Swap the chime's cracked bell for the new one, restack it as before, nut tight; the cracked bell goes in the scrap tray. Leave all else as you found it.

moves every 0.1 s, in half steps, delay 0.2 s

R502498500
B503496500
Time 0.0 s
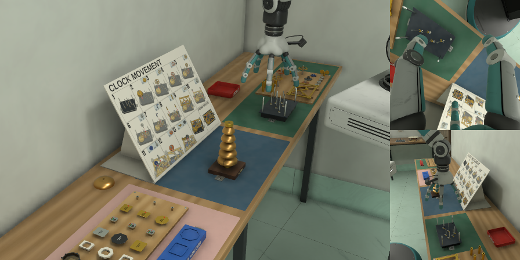C527 R563638607500600500426500432158t500410647i585472647m553573647r447573647l415472647e610504551

B510485500
B519472500
B525462500
B526459500
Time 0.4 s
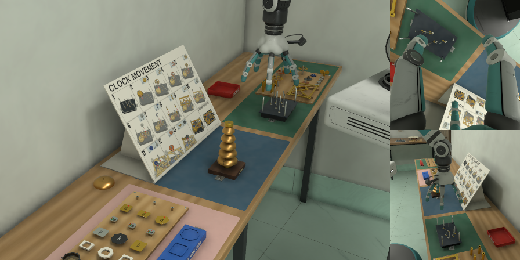C527 R563637611500600500426501432158t500410647i585472647m553573647r447573647l415472647e610504553

B523465500
B516477499
B506491499
hold
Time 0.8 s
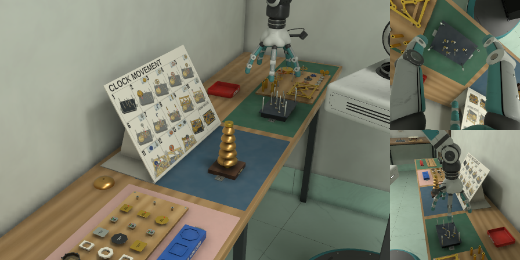C527 R569638631500600499426500433158t500410647i585472647m553573647r447573647l415472647e615504572

hold
hold
hold
hold
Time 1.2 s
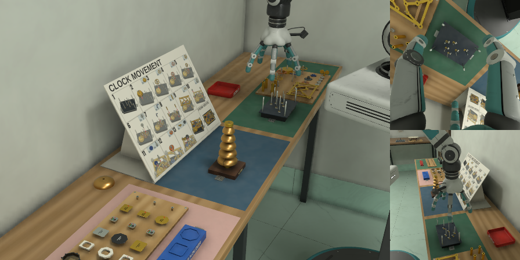C527 R569637631500600500426500433158t500410647i585472647m553573647r447573647l415472647e616504574

hold
hold
hold
hold
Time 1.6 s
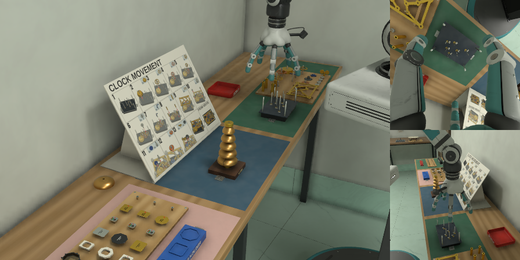C527 R569638631500600500426500433158t500410647i585472647m553573647r447573647l415472647e616504575

R502488498t500504500i496501500m498497500r502497500l504501500
R500480492500504500500t500507500i493502500m496494500r504494500l507502500
R490482472500520500500t500510500i491503500m494492500r506492500l509503500
R479488451500536500500t500510500i491503500m494492500r506492500l509503500
R470492434500550500500t500509500i490503500m494492500r506492500l510503500
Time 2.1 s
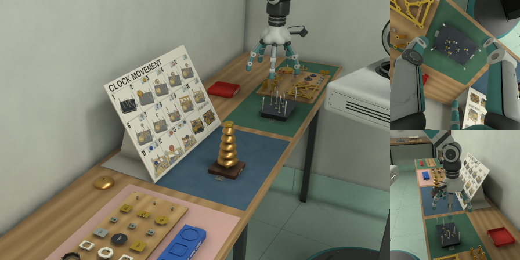C527 R569635631500600500425500433156t500414647i581473647m551570647r449570647l419473647e617503573

R468496424500558500500t500506500i490504500m494491500r506491500l510504500
R465496420500562502500t500505500i490504500m494491500r506491500l510504500
R465496418500562502500t500505500i490503500m494491500r506491500l510504500
R465494418498562500500t500506500i490503500m493491500r507491500l510503500
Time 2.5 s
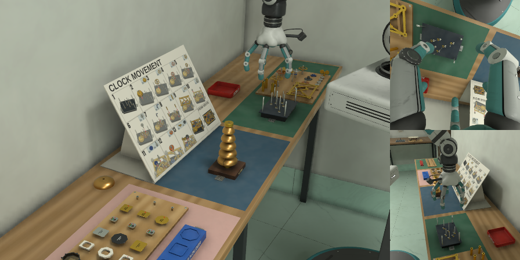C527 R562634618501600500407501462131t500426647i569477647m543559647r457559647l431477647e617501567

R465494418498562500500t500507500i489503500m493491500r507491500l511503500
R467496420498562500500t500508500i489503500m493491500r507491500l511503500
R467496420500562502500t500509500i489504500m493491500r507491500l511503500
R465494420500562502500t500509500i489504500m493491500r507491500l511504500
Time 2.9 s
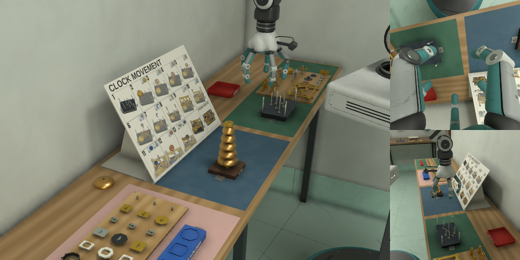C527 R554633600501600500400501508108t500433647i557481647m535548647r465548647l443481647e616500560

R465494418498562502500t500509500i489504500m493491500r507491500l511504500
R465496418498562502500t500509500i489504500m493490500r507490500l511504500
R465496420498564500500t500510500i493502500m496494500r504494500l507502500
R465494420498564500500t500510500i494502500m497495500r503495500l506502500
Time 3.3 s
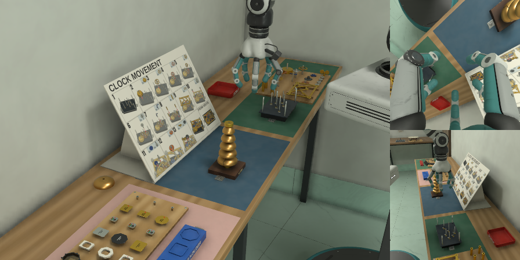C527 R546633583500600501414500551083t500444647i545486647m527538647r473538647l455486647e615499554

R465494420498562500500t500511500i495501500m498496500r502496500l505501500
R465494418500562502500
R465496420500562502500t500506500
R465496420498562502500t500503499i496501499m497497499r503497499l504502499
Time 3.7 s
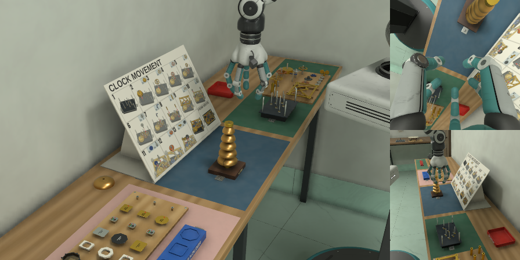C527 R538632565501600500446500584063t500456647i536488647m522531647r477531647l464488647e611500549

R465496420498562500500t500503500i500500499m499500500r501500500l500500499
R465494420498562500500t500502500i501500500l499500500
R468494424500560502500m501501500r499501500
R475494439500548502500
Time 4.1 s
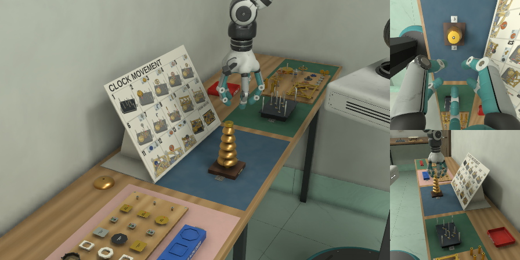C527 R530631548500600500489500599055t500463647i533489646m520528647r480528647l467489646e607501544

R484496457498534500500
R491498476498520500500
R495498488
R500498496500502502500
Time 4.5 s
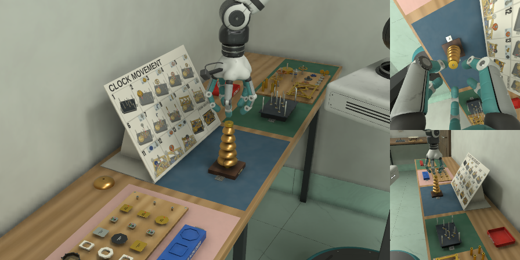C527 R524631534501600501525499597056t500464647i534489647m521529647r479529647l466489647e603503540

hold
hold
hold
hold
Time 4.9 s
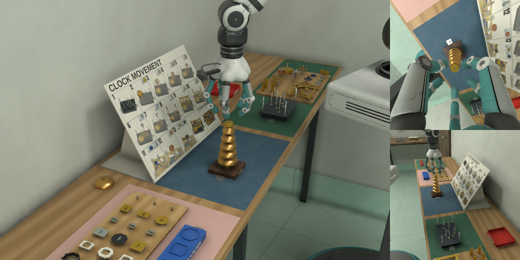C527 R523631532500600500529500596056t500464647i534489647m521529647r479529647l466489647e603504539

R504498502
hold
R504496502
hold
hold
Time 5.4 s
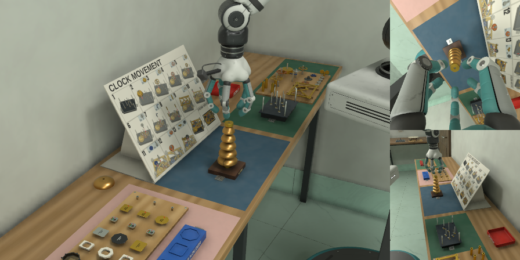C527 R524631533500600500528500596056t500464647i534489647m521529647r479529647l466489647e603503539

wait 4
R502504500t500504500i496501500m498497500r502497500l504501500
R502512500t500506500i495502500m497496500r503496500l505502500
R502522500498500498500i495502500m497496500r503496500l505502500
R504530500t500506500i495502500m497496500r503496500l505502500
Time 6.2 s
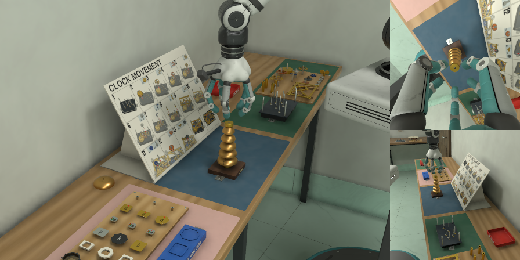C527 R524631533500600500528500596053t500466647i533489647m520528647r480528647l467489647e603503539

R502532500t500506500i495502500m497496500r503496500l505502500
R502532500t500506500i495502500m497496500r503496500l505502500
R502524500t500506500i494502500m497496500r503496500l506502500
R502516500t500506500i494502500m497496500r503496500l506502500
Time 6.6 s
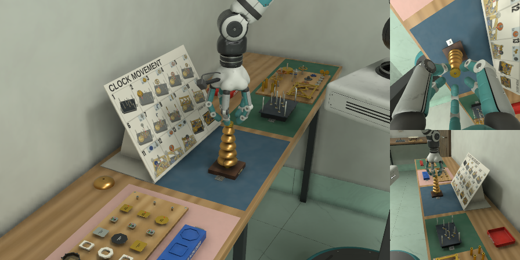C527 R524638533501600499528500596040t500473647i527491647m517523647r483523647l473492647e599506539

Rt500506500i494502500m497496500r503496500l506502500
Rt500506500i494502500m497495500r503496500l506502500
Rt500506500i494502500m497495500r503495500l506502500
Rt500501499i494502499m496495499r504495499l506502499
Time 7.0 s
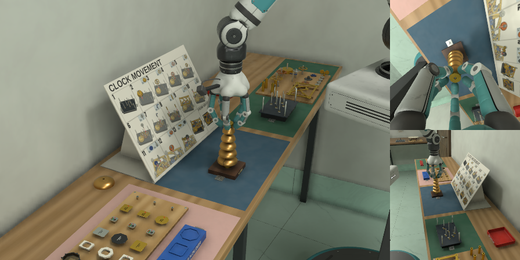C527 R524641532501600499528500596027t500481647i520494647m514519647r486519647l480494647e596507539

Ri499500499m496495500r504495500l502500499
R504500502t500506498i493502497m497496498r503496498l506501497
R504500502500494502500t500513495i485505492m492490493r508490493l514504492
R502500500500482502500t500518491i477507486m488484487r512484487l522508487
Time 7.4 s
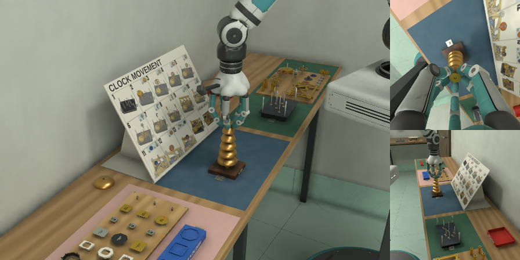C527 R524641532501600499528500596021t500481647i519494648m511515648r489515648l483494648e596507539

R502498500500448500500t500519489i475508484m486482485r513482486l523508485
R504498502500412500500
R504498502500396500500i476506485m489480486l522509485
R504498502502392500500l522510485
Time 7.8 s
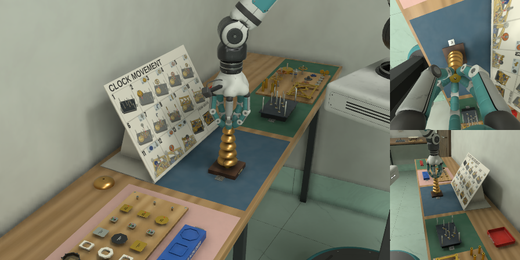C527 R523641532500600500502500600018t500484647i517495647m509515646r489514647l484494647e596507539

R504498502502390500500
R502498502500390500500
R502498502500392500500
R502498502500392500500
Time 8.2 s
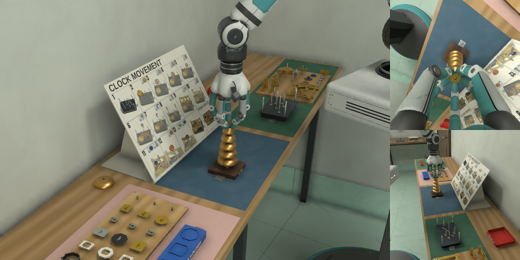C527 R524641532500600500429500571018t500484647i516495647m510515646r489514646l484494647e597507539

R502498500500392500500
R502498500500390500500
R502498500500390500500i477507485m490480486l521510486
R502498500500392500500
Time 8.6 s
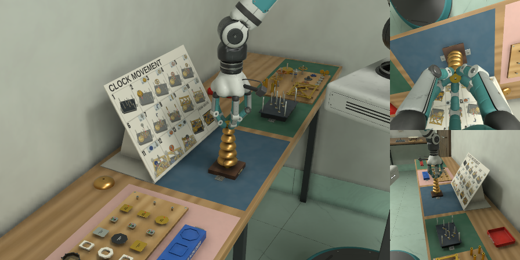C527 R524641533500600500400500499018t500484647i516494647m510515646r489514647l484494647e596507539

R502498500500392500500
R502498500500392500500
R504498500500392500500i477508485m489480486r512481486
R504498500500394500500
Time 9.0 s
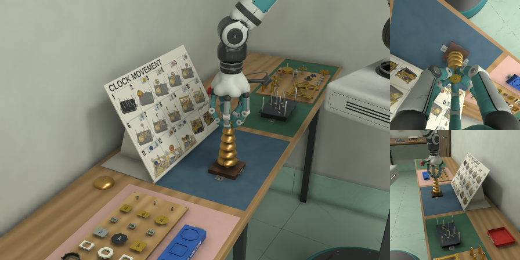C527 R524641533500600500432500427018t500484647i516494647m511515646r490515647l484495647e596507539

R504498500500396500500
R504498500500396500500
R504498500500396500500
R504498500500396500500
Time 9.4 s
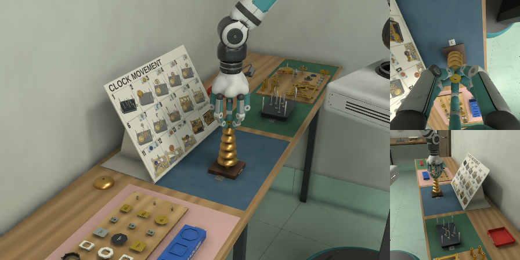C527 R523641533500600500503500400018t500484647i516495647m510515646r489515647l484495647e597507539

R504498500498398500500
R506498500498398500500
R506498500500396500500m490479486
R506498500500396500500
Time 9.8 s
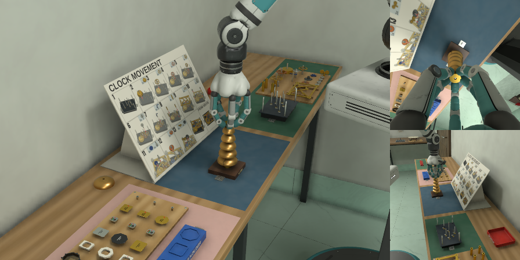C527 R523641533500600500571500429018t500484647i516495647m510515646r489514646l484495647e597507539

R506498500500418500500
R506498500500460500500
hold
hold
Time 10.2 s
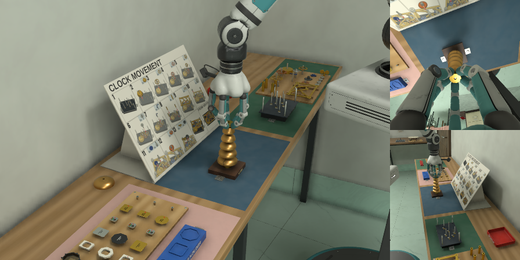C527 R523641532500600500599500486018t500484647i516495647m511514646r489514646l484495647e597507539

Rt500513493i483507490m492484490r509485490l517508490
Rt500505498i494502497m497494497r503495497l506503497
Rt500499500i500499500m501500500r500501500l499500500
Ri500499500
R504500500500506500500i500500499m501501500r500501500
R504500500500518500500t500500499i500500499l500500499
R504498500500552500500t500498499i502499499m502502499r498502499l498500499
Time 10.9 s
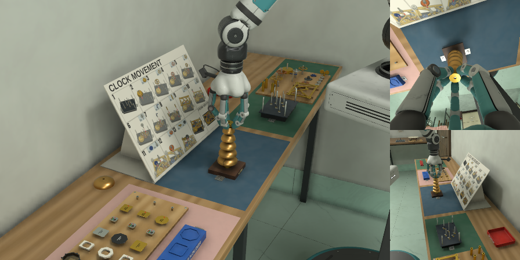C527 R523641532500600500599500487022t500481648i518494648m512515647r489516647l482494647e597507539

R504498502500586500500t500493499i506498499m503505499r496505499l494498499
R504498502500604500500t500493499m503504500r496504500l494498500
R502498500500606500500t500496499i503499500m501503500r498502500l496499500
R502498500500606500500m500501501r500500501
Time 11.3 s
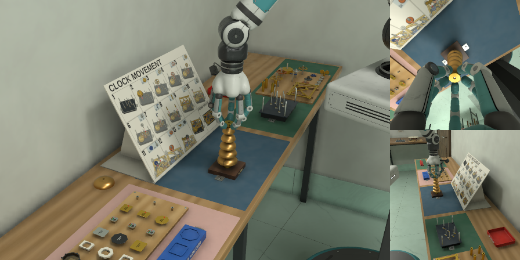C527 R524641533500600500583500445030t500477647i522492646m514518646r487519646l479493646e597507539

R502498500500606500500t500501500
R502498500500608500500
R502498500500608500500i500501500
R502498500500608500500
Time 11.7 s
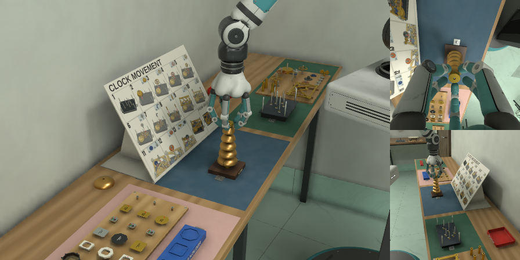C527 R524641533500600500520500402033t500475646i524492647m515520647r485520647l476493646e597507539

R502498500500606500500
R502498500500606500500
R502498500500606500500
R502498502500608500500
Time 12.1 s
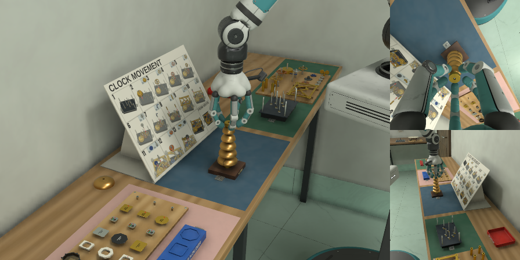C527 R524641532500600500444500417033t500475646i524493647m515520647r486519647l476493646e597507539

R502498502500608500500
R502498500500606502500
R502498500500606502500
R502498500500608500500
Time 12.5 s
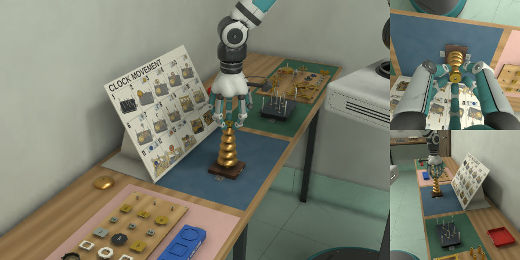C527 R524641533501600500402501482033t500475646i524493647m515520647r486519647l476493646e596507539

R502498500500608500500
R502498500500606500500
R502498500500606500500
R502498502500608500500
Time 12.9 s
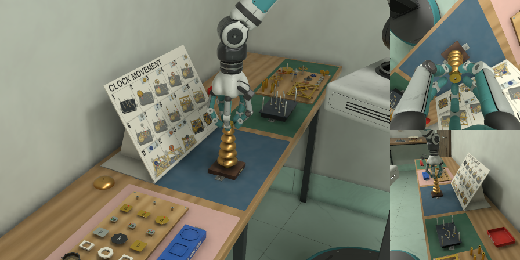C527 R524641532501600500418500557033t500475646i524493647m515520647r486519647l476493646e596507539

R502498502500608502500
R504498500500606502500
R504498500500606500500
R502498500500606500500
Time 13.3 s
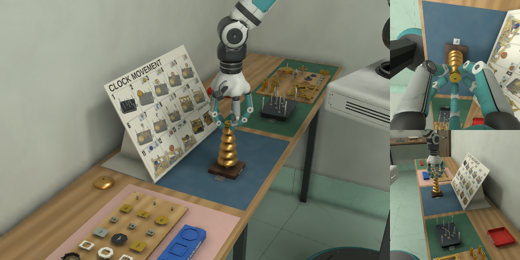C527 R524641533500600500483500599033t500475646i524493647m515520647r486519647l476493646e596507539

R502498500500606500500
R502498500500608500500
R502498500500608500500
R502498500500606502500
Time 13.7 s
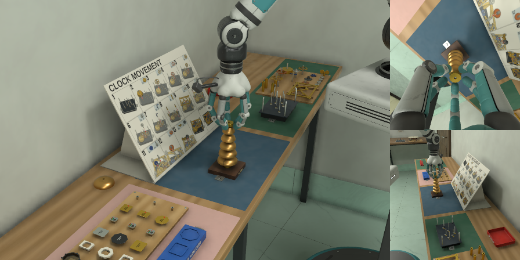C527 R524641532501600500558500581033t500475646i524493647m515520647r486519647l476493646e596507539

R502498502500578502500
R504498502500536500500
hold
hold
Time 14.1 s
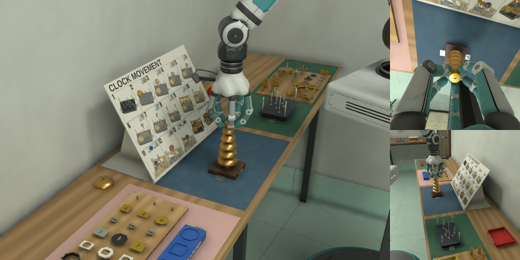C527 R524641533500600499595500530033t500475646i524493647m515520647r486519647l476493646e597507539

R502498500500500500500m499499500r501499500
Rt500503500i496501500m497496500r503496500l503501500
R500498498t500504500i495501500m497495499r504495499l504501500
Rt500504500i495501500m496495499r504495499l504501500
R502498500500498500500t500504500i495501500m497495500r503495500l505501500
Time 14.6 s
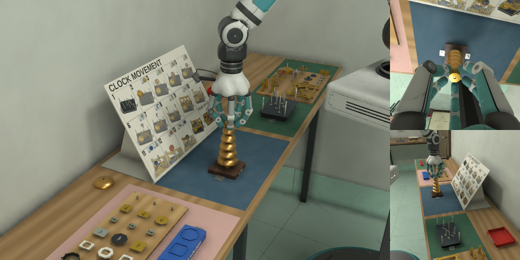C527 R524641533500600499596500529029t500477646i522493647m513518647r487518647l477493646e597507539

R502496502500494500500t500504500i495502500m499500500r500499500l505501500
R502498500500484502500t500504500i500500499m500501499r500500499l505501500
R502498500500450502500t500501500i498501499m499498499r502498499l501500500
R504498500500414500500t500504498i491502496m495491496r507492496l506502496
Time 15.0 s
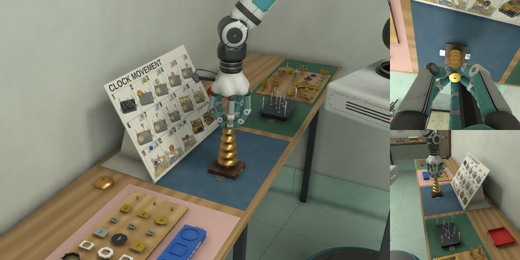C527 R523641532500600499595500532022t500481647i519494648m511516647r488515647l482494647e597507539

R504498502500396500500t500508495i484504492m491486492r511487492l512505492
R502498500500394500500t500511493i481506489m489483489r512485489l515507490
R502498500500394500500m490485490l514508491
R502498500500392500500
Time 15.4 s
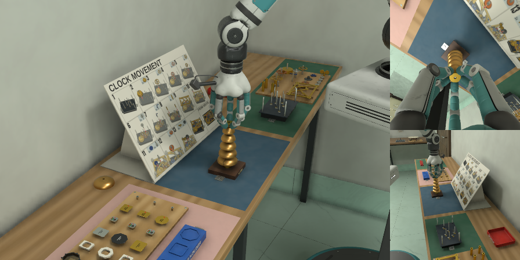C527 R524641532500600500558500581019t500482646i518494647m510515646r489513647l484493646e597507539

R502498500500392500500t500510495i483506490m491484490
R502498500500394500500
R502496500500394500500
R502498500498394500500
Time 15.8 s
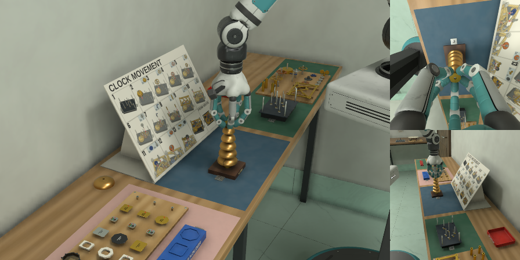C527 R524641533500600500483500599018t500482646i517494646m510515646r490513647l484494646e596507539

R502498498498392500500
R502498498500392500500
R504498498500394500500l514509491
R504498498500394500500
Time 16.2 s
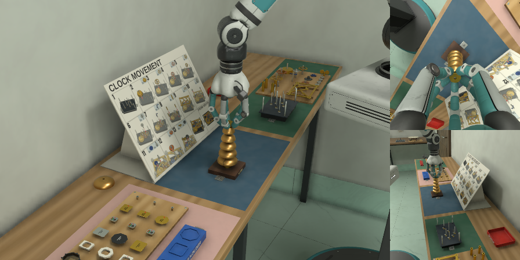C527 R523641533500600500418500557019t500482646i517494646m510514646r489513647l484494646e596507539

R504498500500394500500
R504498500500392500500
R504498498500392500500
R504498498500394500500
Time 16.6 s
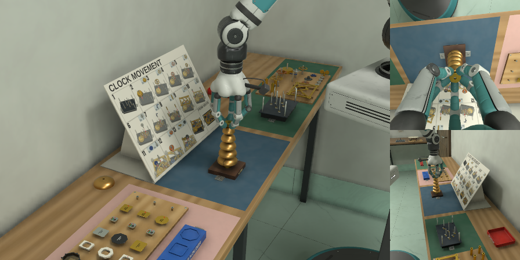C527 R523641533500600500401500483019t500482646i517494646m510514646r489513647l484494646e597507539

R504498500500394500500
R504498500500394500500i484507490m492484490l514509491
R504498500500394500500
R504498500500392500500
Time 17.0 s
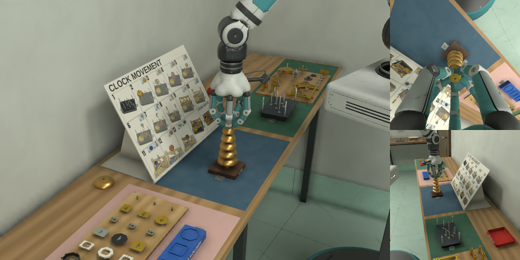C527 R523641533500600500443500418018t500482646i517494646m510514646r489513647l484494646e597507539

R504498500502392500500
R504498500502394500500
R504498500500394500500
R504498500500392500500
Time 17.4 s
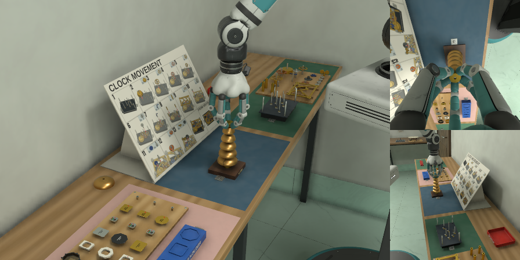C527 R523641532500600500518500402018t500482646i517494646m510514646r490513647l483495646e597507539

R504498500500392500500
R504498500500394500500
R504498500500394500500i484508490l514507491
R504498500500420500500
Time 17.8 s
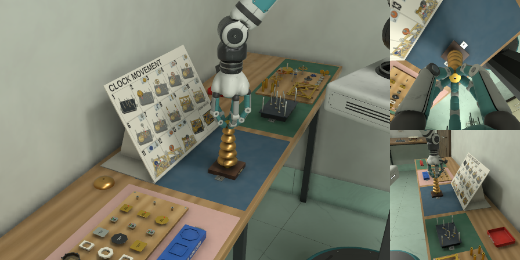C527 R523641532500600500583500444018t500482646i517494646m510514646r490513646l483495646e597507539

R502498500500462500500
hold
hold
Rt500507496i488506494m494489494r508490494l510505494
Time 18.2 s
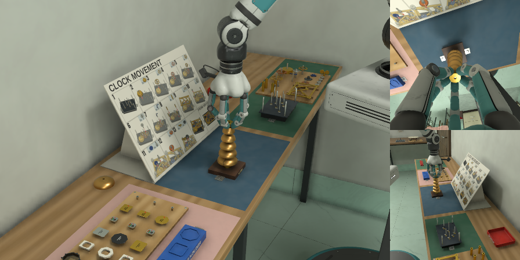C527 R523641532500600500599500487018t500482646i517494646m510514646r490513646l484495646e596507539

R502498502500502502500t500502499i496502499m498497499r502497499l503502499
R502498502500506502500t500499500i501500500m500501500r500501500l499500500
R502498500500518500500
R502498500500552500500t500499500i501500499m501500499r500500499
R502498500500586500500m501500499r499500499l499500499
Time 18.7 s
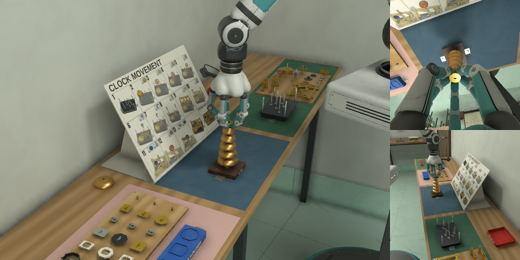C527 R523641532500600500599500483022t500481646i519494647m511516647r489515647l482494646e597507539

R502498500500602500500t500497499i503499499m502502499r498502499l497499499
R502498502500606500500t500496500m502504500r497503500l496498500
R502498502500608502500t500497500i503499500m502503500r498502500
R504498500500608502500r498503501
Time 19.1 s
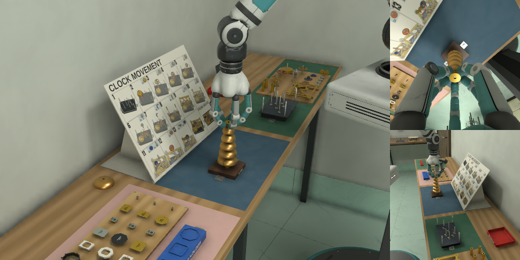C527 R523641532500600500570500429025t500479646i520493646m512516646r488516646l480494645e597507539

R504498500500606500500m501501500r499502500
R502498500500606500500t500499500
R502498500500606500500r500501500l499500501
R502498500500606500500
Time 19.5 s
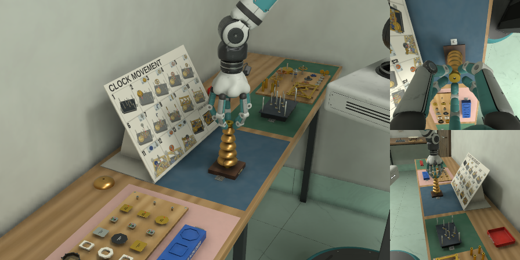C527 R524641532500600500499500400031t500476646i522492646m514519646r486519647l478493646e597507539

R502498500500606500500
R502500500500608500500
R502498500500608500500
R502498502500606500500
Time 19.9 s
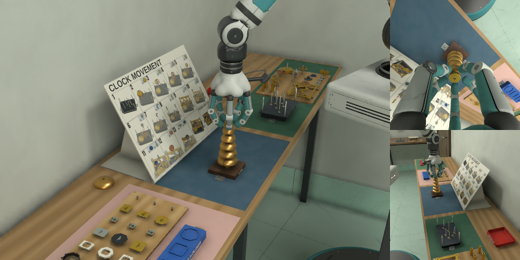C527 R523641532500600501428501430032t500476646i522492646m514519646r486519647l477493647e597507539

R502498502500606502500
R502498500500606502500
R502498500500606500500
R502498500500606500500
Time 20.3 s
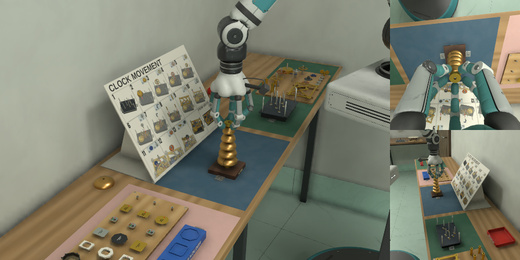C527 R523641532500600501400500502032t500476646i522492646m514519646r486519647l477493647e597507539

R502498500500608500500
R504498500500608500500
R504498502500606500500
R502498502500606502500
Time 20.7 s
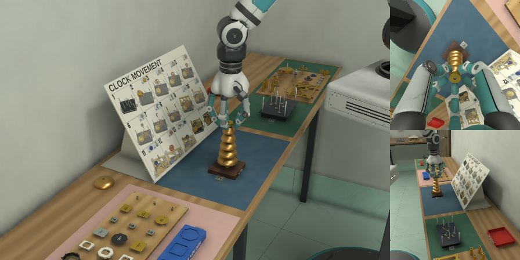C527 R523641532501600500431500573032t500476646i522492646m514519646r486519647l477493647e596507539

R502498500500606502500
R502498500500606500500
R502498500500606500500
R502498500500608500500
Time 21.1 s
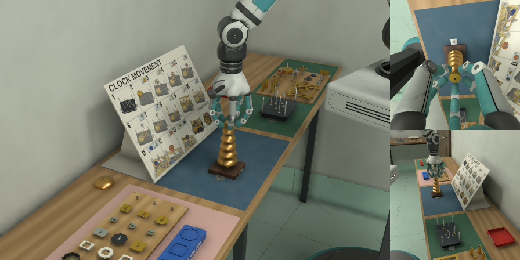C527 R524641532500600500503500600032t500476646i522492646m514519646r486519647l477493647e597507539

R504498500500608502500
R502498500500606502500
R502498500500606500500
R502498500500580500500
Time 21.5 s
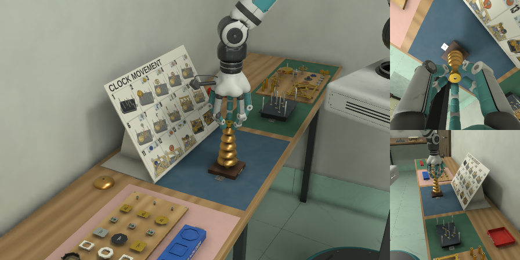C527 R524641532500600500573500568032t500476646i522492646m514519646r486519647l477493647e597507539

R502498500500536500500
R504498500500508500500
hold
Rl501500500
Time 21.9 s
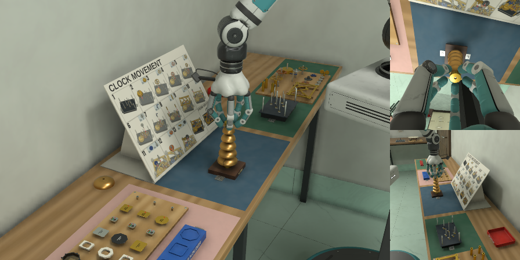C527 R523641532500600500596500529032t500476646i522492646m514519646r486519647l477493647e597507539

Rt500503501i497501501m498498501r502497500l504501500
R502498502t500504501i496501501m497497501r503496500l505502500
Rt500505500i495502500m497496500r503496500l505502500
Rt500506500i494502500m496495500r503496500l506502500
R502498500500496500500t500506500i494502500m496495500r503496500l506502500
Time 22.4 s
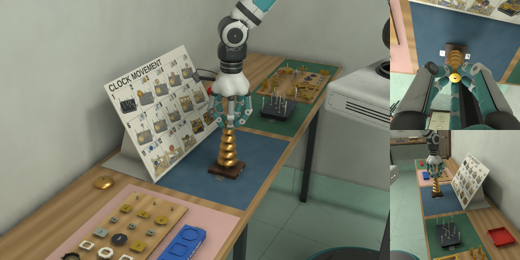C527 R524641532500600500596500529027t500479647i520493647m513518647r488517647l480494647e597507539

R502498500500490500500t500500499i499500499m497495499r501499499l501500499
R502498500500464500500t500504497i493502496m497495496r504495497l507502496
R502498500500426500500t500509495i487504492m493490492r507490493l513504492
R502498500500402500500t500513493i481506489m490486489r510486490l518507489
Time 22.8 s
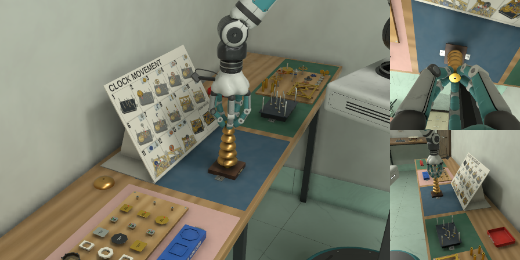C527 R523641533500600500594500535021t500481647i518494648m510515648r489515647l482494648e597507539

R502498500500394500500m490485490r510486490l518507489
R502496500500392500500i482505490m491485491
R502496500498392500500i482504490
R502496500498394500500
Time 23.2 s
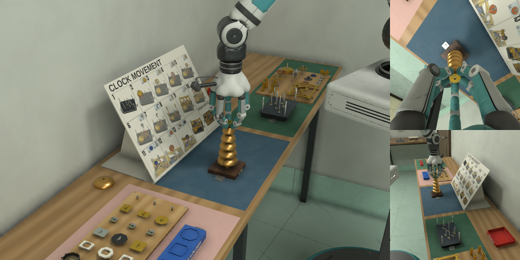C527 R523641532501600500548500588019t500483646i517495647m509515646r490514646l483494647e596507539

R502496500500394502500
R502496500500392502500
R502496500500392500500t500511494m492485490l517508490
R502496500500394500500
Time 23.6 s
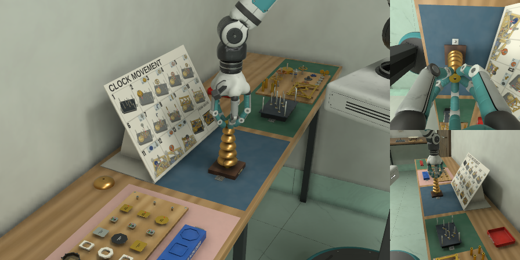C527 R523641532500600500472500596019t500483646i517495647m509515647r490514646l483494647e597507539

R502496500500394500500
R502496500500394500500
R502496500500392500500
R504496500500392500500
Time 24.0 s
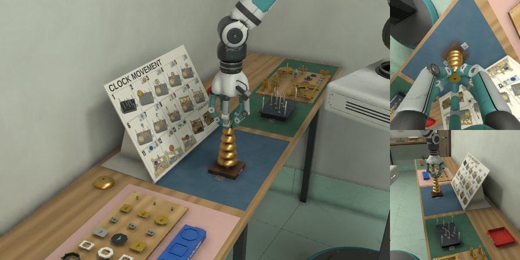C527 R523641532500600500412500547018t500483646i517495647m510514646r490514646l483494647e597507539

R504496500500394500500
R502498500500394500500
R502498500500392500500
R502496500500392500500
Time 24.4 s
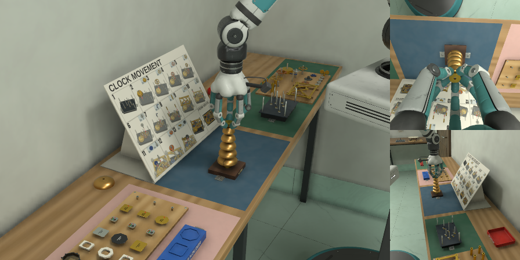C527 R523641532500600500404500471019t500483646i517495647m510514646r490514646l483494647e597507539

R502496500500394500500
R502498500500394500500
R504498500500392500500
R504496500500392500500
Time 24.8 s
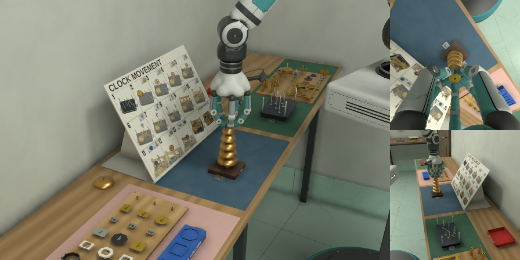C527 R523641532500600500453500412018t500482646i517495647m510514646r490514646l483494647e597507539

R502498500500394500500
R502498500500394500500i482504490r508486491l517508490
R502496500500392502500
R502498500500392502500
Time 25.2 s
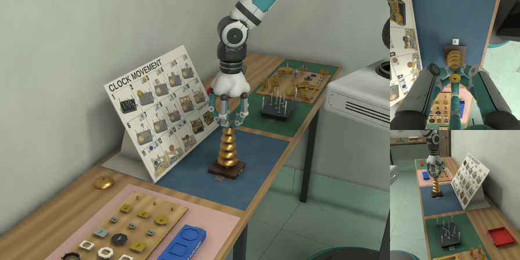C527 R523641532500600500530500405018t500482646i517495647m510514646r490514646l483495647e597507539

R502498500500394500500
R502498500500394500500
R502498500500406500500
R502498500500444500500
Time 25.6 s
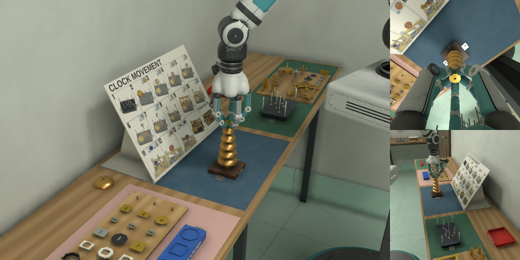C527 R523641532500600500589500454019t500483646i517494647m510514646r490514646l483495647e597507539

hold
hold
R502496500t500510495i484505491m492486491r507487492l515507491
Rt500505498i492502497m496494497r503494497l507503497
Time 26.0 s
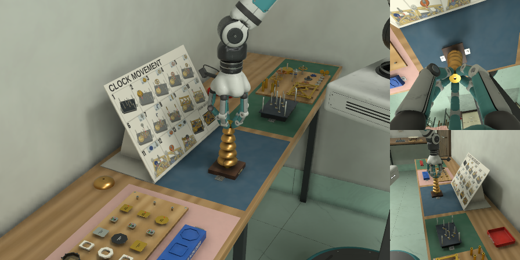C527 R523641532500600500599500487019t500483646i517494647m510514646r490514646l483495647e597507539

R502496500500506500500t500499500i500499500m500501500r500500501l501500500
R502498500500518500500r500501500l499500500
R502498500500552500500i500500499m500500499r500500499
R502498500500586500500t500499499i500500499m500500499r499500499l499500499
R502498500500602500500t500498499i502500499m501501499r498501499l498499499
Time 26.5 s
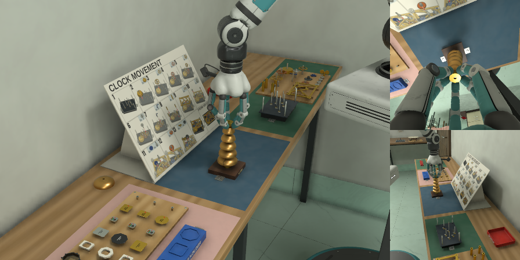C527 R523641532500600500597500477022t500481647i519493648m511516647r490516647l482495647e597507539

R504498500500606502500t500495500i506499500m502504500r496504500l494498500
R504498502500608502500i506499499m503504500l495498500
R502498502500608500500i504499499m502503500
R502498500500606500500i501500500l499499500
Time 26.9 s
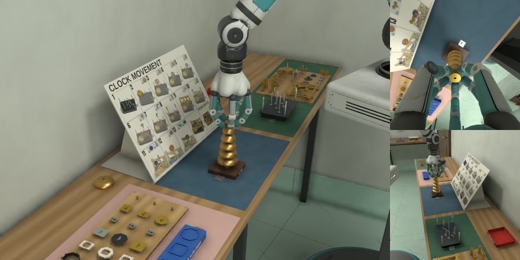C527 R523641532499600500555500417028t500477646i522493647m513518646r487518646l479493647e597507539

R502498500500606500500
R504498500500606500500
R502500500500606500500
R502500500500606500500
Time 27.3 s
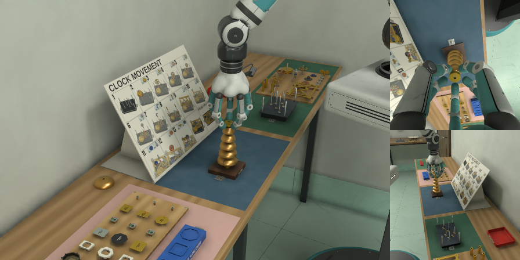C527 R523640532500600500480500402033t500475646i524492647m514520646r486520646l477492647e597507539

R502498502500608500500
R502496502500608500500
R502496500500606502500
R502498500500606502500
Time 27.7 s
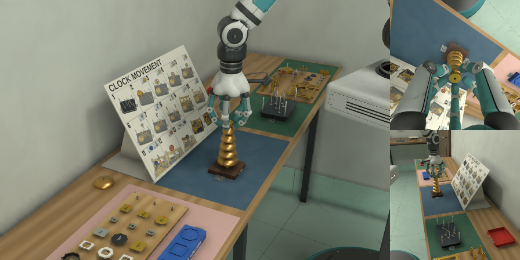C527 R523641533500600501416501446033t500475646i524492647m514520646r485520646l477492647e597507539

R504498500500606500500
R502498500498608500500
R502498500500608500500
R502498502500606500500
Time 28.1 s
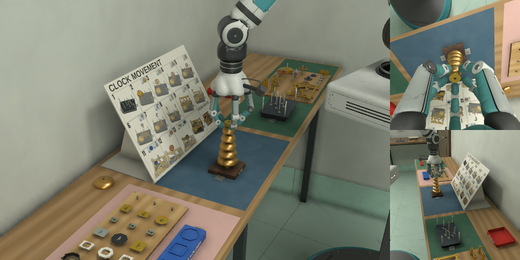C527 R523640532500600501402500521033t500475646i524492647m514520646r485520646l477492647e597507539

R502498500500606500500
R502498500500606500500
R504498500500606500500
R504498500500608502500
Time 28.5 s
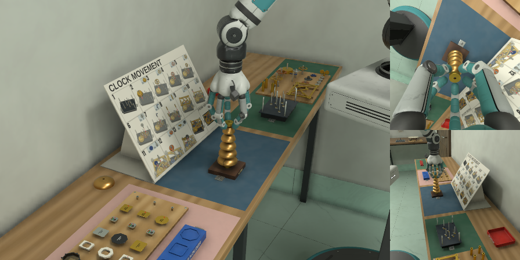C527 R523640532501600500446500584033t500475646i524492647m514520646r485520646l477492647e597507539

R502498502500608502500
R502498500500606500500
R502500500500606500500
R502498500500606500500
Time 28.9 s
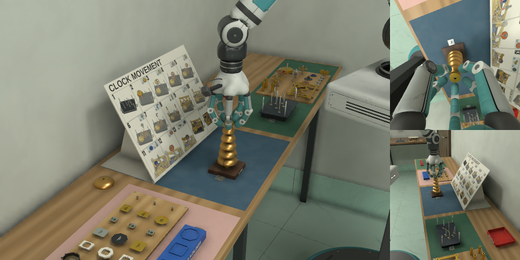C527 R523640533500600500522500597033t500475646i524492647m514520646r485520646l477492647e597507539

R502498500500606500500
R502498500500606500500
R504498500500580500500
R504498502500538500500
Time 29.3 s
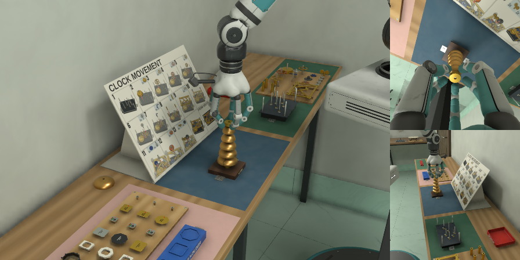C527 R523641532500600500585500553033t500475646i524492647m514520646r485520646l477492647e597507539

R502498502
hold
hold
Rt500503500i496501500m498498500r502497500l504501500
Rt500505500i495502500m498497500r503496500l505502500
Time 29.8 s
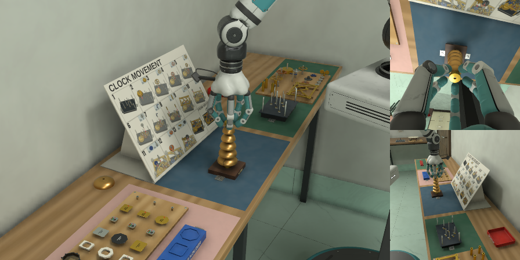C527 R523641533500600499596500529033t500475646i524492647m514520646r485520646l477492647e597507539

Ri495502500m498497500l505502500
Rt500505500i495502500m497496500r503496500l505502500
R502496500500496502500t500505500i495502500r503496500l505502500
R502498500500490502500t500501500i497501500m497496500r503496500l501500500
R502498500500464500500t500501499i497501498m499499499r501498498l503501498
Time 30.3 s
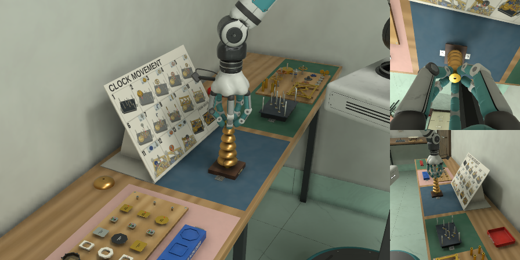C527 R523641532500600499596500529024t500480647i519494647m512517646r488516647l481494647e597507539

R502498500500426500500t500506497i490502495m496493496r505493495l510503495
R502498500500402500500t500511494i484504491m493489492r509488491l515506491
R502498500500394500500t500512493i482505489m491486490r511486490l518507489
R502498500500394500500t500511494m491486491l517507490
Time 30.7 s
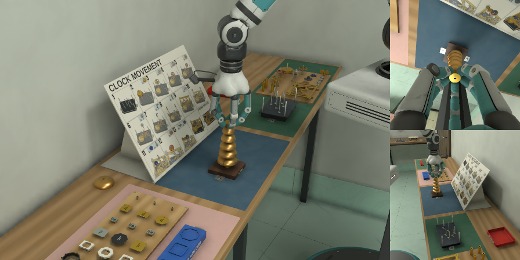C527 R523640532500600500583500555021t500482647i518495647m511516647r489515647l483494647e597507539

R502496500500394500500i483504490
R502496500500392500500
R502496500500392500500m492486491
R502496500500394500500
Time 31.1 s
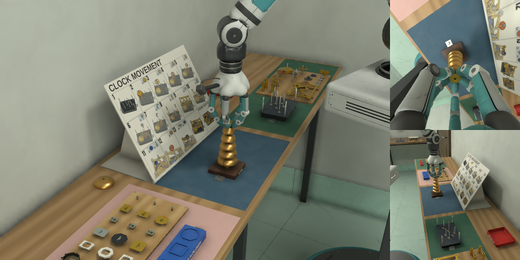C527 R523641532501600500520500598019t500483646i517495646m510515646r489515646l484494647e596507539

R502496500500394500500
R502496500498394500500
R502496500498394500500
R502496500500392502500m493486492l516508490
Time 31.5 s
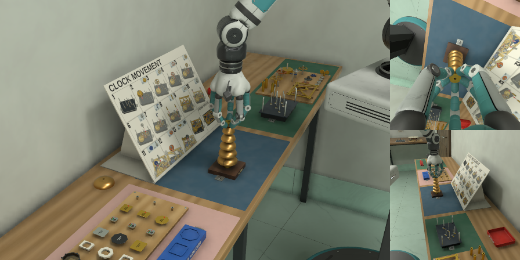C527 R523641532501600501445500583019t500483646i517495646m510515646r489515646l484494647e596507539

R502498500500392502500
R502498500500394500500
R502496500500394500500
R502498500500392500500
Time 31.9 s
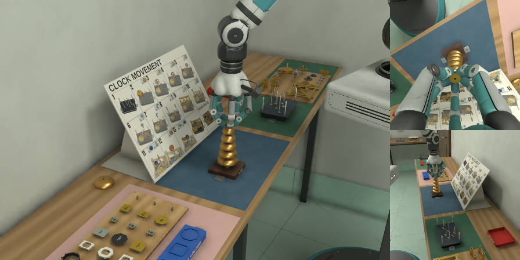C527 R524641532500600500402500519019t500483646i517495646m510515646r489515646l483494647e597507539

R502498500500392500500
R502496500500394500500
R502498500500394500500
R502498500500394500500
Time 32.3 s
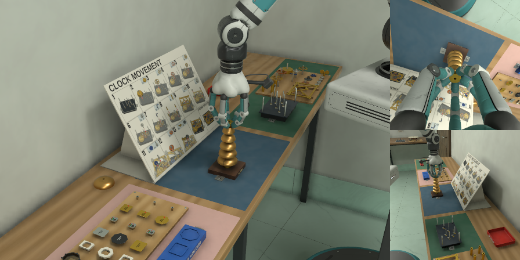C527 R524641533500600500417500444019t500483646i517495646m510515646r490515646l483495647e597507539

R502498498500394500500
R502498498500392500500
R502498500500392500500
R502498500500394500500
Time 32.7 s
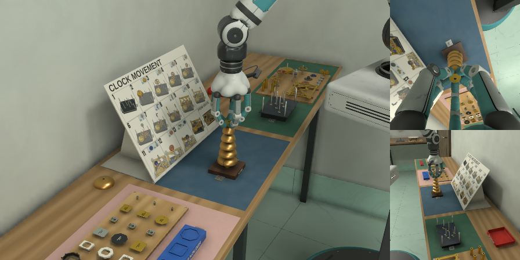C527 R523641533500600500481500402019t500483646i517494646m511514646r490515646l484495647e597507539

R502498500500394500500
R504498500500392500500
R504498500498392500500
R504498500498394500500i483506490m492486491r508486491
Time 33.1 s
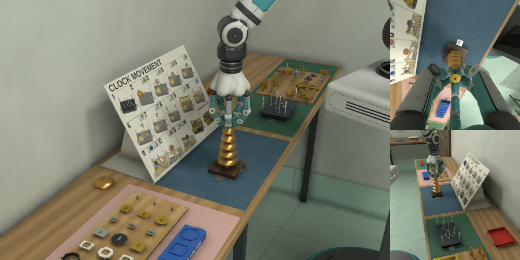C527 R523641533500600500557500418019t500483646i517494646m511514646r490515646l484495646e597507539

R504498500500408500500
R502498500500446500500
R502498500500482500500
hold
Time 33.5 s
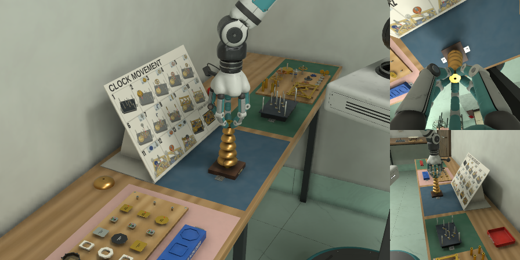C527 R523641532500600500598500478019t500483646i517495646m511514646r490514646l484495646e597507539

R504498500500500502500
hold
hold
Rt500507497i489504494m494491495r506491495l511505494
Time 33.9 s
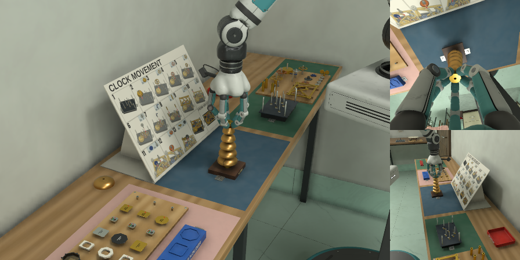C527 R523641532500600500599500487019t500483646i517495646m511514646r490514646l484495646e597507539

Rt500502499i497501499m499498499r501498499l503501499
R502496500500506500500t500499500i501500500m501500500r500501500l499500500
R502498500500518500500m501500500r500501500
R502498500500550500500t500499499i500500499m500500499r499500499l499500499
R502498500500586500500i500500499m500501499r499500499
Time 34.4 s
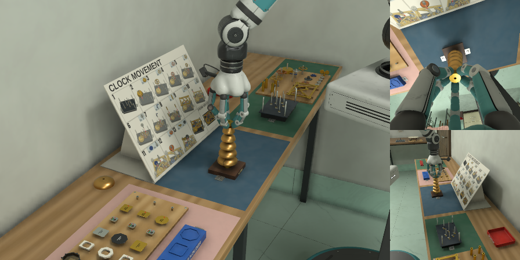C527 R523640532500600500599500485021t500482647i518495647m511515646r489516647l483494647e597507539

R502498500500604500500t500497500i503499500m501503500r497502500l497499500
R502498500500606500500t500496500i505499500m502504500r498503500l496498500
R502498500500606500500t500497500i504499500m502503500
R502498500500606500500t500498500l497499500
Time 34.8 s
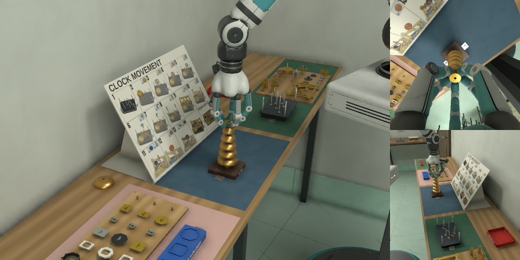C527 R523640532500600500577500436024t500480646i520494647m512516646r488516646l481494646e597507539

R504498500500606500500r499501500
R504498500500608500500
R502498502500608500500m500500501r499501501
R502498502500606500500
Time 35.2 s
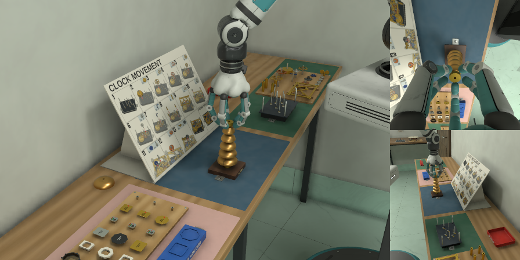C527 R523640532500600500509500400031t500477646i523493647m514519646r487519646l477492646e597507539

R502498500500606500500
R502498500500606500500t500499500
R502498500500606500500
R502498500500608500500
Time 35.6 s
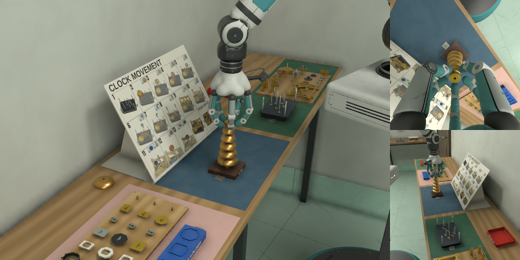C527 R523640532500600500436500424032t500476646i524493647m514519647r486520647l477492646e597507539

R502498500500608500500
R502498502500606500500
R502498502500606500500
R502498500500606500500
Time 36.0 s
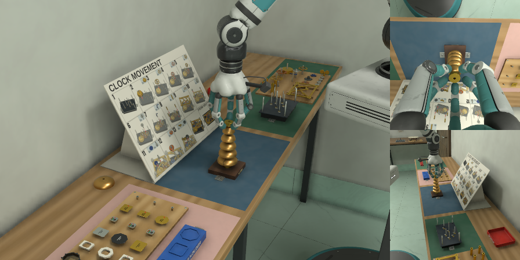C527 R523640532501600500400501492033t500475646i524493647m514519647r485520647l477492646e597507539

R502498500500606500500
R504498500500606502500
R504498500500608502500
R502498500500608500500
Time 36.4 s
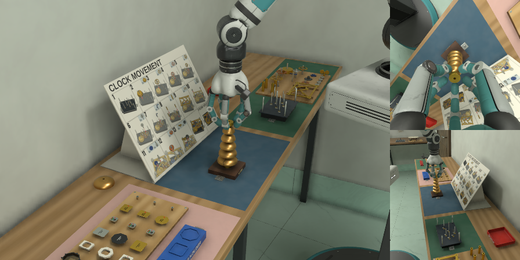C527 R523640532501600500424501565033t500475646i524493647m514519647r485520647l477492646e596507539

R502498500500606500500
R502498502500606500500
R502498500500606500500
R502498500500606500500
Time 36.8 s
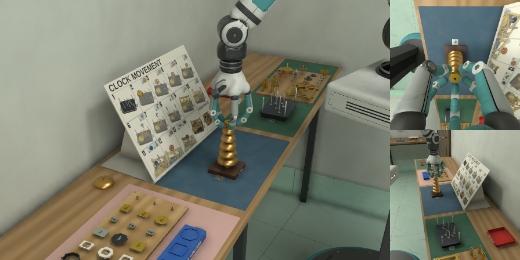C527 R523640532500600500493500600033t500475646i524493647m514519647r485520647l477492646e597507539

R502498500500606500500
R504498502500608500500
R504498502500606500500
R502498500500578500500
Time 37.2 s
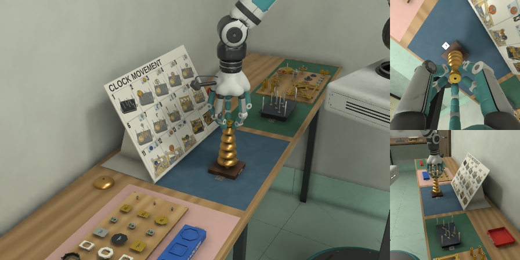C527 R523640532500600500566500576033t500475646i524493647m514519647r485520647l477492646e597507539

R502498500500538500500
hold
hold
R502498500i499500500m499499500r501499500
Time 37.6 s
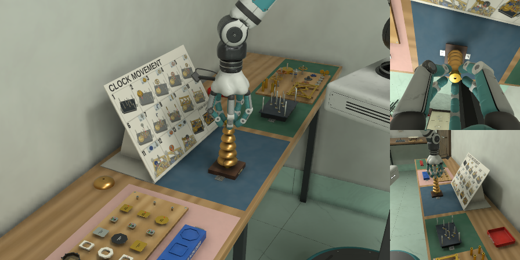C527 R523640532500600499596500529033t500475646i524493647m514519647r485520647l477492646e597507539

Rt500503501i496501500m497497500r503496500l503501500
Rt500504501i495501500m497496500r503495500l504502500
Rt500505500i495501500m497495500r503495500l505502500
R502498500500498500500t500506500i495501500m497495500r504495500l505502500
R502498500500494500500t500506500i495502500m498497500r504495500l505501500
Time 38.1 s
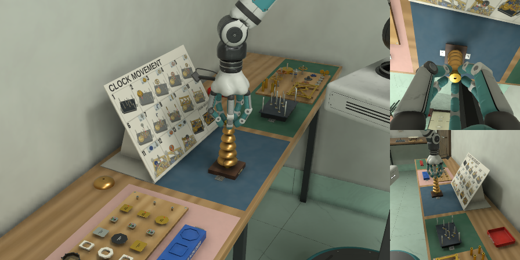C527 R523640532500600499596500529027t500478647i521494647m512517647r487517647l479493647e597507539

R502498500500484502500t500501500i499500500m499500499r501499499l505501500
R502498500500448502500t500503498i494502497m496494497r504494496l504501498
R502500500500412500500t500508495i488503493m492488493r509489492l510504494
R502498500500394500500t500512493i482505489m489483489r512485489l515506490
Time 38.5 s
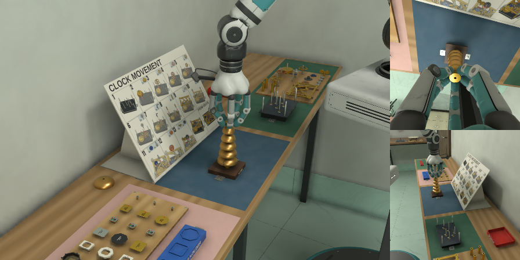C527 R523640532500600499594500534021t500482648i519494648m511516648r489515649l483494648e597507539

R502498500500392500500t500512493i482505489m489483489r513485489l516507490
R502498500500392500500
R502496500500390500500i483504490
R502496500500390500500t500511494m490484489
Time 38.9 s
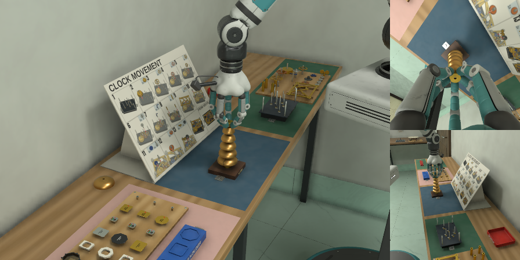C527 R523640532500600500549500587019t500483646i517495646m510515647r490514647l484494646e597507539

R502496500500390500500r511484489l515507490
R502496500498392500500
R502496500498392500500
R502496500500390500500
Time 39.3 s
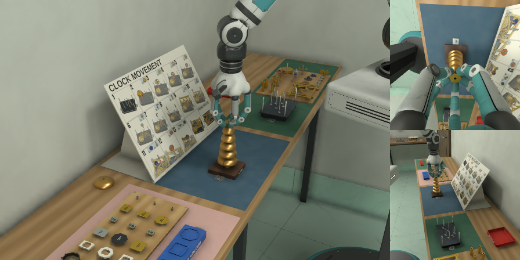C527 R523640532501600501470500595019t500483646i517495646m510515647r490514647l484494646e597507539

R502494500500390500500
R502492500500392500500
R502492500500392500500m491483489r512485489l515508490
R502492500500390500500
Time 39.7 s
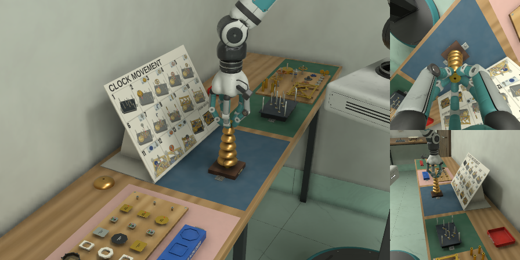C527 R523640533501600500410500544019t500483646i517495646m510514647r489514647l484494646e597507539

R502492500500390500500
R502492500500394500500
R502492500500396500500
R504498500500396500500
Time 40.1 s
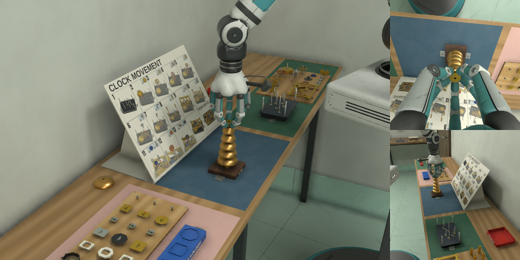C527 R523640533500600501406501466019t500482646i517495646m510514647r490514647l484495646e597507539

R504500500500396500500
R504500500500396500500m488485490r510485490l514506492
R502498500500396500500
R502498500500396500500
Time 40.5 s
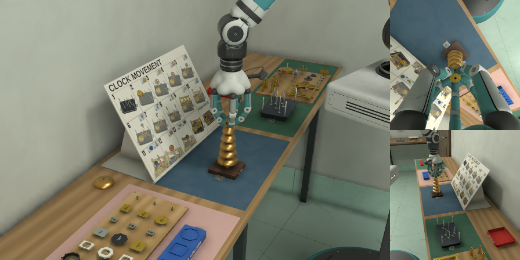C527 R523639532500600500456500410019t500482646i518494647m512513647r491514647l484496646e597506539

R504498500500396500500
R504498500500424500500
R502498502500464500500
hold
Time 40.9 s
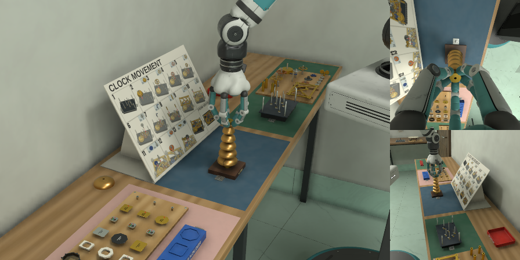C527 R523640532500600500531500405019t500483646i518494647m512513647r490514647l484496646e597506539

Ri483506490m487485489l514505492
hold
R502490500
R502478500
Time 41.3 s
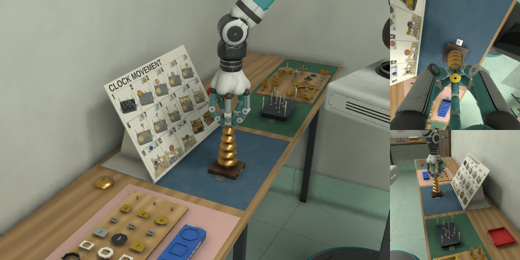C527 R523640533500600500546500411019t500483646i518494647m511514647r490514647l484496646e597506539

R502470496500504500500
R499470488500510500500
R495480480500518500500
R493496474500528500500
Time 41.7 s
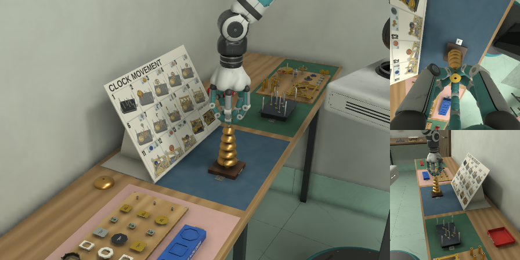C527 R523636532500600500544500410019t500483646i518495647m511514647r490514647l484495646e599505539

R492506470500534500500
R492512468500538500500
R492512468500538500500
R492512466500536502500
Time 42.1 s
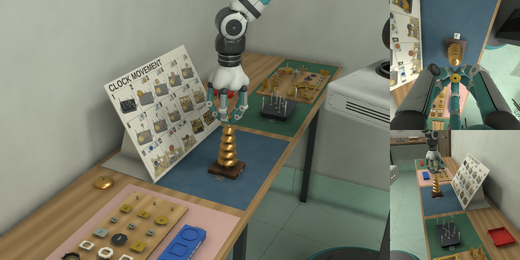C527 R521635527500600500527500404019t500483646i518495647m511514647r490514647l484495646e599506537

R490512466498536502500
R490512466498536500500
R492514468500536500500
R492514470500536500500
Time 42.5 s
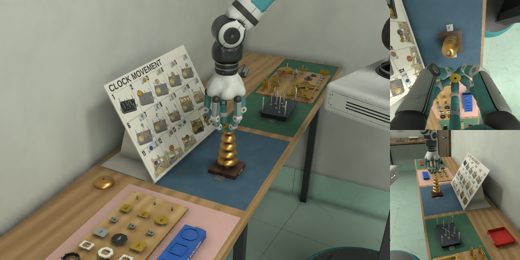C527 R519638520500600500499500400019t500483646i518495647m511514647r490514647l484495646e595508534

R492516472500536500500
R493518474500536500500
R493518474500536502500
R495520476498538502500
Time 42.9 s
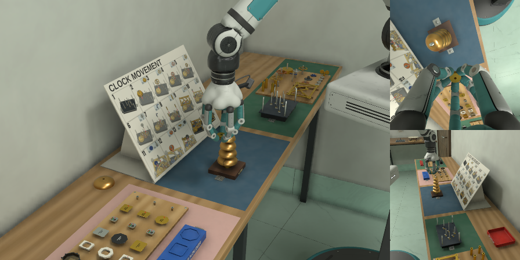C527 R517641513500600500473500404019t500483646i518495647m511514647r490514647l484495646e592511531

R497522480498536500500
R495524482500532500500t501512494i482505490r510485491
R495532480500522500500
R495548476
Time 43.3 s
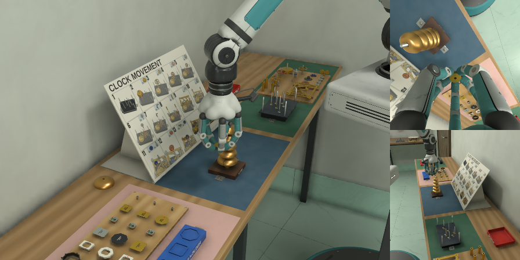C527 R515646508500600500447500415019t500483646i518495647m511514647r490514647l484495646e588514528

R495570480
R497590488
R500592494
R502580498
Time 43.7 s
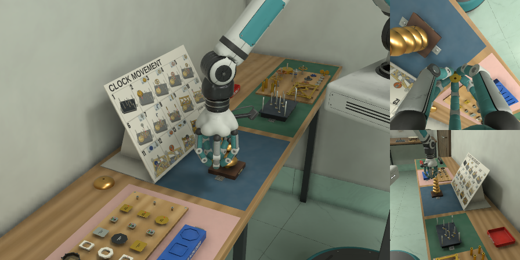C527 R513657504500600500439500421019t500483646i517495646m511514647r490514647l484495646e581521524

R504556500
R504534502
R502516502
hold
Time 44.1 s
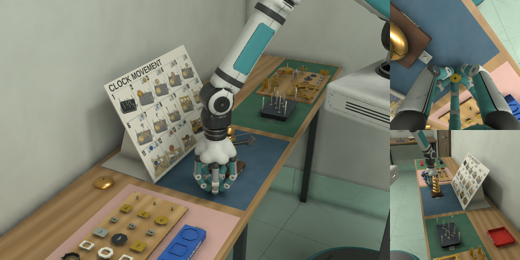C527 R513674503500600500439500420019t500483646i517495646m511514647r490514647l484495646e573531521

R502500500
hold
Rt501511494i483504491m488485489r510486491
R502500500500502500500t500506497i492502496m494493495r505493496l507503497
Rt500500499i500501500m500500501r501500500l500501500
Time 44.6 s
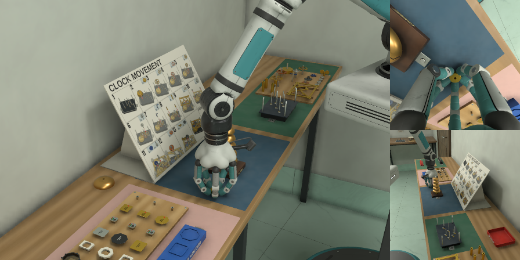C527 R513677503500600500440500420018t500482646i517495646m511514647r490514647l484495646e572533521

Rt500499500i501500500m500501500r500501500l499500500
Rm500501500r499501500
Rt500499500i500500499m501501500
R502498500i501500500m501502500r499501500l499500500
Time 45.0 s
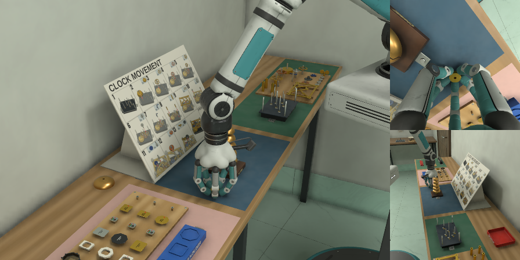C527 R513677503500600500439500421021t500481647i519494647m511514648r489515648l482494647e572533521

R502490502t500495500i505499500m504506500r496505500l495499500
R504478502t500492499i509497499m506509499r493510499l490497499
R504456500t500492500l491497500
R502430500i505498500r496505500
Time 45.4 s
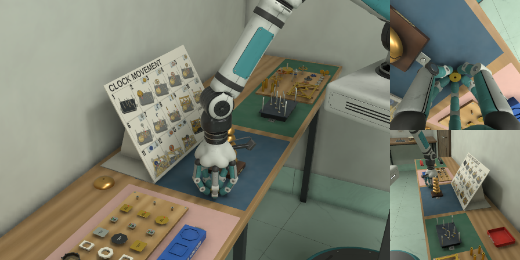C527 R513676503500600500439500421028t500477647i522493647m513518647r487517647l480494647e573532521

R502410502r499502500
R504398508
R509398520
R514404537
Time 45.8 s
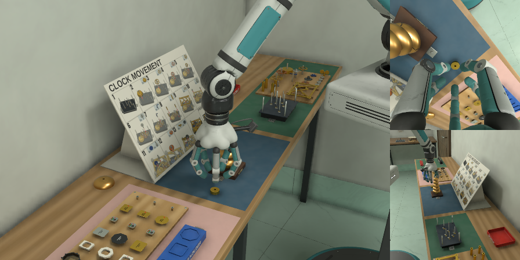C527 R513660503500600500439500421043t500471647i528491646m518524646r482524647l472491646e579524523

R521418557
R526434575
R531450584
R531462586
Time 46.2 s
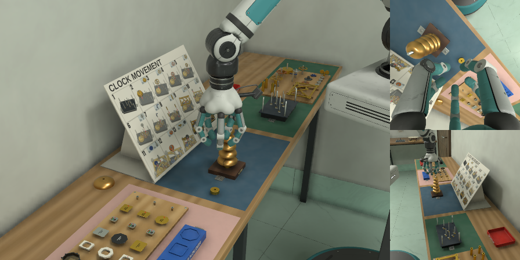C527 R516641512500600500439500421043t500471647i528491647m518524646r483524646l472491646e590512530

R526476575
R521492555
R514518533
R507544516
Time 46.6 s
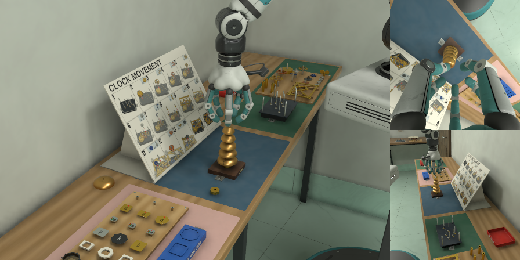C527 R522634529500600499439499421043t500471647i528491647m518524646r483524646l472491646e599505538

R502554506
R502546502
R504528500
R504514500
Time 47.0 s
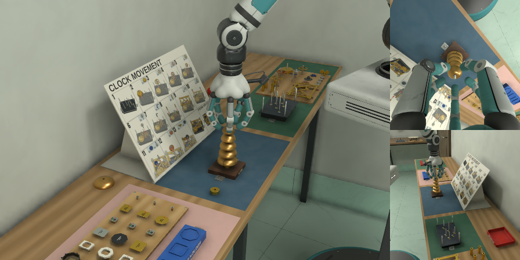C527 R523643532500600500439500421043t500471647i528491647m518524646r483524646l472491646e596508539

R502504500
hold
hold
Rt500501500
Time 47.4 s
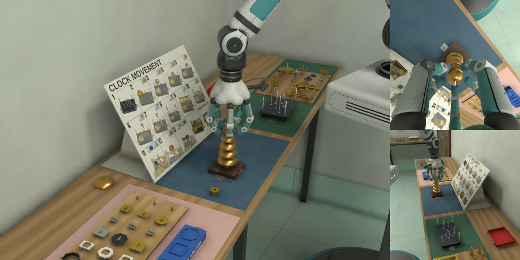C527 R523647532500600500439500421043t500471647i528491647m518524646r483524646l472491646e593509539

Rt500504500i496501500m498497500r502497500l503501500
Rt500506500i495501500m497497500r503496500l505501500
Rt500506500i495501500m497497500
Rt500506500i495502500m497496500r503496500l505502500
Rt500504500i495502500m497496500r503496500l505502500
Rt500500499i495502500m497496500r500499500l505502500
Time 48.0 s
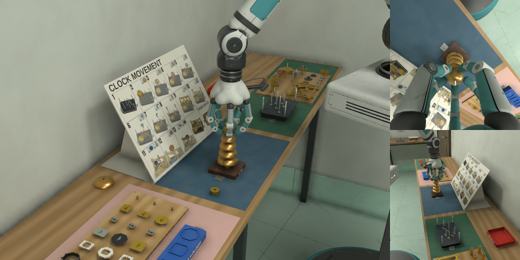C527 R523647532500600500439500421034t500476647i524492647m515521646r485521647l476492647e593509539

Rt500505498i495502498m498496498r503496498l504501498
Rt500509495i490503494m494492494r506491494l509503494
Rt500513494i485505491m491488492r510487492l515505491
Rm491488492
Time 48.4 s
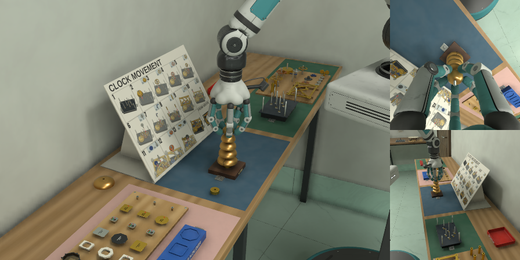C527 R523647532500600500439500421031t500477647i522493647m514520647r485520647l478493647e593509539

R502490500
R502480500
R502462500
R502442500
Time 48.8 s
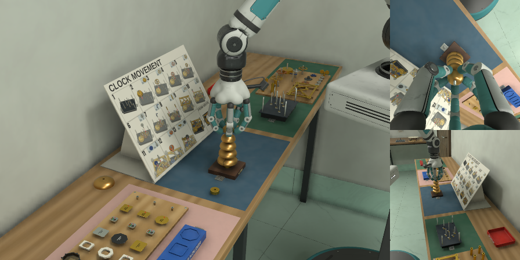C527 R523646532500600500439500421030t500478647i521493646m514519646r486519646l479493646e593509539

R504442506
R505460518
R506486536
R507510554
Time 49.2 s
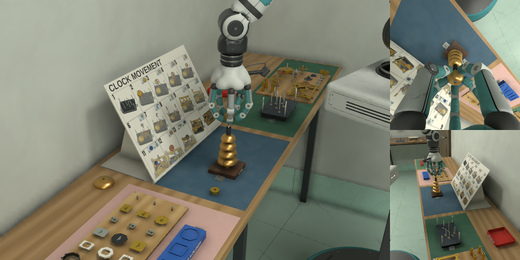C527 R524635533500600500439500421030t500478647i521493646m514519646r486519646l479493646e599505539

R508526574
R511536586
R511546590
R511554584
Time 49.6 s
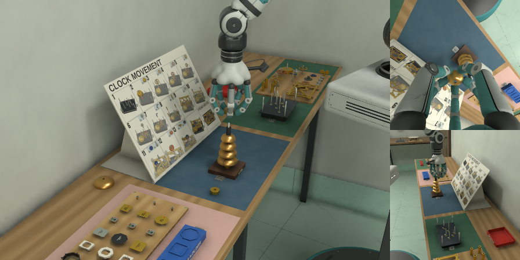C527 R525638546500600500439500421030t500478647i521493646m514519646r486519646l479493646e600505543

R508568570
R507580554
R506590534
R505594516
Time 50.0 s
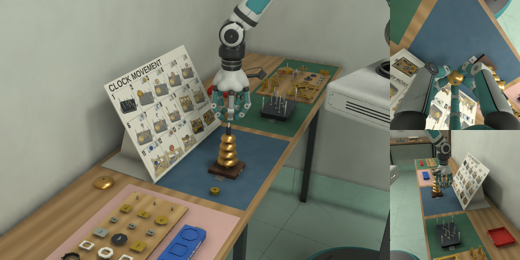C527 R526652563500600499439500421030t500478647i521493646m514519646r486519646l479493646e592510551

R504586506
R502570502
R502548500
R504530498
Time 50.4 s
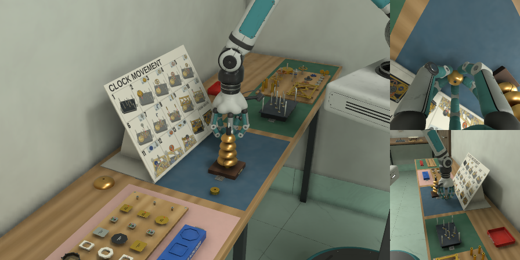C527 R527671566501600500439500421030t500478647i521493646m514519646r486519646l479493646e580521555

R504514498
R502502500
hold
hold
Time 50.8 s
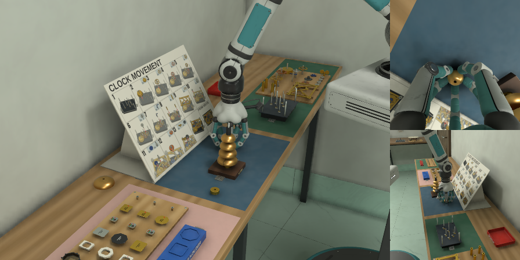C527 R527677566500600500439500421030t500479646i521493646m514520646r486519646l479493646e576525556

Rt500508496i490503495m494491495r507491495l510503495
Rt500502499i497501499m498497499r502497499l503501499
Rt500499500i501500500m500501500r500501500l499500500
hold
Rt500499500i501500500m500501500r499501500l499500500
R502498500t500499500m501501500
R502488500t500496500i504499500m502503500r498503500l497499500
R502472500t500493500i505498500m503504500r497504500l495498500
R502446500t500495500
R504422498m501501500r499501500l498499500
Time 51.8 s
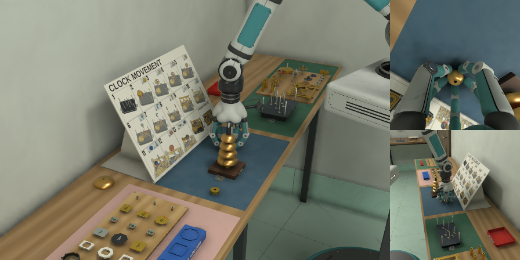C527 R527676566500600500439500421035t500476646i524493647m515522646r485521646l476492646e576525556

R504406494m500499500
R501400484
R498404466
R497414448
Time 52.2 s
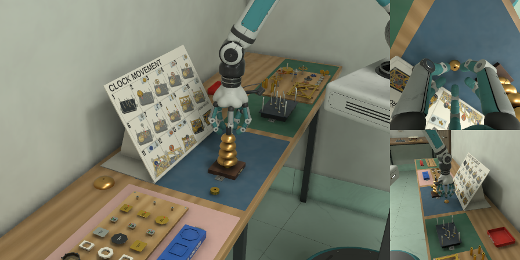C527 R527661565500600500439500421043t500471647i528491646m517525646r483524646l473491646e585516554

R496428428
R493442416
R493452410
R495458412
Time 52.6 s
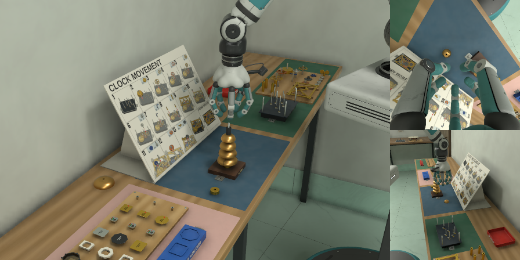C527 R526643555500600500439500421042t500471647i528491646m517524646r483524646l473491646e597507548

R496468426
R497482446
R498498470
R501508488
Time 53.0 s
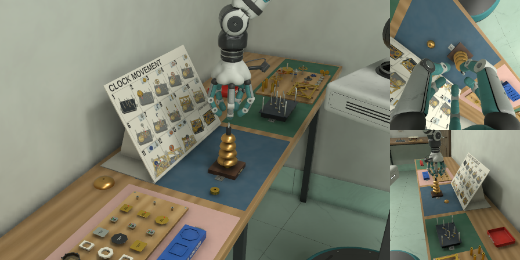C527 R524634537500600501439500421042t500471646i528491646m517524646r483524646l473491646e601504541

R502508496
hold
hold
hold
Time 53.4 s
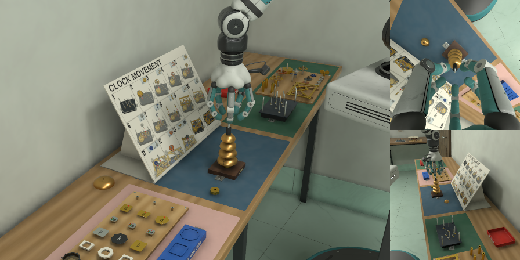C527 R523635532500600500439500421042t500471646i528491646m517524646r483524646l473491646e600505539

R502510502t500503500i497501500m498498500r502498500l503501500
R502522502t500505500i496501500m498496500r503497500l504502500
R502534502i496501500m498496500r503497500l504502500
R502538500t500505500i495501500m498496500r502496500l504502500
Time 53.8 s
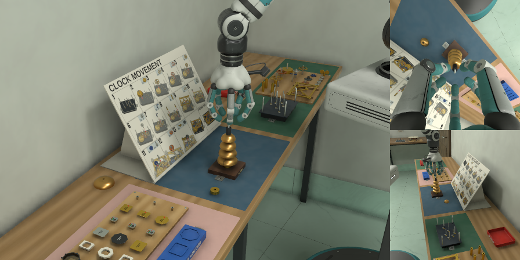C527 R523637532500600500439500421040t500472647i527491647m516523646r483523646l474491646e599505539

R504536500t500505500i495502500m497497500r502496500l504501500
R502526500t500505500i495502500m497497500r502496500l505501500
R502514502t500505500i495502500m497496500r503496500l505501500
Rt500505500i495502500m497496500r503496500l505501500
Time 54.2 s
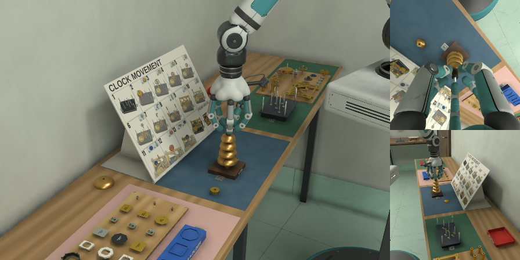C527 R523645532500600500439500421029t500479647i521493647m514518646r486519646l478493647e595508539

R504498500t500505500i495502500m497496500r503496500l505502500
Rt500505500i495502500m497496500r503496500l505502500
Rt500505500i495502500m497496500r503496500l505502500
Rt500505500i494502500m497496500r503496500l505502500
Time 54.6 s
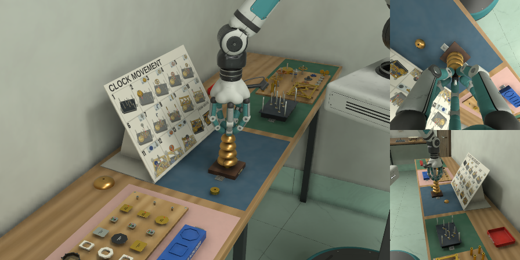C527 R524646533500600500439500421017t500485647i516495647m510514647r489514647l484495647e593509539

Rt500502500i494502500m497496500r503496500l505502500
Ri498500499m499499499r501499499l502500499
R502498500t500505497i493502495m497495496r504495496l506502496
R502496500t500508495i489503492m494491493r507491493l511503493
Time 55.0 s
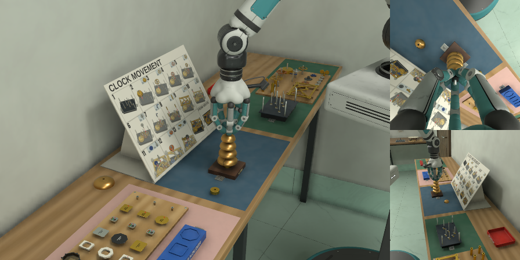C527 R524646533500600500439500421011t500488648i512496648m508511648r491512648l487496648e594509539

R502486500t500510494i486504491m492489492r508489492l513504491
R502474500i487504492m493490493l513504492
R502454500i488504493
R502440502i488505493l512503493
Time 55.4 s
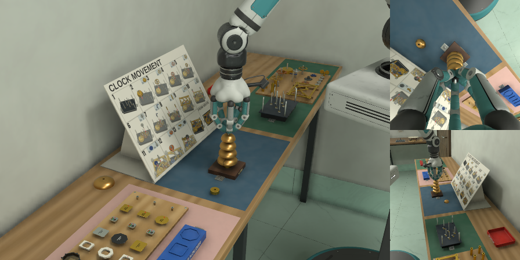C527 R524644533500600500439500421009t500489646i511496646m508510646r492511646l488497646e594508539

R506446508
R515466515
R528492531
R541514548
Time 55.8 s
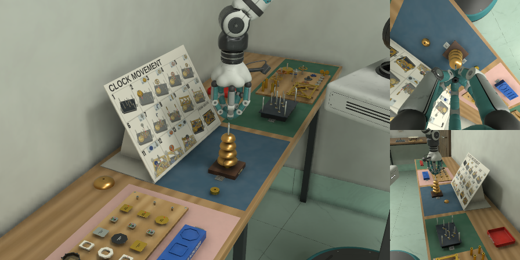C527 R524634534500600500439500421008t500489646i511496646m508510646r492510646l488497646e601505540

R551530561
R556538569
R556550567
R551560561r508491493l512502493
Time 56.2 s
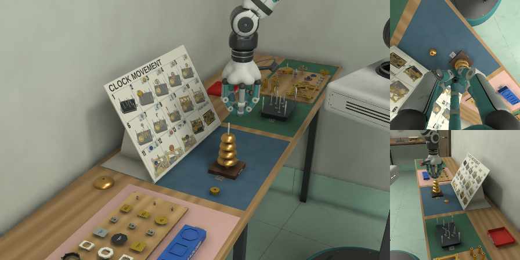C527 R533638544500600500439500421008t500489646i511496647m508510646r492510646l488497646e605503543

R541574550
R530586536
R519594521
R511592509
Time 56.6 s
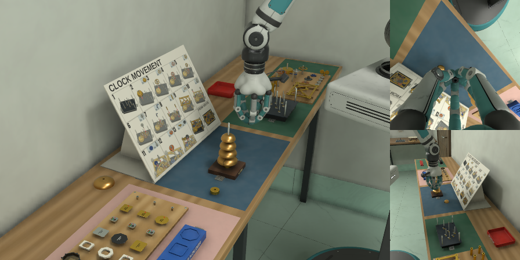C527 R542652556500600500439500421008t500489646i511496647m508510646r492510646l489497646e601504548

R504578502i488506493r508491494
R504562500
R502540500
R502524500
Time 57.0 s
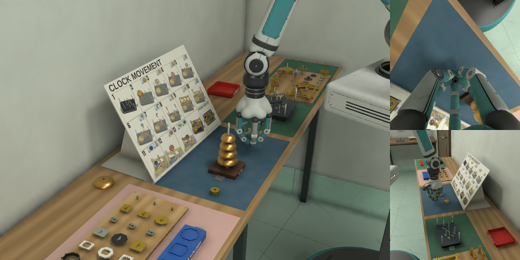C527 R544671558500600500439500421009t500489646i511496647m508510646r492511646l489497646e587514552

R502510500
hold
hold
Rt500504498i494503497m496495497r504495497l506501497
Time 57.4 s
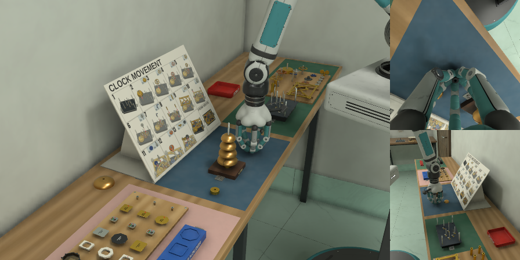C527 R544676558500600500439500421009t500489646i511497647m508511646r492511646l489497646e582518552

Rt500499500i499500500m500499500r500499500l501500500
Ri501500500m500501500r500501500l499500500
Rm501501500r500501500
Rt500500499i501500499r500501499l499500499
Rt500499499i501500499m501501499r499501499
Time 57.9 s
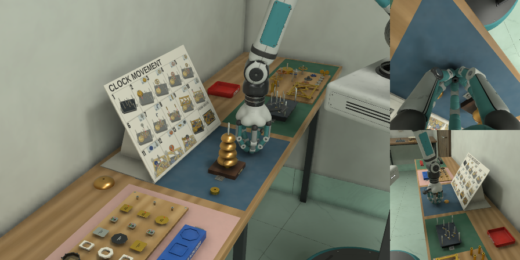C527 R544676558500600500439500421011t500488647i512496647m508511647r491511647l487496647e582518552

R502498500t500494500i505498500m503504500r497504500l495498500
R502494500t500490500i510497500m505507500r495507500l492497500
R502482500t500489500i511496500m507509500r494509500l490496500
R502466500t500489500i511496500m507510500r494510500l489496500
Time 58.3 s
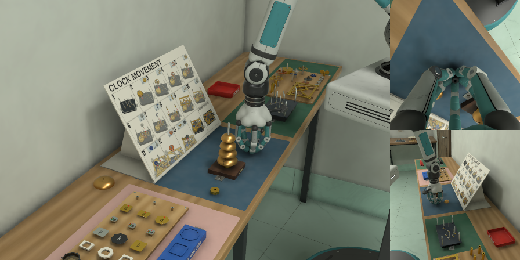C527 R544676558500600500439500421015t500486646i514496647m509513646r490513646l486496646e582519552

R502440500t500489500i511496500m507510500r493510500l489496500
R502414500m505506501r496506501l492497501
R498398494m502503500
R489394483
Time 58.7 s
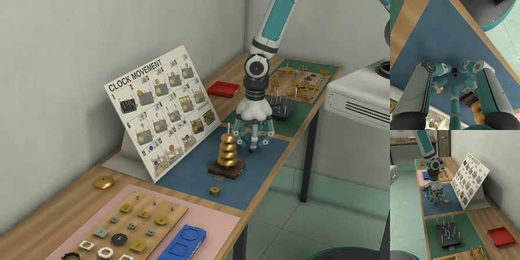C527 R544669558500600500439500421041t500472646i526491646m517524646r483524646l474492646e587514552

R474402465l499500500
R461414448
R448434433m500500501
R442450425
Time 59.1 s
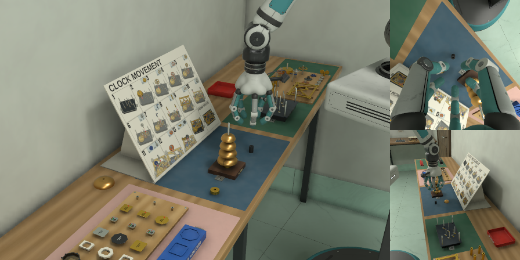C527 R541647554500600500439500421049t500468646i531490647m519526646r481527647l469490647e603503547

R444462427
R450472437
R465496456
R481522475
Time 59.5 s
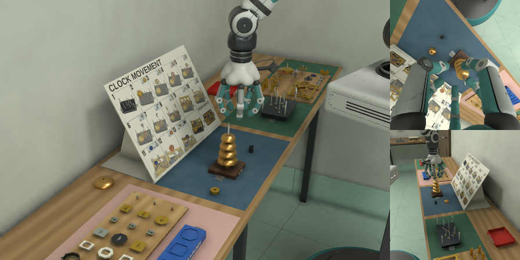C527 R529636539500600501439501421049t500468646i531490647m519527647r481527647l469490647e604503542

R493554488
R500576496
R502570500
R502550502
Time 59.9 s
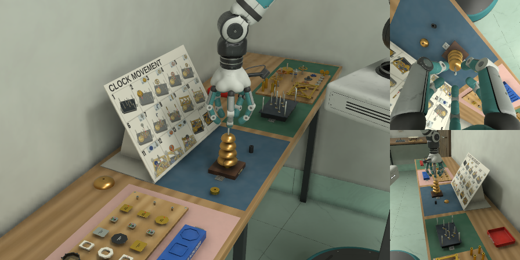C527 R523640533500600500439500421049t500468646i531490647m519526647r481527647l469490647e597507539

R502528502
R504512502
R502502500
hold
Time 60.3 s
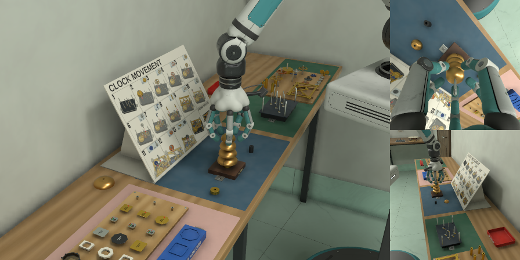C527 R523652533500600500439500421049t500468646i531490647m519526647r481527647l469490647e590512538

R502498500
hold
Ri499501500m498498500r502498500l502500500
Rt500504501i496502500m497495500r503495500l505501500
Rm497495500r503495500
Rt500504500i495501500m497495499r504495499l505502500
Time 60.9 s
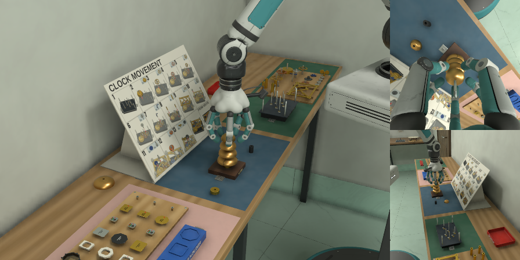C527 R523653533500600500439500421048t500468646i531490647m518526647r481526647l470490647e589512538

Rt500506500i495501500m496495500r504495500l505502500
Rt500506500i495501500m499499500r504495500l505502500
Rt500501499i498501499m498498499r501498499l502501499
Rt500504497i493502496m494493495r505493495l508503496
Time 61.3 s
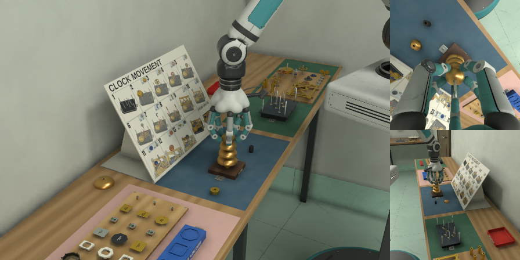C527 R523653533500600500439500421037t500473647i526491647m516521648r485521648l474491647e589512538

Rt500509495i487504493m490487492r508488492l513504493
Rt500511495i485505493m490486492r510486492l516505492
R502496500
R502486500
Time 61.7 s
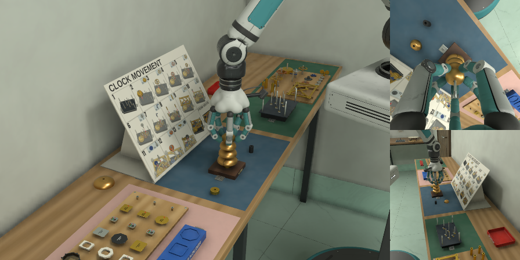C527 R523653533500600500439500421035t500473646i525492646m515521646r485520646l475492647e589512538

R502472500
R504454500r510488493
R504442500
R502434500
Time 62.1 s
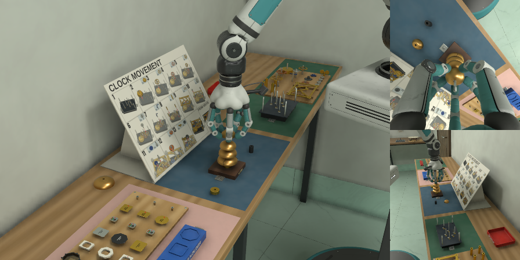C527 R523649533500600500439500421035t500473646i525492646m515520646r485520646l476492646e591511538

R500436498
R492452492
R481476483
R462504470
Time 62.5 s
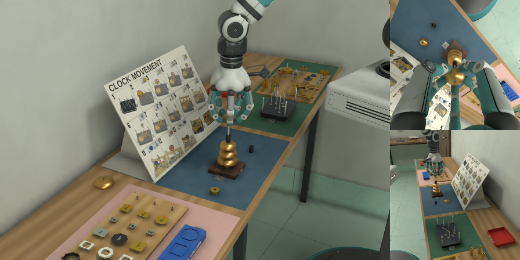C527 R523636532500600500439500421035t500473646i525492646m515520646r485520646l476492646e599506539

R448524457
R437536447
R433540444
R433546444
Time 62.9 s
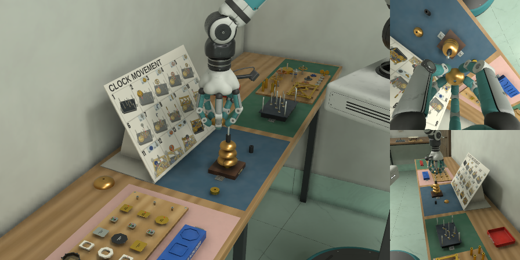C527 R514638525501600500439500421035t500473646i525492646m515520646r485520646l476492646e594509536

R437554447
R448568457
R460580468
R475590479
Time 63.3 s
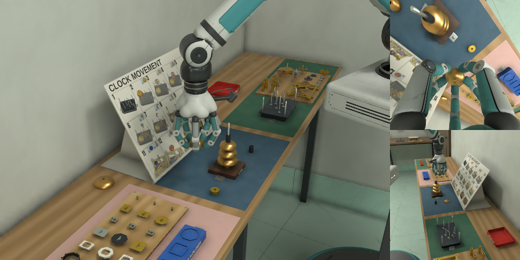C527 R499649513501600500439501421035t500473646i525492646m515520646r485520646l476492646e579521530

R489592491
R498582496
R502564500
R504542500
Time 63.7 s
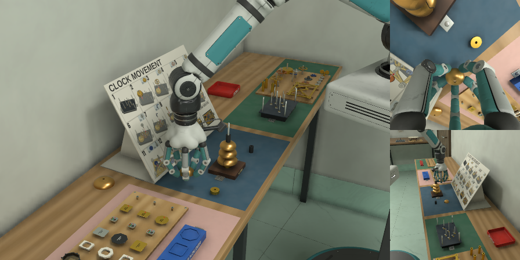C527 R494669509501600500439501421035t500473646i525492646m515520646r485520646l476492646e569536526

R502524500
R502508500
hold
hold
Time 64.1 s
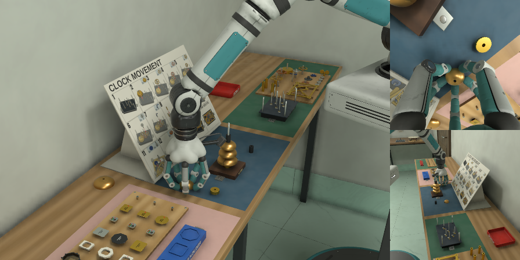C527 R494677509500600500439500421035t500473646i525491646m516520646r486520646l476492646e565542525

Rt500505498i493503497m495494497r505494497l508502497
Rt500501500i499500500m500499500r500499500l501500500
Rt500499500i501500500m500501500r500501500l499500500
Rm500501500r500501500
Rt500499500i501500500m500501500r500501500l499500500
R504498502t500499500m501501500r499501500l499500500
R504488502t500496500i503499500m502503500r498503500l497499500
R502474502i503499500r498503500l496499500
R502448500t500498500m502503500r498503500
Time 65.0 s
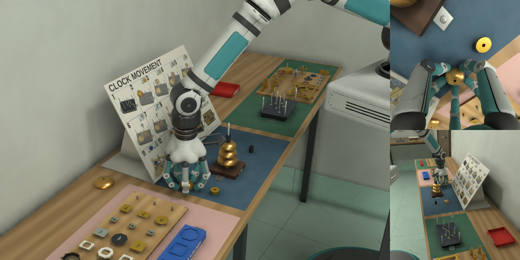C527 R494677509500600500439500421040t500471647i527491647m517522647r484522647l474491647e565542525

R504424500i501500500m501502500
R508408504
R513400509r499501500
R525404521
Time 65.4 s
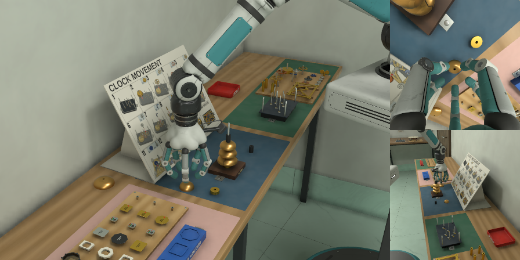C527 R494665509500600500439500421046t500468647i530490647m519525647r482525647l470490647e569536526

R542412532
R556428543
R567442550
R573456556
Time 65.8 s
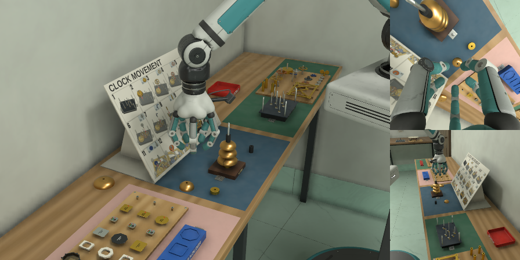C527 R500645514500600500439500421047t500468647i530490647m519525647r481526647l470490647e579522530

R575462558
R569468554
R559476545
R542496532
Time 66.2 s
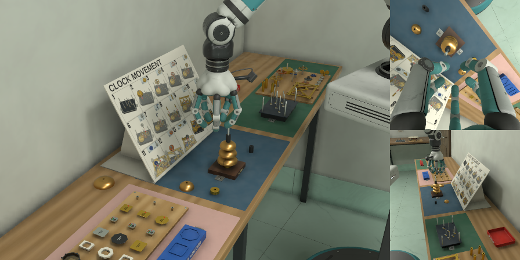C527 R516636526499600500439499421047t500468647i530490647m519525647r481526647l470490647e593510536

R525514521
R513524509
R506524504
R502514500
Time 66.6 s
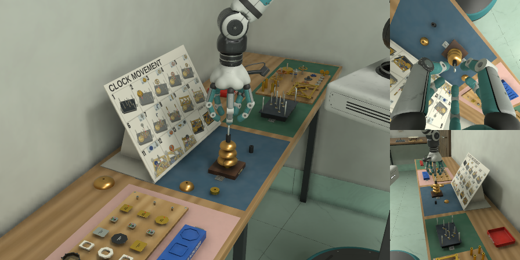C527 R523637532500600500439500421047t500468647i530490647m519525647r481526647l470490647e599505539

hold
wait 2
R502506500t500504500i497501500m498497500r502497500l503501500
R502514500t500505500i495502500m497496500r503496500l505502500
R502526500t500505500m497496500r503496500
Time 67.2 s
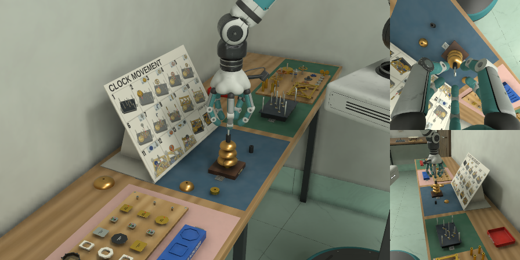C527 R523639533500600500439500421047t500468647i530490647m519525647r481526647l470490647e597506539

R502534502t500505500i495502500m497496500r503496500l505502500
R504538502t500505500i495502500m497496500r503496500l505502500
R502536500t500505500i495501500m497496500r503496500l505501500
R502528500t500505500i495501500m496496500r503495500l505501500
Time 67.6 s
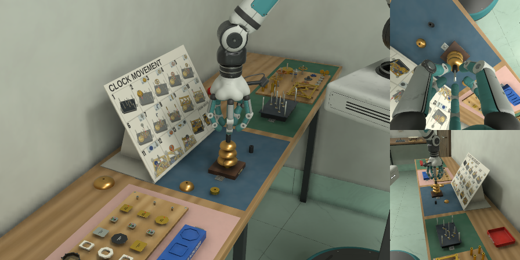C527 R523645533500600500439500421036t500474647i525492647m516521647r484522647l475492647e594509539

R502518500t500505500i495501500m496496500r503495500l505502500
R504508500t500505500i495502500m497496500r503495500l505502500
R504502500t500505500i495502500m497495500r504495500l506502500
Rt500505500i495502500m497495500r504495500l506502500
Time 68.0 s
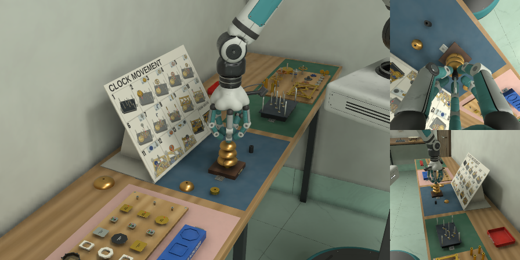C527 R523651533500600500439500421024t500481647i520493647m512517647r488517647l480494647e590511538

Rt500505500i494502500m496495500r504495500l506502500
Rt500505499i494502499m496495499r504495499l506502499
Rt500501500i494502499m496495499r501499499l506502499
Rt500503498i495502497m497496497r504495496l505501497
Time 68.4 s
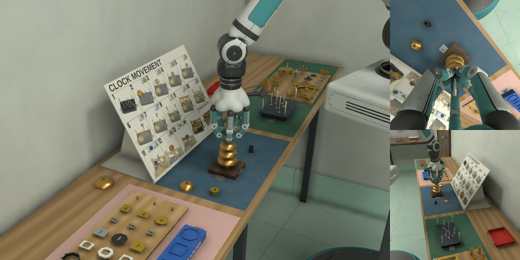C527 R524652533500600500439500421012t500486647i514495647m508511647r492511648l487496647e590511538

Rt500506496i491503494m494492494r507491494l510503494
Rt500510494i487504491m492489491r509487491l514504490
R502496500t500509495l513504492
R502486500r508489492
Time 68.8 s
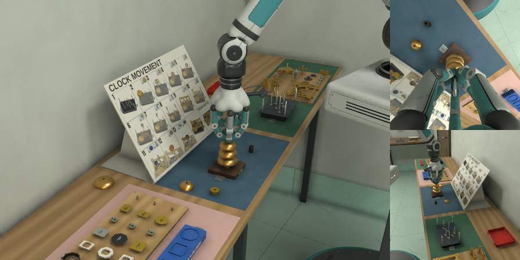C527 R524652532500600500439500421009t500487647i512496647m507510647r492511647l488496647e590511538

R502470500i489505493m493490493
R502444502
R502424502
R504424504
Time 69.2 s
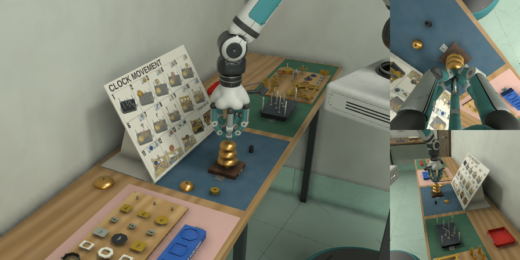C527 R523649532500600500439500421008t500488646i511495646m507510646r493510647l488496647e592510538

R506438508
R513468521
R520496537
R531520558
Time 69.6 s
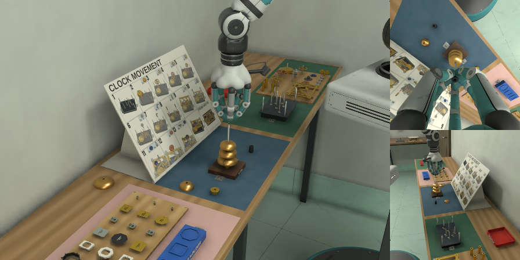C527 R524634533500600500439500421008t500488646i512496646m507510647r493510647l489496647e601504540

R538534576
R545542586
R545542588
R545542588
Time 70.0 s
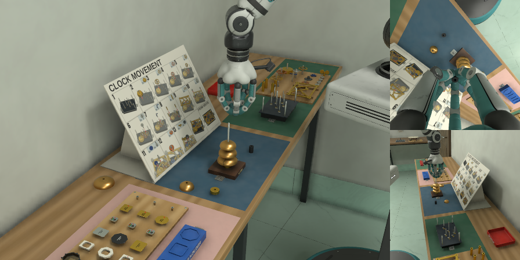C527 R529637545500600500439500421008t500488646i512496646m507510647r493510647l489496647e603503544

R545544586
R542554580
R536568570
R527582551
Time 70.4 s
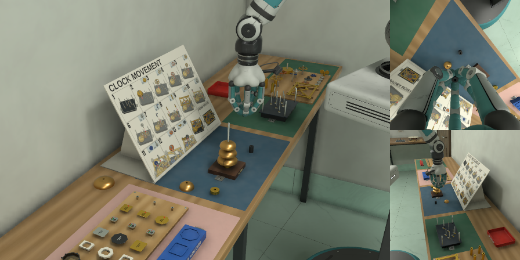C527 R539647564500600499439500421008t500488646i512496646m507510647r493510647l489496647e601505551

R520590533
R511582515
R504566506
R502544500
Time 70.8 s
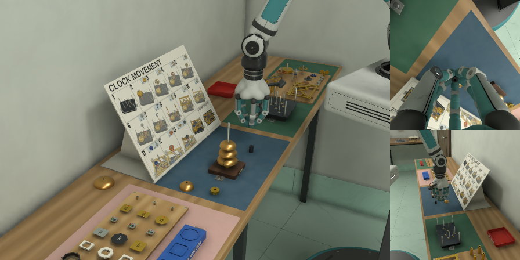C527 R544664575500600499439500421008t500488646i512496646m507510647r493510647l489496647e591512560

R504526500
R502510500
R502502500
hold
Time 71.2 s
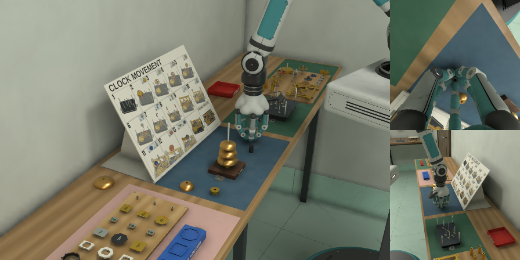C527 R545675576500600500439500421008t500488646i512496646m507510647r493510647l489496647e584519563

hold
Rt500504498i494503497m496495497r504494497l507502497
Rt500499500i499500500m500499500r500499500l501500500
Ri501500500m500501500r500501500l499500500
Rm500501500
Rt500499499i501500499m501501499r500501499l499500499
Rr499501499
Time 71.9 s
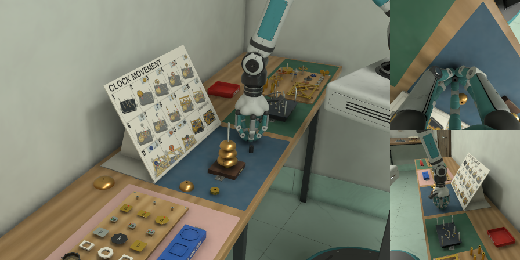C527 R545676576500600500439500421011t500486647i513495647m508511647r492511647l487496648e584519563

R502496500t500495500i505498500m503504500r497504500l495498500
R502494500t500492501i509497500m505507500r494507500l491497500
R502484500t500489501i511497500m506509500r494509500l489496500
R502470500t500489500i511497500m507510500r493509500l489496500
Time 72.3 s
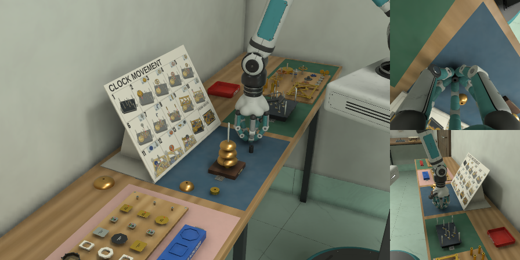C527 R545676576500600500439500421017t500483646i515494646m510513646r490513647l485495647e584519563

R502444498t500489500i511497500m507510500r493510500l489496500
R502422496t500490500i510497500m507509500r494509500l490497500
R495406486
R488404471
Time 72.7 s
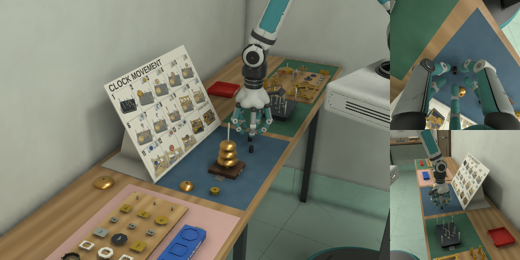C527 R545667576500600500439500421044t500469647i528491646m517524646r482524646l472491647e588515561

R479414451
R470428434
R462444422
R459456414
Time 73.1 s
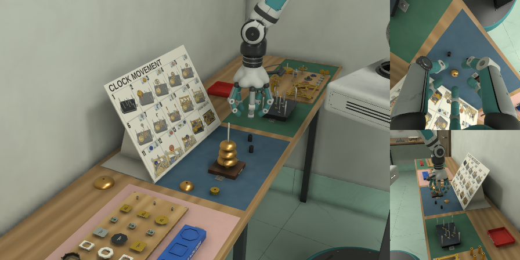C527 R541648568500600500439500421054t500464647i533489646m521528646r480529646l467489647e601505554

R457462410
R459464410
R461466414
R464470422
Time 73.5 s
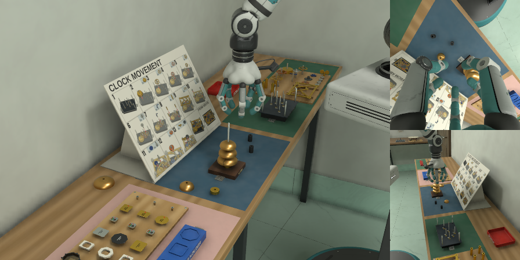C527 R532639549500600501439501421054t500464647i533489646m521528646r479529646l467489647e603503546

R473486441
R484506461
R493536480
R498562492
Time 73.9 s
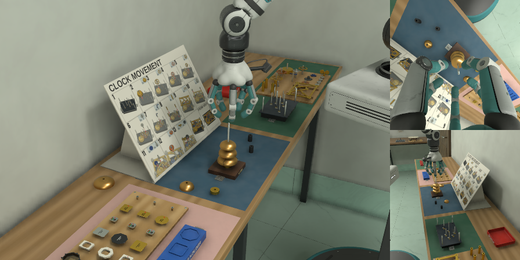C527 R524635534500600501439501421054t500464647i533489646m521528646r479529646l467489647e601504540

R500582500
R502586500
R502570500
R502546500
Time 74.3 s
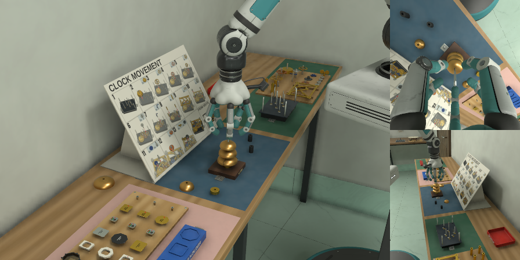C527 R523649533501600500439500421054t500464647i533489646m521528646r479529646l467489647e593509539

R502524502
R502510502
hold
R504498500
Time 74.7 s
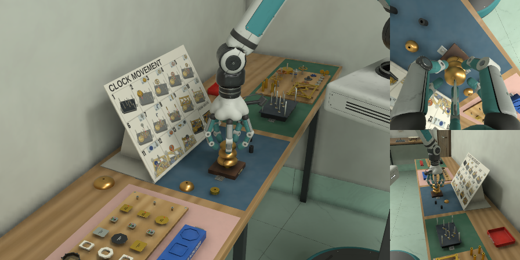C527 R523658533500600500439500421055t500464647i533489646m521528646r479529646l467489647e586515538

hold
hold
Rt500502500i499500500m499499500r501499500l502500500
Rt500505500i496501500m497497500r503496500l505501500
Rt500505500
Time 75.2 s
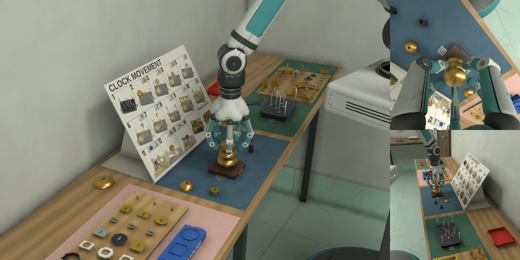C527 R523659533500600500439500421054t500464647i533489646m521528646r479529646l467489647e586515538

Rt500505500i496502500m497497500r503496500l505502500
Rt500505500i496502500m498497500r503496500l505502500
Rt500505500i496502500m498496500r503496500l505502500
R502498500t500502499i499500500m499499500r501498499l502501499
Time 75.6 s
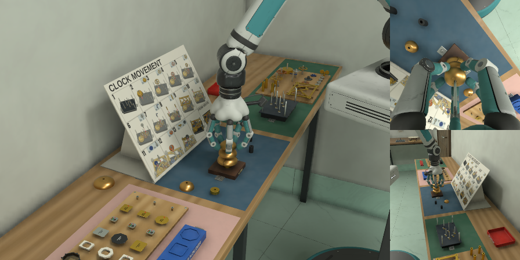C527 R523659533500600500439500421045t500470647i530490646m518526646r482525647l471491647e586515538

Rt500505497i494502497m496494497r504493496l507502496
Rt500509495i488504494m492489494r508488493l513504493
Rt500511495i485505493m490487493r509486493l516505493
R502496500r509487494
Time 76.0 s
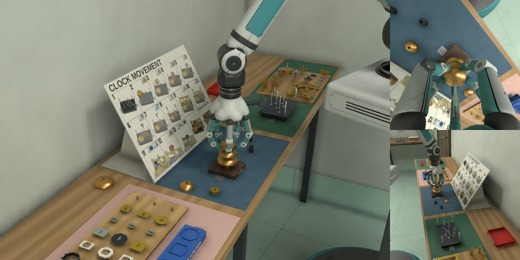C527 R523659533500600500439500421043t500471647i528491646m518525646r483524646l473491646e586515538

R502484500m491488494l514505494
R502470500
R504450500
R502436500
R502428500
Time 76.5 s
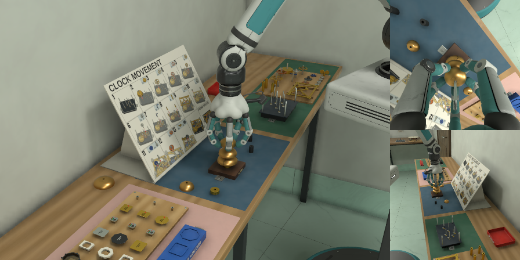C527 R523656533500600500439500421041t500472646i528491646m517524646r483523646l473491646e587513538

R502430500
R502434496
R501444490
R499468474
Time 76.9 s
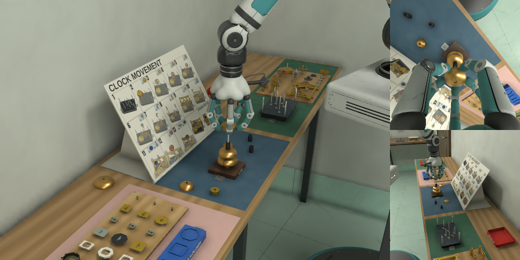C527 R523642533500600500439500421041t500472646i528491646m517524646r483523646l473491646e596507539

R495496454
R492522428
R489534410
R486538401
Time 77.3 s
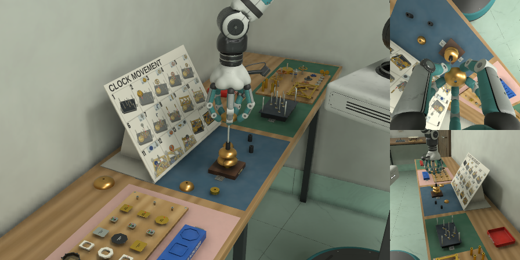C527 R523635527500600500439500421041t500472646i528491646m517524646r483523646l473491646e599505537

R488538400
R488540400
R489542402
R489554408
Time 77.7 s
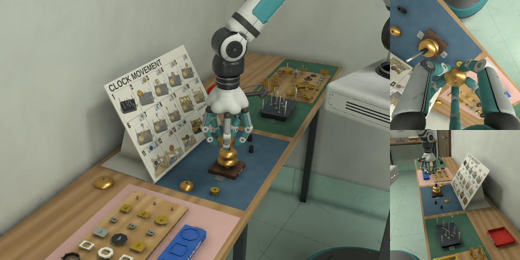C527 R519643507500600501439501421041t500472646i528491646m517524646r483523646l473491646e592511528

R490566420
R493582442
R496592462
R499586482
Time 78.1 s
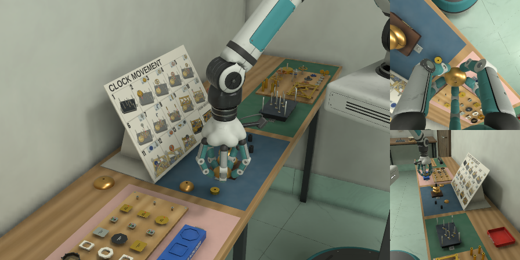C527 R517655487500600501439501421041t500472646i528491646m517524646r483523646l473491646e584521517

R502570496498498502500
R502548502
R502528502i486504494r510488493
hold
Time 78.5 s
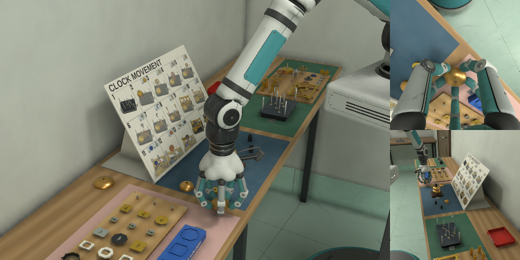C527 R516673481500600500439500421041t500472646i528491646m517524646r483523646l473491646e576533511

R502502502
hold
hold
Rt500505498i493502497m495494497r505494497l507502497
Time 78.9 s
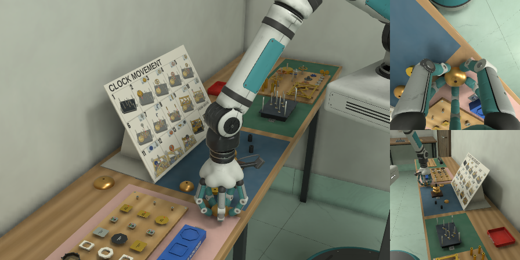C527 R516677482500600500439500420041t500472646i528491646m518524646r484524646l474491646e575535510

Rt500501500i499500500m499500500r500499500l501500500
R502502502500502500500t500499500i501500500m500501500r500501500l499500500
Rt500499500m500501500r500501500l499500500
R502500502500500500500t500499500i501500500m500501500r499501500l499500500
R502498502t500498500m501501500l499499500
R502486502t500496500i503499500m502503500r498503500l497499500
R502470502t500496500i503499500r498503500l496499500
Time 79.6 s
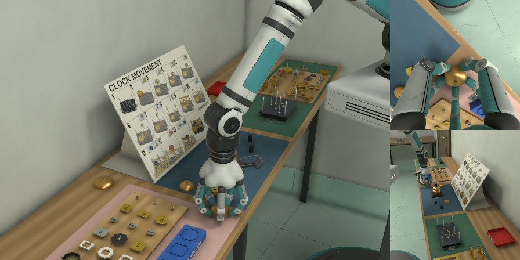C527 R516677482500600500439500421045t500470646i530490646m519525646r483525646l472491646e575535510

R502440502r498502500
R502416506i501500500m500501500
R505402520
R508402536
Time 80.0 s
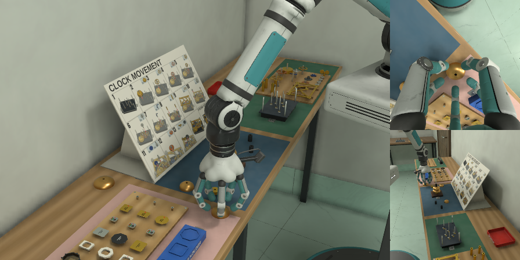C527 R516671482500600500439500421052t500466646i532489646m520528646r481528646l469490646e577531511

R511414559
R512428579
R513444593
R516456599
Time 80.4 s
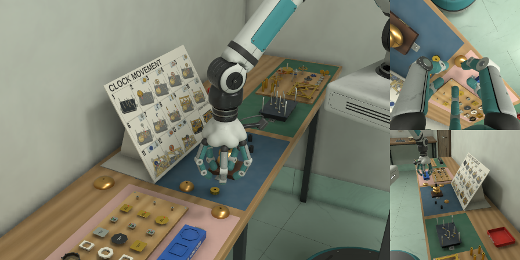C527 R517651489499600500439499421052t500466646i533490646m520528646r480528647l468490646e586518519

R518462601
R518462601
R516464599
R515468593
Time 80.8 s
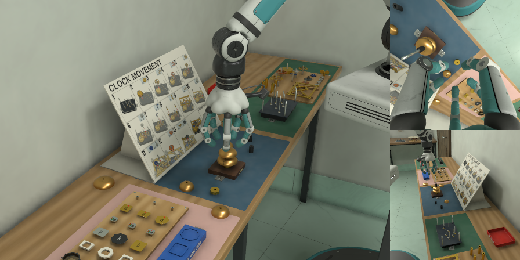C527 R520641510499600499439499421052t500466646i533490646m520528646r480528647l468490646e594509530

R512482573
R509500550
R505528526
R505550510
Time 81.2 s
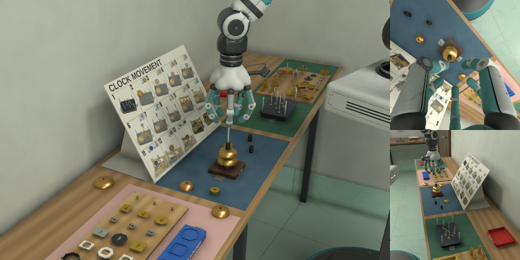C527 R523634529499600499439499421052t500466646i533490646m520528646r480528647l468490646e600505538

R502550504
R502534502
R504516500
hold
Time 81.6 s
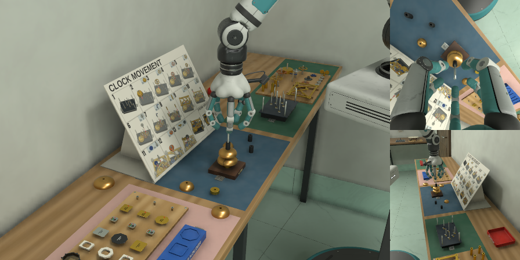C527 R523643533500600500439500421052t500466646i533490646m520528646r480528647l468490646e595508539

hold
hold
R502502500t500503500i498501500m499497500r502497500l503501500
R502510500t500504500i496501500m498496500r502496500l505501500
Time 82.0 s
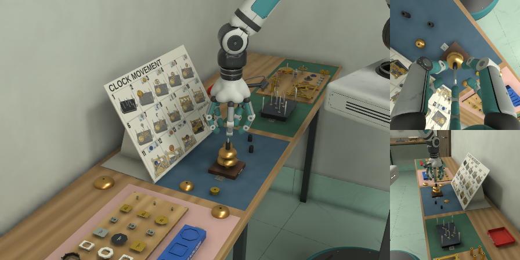C527 R523645533500600500439500421052t500466646i533490646m520528646r480528647l468490646e594509539

R502518500t500504500r502496500
R502524502t500504500i496501500m497496500r503496500l505501500
R502528502t500504500i496501500r503496500l505502500
R502530500t500504500i496501500m497496500r503496500
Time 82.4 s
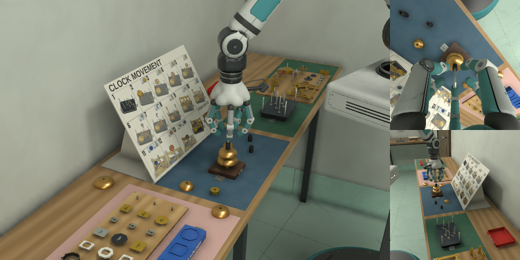C527 R523648532500600500439500421045t500470646i529491646m518525646r482524647l472491647e593510539

R502530500t500504500i496501500m497496500r503496500l505502500
R502528500t500504500i496501500r503496500l505502500
R502520500t500504500i496501500m497496500r503496500l505502500
R502512500t500504500i496502500m497496500r503496500l505502500
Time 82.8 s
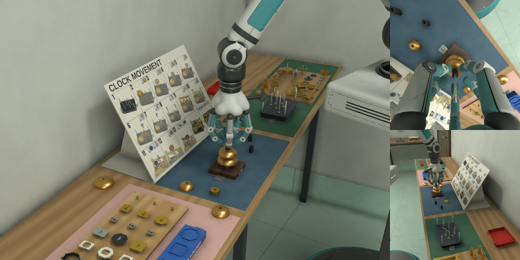C527 R523655533500600500439500421034t500475646i525492646m515521646r486520647l477493647e588513538

Rt500504500i496502500m497496500r503496500l505502500
Rt500504500i496502500m497496500r503495500l505502500
Rt500504500i496501500m497496500r503495500l505502500
Rt500504500i495501500m497496500r503495500l506501500
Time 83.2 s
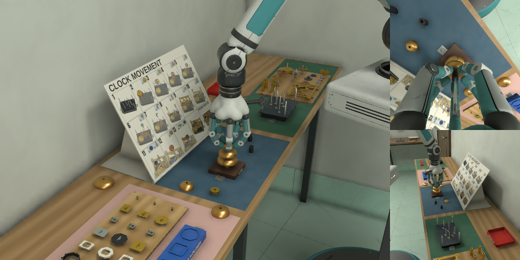C527 R523658533500600500439500421023t500480646i521494646m512516647r489515647l483495647e586514538

Rt500504500i495501500m497496500r504495500l506501500
Rt500504500i495501500m497496500r504495499l506502499
Rt500505500i495502500m497496500r502498499
Rt500505500i495502500m496495500r501499499l501501499
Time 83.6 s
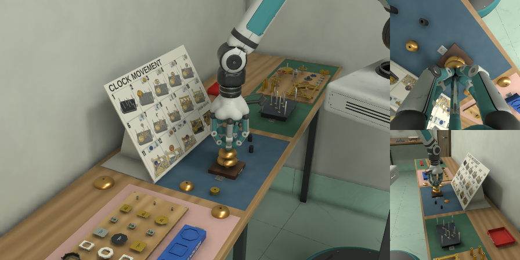C527 R523658533500600500439500421013t500485646i515495647m509512647r492511648l488496648e586514538

R504500500t500502498i496502497m497496497r504494496l506502496
R502498500t500505496i492503494m494492493r508489493l512504493
R502488500t500506495i491503493m494491492r509488492l513504492
R504472500t500505497i493503495m495493494r507491494l511504494
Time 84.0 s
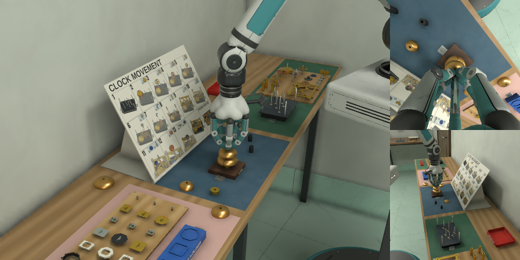C527 R523658533500600500439500421010t500487647i513496647m508511648r492510647l489496647e586514538

R504446500l510504495
R504424500m495493496
R504412500
R504412502
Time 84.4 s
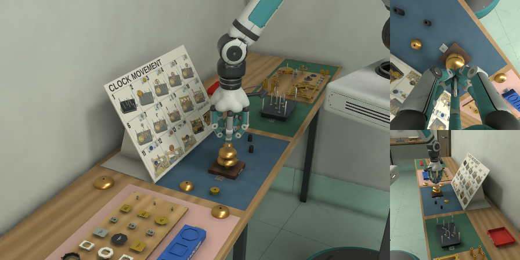C527 R523650533499600500439500421009t500487646i513495646m508510646r493509647l490496647e590511538

R508432506
R517458511
R529490524
R542514538
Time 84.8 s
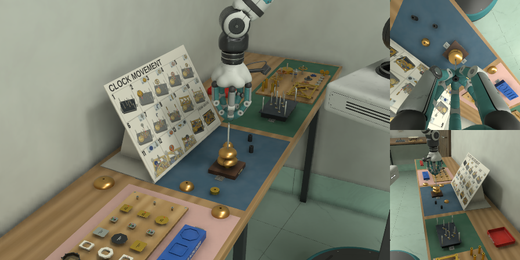C527 R524634533499600500439500421009t500487646i514495646m508511647r494509647l490496647e601505540

R557530551
R567536560m494492494r505491494l509505494
R572540564
R572540564
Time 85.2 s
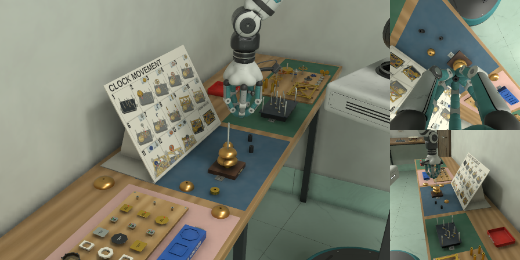C527 R534638542500600500439500421009t500487646i514495646m508511647r494509647l490496647e605502542

R572542564
R570544564
R565554558t500506497i491503496r506490494l510506494
R557566549i490503495m493491494r507489494l511506493
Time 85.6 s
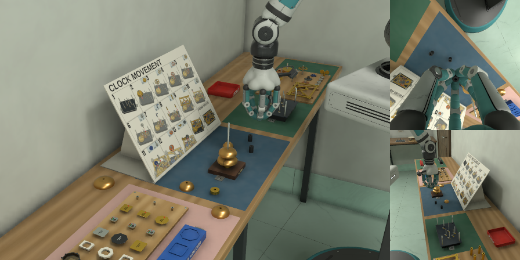C527 R549647556499600499439499421009t500487646i514495646m508510646r493509647l490496647e608501547

R542580536t500507496i489504494m492490493r508488493l513506492
R527586523r508488492
R513578511
R506562504
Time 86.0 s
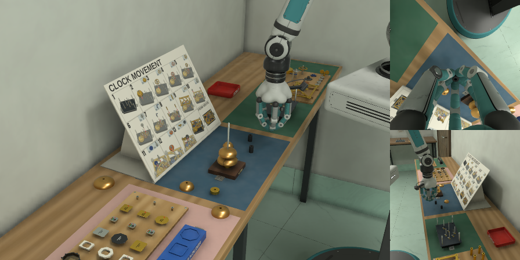C527 R559663565500600499439499421008t500487646i513495646m508510646r494509647l490496647e601505554

R504542502
R504524500t500506497i491504495m493491494r506490493l510506493
R502510500t500505497i492503496m495493495r505492494l508505494
hold
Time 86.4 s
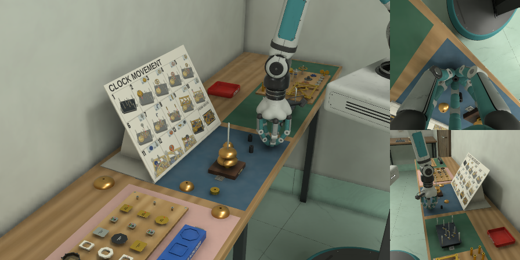C527 R560675566500600500439500421008t500487646i513495646m508510646r494509647l490496647e589514558

Ri491503495m494492494r506491494l510506494
Rt500506497i490504495m493491494r507489494l511506494
Rt500505497i492503495m494493495r505492495l509505495
Rt500502499i497501498m498498498r502497498l503502498
Rt500499500i501500500m500501500r500500499l500500499
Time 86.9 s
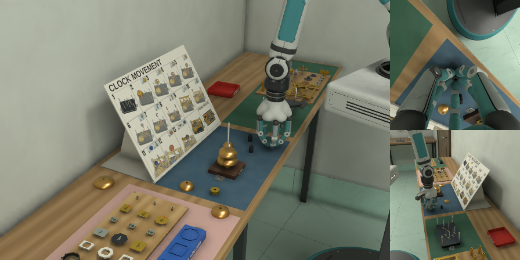C527 R560676566500600500439500421008t500487646i513495646m508510646r494509647l490496647e588515559

Rm500501500r499501500l499500500
Rt500499500i501500500m500501500
Rt500499500i501500500m501501500r499501500l499500500
Rt500497500i503499500m502502500r498502500l497499500
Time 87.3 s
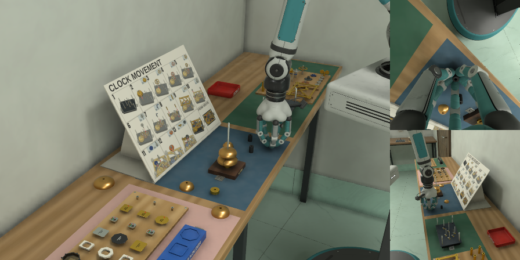C527 R560676566500600500439500421011t500486646i515495646m509512646r493510647l489496647e588515559

Rt500493500i507498500m504505500r495506500l491497499
R502494500t500490500i509497500m506508500r493509499l487496499
R502482500t500488501i511497500m507510500r492511500l486496500
R502466500t500488501i511497501m507510501r492511500l487496501
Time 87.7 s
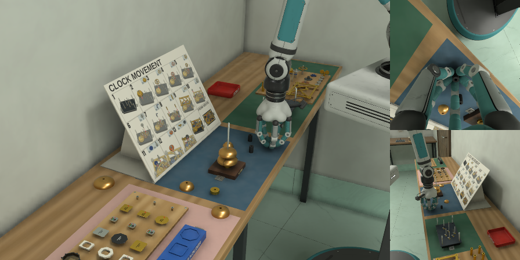C527 R560676566500600500439500421017t500482646i518494646m510514646r491512647l486495647e587515559

R502440498t500488500i512496500m507510500r493511500l488497500
R498416496t500490500i511497500m506509500r493510500l489497500
R485404485t500494500i506498500
R470404472i503499500
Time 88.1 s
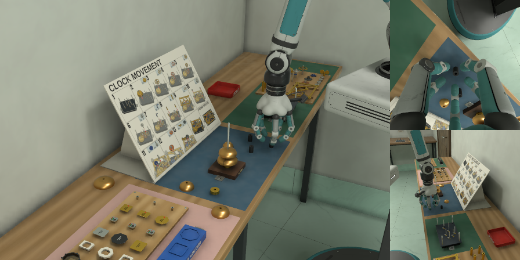C527 R560669566500600500439500421046t500467647i530490647m518525647r482525646l471490646e594510557

R453416455r499501500
R439432443m501501500
R430448434
R426458430
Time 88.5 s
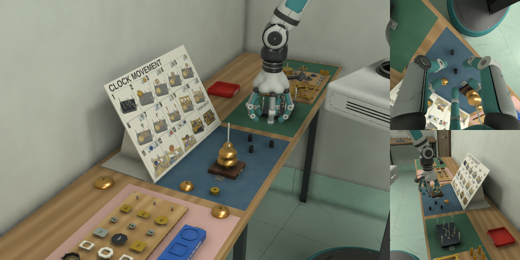C527 R554649560499600500439500421060t500462647i536488646m522531646r477531647l463488646e609501550

R424462428
R426462430
R432466438
R441474445
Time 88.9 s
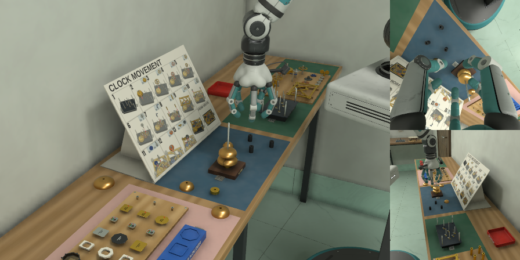C527 R538639546500600501439500421061t500462647i536488646m523531646r477531647l463488646e607501544

R460496460
R477522477
R491556490
R498582498
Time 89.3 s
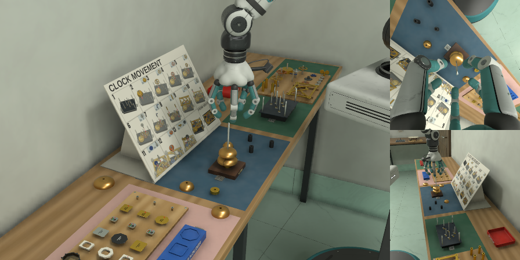C527 R525635534500600500439500421061t500462647i536488646m523531646r477531647l463488646e601504540

R502598502
R502598502
R504578500
R502554500
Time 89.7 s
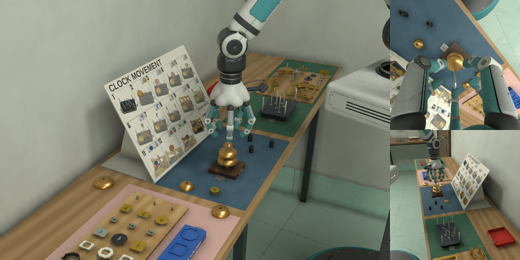C527 R523651533500600500439500421061t500462647i536488646m523531646r477531647l463488646e590511538

R502528500
R504512502
hold
hold
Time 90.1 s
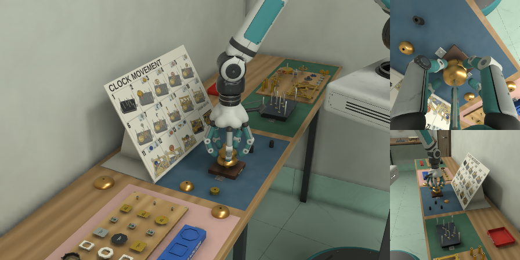C527 R523664533500600500439500421061t500462647i536488646m523531646r477531647l463488646e582518538

hold
Rt500504500i497501500m498497500r502497500l503501500
Rt500505500i496501500m497496500r503496500l504501500
Rt500505500i496501500r503496500l504501500
Rt500505500i496501500m497496500r503496500l504501500
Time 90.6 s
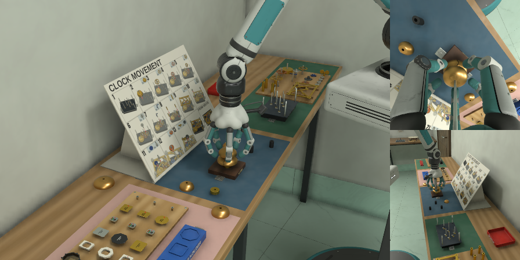C527 R523664533500600500439500421060t500462647i536488646m522531646r478531647l464488646e582518538

Rt500505500i496501500m497496500r503496500l504501500
Rt500501500i496502500m500500501r500499500l504501500
Ri500501500m501500500l504501500
R502500500t500505498i495502498m496494497r504494497l505502498
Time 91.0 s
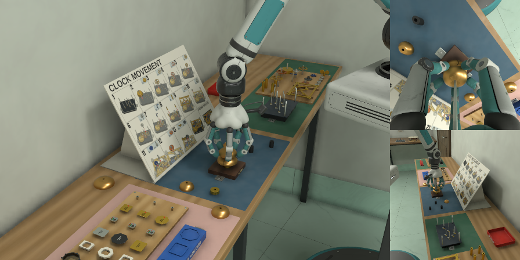C527 R523664533500600500439500421050t500468647i532490647m520527647r480527647l468490647e582518538

Rt500510497i489503496m492489495r508489495l510503496
Rt500513495i484505493m489485493r511485493l514505493
R502492500
R502480500r510487494
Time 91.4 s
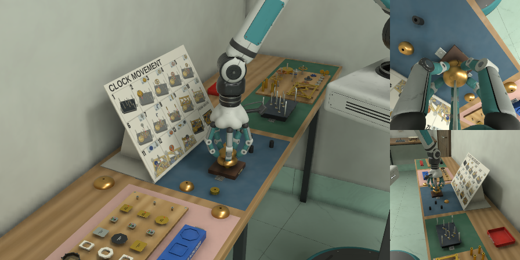C527 R523664533500600500439500421048t500469647i531490646m519526646r481526646l470490646e582518538

R502462500m490487494
R502442500
R502432500
R502430500
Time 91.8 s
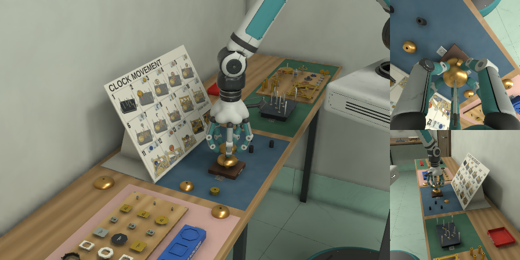C527 R523659533500600500439500421047t500469647i530490646m519526646r481526646l470490646e585516538

R502430500
R502428500
R504432504
R506442508
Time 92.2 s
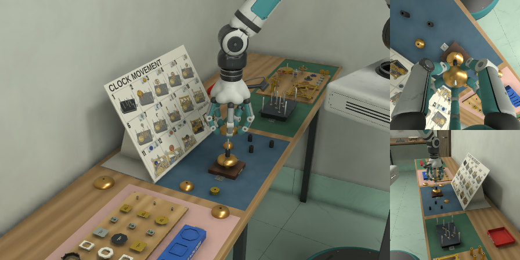C527 R523644533499600500439500421047t500469647i530490646m519526647r481526646l470490646e594509539

R515464519
R528492536
R541514556
R550528573
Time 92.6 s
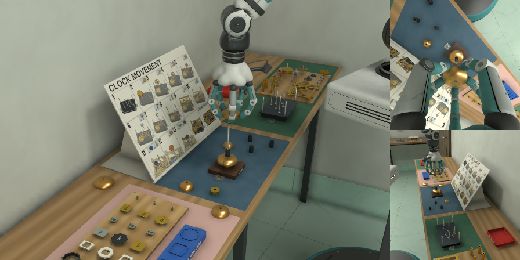C527 R525634535499600500439500421047t500469647i530490646m519526647r481526646l470491646e602504540

R557534581
R561536585
R561536585i485504494m490486493r511488494l513504495
R561534585
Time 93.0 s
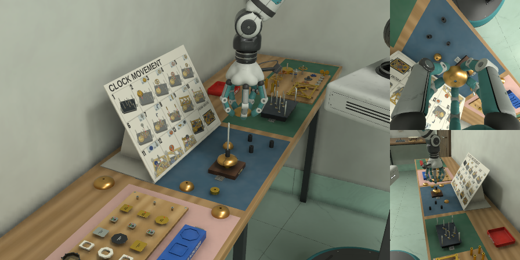C527 R536641551500600499439499421047t500469647i530490646m519526647r481526646l470491646e605503545

R561534583
R559536583
R559540581
R556546579
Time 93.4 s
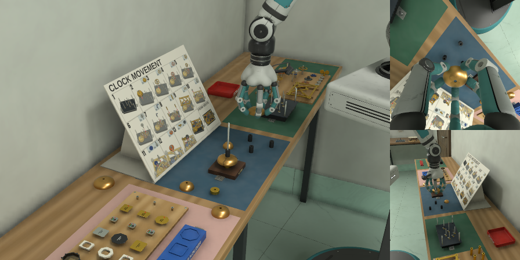C527 R549649569499600499439499421047t500469647i530490646m519526646r481526646l470490646e606503552

R548558569
R537576550
R524584529
R511578513
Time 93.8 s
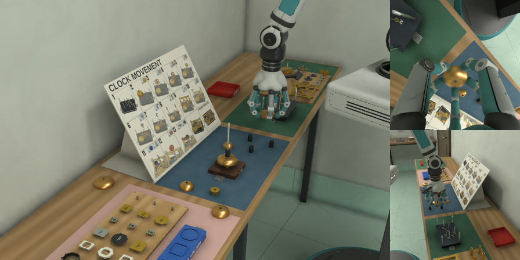C527 R559660585499600499439499421047t500469647i530490646m519526646r481526646l470490646e602506563

R504558504
R504536500
R504516500
R502504500
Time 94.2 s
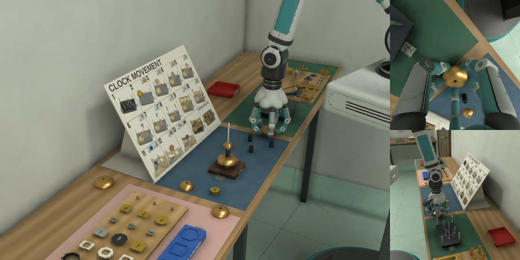C527 R561676588500600500439500421047t500469647i530490646m519526646r481526646l470490646e591516571

Rr509486493l514504494
hold
hold
Rt500506498i492502497m495493497r505493497l507502497
Rt500501500i499500500m500500501r501500500l500501500
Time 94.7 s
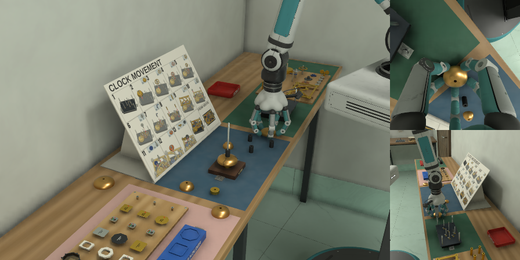C527 R561677588500600500439500421047t500469647i530490646m519526646r481526646l470490646e590517572

Rt500499500i501500500m500501500r500501500l499500500
R502502500m501501500r500501500
R502502500500500500500t500499500i501500500r500501500l499500500
R502498500t500498500m501501500r499501500
R502488500t500495500i504498500m503504500r497504500l496499500
R502472500l497499500
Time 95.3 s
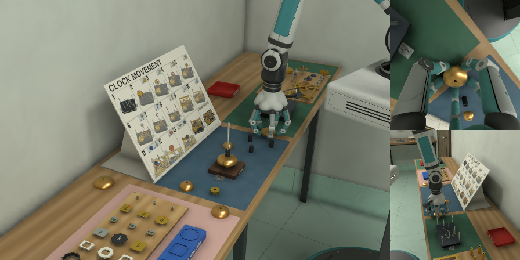C527 R561677588500600500439500421051t500468647i532490646m520527646r480528647l468490646e590517572

R500446498i503499500m501502500r498502500
R498424492l499499500
R489412479
R478410463
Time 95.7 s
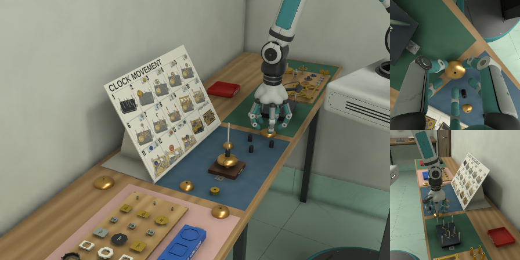C527 R561669587500600500439500421059t500463647i535488646m523531646r478531647l465489646e594513570

R465424444l499500500
R454440430
R448454423
R445462419
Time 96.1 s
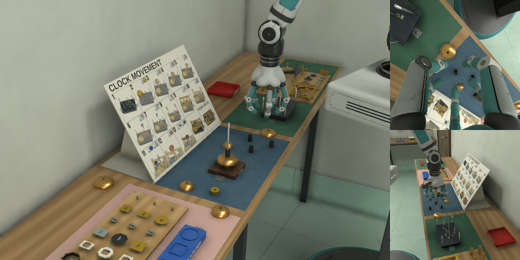C527 R555652578500600501439500421059t500463647i535488646m522530646r478531647l465489646e606504559

R445466417
R445466417
R445466417
R447466419
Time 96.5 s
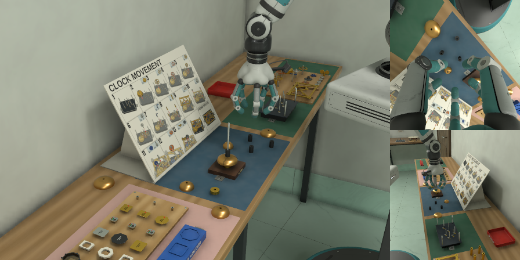C527 R543644560500600501439501421059t500463647i535488646m522530646r478531647l464489646e607502550

R447466419
R448468421
R456476432
R467486448
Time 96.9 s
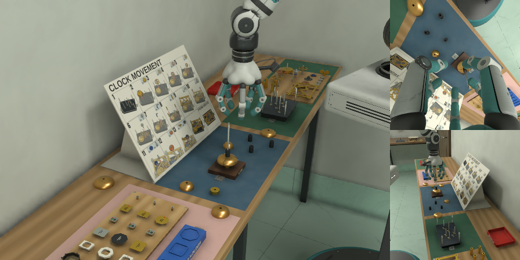C527 R530637543500600501439501421059t500463647i535488646m522530646r478531647l464489646e605503544

R480512469
R491538484
R498562494
R500570500
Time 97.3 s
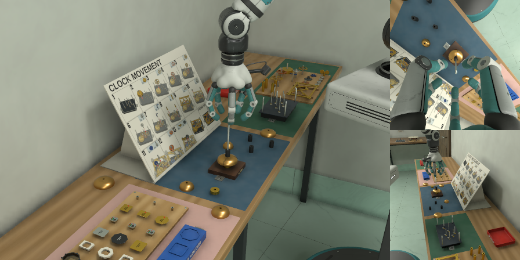C527 R524637533500600500439500421059t500463647i535488646m522530646r478531647l464489646e600505539

R502558502
R502536502
R504516500
R504504500
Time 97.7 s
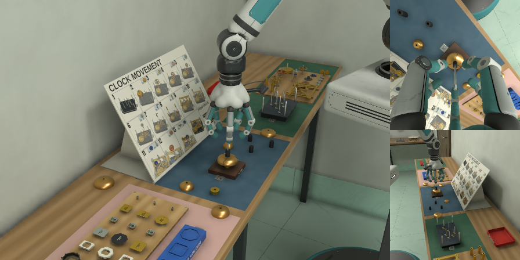C527 R523650533500600500439500421059t500463647i535488646m522530646r478531647l464489646e592510539

hold
hold
R502500500t500504500i497501500m498497500r502497500l503501500
R502506500t500505500i496502500m497496500r503496500l505501500
R502512500t500505500i496502500r503496500
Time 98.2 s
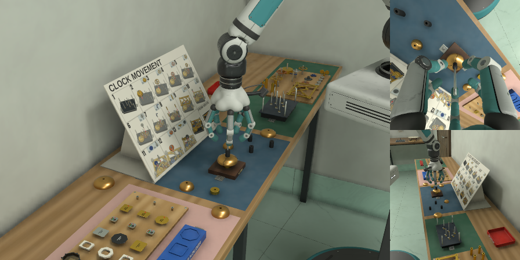C527 R523651533500600500439500421059t500463647i535488646m522530646r478531647l464489646e590511538

R502518500t500505500i495501500m497496500r503496500l505501500
R502522502t500505500i495501500m497496500r503496500l504501500
R502524502t500505500i495501500m497496500r503496500l504502500
R502524500t500505500i495502500m497496500r503496500l504502500
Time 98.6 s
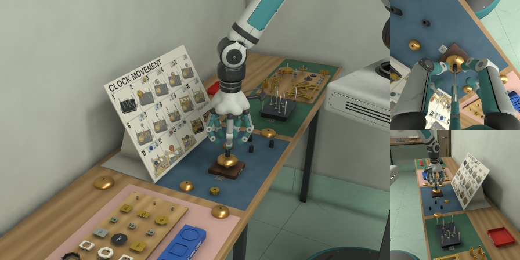C527 R523655532500600500439500421047t500470647i530490647m519526647r481526647l470490647e588513538

R502524500t500505500i495502500m497496500r503496500l505502500
R504524500t500505500i495502500m497496500r503496500l505501500
R502520500t500505500i495502500m497496500r503496500l505501500
R502514500t500505500i495502500m497496500r503496500l505501500
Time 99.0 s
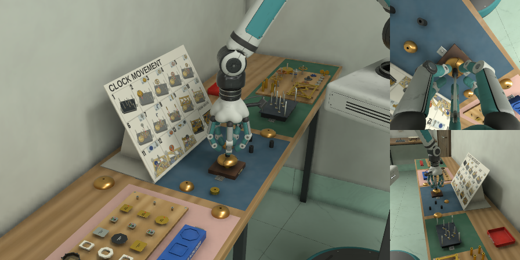C527 R523661533500600500439500421035t500476647i525492647m515521647r484521647l475492647e585515538

R502508500t500505500i495502500m497496500r503496500l505502500
Rt500505500i495501500m497496500r503496500l505502500
Rt500505500i495501500m497496500r503495500l505502500
Rt500505500i495502500m497496500r503495500l505502500
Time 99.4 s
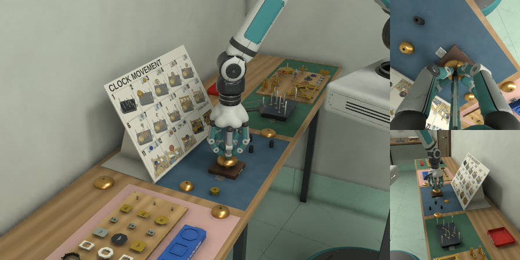C527 R523664533500600500439500421023t500482647i519494647m512517647r488517647l480493647e583517538

Rt500505500i495502500m497495500r504495500l505502500
Rt500505500i494502500m497495500r504495500l506502500
Rt500500499i494502500m496495500r504495500l506502500
R502500500i499500499m499499499r501499499l506502499
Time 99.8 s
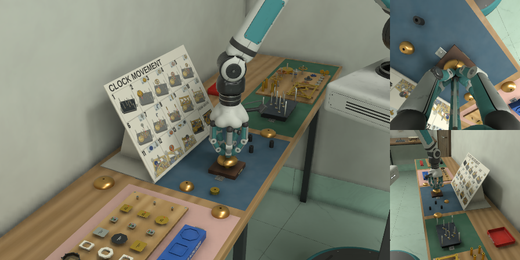C527 R523664533500600500439500421012t500487647i514496647m509512647r491512647l486496647e583517538

Rt500504498i495501497m497497498r503496497l504501498
Rt500509497i491503494m495493495r506492494l508502495
R502498500t500511495i486505492m492489492r509489492l512504492
R502486500t500511495i485505492m491488492r509488492l513504492
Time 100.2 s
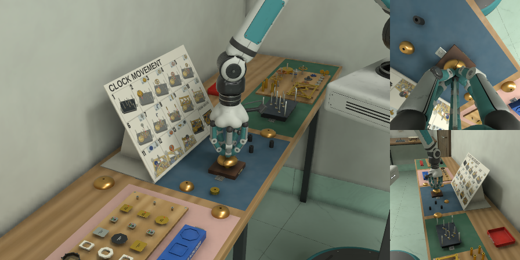C527 R523664533500600500439500421010t500488647i513496648m508511647r492511648l488496648e582517538

R502470500i486505492
R502444500
R502422500
R502404500
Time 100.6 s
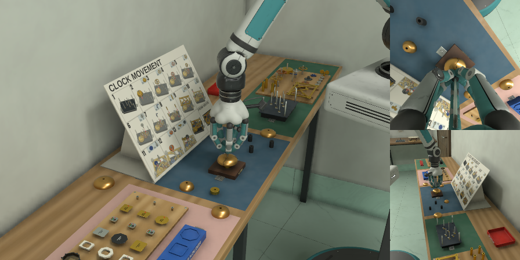C527 R523660533500600500439500421008t500489647i511496647m508510647r492510647l489497647e584516538

R502398500
R502410502
R504432506
R507462520
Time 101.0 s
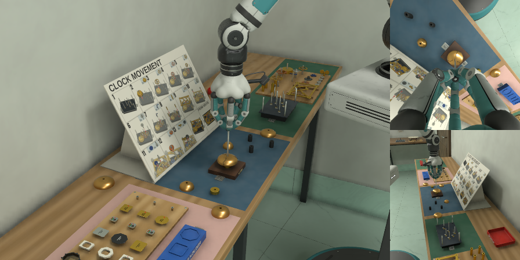C527 R523640533499600500439500421008t500489647i511496647m508510647r492510647l489497647e596507539

R510490537t500510494i487506492r510489492l513502492
R515516561
R520534579
R523542591
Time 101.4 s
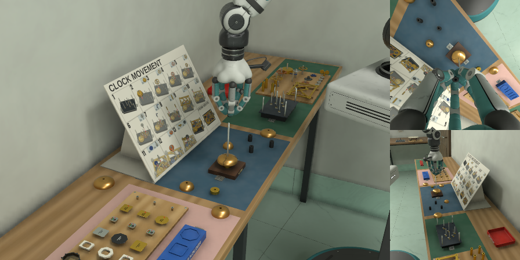C527 R525634538500600500439500421008t500489647i511496647m508511647r492510647l489497647e602504541

R523542593
R523542595
R523542595
R523542593
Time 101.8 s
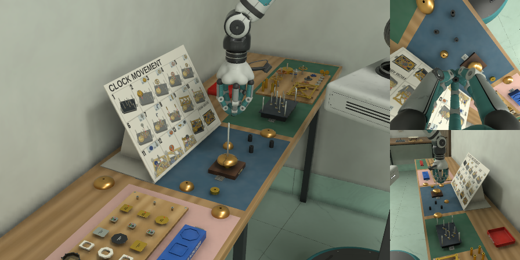C527 R529643558500600499439500421008t500489647i511496647m508511647r492510647l489497647e599505548

R523542593
R523544593
R523548587
R518562571
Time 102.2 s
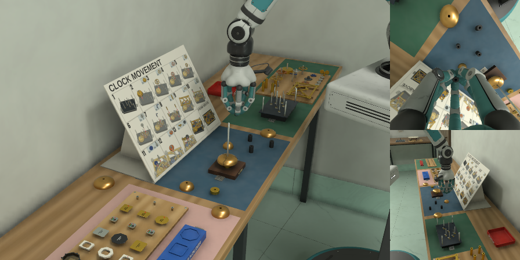C527 R534653578500600499439499421008t500489647i511496647m508511647r492510647l489497647e595509557

R513574551t500509495i487507492m492487491l512501493
R508572528
R505562510
R504542500
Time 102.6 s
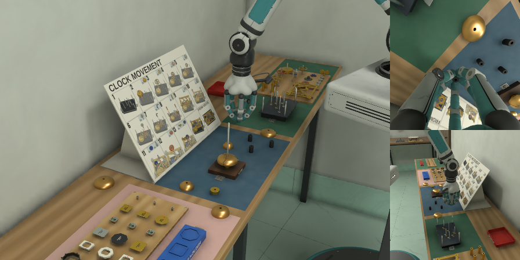C527 R537667592500600499439500421008t500489647i511496647m508510647r492510647l489497647e588517568

R502526500
R502510500
hold
hold
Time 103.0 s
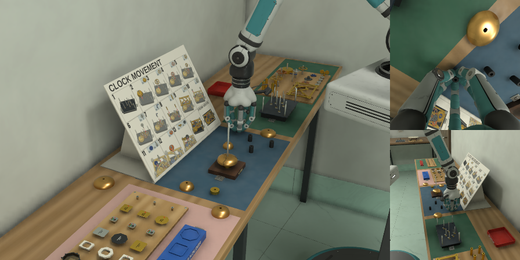C527 R537675592500600500439500421008t500489647i512496647m508510647r492510647l489497646e582524571

hold
Rt500505498i493504496m496494496r505494496l506501497
Rt500501500i499500500m500499500r500499500l501500500
Rt500499500i501500500m500501500r500501500l499500500
Rr500501500
Rt500499499i501500499m500501499r500501499l499500499
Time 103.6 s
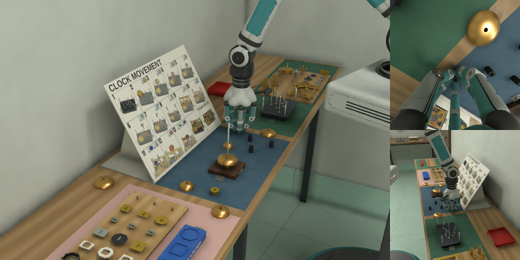C527 R537675592500600500439500421010t500488648i512496648m509511648r491511648l488496647e582524571

Rt500499499m501501499r500501499l499499499
Rt500495499i505499499m503504499r497504499l495498499
R502494500t500492499i508497499m505507499r495507499l492497500
R502484500t500490500i509497500m506508500r494508500l490497501
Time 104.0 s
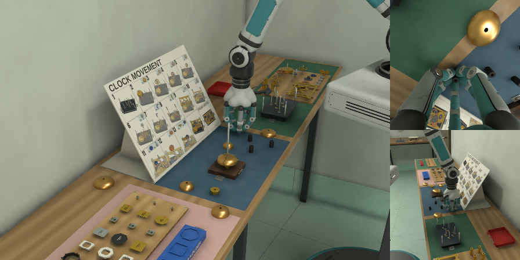C527 R537676592500600500439500421013t500487647i514496647m509513647r491512647l487496646e582524571

R502470498t500489500i510496500m506508500r494508500l489496501
R502446496t500489500i510497500m506509500r494508500l489496500
R502424492t500489500i511496500m506509500r494509500l489496500
R497412478t500491500i509497500m505507500l491497500
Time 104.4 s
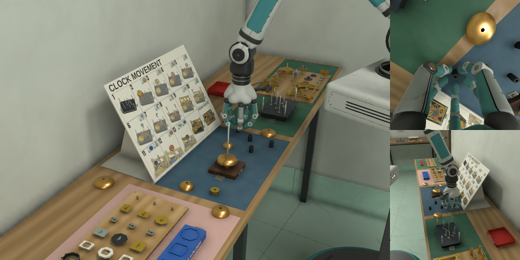C527 R537671592500600500439500421035t500475646i524492646m515521646r485521647l476492647e584522570

R494412458r497505500l495498500
R488424435
R483438419
R481452409
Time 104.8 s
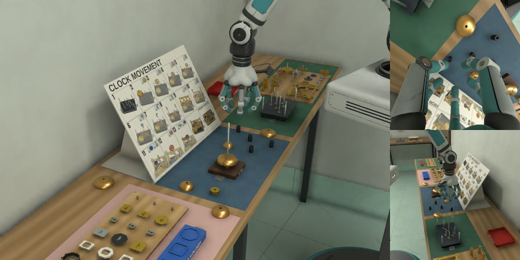C527 R535654586500600500439500421054t500464646i533489646m521529646r480528647l466489646e593512563

R483462405
R483466403
R481464403
R479464403
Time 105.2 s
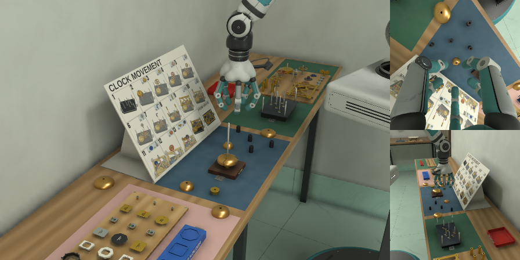C527 R531644566500600501439500421055t500464646i534489646m521529646r479529646l466489646e599506553

R481466405
R483468409
R483470417
R489486439
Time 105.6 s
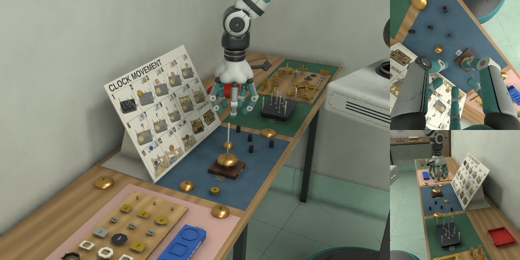C527 R526637545500600501439500421055t500464646i534489646m521529646r479529646l466489646e601504544

R494508460502500500500
R499538480504500500500
R500558492508500500500
R500566498518500501500
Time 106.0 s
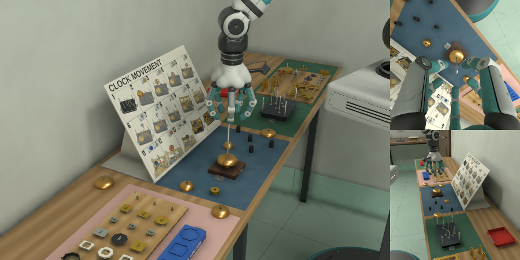C527 R524636533500600502439502421056t500464646i534489646m521529646r479529646l466489646e600505539

R502564498528498500500
R504562498532500500500
R502560500534500500500
R502556500530500500500
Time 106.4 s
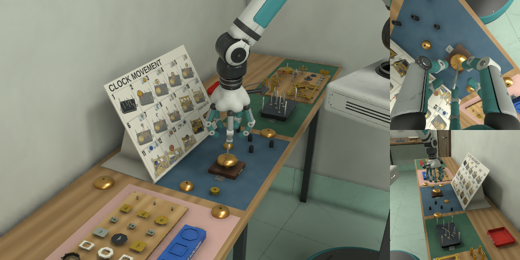C527 R523650533501598517440514422056t500464646i534489646m521529646r479529646l466489646e591511535

R502550500524500501500
R504542500514500501500
R502534502
R502526502
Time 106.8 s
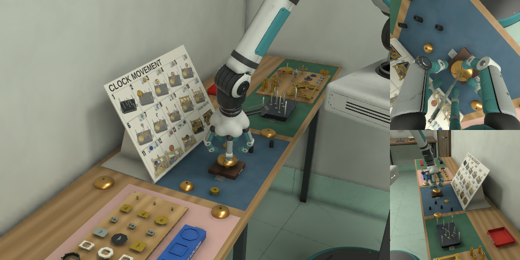C527 R523662533501593537439530426056t500464646i534489646m521529646r479529646l466489646e582520527

R502522502
R502518500
R504514500m500500501
R502506502
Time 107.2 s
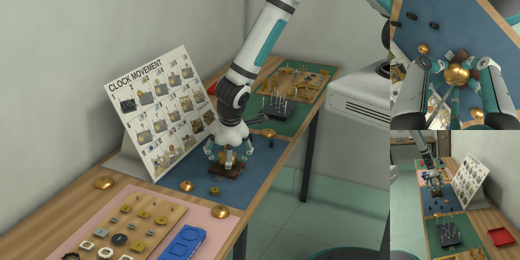C527 R523668533501593537439530426056t500464646i534489646m521530646r479529646l466489646e578524525

R502502502
hold
hold
Rt500501500i501500500l501501500
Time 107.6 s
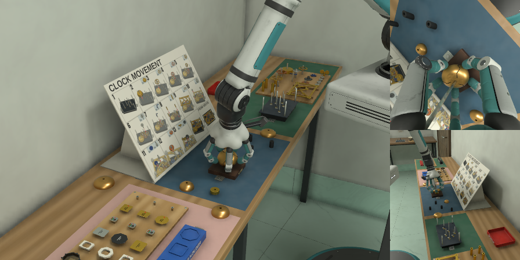C527 R523670533501593537439530426057t500464646i535489646m522530647r479529647l466489646e577526525

Rt500504500l504502500
hold
Rt500501499i497501499m497497498r502498499l502501499
Rt500505498i491503497m493491496r506492497l508502497
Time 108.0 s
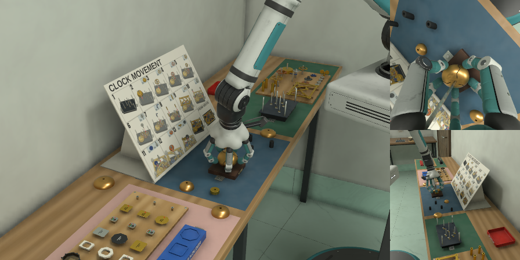C527 R523670533501593537439530426056t500465647i536488646m522530647r479530647l467489647e577526525

Rt500510496i485505495m489485493r509487494l514504494
R502496500t500512496i484505494m489484493r510486494l516505493
R502492500498500500500t500511496
R502488502494500500500
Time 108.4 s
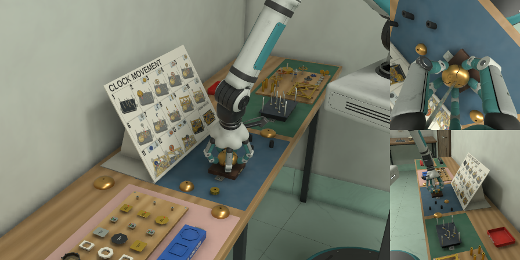C527 R523670533501593537439530426053t500466646i534489646m521529646r480528646l468489646e577526525

R502478502490500501500
R502470502488500501500
R502464502484500501500
R502458502480500501500
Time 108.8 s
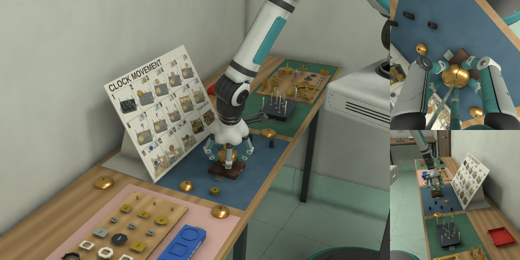C527 R523667533501594533439527425053t500466646i534489646m521529646r480527646l468489646e578524526

R502452502480500501500
R502450502478500501500
R502450502478500501500
R502450502478500501500
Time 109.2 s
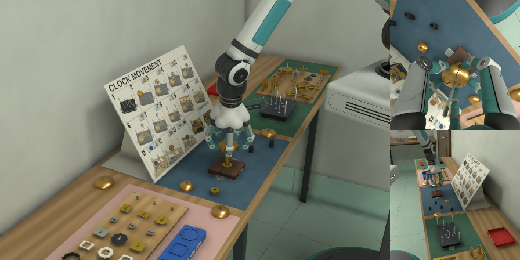C527 R524658533500598520439516422053t500466646i534489646m521529646r480527646l468490646e584517532

R502452502478500501500
R500456502480500499500
R502460502488500499500
R502462502i486506494
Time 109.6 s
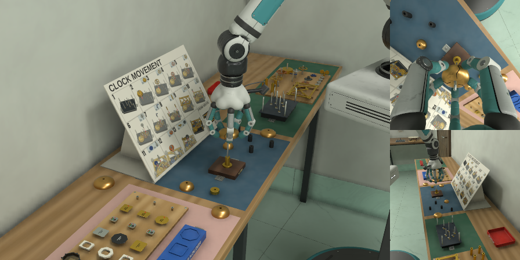C527 R523648533499600503439502421053t500466646i534489646m521529646r480527646l468490646e592510537

R502448502
R502438506
R503448522
R504472544
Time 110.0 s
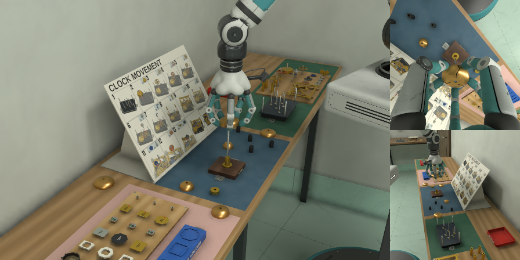C527 R523638533500600500439500421053t500466646i534489646m521529646r480527646l468490646e597507539

R504496576
R504508602
R505514620
R507514628
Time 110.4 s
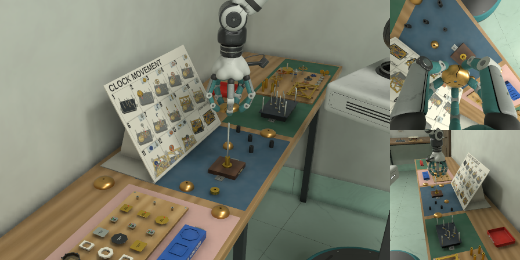C527 R524634545500600500439500421053t500466646i534489646m521529646r480527646l468490646e601504543

R507516632
R507516632
R505514630
R505514630
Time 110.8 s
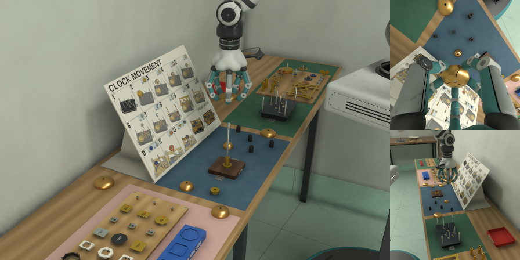C527 R525637573500600499439499421053t500466646i534489646m521529646r480527646l468490646e599506553

R507514630
R507514632
R507514632
R507514630
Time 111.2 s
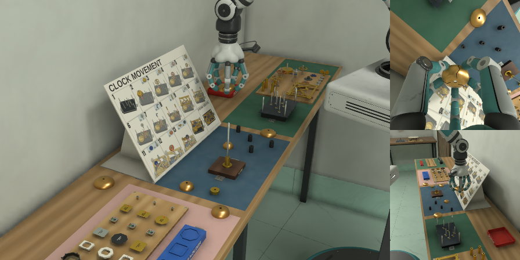C527 R526641601500600499439499421053t500466646i534489646m521529646r480527646l468490646e595511565

R505514628
R505514630
R507516630
R507514630
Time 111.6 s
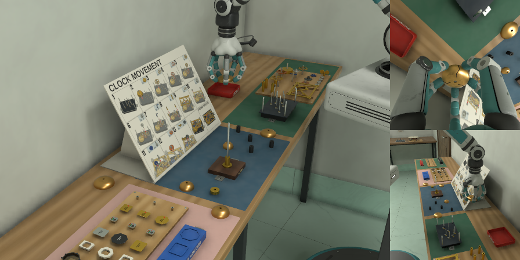C527 R527645629500600499439499420053t500466646i534489646m521529646r480527646l468490646e592519579

R505514630
R505514628
R507518618
R506524602
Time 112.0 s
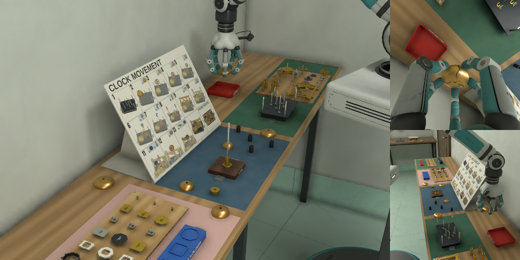C527 R528648657500600499439499420053t500466646i534489646m521529646r480527646l468490646e590532593

R504542574
R505556546t500512495i486506495m490486494r510488494
R503554520
R500538504
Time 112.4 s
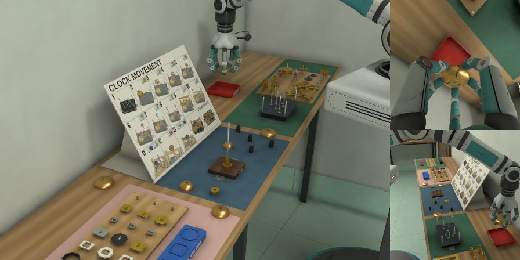C527 R528656677500600499439499421053t500466646i534489646m521529646r480527646l468490646e589549605

R500520500
R502510498
hold
hold
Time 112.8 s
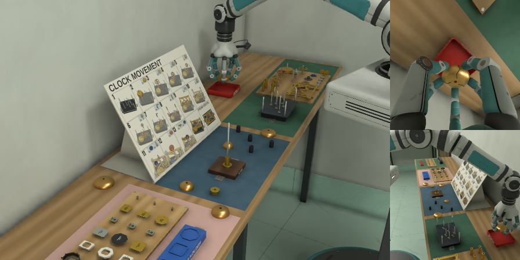C527 R528664678500600500439500421053t500466646i534489646m521529646r480528646l468490646e588556608

hold
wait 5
R504506500
R506514500
R508524502
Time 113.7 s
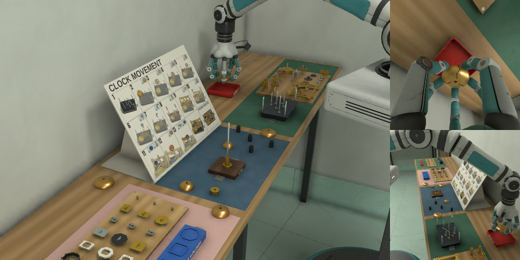C527 R528664678500600500439500421053t500466646i534489646m521529646r480528646l468490646e588557608

R508528502
R506530502
R504524500
R502520500
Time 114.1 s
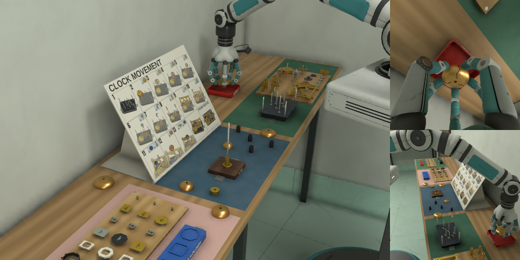C527 R529669678500600500439500420053t500466646i534489646m521529646r480528646l468490646e588559609

R502516500
hold
hold
Rr511488494l514505495
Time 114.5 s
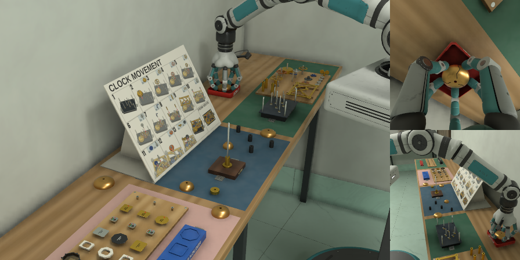C527 R529674679500600500439500421053t500466646i534489646m521529646r480528646l468490646e587563609

R502498498
Rt500509497i489504497m492489496r508491496l511503497
Rt500503499i496502499m497496499r503497499l504501499
Rt500499500i501500500m500500499r499500500l500499500
Rm500500499l499500500
Rt500499500m500500499r499500500
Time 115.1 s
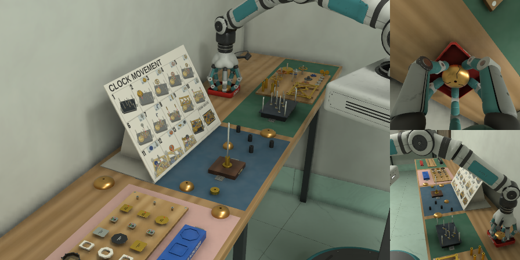C527 R529674679500600500439500421054t500466646i534489646m521530647r480528646l468490646e587563609

Rt500499500i501500500m500501500r500501500l499500500
R502494500t500496500i503499500m502503501r498503500l496499500
R502482500t500495500i504498500r497504500l494498500
R502466500m502503500r497504500
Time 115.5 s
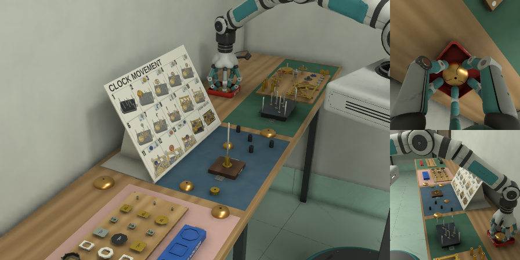C527 R529674679500600500439500421056t500464646i535489646m522530646r479529646l467489646e587563609

R504440500t500497500
R504416498
R502396494
R501394488
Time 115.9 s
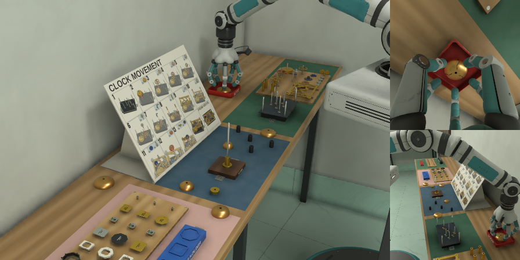C527 R529668679500600500439500421065t500459646i539487646m524533647r476533646l461488646e588558609

R501408474500506500500
R500428460500512500500
R499448448500522500500
R499464438498532500500
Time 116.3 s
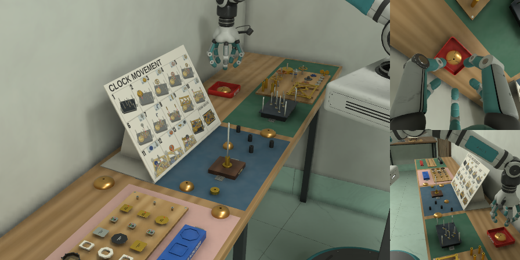C527 R529647676500600500438500422067t500458646i539487646m524534646r476533646l461488646e591544604

R498478428498536500500
R496484420500536500500
R497488416500538500500
R497490414498538500500
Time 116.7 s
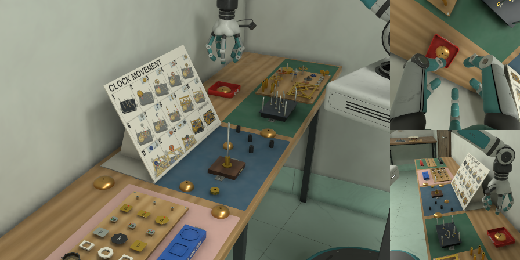C527 R528638663499600500423500436067t500458646i539487646m524534646r476533646l461488646e592532596

R497492414498538500500
R497490414498536500500
R495490412500536500500
R495490412500538500500
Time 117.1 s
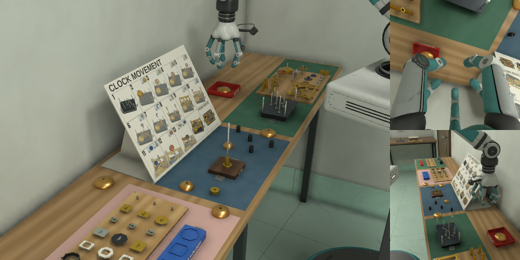C527 R527637645500600500408500460067t500458646i539487646m524534646r476533646l461488646e594522586

R497492414498538500500
R497492416498538500500
R497490414498536500500
R497490412500536500500
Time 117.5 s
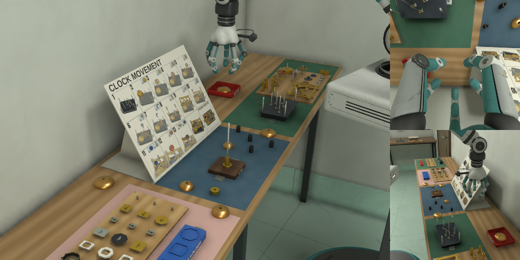C527 R526635626500600501401500487067t500458646i539487646m524534646r476533646l461488646e595515576

R497490414500538500500
R497490414498538500500
R497490414498538500500
R497492414500538500500
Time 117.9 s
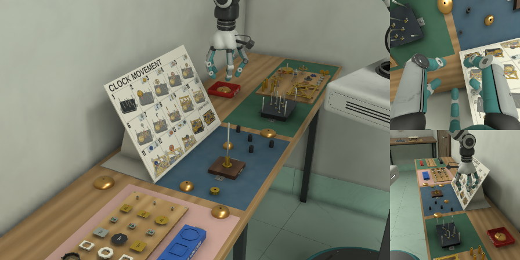C527 R524634607500600501401500515067t500458646i539487646m524534646r476533646l461488646e597510567

R497492414500536500500
R497490414498536500500
R497490414498538500500
R497492416498538500500
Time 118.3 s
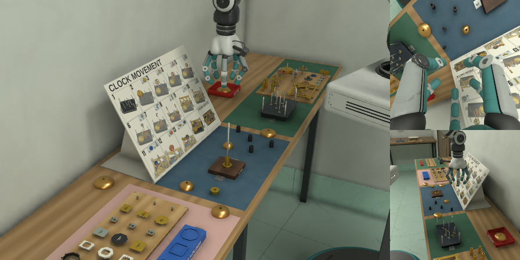C527 R523632589500600501409500541067t500458646i539487646m524534646r476533646l461488646e599507559

R498494424500534502500
R499496438500528502500
R500506460498516500500
R501516482498506500500
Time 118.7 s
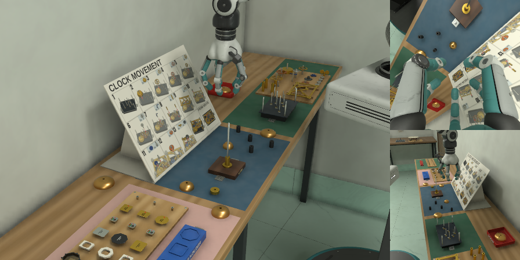C527 R522631571500600501423499564067t500458646i539487646m524534646r476533646l461488646e601505552

hold
hold
R504498500
hold
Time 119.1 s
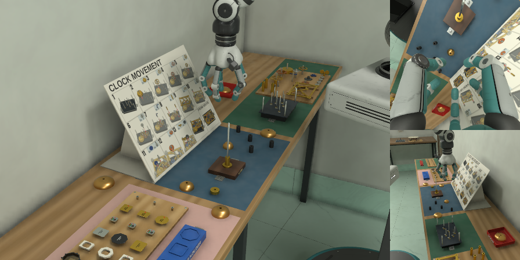C527 R521633565500600500429500570067t500458646i539487646m524534646r476533646l461488646e599506551

hold
hold
B499501500
B498506500
B496512500
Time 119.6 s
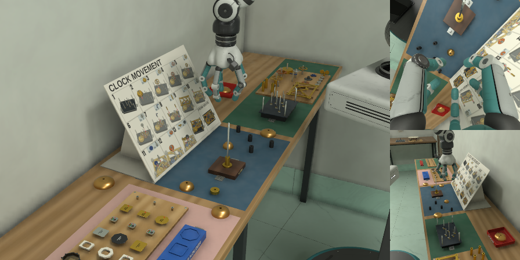C527 R522633565500600500429500570067t500458646i539487646m524534646r476533646l461488646e599506551

B493519500
B490525500
B488531500
B487536500
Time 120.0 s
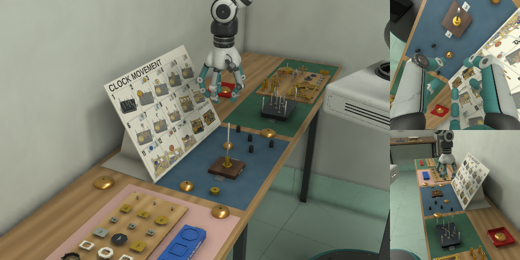C527 R519633561500600500429500570067t500458646i539487646m524534646r476533646l461488646e597506547

B486540500
B484543499
B482546499
B481549500
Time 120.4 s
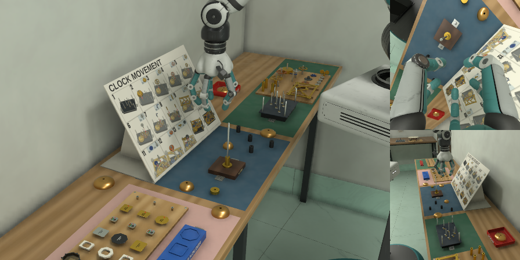C527 R512633547500600500428500570067t500458646i539487646m524534646r476533646l461488646e590506532

B481551500
B481552500
B481551500
B481550500
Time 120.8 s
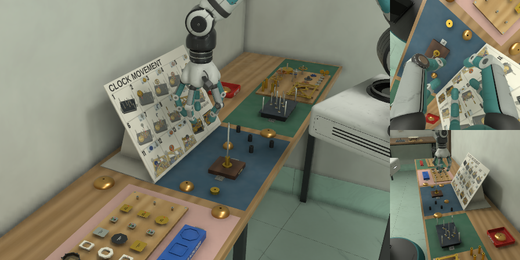C527 R502633527500600500429500570067t500458646i539487646m524534646r476533646l461488646e580506513

B482548500
B483546500
B484543500
B485539499
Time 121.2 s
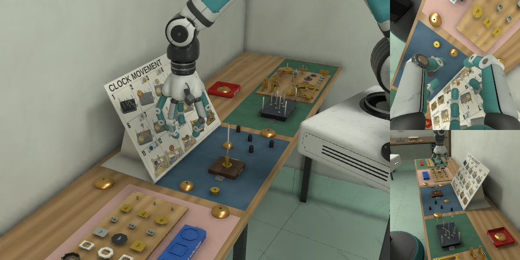C527 R492633507500600500429500570067t500458646i539487646m524534646r476533646l461488646e569506492

B487534500
B490528500
B492522500
B494517500
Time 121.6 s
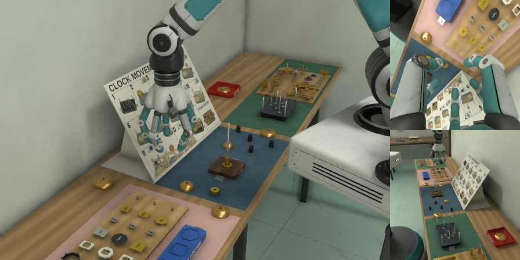C527 R483633491500600500429500570067t500458646i539487646m524534646r476533646l461488646e561505476

B496511500
hold
hold
hold
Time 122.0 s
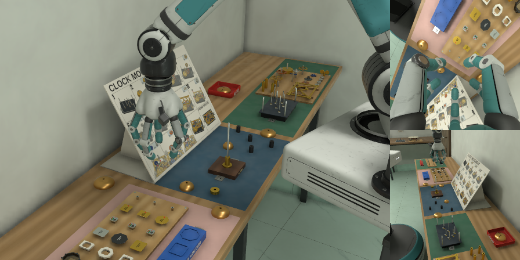C527 R479633483500600500429500570067t500458646i539487646m524534646r476533646l461488646e557505469

R492504504 B500500500
R480512507
R463522518
R446532529
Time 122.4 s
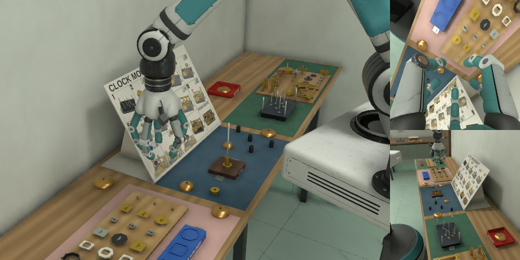C527 R479633484500600500429500570067t500458646i539487646m524534646r476533646l461488646e557506469

R432540536
R426544538
R424546540
R424546540
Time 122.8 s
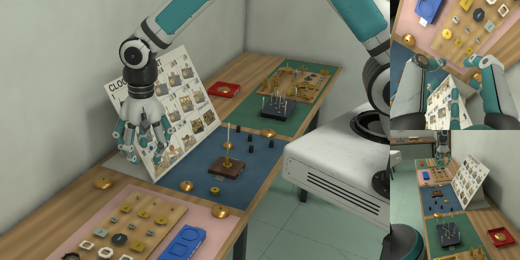C527 R468640489500600500429500570067t500458646i539487646m524534646r476533646l461488646e546514472

R422546540
R424546540
R432546540
R444544537500502502500
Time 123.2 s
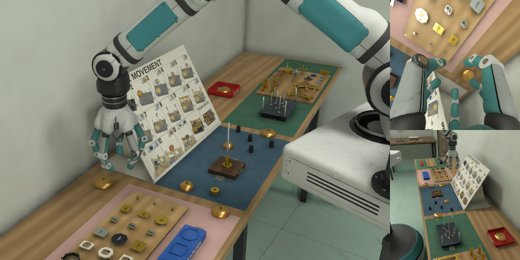C527 R450651498501600500429500570067t500458646i539487646m524534646r476533646l461488646e531529478

R462532528
R475520519500500502500
R486510509
R496504504
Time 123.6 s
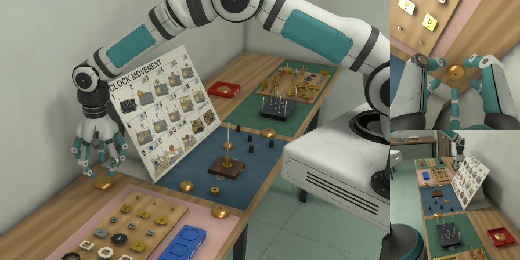C527 R438660506501600500429501571067t500458646i539487646m524534646r476533646l461488646e523545482

hold
hold
R502498500
hold
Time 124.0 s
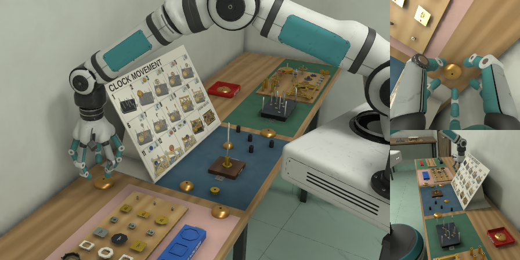C527 R436662507500600500429500570067t500458646i539487646m524534646r476533646l461488646e521549483

hold
R502504506
R505514514
R507530524
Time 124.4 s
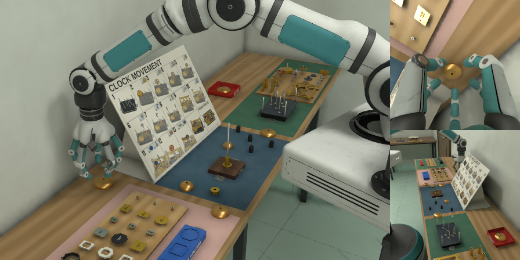C527 R436662507500600500429500570067t500458646i539487646m524534646r476533646l461488646e521549483

R508544532
R508550528
R507546518
R504534508
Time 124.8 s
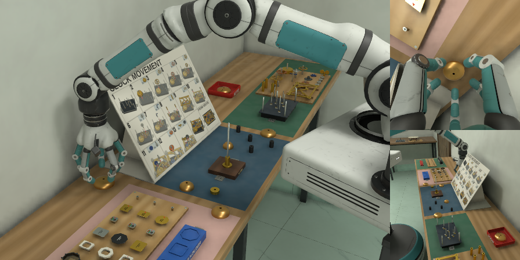C527 R436670513500600500429500571067t500458646i539487646m524534646r476533646l461488646e520553486

R502524502
hold
R504504500
hold
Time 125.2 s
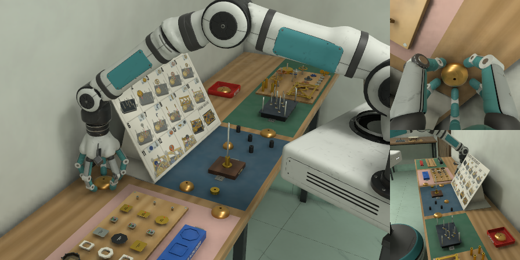C527 R437677514500600500429500570066t500458646i539487646m524534646r476533646l461487646e519559487

Ri500500501l499500501
Rt500501501m500499501r501500501l501500501
Rt500504500i496501500m498497500r503497500l504501500
Rt500505500i496502500m498496500l504502500
Rt500505500i495502500m497496500r503496500l505502500
Rt500505500i496502500m497496500r503496500
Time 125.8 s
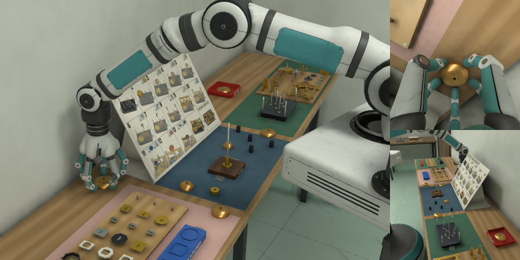C527 R437677515500600500429500570063t500461647i538487646m524532647r477532647l462487647e519559487

Rt500505500i496502500m497496500r502496500l504502500
Rt500505500i496501500m497496500r503496500l505502500
Rt500501500i496501500m497496500r503496500
Ri501500500m500500499r500501500l505501500
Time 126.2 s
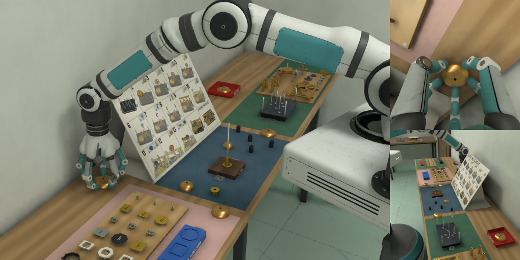C527 R437677515500600500429500570054t500465647i534489647m521529647r479528647l466489646e519559487

Rt500505498i495502498m497495498r503495498l505502498
Rt500512496i486505495m491489495r508489495l513504495
R504504498t500517493i478507490m486482490r513482490l520507490
Rt500517493i478507490m486481490r514481490l521507490
R504506498
R506510500
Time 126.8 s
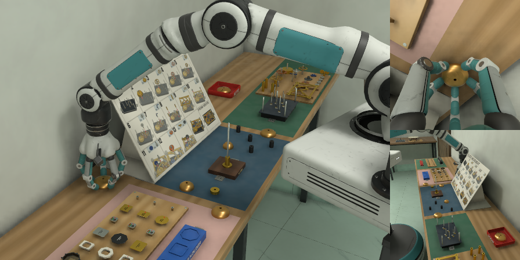C527 R436677514500600500429500570049t500468646i531490646m519527646r481527646l469490646e519559487

Ri479506491
R506508500
R506498500
R506482498
R509458489
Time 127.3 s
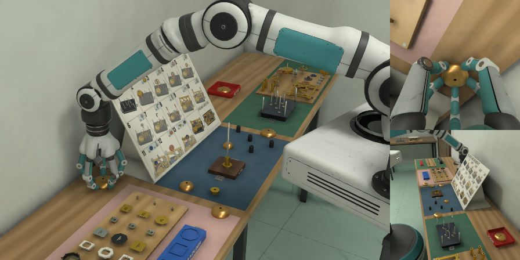C527 R436677514500600500429500570049t500468646i531490646m519527646r481527646l469490646e519560488

R515434477
R524424465
R534424456500498500500
R542432460500484500500
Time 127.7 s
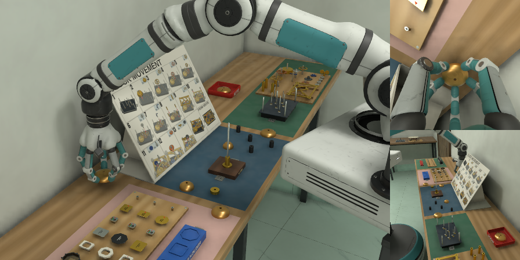C527 R438668511500600500429500571048t500468646i531490646m519526646r481526646l469490646e521552486

R548442469500472500500
R555450477500466498500
R559452479500464498500t500507498i491503496m494493497r505492496l509503497
R561454479500464500500t500504500m497497500r502496500
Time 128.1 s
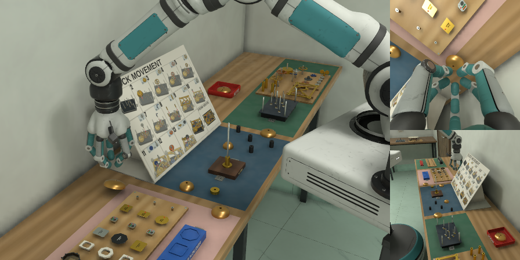C527 R447654504499600500420499560016t500481641i515495639m509512639r491512639l485495639e528535481

R549462483498472500500t500490507i512496509m508511509r492511509l487496509
R526480493498486498500t500492507i510497509m506508509r494508509l489497509
R506494500500496498500t500496505i508498507m504506507r496506507l493498507
Rt500502501i500500502m500500502r500500502l500500502
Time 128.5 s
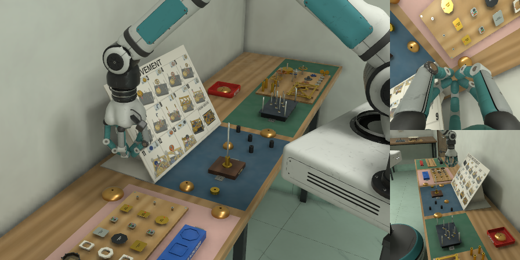C527 R458646500499600500409499540020t500480644i516494642m510514642r490513642l484495642e537523478

Rt500505500i497501500m497496500r503496500l504501500
R504498500t500505500i496502500m497495500r503496500l505502500
Rt500505500i496502500m497496500r503496500
Rt500505500i496501500m497496500r503496500l505501500
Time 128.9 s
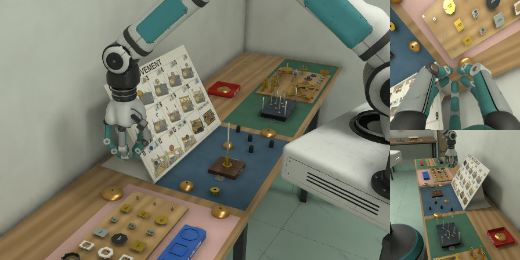C527 R458646500500600500408500540022t500481647i519494646m511515647r489515647l481494646e537522478

Rt500505500i495501500m497495500r503496500l505501500
Rt500505500m497495500r503496500l505501500
Rt500505500i495502500m496495500r504495500l505502500
Rt500505500i495502500m496495500r504495500l505502500
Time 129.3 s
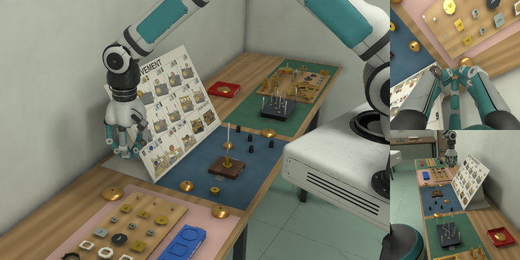C527 R458646500500600500408500540010t500487647i514495647m508510647r492511647l486495647e537522478

Rt500506499i495502499m495493501r505494501l506502499
R498500500500496500500t500497499i501500499m500500499r499502498l499500498
R492506500500486500500t500493499i504499499m503505497r497505497l495498498
R484512501500478500500t500490499i507498499m506509497r494508497l492497499
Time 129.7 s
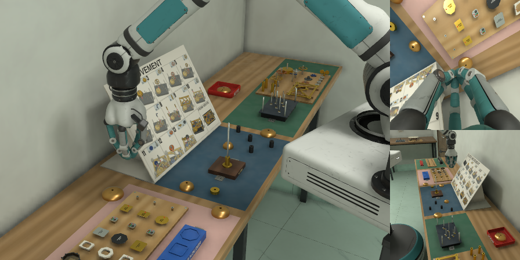C527 R458646500500600500408500540004t500490648i512496648m506508651r493509650l489497648e537522478

R480518501500470500500t500489500i510497500m507511498r493510499l490497500
R478520501500466500500t500489500i511496500m508511499r493510500l489497500
R476520501500466502500t500489500i512496500m508511499r493510500l489496500
R476520501500466502500t500489500i512496500m508510500r493510500l488496500
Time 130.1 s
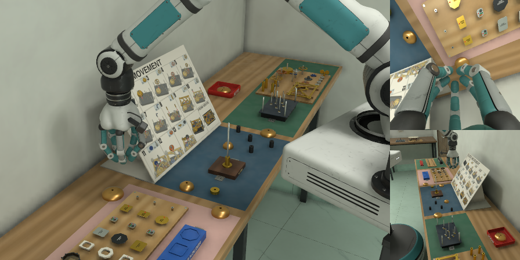C527 R454650500500600500403501522025t500479647i519494647m512516647r488516647l480494647e534526478

R476522501500466500500t500488500i512496500m507510500r493510500l488496500
R478522501500468500500t500488500i512496500m507510500r493510500l488496500
R482524501500472502500t500492500m505507500
R488526501500478502500
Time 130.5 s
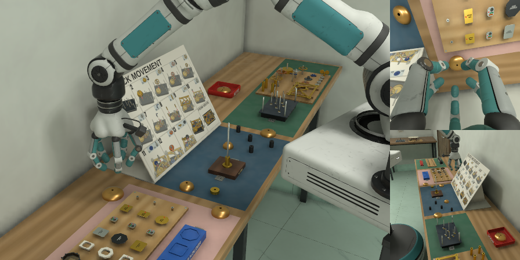C527 R448655500501600500400501497053t500464647i533489647m520528646r480528647l467489646e530532479

R494528502
R498528502
R500526500
R502522500
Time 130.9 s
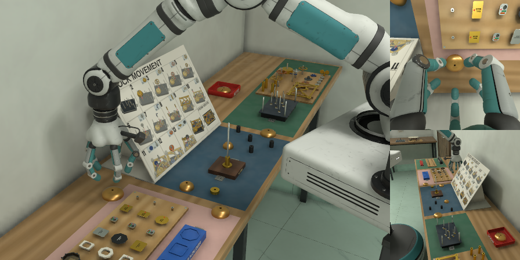C527 R445661501500600500401500485066t500459647i540487647m524533646r476533647l461487647e526538480

R502512500
R504504500
hold
hold
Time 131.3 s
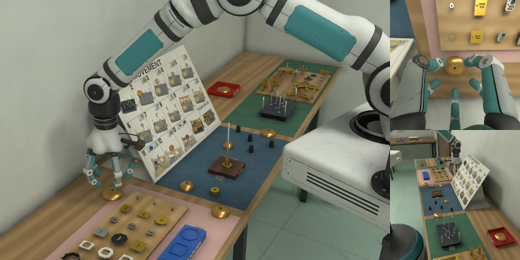C527 R445665501500600500401500485066t500459647i540487647m524533646r476533647l460487647e524541480

hold
R502510500
R502524502
R502540502
R502546500
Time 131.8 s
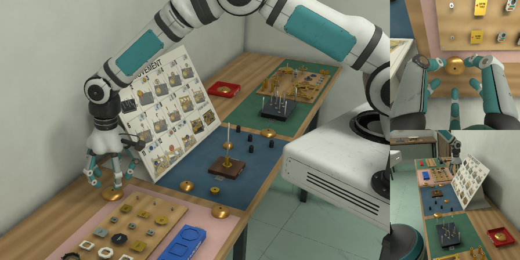C527 R445666501500600500401500485066t500459647i540487647m524533646r476533647l460487647e524541480

R502542500
R502530500
R504514500
hold
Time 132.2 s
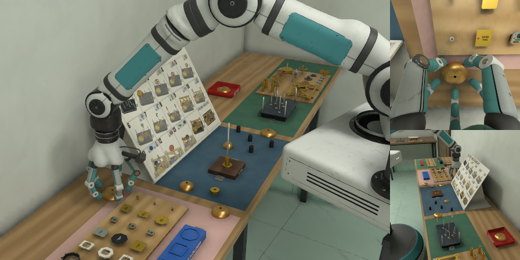C527 R445675501500600500401500485066t500459647i540487647m524533646r476533647l460487647e521547481

hold
Rt500502500i499500500m499499500r501499500l501500500
Rt500505500i496501500m497496500r503496500l504501500
hold
Rt500505500i496501500l504501500
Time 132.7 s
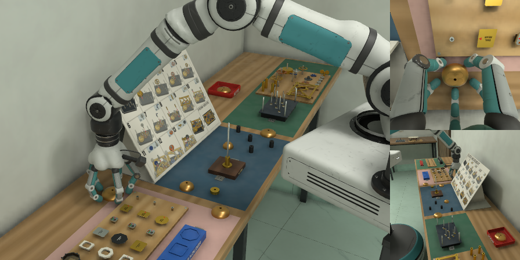C527 R445677501500600500401500485065t500459647i540487646m524533646r476533646l461487646e521548481

Rt500505500i496501500m497496500r503496500l504501500
Rt500505500i496501500l504501500
Rt500505500i496501500m497496500r503496500l504501500
Rt500506500i496501500m500501500r501499500l504502500
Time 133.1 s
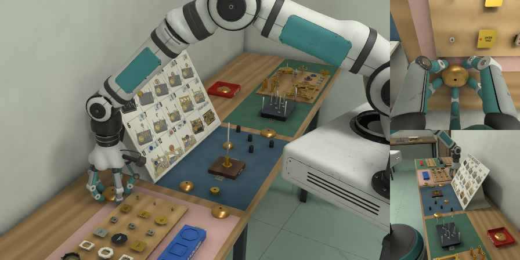C527 R445677501500600500401500485055t500464647i535489646m521529646r479529646l465489646e521548481

R502504500t500501499i496502500r499500500l499500500
Rt500505498i496502498m497495498r503495498l504502498
Rt500510496i488504495m491487495r509488495l513504495
Rt500516494i481506491m486481491r514482491l521507491
Rt500517493i479507491m486481490r514481490l522507491
R504506500i480507491
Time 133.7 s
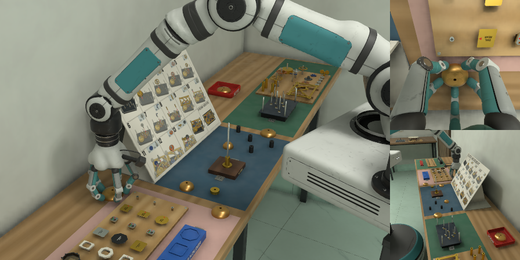C527 R445677501500600500401500485050t500467646i532490646m519527646r480527646l468490646e521548481

R504508500
R504510500l520506491
R504508500
R504504500
R504498500
R504490498
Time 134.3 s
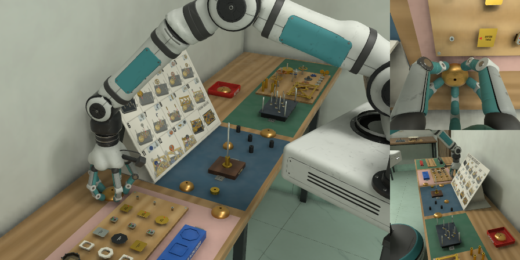C527 R445677501500600500401500485049t500467646i531490646m519526646r481527646l469490646e521549481

R504482498
R504478500
R504480500
hold
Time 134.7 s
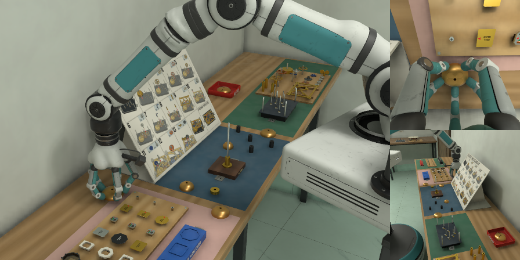C527 R445676501500600500401500485049t500467646i531490646m519526646r481526646l469490646e521547481

R502494500
hold
hold
Rt500506499i492502498m496494498r505494498l508503498
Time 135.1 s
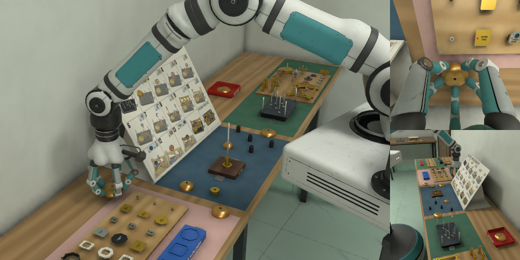C527 R445673501500600500401500485047t500468646i530490645m518526646r481526646l470490646e522546481

Rt500489507i513495509m509512509r492512509l486496509
Rt500491507i511496509m507510509r493510509l488497509
Rt500495505i507498507m504506507r496506507l493498507
Rt500502501i500501502l501500502
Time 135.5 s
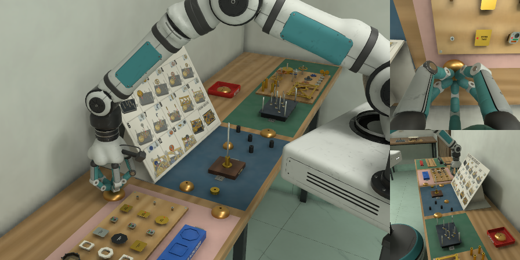C527 R445673501500600500401500485014t500482642i514495640m508511640r492511640l486495640e522546481

Rt500505500i496502500m498497501r502497501l504501500
Rt500505500i495502500m497496500r503496500l505502500
Rt500505500i495501500m497496500r503495500l505502500
Rt500505500i495502500m497495500r503495500l505502500
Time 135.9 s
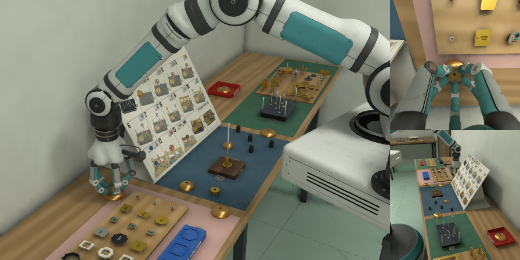C527 R445673501500600500401500485027t500478647i521493647m512517647r488517647l480493647e522546481

Rt500505500i494502500m497495500r503495500l506502500
Rt500505500i494502500m497495500r504495500l506502500
Rt500505500i494502499m496495499r504495499l506502499
Rt500505500i493502499m496495499r504495499l507502499
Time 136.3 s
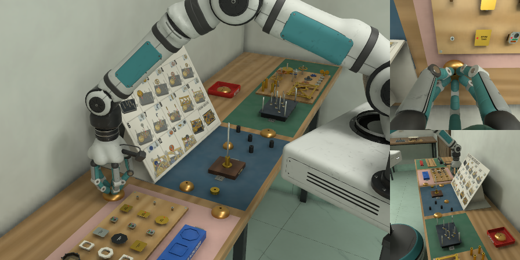C527 R445673501500600500401500485015t500484647i516495647m509512647r491512647l484495647e522546481

Rt500505500i493502499m496495499r504494501l507502499
Rt500506499i493502499m495494501r505494501l507502499
Rt500505499i492503501m495494501r504494501l508503501
R506502500t500498499i501500498m501502498r498504497l499500498
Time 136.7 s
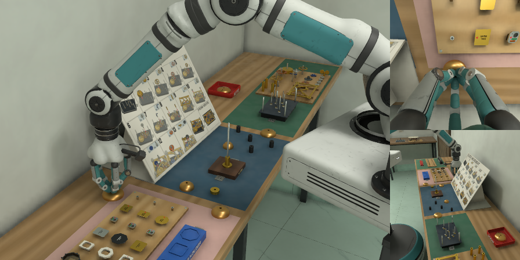C527 R445672501500600500401500485005t500489647i512496648m507509648r494508648l488496648e522545481

R506500500t500494498i505499496m504507497r496507496l496499496
R504496500t500491498i512496498m506507496r492511498l491497496
R502488500t500489500i511496498m507509498r493510498l489497498
R502486500t500489500i511496499m507510499r493509499l488496499
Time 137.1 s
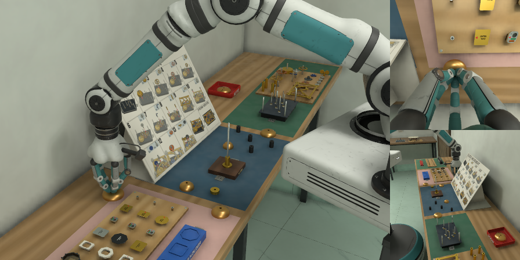C527 R445672501500600500401500485008t500487647i512496649m507510649r493509648l488496649e522545481

Rt500489500i510497499m507510500r494508499l488496500
Rt500489500i511497500m507510500r493509500l488496500
R502498500t500489500i512496500m507510500r493510500l488496500
Rt500489500i512496500m507510500r493510500l489496500
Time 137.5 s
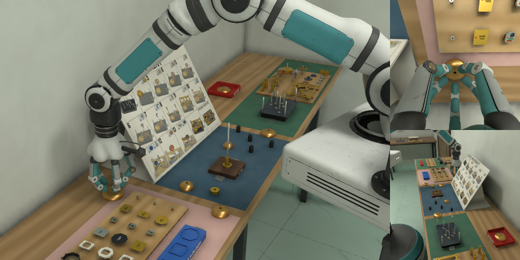C527 R445671501500600500401500485035t500474646i524492646m515520646r485520646l476492646e523544481

Rt500492500i509497500r494508500l491497500
Rt500495500
hold
Rm501501500
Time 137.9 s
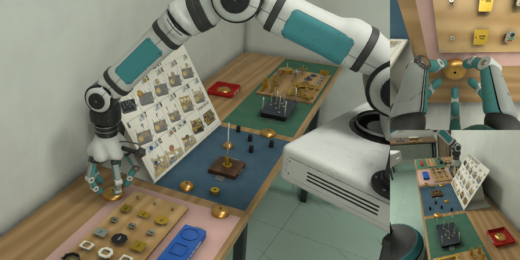C527 R445671501500600500401500485062t500461647i537488646m523531647r477531647l463488646e523544481

hold
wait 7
R504510500
R504524500
R504530500
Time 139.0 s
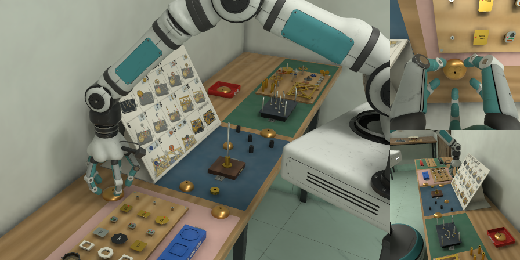C527 R445671501500600500401500485067t500459647i539487646m524533647r475534647l460487646e523544481

R504528500
R504516500
hold
hold
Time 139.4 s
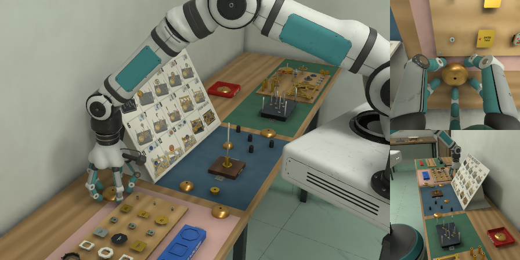C527 R445677501500600500401500485067t500459647i539487646m524533647r475534647l460487646e521548481

Rt500503500i497501500m498497500r502498500l503501500
Rt500505500i496501500m497496500r503496500l504502500
hold
Rt500505500i496501500m497496500r503496500l504502500
Rt500505500i496501500m497496500r503496500l504501500
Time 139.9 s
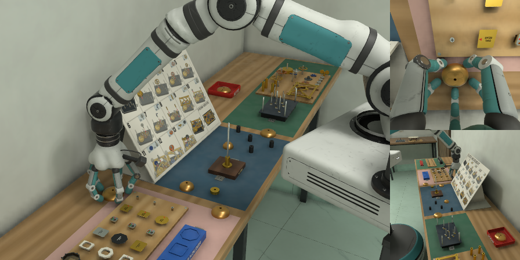C527 R445677501500600500401500485061t500462647i537488646m523531646r477531646l463488646e521548481

Rt500505500i496501500l504501500
Rt500505500i496502500m497496500r503496500l504501500
Rt500501500i496502500m499500500r500501500l504501500
Rt500502500i499501500m499499500r501499500l501500500
Rt500507497i492502497m495493497r505493497l507502497
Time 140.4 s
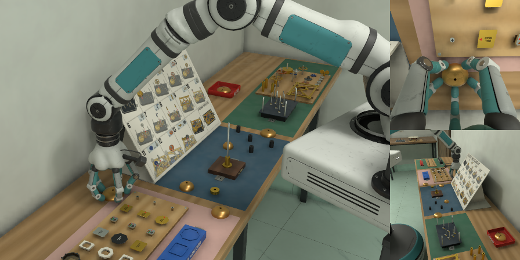C527 R445677501500600500401500485053t500466647i533489647m521528647r480528647l467489647e521548481

R502504500t500512495i486504494m490487494r510487494l514505494
R502504500500500500500t500514494i482506492m488484492r512484492l517506492
hold
hold
R504506500l516505494
R504508500
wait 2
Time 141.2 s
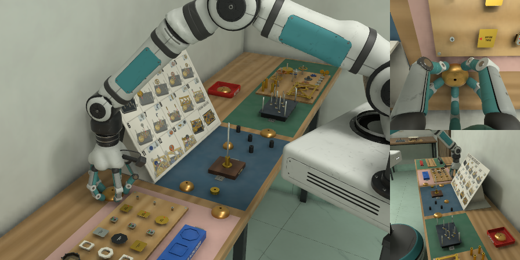C527 R445677501500600500401500485050t500467646i531490646m520527646r481527646l469490645e521548481

R504504500
R504498500
R506492500
R504488500
hold
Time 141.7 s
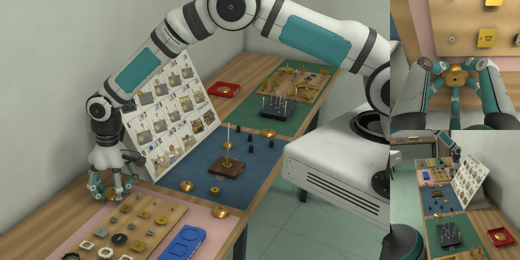C527 R445677501500600500401500485050t500467646i531490646m520527646r481527646l469490646e521548481

Rt500507497i487504495m493490495r507490495l512504495
Rt500504499m493490495r507490495l513504495
Rt500504499i486504494l513504494
hold
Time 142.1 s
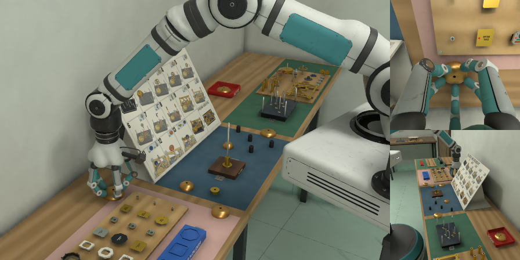C527 R445675501500600500401500485037t500475643i528491645m516523645r484523645l472491645e521547481

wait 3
R506504500t500503499i488504495m494491495r506491495l511504495
R508504500t500496501i496501498m499498498r501498498l503501498
Rt500489503i505498501m505506501r495506501l495498501
Rt500486504i508497502m507508502r493508502l491497502
Ri509497502m508510503r492510503l491497502
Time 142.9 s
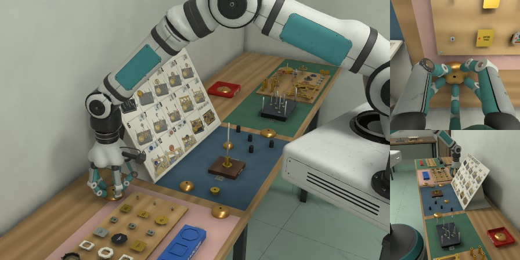C527 R445675501500600500401500485037t500474643i528491645m516522644r484522644l472491645e521547481

R504500500m504505502r496506502
R504500500i502499500r499502500l498499500
R502502500
R502508500
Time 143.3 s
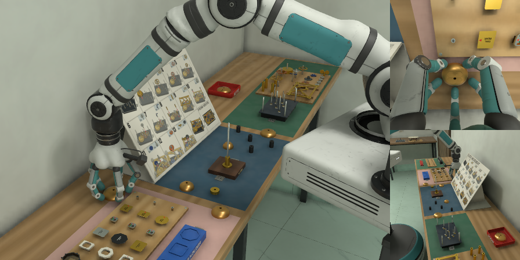C527 R446676501500600500401500485061t500462647i537488647m523531647r477531647l463488647e522547481

R502510500
R504514500m499500500
R504518500l500501500
R504520500
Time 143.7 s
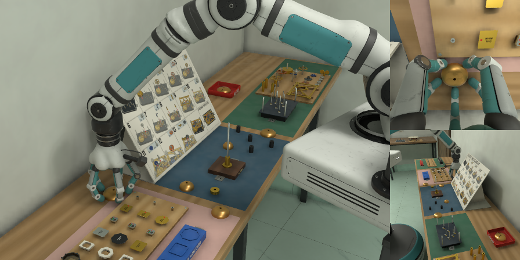C527 R446677501500600500401500485061t500461647i536488646m523531647r477531646l463488646e521548481

hold
Rm499501500
Rt500501500r500500501
Rt500502500m498500500
Rt500505500i496502500m497497500r502497500l504502500
hold
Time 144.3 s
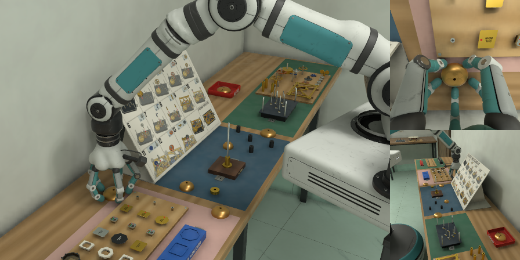C527 R446677501500600500401500485061t500461646i537488646m523531646r477531646l463487646e521549481

hold
Rt500505500i496501501m498497501r502497501l504501501
Ri496501501r502497501
Rt500506499m497497500r502497500l499500500
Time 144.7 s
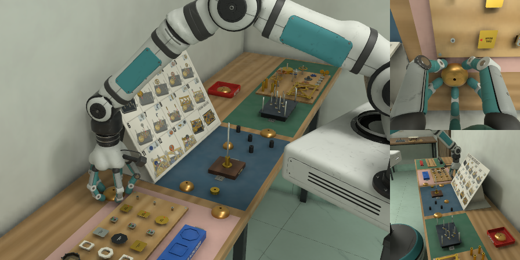C527 R446677501501600500401501485057t500462647i534489646m521529646r479530646l466489646e521549481

Rt500500499i500501500m499500500r503496500l499501500
Rr504496500
Rt500507498i491504497m494493497r506493497l509504497
Rt500514496i483507494m489486494r510487494l517507494
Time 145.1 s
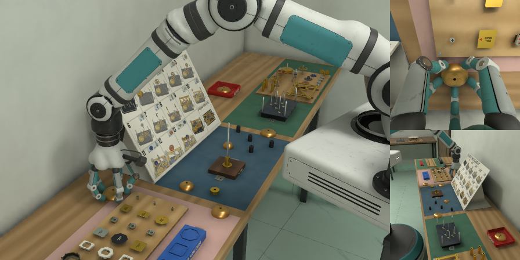C527 R445677501500600500401500485053t500464646i533488647m521527647r479527647l466488646e521549481

Rt500519493i476509490m485481489r514481489l523509490
hold
R506522500
R506524500
R506526500
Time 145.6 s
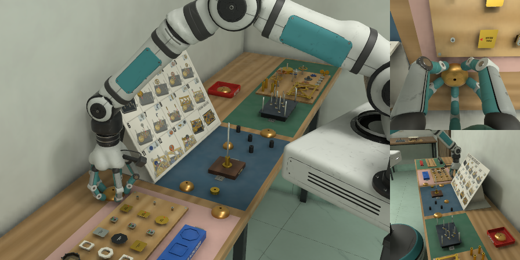C527 R445677501500600500401500485049t500467646i531490646m519526646r481526646l469489646e521549481

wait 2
R506518500
R506512500
R506506500
R506500500
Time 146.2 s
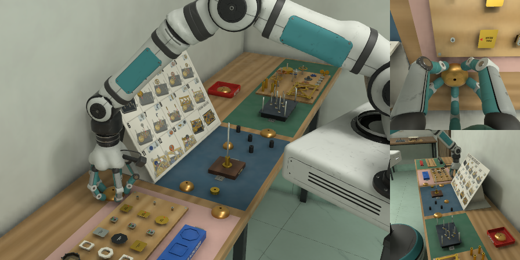C527 R445677501500600500401500485049t500467646i531490646m519526646r481526646l469490646e521549481

R506496500
R504492500
hold
R504494500
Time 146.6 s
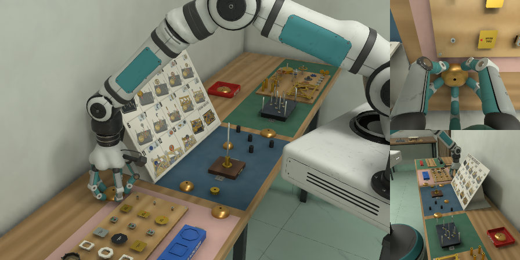C527 R446677501500600500401500485049t500467646i531490646m519526646r481526646l469490646e521548481

Rt500509496i483505492m491487493r509487493l516505492
Rt500510496i482505491m490486492r510486492l518505492
Ri481505491
hold
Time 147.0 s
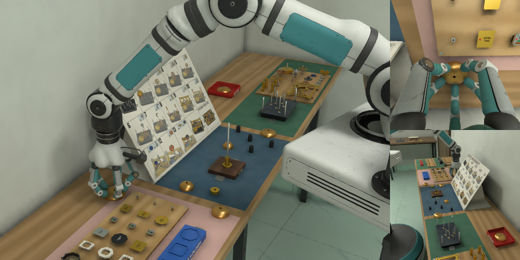C527 R446675501500600500401500485039t500472644i528492645m516522644r484523644l471491645e522547481

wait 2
R504492500
R506476500
R510450497i483505491r509488493
R520428497500498502500t500505499i493502498m496494498r504494498l507502497
R546426491500492502500t500489506i515495508m509513508r491512508l485495508
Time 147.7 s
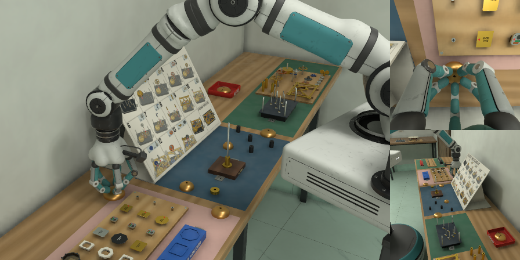C527 R446673501500600500401500485017t500481641i515495639m509512639r491512639l484495640e522545481

R571436488500486500500i516495509m510514509r490514509
R587440487500484500500i515496507l486496507
R592442493500482500500
R595446507500480498500m502502501
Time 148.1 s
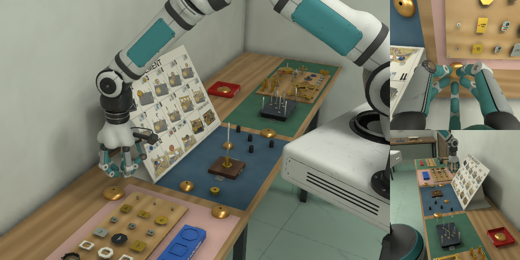C527 R455659499499600500402499480030t500475645i521493644m513518644r487517644l479493644e531530479

R595450521500480498500
R596454535500478498500
R593456545500478498500
R591458551500478498500
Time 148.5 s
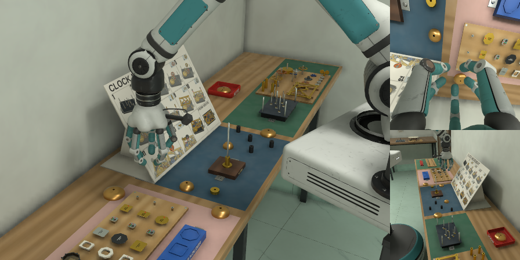C527 R474648501499600500406499466041t500471647i527491646m517523646r483523646l473491646e546515478

R589460553500478500500
R584468563500478500500
R576478576500480498500
R565488587500482498500
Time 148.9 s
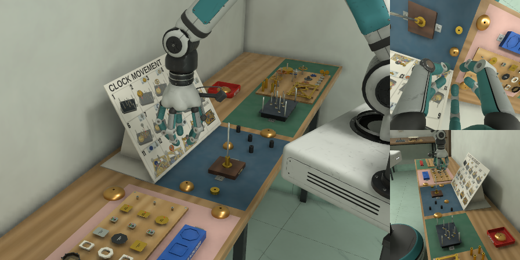C527 R494639511499600500413499451041t500471647i527491646m517523646r483523646l473491646e561505479

R555496593500484498500
R549500597502486498500
R548502600502486500500
R548504600502484500500
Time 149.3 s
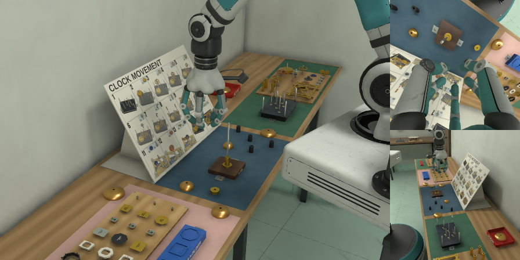C527 R508636529499600499421499439041t500471647i527491646m517523646r483523646l473491646e568504485

R550502601502484500500
R550502599500484500500
R547504598500486500500
R545512598502486500500
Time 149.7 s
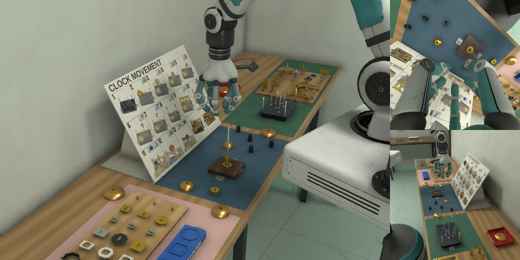C527 R518637550500600499428499431041t500471647i527491646m517523646r483523646l473491646e570507494

R547522596502484500500
R545534586502488500500
R538544576502494500500
R534554566
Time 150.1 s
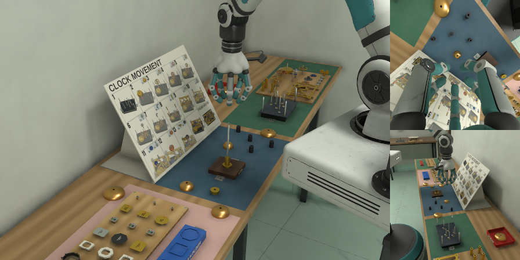C527 R528640571500600499436499423041t500471647i527491646m517523646r483523646l473491646e571512506

R529562558
R525568547
R520570537
R513560521
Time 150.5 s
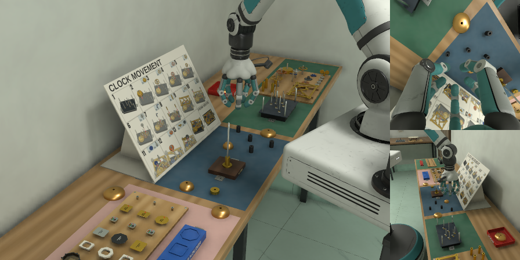C527 R535651586500600499439499421041t500471647i527491646m517523646r483523646l473491646e571522518

R506546508
R502526500
R502512498
hold
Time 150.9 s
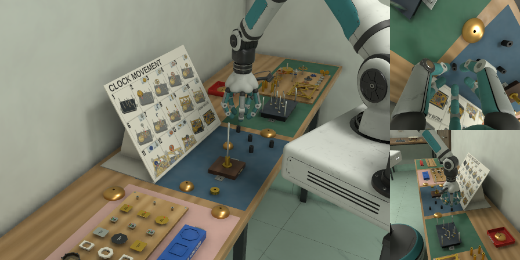C527 R538664592500600499439499421042t500471647i527491646m517523646r483523646l473491646e569531526

hold
R500498498500498500500
hold
R502498498500500500500
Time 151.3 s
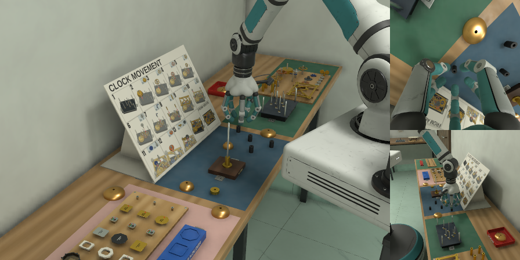C527 R538666592500600499439499421042t500471647i527491646m517523646r483523646l473491646e569532526

R502498500t500502500i499500500m499499500r501499500l501500500
R500506500t500505500i496501500m497497500r503497500l504501500
R498516500
R496528498t500505500i496501500m497496500r503496500l504502500
R496534498502502500500t500505500i496501500m498496500r503496500l504502500
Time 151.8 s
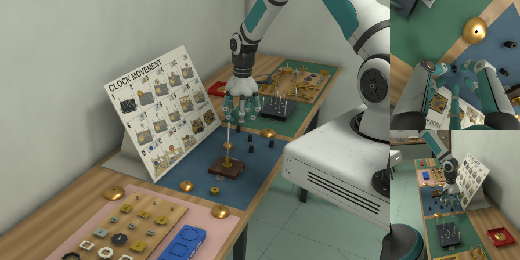C527 R538667592500600499439499421039t500473647i526491646m516522646r484522646l474491646e569532527

R498530498t500505500i496501500m498496500r502496500l504502500
R500522498t500505500i496502500m497496500r503496500l504501500
R502510498t500505500i496502500m497496500r503496500l504501500
R502502500t500505500i496502500m497496500r503496500l504501500
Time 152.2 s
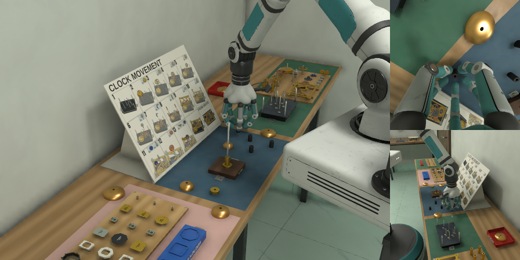C527 R537673592500600500438500421027t500479647i522493646m513518647r487518647l479493646e567536529

Rt500505500i495501500m497496500r503496500l505501500
Rt500505500i495501500m497496500r503496500l505501500
Rt500505500i495501500m497496500r503496500l505502500
Rt500505500i495502500m497496500r503495500l505502500
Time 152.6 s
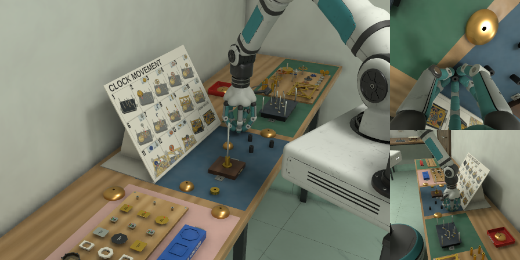C527 R537675592500600500438500421016t500485647i517495647m510514647r490514647l483494647e567537529

Rt500500499i495502500m499499500r500499500l505502500
Ri499501500m500500499l506502500
Rt500505497i495501497m496494496r504494496l505501497
R502498498t500509497i490503494m493490494r507490494l509503494
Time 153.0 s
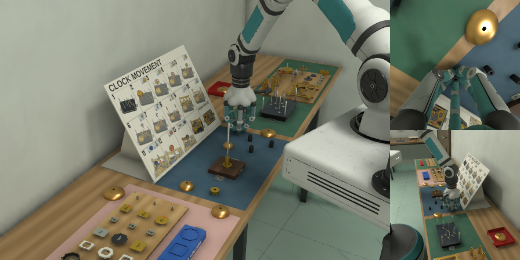C527 R537675592500600500438500421011t500488648i513496648m508512648r492511648l488496648e567537529

R502488498t500511495i486504491m490487491r509487491l512504490
R500472498m491488492r509488492l512504492
R500444498t500510494
R500422496i489505493
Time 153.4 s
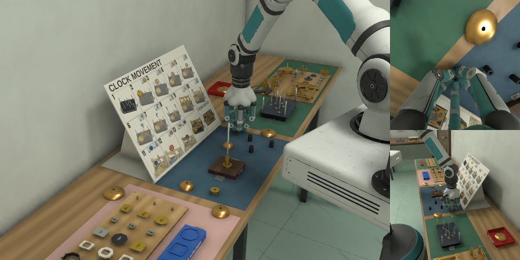C527 R537674592500600500438500421008t500489647i512496647m508511647r492510647l489496647e567537529

R493408486
R486406471
R477410453
R473420439
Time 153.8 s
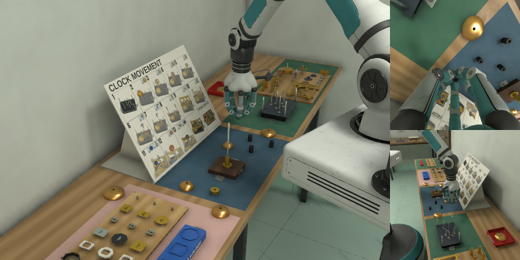C527 R536660591500600500438500421008t500490646i511496646m508511647r492510647l489496646e569528523

R466428430
R464436426l511504494
R463450418498504500500
R461466412498510500500
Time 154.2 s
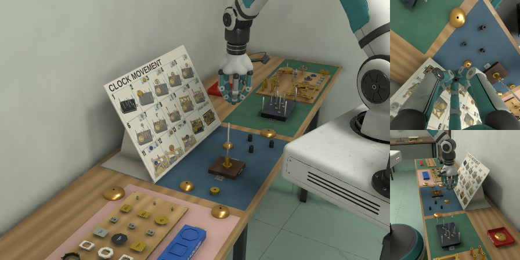C527 R530642579500600501438501421008t500490646i511496646m508511647r492510647l489497646e571515510

R461484406498514500500
R461494404498514500500
R461500404500514500500
R461500404500514500500t500510494i490505494m491487491r510488491l510503494
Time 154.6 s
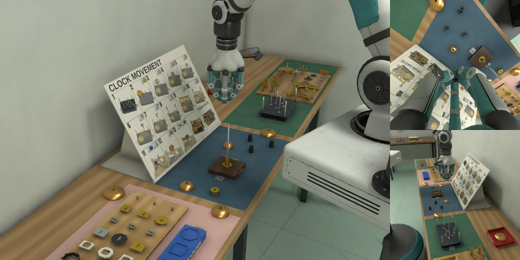C527 R521635560500600500433500425008t500490646i511496646m508511647r492510647l489497647e571508498

R461500404498514500500
R461500404498514502500
R461500404498516502500
R463500404498516500500
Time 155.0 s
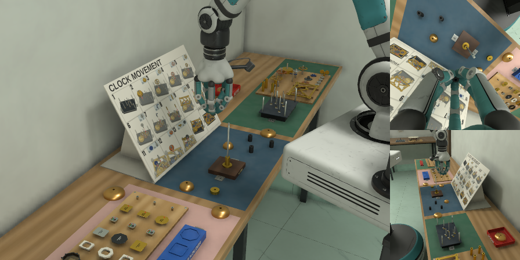C527 R512635539501600501426501433008t500490646i511496646m508511647r492510647l489497647e569505488

R463500404500514500500
R461500406500514502500
R465500412498514502500
R470500424498512500500
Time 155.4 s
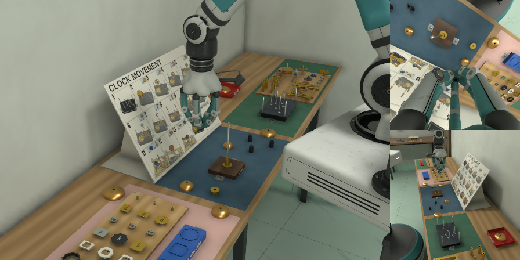C527 R503635519501600501419501442008t500490646i511496646m508511647r492510647l489497647e567503480

R479498445498508500500
R488498465498506500500
R495498484
hold
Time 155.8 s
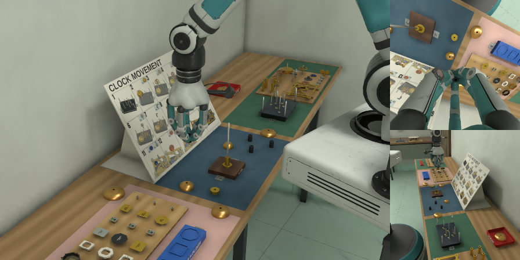C527 R496636502501600501414501449008t500490646i512496646m508511647r492510647l489497647e565503475

Rt499511494i491505495m490487491r511488491l509503495
hold
hold
hold
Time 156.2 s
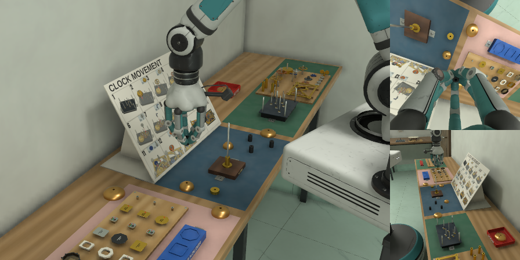C527 R495636500501600500413500450008t500490646i512496647m508511647r492510647l489497647e564503474

R492502496500498502500
R475508491
R451518483500496500500
R430524474500494500500
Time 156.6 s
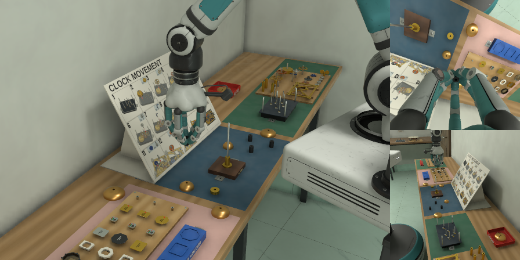C527 R494636500500600500414500450008t500490647i512497647m508511647r492510647l489497647e564503474

R416530469500492500500
R410534467500490502500
R406534467500490502500
R406534469500492502500
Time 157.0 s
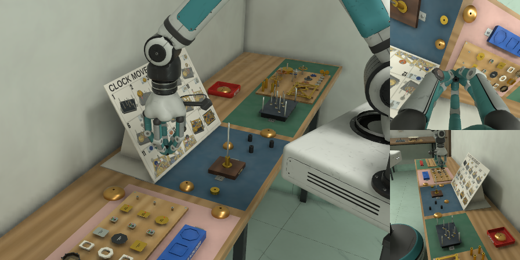C527 R480641495501600500416500446008t500490647i512497647m508511647r492510647l489497647e552509474

R407536481500492502500
R410536495500490502500
R416536511500488502500
R425534524500488502500t499512493m490486490
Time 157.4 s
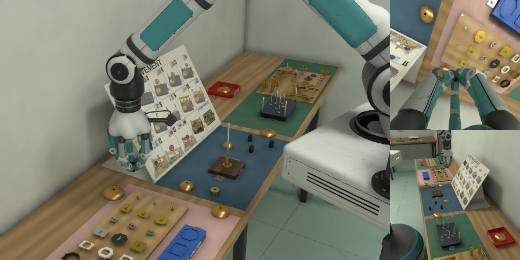C527 R459649489501600500420501441008t500490647i512497647m508511647r492510647l489497647e537522473

R430534536500488502500
R432536540500488502500
R446544533500490502500
R461554524500492502500
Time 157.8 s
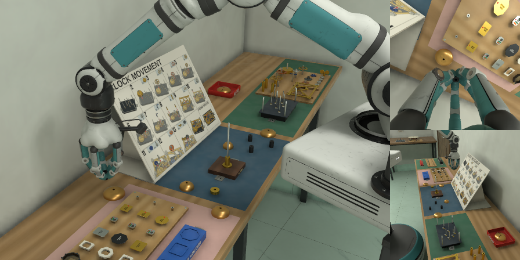C527 R442657494501600500425501434008t500490647i512497647m508511647r492510647l489497647e525538476

R483558513
R496556504
R502542500
R502526500
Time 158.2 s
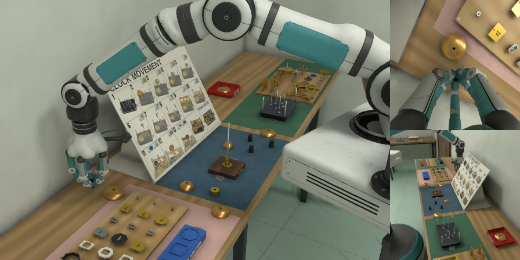C527 R432669499501600500429500429008t500490647i512497647m508511647r492510647l489497647e518554479

R502510500
hold
hold
Rt500506497i495502498m494493496r506494496l504501498
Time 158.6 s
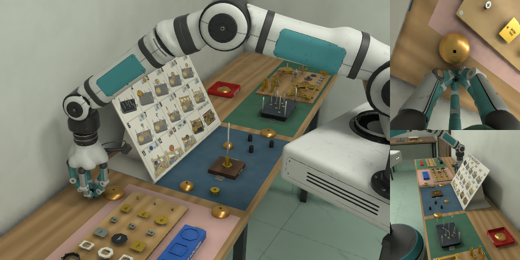C527 R432675499500600500429500429008t500490647i512497647m508511647r492510647l489497647e517558480

Rt500501500i499500500m500499500r500499500l501500500
Rt500499500i501500500m500501500r500501500l499500500
Rm500501500r500501500
Rt500499499i501500499m500501499r500501499l499500499
Ri501500499m501501499r500501499
Rt500495499i505498499m503504499r497504499l495498499
R504494500t500490500i508497500m505507499r495507499l492497500
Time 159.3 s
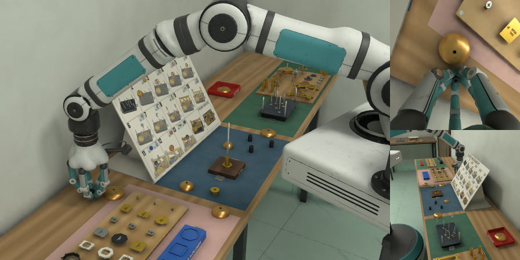C527 R432676499500600500429500429012t500488647i514496647m509513648r491512648l487496647e517558480

R502482500t500488500i510496500m506508499r494508499l490496500
R502470500t500489500i510496500m506508500r494508500l489496500
R504458500t500489500i510496500m506508500r494509500l489496500
R506450502t500489501i511496501m507509501r493509501l489496501
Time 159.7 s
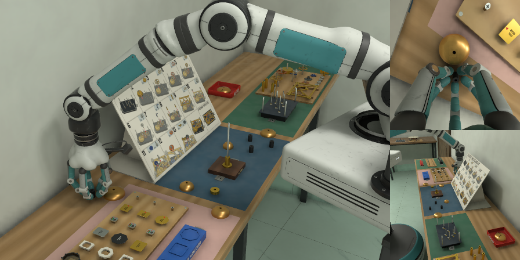C527 R432675499500600500429500429027t500479646i520494646m513518646r487517646l481494646e517557480

R510458501500508500500t500489501i511496501m507509501r493509501l489496501
R516472503500518500500t500490500i511497500m507509500r493509500l489497500
R522488503500526500500i507498500m504506500r496506500
R524494505500532500500m502503500
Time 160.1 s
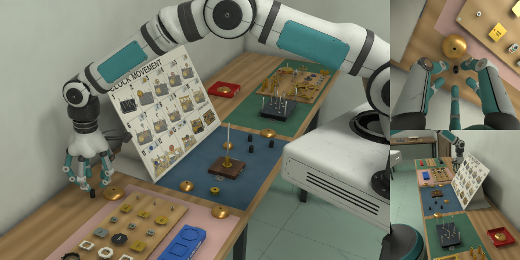C527 R433666499500600500428500431053t500465647i532489647m520528647r480528647l468489647e519551479

R526500505500536500500l498499500
R528502504500538500500t500499500
R530502504500536500500
R530502504500536500500
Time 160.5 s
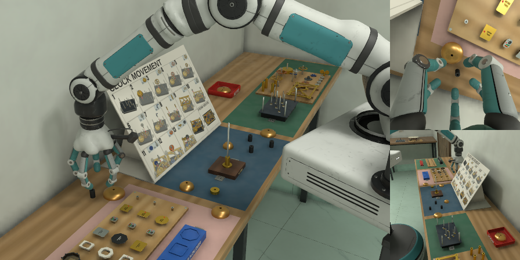C527 R438665500500600500414500449066t500459646i539487647m524533647r476533647l461488646e521546480

R528502504500534500500
R524502505500530500500
R518502503500522500500
R512500501500512500500
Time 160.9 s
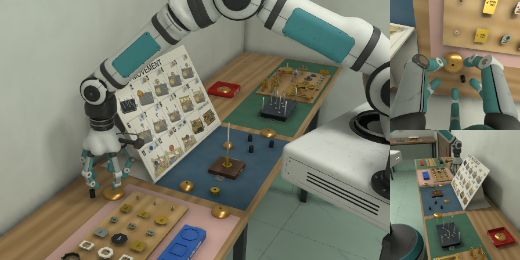C527 R443666501500600500403500474066t500458647i539487647m524534647r476533647l461487646e524542480

hold
hold
hold
R504508500
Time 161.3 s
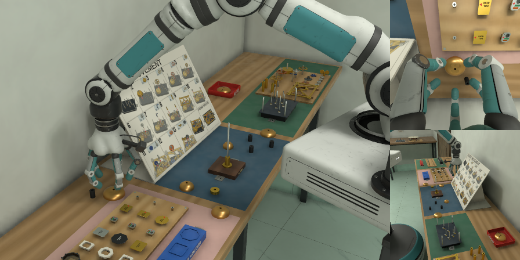C527 R446666502500600500401500485066t500458647i539487647m524534647r476533647l461487646e524541481

R506520500
R506534500
R504542500
R504538500
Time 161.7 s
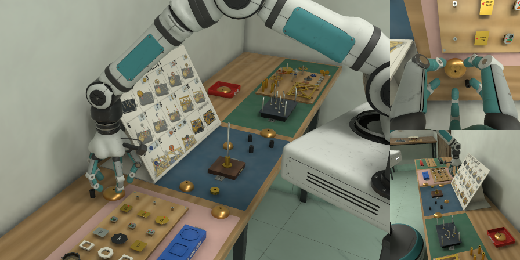C527 R446669502500600500401500484066t500458647i539487647m524534647r476533647l461487646e524542481

R502526500
R502512500
hold
hold
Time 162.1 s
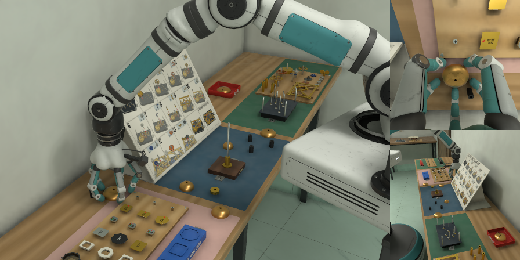C527 R446677502500600500401500484066t500458647i539487647m524533647r476533647l461487646e521547481

R504502500500502500500t500503500i497502500m498497500r502497500l503501500
Rt500505500i495502500m497496500r503496500l504501500
hold
Rt500505500i495502500m497496500r503496500l504501500
Rt500505500i495502500m497496500r503496500l504501500
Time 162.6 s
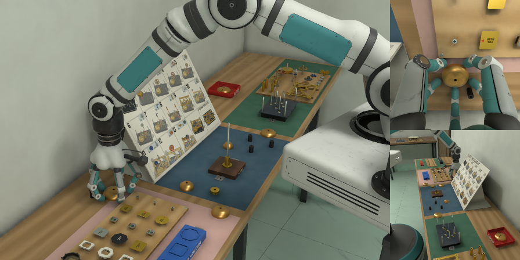C527 R446677502500600500401500485062t500461646i537488647m523532647r477532647l463488646e521547482

Rt500505500m497496500r503496500l504502500
Rt500502500i495502500m499499500r503496500l504502500
R504502500500500500500t500499500i500501500r500500499l504502500
Rt500506498i492503497m494493497r505492497l507502498
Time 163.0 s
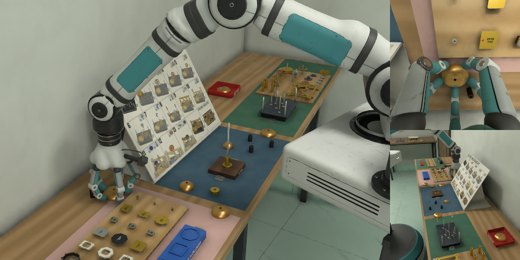C527 R446677502500600500401500485053t500466647i533489647m521528647r479529647l467489646e521547482

Rt500513495i484505493m489485493r510486493l515504494
Rt500518493i477507490m485480489r514480490l521507490
R504502500t500516493
R500486500i480507490
R492458498m487482490r514482490
R465450492t500513494i483507492m489485492r512484491l518506492
R427470484t500506498i483507492
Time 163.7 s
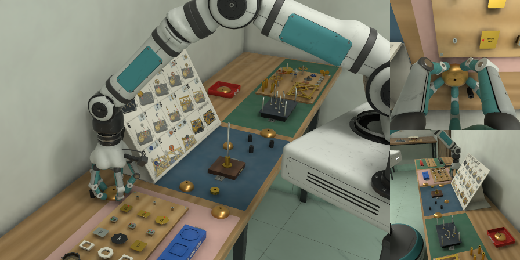C527 R446676502500600500401500485046t500469646i529490645m518525646r481525646l470490645e522547482

R425498484i483507491m490487492r511487492l517507491
R460518492
R492524498
R504520500t500505499i493502498m495494498r504494498l507502498
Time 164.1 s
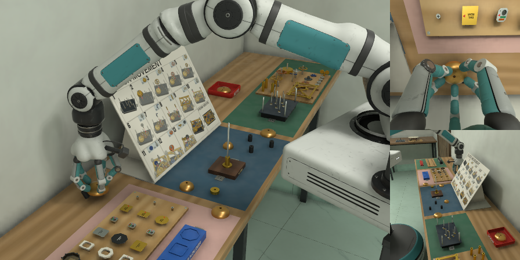C527 R434670499500600500401500485033t500479642i526491645m517521644r484521644l473490645e518554480

R504512500t500490506i514495509m508512509r491511509l486495509
Rt500492506i512496509m507510509r493509509l488496509
Rt500488506i508498507m504506507r496506507l492498507
R504500500
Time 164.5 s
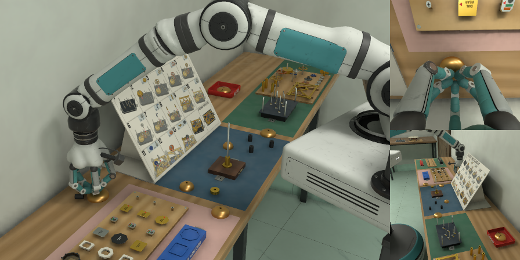C527 R432674499500600500401500485012t500484640i513495639m508511640r492511640l487495640e517557480

Ri500501503m498497501r502497501l503501501
Ri499501502m497496500r503496500l504501500
Ri497502501m497495500r503495500l505502500
Ri496502501m496495500r504495500l505502500
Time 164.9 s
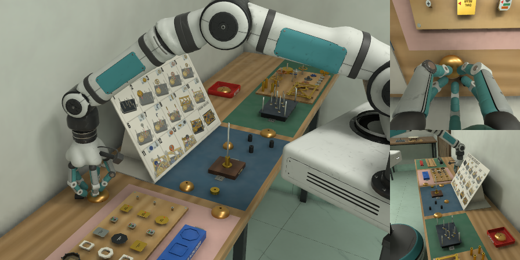C527 R432673499500600500401500485027t500477644i519493646m513517647r488517647l479493647e517557480

R504502502i496502500m496495500r504495500l505502500
R504494502i495502499m496495499r504495499l506502499
R504478502i494502499m496495499r504495499l506502499
R504452500i495502500m496495500r504495500l506501500
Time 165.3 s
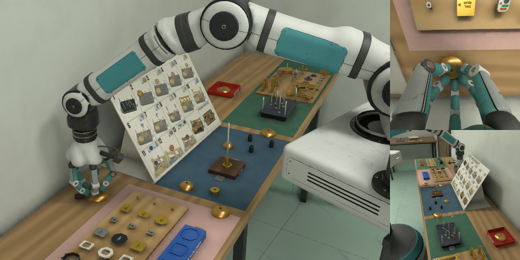C527 R432673499500600500401500485021t500473646i517494647m509512647r492512647l483495647e517557480

R508436494i496501500m496496500r504495501l505501500
R515438479i495502500m495494501r505494501l506502499
R520448465i494502499l507503500
R524456457i494503499l507504501
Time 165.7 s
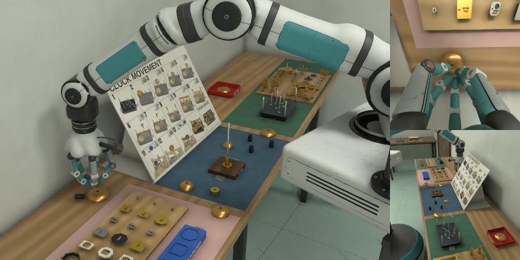C527 R432665499500600500401500485016t500473646i512496647m507508648r494508649l488495648e519551479

R526464455i492504501l507504501
R524472461t500506498i490505494m490487492r510487492l511505492
R516480471t500500501i498502498m496495498r504495498l502503497
R511486483t500502501i496504499l503504499
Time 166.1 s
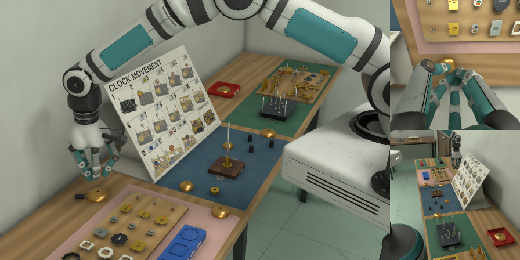C527 R437656490499600500401500485015t500473646i508496649m506508651r494508652l492495651e523540475

Rt500503501m496496498r503496498
R504496498t500505500m496495497
Rt500506500
Rt500506500
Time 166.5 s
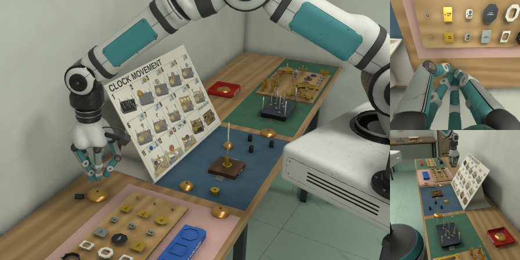C527 R439653486500600500401500485013t500476647i507495651m506507652r493508652l493495651e525537472

Rt500506500
Rt500506500r505495497
Rt500502501i502502500m496495498r503497499l500502500
Rt500486504i525494507m509513504r491513504l473494507
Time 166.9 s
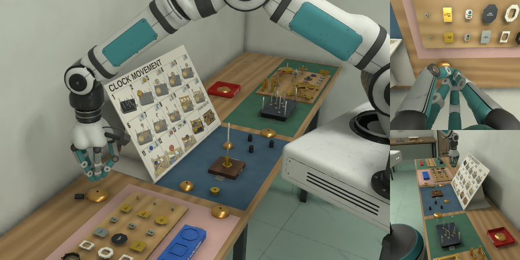C527 R439653486500600500401500485009t500483647i506496651m506508652r493508652l493495651e525537472

Rt500458507i566481503m528538505r473538505l434480502
Rt500443502i591472489m541555498r460556498l410472486
Rt500447496i586473473m537550493r460555492l418474473
Rt500465493i554482473m522531491r472539489l449484474
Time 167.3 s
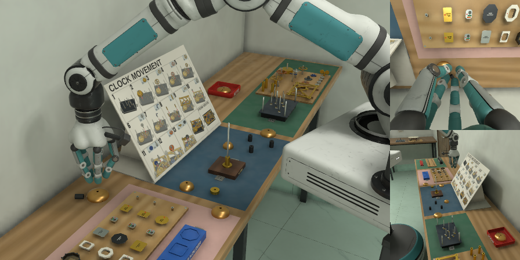C527 R439653486500600500401500485036t500468652i527491656m514520655r487518655l470490657e525537472

Rt500481494r487518492
Rm506508496r493510495l491497492
Ri504499496m504505497r495507495
hold
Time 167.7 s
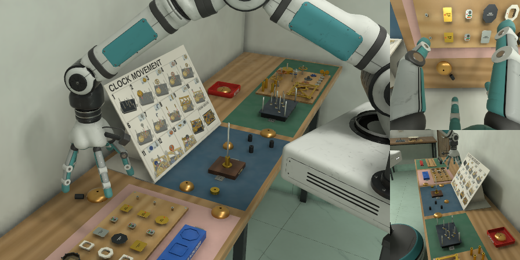C527 R439653486500600500401500485152t500413648i609465633m549568649r452566652l391465633e525537472

Rt500505500m500500499r497504495
Rt500510500m497497500r500500496
Rt500513500m495494500r503496497
Rt500511500m494492500r504495498
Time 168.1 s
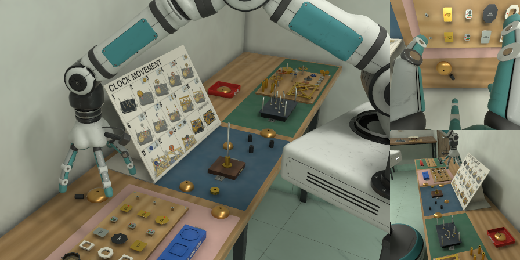C527 R439653486500600500401500485158t500411647i612464629m553572647r449570650l387464629e525537472

Rt500508500m494492500r505494499
Rt500505500m494491499r505493499
Rt500504500m494491499r506492499
Rt500504500m494491500r506491500
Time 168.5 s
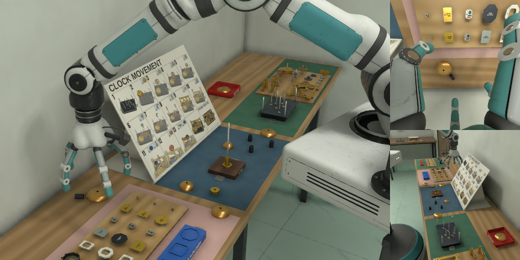C527 R439653486500600500401500485137t500426647i612464629m546563647r454563647l387464629e525537472

Rt500505500m494492500r506491500
Rt500506500m494491500r507491500
Rt500507500m493491500r507491500
Rt500508500m493491500r507491500
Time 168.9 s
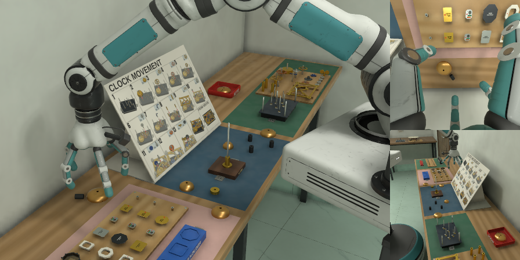C527 R439653486500600500401500485117t500431647i612464629m538553647r461553647l387464629e525537472

Rt500508500m493491500r507490500
Rt500508500m493490499r507490500
Rt500508500m494491497r506491497
Rt500509500m497496500r503496499
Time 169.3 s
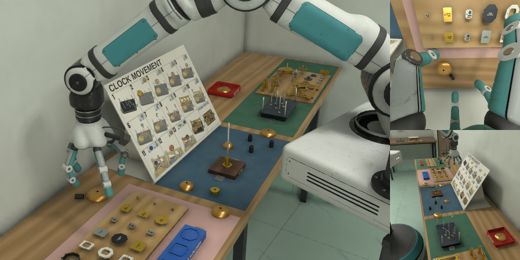C527 R439653486500600500401500485093t500441647i612464629m530542647r469542647l387464629e525537472

Rt500510500m498497498r502497497
Rt500511496
Rt500503499i499500501m497496497r503496497l501500501
Rt500500501i500499500m500500499r500499499l500499500
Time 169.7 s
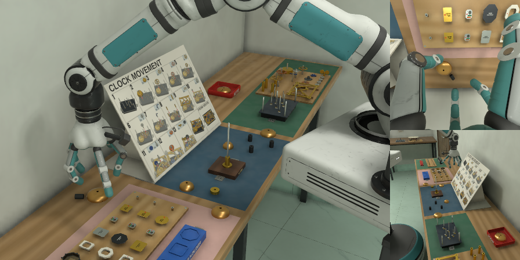C527 R439653486500600500401500485073t500452647i612464629m525535645r475535645l387464629e525537472

Rt500502499
Ri501500500
Rt500503497
Rl500501500
hold
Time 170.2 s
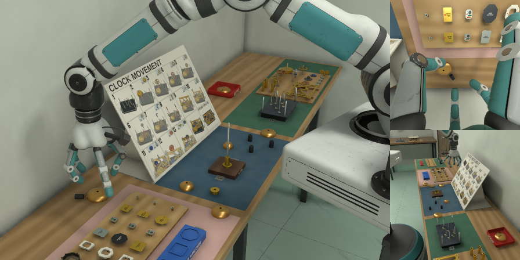C527 R439653486500600500401500485066t500458644i613463629m524533643r476532643l387463629e525537472

hold
R502500502500514500500l497499497
R500502506500530500500
R500504508500542500500
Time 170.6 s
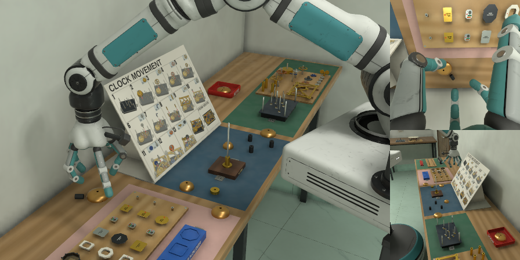C527 R439653486500600500401500485065t500459643i612464630m524533643r476532643l390464632e525537472

R500506508500550500500l498499498
R501508510500552500500
R501508510500552500500
R501506510500554502500
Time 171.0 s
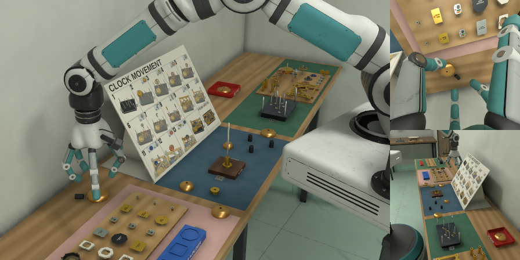C527 R438654487500600500401500514065t500459643i612464631m524533643r476532643l388464630e525538473

R501508510500552502500
R499516516500548500500
R497524522500542500500
R496532528500536500500
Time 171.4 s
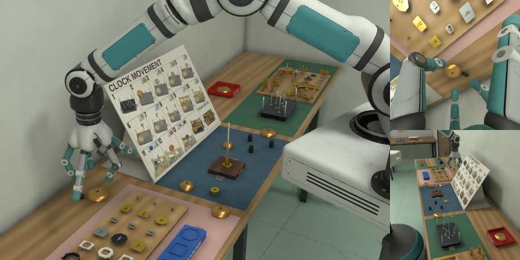C527 R438657490500600500414500551065t500459643i612464631m524533643r476532643l387463629e524540474

R494534532500532500500
R496534530500528500500
R497530524500522502500
R499518516500514502500
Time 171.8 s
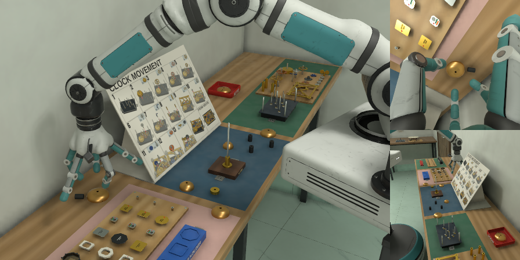C527 R436663495500600500432500573065t500459643i612464631m524533643r476532643l387463629e521546477

R501506510
R502500504
R504498500500500500500
hold
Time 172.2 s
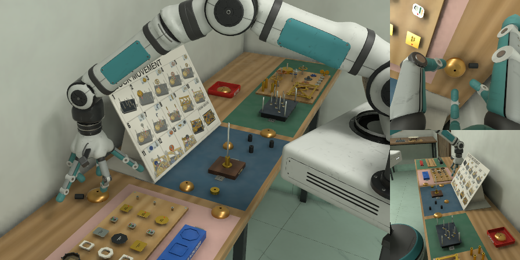C527 R435668499500600500441500580065t500459643i611464631m524533643r476532643l387463629e520550480

hold
R502512500
R502524500
R504534498
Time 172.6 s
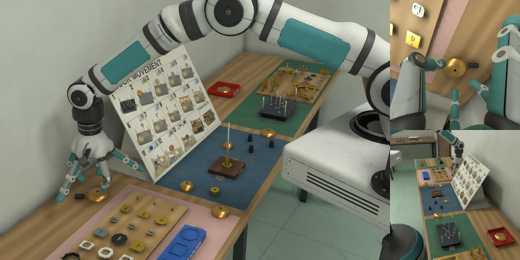C527 R435668499500600500441500580065t500459643i611464631m524533643r476532643l387463629e520550480

R504532498
R504532500
R502524500
R502512500
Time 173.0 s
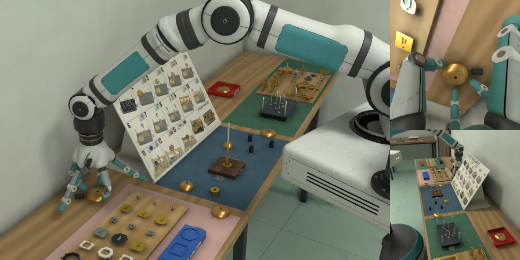C527 R436676499500600500441500580065t500459643i611464631m524533643r476532643l387463629e518555480

R504504500
Rr500501501
hold
Rt500502498m499499498r502499498
Rt500505494m497496494r503497494
hold
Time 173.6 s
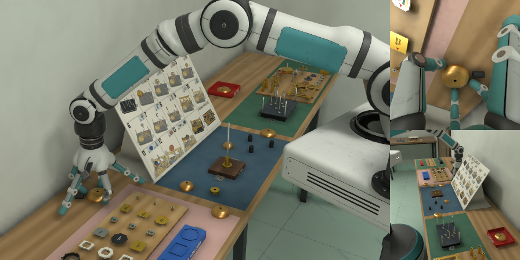C527 R436678499500600500441500580065t500459643i611464631m524533643r476532643l387463629e517557480

Rt500505494m497496494r503496494
Rm497496495r503496495
Rt500502497m497496496r503496496
Rt500502499m497496498r503496498
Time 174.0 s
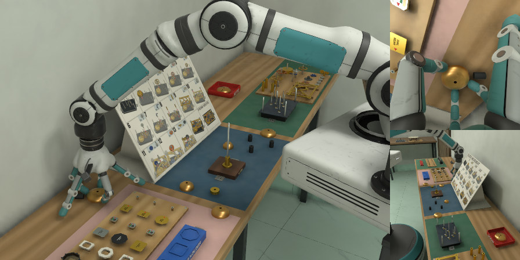C527 R436679499500600500441500580055t500465636i611464631m521529637r479529636l387463629e517557480

Rt500502498m500501500r503496499
Rt500502501m500500499r500500499
R502498500i499500500m498498498r501498498l502501502
Ri498500502l504501503
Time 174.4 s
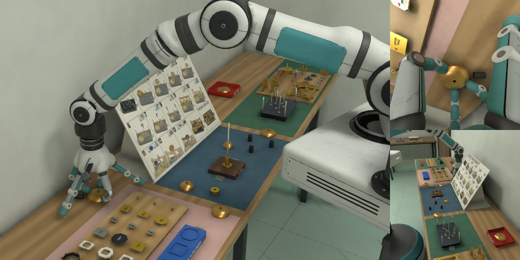C527 R436679499500600500441500580048t500466634i611464631m519525633r482525633l387463629e517557480

Rt500503498i498501502m497496498r502497498l504501504
Rt500504498i499500501l504501503
R502496500l505502504
R502494500
R502490500t500504498i499500501l504502503
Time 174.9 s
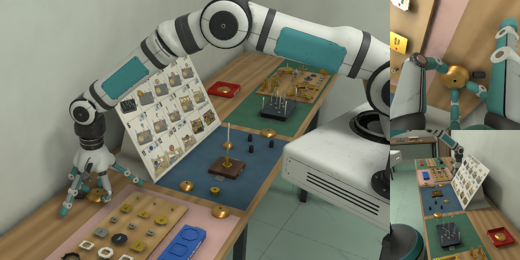C527 R436678499500600500441500580048t500467635i609465633m518526633r481525632l391464633e517557480

R504488500t500503498m498497499r502498499l504501503
Rt500502498i498501502m499497499r502498499l504501503
Rt500502498i498501502m499497499r502497499l504501503
Rt500499501i506498495m500499502r500500502l490497491
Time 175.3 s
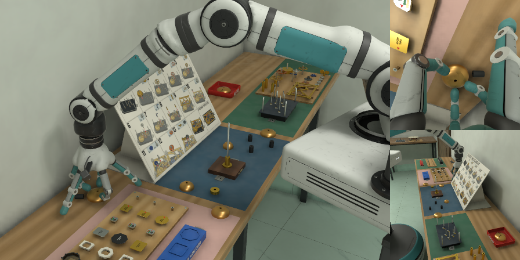C527 R436677499500600500441500580040t500471633i608465634m516522631r483522631l396467637e518556480

Rt500502501m498498502r501498502
Rt500504501r502498502
Rt500505500m497496500r503497500
Rt500505500m497496500r503496500l498499499
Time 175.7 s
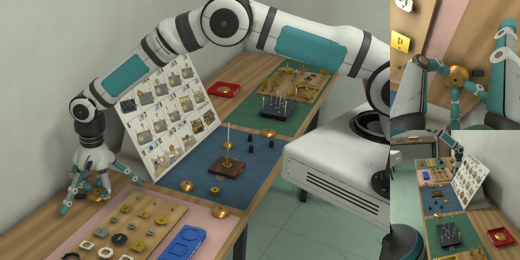C527 R436677499500600500441500580037t500472632i609464632m515520632r485521632l392465633e518556480

Rt500504500m497496500r503496500
Rt500504500m497496500r503496500
Rt500504500m497496500r503496500
Rt500504500m497496500r503496500
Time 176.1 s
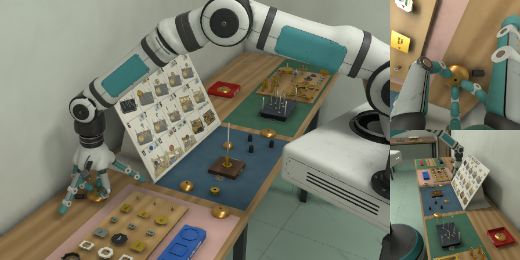C527 R436677499500600500441500580026t500478633i611464631m512516633r488517632l386463628e518556480

Rt500505500m497496500r503496500
Rt500505500m497496500r503496500
Rt500505500m499500500r501498500
Rt500503500m501501500r499501500
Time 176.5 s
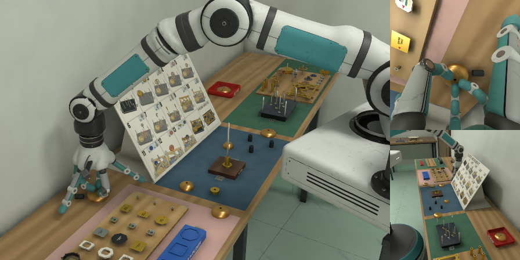C527 R436677499500600500441500580015t500483633i611464631m509512633r491512633l387463629e518556480

Rt500495500m503505500r497504500
R504494500t500489500m505507500r495507500
Rt500484501m506509500r494509500
Rt500487500m507509500r493510500
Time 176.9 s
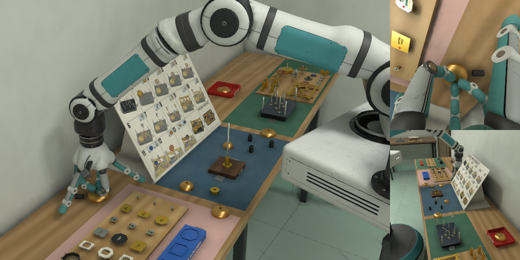C527 R436677499500600500441500580012t500487632i611464631m509512633r491512632l387463629e518556480

Rt500490501m507510501r493510501
Rt500492504m507510505r493510505
Rt500493507m507509508r493509508
hold
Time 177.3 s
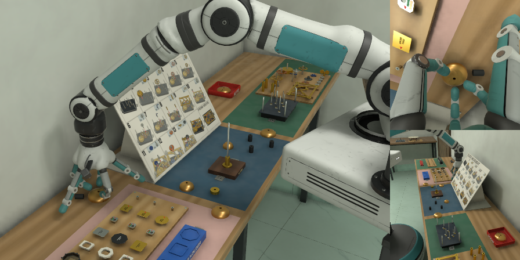C527 R436676499500600500441500580040t500470633i611464631m516522633r484522632l387463629e518555480

hold
Rt500499501
hold
hold
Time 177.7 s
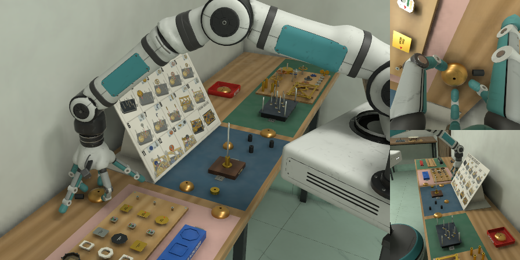C527 R436676499500600500441500580059t500463640i611464631m523531640r477531640l387463629e518555480

Rt500500499
Rt500499500
hold
R502498498
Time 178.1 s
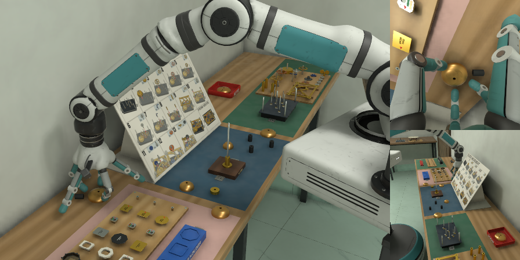C527 R436676499500600500441500580060t500463639i611464631m523531640r477531640l387463629e518555480

R502504498
R504510500
R506514500500502500500
R504512500
hold
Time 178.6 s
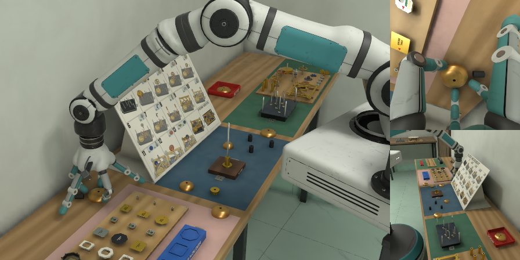C527 R436678499500600500441500580060t500462640i611464631m523531640r477531640l387463629e518556480

hold
R504510500t500502498m499499498r501499498
R504512500t500505494m497496494r503496494
R504514500
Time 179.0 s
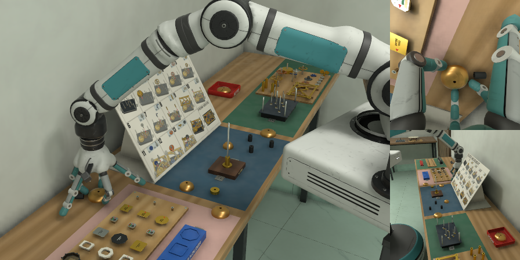C527 R436678499500600500441500581060t500462640i611464631m523531640r477531640l387463629e517557480

Rm497496495r503496495
R504506500t500501502m499500500r501499500
Rt500502503i500500499m498498500r502497500l502501501
R504504500t500505502i497501503m497496499r504495499l505502504
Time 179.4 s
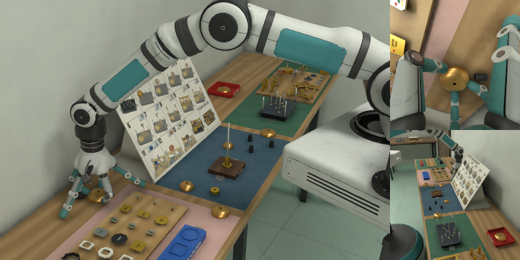C527 R436680499500600500441500581053t500465634i611464631m520527634r479528634l387463629e517558480

Rt500507500i494502505m496494498r505494498l506502505
Ri494502505m495494495r505493495l506502505
R502508502502500502500t500508496i494502505l506502505
Ri494502504l506502505
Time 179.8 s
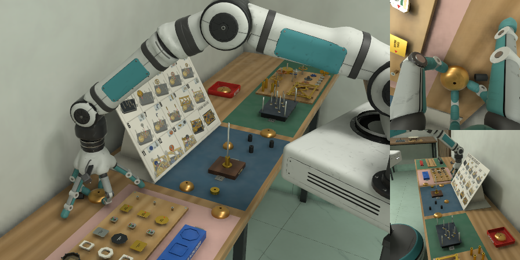C527 R436680499501600499441501581051t500465636i607465634m520526635r480527635l391465632e517558480

Ri496501503m496495497l506502504
Ri497501502l506502504
R504500502
R504496500
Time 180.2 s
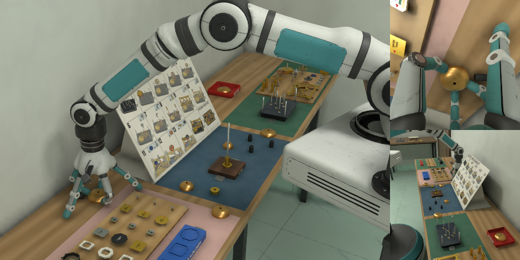C527 R436680499500600499441501581051t500466635i602466638m520527634r480527634l396466637e517558480

R504492500t500508497r504494497l506502504
R504490500i499501501l506502504
Rt500509496l507502504
Rl507502504
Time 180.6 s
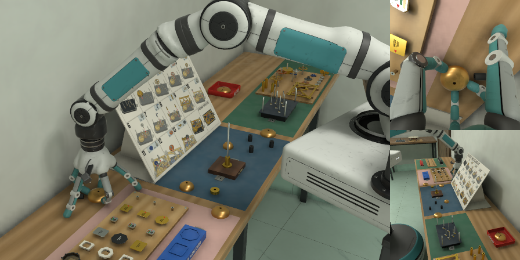C527 R436679499500600499441500581051t500466636i600467640m520526634r480527634l399467639e517557480

R502496500m497494497l507502504
hold
hold
hold
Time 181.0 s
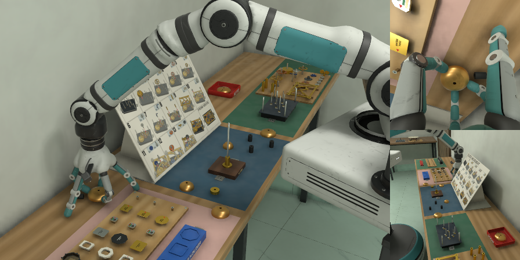C527 R436678499500600500441500581051t500466636i600468640m520527634r480527634l406469643e518556480

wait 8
R502488500
R504478500t500510495m497495498r503494497
R506462500
R512452499
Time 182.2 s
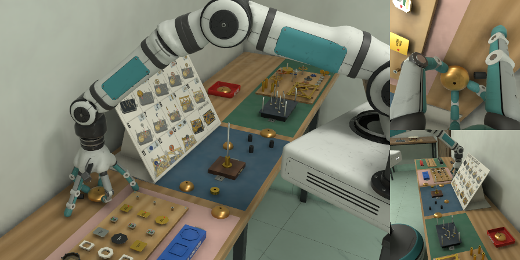C527 R436678499500600500441500581051t500466636i600468640m520526634r480527634l408470644e518556480

R526450495
R545460489
R563464486
R577464484
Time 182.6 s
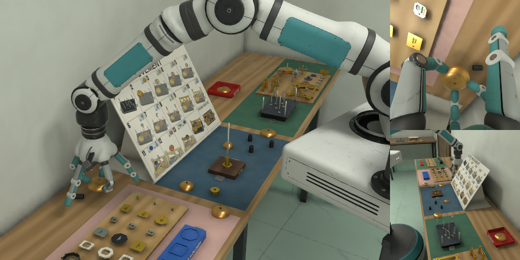C527 R439669499500600500441500581051t500467635i600468640m520527635r480527634l409470645e521548479

R583460485
R584458489
R582456499
R581456508m496494497r504495498l501501500
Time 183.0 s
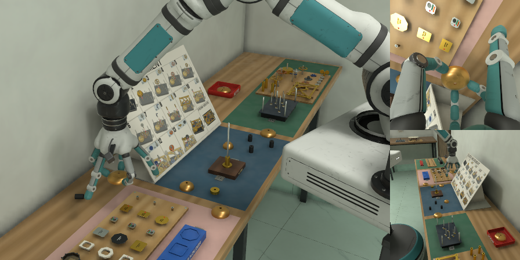C527 R453662495499600500441499581051t500467635i600468640m520527635r480527634l409470645e529532477

R581454514
R579452516
R579450518
R577452518
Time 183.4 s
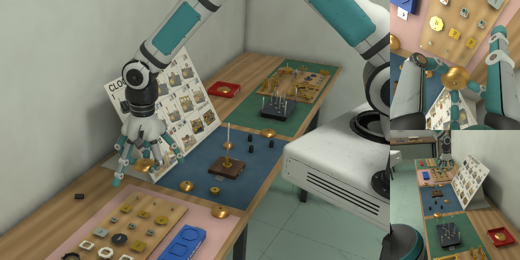C527 R470653496499600500441499581051t500467635i600468640m521527635r480527635l411471645e541518477

R577454524
R576456530
R572460540
R569466548
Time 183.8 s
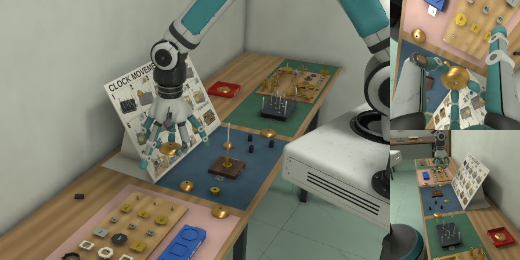C527 R487643501499600500441499581051t500467635i600468640m521527635r480527635l410471645e555508477

R563472559
R560478567
R556484571
R552484573500500500500
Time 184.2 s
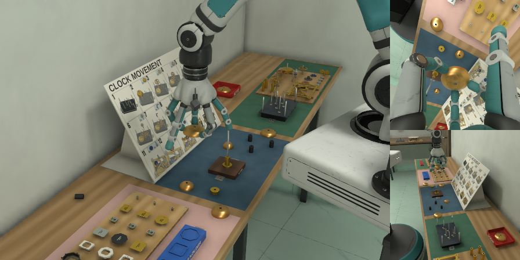C527 R501636511499600500441500581051t500467635i600468640m521527635r480527635l410471645e567502477

R550484575
R552484575
R550486571
R546486566
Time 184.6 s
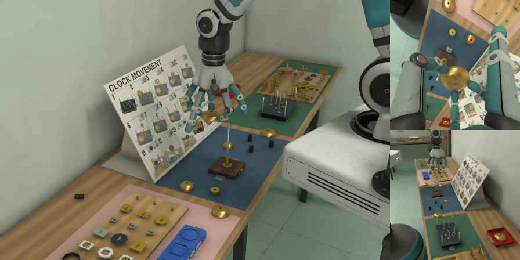C527 R512633526499600499441500581051t500467635i600468640m521527635r480527635l410471645e573501481

R537488552
R528492536
R517494521
R509496510t500508495m495494497r505495497l501500500
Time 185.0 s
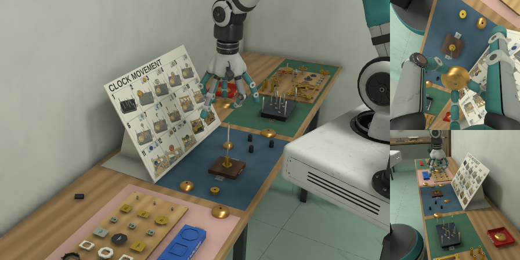C527 R522630540499600499441500581051t500467635i600468640m521527635r480527635l410471645e576501485

hold
hold
hold
R503504490
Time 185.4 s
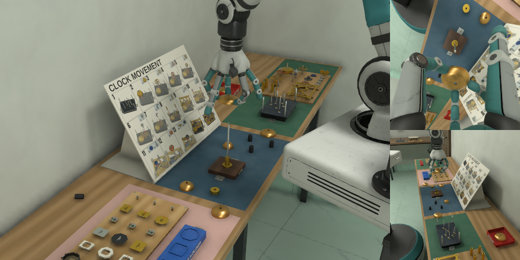C527 R524630543499600500441500581051t500468635i600468640m521528635r480528635l411471645e577501486

R505512478
R504520462
R503526454
R504532462
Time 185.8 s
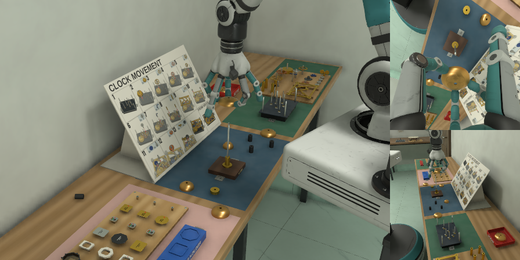C527 R524631541500600500441500581051t500468635i600468640m521528635r480528635l412471645e577501485

R505536476500500500500
R503536488
R502530496
R502518500
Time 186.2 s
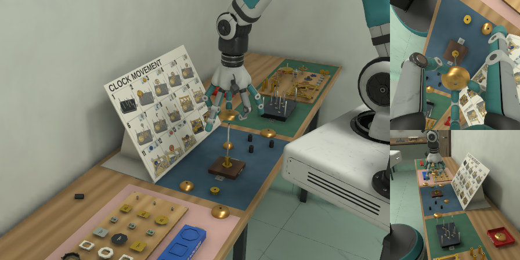C527 R524638533500600500441500581051t500468635i600468640m521528635r480528635l412471645e575501485

R502508500
hold
hold
hold
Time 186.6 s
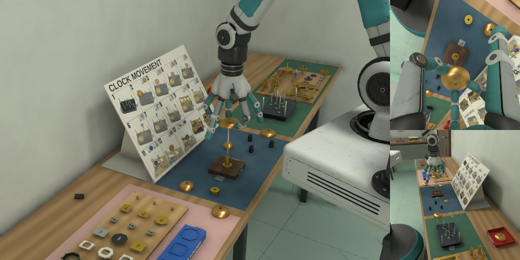C527 R524643533500600500441500581051t500468635i600468640m521528635r480528635l412471645e572503487

R504500502
R504502502
R504504500m494494496r505495497
R502506500
R502508500
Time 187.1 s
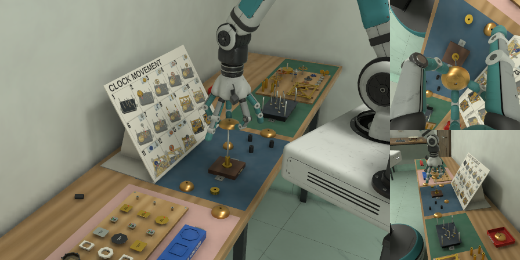C527 R524644533500600500441500581051t500468635i600468640m521528635r480528635l412471645e572503488

R502506500
hold
hold
R504496498
R504488498
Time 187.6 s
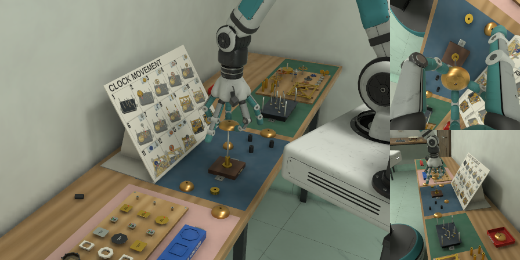C527 R524645533499600500441500581051t500468634i600468640m520528635r480528635l412471645e571504488

R500488496
R500492494
R500498496
R502500498
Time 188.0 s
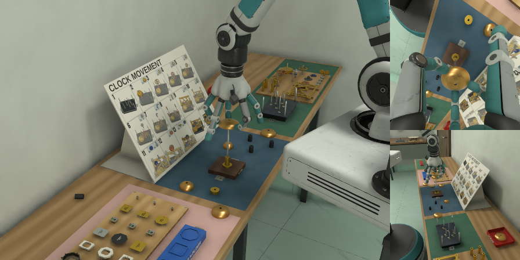C527 R524643533500600500441500581051t500468634i600468640m520528635r480528635l412471645e572503487

R502504500
R504506500
R504506500
R502506500
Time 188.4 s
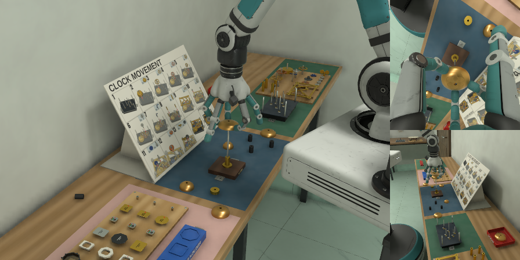C527 R524644532500600500441500581051t500468634i600468640m520528635r480528635l412471645e572503487

hold
hold
hold
R504508500
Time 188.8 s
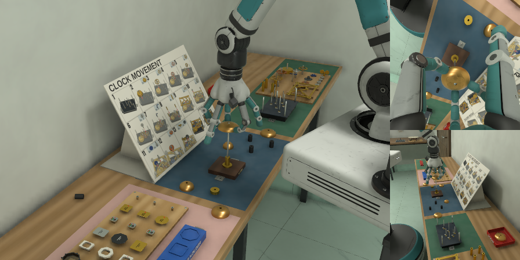C527 R523645532500600500441500581051t500468634i600468640m520528635r480528635l412471645e571504488

R504520500
R502536500
R502546500
R502552500
R504554500
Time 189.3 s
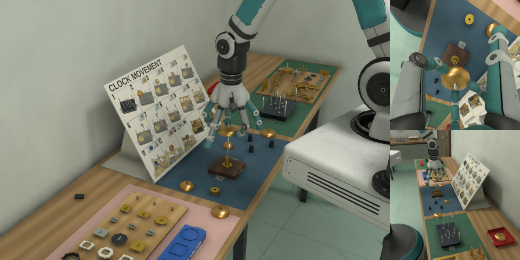C527 R524650532500600500441500581051t500468634i600468640m520528635r480528635l412471645e568506491

R504554500
R502552500
R502546500
R502540500
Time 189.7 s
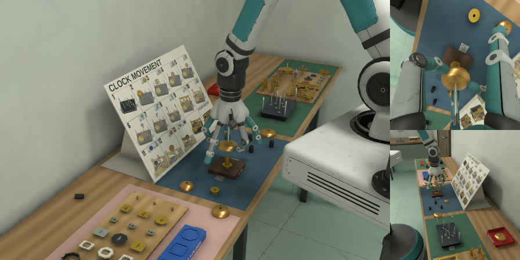C527 R524662532500600500441500581051t500468634i600468640m520528635r480528635l412471645e562511497

R504548498t500506498m495493495r505493495
R504552498
R506554496
R498502504500500500500
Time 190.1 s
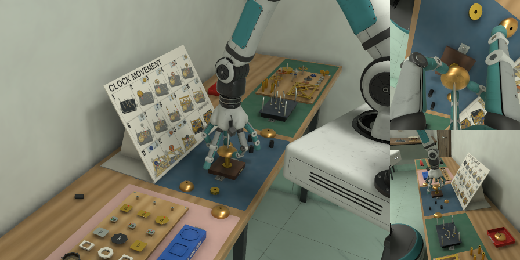C527 R523665533498600501441498581051t500467635i600468640m520527634r480527634l412471645e559514499

hold
hold
hold
Rt500506496m497496498r503496498
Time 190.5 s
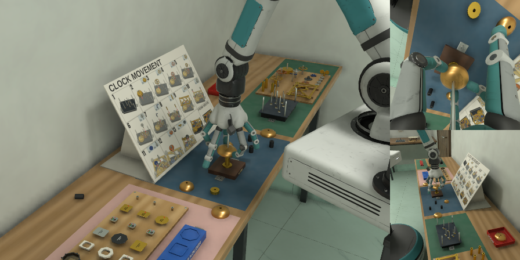C527 R523665533498600501441498581050t500464637i600468640m519525632r481525633l412471645e560513498

Rt500503497
R502502500m498498500
R502500500t500504498m497495500r503496500
R504498498m497496500
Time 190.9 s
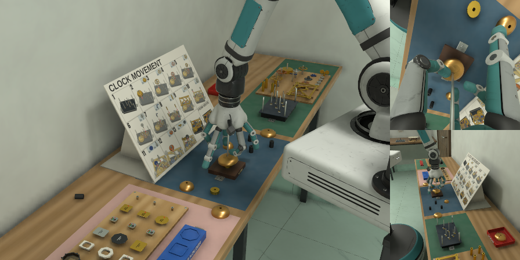C527 R522665533498600501441498581034t500474631i600468640m515520629r486520630l412471645e560513498

hold
R504498500t500503499m498497499r502497499
R502488500t500498503i513496489m501502503r499502503l476492484
R502474500t500501504m500500503r501500503
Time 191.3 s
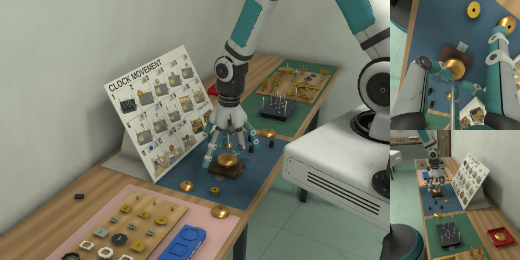C527 R522664533498600501441498581025t500478629i600468640m512516629r488516630l412471645e560513498

R504454498t500502503m499499503r501499503
R504438498t500504501m498497501r502497501
R506424498498500498500t500505500m497496500r503496500
R506418498t500505500m497496500r503496500
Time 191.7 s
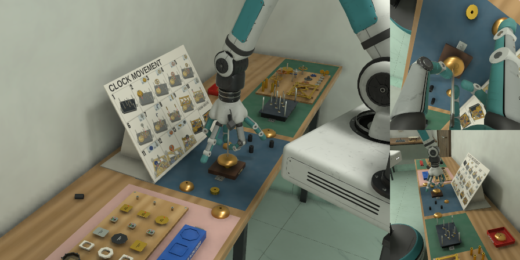C527 R522659533498600501441498581024t500479632i609465633m512516632r489516633l390464631e563510495

R506418498498500498500t500505500m497496500r503496500
R506426496498500498500t500505500m497496500r503496500
R504446498t500505500m497496500r503495500
R502466500t500505500m497496500r503495500
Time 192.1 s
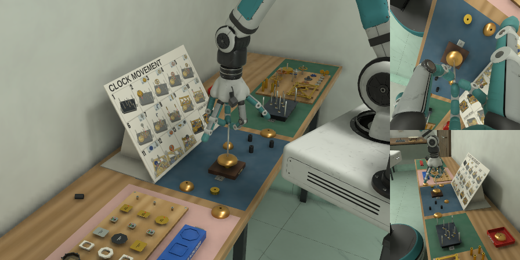C527 R523643533499600500441499581013t500485632i610464632m508512633r492512633l388464629e572503487

R502484500t500505500m497496499r504495499
Rt500505500m496495501r505495501
Rt500503500r504497500
Rt500503498i502499498m496497497r504497496l501500501
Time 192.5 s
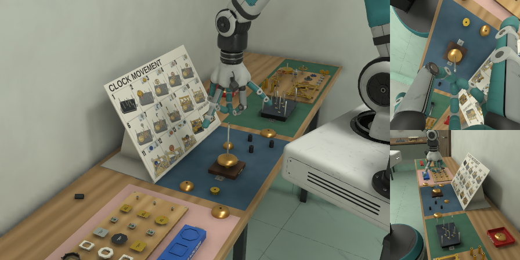C527 R524634532500600500441500581002t500491633i610464632m507507634r494507634l388464629e577500483

Ri499500501m495497495r505496496l503501503
Ri498501502m496498496r505497497l504501503
R504500500t500503498i498501502l504501504
Ri498501502l504501504
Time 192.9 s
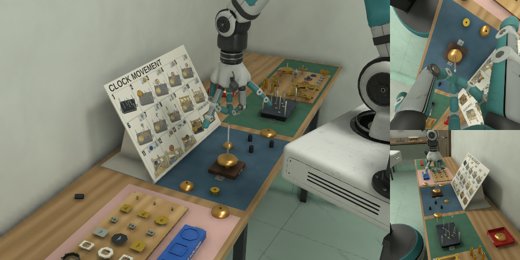C527 R524635532500600500441500581000t500493633i609464632m506505634r494504635l389464631e577500483

Rl504501503
Rl505502504
Ri499500501r504497497
Rl503501502
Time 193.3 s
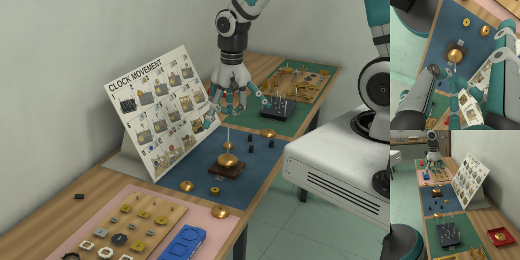C527 R524635532500600500441500581000t500493633i607465634m507505634r494505635l395466636e576500483

Rt500498502i498501502m499502501r501501501l504501503
Rt500479513i493502505m511518512r489518512l507502504
Rt500449519i488504508m527539518r473539517l512504507
Rt500436513i486504508m541557511r459558510l514505507
Rt500447503i485505507m536550501r464550501l511504506
Rt500468496
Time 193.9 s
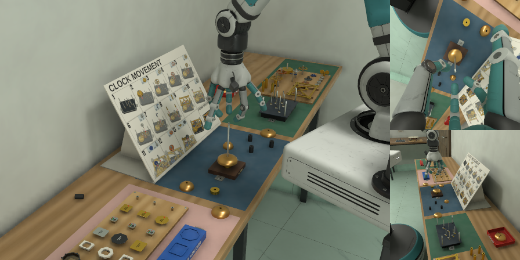C527 R524635532500600500441500581060t500459650i598468641m523530650r478529650l405469642e576500483

Rt500480495m510516495r489516495
hold
Rt500493498
R500498498t500506499i496501500m499499499r501500499l503501500
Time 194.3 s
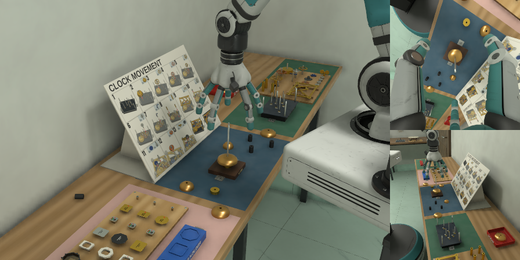C527 R524635532500600500441500581158t500413648i586472646m552571647r448570648l414472647e576500483

R493500486500502500500t500512500i493502501m497495500r503496500l506502500
R482500473500506500500t500512500i491503501m495493500r505493500l509503500
R469500454500512500500t500509500i490503500m494492500r506492500l509503500
R460498438500516500500t500506500i490503500m494492500r506492500l510503500
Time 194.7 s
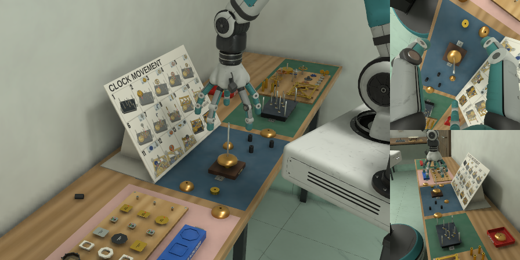C527 R522635530500600500442500582151t500419647i581474647m550569647r450569647l419474647e576500483

R456500430500518500500t500505500i490503500m494491500r506492500l510503500
R454500430500518500500t500504500i490503500m494491500r506492500l510503500
R454500432498518500500t500504500i489504500m494491500r506492500l510503500
R456500432498516502500t500505500i490504500m493491500r506492500l510503500
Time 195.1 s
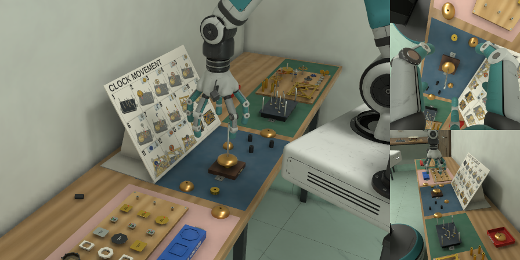C527 R513635517501600500452500588129t500428647i569478647m543559647r457559647l431478647e574500479

R456500432500516502500t500507500i490504500m493491500r506492500l510503500
R454500432500518502500t500508500i490503500m493491500r506492500l510503500
R450502435498518500500t500508500i489503500m493491500r506491500l510504500
R447504439498518500500t500508500i489503500m493491500r507491500l511504500
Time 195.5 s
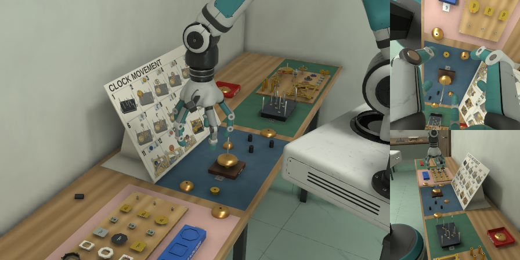C527 R503636503501600500464500593107t500435647i556482647m535548647r464549647l443481647e570501475

R443506447500518502500t500508500i489504500m493491500r507491500l511504500
R440510457500518502500t500509500i488504500m493490500r507491500l511504500
R440512467498518502500t500509500i488504500m493490500r507490500l511503500
R439516475498516500500t500510499i488504499m493490499r507490499l512503499
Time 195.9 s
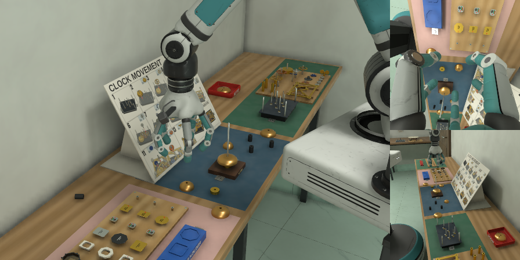C527 R490637490501600500477500597083t500445647i544486647m527537647r472539647l455486647e563503471

R439518485500516500500t500511499i489503499m493491499r507490499l512504499
R437520491500516502500t500511500i494502500m497495500r504495500l506502500
R438518495500516502500t500511500i496501500m497496500r503496500l505502500
R438518497500514502500t500511500r503496500l503501500
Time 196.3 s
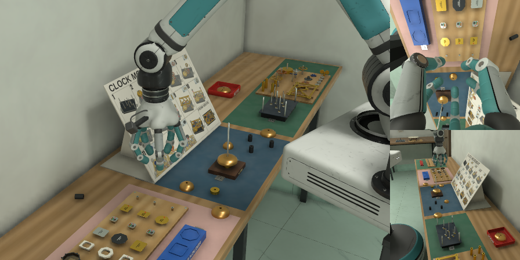C527 R476641486501600500490500599056t500458646i530490646m519526646r480528647l469490647e552509471

R438520499500514502500t500501500i496501499m497496499r503496499l505502499
R438522499500514502500t500500501i499500500m500499500r500499500l501500500
R438522501500516502500t500502500r500499500
R440522503500514502500t500502499i498501499m499499499r501498499l502501499
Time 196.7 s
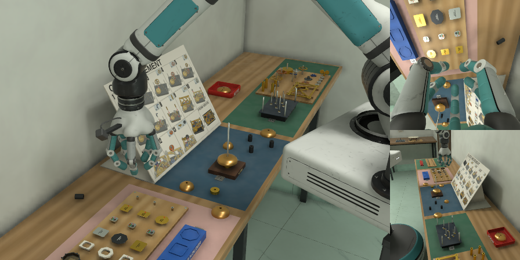C527 R462646485501600500501500600044t500466647i527491646m516523646r483524646l473491646e541517471

R444522507500512500500t500507498i492503497m495494497r506493497l508503497
R449524511500510502500t500502500i501500500m500501500r501500500l499500500
R455524515500508502500t500501500i499500500m499499500r501499500l501500500
R457524516500508502500t500500501i505498502m503504502r497504502l495498502
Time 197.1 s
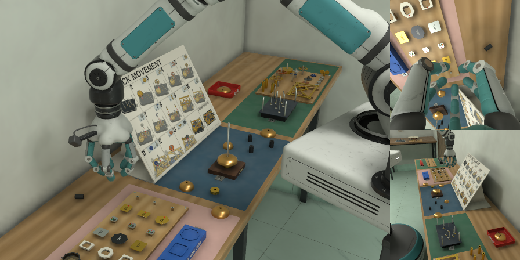C527 R449651486501600500511500599036t500471646i523493645m514520645r485520645l477493645e532527472

R459524516500508502500i503499501l497499501
R459524518500506502500r498502501
R459524518500506500500
R459524518500506500500
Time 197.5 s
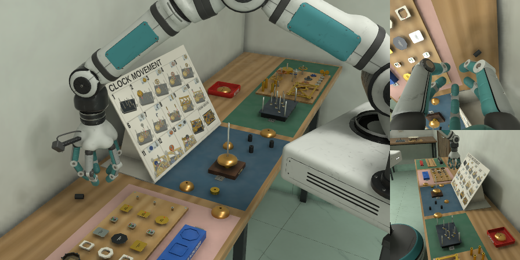C527 R439657490500600500517500599041t500471647i527491646m516523646r483523647l473491646e525538474

R463522516500506502500
R473516514500506502500
R484508507
R494502502
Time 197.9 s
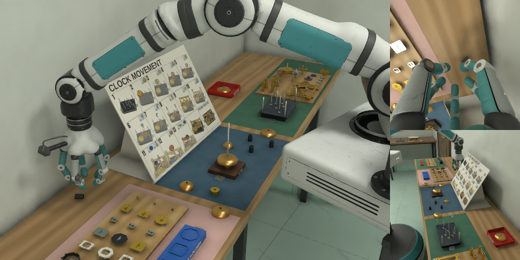C527 R430662494500600500521500598041t500471647i527491646m517523647r483523647l472491647e519550476

R500500500
hold
hold
hold
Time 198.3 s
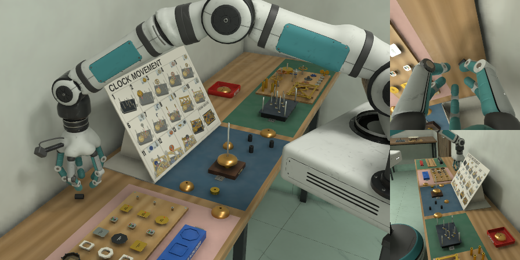C527 R429664494500600500522500598041t500471647i527491646m517523647r483523647l472491647e518553477

hold
hold
R504494500
hold
R502496500
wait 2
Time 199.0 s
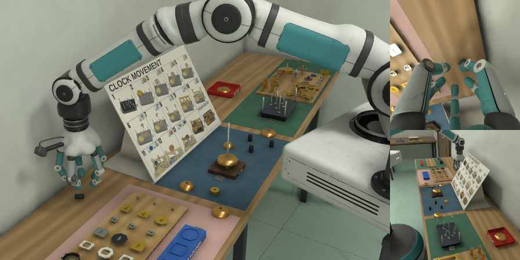C527 R429663494500600500522500598041t500471647i527491646m517523647r483523647l472491647e518553477

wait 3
R496502506500502500500
R489508511500504500500
R485518513500506500500
R485522511
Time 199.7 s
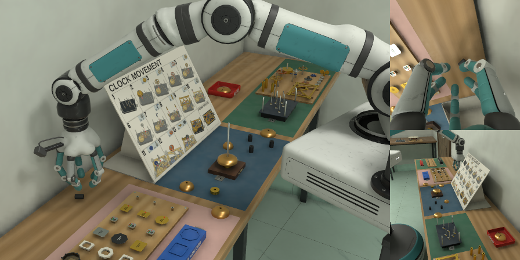C527 R428663495500600500522500597041t500471647i527491646m517523647r483523647l472491647e518554477

R490526507
R498528502
R502530500
R502528498
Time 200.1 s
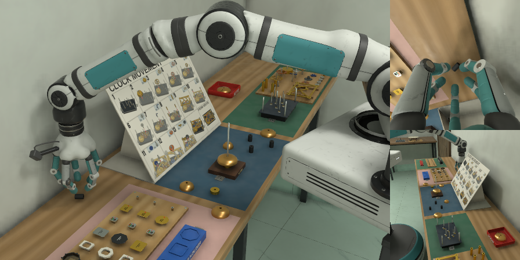C527 R425668497501600500525500597041t500471647i527491646m517523647r483523647l472491647e515562478

R504526498
R504520500
R502510500
R502500500
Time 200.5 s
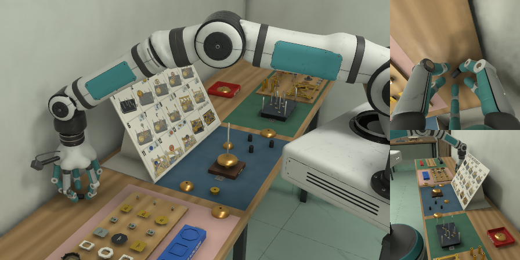C527 R425675497500600500525500597041t500471647i527491646m517523647r483523647l472491647e514567478

hold
R504498500500502500500
hold
hold
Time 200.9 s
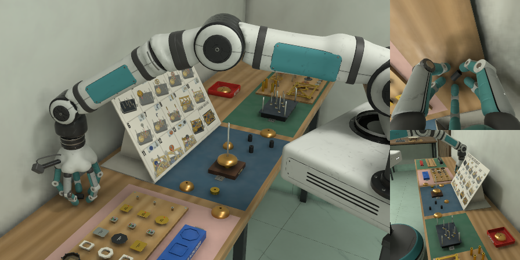C527 R425677497500600500525500597041t500471647i527491646m517523647r483523647l472491647e514568478

Rt500503501m501502500
Rm498498500
Rt500503501
Rt500504500
Rt500504500
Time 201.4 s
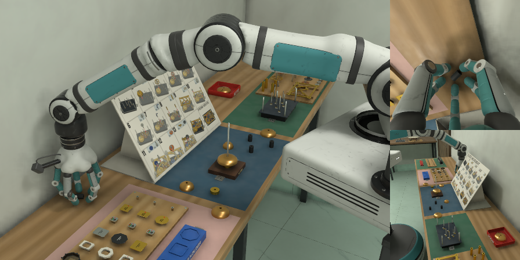C527 R425677497500600500526500597040t500473648i527491646m517523647r483523647l472491647e514568478

Rt500504500
Rt500504500
Rt500504500
Rt500504500
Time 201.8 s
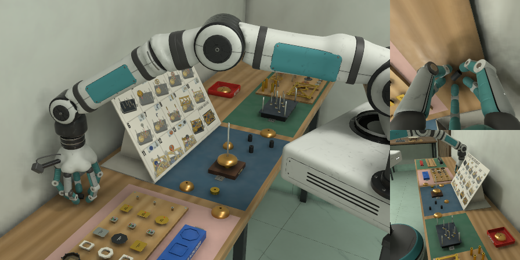C527 R425677497500600499526500597035t500477648i527491646m515521647r483523647l472491647e514568479

Rt500504500
Rt500505499
Rt500506498
Rt500503499m499498500
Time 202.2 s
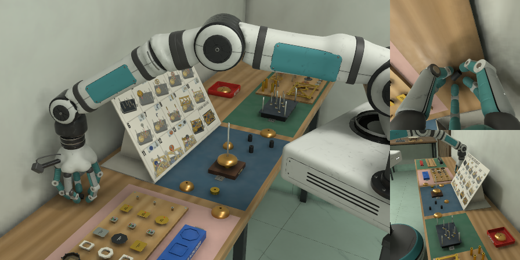C527 R425677497500600499526500597032t500482648i527491646m515521647r483523647l472491647e514568479

Rt500501499
Rt500499500
Rt500498500m499498500
Rm499498500
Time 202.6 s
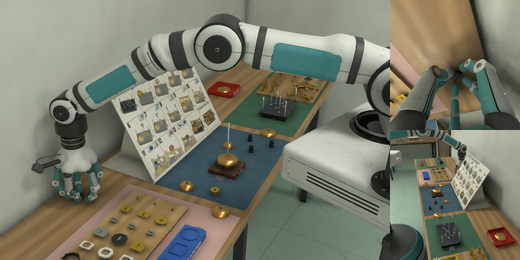C527 R425677497500600500526500597029t500486646i527491646m514520647r483523647l472491647e514568479

hold
Rm499499500
hold
Rm499499500
hold
hold
Rm498498500
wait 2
Rm499498500
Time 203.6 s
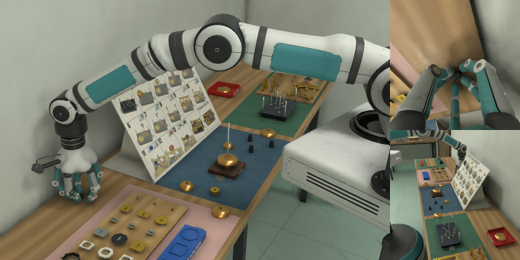C527 R425677497500600500526500597027t500484646i527491646m512517647r483523647l472491647e514568478

Rm499498500
Rm499498500
Rm499498500
Rm499498500
Rm498498500
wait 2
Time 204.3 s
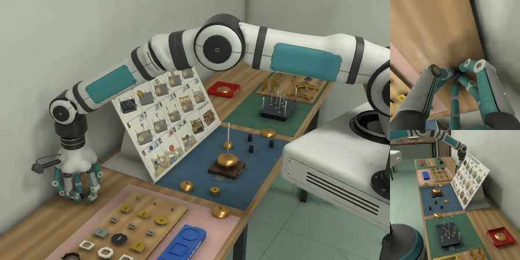C527 R425677497500600500526500597024t500484646i527491646m510513647r483523647l472491647e514568478

Rt500502500
Rt500504499m499498500
Rt500504499
Rt500504499
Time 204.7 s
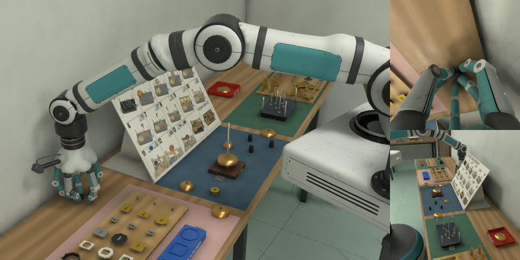C527 R425677497500600500526500597023t500485646i527491646m508512647r483523647l472491647e514568478

R502498500t500504499m498497499
Rt500504499
Rt500504499
R504498500t500504499
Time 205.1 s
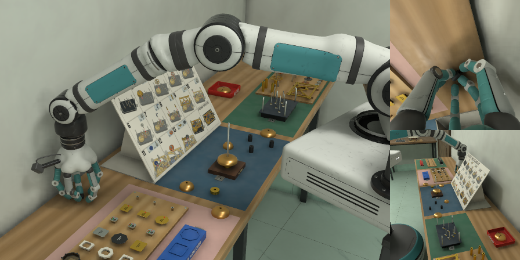C527 R424677497500600500526500597021t500487646i527491646m508512647r483523647l472491647e514568478

hold
Rt500504499
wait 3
Rt500508496m497495497
hold
hold
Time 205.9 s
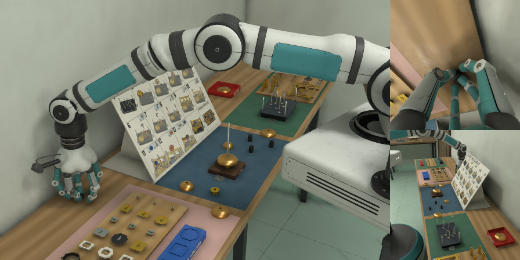C527 R425676497500600500526500597020t500488648i527491646m508512648r483523647l472491647e514568478

Rt500506497m498494497
hold
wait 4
R502486500
R502470500
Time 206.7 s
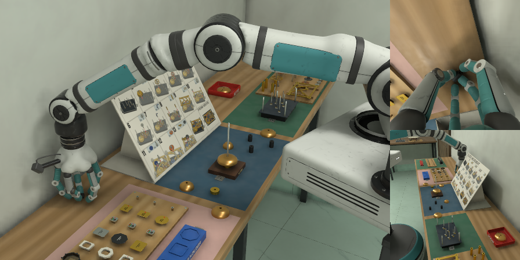C527 R425676497500600500526500597020t500490647i527491646m508513648r483523647l472491647e514568478

R502440500
R504416500
R504398500
R504392500
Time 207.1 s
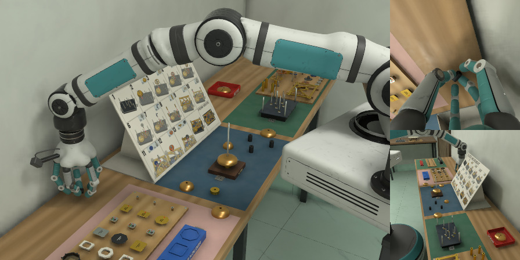C527 R424671497500600500526500597020t500490647i527491646m508513648r483523647l472491647e515564478

R512390503
R527396509
R549412517
R571432524
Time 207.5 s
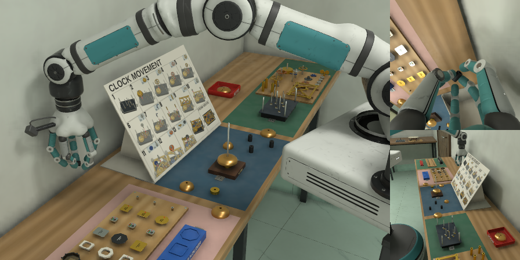C527 R425649497500600500526500597020t500490647i527491646m508513648r483523647l472491647e519550478

R590458531
R598476535
R602488536
R604492536
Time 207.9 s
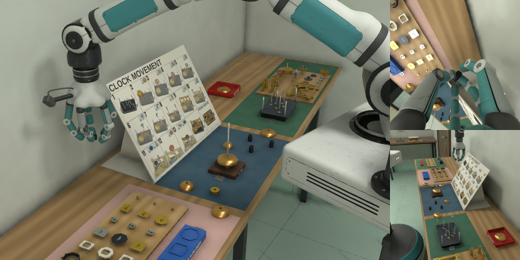C527 R439634502500600500526500597020t500490647i527491646m508513648r483523647l472491647e530531479

R606492536
R604492536
R604492536
R604492536
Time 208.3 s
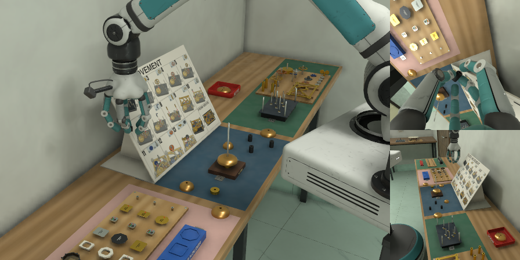C527 R461632510500600500526500597020t500490647i527491646m508513648r483523647l472491647e544517481

R604492536
R604492536
R604492536
R604492538
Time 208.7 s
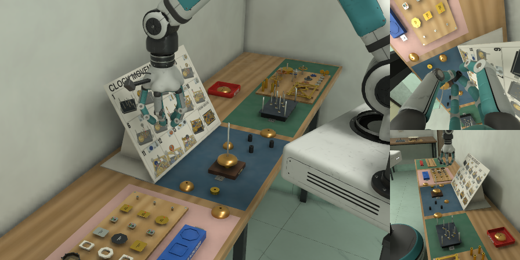C527 R483631518500600500526500597020t500490647i527491646m508513648r483523647l472491647e557508482

R604492536
R602492536
R592494531
R578500526
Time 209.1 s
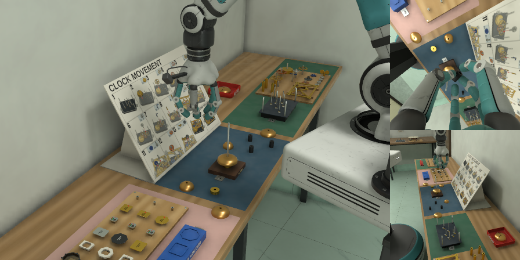C527 R505630526500600500526501597020t500490647i527491646m508513648r483523647l472491647e570502481

R553518517
R531534510
R512536505
R504528502
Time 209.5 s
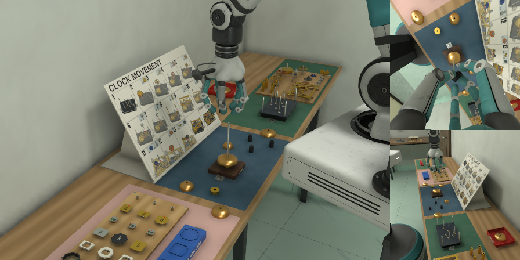C527 R521631531500600499526501597020t500490647i527491646m508513648r483523647l472491647e577500481

R502520500
R502514498
R500514498
R498514498
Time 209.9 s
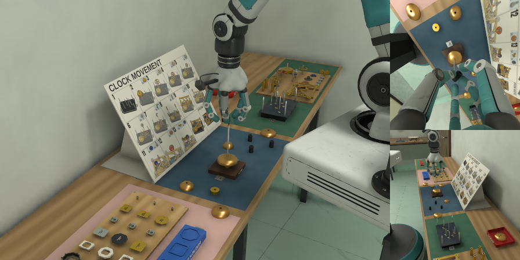C527 R522638532500600500526500597020t500490647i527491646m508513648r483523647l472491647e574501484

R500514500
R504512500
R504508500
hold
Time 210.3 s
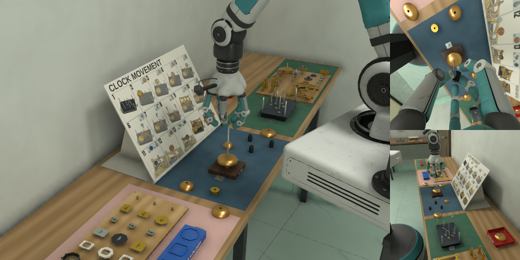C527 R521641532500600500526500597020t500490647i527491646m509513648r483523647l472491647e572503486

R502494500
R502488500
R502484500
R502486500
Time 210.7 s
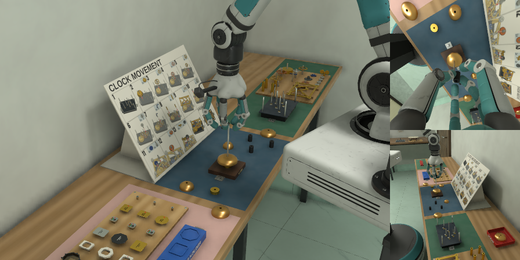C527 R521642532500600500526500597020t500490647i527491646m509513648r483523647l472491647e572503486

R502490500
hold
hold
hold
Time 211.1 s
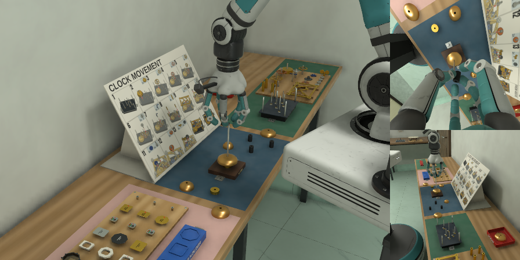C527 R521639532500600500526500597020t500490647i527491646m509513648r483523647l472491647e573502485

R502506500
R502512500
R502514500
R504514500
R506510500
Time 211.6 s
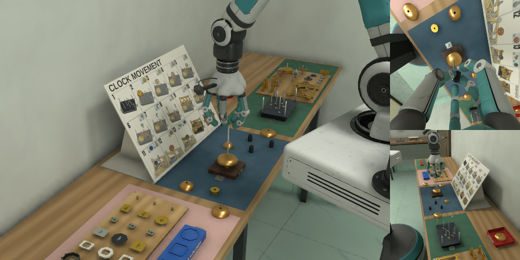C527 R521641532500600500526500597020t500490647i527491646m509513648r483523647l472491647e572503486

R508502500
R508498500
R508498500
hold
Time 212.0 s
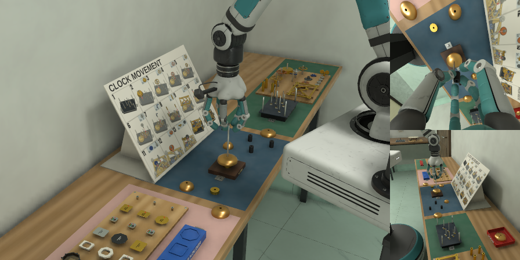C527 R522643532500600500526500597020t500490647i527491646m509513648r483523647l472491647e571503487

hold
R500498500
R496496500
R496482500
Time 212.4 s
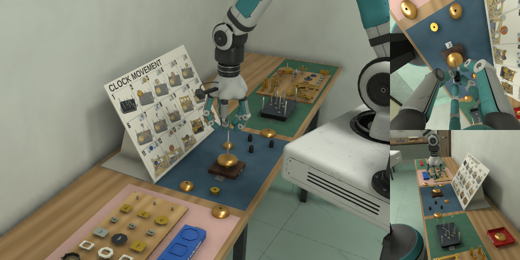C527 R522643532500600500526500597020t500490647i527491646m509513648r483523647l472491647e571503487

R498470500
R502476500
R502490500
R502498500
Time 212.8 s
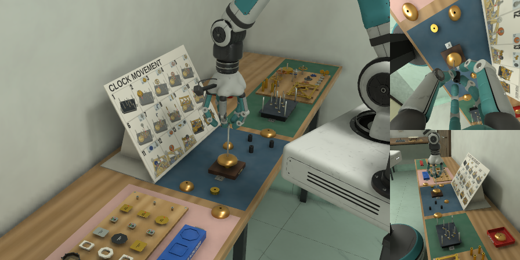C527 R521640532500600500526500597020t500491647i527491646m509514648r483523647l472491647e573502485

hold
hold
hold
hold
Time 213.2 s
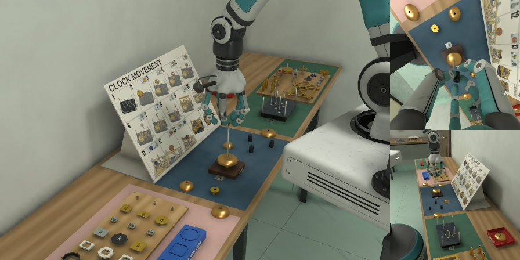C527 R521639532500600500526500597020t500491647i527491646m509514648r483523647l472491647e573502485

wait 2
R504486500
R504472502
R504458504
R507458512
R510474530
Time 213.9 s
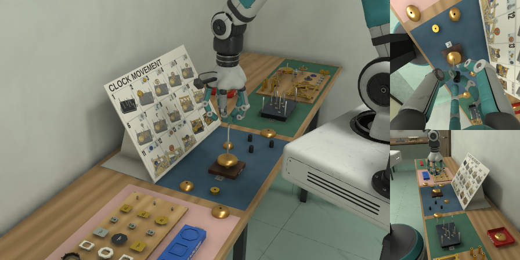C527 R521635532500600500526500597020t500491647i527491646m509514648r483523647l472491647e575501484

R517498549
R524520571
R529530589
R531534596
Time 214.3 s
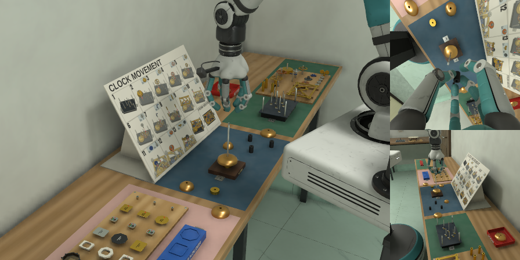C527 R523632540500600500526500597020t500491647i527491646m509514648r483523647l472491647e577501484

R533532596
R533532594
R531532594
R531534596
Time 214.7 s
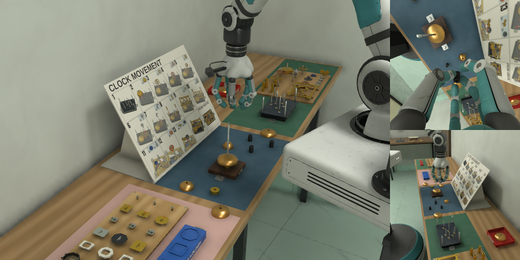C527 R530639560500600499526501597020t500491647i527491646m509514648r483523647l472491647e573507497

R531538594
R529548589
R524560579
R519576561
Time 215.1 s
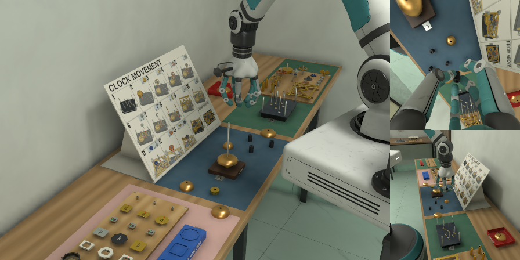C527 R536647581500600499526501597020t500491647i527491646m509514648r483523647l472491647e572516512

R514588541
R507588520
R504576506
R502552500
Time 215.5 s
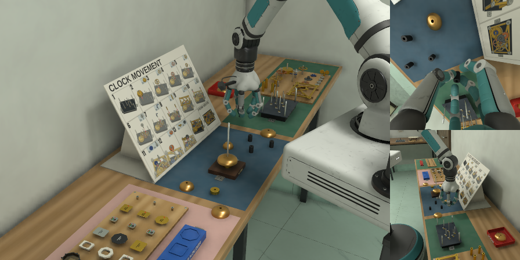C527 R540665593500600499526501597020t500491647i527491646m509514648r483523647l472491647e570529525

R502532498
R500518498
R500510498
R500504498
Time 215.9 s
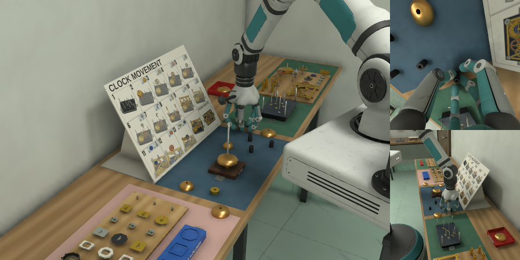C527 R540675593500600499526500597020t500491647i527491646m509514648r483523647l472491647e569537530

hold
hold
Rt500504498m498495498
Rt500501499m499498499
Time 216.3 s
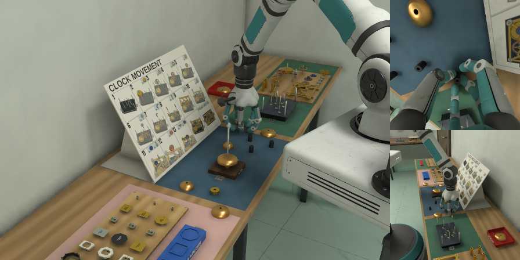C527 R540676593500600500526500597020t500491647i527491646m509513648r483523647l472491647e568538530

Rt500499500m500501500
Ri501500500r499501500l499500500
Rt500499500i502499500m501501500l498499500
Rt500499500r499502500
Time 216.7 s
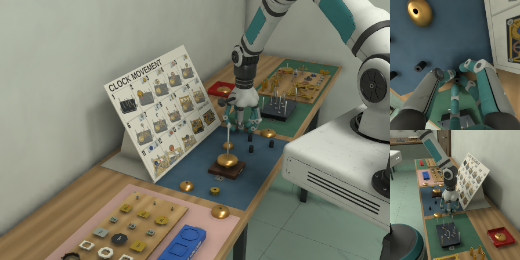C527 R540676593500600500526500597022t500489647i527491646m509514648r483523647l472491647e568538530

Rt500497500i504499500m502503500r498503500l496499500
Rt500491499i506498500m506507499r496505500l494498500
Rt500485500i509497500m509511499r495507500l491497500
Rt500486500i507498500m507508499l494498500
Ri503499500m503504500r498503500l497499500
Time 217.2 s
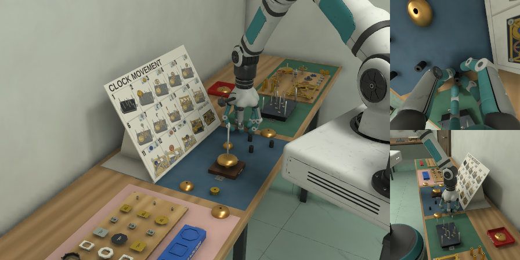C527 R540676593500600500526500597029t500485647i531490646m511517648r481526647l468490647e568538531

Rt500496500r501500500l501500500
Ri498501500r501498500
Rr502498500l502501500
Ri497501500r502498500l503501500
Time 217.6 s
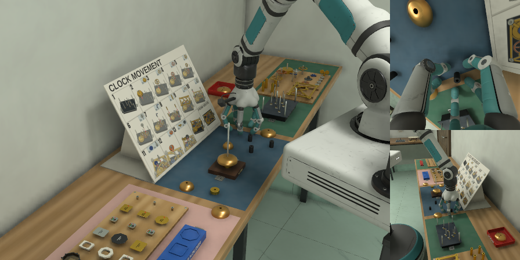C527 R540676593500600500526500597048t500471647i537488646m517524647r478531647l464488647e568538530

Ri497501500r502498500l503501500
Ri497501500r502497500l503501500
R500500498i497501500l503501500
Ri497501500r502497500l503501500
Ri497501500l503501500
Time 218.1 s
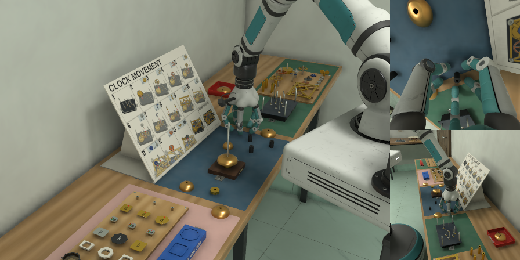C527 R540676593500600500526500597045t500471647i533489646m517524647r480528647l467489647e568538530

Ri497501500r502497500l503501500
Ri497501500l503501500
Rt500503500m498496500r502497500
R500496500t500505500i496501500m497495500r503495500l505502500
R498496502t500505500i496501500m497495500
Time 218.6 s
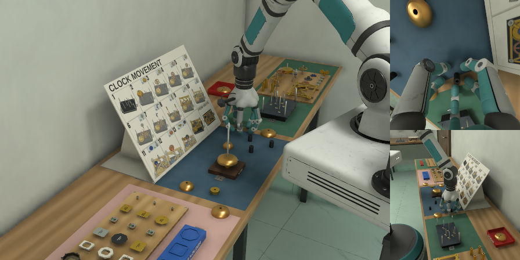C527 R540677593500600500526500597043t500471647i529491646m517524647r483524647l471490647e568538531

R498494502t500505500i496501500m496495500r503495500l505502500
R500494502t500505500i496502500m496495500r503495500l505501500
R500494502t500505500i496502500m496495500r503496500l505501500
R500496500t500505500i495502500m496495500r504495500l505502500
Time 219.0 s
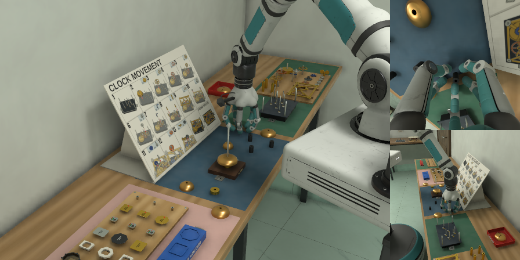C527 R539676593500600500526500597031t500477647i525492646m514519647r485520647l475492647e568538531

R500496498t500505500i495501500m496495500r504495500l505502500
Rt500505500i495501500m496495499r504495499l505502500
Rt500505500i495501500m496494499r504495499l505502500
R502498500t500505500i495502500m496495500r504495500l506502500
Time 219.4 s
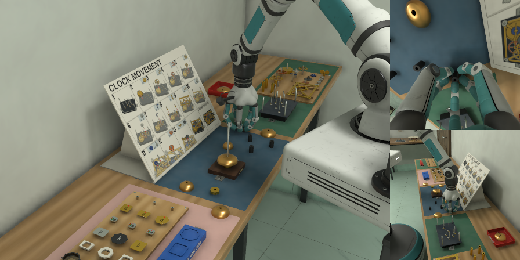C527 R539675594500600500526500597018t500483647i520494647m509513647r489515647l481494647e568538530

Rt500501500i495502500m498497500r502498500l506502500
Rt500500499i495502500m500500499r500500499l502500499
Ri495502500
Ri494502499
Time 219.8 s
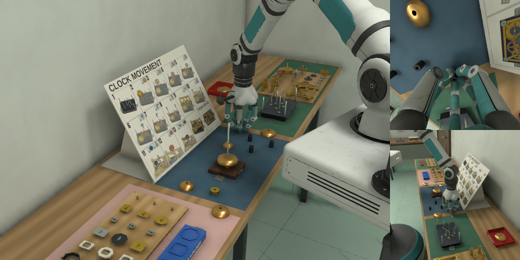C527 R539675594500600500526500597010t500486648i515495647m507509648r492511648l486496648e568538530

Ri497501499m498498499r500499499l502501499
Rt500504498i495502497m496494497r504495497l507502497
Rt500508496i491503494m493490494r507491494l512504494
R502492498t500509495i488504492m492488492r508489493l515505492
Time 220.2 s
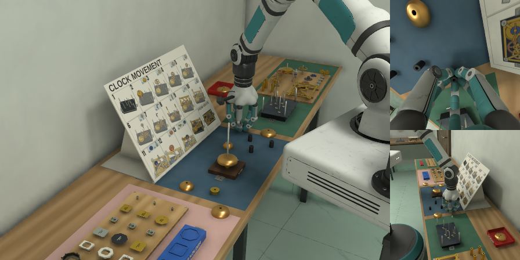C527 R539675594500600500526500597011t500486647i511496648m507510647r491512647l485495647e568538530

R502478498m492489492
R500458496r506490494l514504492
R499438490i489503493l513504492
R497432482500494500500m492490493
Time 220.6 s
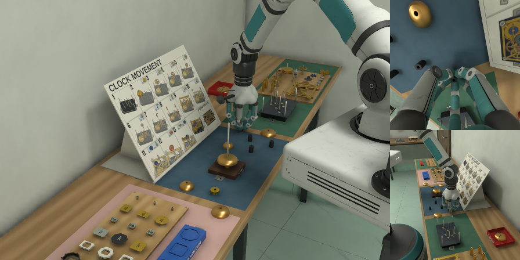C527 R539674594500600500526500597007t500487646i510497646m506508647r493510646l487496647e568537530

R494440472500482500500
R492452462500474500500
R489462453500468500500
R487466447500464500500
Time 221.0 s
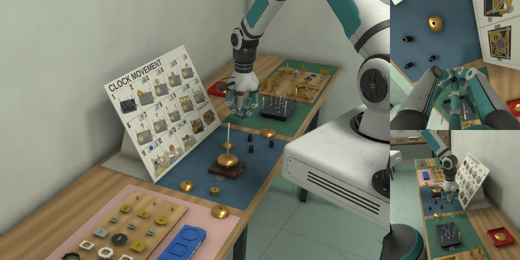C527 R538661590500600500520500598007t500487646i510497646m506508647r493510646l487496647e570528523

R487470445498462500500
R487470443498464500500
R489472441500464500500
R487470441500464500500
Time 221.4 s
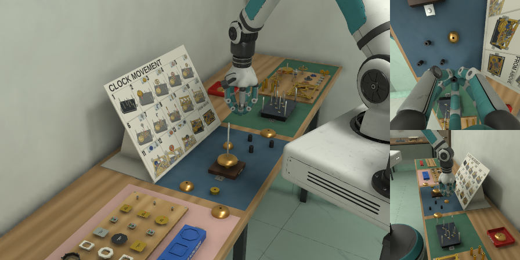C527 R535653580500600500494500600007t500487646i510497646m506508647r493510646l487496647e570520515

R487472441498464500500m492490492r505489494l514503492
R487472443498464500500
R489472443500462500500
R487470441500462500500
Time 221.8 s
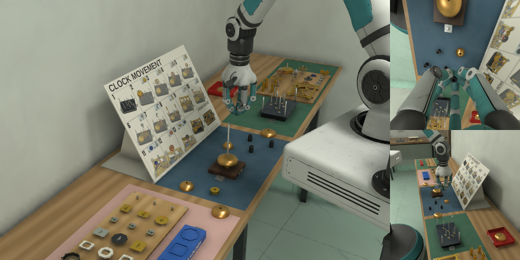C527 R532648567500600500468500595007t500487646i510497646m506508647r493510646l487496647e571513506

R487470441498464500500
R487470443498464500500
R489472443500464500500
R489472443500464500500
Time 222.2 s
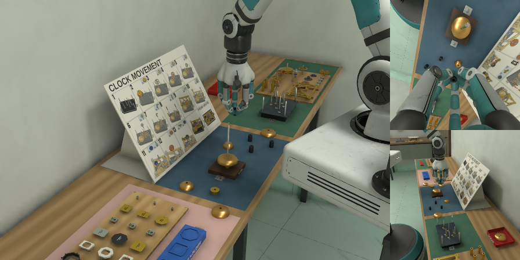C527 R529642555500600500443500582007t500487646i510496646m505508646r493510646l487495647e572507497

R489470443498464500500
R487472443498464500500
R489478447500464500500
R492490458500472500500t499508496i490503494m493490493l514505492
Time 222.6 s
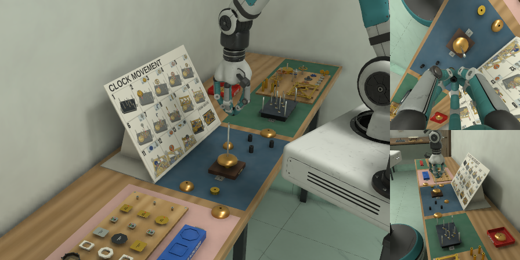C527 R526636542500600500423500564007t500487646i510496646m505508646r493510646l487495647e575502488

R497506474498484500500
R499514486
R502510496
R502504500500500502500
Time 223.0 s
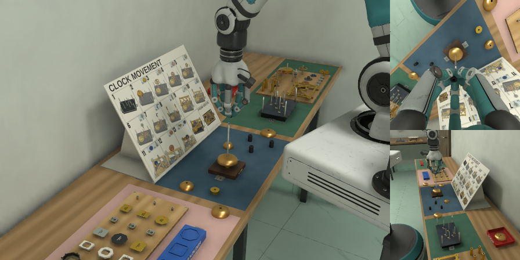C527 R523634533501600500412500547007t500487646i510496646m506508646r493510646l487495647e577500483

hold
hold
hold
hold
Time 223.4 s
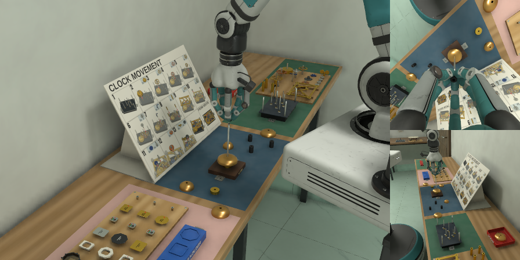C527 R523635533500600500411500546007t500487646i510496646m506508646r493510646l487495647e576501483

hold
R504498500
hold
Rt499509495i490502494m493491493l515505491
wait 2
R502500500t499508496m493491494
R500504498
R500506498
R502508498t499509495r505490493
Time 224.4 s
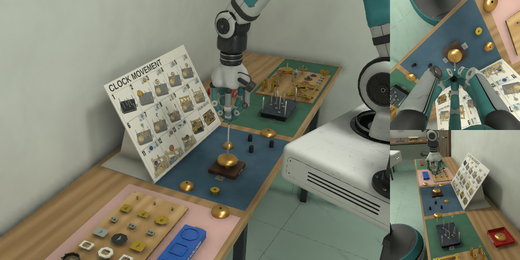C527 R523636533500600500411500547007t500487646i510496646m506508646r493510646l487495647e576501483

R502508500
R502508500
Rt499508496i491502495
hold
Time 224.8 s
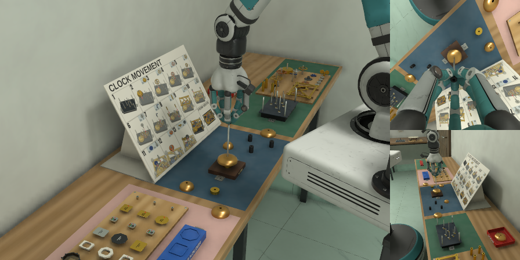C527 R523638532500600500411500547007t500487646i510496646m506508647r493510646l487495647e575501484

hold
R504510500t499509495r504490494
R504526500
R502544500
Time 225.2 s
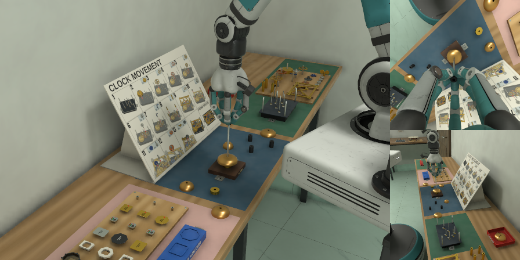C527 R523638532500600500411500547007t500486647i511496646m506508647r493509646l487495647e574501485

R502558500
R502566500t499508496
R502566500t499508496
R502562500t499509496
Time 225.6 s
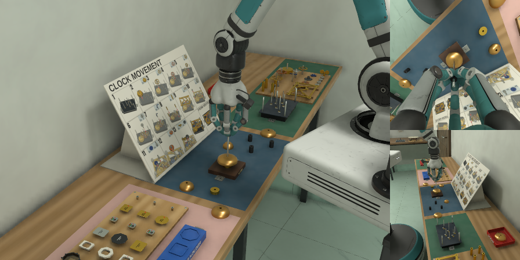C527 R523649532500600500411500547007t500487646i511496646m506508647r493509646l487495647e569505489

R504554498t499509495
R504538500
R502522500t499509495
R502508500t499509495
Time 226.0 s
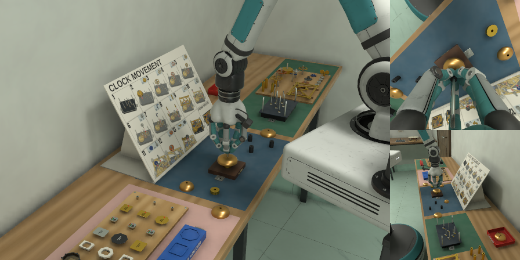C527 R523662532500600500411500547007t500487647i511496646m506508647r493509646l487495647e562511496

Rt499509495
Rt499509495
Rt499509495
Rt499506496i493502496m495493495r503493496l512503493
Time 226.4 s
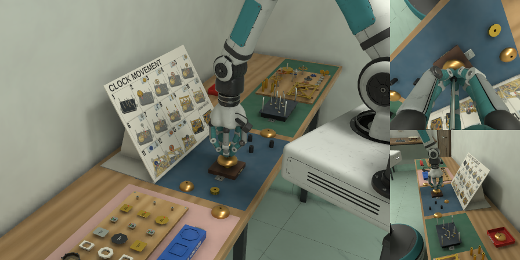C527 R523664532500600500411500547007t500487647i511496646m506508647r493509646l487495647e560513498

Rt500502499i498501499m498498499r501497499l504501498
Rt500499500i501500500m500501500r500501500l499500500
hold
Rt500499500m501501500r499500500
Ri501499500r499500500l499500500
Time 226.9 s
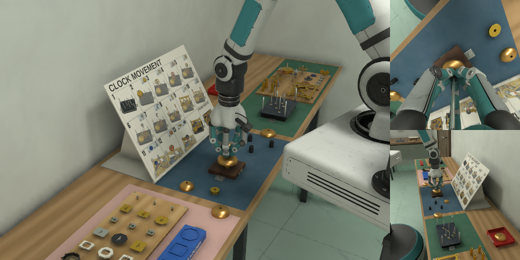C527 R523664532500600500411500547010t500485647i512496647m506509647r492511646l485495647e560513498

R502496500t500497500i503499500m502502500r498502500l497499500
R502484500t500493499i507498499m505506499r495506499l493498499
R502468500t500490500i510497500m507510500r494509500l491497500
R504442500t500489500i512497500m508511500r493510500l490497500
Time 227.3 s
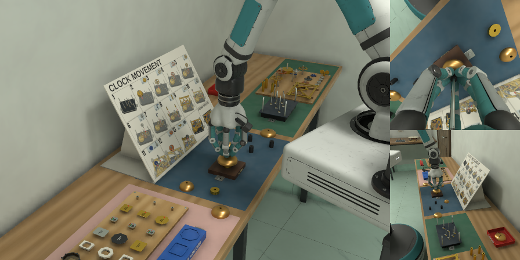C527 R523664532500600500411500547014t500483647i514495647m508511647r491512646l483494647e560513498

R504420500t500489500i512496501m508511500r493510501l490497500
R502404500t500490500i512496501m508510500r493510501l490497500
R502400500t500489500i512496500m507510500r493510501l489497500
R504416504t500493500m505507500
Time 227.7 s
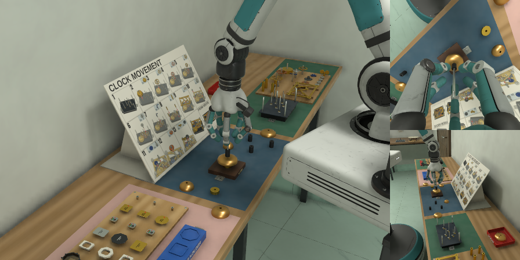C527 R523650532500600500411500547041t500470646i526491647m516522646r483523646l473491647e567507492

R509440512
R520472527l498499500
R533498544
R548520563
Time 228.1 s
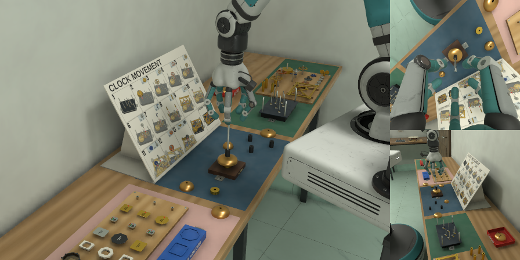C527 R524634534500600500411500546060t500461646i536488646m522530646r477531647l464488647e576501483

R556528577
R561532583
R563532583
R561532585
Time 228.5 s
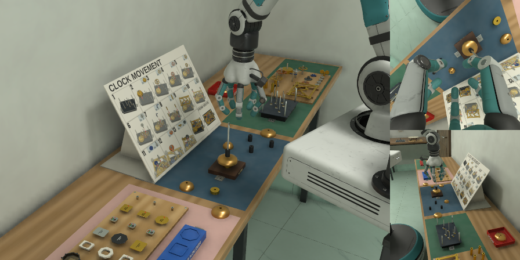C527 R534639548500600499411500547061t500461646i536488646m522531646r477531647l463488647e577502490

R561532585
R561532583
R561532583
R561532581
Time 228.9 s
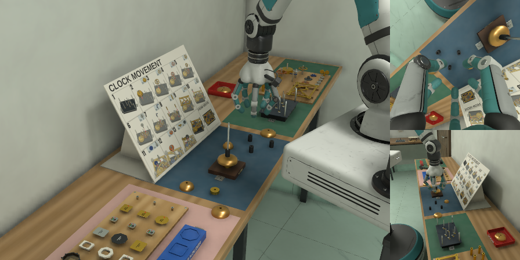C527 R547646566500600499411500546061t500461646i536488646m522531646r477531647l463488647e578508503

R556536577
R545546560
R530556540
R515552521
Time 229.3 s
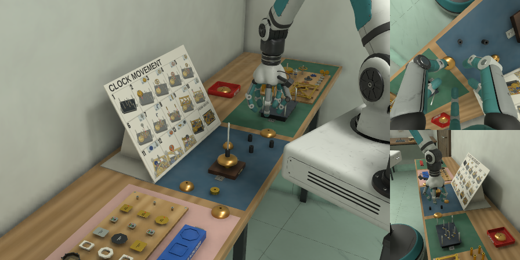C527 R559654583500600499411500547061t500461646i536488646m522531646r477531647l463488647e581516516

R506540506
R502522498
R500510496
hold
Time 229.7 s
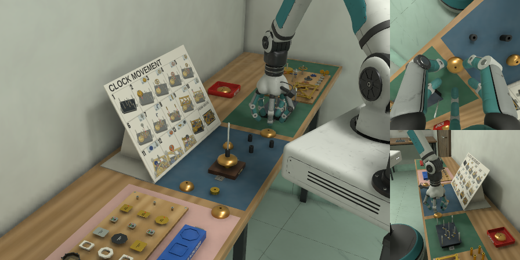C527 R562664587500600499411500546061t500461646i536488646m522531646r477531647l463488647e581524524

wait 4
R500498498
hold
hold
hold
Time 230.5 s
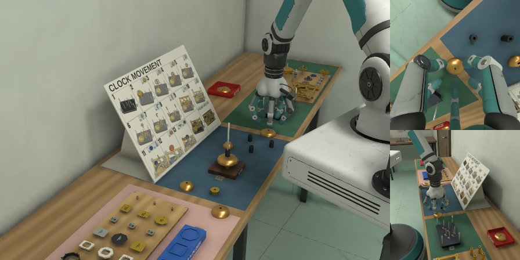C527 R562665587500600500411500547061t500461646i536488646m522531646r477531647l463488647e581524524

R500512500
R500526500
R500540500
R500546500
R500542500
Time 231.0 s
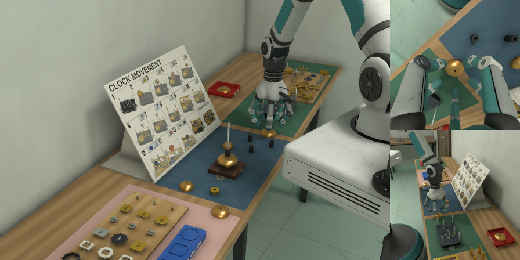C527 R561669587500600500411500547061t500461646i536488646m522531646r477531647l463488647e580526526

R500530498
R502514498
hold
R502504496
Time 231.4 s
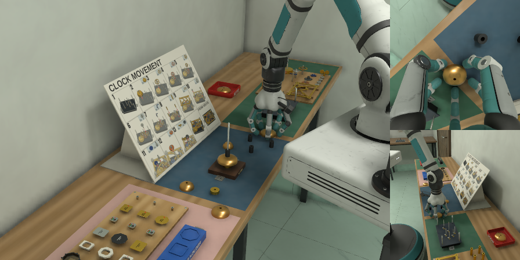C527 R561677588500600500411500547060t500461646i536488646m522531646r478531647l464487646e579532530

hold
Rt500501500i499500500m499499500r501499500l501501500
Rt500504500i496501500m498497500r503496500l504502500
hold
Rt500504500m498497500r503496500l504502500
Rt500504500i496501500m497497500r503496500l504502500
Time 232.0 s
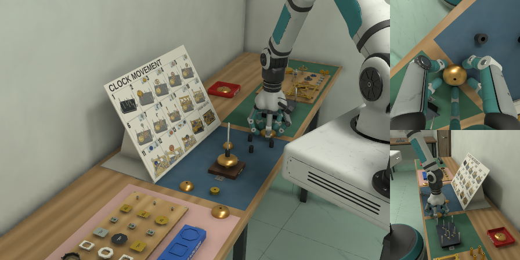C527 R561677588500600500411500547057t500464646i535488646m521529646r478530647l465488646e579532530

Rt500504500i496501500m498497500r503496500l504501500
Rt500504500m498497500r503496500l504501500
Rt500505500i496502500m498496500r503496500l504501500
Rt500499500i501500500m497496500r501498500l504501500
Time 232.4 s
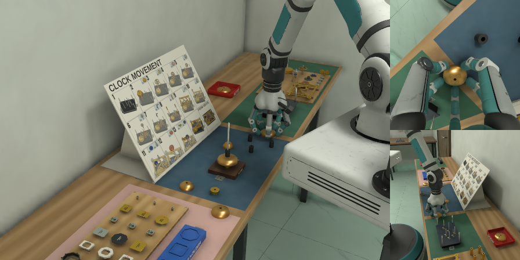C527 R561677588500600500411500547049t500467646i531490646m519526646r481526647l469490646e579532530

Rt500504498i494502498m496495498r504494498l506502498
Rt500510496i487504494m492489494r508489494l513504494
Rt500515494i481506491m489485491r512485491l518507491
hold
R502506498t500513495i483505493r510486492l517506492
R502510498l517505492
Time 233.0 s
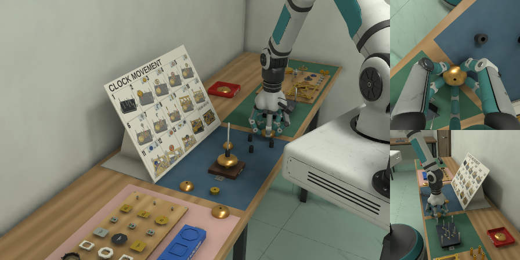C527 R561677588500600500411500546043t500470646i529490645m518524646r483524646l472491646e579532530

Rt500512495
hold
R502504498
R502498498
R502494498
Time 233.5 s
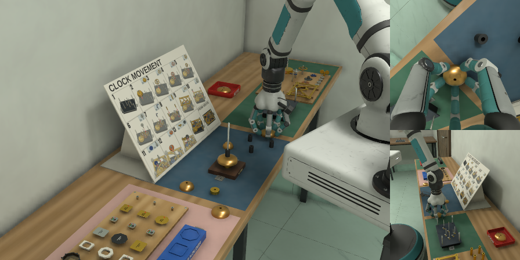C527 R561677588500600500411500547043t500470646i529490645m518524646r483524646l472491646e579532530

R502488498
hold
hold
Rm489487493
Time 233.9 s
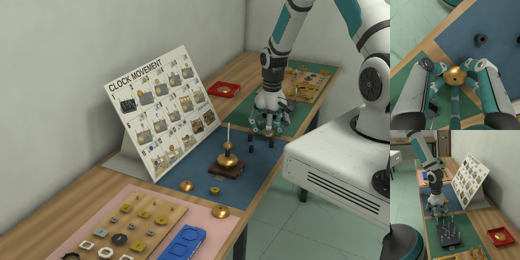C527 R561676588500600500411500547043t500470646i529490646m518524646r483524646l472491646e579531530

hold
hold
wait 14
R500484498
R500468498
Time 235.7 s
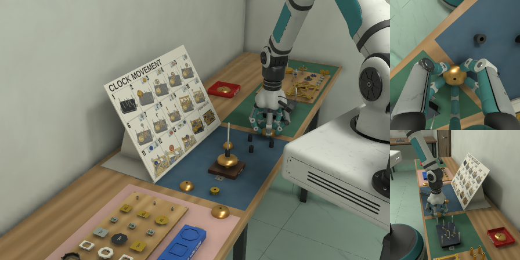C527 R561676588500600500411500547042t500470646i528491646m517523645r483523646l472491646e579531529

R498442494
R493422486
R480414469
R467418448
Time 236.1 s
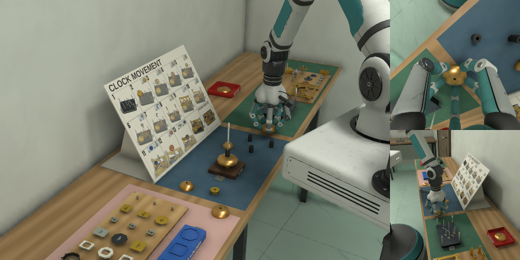C527 R561669587500600500411500547042t500470646i528491646m517523645r483523646l472491646e580527526

R454434430t500508497i489504495m494491495r507490495l511504495
R448450421t500504499m498495498l505502499
R445460419t500492505i511497507m507509507r493510508l489497508
R465476446t500494506i509498508m505507508r495508508l491497508
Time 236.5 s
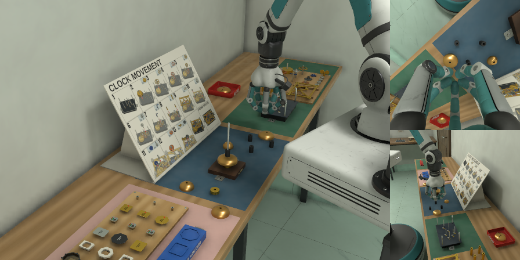C527 R554653577500600500412500547014t500482641i513495639m507511639r492511639l487496638e579514513

Ri507498506r496506506l494498506
Rt500502501i500500502m500500502r500500502l500500502
R502498500500500500500t500505500i497501500m498497500r502497500l503501500
Rt500505500i496501500m497496500r502496500l504501500
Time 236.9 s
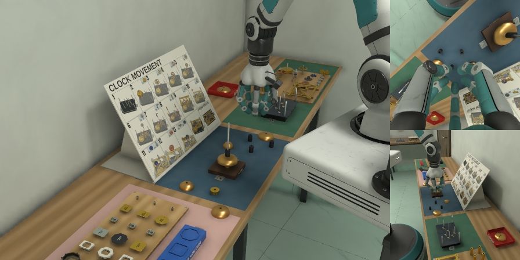C527 R546647566500600500411500547028t500476646i521493646m513517646r488517646l480493646e578509505

R502498498t500505500i496501500r503496500l504501500
Rt500505500i496501500m497496500r503496500l504501500
Rt500505500i496501500m497496500r503496500l504502500
Rt500505500i496501500m497496500r503496500l504502500
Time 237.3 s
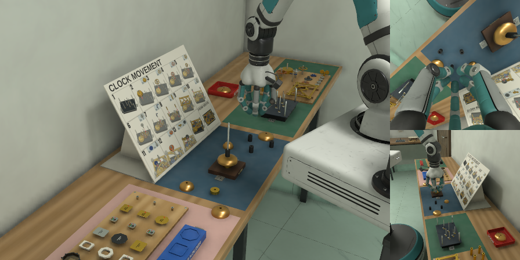C527 R546647566500600500411500546019t500482647i517494646m510514647r490514646l483494646e578509505

Rt500505500i496501500m497496500r503496500l505502500
Rt500505500i496502500m497496500r503496500l505501500
Rt500505500i495502500m496495500r503495500l505502500
Rt500506500i495502500m495494501r504494501l507502500
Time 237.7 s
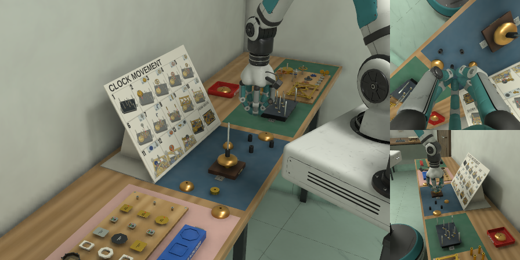C527 R547647566500600500411500546008t500488647i513496647m507510647r493510647l488496647e578509505

Rt500507499i495502499m498497503r502497503l507502501
Rt500495503i507497504m504505505r497504505l493497505
Rt500468507i539487507m517523506r482524506l464488507
Rt500441504i578474496m535548501r465548501l422474495
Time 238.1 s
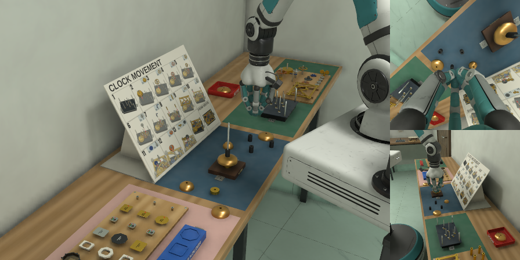C527 R547647566500600500411500546005t500491649i512497648m507509651r493509651l489497650e578509505

Rt500433496i582473484m539554495r459556493l411471478
Rt500456494i565479475m532544490r467546490l433478474
Rt500475493i534489480r483524491
Rt500487495r493510494
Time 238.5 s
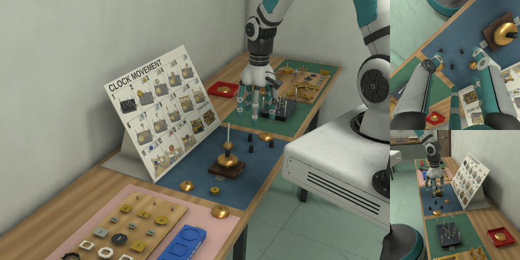C527 R547647566500600500411500546104t500437655i576475651m535548656r466546657l424476652e578509505

Ri507498494r497505497l494498495
Rt500501499m500501499r498502498l496499496
R506500504500492500500t500510500m497497499r501498499
R511502511500482500500t500513500m495494499r504494499
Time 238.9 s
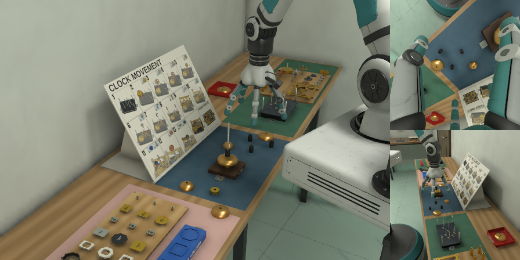C527 R547647566500600500411500546158t500410647i610464632m553572647r449570648l390464632e578509505

R515506517500474500500t500511500m494492500r506493500
R517506517500470500500t500508500m494492500r506492500
R517504519500470500500t500505500m494492500r506492500
R517504519500470500500t500504500m494491500r506491500
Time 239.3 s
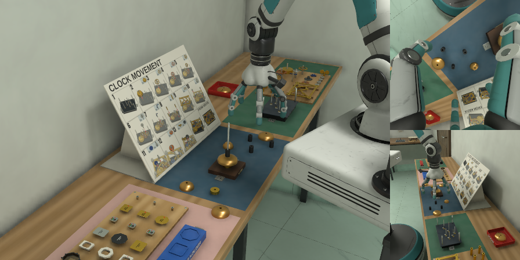C527 R548648568500600500407500536144t500423647i612464630m548566647r452566647l390464632e578510506

R517506519500470500500t500504500m494491500r506491500
R517506517500470500500t500505500m494491500r506491500
R517506519500470500500t500506500m493491500r507491500
R517506519500470500500t500507500m493491500r507491500
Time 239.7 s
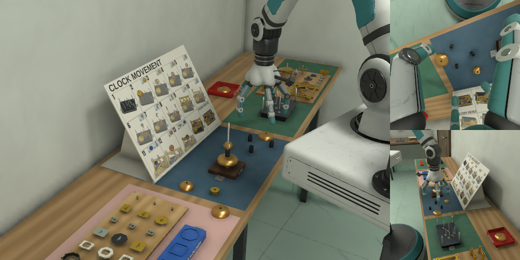C527 R552650572500600500401500514123t500429647i612464630m540556647r459556647l390465632e579512509

R515506517500470500500t500508500m493491500r507491500
R515506515500470502500t500508500m493491500r507491500
R515508513500470502500t500508500m493490500r507491500
R513512513502470500500t500508500m493490496r507490496
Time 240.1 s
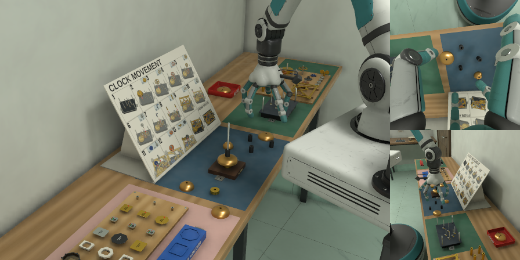C527 R555651577500600500400500491100t500437647i612464630m532545647r467545647l390465632e580514512

R511514511502470500500t500509499m493490491r507490491
R509514512500474500500t500510500m498496497r502496497
R511518511500484500500t500510498m498497496r502497496
R511526509t500511494m499499497r501498497
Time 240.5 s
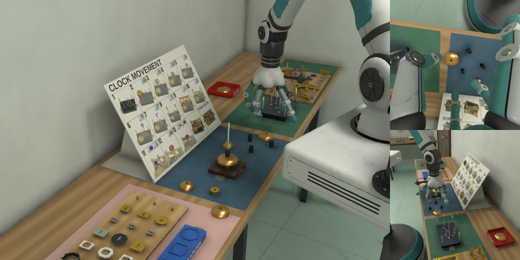C527 R557654580500600500405500469072t500448647i612464630m523533643r476533643l390465632e581516515

R506532506t500505497m499499499r501499499
R504532502t500504501i499500501m497496497r503496497l499499498
R502530500t500501498i501499499m500500499r500500499l497499497
R502528498t500503496m500501500r500501500
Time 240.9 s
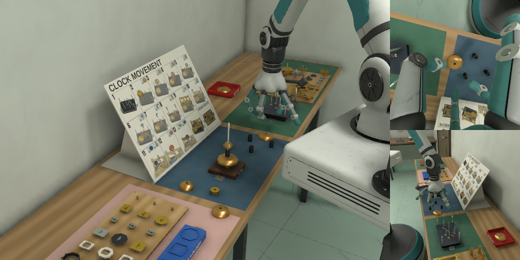C527 R559660582500600500408500462059t500460642i612464630m522530639r478530639l390465632e580519519

R502520498t500504498i499500501m499499500r501499500l497499497
R502510498t500500498i500500499m501501500r500501500l497499497
Rt500500497i500501500l496499496
Rt500500497i501500499l496499496
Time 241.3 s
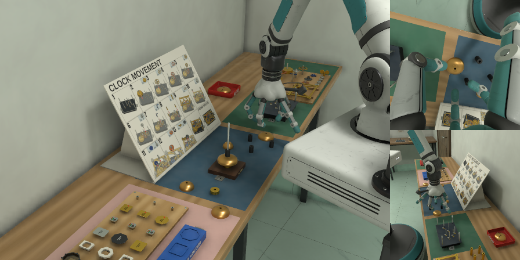C527 R559666582500600500407500462056t500463641i613463629m521529638r479529639l390464632e579523522

R500498500
hold
R500500498
R500508498
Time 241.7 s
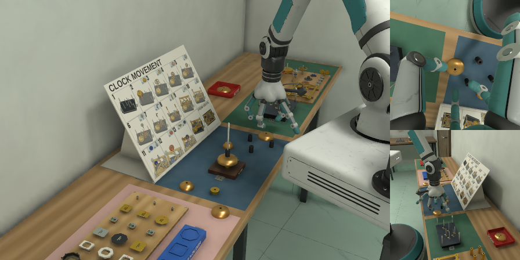C527 R559666582500600500407500462057t500464638i613464629m522530638r479530638l390465632e579523523

R500518498
R500530500
R500540500
R500544500
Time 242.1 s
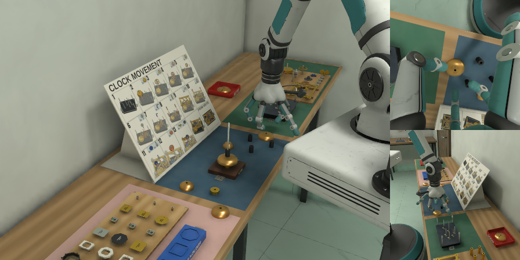C527 R559668582500600500407500462057t500464638i613463629m522530638r479530638l390465632e579524524

R502540498
R502530498
R502518498
R502508498
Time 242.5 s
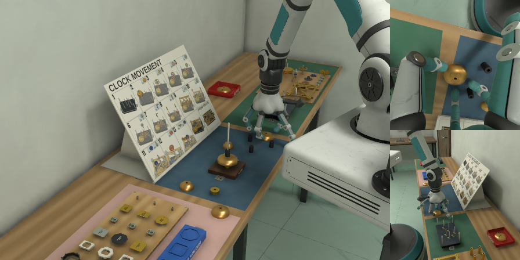C527 R559677582500600500407500462057t500464638i613463629m522530638r479530638l390465632e577530528

Rr499500500
Rt500499501
Rm500499500
R500506498t500501499m499498498r500498498l497499497
R500508498t500505496m497495495r503495495
R500508498t500505496
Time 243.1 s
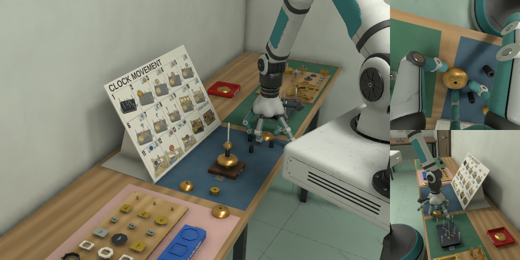C527 R559679582500600500407500462057t500464637i613463629m522530637r479530637l390465632e577531529

R502508498m497496497r503496497
R502506498500500500500t500500501m499500500r503496499
Rt500498504i499500501m499499500r501499500
Rt500502502i495501504m497497499r502498499l500499500
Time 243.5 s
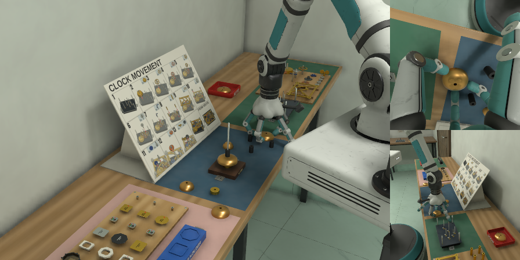C527 R559680582500600500407500462048t500468632i613463629m519526633r481526633l390465632e577532530

Rt500506500i494502505m496495497r503496497l503501503
Ri494502505l506502505
R500502496t500507498i494502505m496493497r504494497l507502506
R500498496t500507496i494502505l506502505
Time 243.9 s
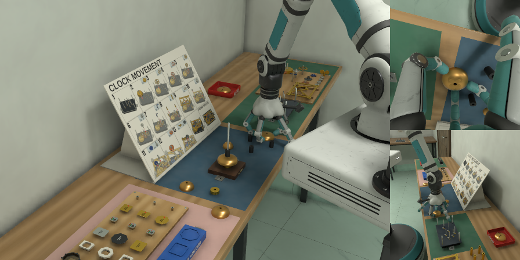C527 R559680582501600500407501462046t500468634i609464632m518525633r482525633l391464633e576532530

R500494496i494502504l506502504
R500490498i494502504l505502504
R502486498i494502504
R502486498i493502504r503495497l505502503
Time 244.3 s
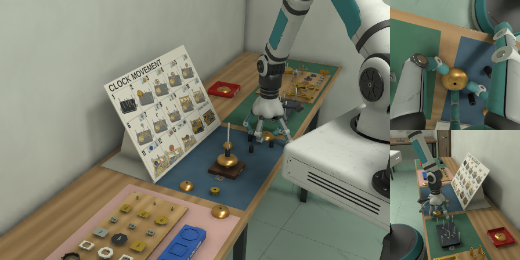C527 R559680582501600500407501462045t500468634i602467638m518525633r482524633l396466637e577532529

R502488500i493502504l502501501
R500492500i493502504
Ri494502503l503501502
Rl505501503
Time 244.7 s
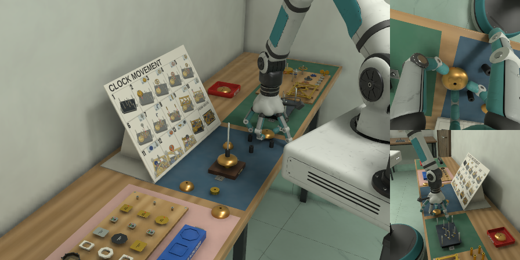C527 R559678582500600500407500462046t500468634i595469642m518525633r482524633l402468641e577530528

R502498498
hold
R502496498
R500490498
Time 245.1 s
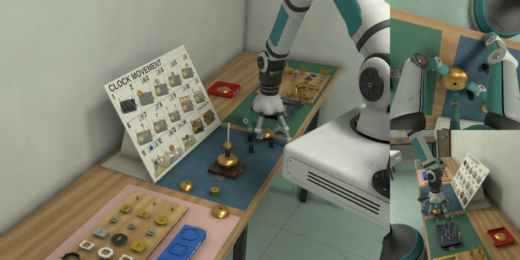C527 R559677582500600500407500462046t500468634i589471645m518525633r482524633l406469643e577530528

R500480498
R500462498
R500446496
R495436490t500508495m497493497r502494498l501501500
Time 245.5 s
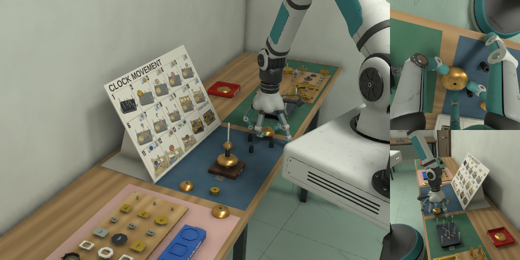C527 R559675582500600500407500462046t500468634i589471645m518525633r482524633l406469643e577529527

R489432483
R485438475500510500500l502501501
R480448471500520500500l503501501
R476458465498526500500
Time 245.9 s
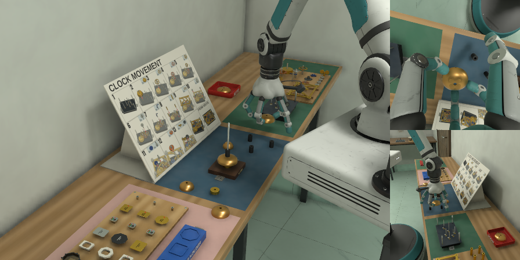C527 R557661580500600500407500463046t500468634i589471645m518525633r482524633l407470644e579520520

R472464460498530500500
R469468454500530500500
R467472450500530500500
R465472450500530500500
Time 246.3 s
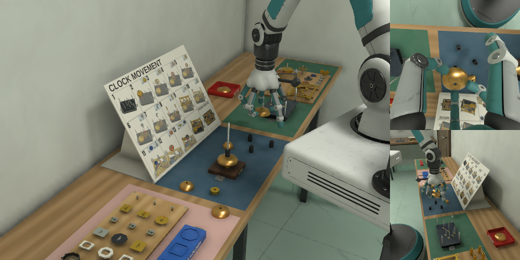C527 R551653572500600500402500483046t500468634i589471645m519525633r482524633l410471645e578514512

R465472450500530500500
R465472448500530502500
R465474448498530502500
R465474450498530500500
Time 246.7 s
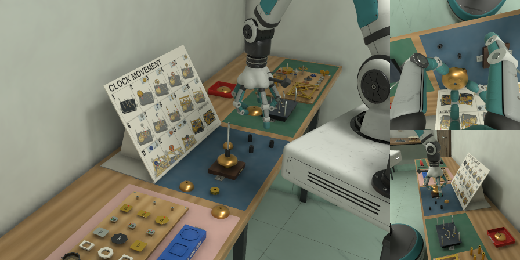C527 R543647561501600501400501505046t500468634i589471645m519525633r482524633l410471645e577508503

R465472450498530500500
R465472450500530502500
R467474448500530500500
R465474448500528500500
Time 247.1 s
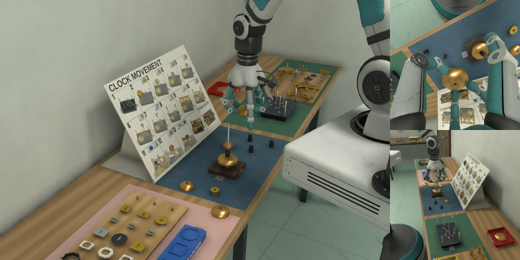C527 R535641550500600500404500527046t500468634i589471645m519525633r482524633l410471645e576505495

R465478448498524500500
R467486450498516502500
R469494456
R480508467
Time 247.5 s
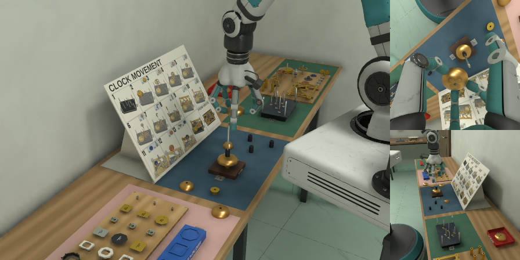C527 R527637539501600500411501545046t500468634i589471645m519525633r482524633l410471645e576502487

R489522481
R498528492
R502528498
R502520500
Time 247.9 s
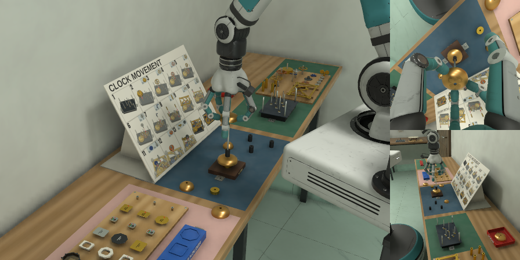C527 R523640533500600500412500547046t500468633i589471645m519525633r482524633l410471645e574502485

R504510500
hold
hold
R502498502
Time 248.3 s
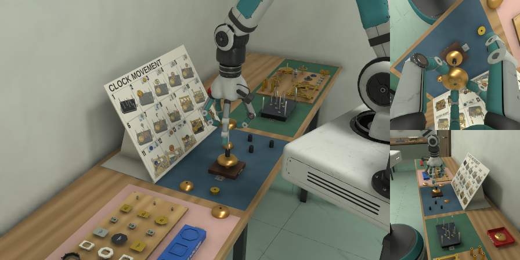C527 R523644533500600500411500547046t500468633i589471645m519525633r482524633l410471645e571503488

hold
hold
hold
hold
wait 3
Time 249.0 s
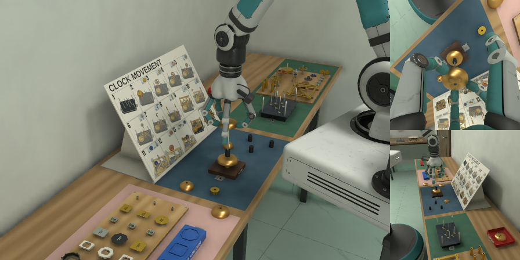C527 R523644533500600500411500546046t500468633i589471645m519525633r482524633l410471645e571503488

Rt500508495m498493497l501500500
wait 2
R504500500
R504504500
R504506500
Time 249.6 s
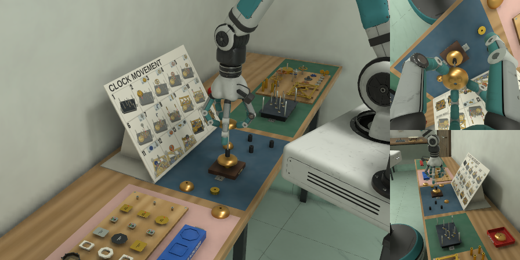C527 R523644533500600500411500546046t500468633i589471645m520524634r482524633l411471645e571503488

R504508500
R504506500
R504506500
hold
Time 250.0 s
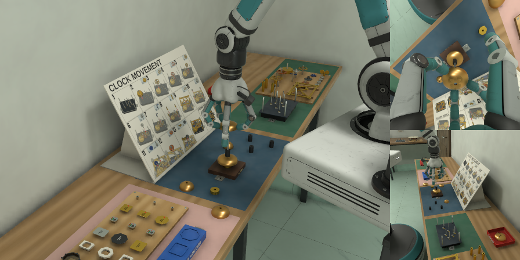C527 R523646533500600500411500546046t500468633i589471645m520524634r482524633l411471645e571504489

R502500500m496494497r503496498
hold
hold
R502510500
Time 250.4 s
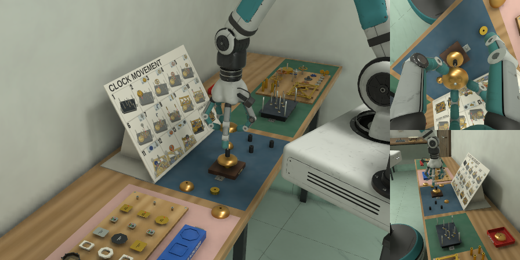C527 R523646533500600500411500546046t500468633i589471645m520524634r482524633l411471645e570504489

R502526500
R502544500
R502554500
R502556500
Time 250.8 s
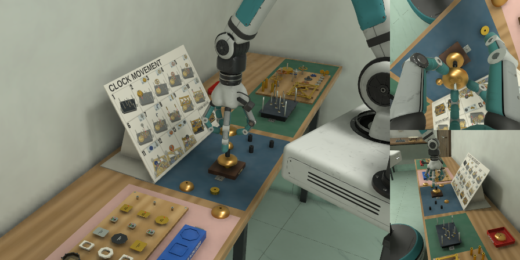C527 R523650533500600500411500546046t500468633i589471645m520524634r482524633l411471645e569505491

R502550500502500500500
R502536500
R502522500
R502510500
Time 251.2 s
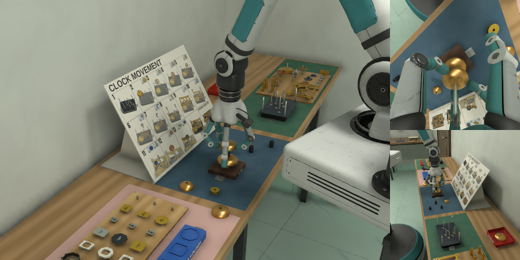C527 R523662533500600500411500546046t500468633i589471645m520524634r482524633l411471645e562511497

hold
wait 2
Rt500504497m498497498r502498499
Rt500499500m500499500r500499500
Rt500499501m500500501r500501500
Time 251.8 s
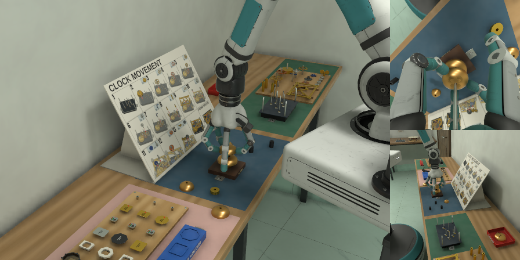C527 R523664533500600500411500546046t500468633i589471645m520524634r482524633l411471645e560513498

Rm501501502r499501500
Rt500497505i509497495m502504505r497505503l491497496
R504496500t500494507i513496492m504507508r495508508l484495491
R504488500t500494507i513496492m504508507r495508508l487496492
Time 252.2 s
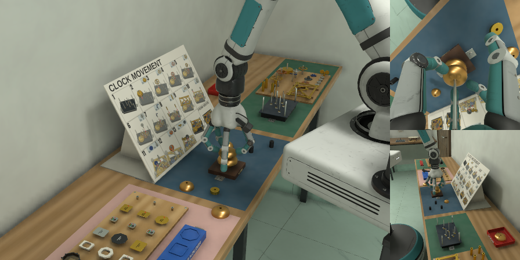C527 R523664533500600500411500546047t500467634i589471645m520524635r482524634l411471645e560513498

R502476500i512496492m502505504r497505506l486496490
R502454500i509497494m500502501
R502434500i508498494l492497493
R502418500i506498495l495498496
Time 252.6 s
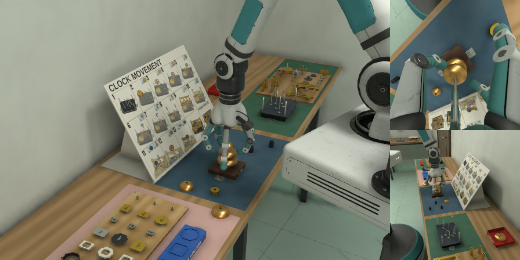C527 R523662533500600500411500546063t500461642i603466637m524532643r476532642l396466636e562512497

R502412500
R502416500t500499501
R502426500
R502446502t500499500i501500499
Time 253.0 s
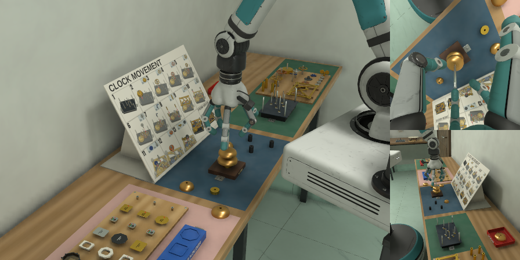C527 R523646533500600501411500546064t500461642i611464630m524533643r476533643l387463629e570504488

R502466500
R502484500
hold
hold
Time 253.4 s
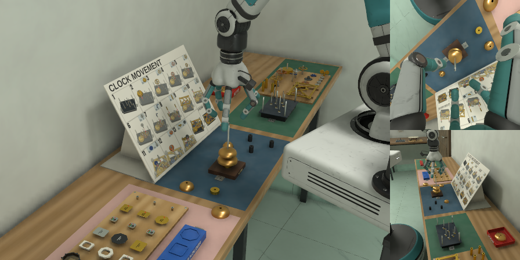C527 R523634533500600500411500546065t500460643i612464629m524533643r476533643l387463629e577500483

hold
R504498500t500498501i499500501m502502501r499502501l501500501
Rt500486506i493502506m508511505r492511505l508503506
Rt500468508i483505513m518525507r482525507l517506513
Rt500459503i477508515m525534503r475534503l523508514
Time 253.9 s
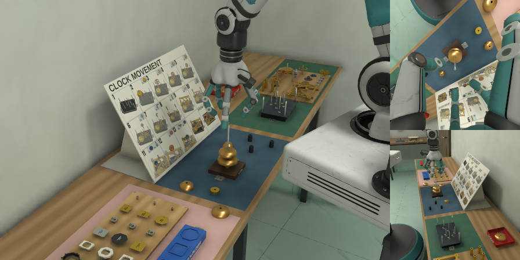C527 R523633533500600500411500546067t500458643i612464630m524534643r476534643l388463630e577500482

Rt500466498i479507512m521529498r479529498l520506511
hold
Rt500492498
Rm502503499r498503499
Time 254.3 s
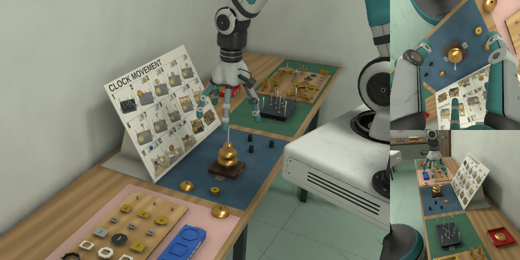C527 R523633533500600500411500546153t500415648i589471645m549568648r450568648l411471645e577500482

hold
Rt500501500m500499500r500499500l501501500
R506498504t500507500i496501500m497496500r503496500l504502500
R513496509t500510500i493502500m495493500r505493500l507503500
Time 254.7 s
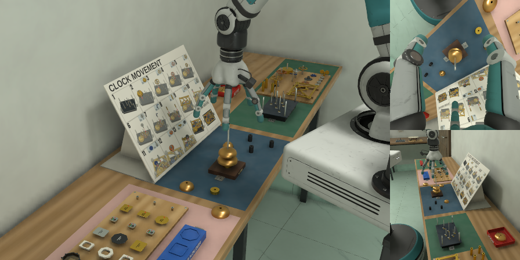C527 R523633533500600500411500546158t500410647i586472647m553573646r447573646l414472646e577500482

R527498523t500511500i491503500m494492500r506492500l509503500
R546504537t500509500i490503500m494492500r506492500l510503500
R563510553t500506500i490503500m494491500r506492500l510503500
R576514564t500505500i490503500m493491500r506491500l510503500
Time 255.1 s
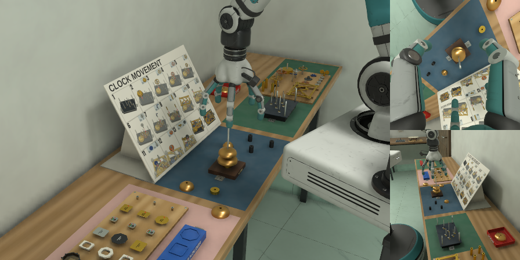C527 R527633536500600500411500546142t500422647i577475647m547564647r453564647l423475647e578500483

R580514568t500505500i490503500m493491500r507491500l511503500
R580514568t500506500i489504500m493491500r507490500l511503500
R578520568t500506500i489504500m493491500r507491500l511504500
R578528566t500507500i489504500m493491500r507491500l511504500
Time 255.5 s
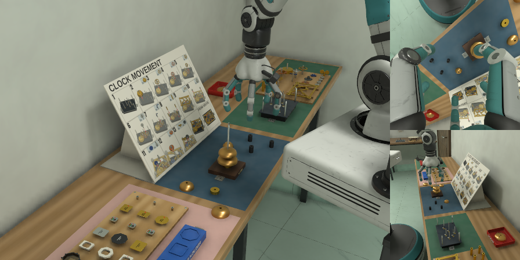C527 R543636550500600500411500546120t500429647i565479647m539554646r461554647l436479647e581501489

R567546558t500508500i489503500m493490500r507491500l511504500
R555568545t500509500i489503500m493490500r507490500l511503500
R536584530t500509500i489503500m493490500r507490500l511503500
R519588515t500509500i489504500m493490500r507490500l511504500
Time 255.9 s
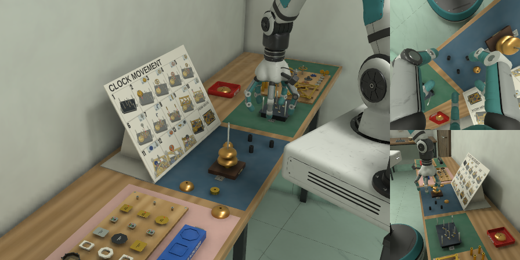C527 R558645563500600500411500546096t500438647i552483647m531543647r469543647l449484647e584505499

R506576504t500509500i489504500m493490500r507490500l511504500
R502554498t500510500i489504500m493490500r507490500l512504500
R502530498t500511500i489504500m494491500r507490500l512504500
R502514498t500511500i494502500m497496500r503496500l505501500
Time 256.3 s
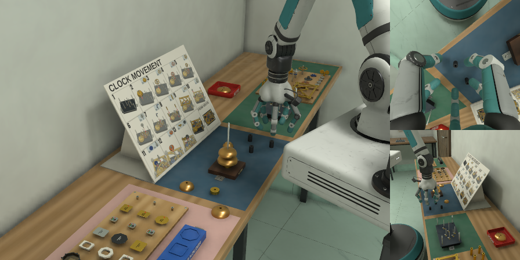C527 R561662567500600500411500546069t500449647i539487647m523531647r477532647l462488647e581514513

Rt500511500i494502500m497496500r503496500l505501500
R500500498t500511500i496501500l503501500
Rt500506500
Rt500506500
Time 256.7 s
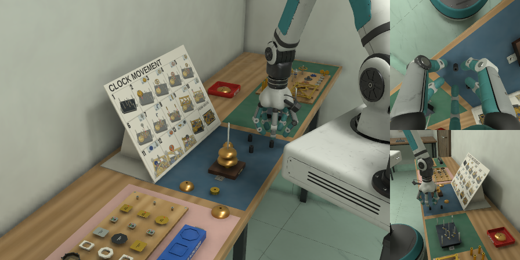C527 R561665566500600500411500546049t500463647i530490647m518524647r482525647l470490647e580516516

Rt500504498i495502498m497496498r503496498l505502498
Rt500503500i499500500m500501500r500500499l501500500
Rt500501500m501501500r500501500
Rl498499501
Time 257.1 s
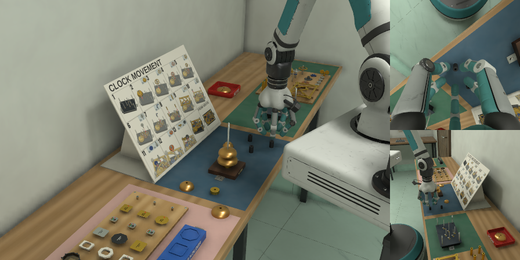C527 R561665566500600500411500546039t500471646i526491646m516522646r484522646l474492646e580516516

Ri501500500r499501501
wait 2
R500508498t500502500i498501500m499499500r501498500l502501500
R500520498t500505500i495502500m497496500r503496500l505502500
R500532498t500505500r503496500l505502500
R502538500t500505500i495502500m497496500r503496500l505502500
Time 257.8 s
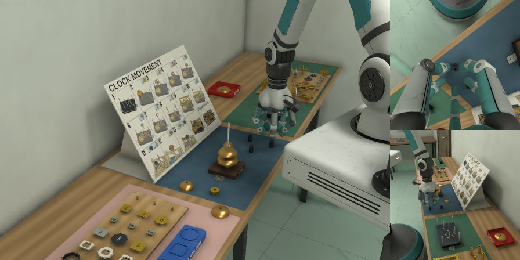C527 R561666566500600500411500546041t500471647i527491647m517523646r483523647l473491647e580517516

R502534498t500505500i495501500m497496500r503496500l506502500
R502524498t500505500i495501500m497496500r503496500l506502500
R502512498t500505500i495502500m497496500r503496500l506502500
Rt500505500i495502500m497496500r503495500l506502500
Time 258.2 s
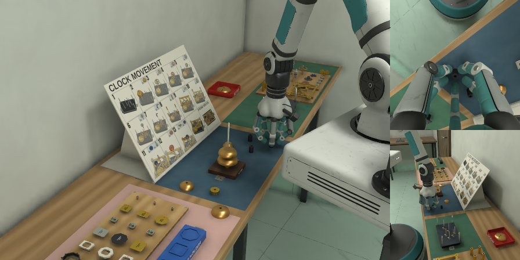C527 R561674566500600500411500546029t500478647i521493647m514519647r486519647l479493647e578521521

Rt500505500i494502500m497496500r503495500l506502500
Rt500505500i494502500m497496500r504495500l506502500
Rt500505500i494502499m497496500r504495499l506502499
Rt500505500i494502499m497496500r504495499l507502499
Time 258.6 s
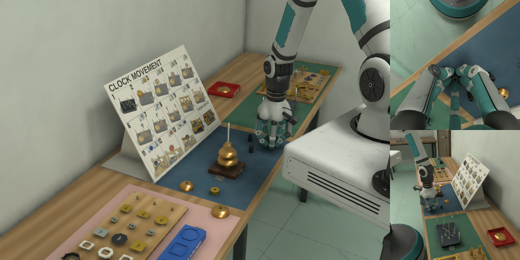C527 R561675566500600500411500546018t500484647i516495647m511514647r490514647l485495647e578522522

Rt500501500i497501499m499499500r501498499l503501499
Rt500504497i493502496m496495496r504494496l507502496
Rt500507495i488503492m493491493r507490493l512504492
R500498500t500509494i485504491m492489492r508488492l515504491
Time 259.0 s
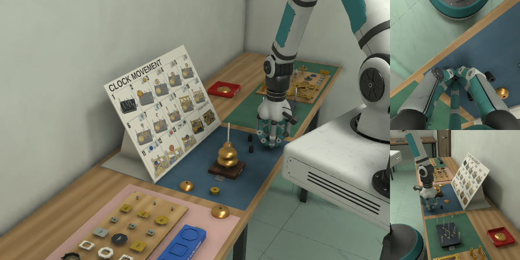C527 R561675566500600500411500546011t500487648i513496648m509512648r492511648l489497648e578522521

R500486500i486504492r508489492l514504491
R500472498m493490493
R500450496
R496428494l513504492
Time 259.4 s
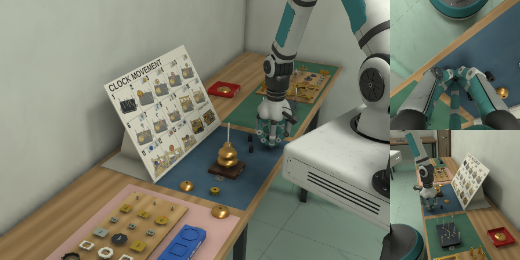C527 R561674566500600500411500546009t500488646i512496647m508511646r493510647l490497647e578522521

R485414485
R472412473498500500500
R458420460
R445434449
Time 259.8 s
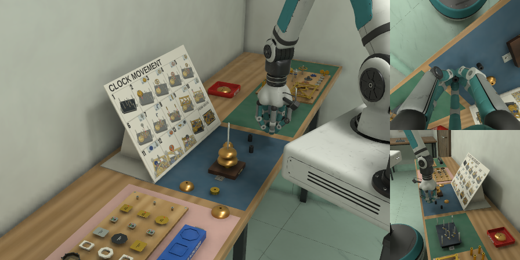C527 R559661565500600501411500547009t500488646i512496647m508511646r493510647l490497647e580513512

R437446441
R432454438
R432456436
R432458436t500508496i486505492m494490494r507490493
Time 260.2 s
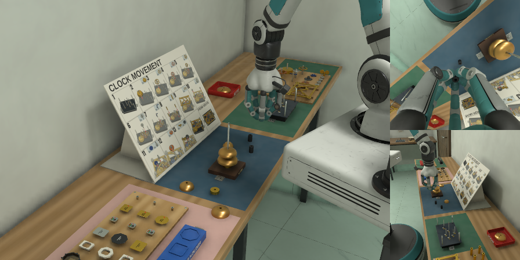C527 R548646555500600500411500547009t500488646i512496647m508511646r493510647l490497647e580505498

R434458438
R437460441
R449470453
R462484464
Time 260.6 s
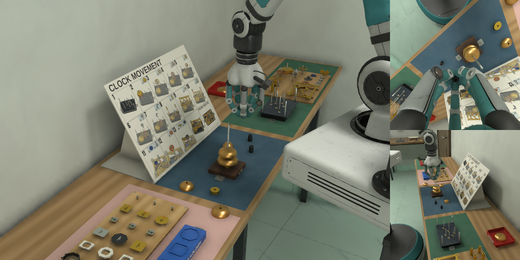C527 R533637541501600500411500547009t500488646i512496647m508511646r493510647l490497647e578501487

R479500479
R491510490
R500512496
R502508500
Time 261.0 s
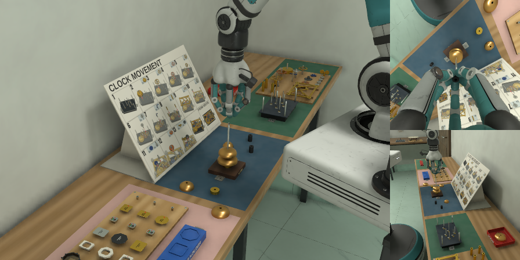C527 R524633533500600500411500547009t500488646i512496647m508511646r493510647l490497647e577500482

hold
hold
hold
hold
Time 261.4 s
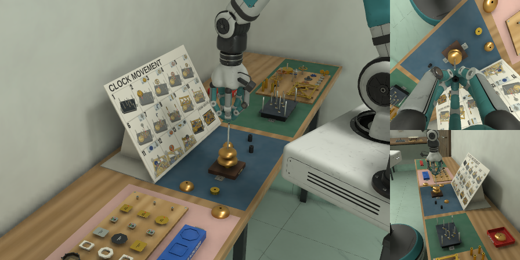C527 R523636533500600500411500547009t500488646i512496647m508511646r493510647l490497647e576501483

hold
R504498500i486506491m494489493r506490493l513503492
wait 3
R504500502
R504502502
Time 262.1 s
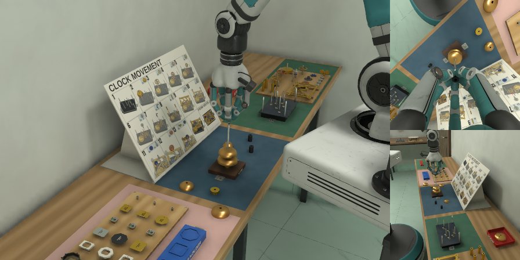C527 R524635533500600500411500547009t500488646i512496647m508511646r492510646l490497647e576501483

R504506500
R504508500
R504508500
R502508500
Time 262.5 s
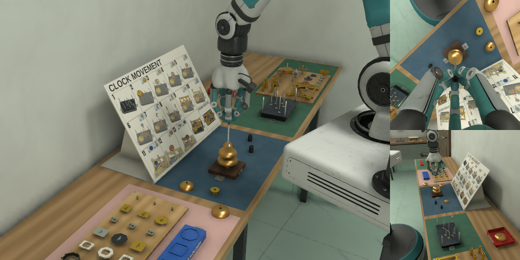C527 R524637533500600500411500546009t500488646i512496647m508511646r492510646l490497647e576501484

hold
hold
hold
R504512500
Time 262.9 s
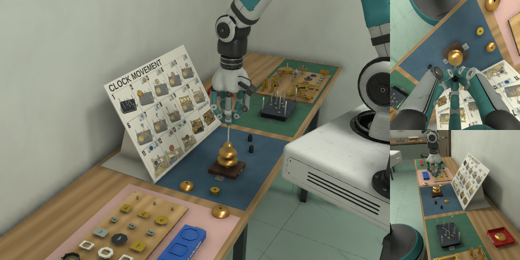C527 R524638533500600500411500547009t500488646i512496647m508511646r492510646l490497647e575501485

R504528500
R502548500
R502560500
R502566500
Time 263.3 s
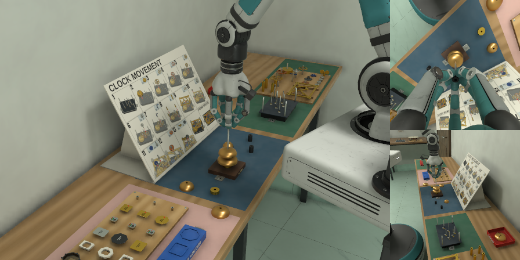C527 R524642533500600500411500546009t500488646i512496647m508511646r492510646l490497647e573502486

R502560500
R502542500
R504524500
hold
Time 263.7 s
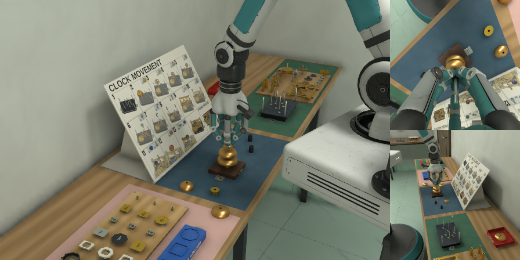C527 R524656533500600499411501547009t500488646i512496647m508511646r492510646l490497647e565508493

hold
Ri485505491r507491494
R502500500
Rt500506496i489504493m496492495r505493495l510502494
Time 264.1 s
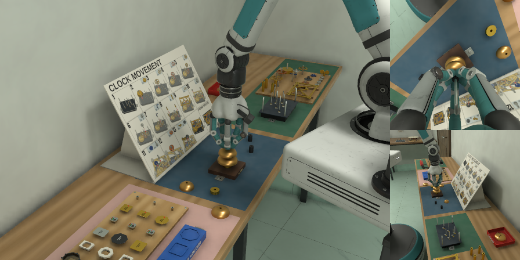C527 R524658533500600500411500546009t500488646i512496647m508511646r492510646l490497647e564509495

Rt500502499i496501498m498497498r502497498l504501498
R502500500500502500500t500499500i501500500m500501500r499500500l499500500
hold
Rt500499500i501500500m501501500r499501500
R504498500t500499500l499500500
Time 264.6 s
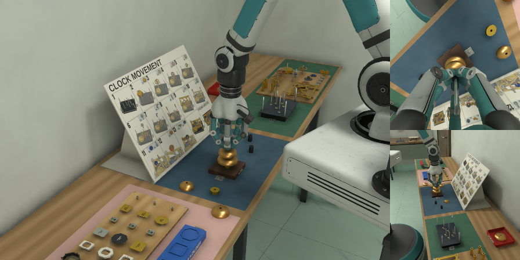C527 R524658533500600500412500547011t500487647i513496647m509511647r492511647l489496647e564510495

R504494500t500497500i503499500m502502500r498502500l497499500
R502484500t500493500i507498499m504505500r496505500l492497499
R502472500t500491500i509497499m505508500r495508500l490496499
R502448500t500489500i510497500m507509500r494509500l488496500
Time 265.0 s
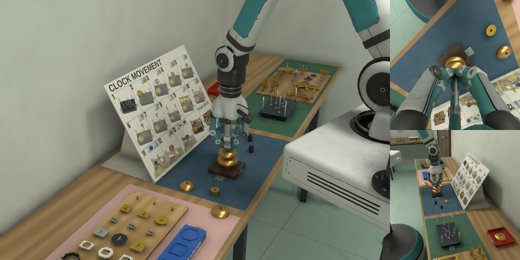C527 R524658533500600500412500547015t500484647i515495647m510513647r490512647l486496647e564509495

R502426500t500489500i511496500m507510500r493510500l488496500
R502414500t500489500i511496500m507510500r493510500l489497500
R504418500500498500500t500489500i511496500m507510500r493510500l489497500
R502438500
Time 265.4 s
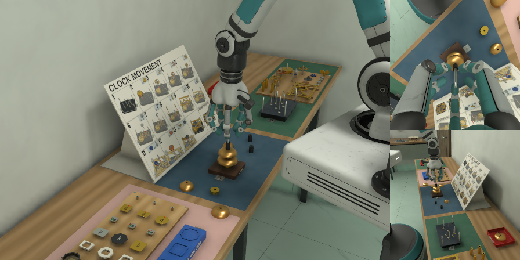C527 R524645533500600500412500547041t500471647i526492647m517523646r484522646l474491646e570505490

R502462500m502503500l495498500
R502482502
Ri501500500
hold
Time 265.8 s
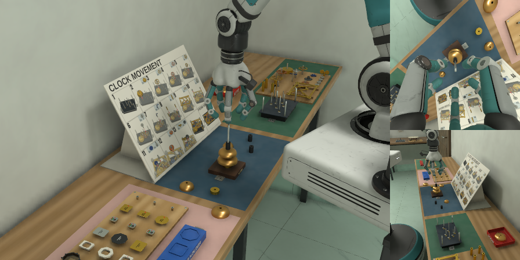C527 R524634533500600500411500546059t500462647i535488647m522531646r478530647l465489646e577500483

hold
Rt500497501i504499501m501502501r498502501l496499501
Rt500485504i518494503m509512504r491512504l482494504
Rt500469504i544486502m518525504r480527504l457486501
Rt500460501i564479487m526536500r475535500l436479487
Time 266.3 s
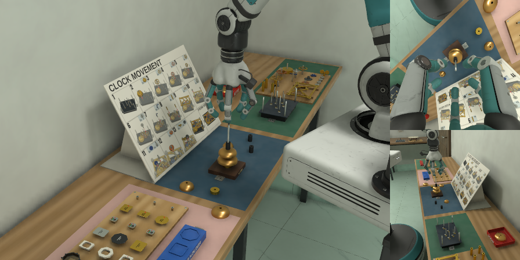C527 R524634533500600500411500547063t500460647i538488647m523532647r477532647l462488647e577500483

Rt500465497i557481480m521529497r479529497l443481480
Rt500478495m514519495r487519495l464488481
Rt500488496l484495489
Ri506498494
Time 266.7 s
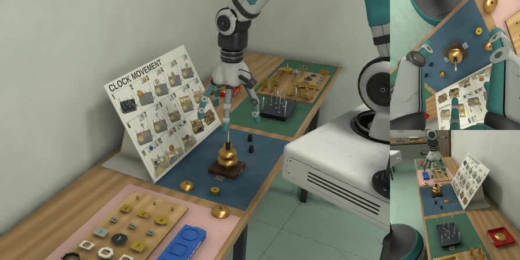C527 R524634533500600500411500547150t500417649i603466637m549567649r451567649l398466637e577500483

Rt500499500i503499497l497499498
R502498496t500506500m499498500r501498500l499500499
R501502486500498500500t500510500m497495500r503495500
R499506474500496500500t500512500m495493500r505493500
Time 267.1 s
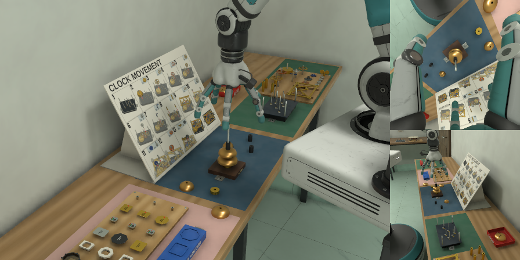C527 R524634533500600500411500547158t500410647i612463630m552572646r448573647l388463630e577500483

R495510454500492500500t500510500m494492500r506492500
R493512438500488500500t500508500m494492500r506492500
R492514430500486502500t500506500m493491500r506491500
R492516430500486502500t500504500m493491500r506491500
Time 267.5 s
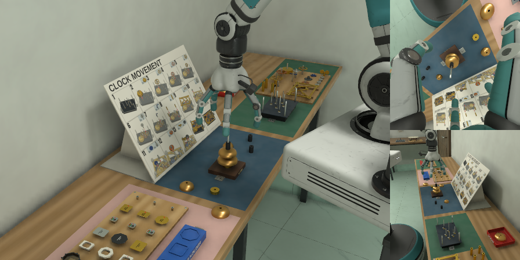C527 R523636526501600500410501543139t500424647i613463629m546563647r454564647l389464631e577500481

R492518430500486500500t500505500m493491500r506491500
R492516430498486500500t500506500m493491500r507491500
R492516430498486500500t500507500m493491500r507491500
R492516430498486500500t500507500m493490500r507491500
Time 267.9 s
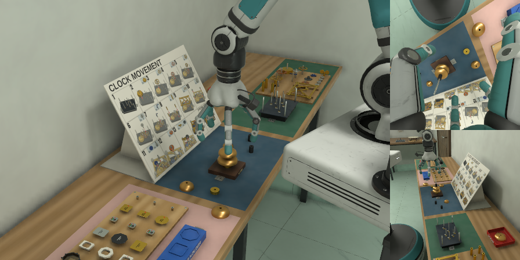C527 R520640510500600501406500533117t500430647i613463629m538553647r461553647l389464631e576499476

R492516430500488502500t500508500m493490500r507491500
R492518430500488502500t500508500m493490500r507491500
R492524434498486500500t500508500m493490497r507490498
R493530440498484500500t500508500m493490493r507490494
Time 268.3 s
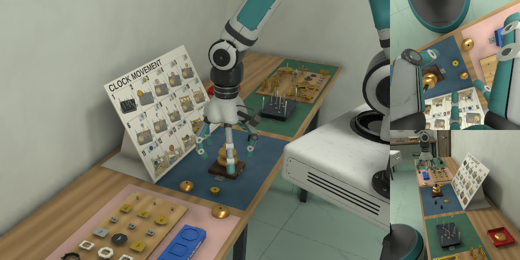C527 R518643495500600501403500524093t500440647i613463629m530541647r469543647l389464631e574499472

R493536454498488500500t500509500m493491489r507490490
R498538466t500510499m497496494r503495494
R499540480t500511495m498497494r502496494
R499542488500498502500t500512491r502498496
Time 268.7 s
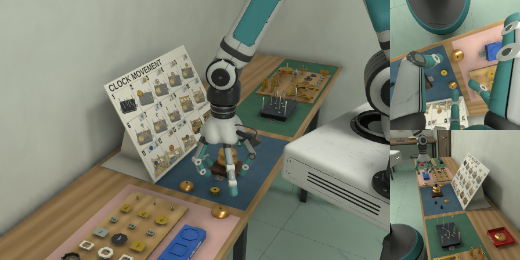C527 R516651484501600500401501514065t500450647i613463629m521529638r478530639l389464631e568501470

R500544494
R502544496t500505494
R502538500t500504497
R504530500t500501501i498501502m498498499r501498499l499500499
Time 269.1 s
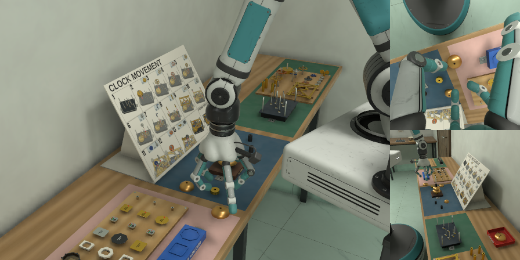C527 R515660481500600500401500513053t500464638i613463629m520527634r480527635l389464631e559505471

R504518500t500499501i500501500m500500501r499500500l498499498
R502508500t500500499m500499500r500499500
Rt500501497i501500499m501501500r499501500l497499497
Rl499500498
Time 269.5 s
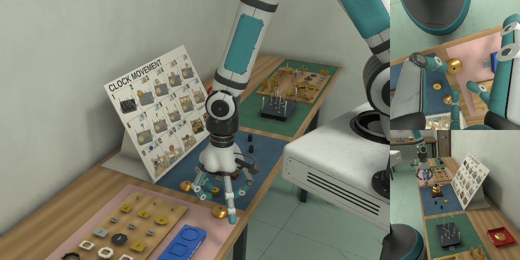C527 R516666481500600500401500513051t500465638i612464630m519527634r481527634l389464631e553509472

Rl499500499
Rl498499498
R504502500l498499498
R504510502l497499497
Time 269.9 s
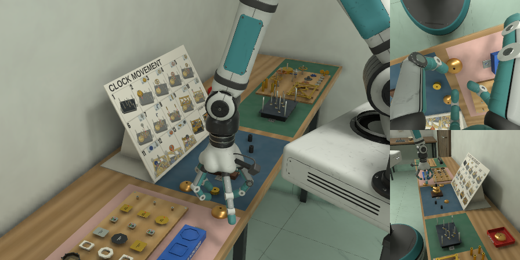C527 R515666481500600500401500513051t500466635i613464629m520527634r480527634l390464632e552509472

R504522502l499500499
R504536502
R504544502l499500499
R504544502
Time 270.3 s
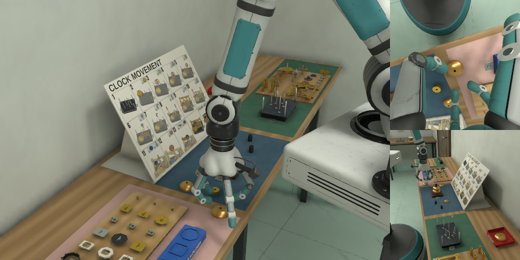C527 R516670481500600500401500513051t500466635i613464629m520527634r480527634l388464630e550511473

R504540500
R504530500
R502518500
R502506500
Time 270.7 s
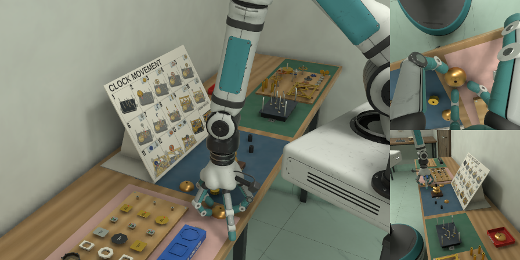C527 R516679482500600500401500513051t500466635i613464629m520527634r480527634l389464631e542517475

Rm500500501r500500501
Rt500500501
hold
Rt500503499m498498499r502498499
R502506500t500505499m497496499r504496499
hold
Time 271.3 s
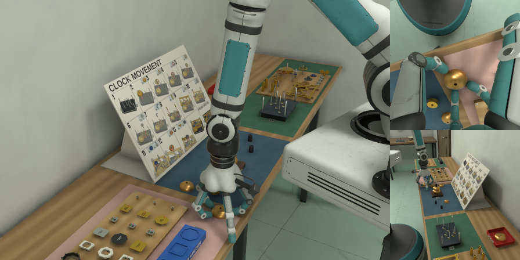C527 R516680482500600500401500513051t500467634i613464629m520527634r480527634l389464631e540519476

Rm497496500r503496500
Rt500497501m499500500r503496500
Rt500498500i499500501m499499499r501499499
R504504500t500502499i497501503m498497498r502498498l501500501
Rt500506498i494502505m497496497r502497497l504501504
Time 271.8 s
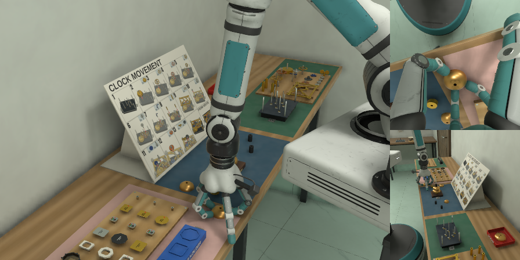C527 R516681482500600500401500513042t500470632i613464629m517523633r483523633l389464631e540519476

Ri494502505m497496498l507502506
R502498500t500505498i494502505r502496498l508502506
R502494500i494502505m497495498
R502488500t500506497i494502505m496494498r503495498l507502505
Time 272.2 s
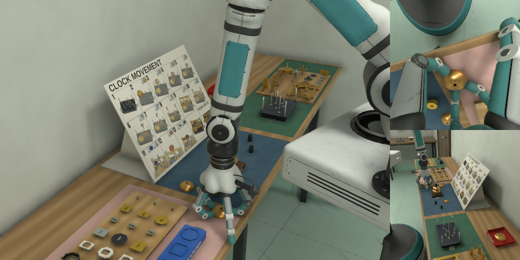C527 R516681482500600500401500513041t500470632i608465633m517523631r484522631l391465633e540519476

R502486500i494502505l506502505
R502484500i494502504r504495498l506502504
R502484500i493502504m497494497l506502504
Ri494502504l503501502
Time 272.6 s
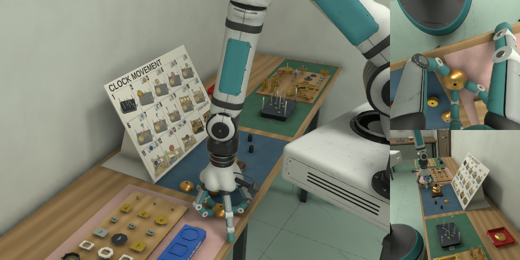C527 R516679482500600500401500513040t500470632i603467638m516523632r484522632l398466638e541518475

Rt500507496i493502504l504502502
hold
hold
R504488500i497501501l504501502
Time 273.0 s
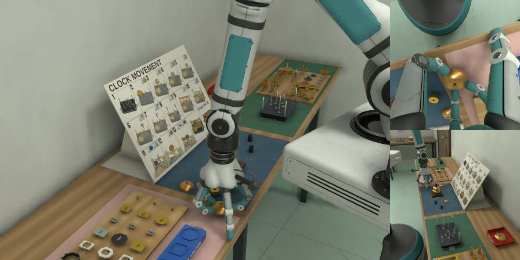C527 R516677482500600500401500513040t500470632i596469642m517522633r484522632l403468642e543516475

R504476500
R502458500i497501501r503495498l504501502
R502440502
R502424508
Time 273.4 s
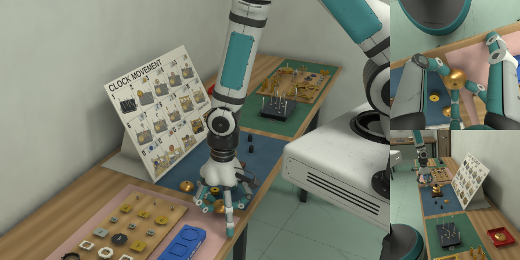C527 R516675482500600500401500513040t500470632i590471645m517522633r484522632l408470644e545515475

R505418518500502500500
R508422536500508500500
R509430552500514500500
R510442568500518498500
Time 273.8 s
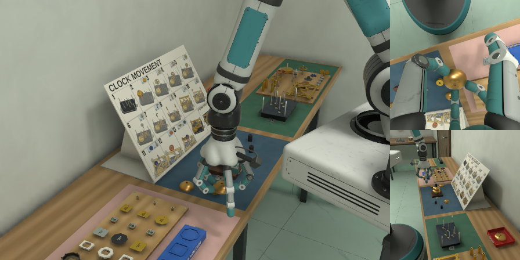C527 R516660483500600500401500514040t500470632i589471645m517522633r484522633l410471645e558505472

R512454575500520498500
R513462581500520500500
R513464581500520500500
R513464583502518500500
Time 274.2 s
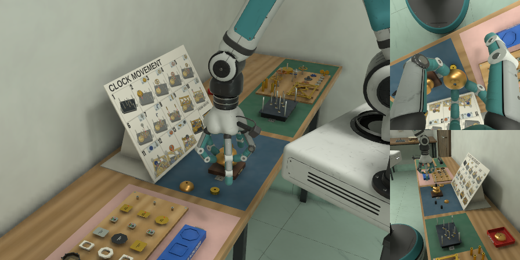C527 R518648497500600500403500526040t500470632i589471645m517522633r484522633l410471645e570500474

R515464583502518500500m498493497r502495497l501500500
R515468581500518500500
R512472579500518500500
R512482573
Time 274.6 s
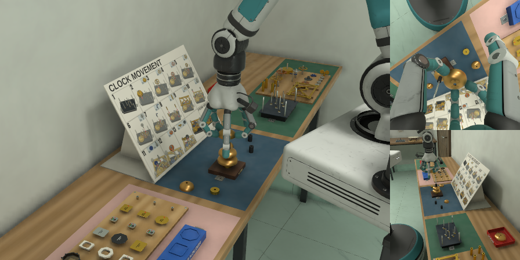C527 R521640515500600500408500539040t500470632i589471645m517522633r484522633l410471645e575499478

R511494561502504500500
R508510540
R505524520
R502530508
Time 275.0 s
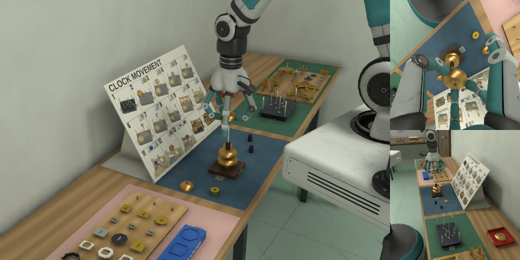C527 R523637530500600499412500547040t500470632i589471645m518522633r484521633l411471645e576500483

R502530502
R502520500
R504510498
hold
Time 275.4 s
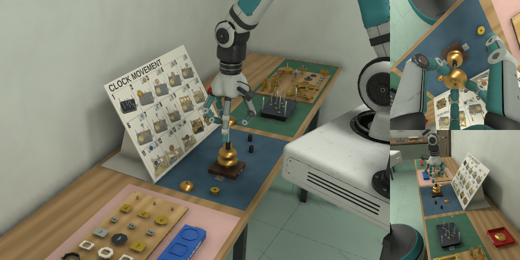C527 R523643533500600500412500547040t500470632i589471645m518522633r484521633l411471645e572503487

hold
hold
R502500502
R502502502
R502504500
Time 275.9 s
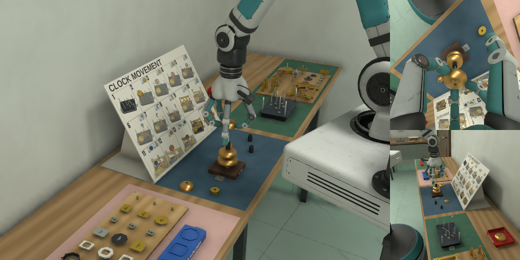C527 R523644533500600500412500547040t500470632i589471645m518522633r484521633l411471645e571503488

R504506500
R504508500
R502508500
hold
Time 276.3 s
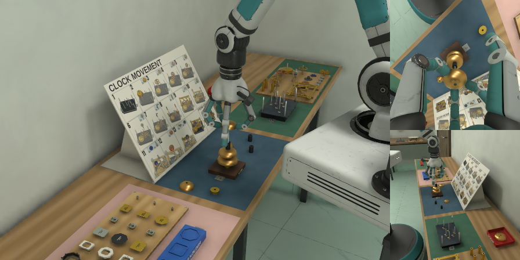C527 R523645533500600500412500547040t500470632i589471645m518522633r484521633l411471645e571504489

Rm496494496
hold
R504498500
R504500500
R502508500
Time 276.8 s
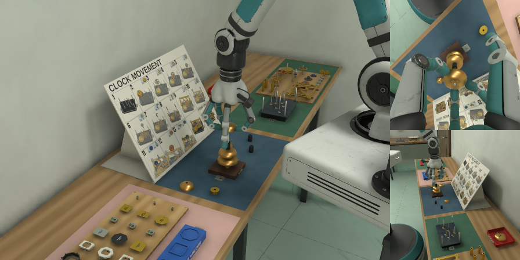C527 R523647533500600500412500547040t500470632i589471645m518522633r484521633l411471645e570504489

R502520500
R502536500
R504546500
R504546500
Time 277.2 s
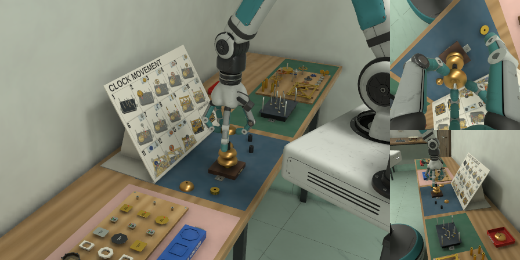C527 R523650533500600500412500547040t500470632i589471645m517522633r484521633l411471645e569505490

R502540500
R502528500
R504518500
R504508500
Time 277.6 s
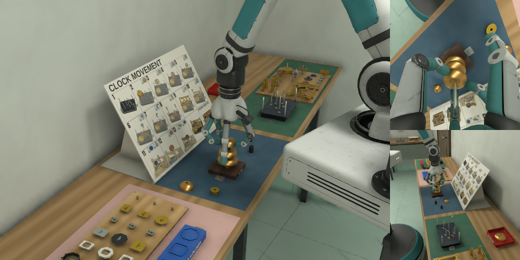C527 R523660533500600500412500547040t500470632i589471645m517522633r484521633l411471645e563510496

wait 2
Rt500503498m498497498r502498499
Rt500500501m500499500r501500500
Rt500499500m500501500r500501500
Rm501501500r499501500
Rt500499499m501501500r499501500
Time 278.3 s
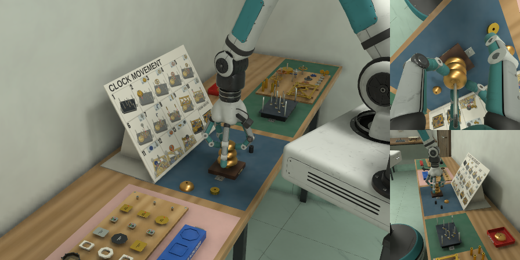C527 R523661533500600500412500547040t500470632i589471645m518522632r484521632l411471645e562511497

R504498498t500498500m501501500r499501500
R502490498t500494504i502499499m503505503r496505502l498500499
R502478500t500492508i512496494m505508507r494508507l489496494
R502458500t500496505i516495491m503507506r495507506l484495491
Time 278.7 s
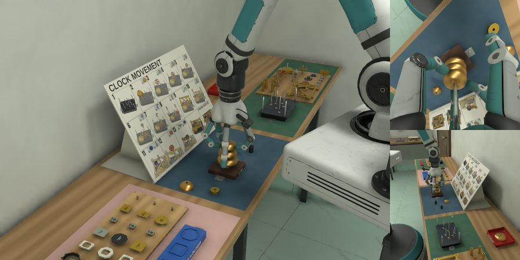C527 R523661533500600500412500547044t500468632i589471645m519523633r483522632l411471645e562511497

R504440500t500500502i515495490r498504504l487496492
R502424500i511497492m500501501l488496491
R502418500i509497492l491497492
R502422500l493498494
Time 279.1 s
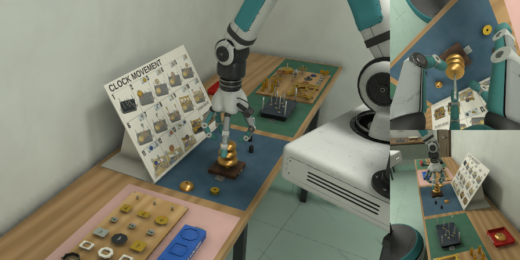C527 R524651533500600500412500547058t500463639i605466636m522531639r478530639l396466637e566507493

R502432500i503499497
R502452502t500499501l498499498
R502470500
R502486500
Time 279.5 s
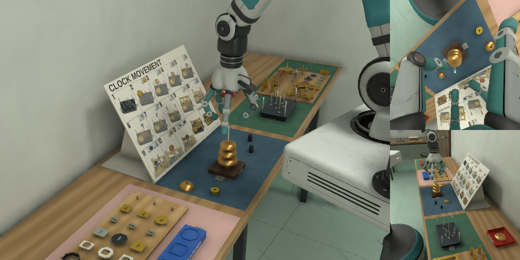C527 R523636533500600500412500547058t500463638i609465633m522531639r478530639l388464630e575501484

Ri504499496
hold
hold
R504498500t500498501i502499498m501502501r499502502l501501501
Rt500486507i495501504m508511507r492512507l507503506
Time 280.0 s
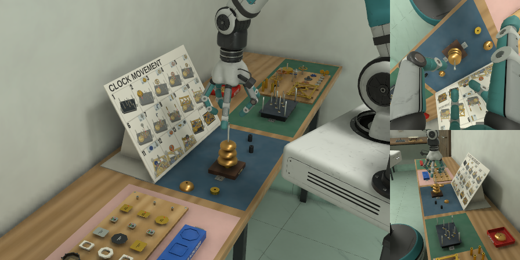C527 R523633533500600500412500547059t500462639i611464631m522531639r478530639l388463629e577500483

Rt500467510i485505511m516522510r484523510l517506513
Rt500458506i478507513m523532507r476533507l523507515
Rt500464500i482506510m521529502r479529502l520507512
Rm515522497r485521497
Rt500490498i496501501m508511497l506502503
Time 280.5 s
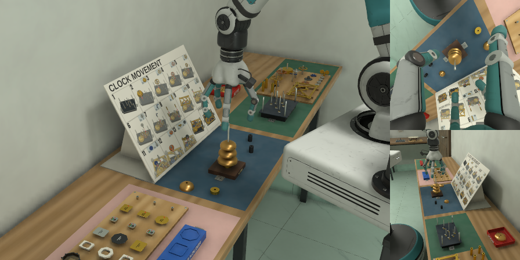C527 R523633533500600500412500547114t500432650i597469642m537551649r463552649l402468640e577500483

hold
hold
Rt500501500m500499500r500499500
R506496506t500509500i497501500m498497500r502496500l504501500
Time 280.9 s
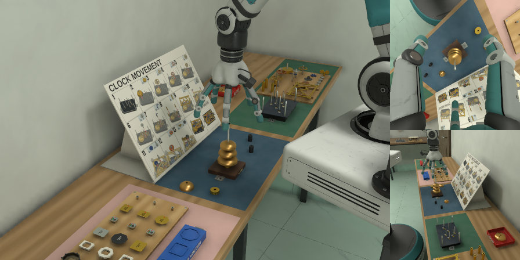C527 R523633533500600500412500547158t500410647i586472647m552572647r448572647l414472647e577500483

R511496517t500512500i493502500m496494500r504494500l507502500
R522500539t500511500i491503500m494492500r506492500l509503500
R533506560t500508500i490503500m494492500r506492500l510503500
R542510578t500506500i490503500m494492500r506491500l510503500
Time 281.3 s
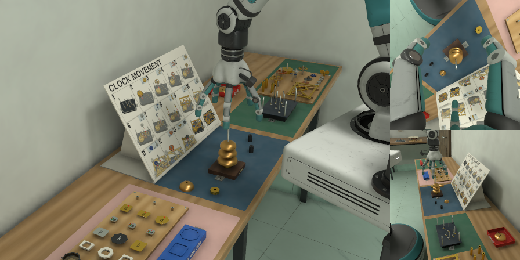C527 R524633535500600500412500547152t500418647i582473647m550569647r450568647l418474647e577500483

R545512588t500504500i490503500m494492500r506491500l510503500
R547514592t500504500i490504500m493491500r507491500l510503500
R549514591t500505500i490504500m493491500r507491500l510503500
R547524588t500506500i490504500m493491500r507491500l510503500
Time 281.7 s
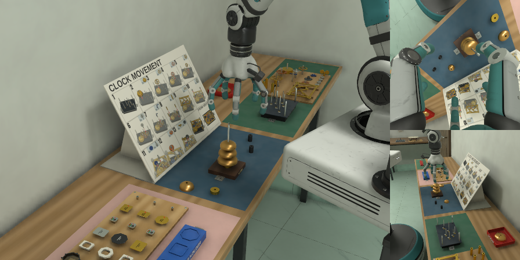C527 R532635550500600499412500547129t500427647i569477647m543559647r458558647l431477647e577503491

R543536582t500507500i489503500m494491500r507491500l510503500
R536558566t500508500i489503500m493491500r507491500l510504500
R527578549t500509500i489503500m493491500r507490500l511504500
R516588527t500509500i489504500m493490500r507490500l511504500
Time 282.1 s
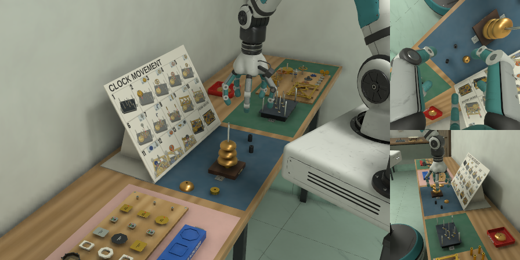C527 R541641569499600499412500547106t500434647i557482647m535548647r466547647l443481647e577509504

R507586510t500508500i489504500m493490500r507490500l511504500
R502566500t500509500i489504500m493490500r507490500l511503500
R502542498t500510500i489504500m493490500r507490500l511504500
R502520498t500511500i489504500m493490500r507491500l512504500
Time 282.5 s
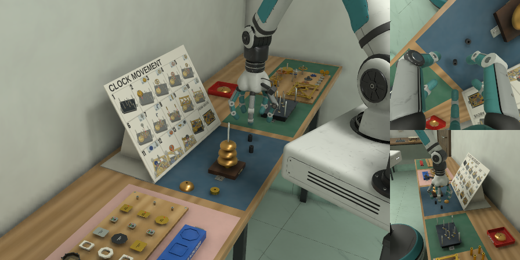C527 R545659576500600499412500547080t500445647i545486647m527537647r474536647l455486647e574519516

R502508498t500511500i492502500m497495500r503496500l511503500
Rt500511499i494502499m497495499r503496499l506502499
Rt500511499i495501499l504501499
Rt500503499i498500499m499498499r501499499l502501499
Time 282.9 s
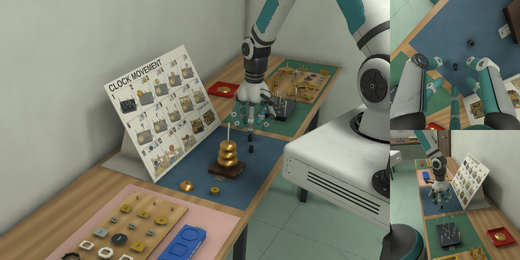C527 R545665576500600500412500547055t500457647i532490647m519526647r481526647l468490647e572522519

Rt500503499i493502498m496495498r504495498l507502498
R502500500t500501500i499500500m499500500r500500501l501500500
Rt500503501r500500501
Rt500503501
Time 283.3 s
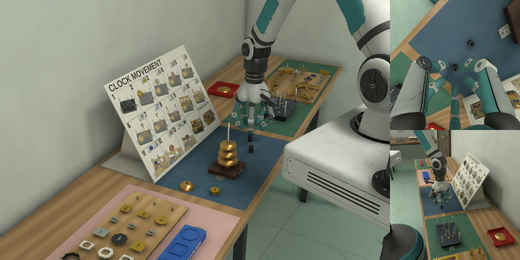C527 R545665576500600500412500547045t500466646i528491646m517523646r483523646l473491646e572522519

Rt500502500
Rt500504498i494502498m497495498r503495498l506502498
R500498498t500502500i500500501m500500501r499500500l499500500
Rt500504499i496502498m498496498r503496498l504502498
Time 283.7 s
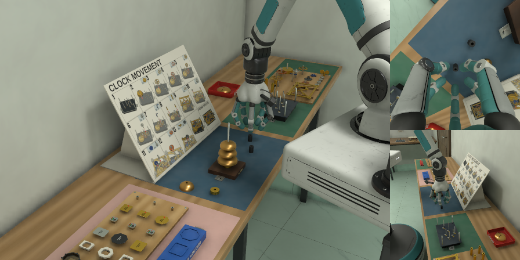C527 R545665576500600500412500547043t500469647i527491646m517523646r483523647l473491646e572522519

Rt500500501i503499501m502503501r498503501l497499501
Rm501502501
Rr498503501
hold
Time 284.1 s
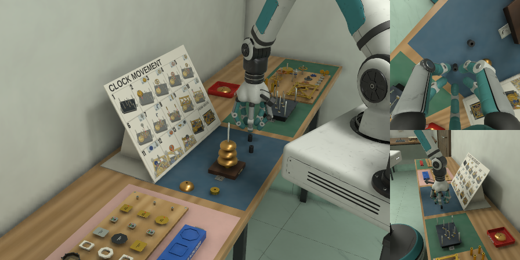C527 R545665576500600500412500547038t500472646i525492646m516522646r484521646l475492646e572522519

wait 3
R500508498t500502500i498501500m499497500r501498500l502501500
R500520498t500505500i496502500m497495500r503496500l504501500
R502532498
R502538500t500505500i495501500m496495500r503496500l504501500
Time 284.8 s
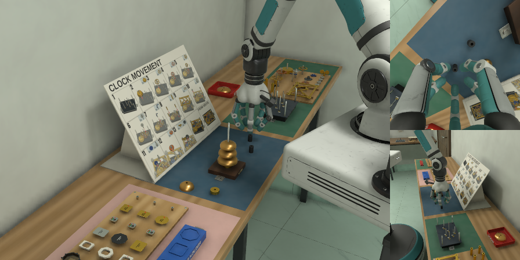C527 R545667576500600500412500547040t500472647i527491646m516522647r483523646l474491646e572523520

R502534500t500505500i495501500m496495500r503496500l504502500
R500524500t500505500i495501500m496495500r503496500l504502500
R500512500t500505500i495502500m496495499r503496500l505502500
Rt500505500i495502500m496495499r503496500l505501500
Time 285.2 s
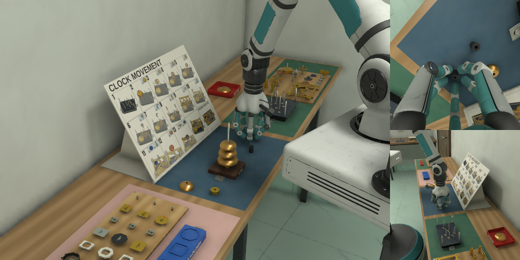C527 R545674576500600499412500547026t500479647i521493647m512517647r487518647l478493647e570527523

R502498498t500505500i495502500m497495500r503496500l505501500
Rt500505500i495502500m497496500r503496500l505501500
Rt500505500i495502500m497496500r503496500l505502500
Rt500501500i495502500m499499500r504495500l505502500
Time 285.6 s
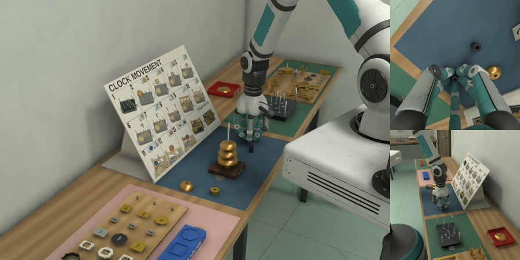C527 R545675576500600500412500547014t500485647i516495647m508511647r490513647l484495647e570529524

Ri494502499m500499499l505502499
Rt500503499i498500499m498497499r502498499l502501499
Rt500507497i494502496m495493496r504495496l506502497
R502498498t500510495i489503493m492489493r507491493l510503494
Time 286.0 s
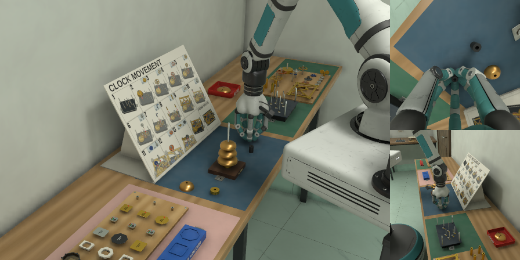C527 R545675576500600500412500547011t500486647i512496648m508511647r492511648l487496647e570528524

R502488498t500511494i487504491m491487491r508489491l513504492
R502474500i487504492
R500450498t500510495i488504493m492488492r508489492l512504493
R498428494
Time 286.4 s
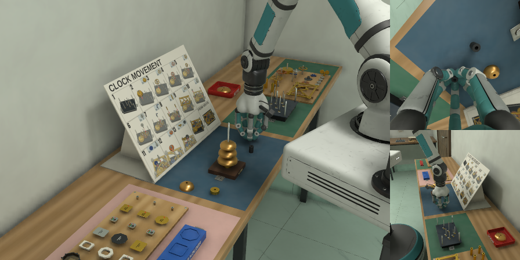C527 R545674576500600500412500547008t500487647i511496646m507510647r493510647l488496647e570528524

R493414480
R486410467
R477418449
R468430436
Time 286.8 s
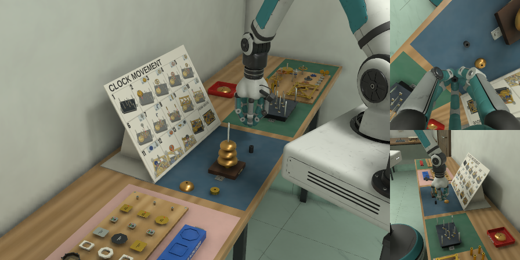C527 R544659573500600500412500547008t500488647i511496647m507510647r493510647l488496647e573519516

R464444424
R461454420
R461458416
R461458416
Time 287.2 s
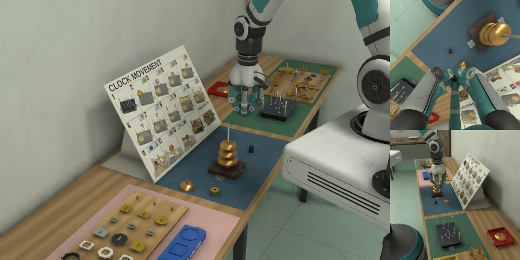C527 R537645559500600500412500547008t500488647i511496647m507510647r493510647l488496647e575509502

R463458418
R466460424
R470472438
R479486453
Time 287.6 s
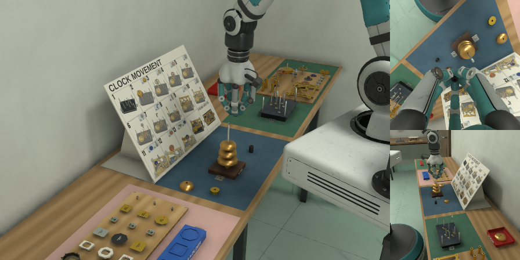C527 R528636542500600501412500547008t500488647i511496647m507510647r493510647l488496647e576502489

R488500473
R495510486
R500512496t500510494r507490493
R502508500
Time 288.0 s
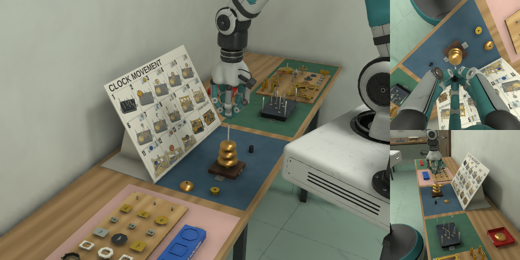C527 R523634533500600500412500547008t500488647i511496647m507510647r493510647l488496647e577500482

hold
hold
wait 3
R504498500
hold
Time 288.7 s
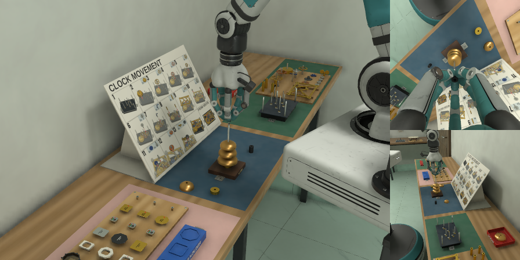C527 R523636533500600500412500547008t500488647i511496647m507510647r493510647l488496647e576501483

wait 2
R504500500
R504502500
R502506500
R502508500
R502508500
R502508500
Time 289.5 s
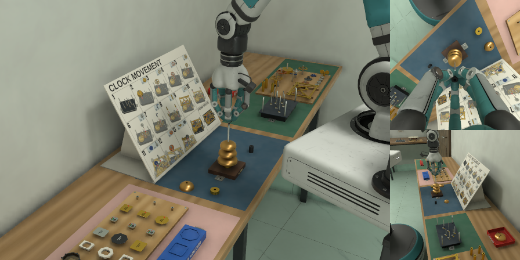C527 R523636533500600500412500547008t500488647i511496647m507510647r493510647l488496647e576501484

hold
hold
R504498500
hold
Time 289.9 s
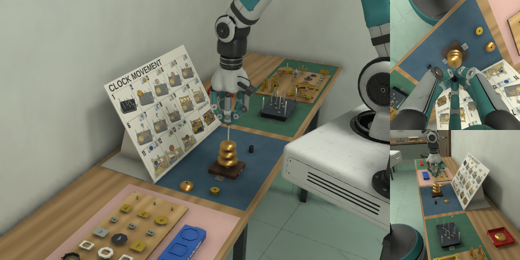C527 R523638533500600500412500547008t500488647i511496647m507510647r493510647l488496647e574501485

R504500500
R502508500
R502518500i489505493
R502532500
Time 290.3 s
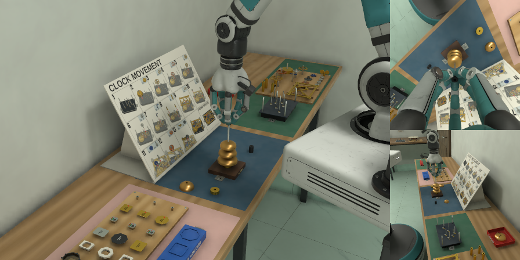C527 R523638533500600500412500547008t500488647i511496647m507510647r493510647l488496647e575501485

R502544500
R502546500
R504540500
R504526500
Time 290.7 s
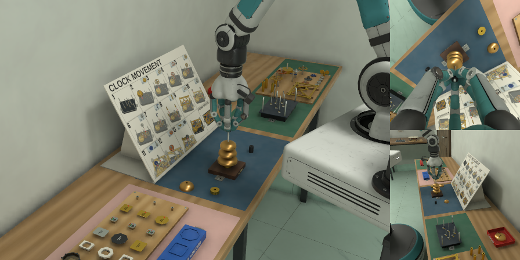C527 R523645533500600500412500547008t500488647i511497646m507510647r493510647l488496647e571504488

R502516500
R502506500
hold
hold
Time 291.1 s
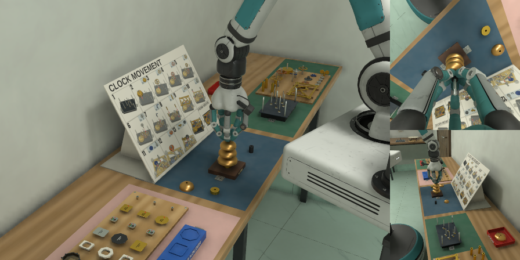C527 R523652533500600500412500547008t500488647i511497646m507510647r493510647l488496647e567506492

Rt500507496i492503495m494490494r505492495l509503494
Rt500502498i497501498m498497498r502497498l503501498
Rt500499500i501500500m500501500r500501500l499500500
Rr500501500
Ri501500500m501501500r500501500l499500500
R502496500t500499500r499501500
R502490500t500497500i503499500m502502500r498502500l497499500
R502478500t500493499i506498499m505506499r496505499l494498499
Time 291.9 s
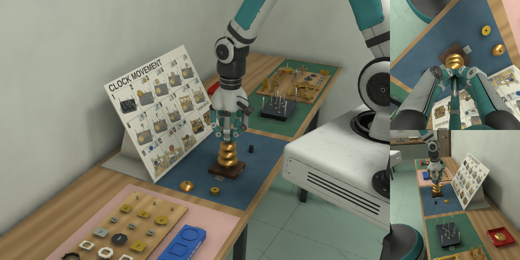C527 R523652533500600500412500547012t500486647i513496647m507511648r492512647l487496647e567507492

R504460498t500491500i509497500m506508500r495507500l491497500
R504442500t500490500i511496500m507509500r494509500l489497500
R504436500t500490500i511496500m507509500r493510500l489496500
R502438500500500498500t500489500i511496500m507509500r493510500l489496500
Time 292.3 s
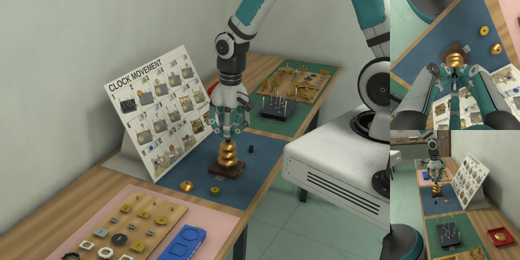C527 R523648533500600500412500547023t500480646i518494646m511516647r489516646l482494646e570505489

R502454500t500489500i511496501m507510500r493510501l489496501
R502470500t500492500i509497501r495507501
R502486500r497504500
hold
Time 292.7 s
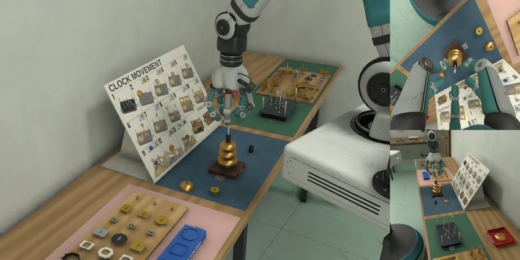C527 R523635532500600500412500547050t500466647i531490646m519526647r481527647l469490646e576501483

Rl499500500
hold
Rm501500500l499500500
Rt500492502i511496502m505506502r495506502l488496503
Rt500477504i532490503m514520504r486519504l467489503
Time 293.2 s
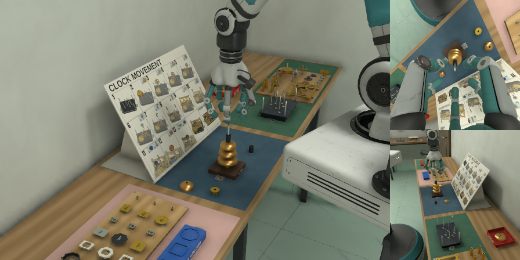C527 R523634533501600500412501547059t500462647i536488647m522531647r478531647l464488647e577500483

Rt500461503i558481494m523531502r476533502l442481494
Rt500456497i562480483m523532498r475534498l445482487
Rt500471496i545485479m518525496r482525496l454485478
Rt500486496m510514496
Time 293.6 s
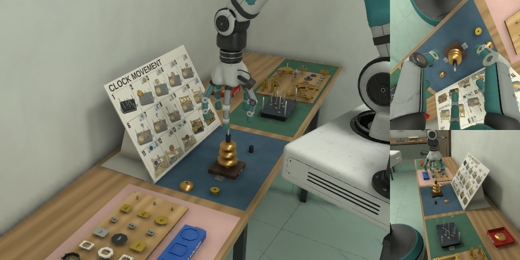C527 R523634533501600500412501547118t500432651i578474649m539554651r460554651l422475649e577500483

Ri510497492
hold
hold
R494502492500494500500t500508500m499498500r501498500
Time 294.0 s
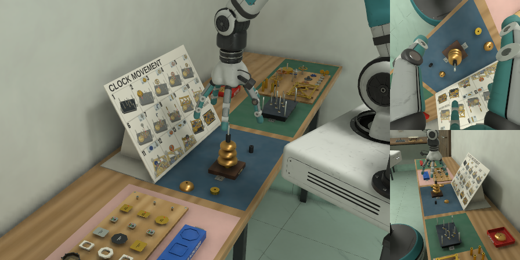C527 R523634532501600500412501547158t500410647i612463630m552572647r447572647l389464630e577500483

R483508483500488500500t500511500m497495500r503495499
R466514472500482502500t500512500m495493500r505493500
R454520463500476502500t500509500m494492500r506492500
R448522457500472500500t500507500m494492500r506492500
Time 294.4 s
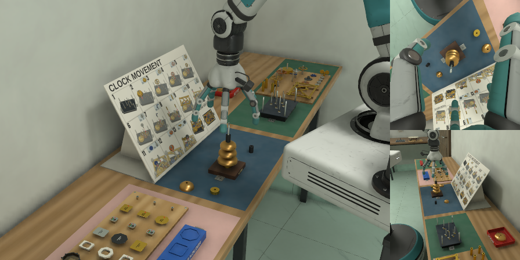C527 R520635530501600500409501542151t500419647i613463629m550569647r450569647l388463629e575501483

R447524455500472500500m494492500r506492500
R447522455500472502500t500504500m493491500r506492500
R447524455500470502500t500505500m493491500r506492500
R450526459498470502500t500506500m493491500r506492500
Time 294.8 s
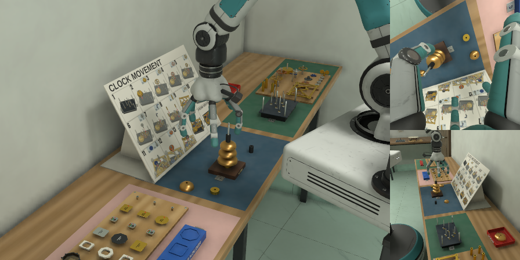C527 R509641521501600500403501523129t500428647i613463629m543559647r457559647l388463629e568503483

R454532463498472500500t500507500m494491500r506492500
R464538470500478500500t500507500m494491500r506491500
R475542475500484502500t500507500m493491500r507491500
R483542485500492502500t500508500m493491500r507491500
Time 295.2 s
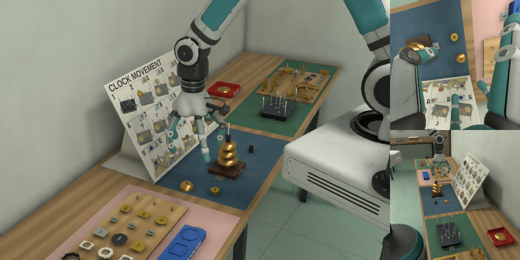C527 R498647512501600500400501501107t500435647i613463629m535548647r464549647l388463629e559507482

R491544490t500508500m493490498r507491500
R496546494t500508500m493490494r507491496
R500544498t500509500m493490490r507490492
R502540500t500510500m494491489r507491489
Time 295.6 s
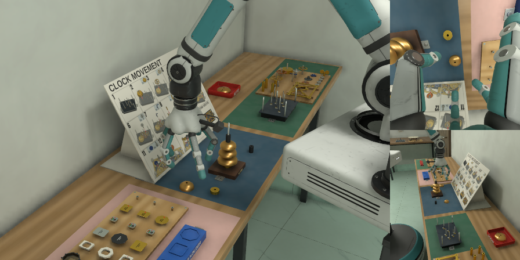C527 R494657509501600500400501496083t500445647i613463629m527537646r472539647l388463629e551512483

R502534500t500511496m497496494r506491489
R502520500t500511492m498497495r502497494
R504508500t500511488m498498497r502497496
R504502500t500510490r501499499
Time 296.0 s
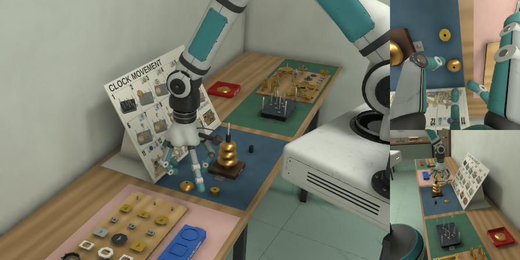C527 R494666509500600500400500496056t500458645i613463629m520527635r481527635l388463629e545518486

Rt500505498m499498498r502497498l501500501
Rt500497503m500499500r501499500l499500500
Rt500499499
R502500500t500502497
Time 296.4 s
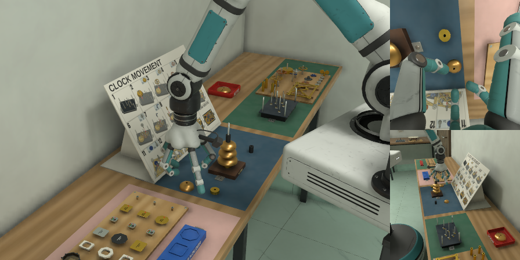C527 R494666509500600500400500496045t500468636i613463629m518525632r482524632l388463629e545518486

R504508500i499500501m498498499r501498499l502501502
R504520502t500501498i500500499m499500500r499500500l501500500
R506534504t500500499i499500500m499500500r500499500
R506544504t500501499i501500499m501501500r499501500l499499499
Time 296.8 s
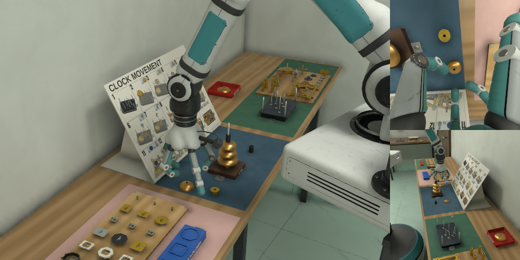C527 R494668509500600500400500496044t500469634i613463629m518524632r483524632l388464630e544519486

R504546502i504499496r500501500
R502540500i504499496m501501500l499500500
R502530500
R502520500i503499497
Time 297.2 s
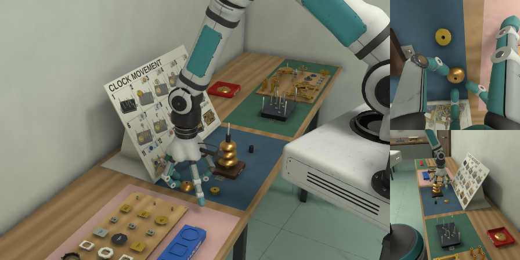C527 R494677510500600500400500496044t500469633i611464631m518524632r482524632l387463629e540524489

R502508500i502499498
Rt500498501
R502502500t500501500m499499500r501499500l501500501
Rt500503499i498501502m497497499r502497499l504501503
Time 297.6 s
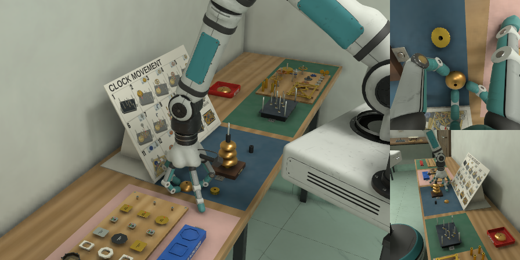C527 R494681510500600500400500496044t500470632i611464631m518524632r482524632l388464630e537528490

Rt500505498i495502504m497496498r503496498l507502506
Rt500504498i493502506m497496498r503496498
Rt500505498i493502506m497496498r503495498l506502505
Ri494502505m497496499r503496499
Ri492503506l506502505
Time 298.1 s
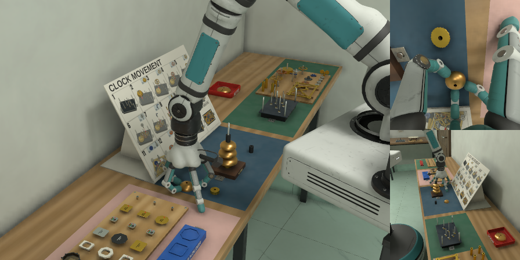C527 R494681510500600500400500496036t500474630i609465632m516521630r485521630l391464633e537528490

Rt500505498i492503506m497496499l506502505
Ri494502505l506502505
Ri494502505m497496498r503496498
Rt500506497l507502506
R502500500i492502506l508503506
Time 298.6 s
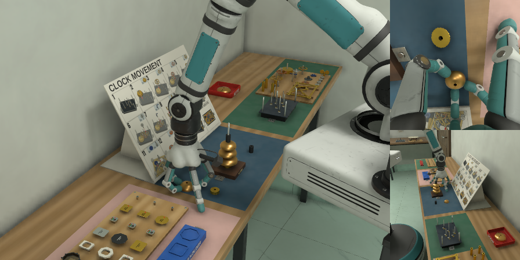C527 R494681510501600500400501496035t500474631i608465634m515521631r485520631l392465634e537528490

R502496500
R502490498
R502486498
R502484500m497495497l506502504
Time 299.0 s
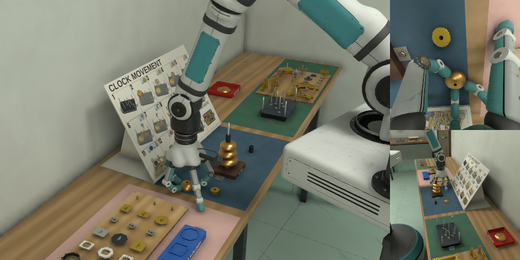C527 R494680510501600500400501496035t500474632i605466636m515521632r485520631l395466636e537527490

R504486500i497501502l505501503
R504490500
Ri498501501l504501502
hold
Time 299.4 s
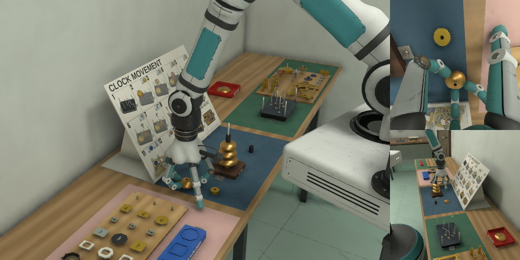C527 R494678510500600500400500496035t500474632i599467640m515521632r485520631l402468641e539525489

Ri498501501l504501502
R502496500i496501502l504501502
R502488500
R502478500i496501502l503501501
R502460500i496501502
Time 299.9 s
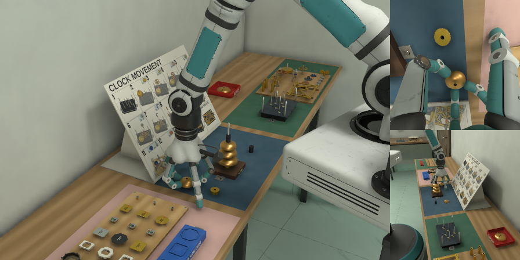C527 R494677510500600500400500496035t500474632i596469642m515521632r485520631l408470644e539525489

R502442500l502501501
R502424500i497501501
R506416502
R512418507i498501501
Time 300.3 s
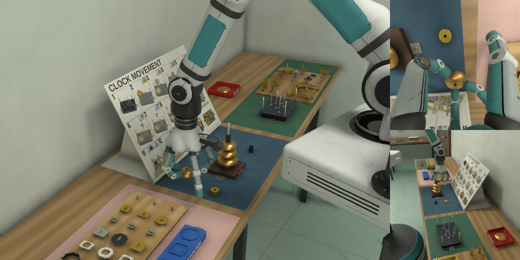C527 R494668510500600500400500496035t500474632i592470644m515521632r485520631l410471645e543520487

R517424513
R523438517498510500500
R527452521498520500500
R531462524500526500500
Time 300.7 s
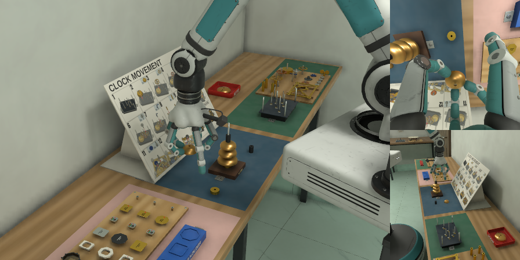C527 R497651512500600500400500497035t500474632i589471645m515521632r485520631l411471645e554510483

R538468528500528500500
R542472530500530500500
R544474534500530500500
R546476535500530498500
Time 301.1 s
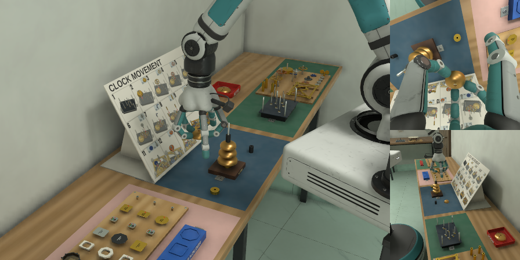C527 R504643517499600500401500517035t500474632i589471645m515521632r485520631l411471645e562506482

R548476535500530498500
R548478535502528500500
R548482537502524500500
R546488535500514500500
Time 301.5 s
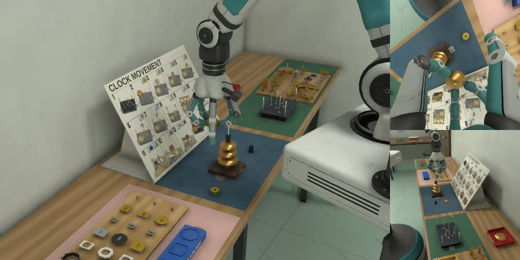C527 R513638524500600499408500538035t500474632i589471645m515521632r485520631l411471645e569503483

R544498532
R533512522
R519524513
R508530506
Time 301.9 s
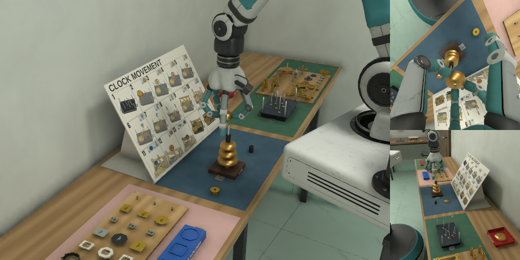C527 R522637532500600500411500546035t500474632i589471645m515521632r485520631l411471645e575501484

R504528502
R502520500
R502510498
hold
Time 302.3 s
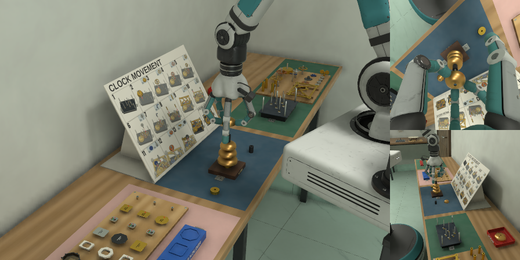C527 R523643533500600500411500546035t500474632i589471645m515521632r485520631l411471645e572503487

hold
hold
R502500502
R504502502
R504506500
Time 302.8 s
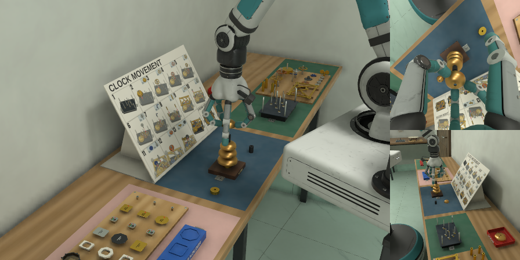C527 R523644533500600500411500546035t500474632i589471645m515521632r485520631l411471645e571503488

R504508498
R502508498
R502506500
hold
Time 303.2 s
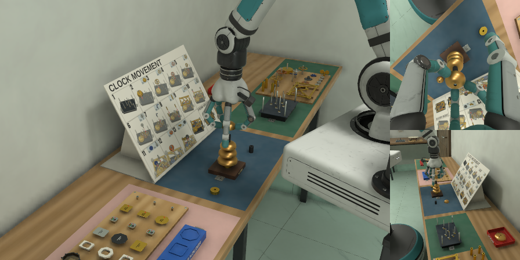C527 R524646533500600500411500546035t500474632i589471645m515521632r485520631l411471645e571504489

hold
hold
R502508500
R502520500
R502530500
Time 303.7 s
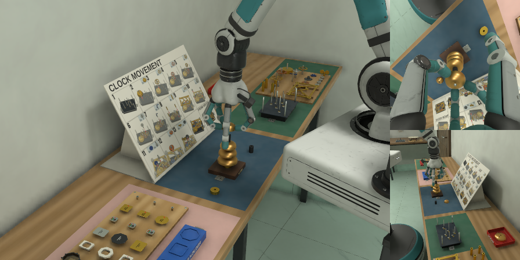C527 R523647533500600500411500546035t500474632i589471645m515521632r485520631l411471645e570504489

R504534500
R504528500
R504518500
R502508500
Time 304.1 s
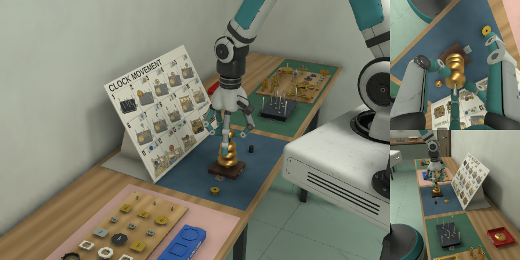C527 R523653533500600500411500546035t500474632i589471645m515521632r485520631l411471645e567507492

hold
hold
hold
Rt500505498m498495498
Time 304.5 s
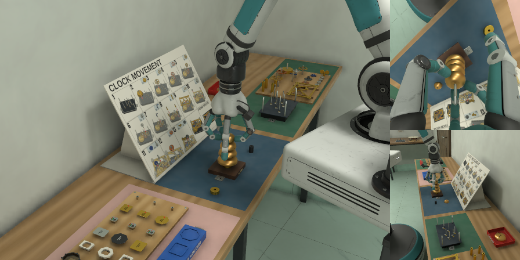C527 R523655533500600500411500546035t500474632i589471645m515521632r485520631l411471645e565508494

R504500500500502500500t500502499m499498499r502498499
Rt500499500m500501500r500501500
hold
Rt500499500m500501500r499501500
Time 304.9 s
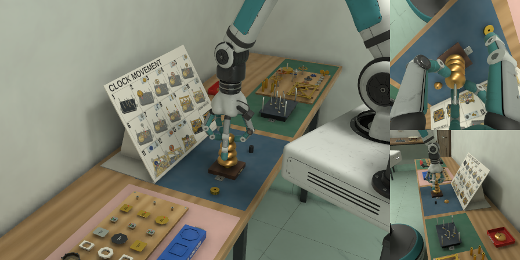C527 R523655533500600500412500547035t500474632i589471645m516521632r485520631l411471645e565508494

R502498498t500499500m501501500r499501500
R502488498t500498500m502502500r498502500
R502474500t500494502i504499498m504505503r496505502l496499498
R504452500t500494503i513496492r496506503l487496492
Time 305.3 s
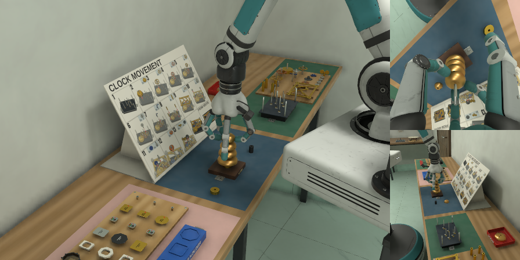C527 R524655533500600500412500547037t500473632i589471645m516522632r485521631l411471645e565508494

R502432500i515495491m503504503r497505503l484495490
R502422500t500498502i515495490
R502424500i512496491r499501501l490496492
R502442502i509497493l492497493
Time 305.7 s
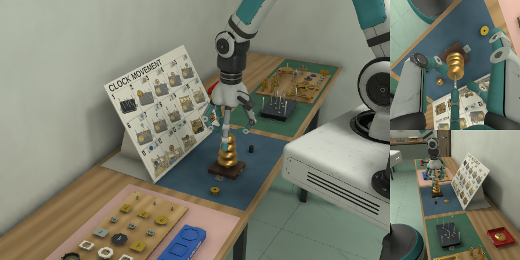C527 R524646533500600500412500547050t500467634i599468640m520526634r481527634l401468640e570504489

R502464502l493498495
R502484500l496499497
Ri501500499l498499498
Rl499500499
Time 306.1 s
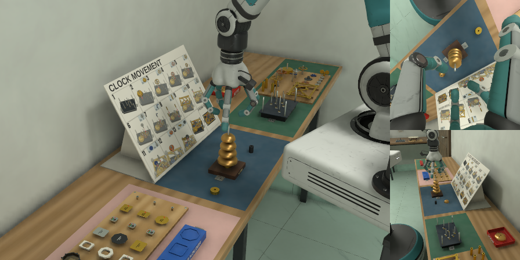C527 R524634533500600500412500547052t500466635i612464630m520527635r480527635l390464631e577500483

hold
Rm500501501r499501501
Rt500493505i497501503m504506505r496506505l503501503
Rt500475512i488504509m514520512r486520512l512504509
Rt500458512i479507514m524534512r475534512l521507514
Rt500458506i477507514m524534507r475534507l523507514
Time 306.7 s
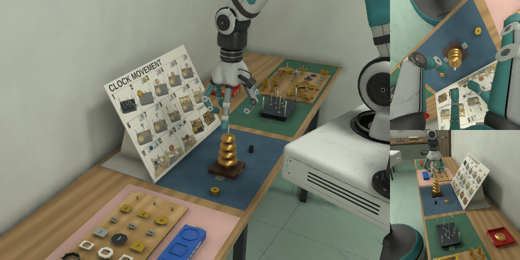C527 R523633533500600500412500547055t500465637i612464630m521529637r479529636l388464629e577500482

Rt500468500i484505509m520527500r480527500
Rt500484498l509503505
Rt500493498
Rm501502499
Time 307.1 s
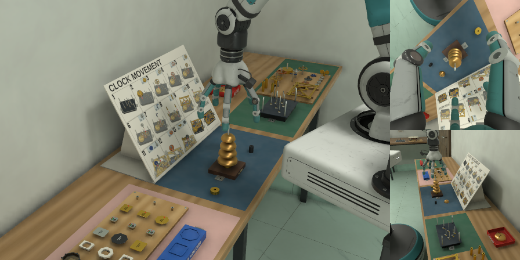C527 R523633533500600500412500547149t500417648i590471645m548566649r452566649l410471645e577500482

R504496502t500505499i497501500m499499499r501499499l502501500
R508494506t500510500i494502500m497496500r503496500l505502500
R515494515t500512500i492503500m495493500r505494500l508502500
R530496532t500510500i491503500m494492500r506492500l510503500
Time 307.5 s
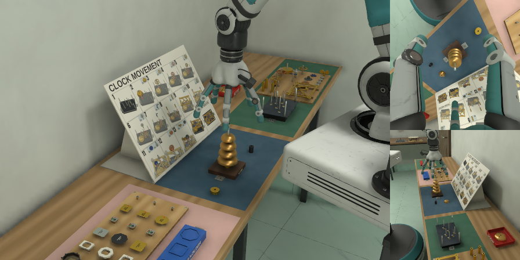C527 R524633533500600500412500547158t500411647i585472647m552572647r448572647l415472647e577500482

R545500552t500507500i490503500m494492500r506492500l510503500
R558504569t500505500i490503500m494492500r506492500l510503500
R564512577t500503500i490503500m494491500r506492500l510503500
R560528573t500504500i490503500m494491500r506491500l511503500
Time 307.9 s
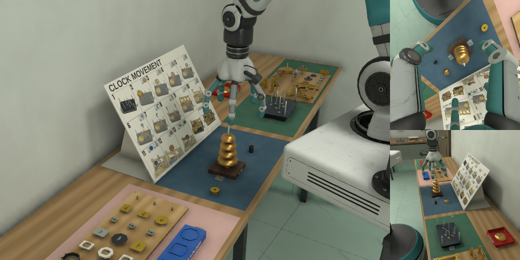C527 R529633540500600500412500547137t500425647i574476647m546563647r455563647l426476647e579500485

R551548561t500505500i489503500m494492500r506492500l511504500
R536572542t500507500i489503500m494492500r506491500l511504500
R523588525t500508500i489504500m494491500r506491500l510504500
R511594511t500508500i489504500m494491500r506491500l511503500
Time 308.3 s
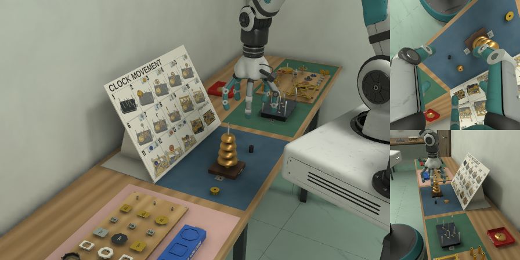C527 R541639555500600499412500547117t500431647i562480647m538553647r462553647l439480647e579504495

R504588502t500508500i489504500m493491500r506491500l511503500
R502568498t500508500i489504500m493491500r507491500l511504500
R502544498t500508500i489504500m493491500r507491500l511504500
R502522498t500509500i489504500m493490500r507490500l511504500
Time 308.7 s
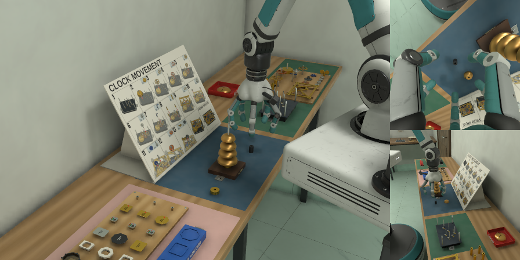C527 R544659558500600499412500547094t500440647i549484647m531543647r469543647l451484647e573513508

R502508498t500510500i489503500m493490500r507490500l512504500
R502502498t500511500i489503500m493490500r507490500l512504500
Rt500512499i494502499m496495499r504495499l506502499
Rt500512499i495502499m496495499r504495499l505501499
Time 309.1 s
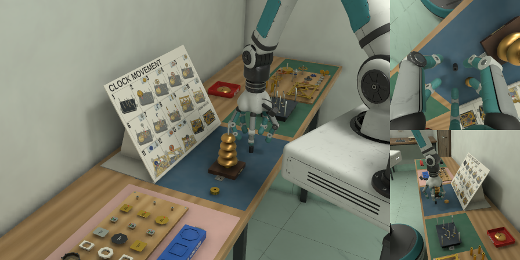C527 R544665558500600500412500547069t500451647i536488647m523532647r477532647l464488647e571516511

Rt500511500
Rt500501500i497501499m498497499r502497499l503501499
Rt500503499i491503497m494492497r506492497l509503497
Rt500502500i499500500m500499500r501499500l500500501
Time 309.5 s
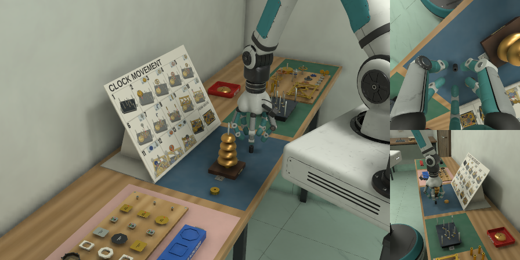C527 R544665558500600500412500547047t500466646i529491646m518525646r482525646l472491646e571516511

Rt500504500m501501501
Rt500503501l496499502
Rt500502499i497501499m498497499r502497499l503501498
Rt500500501i502500501m501501501r499501501l499500500
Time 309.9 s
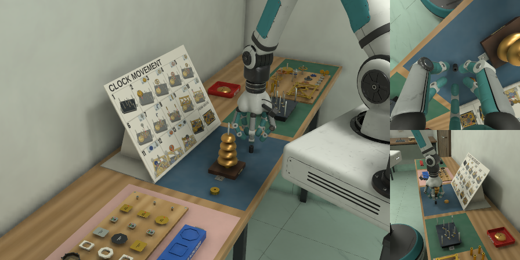C527 R544665558500600500412500547040t500469646i526492646m516522646r484522646l474491646e571516511

Rt500501500i501500500m501501500
Ri502499501m501502501
Rm499500500r500499500l500500501
R502506500t500504500i497501501m497496500r503496500l504501500
R502516500t500505500i496501500l505502500
R500528500i495502500m497496500r503496500l506502500
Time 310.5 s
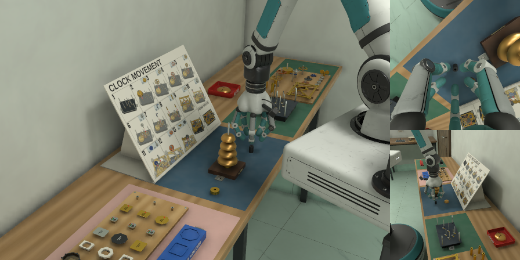C527 R544665558500600500412500547041t500471646i527491646m517523647r483523647l473491647e571516511

R500536500t500505500i495502500m497496500r503496500l505502500
R502534500t500505500i495502500m497496500r503496500l506502500
R502528500t500505500i495502500m497496500r503495500l506502500
R502516498t500505500i495502500m497496500r504495500l506502500
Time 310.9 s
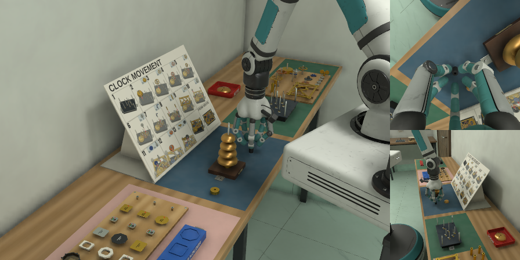C527 R544671558500600500412500547030t500476646i523493647m513519647r487518647l478493647e569520515

Rt500505500i495502500m497496500r504495500l506502500
Rt500505500i494501500m497496500r504495500l506502500
Rt500505500i494501499m497495499r504495499l506502499
Rt500505500i494502499m497495499r504495499l507502499
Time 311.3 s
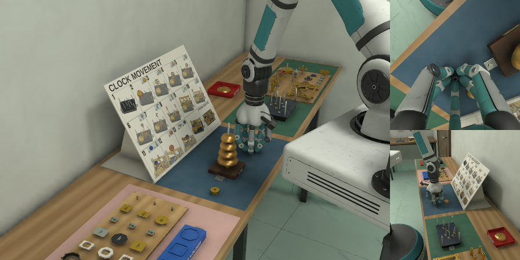C527 R544675558500600500412500547017t500483647i517495647m510514647r490513647l485495647e568522517

Rt500501500i499501499m497495500r501498499l503501499
Rt500503498i495502497m497496498r503495497l506502497
R502500500t500506496i490503494m494493494r506491494l510503494
Rt500509494i486504492m492490491r508488491l514504491
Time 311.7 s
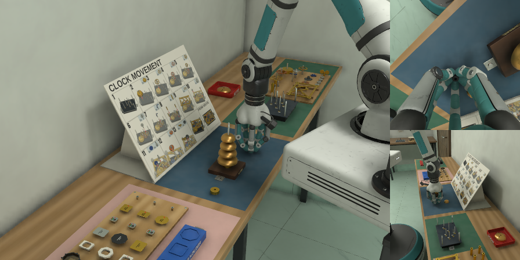C527 R544675558500600500412500547010t500486648i514496648m508511648r493510648l489496648e568522517

Rr508489492
R502490500m493490493
R502478498t500508496i488504493l512504492
R502456498
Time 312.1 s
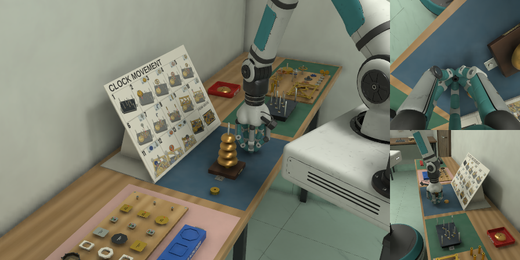C527 R544675558500600500412500547008t500487646i513495647m507510646r493509647l490497647e568522517

R502432498
R498414496
R494404492500498500500
R485404481
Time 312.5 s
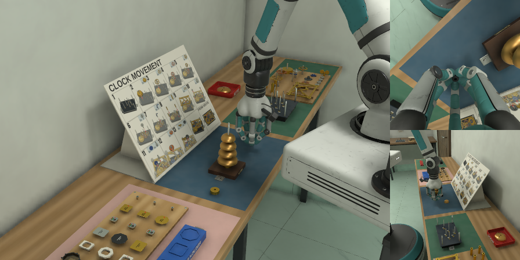C527 R544667558500600500412500547008t500487646i513495647m507510646r493509647l490497647e571517512

R474410465
R463424450
R455436438
R448448431
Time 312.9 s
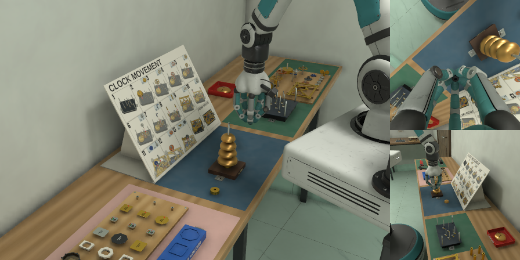C527 R540647554500600500411500546008t500487646i513495647m507510646r493509647l490497647e576506498

R446458429
R455470440
R465482454
R478496471
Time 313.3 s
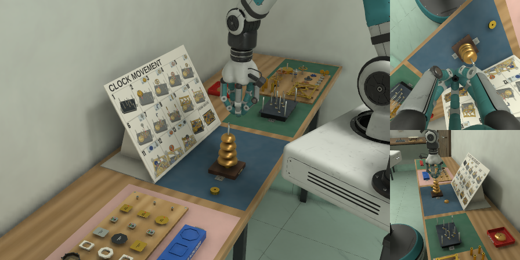C527 R529635540500600501411500546008t500487646i513495647m507510646r493509647l490497647e578501486

R491510484
R500514494
R502508498i487504492m494490493r507491493
R502502500
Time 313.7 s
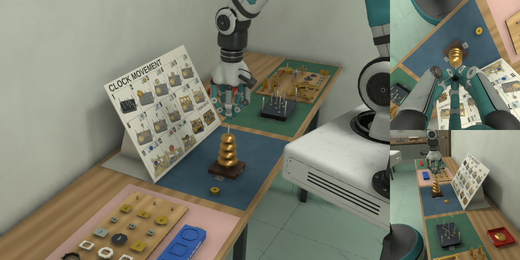C527 R524634533500600500411500546008t500487646i513495647m507510646r493509647l490497647e577500483

hold
hold
R502500502
R502504504
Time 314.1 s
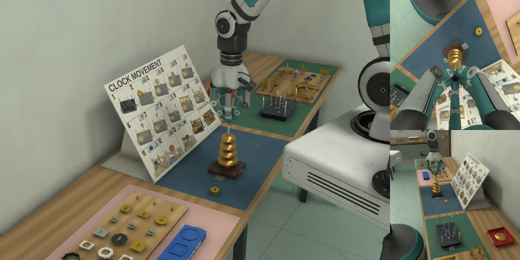C527 R523635533500600500411500546008t500487646i513495646m507510646r493509646l490497647e576500483

R504506502
R504508500
R502508500
R502508500
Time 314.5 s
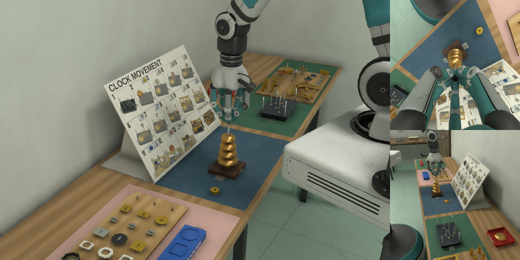C527 R524637533500600500411500546008t500487646i513495646m507510646r494509646l490497647e575501484

hold
hold
hold
R502508500
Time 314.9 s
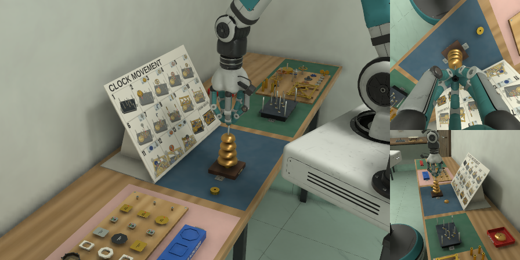C527 R523638533500600500411500546008t500487646i513495646m508510646r494509646l490497647e574501485

R502518500
R502526500
R502530500
R504526500
R502518500
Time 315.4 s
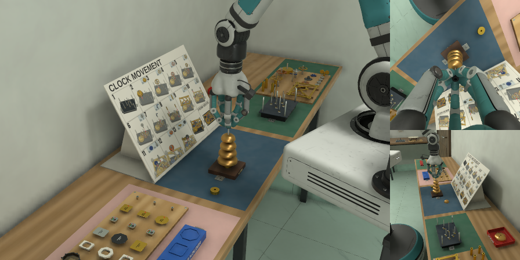C527 R523642533500600500411500546008t500487646i513495646m508510646r494509646l490497647e572503487

hold
hold
hold
Rt500507497i490504495m496493496r505493496l509503495
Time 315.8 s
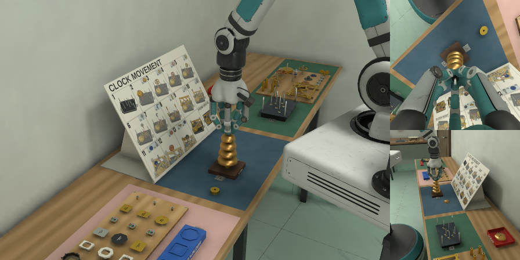C527 R523646533500600500411500546008t500487646i513495646m507510646r494509646l490496647e570504489

R504500500500502500500t500502499i497501499m499497499r502498499l503501499
Rt500499500i501500500m500501500r500501500l499500500
R502500500
R502500500m500500499r500500499l499500499
R502496500t500499499i501500499m501501499r499501499
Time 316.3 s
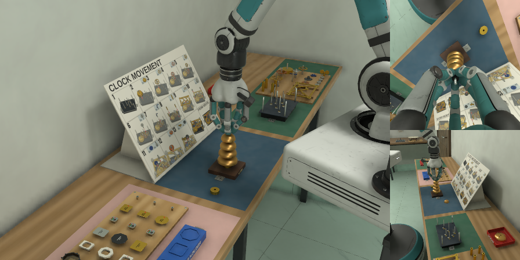C527 R523646533500600500412500547011t500486647i514495647m508511647r493510647l489496647e570504489

R504488500t500497500i503499500m502502500r498502500l497499500
R504476500t500492500i507498500m504506500r494507500l491497500
R504458500t500490500i509497500m506508500r493509500l488496500
R502444500t500489500i511497500m507510500r493510500l488496500
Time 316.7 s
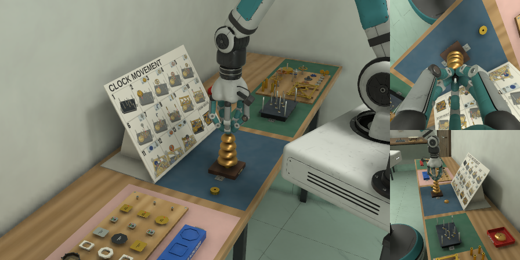C527 R523645533500600500412500547015t500483646i516494646m509513646r492512646l487496646e571504488

R502450500t500489500i511497500m507510500r493510500l488496500
R502468500t500489500i511497500m507510501r493510500l489496500
R502484500t500490500i510497500m507509501r493509500l489497500
Rt500494500
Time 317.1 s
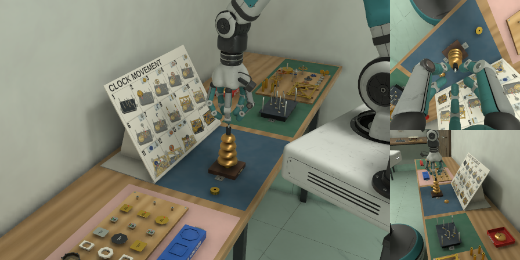C527 R524635533500600500412500547042t500470646i528491646m517523646r483523646l473491646e576501484

Rm502503500
hold
Rm500501500l499499501
Rt500492503i512496503m505507503r496507503l488496503
Rt500475505i536488503m514520505r486520505l465488503
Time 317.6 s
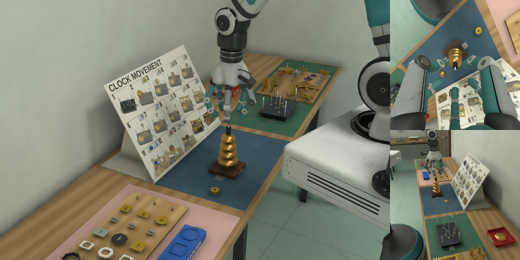C527 R523634533500600500412500547059t500462646i536488646m522530646r478530646l464489646e577500483

Rt500459502i561480492m523531502r476533502l439480492
Rt500459498i557481485m523532498r475534498l443481485
Rt500474496i538488484m518525495r482525495l462488484
Rt500485496i518494489l484495490
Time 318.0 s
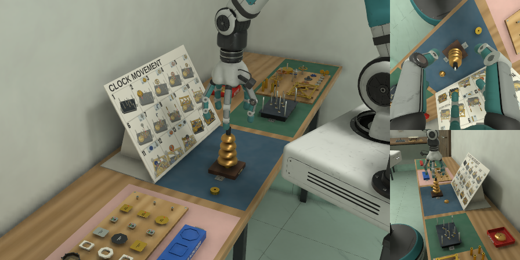C527 R523634533500600500412500547119t500430651i580474648m539553651r461554651l419474648e577500483

Ri510497493r496505498l489497492
Rt500497499i507498494l492497493
Rt500502500i505498495m500500499r500499500
R502502508500494500500t500508500i503499497m498497500r503496500
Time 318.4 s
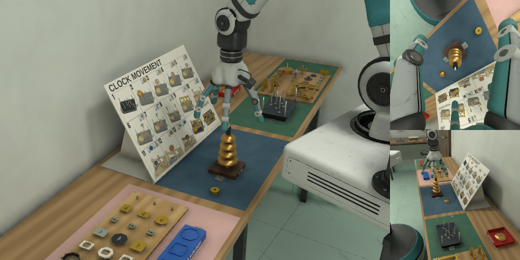C527 R523634533500600500412500547158t500409647i609464632m552572647r447573646l391465633e577500483

R505506518500486500500t500511500m496494500r505494500
R506510530500478500500t500512500m494492500r506492500
R506512538500472502500t500509500m494492500r506492500
R506514542500470502500t500507500m494492500r506492500
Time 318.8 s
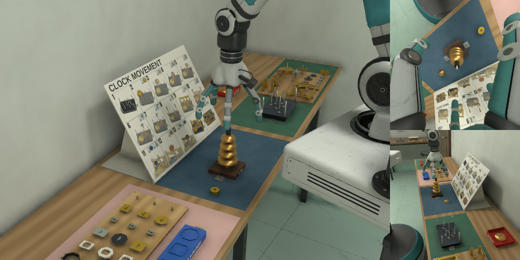C527 R524635535500600500409501541149t500419647i613463629m549568647r451567647l391464633e576501484

R506516542500470500500t500504500m494492500r506491500
R506516542502468500500t500504500m493491500r507491500
R506516542502468500500t500505500m493490500r507491500
R506514542500470500500t500507500m493490500r507491500
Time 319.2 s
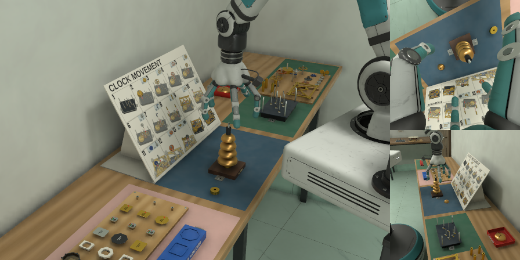C527 R524638544500600499402500519126t500427647i613463629m542557647r459557647l391464633e573503490

R506514544500470500500t500508500m493491500r507491500
R506516542500468500500t500508500m493491500r507490500
R506518540500468500500t500508500m493491500r507490500
R506520536502470502500t500508499m493490499r507490499
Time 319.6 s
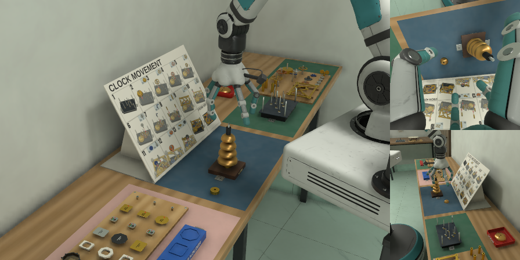C527 R525642554500600499400500496102t500436647i613463629m533546647r467546647l391464633e571507497

R506522532502470502500t500508500m493490495r507490495
R506526528500474500500t500509500m493490491r507490491
R503530524500480500500t500510500m494491489r506491488
R503536520502486500500t500511498m494492491r506492491
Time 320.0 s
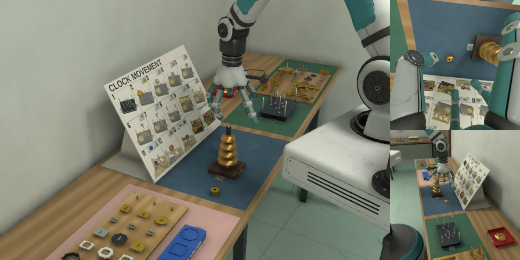C527 R526647561500600500404500473076t500446647i613463629m525534644r476534644l391464633e569511503

R503542516502494500500t500511493m497496494r502497494
R503546510t500511490m498497497r502497498
R502546506t500510488m498497499r502497499
R502544502t500510492m498497500
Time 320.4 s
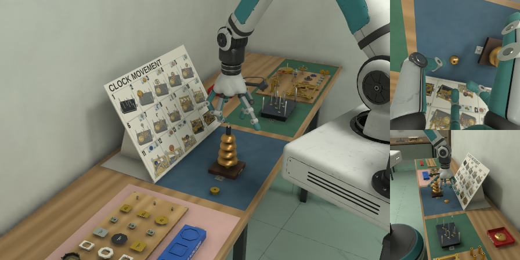C527 R526656565500600500406500465052t500460642i613463629m518525633r482525633l391464633e566516509

R502538500t500505499i499500501m499499499r501499499
R502528498t500500502i497501503m498497498r502497498l498500498
R502514498t500498499i500500501m500499500r501499500l496499496
R502506498t500502498
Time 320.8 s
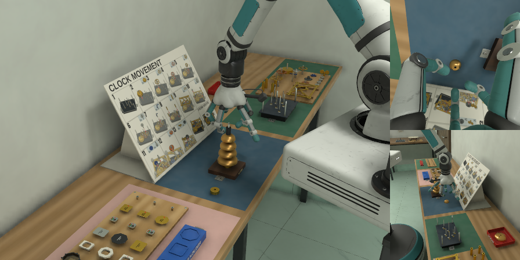C527 R526665566500600500406500465041t500470634i613463629m516523632r483523632l391464633e563522514

R502500500t500504498i501500499
Rt500501499m499499500r500499500l496499496
Rt500502499i502500498m500500501r500500501
Rt500501500i503499497
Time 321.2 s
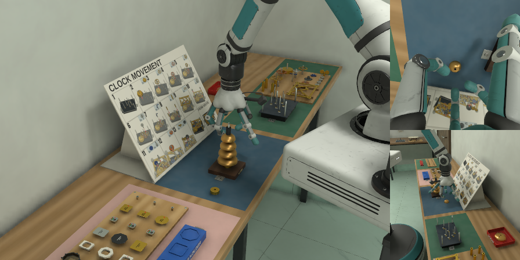C527 R526666566500600500406500465039t500472633i611464631m516522632r484522632l391465633e562523514

R502504500m500501500r500501500
R502516498l494498494
R502530498
R502542500
R502546500l496499496
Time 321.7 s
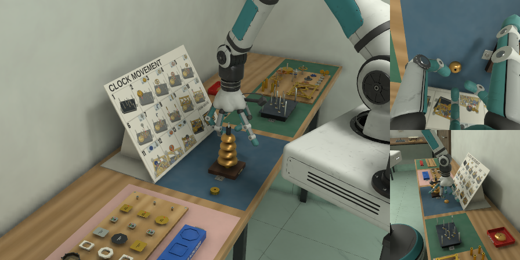C527 R527668566500600500406500465039t500472633i611464631m516522633r484522633l392465633e562524515

R502546498l496499496
R502536498
R502524500
R502512500
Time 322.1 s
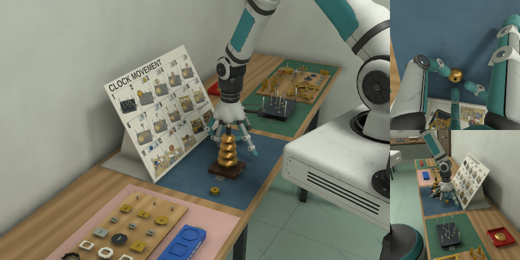C527 R527678566500600500406500465039t500472633i611464631m516522632r484522632l390465632e559530519

R502504500l496498496
Rr499500501
Rm500500501l497499497
Ri501500499l500500499
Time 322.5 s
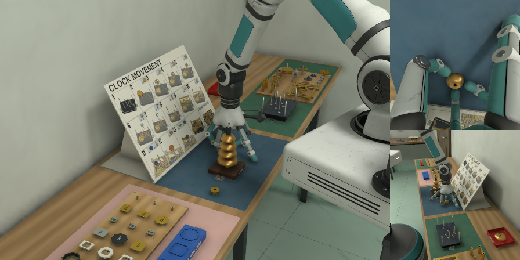C527 R527681566500600500406500465038t500473632i611464631m516522632r484522632l389464631e558532520

Rt500503501m498498501r501497501
R502502500t500504501m498497501r502496501
Rt500504501i502499498m497497501
Rt500504500m497496500r503496500
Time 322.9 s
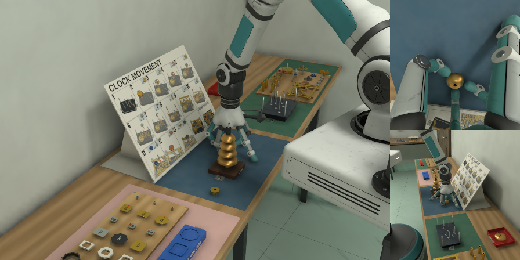C527 R526681566500600500406500465037t500473632i611464631m516522632r485522632l389464631e558532520

Rt500499500m499498500r503496500
Rt500500499m500499499r500499499
Rt500503498i499500500m498498498r501498498l498499498
Rt500506496i496501503m497496497r502497497l501500501
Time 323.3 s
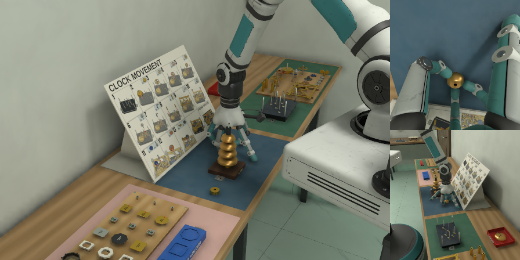C527 R526681566500600500406500465030t500477633i611464631m514519633r487518633l391465633e558532520

Rt500506496i493502506r503496497l504501504
Rt500506497i494502505l506502505
Ri493502505l507502506
Ri493502505
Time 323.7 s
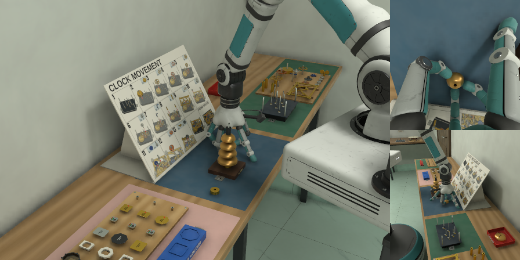C527 R526681566500600500406500465029t500477632i608465633m514519632r487518632l391465633e558532521

Ri493502505m497495497l508502506
hold
R502502498
R502500498
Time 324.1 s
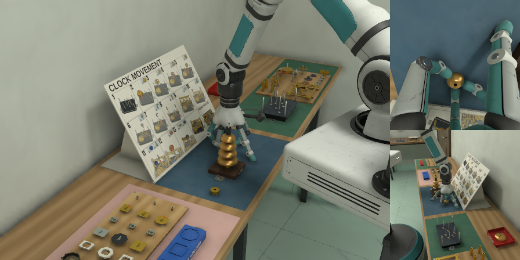C527 R527680566501600500406501465029t500477632i605466636m514519632r487518632l394466635e558532520

R502496498
R502492498
R502488498
R502486500
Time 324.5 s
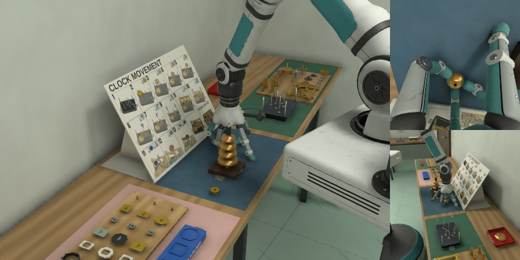C527 R527680566501600500406501465029t500477632i601467639m514519632r487518632l398466638e558532520

R502488500
hold
hold
R502496500
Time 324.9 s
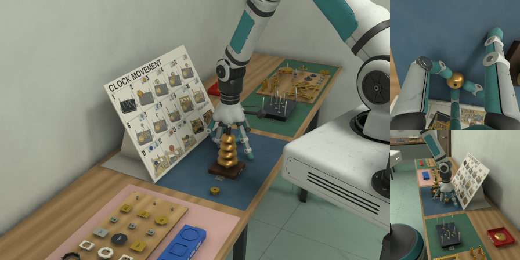C527 R526678566500600500406500465029t500477632i596468643m514519632r487518632l402468641e559530519

R502488500
R502476498
R502456498
R502438498
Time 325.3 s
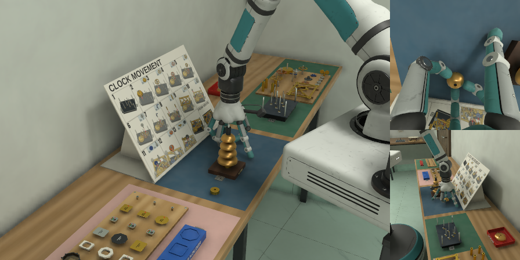C527 R527676566500600500406500465029t500477632i596468643m514519632r487518632l402468641e559529519

R502422500
R502414498
R502418492
R499428484
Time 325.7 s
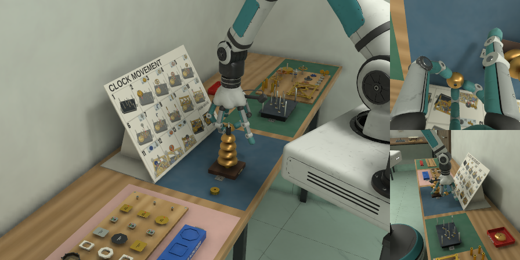C527 R527662566500600500406500465029t500477632i596468643m514519632r487518632l402468641e563522513

R499446480498506500500
R501460480498512500500
R501472482500520500500
R501478480500526500500
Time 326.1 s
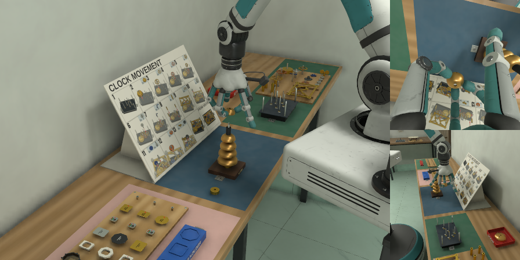C527 R526648562500600500405500468029t500477632i596468643m514519632r487518632l402468641e568513505

R501480478500530500500
R501480476500532500500
R501480474498532500500
R499482474498532500500
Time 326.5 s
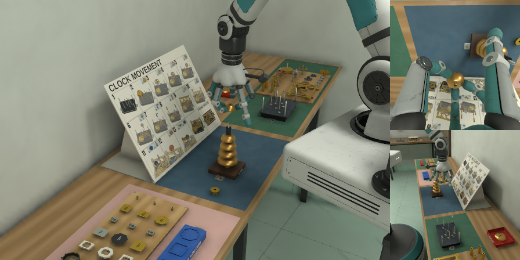C527 R526644558500600500401500487029t500477632i596468643m514519632r487518632l402468641e570510501

R498484472500530500500
R500486470500530500500
R500486468500532500500
R500486468500532500500
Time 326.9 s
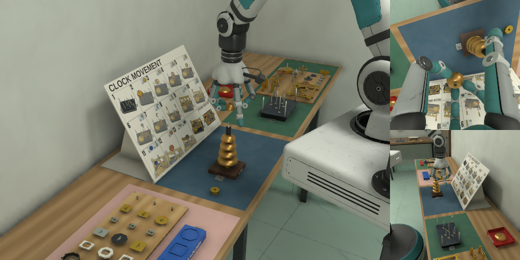C527 R525640552500600500401500511029t500477632i596468643m514519632r487518632l402468641e571507496

R498486468500530500500
R498488468500530500500
R498490468500528502500
R500492464498522502500
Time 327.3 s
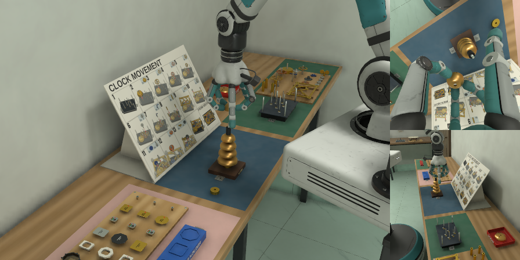C527 R525638545500600500406500534029t500477632i596468643m514519632r487518632l402468641e573504491

R500492456498514500500
R499498452
R500510462500500500500
R501522478
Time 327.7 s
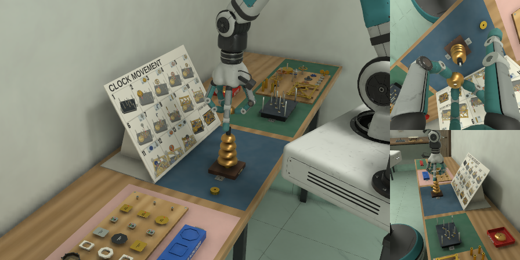C527 R524636537500600500412500547029t500477632i596468643m514519632r487518632l402468641e575502487

R501530490
R502532498t500506495i504499497r502496498l498500499
R502522500
R504510500
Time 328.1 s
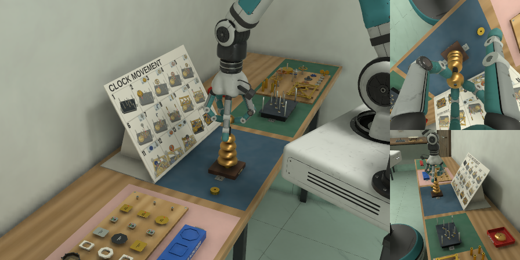C527 R523642533500600500411500546029t500477632i596469643m514519632r487518632l402468641e573502486

hold
hold
hold
R502500500
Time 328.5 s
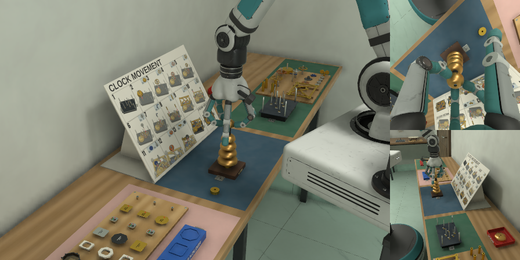C527 R524644533500600500411500546029t500477631i595469643m514519632r487518632l401468640e571503488

R502502500
R502506500
R504508500
R504508500
R504506500
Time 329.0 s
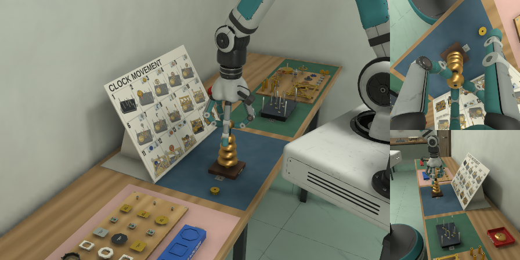C527 R523645533500600500411500546029t500477631i595469643m514519632r487518632l400468640e571504488

R502502500
hold
hold
hold
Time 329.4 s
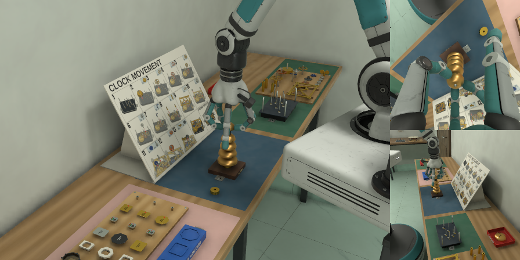C527 R524647533500600500411500546029t500477631i595469643m514519632r487518632l400468640e570504489

R502504500
R502510500
R502512500
R504510500t500506497r503496497
hold
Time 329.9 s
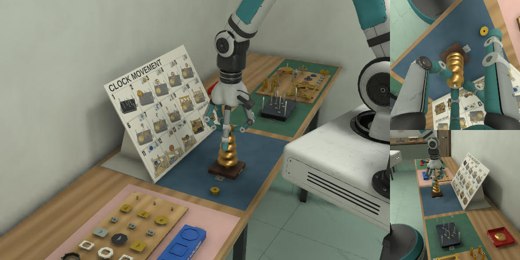C527 R523648533500600500411500546029t500477631i595469643m514519632r487518632l400468640e569505490

hold
hold
R502500500t500504497i503499498m498496498r502497498
Rt500501499i501500499m499499499r501499499
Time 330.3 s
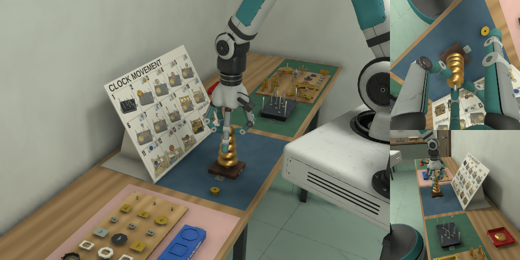C527 R524649533500600500411500546029t500477632i595469643m514519632r487518632l400468640e569505490

Rt500499500i501500500m500501500r500501500
Rr499501500
Rt500499500m501501500r499501500
R502496500t500499500m501501500r499501500
R502484500t500496500i504499498m503503500r497504500l498499498
R502468500t500492500i509497494m504506500r496506500l494498495
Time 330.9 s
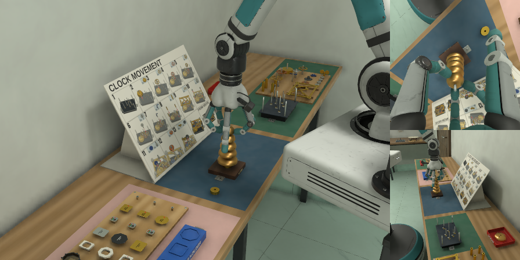C527 R524649533500600500411500546031t500476632i595469643m514519632r486519632l400468640e568506491

R504444498i511496491l490497492
R504428500t500496501i508497494m502503501l490497492
R504436500i510497491r499502501l492497494
R502458500i509497492
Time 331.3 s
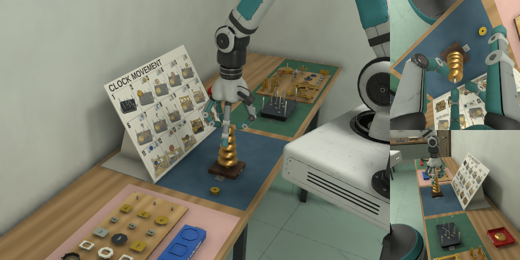C527 R523643533500600500411500546044t500469632i601467639m517524632r483524632l396466637e572503487

R500480500i507498494l498499498
R502492500i506498495l499500499
hold
Ri503499497l498499498
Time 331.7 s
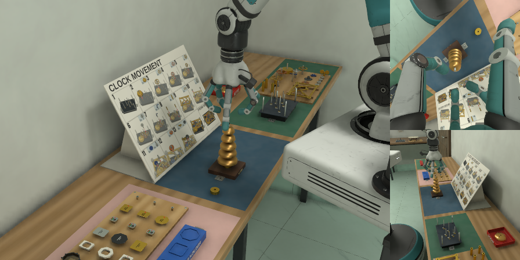C527 R524633532500600500411500546047t500468633i608465634m518525633r482525633l389464631e577500482

Rm500501500
Rt500494505i498501501m504506506r496506506l501500501
Rt500478513i490504508m515520514r485520514l511504508
Rt500457515i481506512m525534515r475534515l521507514
Rt500455509i480506511m529539508r471539508l523508514
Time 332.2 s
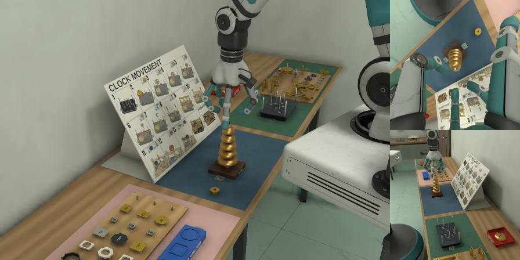C527 R524633532500600500411500546054t500465636i608465633m520529636r480529636l389464631e577500482

Rt500466501m519526501r481526501
Rt500481497m511516497r489516497
hold
Rt500497499
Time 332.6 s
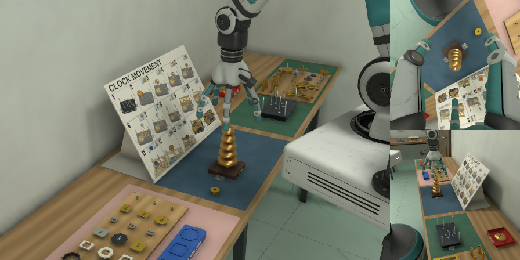C527 R524633532500600500411500546152t500415648i587471646m549568648r451568648l412472646e577500482

R502500498t500505499i498501500m500499499r500499499l503501500
R497500488t500510500i494502500m497495500r503495500l506502500
R495502474t500512500i492503500m495493500r505493500l508503500
R490502461t500510500i491503500m494492500r506492500l509503500
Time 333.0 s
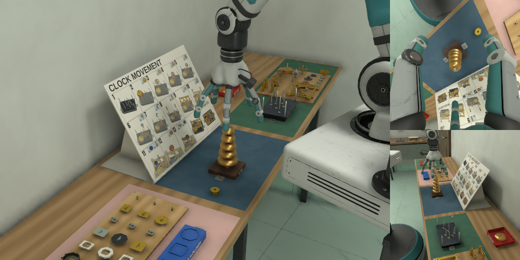C527 R523633532500600500411500546158t500414647i585472646m552571647r448571647l416473647e577500482

R485504449t500507500i490503500m494492500r506492500l510503500
R485506443t500505500i490503500m494491500r506492500l510503500
R485506443t500503500i490504500m494491500r506491500l510503500
R485508445t500504500i489504500m493491500r507491500l510503500
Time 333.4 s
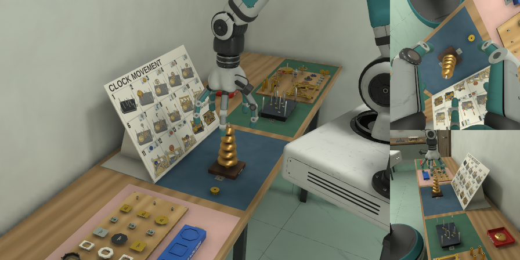C527 R520634523500600500411500546134t500426647i573476647m544561647r455561647l427477647e577499479

R483510447t500505500i489504500m493491500r506491500l511503500
R485518451t500507500i489503500m493491500r506491500l511503500
R487528455t500508500i489503500m493490500r507491500l511504500
R490534463t500508500i489504500m493490500r507491500l511504500
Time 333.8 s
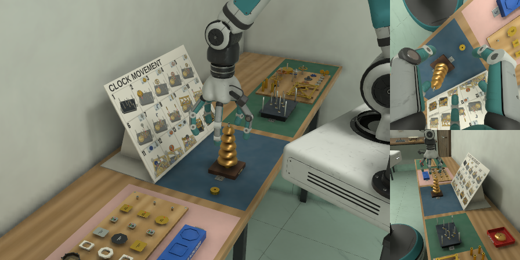C527 R516637511500600500411500546113t500431647i560481647m536550647r463551647l440480647e576499476

R494538470t500508500i489504500m493490500r507491500l511504500
R497542480t500508500i489504500m493491500r507491500l511504500
R499546488t500509500i488504500m493491500r507490500l511504500
R500548494t500510500i488504500m493490500r507490500l511504500
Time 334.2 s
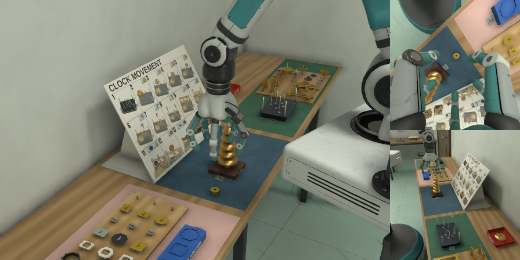C527 R514645504500600500411500546088t500442647i547485647m528539647r471540647l453485647e570501476

R502548498t500511500i488504500m493490500r507490500l511503500
R504548500t500511500i489503500m493490500r507490500l511503500
R504546500t500511500i489503500m493491500r507490500l512503500
R502542500t500511500i495502500m497495500r504495500l506502500
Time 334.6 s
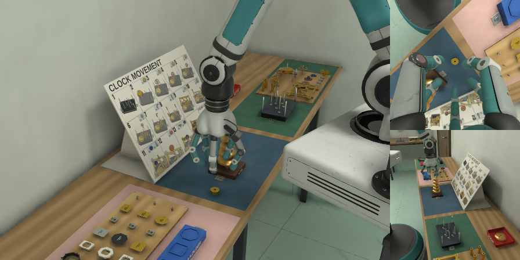C527 R513655503500600500411500546061t500454647i534489647m520528647r479529647l465489647e562505479

R502536500t500511500i495502500m497496500r503496500l506502500
R502522500t500511499r502498499l503501499
R502510500t500506500
Rt500505500
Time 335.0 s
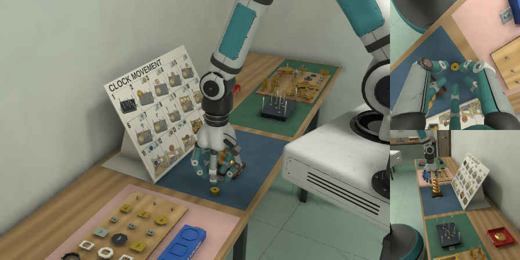C527 R514665503500600500411500546040t500468647i526492647m515521647r484522647l474491647e555510483

Rt500502499i495502498m497496498r503495498l505502498
Rt500501499i500500499m500500499r500499500l501500500
Rt500501500m501501500l500500501
R502500502i502499501r499502501
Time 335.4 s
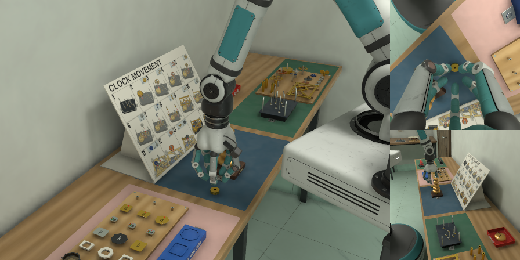C527 R513665503500600500411500546032t500474646i522493646m513519646r487519646l478493646e554511483

R502510500
R504520500
R504534500
R502544500
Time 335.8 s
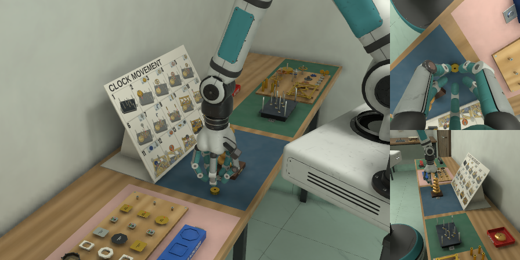C527 R513667503500600500411500546033t500475647i524492647m515520647r486520646l477492647e553511484

R502540500
R502528500
R504512500
hold
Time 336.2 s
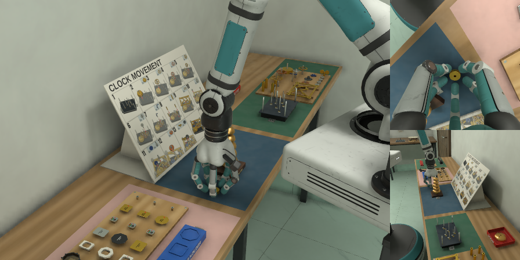C527 R513675503500600500411500546034t500475647i524492647m515520647r486520646l477492647e547517487

hold
Rt500503500i496501500m498497500r502497500l504502500
R502500500t500505500i495502500m497496500r503496500l506502500
Rt500505500i495502500m497496500r503496500
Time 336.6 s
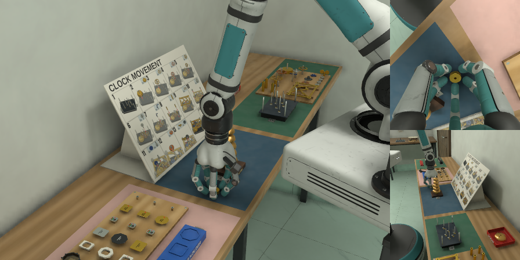C527 R514676503500600500411500546033t500475647i524492647m515520647r486520647l477492647e546518487

Rt500505500i494502500m497495500r503496500l506502500
Rt500505500i494502500m497495500r503496500l506502500
Rt500505500i494502499m499499499r503495500l502501499
Rt500502499i495501497m497496497r502497498l505502497
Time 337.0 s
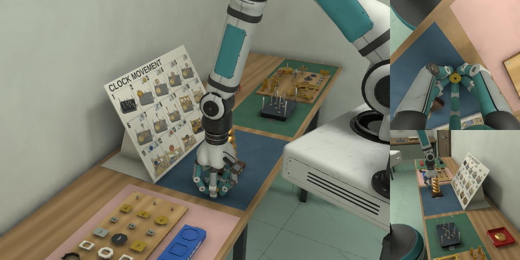C527 R513676503500600500411500546023t500481647i519494647m512516647r489516647l482494648e545518487

Rt500506496i489503494m493490494r506491494l512504493
Rt500510494i484505490m489485491r510486490l518506490
Rt500511493i482506489m489485490r510486489l519506489
R502490500t500511494r510486490
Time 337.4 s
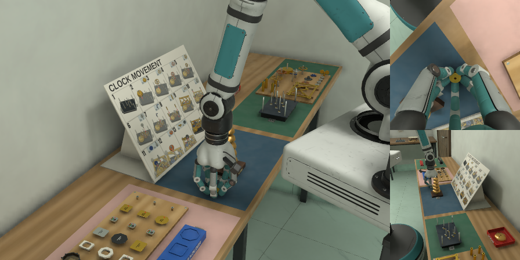C527 R513677503500600500411500546020t500482646i517494647m511515647r490515647l483495647e545518487

R502480500i483507490
R502458500
R502434500
R504414502
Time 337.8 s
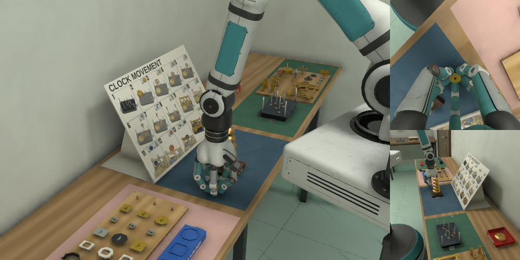C527 R514674503500600500411500546019t500483646i517494647m510515647r490514646l484494647e547517487

R504402506
R505408512502496500500
R507428514500488500500
R509448518500472500500
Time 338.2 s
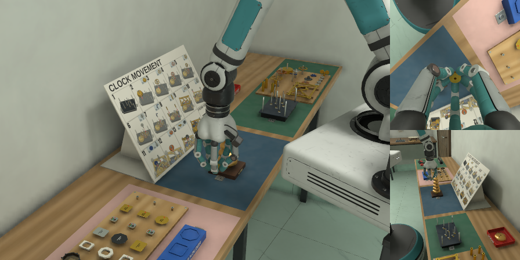C527 R514655504499600500411500546019t500483646i517494647m510515647r490514646l484494647e559507481

R509462522500450500500
R509470524500434500500
R509474526500430500500
R512476529500428500500
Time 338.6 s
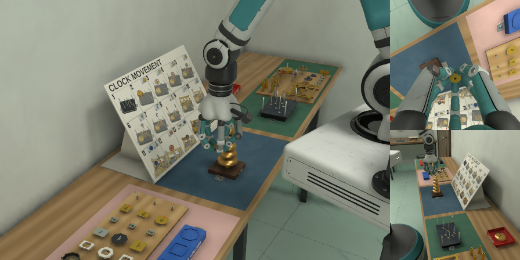C527 R515645507499600500402499520019t500483646i517494647m510515647r490514646l484494647e569501478

R514480531500428500500i483508489m491485490r509486491
R514482533502428500500
R512484533502430500500
R512484533500430500500
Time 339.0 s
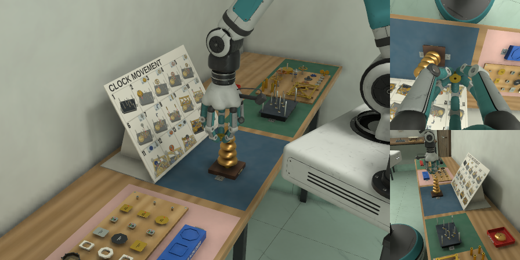C527 R517641514499600499405499468019t500483646i517494647m511514647r490514646l484494647e573500478

R514484533500428500500
R514484533502428500500
R514482533502430500500
R514482533500430500500
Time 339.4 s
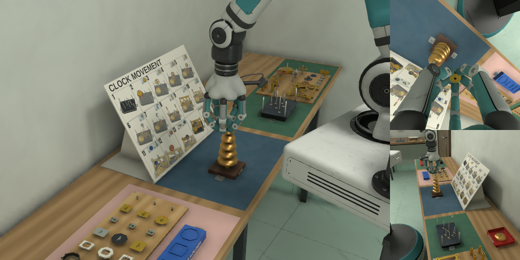C527 R520637521499600499434499425019t500483646i517494647m511514647r490514646l484494647e575500479

R514484533500428500500
R514486531500428500500
R514490529500430500500
R511500523502444500500
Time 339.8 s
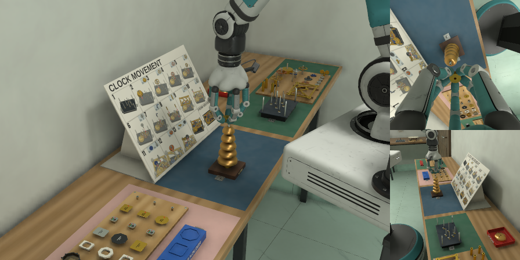C527 R522634528500600500481499402019t500483646i517494647m511514647r490514646l484494647e577500481

R507510516502470500500
R504514506
R504510502
R504504500500500500500
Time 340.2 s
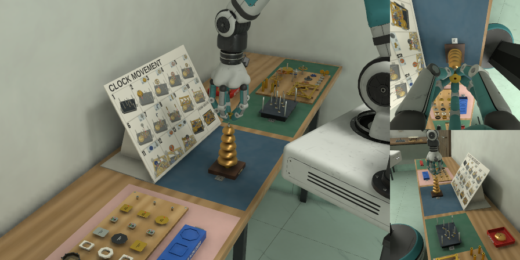C527 R523635533500600500514500401019t500483646i517494647m511514647r490514646l484494647e576500483

R502500500i484508490r509486491
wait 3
R504500500
R502502500
R502506500
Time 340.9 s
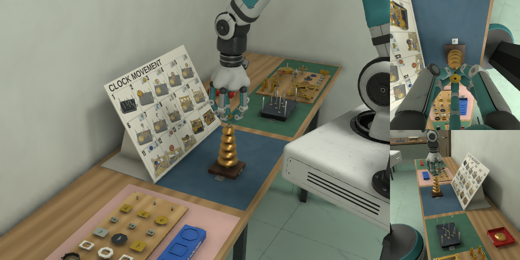C527 R523636533500600500514500401019t500483646i517495647m510515647r490514646l484494647e575501484

R502508500
R504508500
R504508500
hold
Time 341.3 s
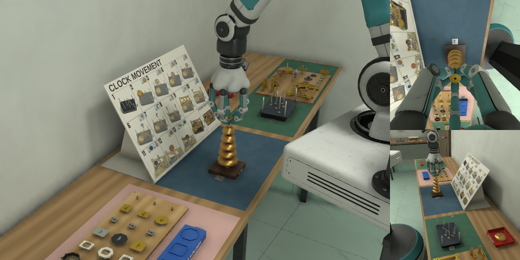C527 R523638533500600500514500401019t500483646i517495647m510515647r490514646l484494647e575501485

hold
hold
R502502500
R502504500
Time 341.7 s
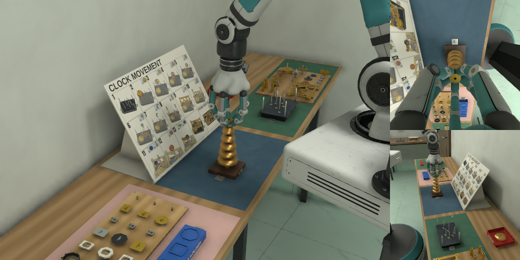C527 R523639533500600500514500401019t500483646i517495647m510515647r490514646l484494647e574502485

R504506500
R504504500500506502500
R502502500500544502500
R502500500500584500500
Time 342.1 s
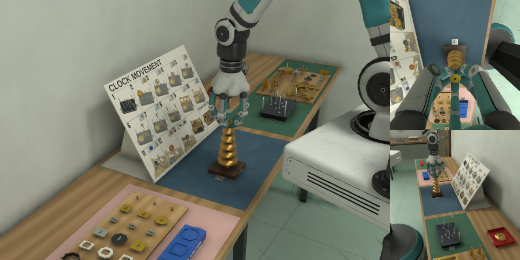C527 R523641533500600500514500401019t500483646i517495647m510515647r490514646l484494647e573502486

R502500500500604500500
R502500500500608500500
R502500500500608500500
R502500500500606500500
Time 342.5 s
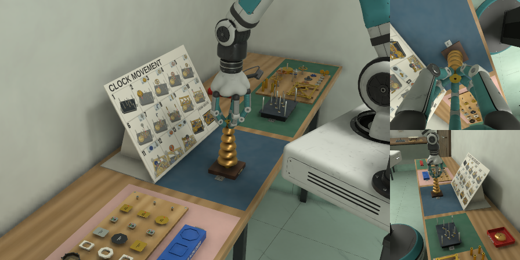C527 R523641533500600500455500411019t500483646i517495647m511514647r490514646l484494647e573502486

R502500500500606500500
R502500500500608500500
R502500500500608502500
R502500500500606502500
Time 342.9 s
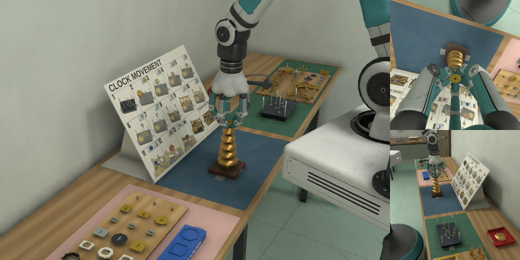C527 R524641533500600500405500469019t500483646i517494647m511514647r490514646l484494647e573502486

R502500500500606500500
R502500500500608500500
R502500500500608500500
R502500500500606500500
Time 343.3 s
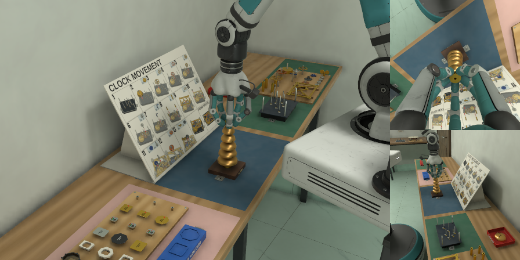C527 R524641533500600500411500546019t500483646i517494647m511514646r490514646l484494647e573502486

R502500500500606500500
R502500500500608502500
R502500502500608502500
R502498502500608500500i484509490m492485491l518507489
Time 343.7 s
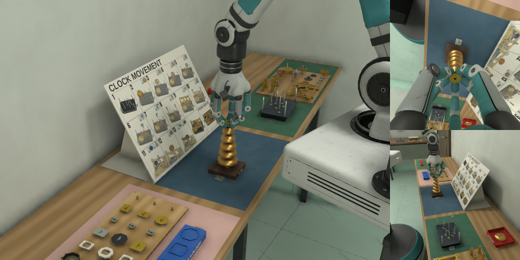C527 R524641532501600500470500595019t500483646i517494647m511514646r490514646l484494647e573502486

R502500502500606500500
R502500502500606500500
R502498502500608500500
R502500502500608500500
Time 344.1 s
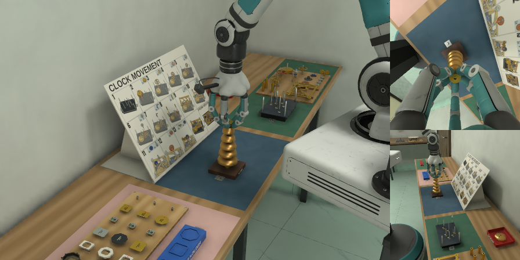C527 R524641532501600500547500589019t500483646i517494647m511514646r490514646l484495647e573502486

R502500502502606500500
R502498502502606500500
R502498502500608502500
R504500502500608502500
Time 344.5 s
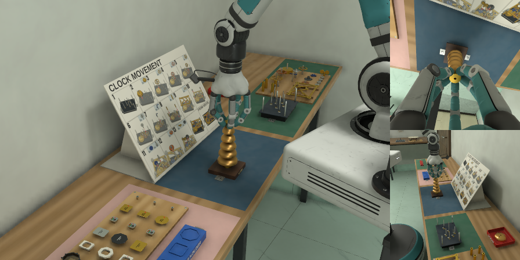C527 R523641532501600500596499529019t500483646i517494647m511514647r490514646l483495647e573502486

R504498502500606500500
R502498500500576500500
R504500500500534500500
hold
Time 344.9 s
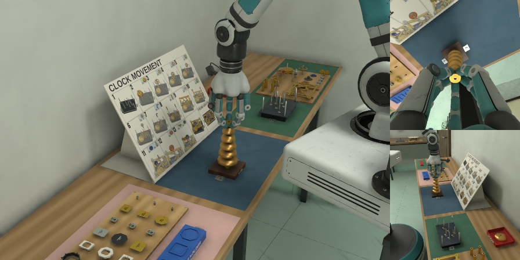C527 R523641533500600499589500455019t500483646i517494647m511514647r490514646l484495647e573502486

hold
R504498502t500507496i489506494m494491494r506490494l512504493
R504496502500498500500t500502499i497502499m498498499r501498499l503501499
R504496500500494500500t500499500i501500500m501500500r500501500l499500500
R504498500500482500500m501500500
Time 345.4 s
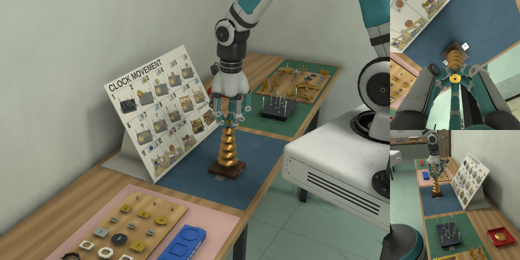C527 R523641533500600499585499448019t500483646i517494647m511515647r490515646l483495647e573502486

R502498500500448500500t500499499i501500499r500500499l500500499
R502498500500414500500t500499499m501500499r500501499l500500499
R504498500500398500500t500497500i503499500m502503500r498503500l497499500
R504498500500394502500t500495501i505498500m503504500r497504500l494498500
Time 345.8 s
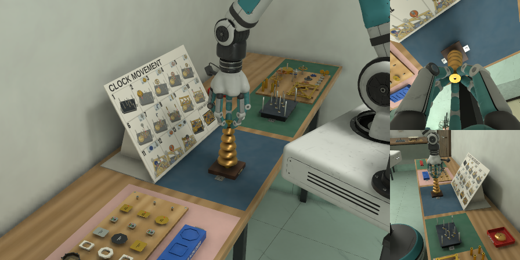C527 R523640533501600499596499473023t500481646i518494647m512516647r488516647l481494647e573502486

R502498500500392502500l494498499
R502498500500392500500m501502500l497499499
R502498500500394500500
R502498500500394500500l501500500
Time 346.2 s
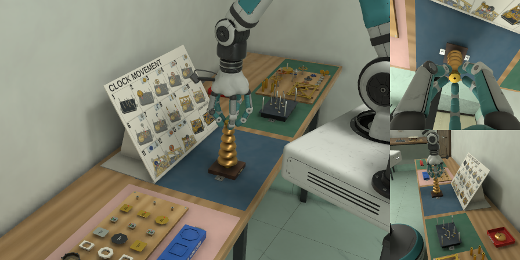C527 R523640533500600500587500549032t500476647i523493647m515519647r486520647l476492647e573502486

R504498500500394500500r500499500
R504498500500394500500
R504498500500394500500
R502498500500392500500
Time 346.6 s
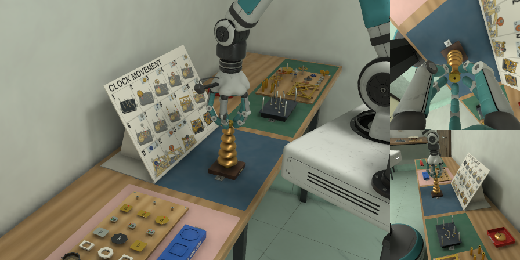C527 R523640533501600500527500596033t500476647i524492647m515520647r485520647l477492646e573502486

R502498500500392500500
R502498500500394500500
R504498500500394500500
R504498500500394500500
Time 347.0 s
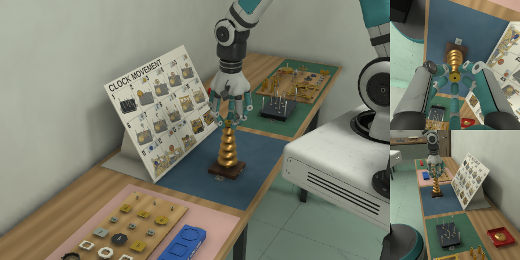C527 R523640533500600501450500587032t500476647i524492647m515520647r485519647l477492646e573502486

R502498500500394500500
R502498500500392500500
R502500500500392500500
R504500500500394500500
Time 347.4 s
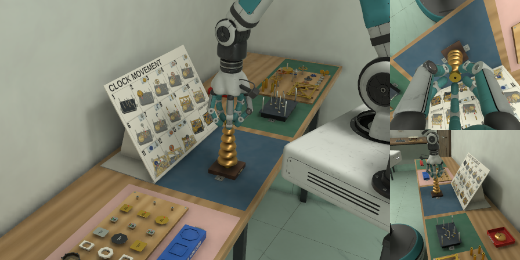C527 R523640533500600501404500526032t500476647i524492647m515520647r485519647l477492646e573502486

R504498500500394500500
R504498498500394500500
R502498498500394500500
R502498500500392500500
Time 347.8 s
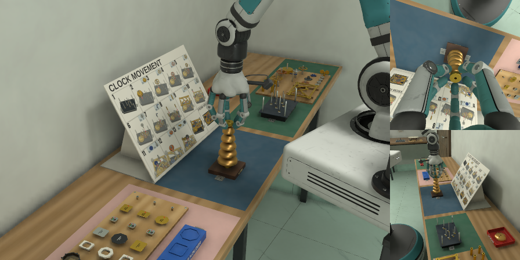C527 R523640533500600500414500450032t500476647i524492647m515520647r485519647l477492646e573502486

R502498500500392500500
R504498500500394500500
R504498500500394500500
R502498500500394500500
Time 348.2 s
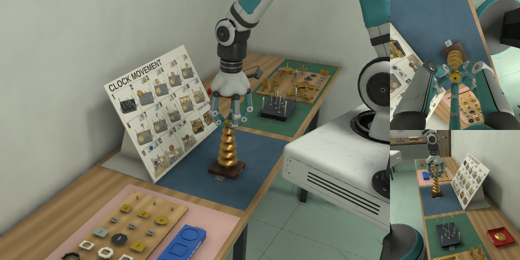C527 R523640533500600500475500403032t500476647i524492647m515520647r485519647l477492646e573502486

R502498500500394500500
R502498500500420500500
R504498500500462502500
hold
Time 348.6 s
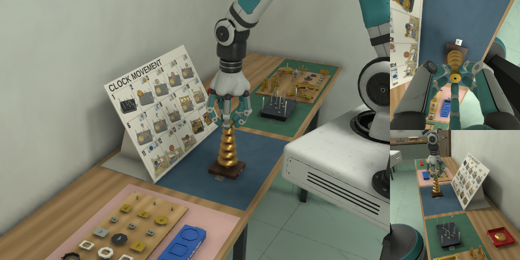C527 R523640533500600500549499413032t500476647i524492647m515520647r485519647l477492646e573502486

hold
R502498500t500501500m499499500
Rt500504500i496501500m497497500r503497500l503501500
Rt500505500i495502500m497496500r503496500l504502500
R502498500t500505500m497495500r503496500l504502500
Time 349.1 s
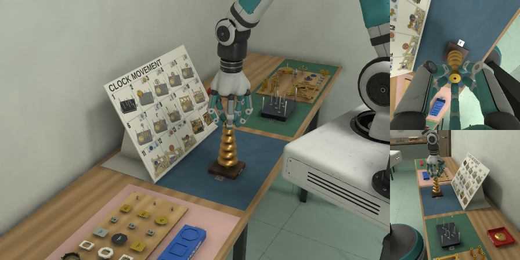C527 R523640533500600500557500418032t500476647i523492647m514519647r485519647l477492646e573502486

R502498500500502500500t500505500i495502500m497495500r503496500l504502500
R502500500500506500500t500505500i495502500m499499499r503496500l505501500
R502500500500516500500t500500499i495502500r501499500l505501500
R502500500500550500500t500503498i496501497m496495497r503496497l503501498
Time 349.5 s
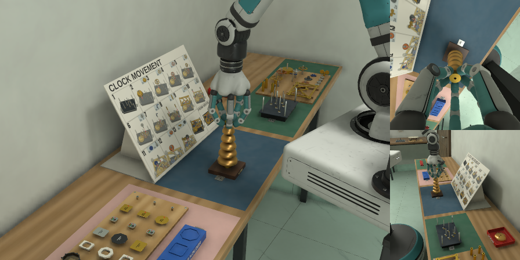C527 R523640533500600500556500417022t500482647i518494647m512516648r489516647l481494647e573502486

R502500500500586500500t500508496i490503494m492489494r506490494l509502495
R502500500500604500500t500512494i484505490m488484491r510485490l514504491
R502498500500608500500t500513494i483507490m488484490r510485490l516504491
R502498500500608500500
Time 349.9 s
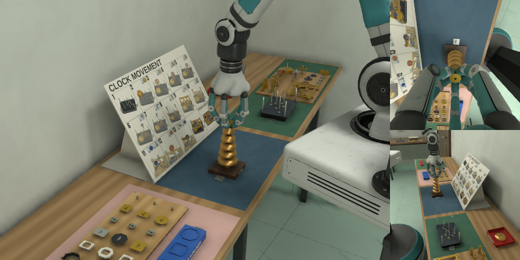C527 R523641533500600500514500401020t500483647i517494647m511515647r490515647l483495646e573502486

R502498500500608500500
R502498500500608500500
R502498500500606500500t500512493i484508490
R502498500500606500500
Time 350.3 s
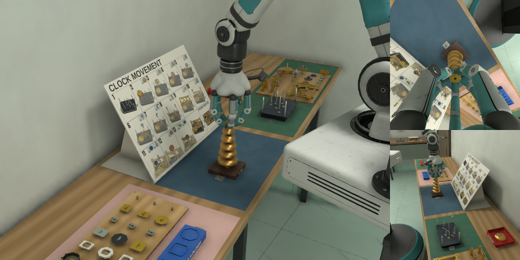C527 R523641533500600500439500421019t500483647i516494647m511514647r490515646l483495646e573502486

R502498500500608500500
R502498500500608500500
R500498500502608500500m489485490r508485490
R500498500502608500500
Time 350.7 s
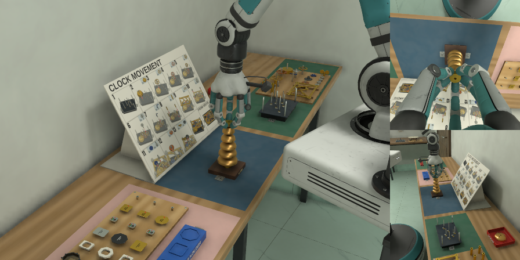C527 R524641533500600500401500488019t500483647i517494646m511514647r490514646l483495646e573502486

R502498500500606502500
R502498500500606502500
R502496500500608500500
R502498500500608500500
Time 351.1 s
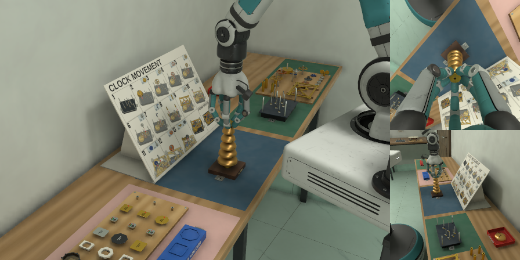C527 R523641533500600500421500562019t500483647i516494646m510514647r489514646l483494646e573502486

R502498500500608500500
R502496500500606500500
R502498502500606500500i485509490m491485490r509486491
R502498502502608502500
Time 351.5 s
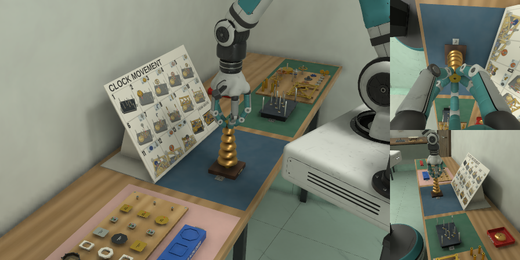C527 R523641533501600500489500599019t500483647i516494646m510514647r489514646l483494646e573502486

R502496500502608502500
R502496500500608500500l516506490
R502498502500608500500
R502496502500606500500
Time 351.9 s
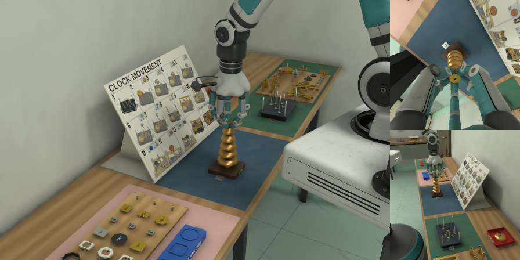C527 R523641532500600500563500578019t500483646i516495646m510515647r489514646l483494646e573502486

R502496500500606500500
R502498500500608500500
R502496500500608500500
R502496500502606500500
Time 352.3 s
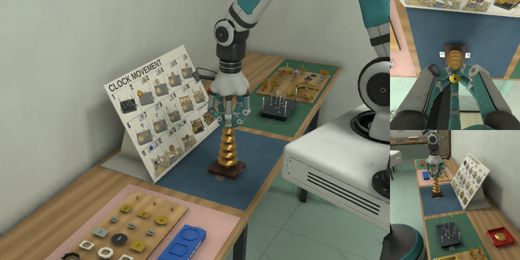C527 R523641533501600499600499510019t500483646i516495646m510515647r489514647l483495646e573502486

R502496500502580500500
R502496500500538502500
hold
Ri485507491m491484491l516504491
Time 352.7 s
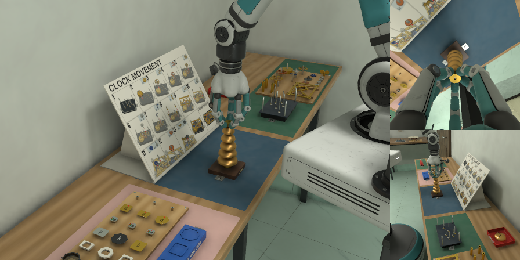C527 R523641533501600500585499447019t500483646i516495646m510515647r489514647l483495646e573502486

Rt500510495i488506493m493486493r508488493l513503493
Rt500505498i494503497m497493497r504494497l506502497
Rt500499500i499500500m499500500r500499500l500501500
R502498500500496500500i500500499m500500499r499500500l499500500
R502498500500490500500i500500499m500500499r500500499
R504498500500464500500t500499499i501500499m500500499r500500499l500500499
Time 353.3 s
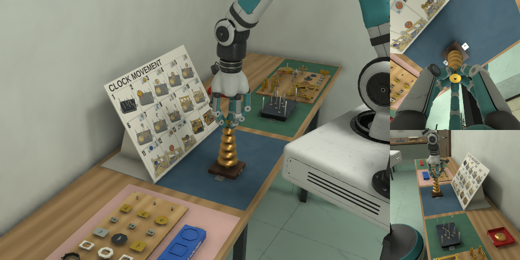C527 R523641533500600499585500447022t500482647i518494647m511516648r489516647l482495647e573502486

R504498500500426500500m501501499r499501499l499500499
R504500500500402500500t500494500i505498500m503504499r497504499l495498499
R502500500500394500500r497504499l494498500
R502498498500392500500m502502500r498503500
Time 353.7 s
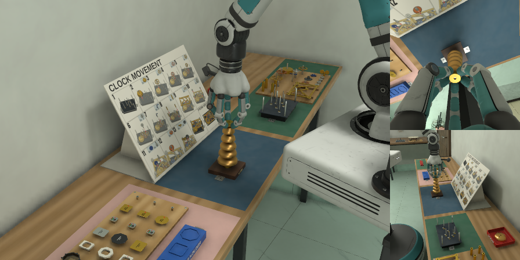C527 R523640533501600500598499482024t500481646i519494646m512517647r487517647l481494646e573502486

R504498498500392500500r500501500l499499501
R504498500500394500500
R502498500500394502500
R502498500498392500500
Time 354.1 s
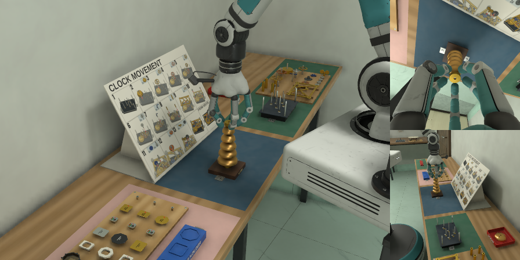C527 R523641533501600500582499557033t500476646i523493646m514520647r485520646l476493646e573502486

R504498500500392500500
R502498500500394500500
R504498500500394500500
R504498500500392500500
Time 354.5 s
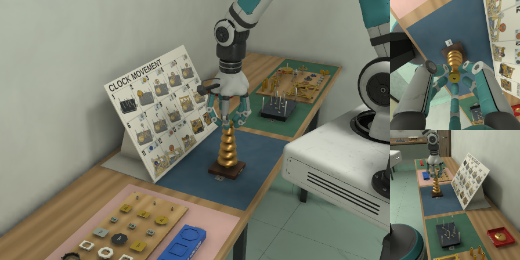C527 R523641533500600501517499599033t500476646i523493646m514520647r486520646l477493647e573502486

R502498500500392500500
R502498500500394500500
R502498500500394500500
R504498500500392500500
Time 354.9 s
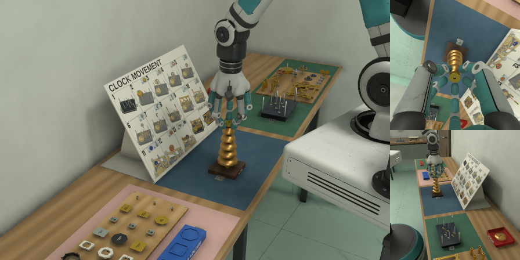C527 R523641533500600501441500581033t500476646i523493646m514520647r486520646l477493647e573502486

R504498500500392500500
R504498500500394500500
R502498500500394500500
R502498500500392500500
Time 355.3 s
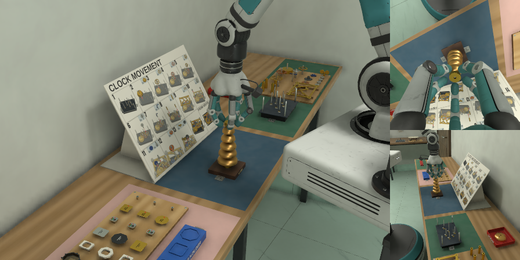C527 R523641533500600501401500515033t500476646i523493646m514520647r486520646l477493647e573502486

R502498500500392500500
R504498500500394500500
R504498500500394500500
R502498500500394500500
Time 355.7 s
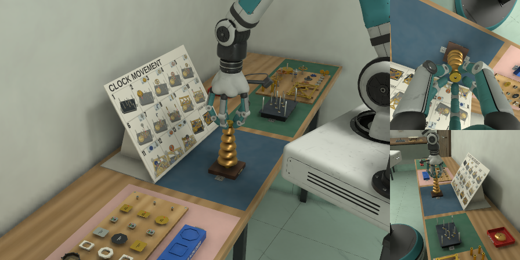C527 R523641533500600500420500440033t500476646i523493646m514520647r486520646l477493647e573502486

R502498500500392500500
R502500500500392500500
R504500500500394500500
R504498500500394500500
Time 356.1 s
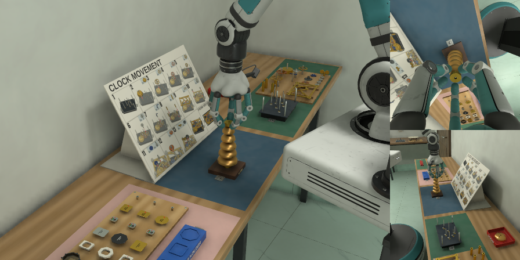C527 R523641533500600500486500401033t500476646i523493646m514520647r486520646l477493647e573502486

R504498498500406500500
R502498498500444502500
R502498500
hold
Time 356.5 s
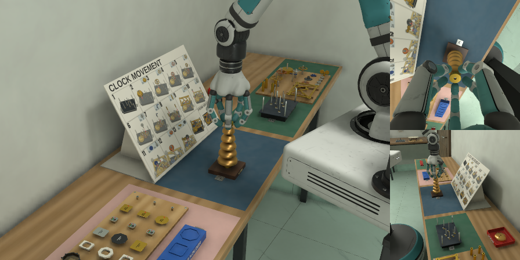C527 R523641533500600500554499416033t500476646i523492646m514520647r486520646l477493647e573502486

hold
Rt500502500i498501500m499498500r501499500l502501500
Rt500505500i496501500m497496500r502497500l505501500
hold
R504498500500502500500t500505500i496501500m497496500r502497500l505501500
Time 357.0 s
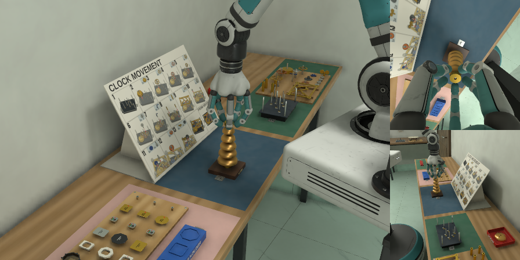C527 R523641533500600500556500417031t500477646i522493646m514519647r486519646l477493647e573502486

R504498500500506500500t500505500i496502500m497496500r503497500l505502500
R502498500500516500500t500505500i496502500m500500499r503497500l505502500
R502498498500550500500t500499500i495502500m500500499r503496500l500500499
R502500498500586500500t500503498i496501498m496495497r502497498l505501497
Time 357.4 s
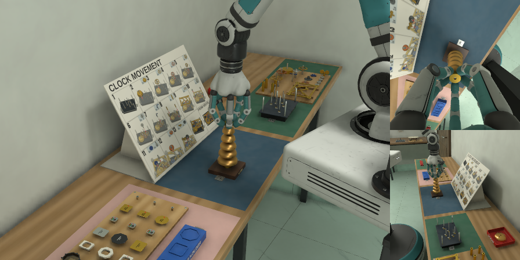C527 R523641533500600500553500415022t500482647i518494647m512516648r488516647l482494647e573502486

R504500500500604500500t500508496i490503494m491489494r504492495l511503494
R502500500500608500500t500513493i485506490m488485491r507488491l517505491
R502498500500608500500i484507489m489485490r508486491l517505490
R502498500500606500500
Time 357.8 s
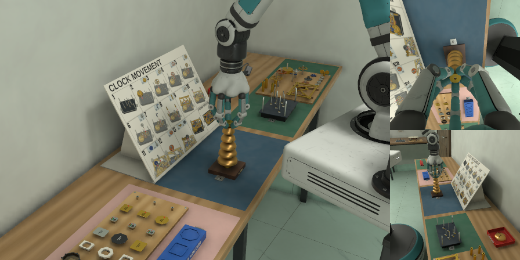C527 R523641533500600500494500400020t500483647i517494647m511515646r490515646l483495646e573502486

R502498500500606500500i485507491r507487492
R502498500500608500500i485508491
R502498500500608500500m490485491l516504491
R500498500500606500500
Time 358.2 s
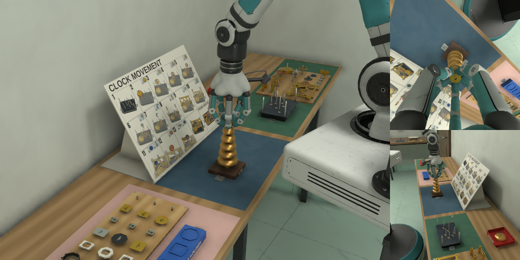C527 R524641533500600500425500434019t500483646i516494646m511515646r490515646l484495646e573502486

R500498500500606500500
R500498500502608502500
R500498500502608502500
R500496500500606500500
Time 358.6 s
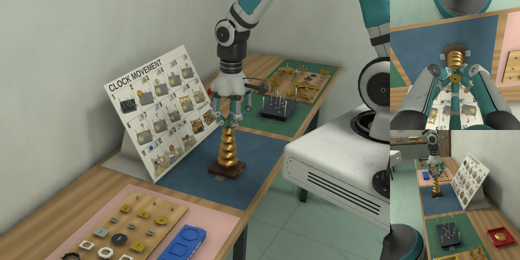C527 R524641533500600500400500507019t500483646i516494646m511515647r490515645l484494646e573502486

R500498500500606500500
R500498500500608500500
R502496500500608502500
R502498502500608502500
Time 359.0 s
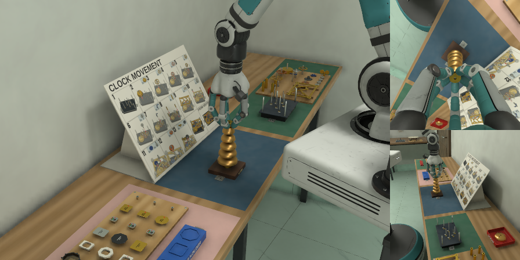C527 R524641532501600500435500576019t500483646i516494646m510514647r490514646l484494646e573502486

R500498502500606500500
R500496502500606500500
R502496502500608500500
R502498500500608500500
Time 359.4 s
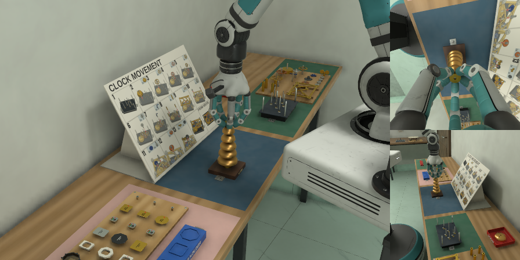C527 R523641532501600500508500600019t500483646i516494646m510515647r490514646l483494646e573502486

R502498500502606500500i485509491m492485491
R502496502502606500500
R502496502500608502500
R502498502500608502500
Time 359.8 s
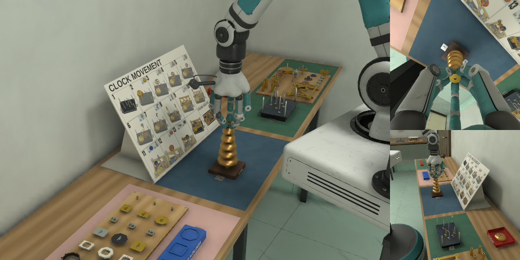C527 R523641532501600500577499564019t500483646i516494646m510515647r490514646l484494646e573502486

R502496500500608500500
R502496500500606500500
R502498500500606500500
R502496500500580500500
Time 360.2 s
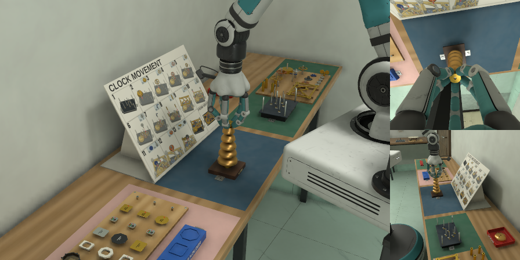C527 R523641533500600500600499490019t500483646i516494646m510515647r490515646l484494646e573502486

R502496500500538500500t500512494i485509490r506487492l516506491
hold
hold
hold
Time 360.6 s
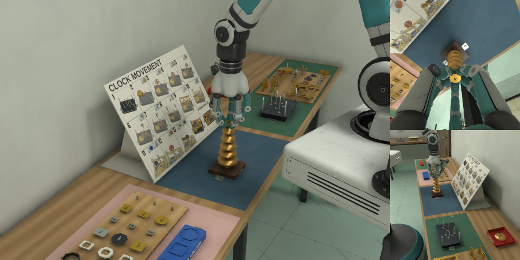C527 R523641533500600499585499447019t500483646i516494646m511515647r489515646l483494646e573502486

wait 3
Rt500508496i489506493m494488494r505490495l512503494
Rt500502499i497502499m498496499r501497499l503501499
R502496500500494500500t500499500i501500500m500501500r500501500l499500500
R502498500500482500500
R502498500500448500500t500499499m500500499r500500499
R502498500500414500500i501500499m501500499r499500499l499500499
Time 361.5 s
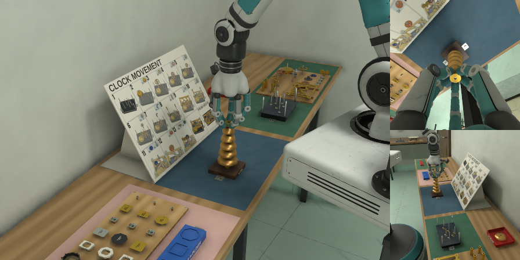C527 R523641533500600500586499448021t500482647i517494647m511516648r489516647l482494647e573502486

R504498498500398502500t500497499i503499499m502502499r498502499l497499499
R504498498500394502500t500495501i506498500m504504500r497505500l494498500
R504498500500392500500i504498500m504503499l495498500
R502498500500392500500i503499501m502501500r499503501l497499501
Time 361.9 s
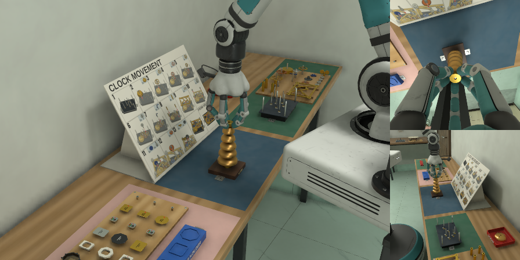C527 R523641533500600500600500500025t500481646i519494646m512518647r487517646l481494646e573502486

R502498500500394500500t500498500r500500501
R502498500500394500500
R504498500500392500500
R504498500500392500500
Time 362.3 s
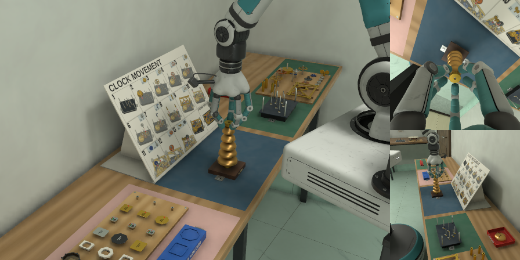C527 R523641533500600500570500571033t500476647i523493647m515520647r485521647l476492647e573502486

R504498500500394500500
R502498500500394500500
R502498500500394500500
R502498500500392500500
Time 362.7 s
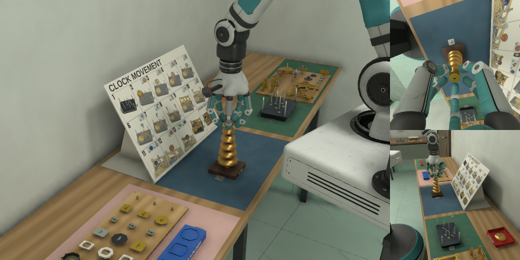C527 R523641533500600501499499600033t500475647i524493647m515520647r485520647l476492647e573502486

R504498500500392500500
R504498500500394500500
R502498500500394500500
R502498500500392500500
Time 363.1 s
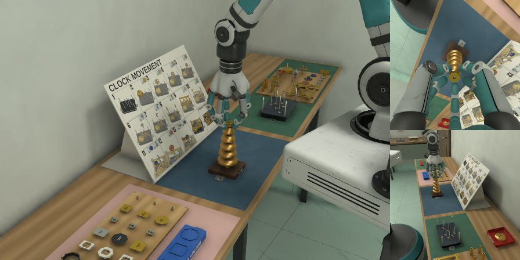C527 R523641533500600501428500569033t500475647i524493647m515520647r485520647l476492647e573502486

R502498500500392500500
R504498500500394500500
R504500500500394500500
R504500500500394500500
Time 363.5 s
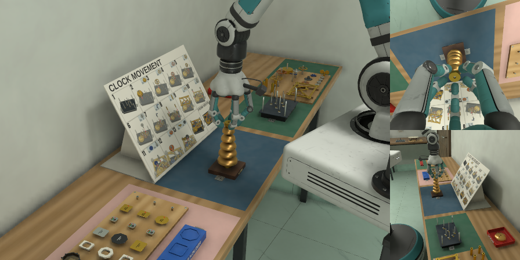C527 R523640533500600500400500497033t500475647i524493647m515520647r485520647l476492647e573502486

R502498500500392500500
R502498500500392500500
R502498500500394500500
R504498500500394500500
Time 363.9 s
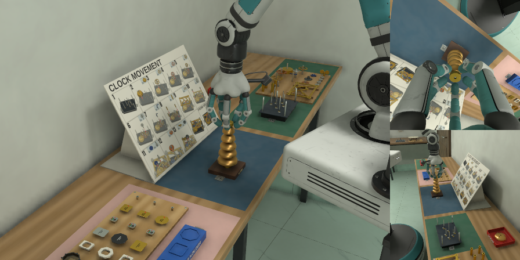C527 R523641533500600500432500427033t500475647i524493647m515520647r485520647l476492647e573502486

R504498498500392500500
R502498498500392502500
R502498500500394502500
R504498500500422500500
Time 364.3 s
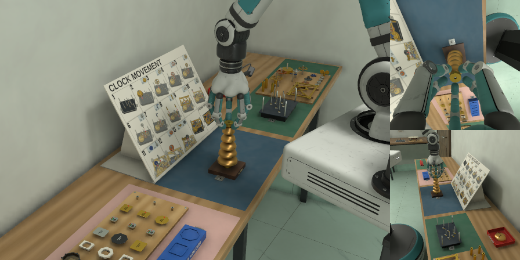C527 R523641533500600499504499400033t500475647i524493647m515520647r485520647l476492647e573502486

R504498500500462500500
R502498500
hold
hold
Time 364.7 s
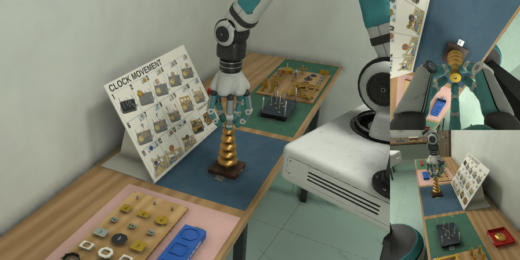C527 R523641532500600499556499417033t500475647i524493647m515520647r485520647l476492647e573502486

hold
hold
R504500500
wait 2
Rt500501500i499500500r501499500l501500500
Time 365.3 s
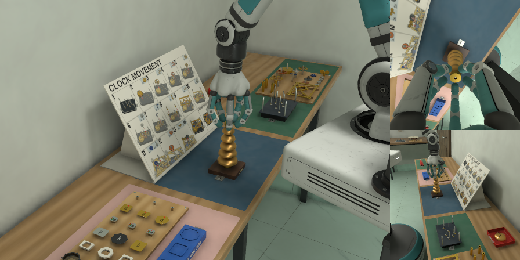C527 R523641533500600499557499418033t500475647i524493647m515520647r485520647l476492647e573502486

Rt500504500i496501500m497497500r503496500l505502500
Rt500505500i495502500m497496500r503495500l506502500
Rt500505500i495502500m497496500r504495500l506502500
R502498500500502500500t500505500i494502500m497496500r504495500l506502500
R502498500500506500500t500505500i494502500m497496500r504495500l506502500
R502500500500516500500t500502499i496501498m498497498r503496498l504501498
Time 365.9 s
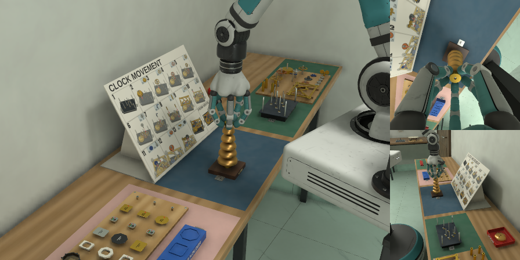C527 R523641533500600499557499418024t500480647i519494647m512517647r488516647l481494647e573502486

R502500500500550500500t500506496i490503494m494492494r506491494l510503494
R504500500500586500500t500510493i484505489m490487490r509486489l516504489
R504498500500604500500t500512493i483506489m489486490r510485489l517505489
R502498500500608500500t500511494i484507490l517504490
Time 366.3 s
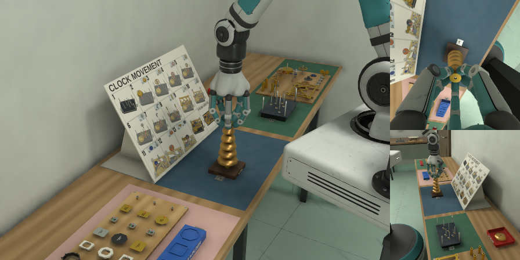C527 R523641533500600499541499409021t500482647i518494647m512515647r490515648l483495647e573502486

R502496500502608500500
R502496500502606500500
R502496500500606500500r509486490l517503490
R502496500500608502500
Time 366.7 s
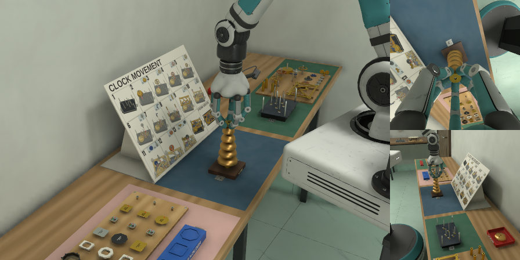C527 R523641533500600500465500406019t500483646i517494646m511515646r491514646l484496646e573502486

R502496500500608502500
R502496500500608500500
R502496500500608500500
R502496500500606500500i484508490m491487492
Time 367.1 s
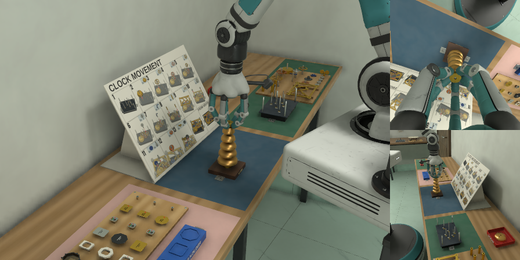C527 R523641533499600500409500459019t500482646i517494646m511515646r490514646l484495646e573502486

R502496498500606500500
R502496500500608502500
R502496500500608502500
R500496500500606500500
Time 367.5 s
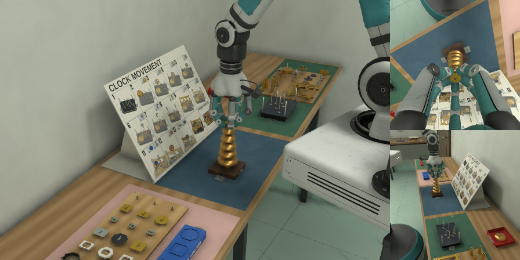C527 R524641533500600500407500536019t500482646i517494646m511514646r490514646l484495647e573502486

R500496500500606500500i484509490r509486491l517502490
R500496500500608500500
R500496500500608502500
R500496500500606502500
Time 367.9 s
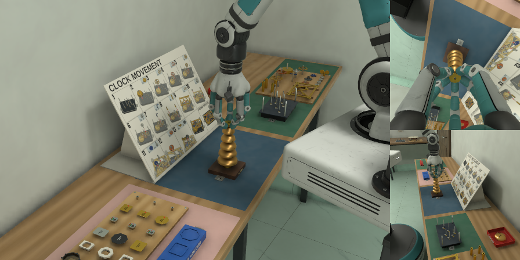C527 R524641533501600500460500592019t500482646i517494646m511514646r490513646l484495647e573502486

R502496500500606500500
R502496500500608500500i485506491r511487490l518504490
R502496500502608500500
R502496500502608500500
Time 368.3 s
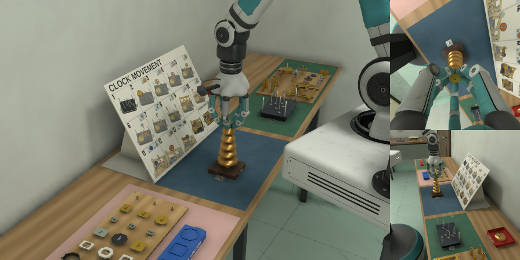C527 R523641533501600500537500593019t500482646i517495646m510515646r489513647l484494647e573502486

R500496500500608502500
R502496500500606502500
R502496500500606500500
R502496500500608500500
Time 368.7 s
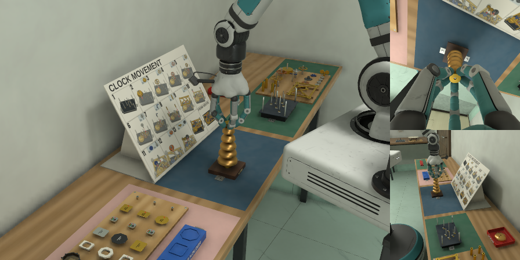C527 R523641532501600500592500539019t500483646i517495646m510515646r489514647l484494647e573502486

R502496500500608500500
R502496500500580500500i484506491r511487490l517505490
R502496500500536500500
hold
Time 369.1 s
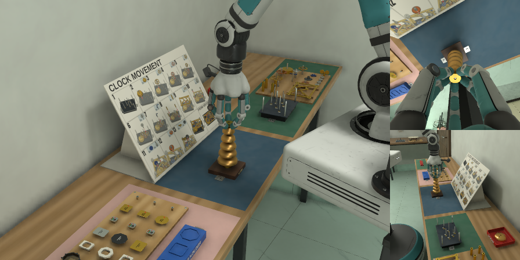C527 R523641532500600499592499462019t500483646i517495646m510515646r489514647l484494647e573502486

hold
Rt500508496i489504493m494490494r508490493l512503493
Rt500502499i497501498m498497498r502497498l504501498
R502496500500494500500t500499500i501500500m500501500r500501500l499500500
R502496500500484500500
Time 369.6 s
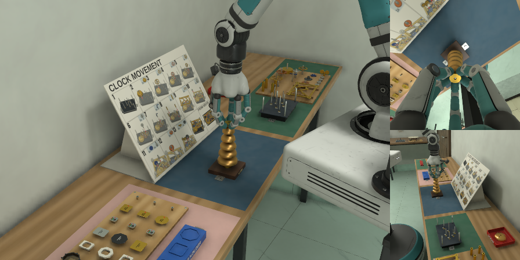C527 R523641532500600499585499448019t500482646i517495646m511515646r490514647l484495647e573502486

R502498500500450500500t500499500m500500499r500500499l499500500
R504498500500414502500t500499500i501499500r500500499
R504498500500396502500t500497500i503498500m502502500r499502500l497499500
R504498500500394500500t500496500i505498500m504503500r498504500l495498500
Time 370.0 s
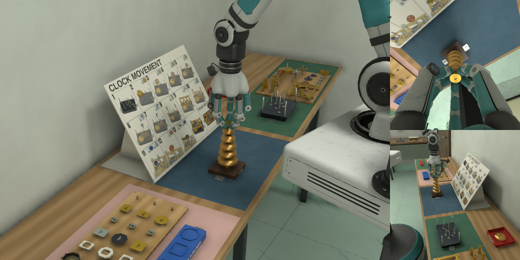C527 R523641533501600499593499463023t500481646i519495647m511517647r488516647l482495647e573502486

R502498500500392500500t500496500r498504500l495498499
R502500500500392500500i502499500m502502500l497499500
R502500500500394500500
R504498500500394500500
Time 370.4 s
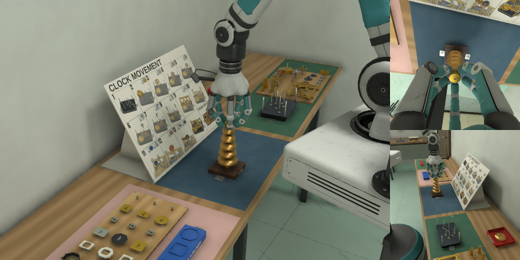C527 R523641533501600500592500539030t500477646i523493647m514519646r486519647l478493647e573502486

R504498500500392500500
R504498500500392500500
R502498500500392500500
R502498500500394500500
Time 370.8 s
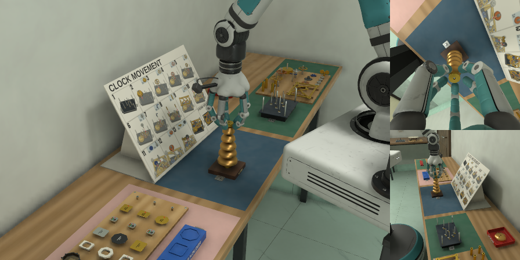C527 R523641533501600500537499593033t500476646i523492647m515520646r486520647l476493647e573502486

R502498498498394500500
R504498498498392500500
R504498500500392500500
R502498500500394502500
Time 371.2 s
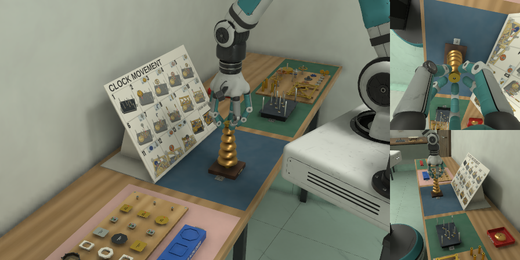C527 R523641533500600500460500592033t500476646i523492647m515520646r486520647l476493647e573502486

R502498500500394500500
R504498500500394500500
R504498500500392500500
R502498500500392500500
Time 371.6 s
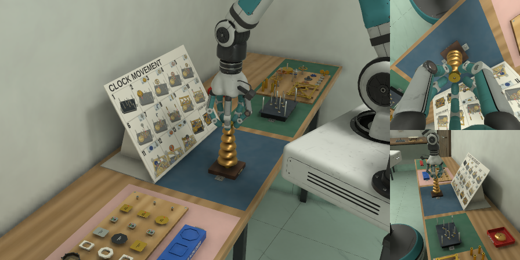C527 R523641533500600500407500536033t500476646i523492647m515520646r486520647l476493647e573502486

R502498500500394500500
R502498500500394500500
R504498500500398500500
R504498500500432500500
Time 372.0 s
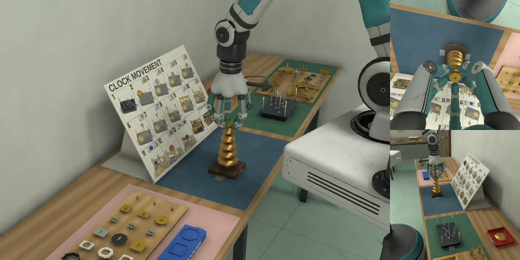C527 R523641533500600500409500459033t500476646i523492647m515520646r486520647l476493647e573502486

hold
R502498500500496502500
hold
R504498500500500500500
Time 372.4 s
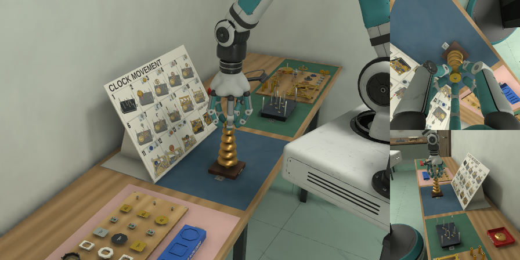C527 R523641533500600500440500420033t500476646i523492647m515520646r486520647l476493647e573502486

hold
Rt500501500i498501500m499499500r501499500l502500500
Rt500504500i495502500m497496500r503496500l505501500
Rl506502500
Rt500504500i495502500m497496500r503495500l506502500
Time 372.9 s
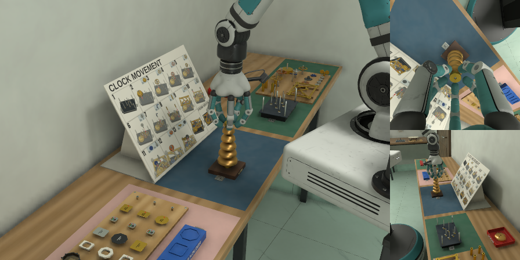C527 R523641533500600500440500420033t500476646i523492647m515520646r486520647l477493647e573502486

Rt500504500i495502499m497496500r503495499l506502499
R502498500500506500500t500504500i499500499m497496500r503495499l506502499
R502500500500514500500t500501500i497501499m499499499r501499499l503501499
R502500500500548500500t500507496i487504493m493491493r507490494l512504493
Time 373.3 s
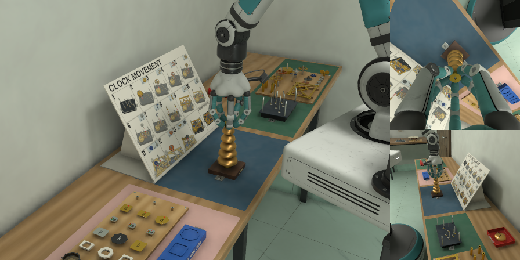C527 R523641533500600500440500420022t500481647i518494647m512516647r489515647l482494647e573502486

R504500500500584500500t500515491i476508486m486482486r513482486l522507485
R502498498500602502500t500520487i470511478m482476480r517476480l529509478
R502498498500606502500i471511479r516476480
R502496500500608500500i472512479r515476481l528509480
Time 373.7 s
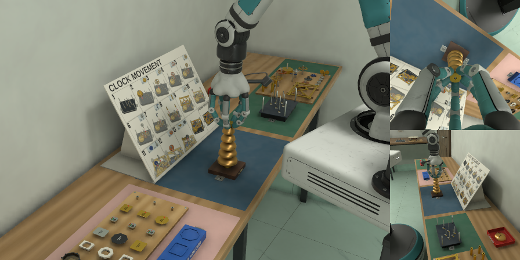C527 R523641533500600500416500445019t500483646i517493647m511515646r491514646l484495647e573502486

R502496500500608500500
R502496500500606500500
R500496500500606500500
R500496500500608500500
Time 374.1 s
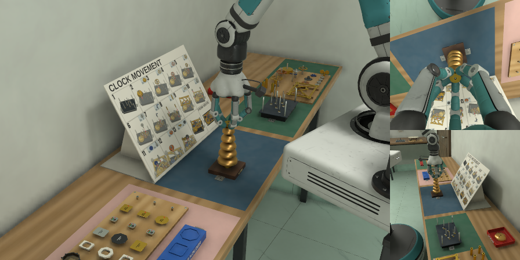C527 R524641533500600500402500521018t500483645i516493646m510514646r491514646l485494646e573502486

R500496500500608502500i473513480m484477481r515476481l527510480
R500496500500608502500
R500496500500608500500
R500496500500606500500
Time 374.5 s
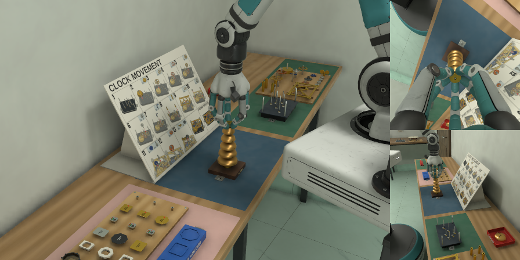C527 R524641533500600500446500584018t500483646i516493646m510514646r491514646l485494646e573502486

R500496500502606500500
R500496502502608500500
R500496502500608502500
R500496502500606502500
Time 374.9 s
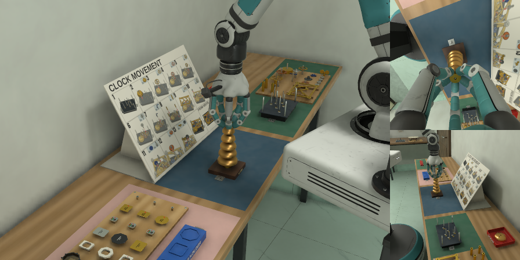C527 R524641532501600500521500598018t500483645i516494646m510514646r490514646l485494646e573502486

R500496502500606500500i473514480r513475481l528509480
R500496502502608500500
R502496502502608500500
R502496502500608502500
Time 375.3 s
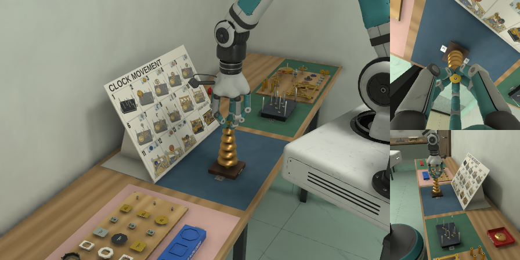C527 R523641532501600499584500554018t500483645i516493646m511514646r492515646l484496646e573503486

R502496502500608502500i474516480r512473481l528507480
R502496502500606500500i475518479m481479481r510472480l529504480
R502496502500574500500
Ri475519480m478481482l529501481
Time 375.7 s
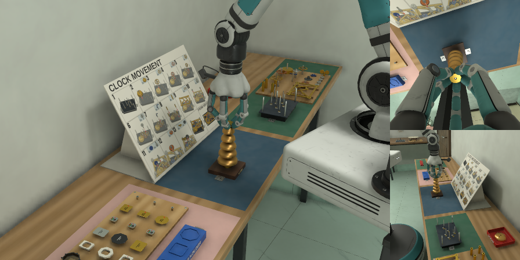C527 R523641532500600499598500478018t500483645i515491646m513512646r493516646l484498646e573502486

R504496500502506500500m477483482r512473481l530498481
Rl530496481
Ri476519480m476484482r512473480l531495480
hold
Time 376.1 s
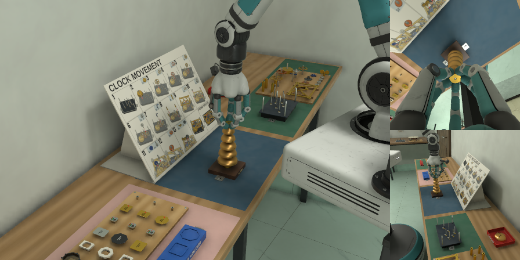C527 R523641533500600500585500448018t500484645i515493646m514510645r491514646l484500646e573502486

Rm475485482l531495480
Ri476519480l532494479
R502494502m474486481
hold
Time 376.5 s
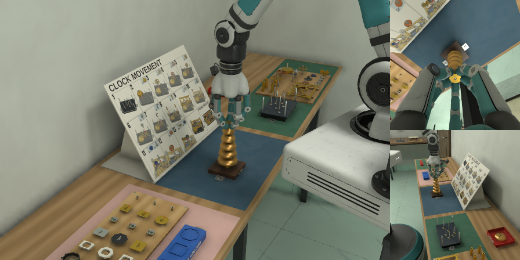C527 R523641533500600500586500448018t500483645i516494646m514511645r491514646l484499646e573502486

Ri475514481l531499479
R502494500i475506483m480481482r518478481l529508480
Ri479496488m484479482r523481480l518520485
Rt500511494i491499496m494486492r514487490l513514491
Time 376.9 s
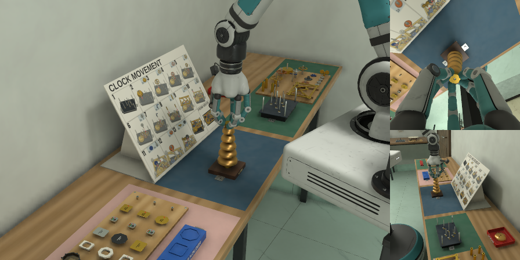C527 R524641533500600500586499448019t500484645i514508643m506516645r484509646l492484644e573502486

Rt500502499i498499500m504498501r502498499l502502499
Rt500499500i501499500m506501502r499500500l500499500
Rm505501502r499500500l499499500
Rt500500499i500499499m504500501r499500499
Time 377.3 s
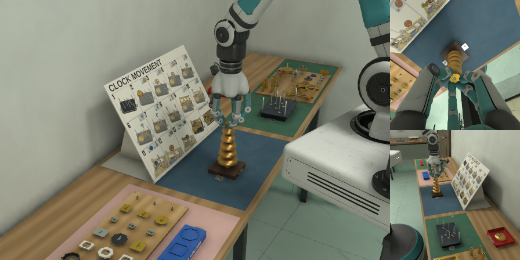C527 R523641533501600500586499448020t500483646i513511642m498518643r484510646l491485644e573502486

Rt500500499i500499499m504500500r499500499l500500498
Rt500497499i503498500m506502500r497503499l498499499
Rt500492500i512492502m510506501r497509500l490500500
R502494500t500489501i517484504m514507501r498513501l487499501
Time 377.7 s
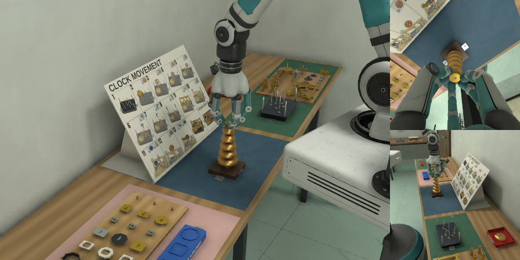C527 R523641533500600500585500448023t500481646i515510642m503520645r483511646l488484645e573502486

R504484500t500487501i516485504m513508501r497514501l483504502
R504470500t500488501i512487503m510508501r496512501l484504502
R504450498m505505501r497508500l488503501
R506436496i503495501l493501500
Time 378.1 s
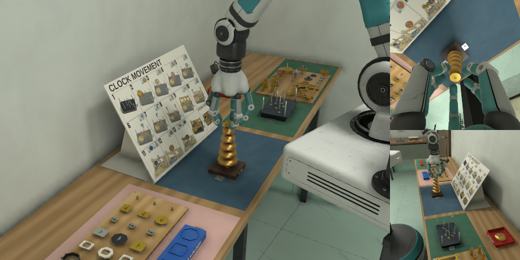C527 R523640533500600500585500448044t500470646i529496645m517526646r480522646l476484646e574502485

R514434491t500499500m501501500
R525442481
R540452464m501500500r500501500
R551458453i501500500
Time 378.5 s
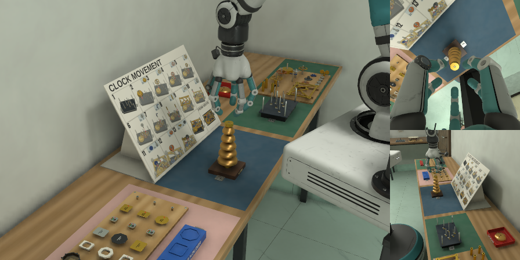C527 R524628532500600500585500448059t500462647i535489647m521531646r477530646l464488646e581498479

R553464453l500501500
R546470459
R533480472
R519488485
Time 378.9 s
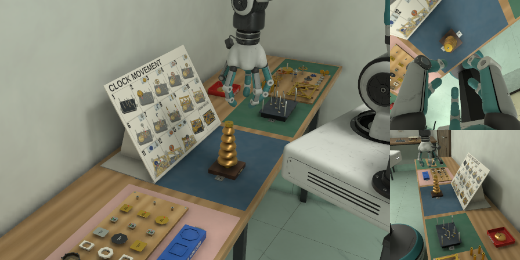C527 R534618523500600500585500448060t500462647i536488647m522531646r477530646l464488646e593495467

hold
R504498500
hold
hold
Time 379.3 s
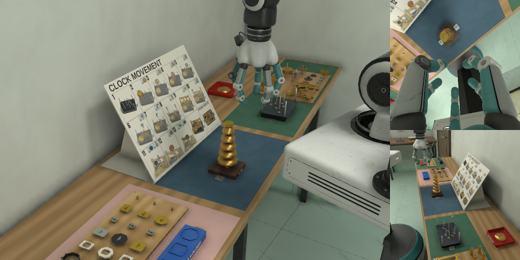C527 R538616519500600500585500448060t500462647i536488647m522531646r477531646l464488646e599494462

hold
hold
R500500502
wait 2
R502500500
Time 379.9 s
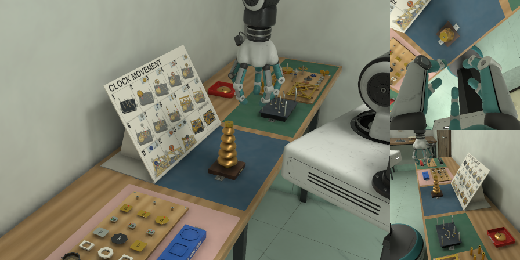C527 R538616519500600500585500448060t500462647i536488647m522531646r477531646l464488646e599494462

hold
hold
hold
hold
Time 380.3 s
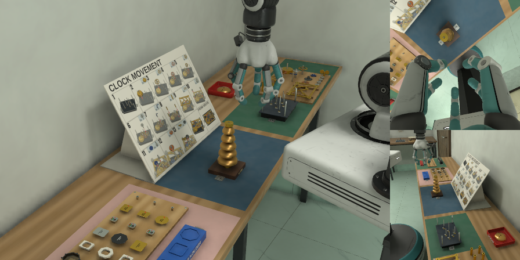C527 R538616519500600500585500448060t500462647i536488647m522531646r477531646l464488646e598494462

hold
hold
hold
hold
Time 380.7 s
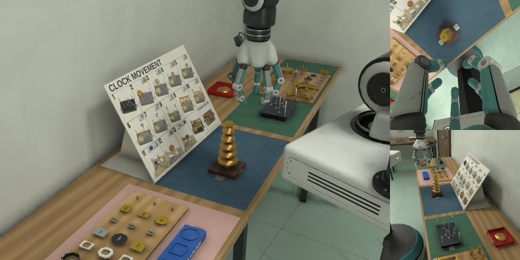C527 R538616519500600500585500448060t500462647i536488647m522531646r477531646l464488646e598494462

done
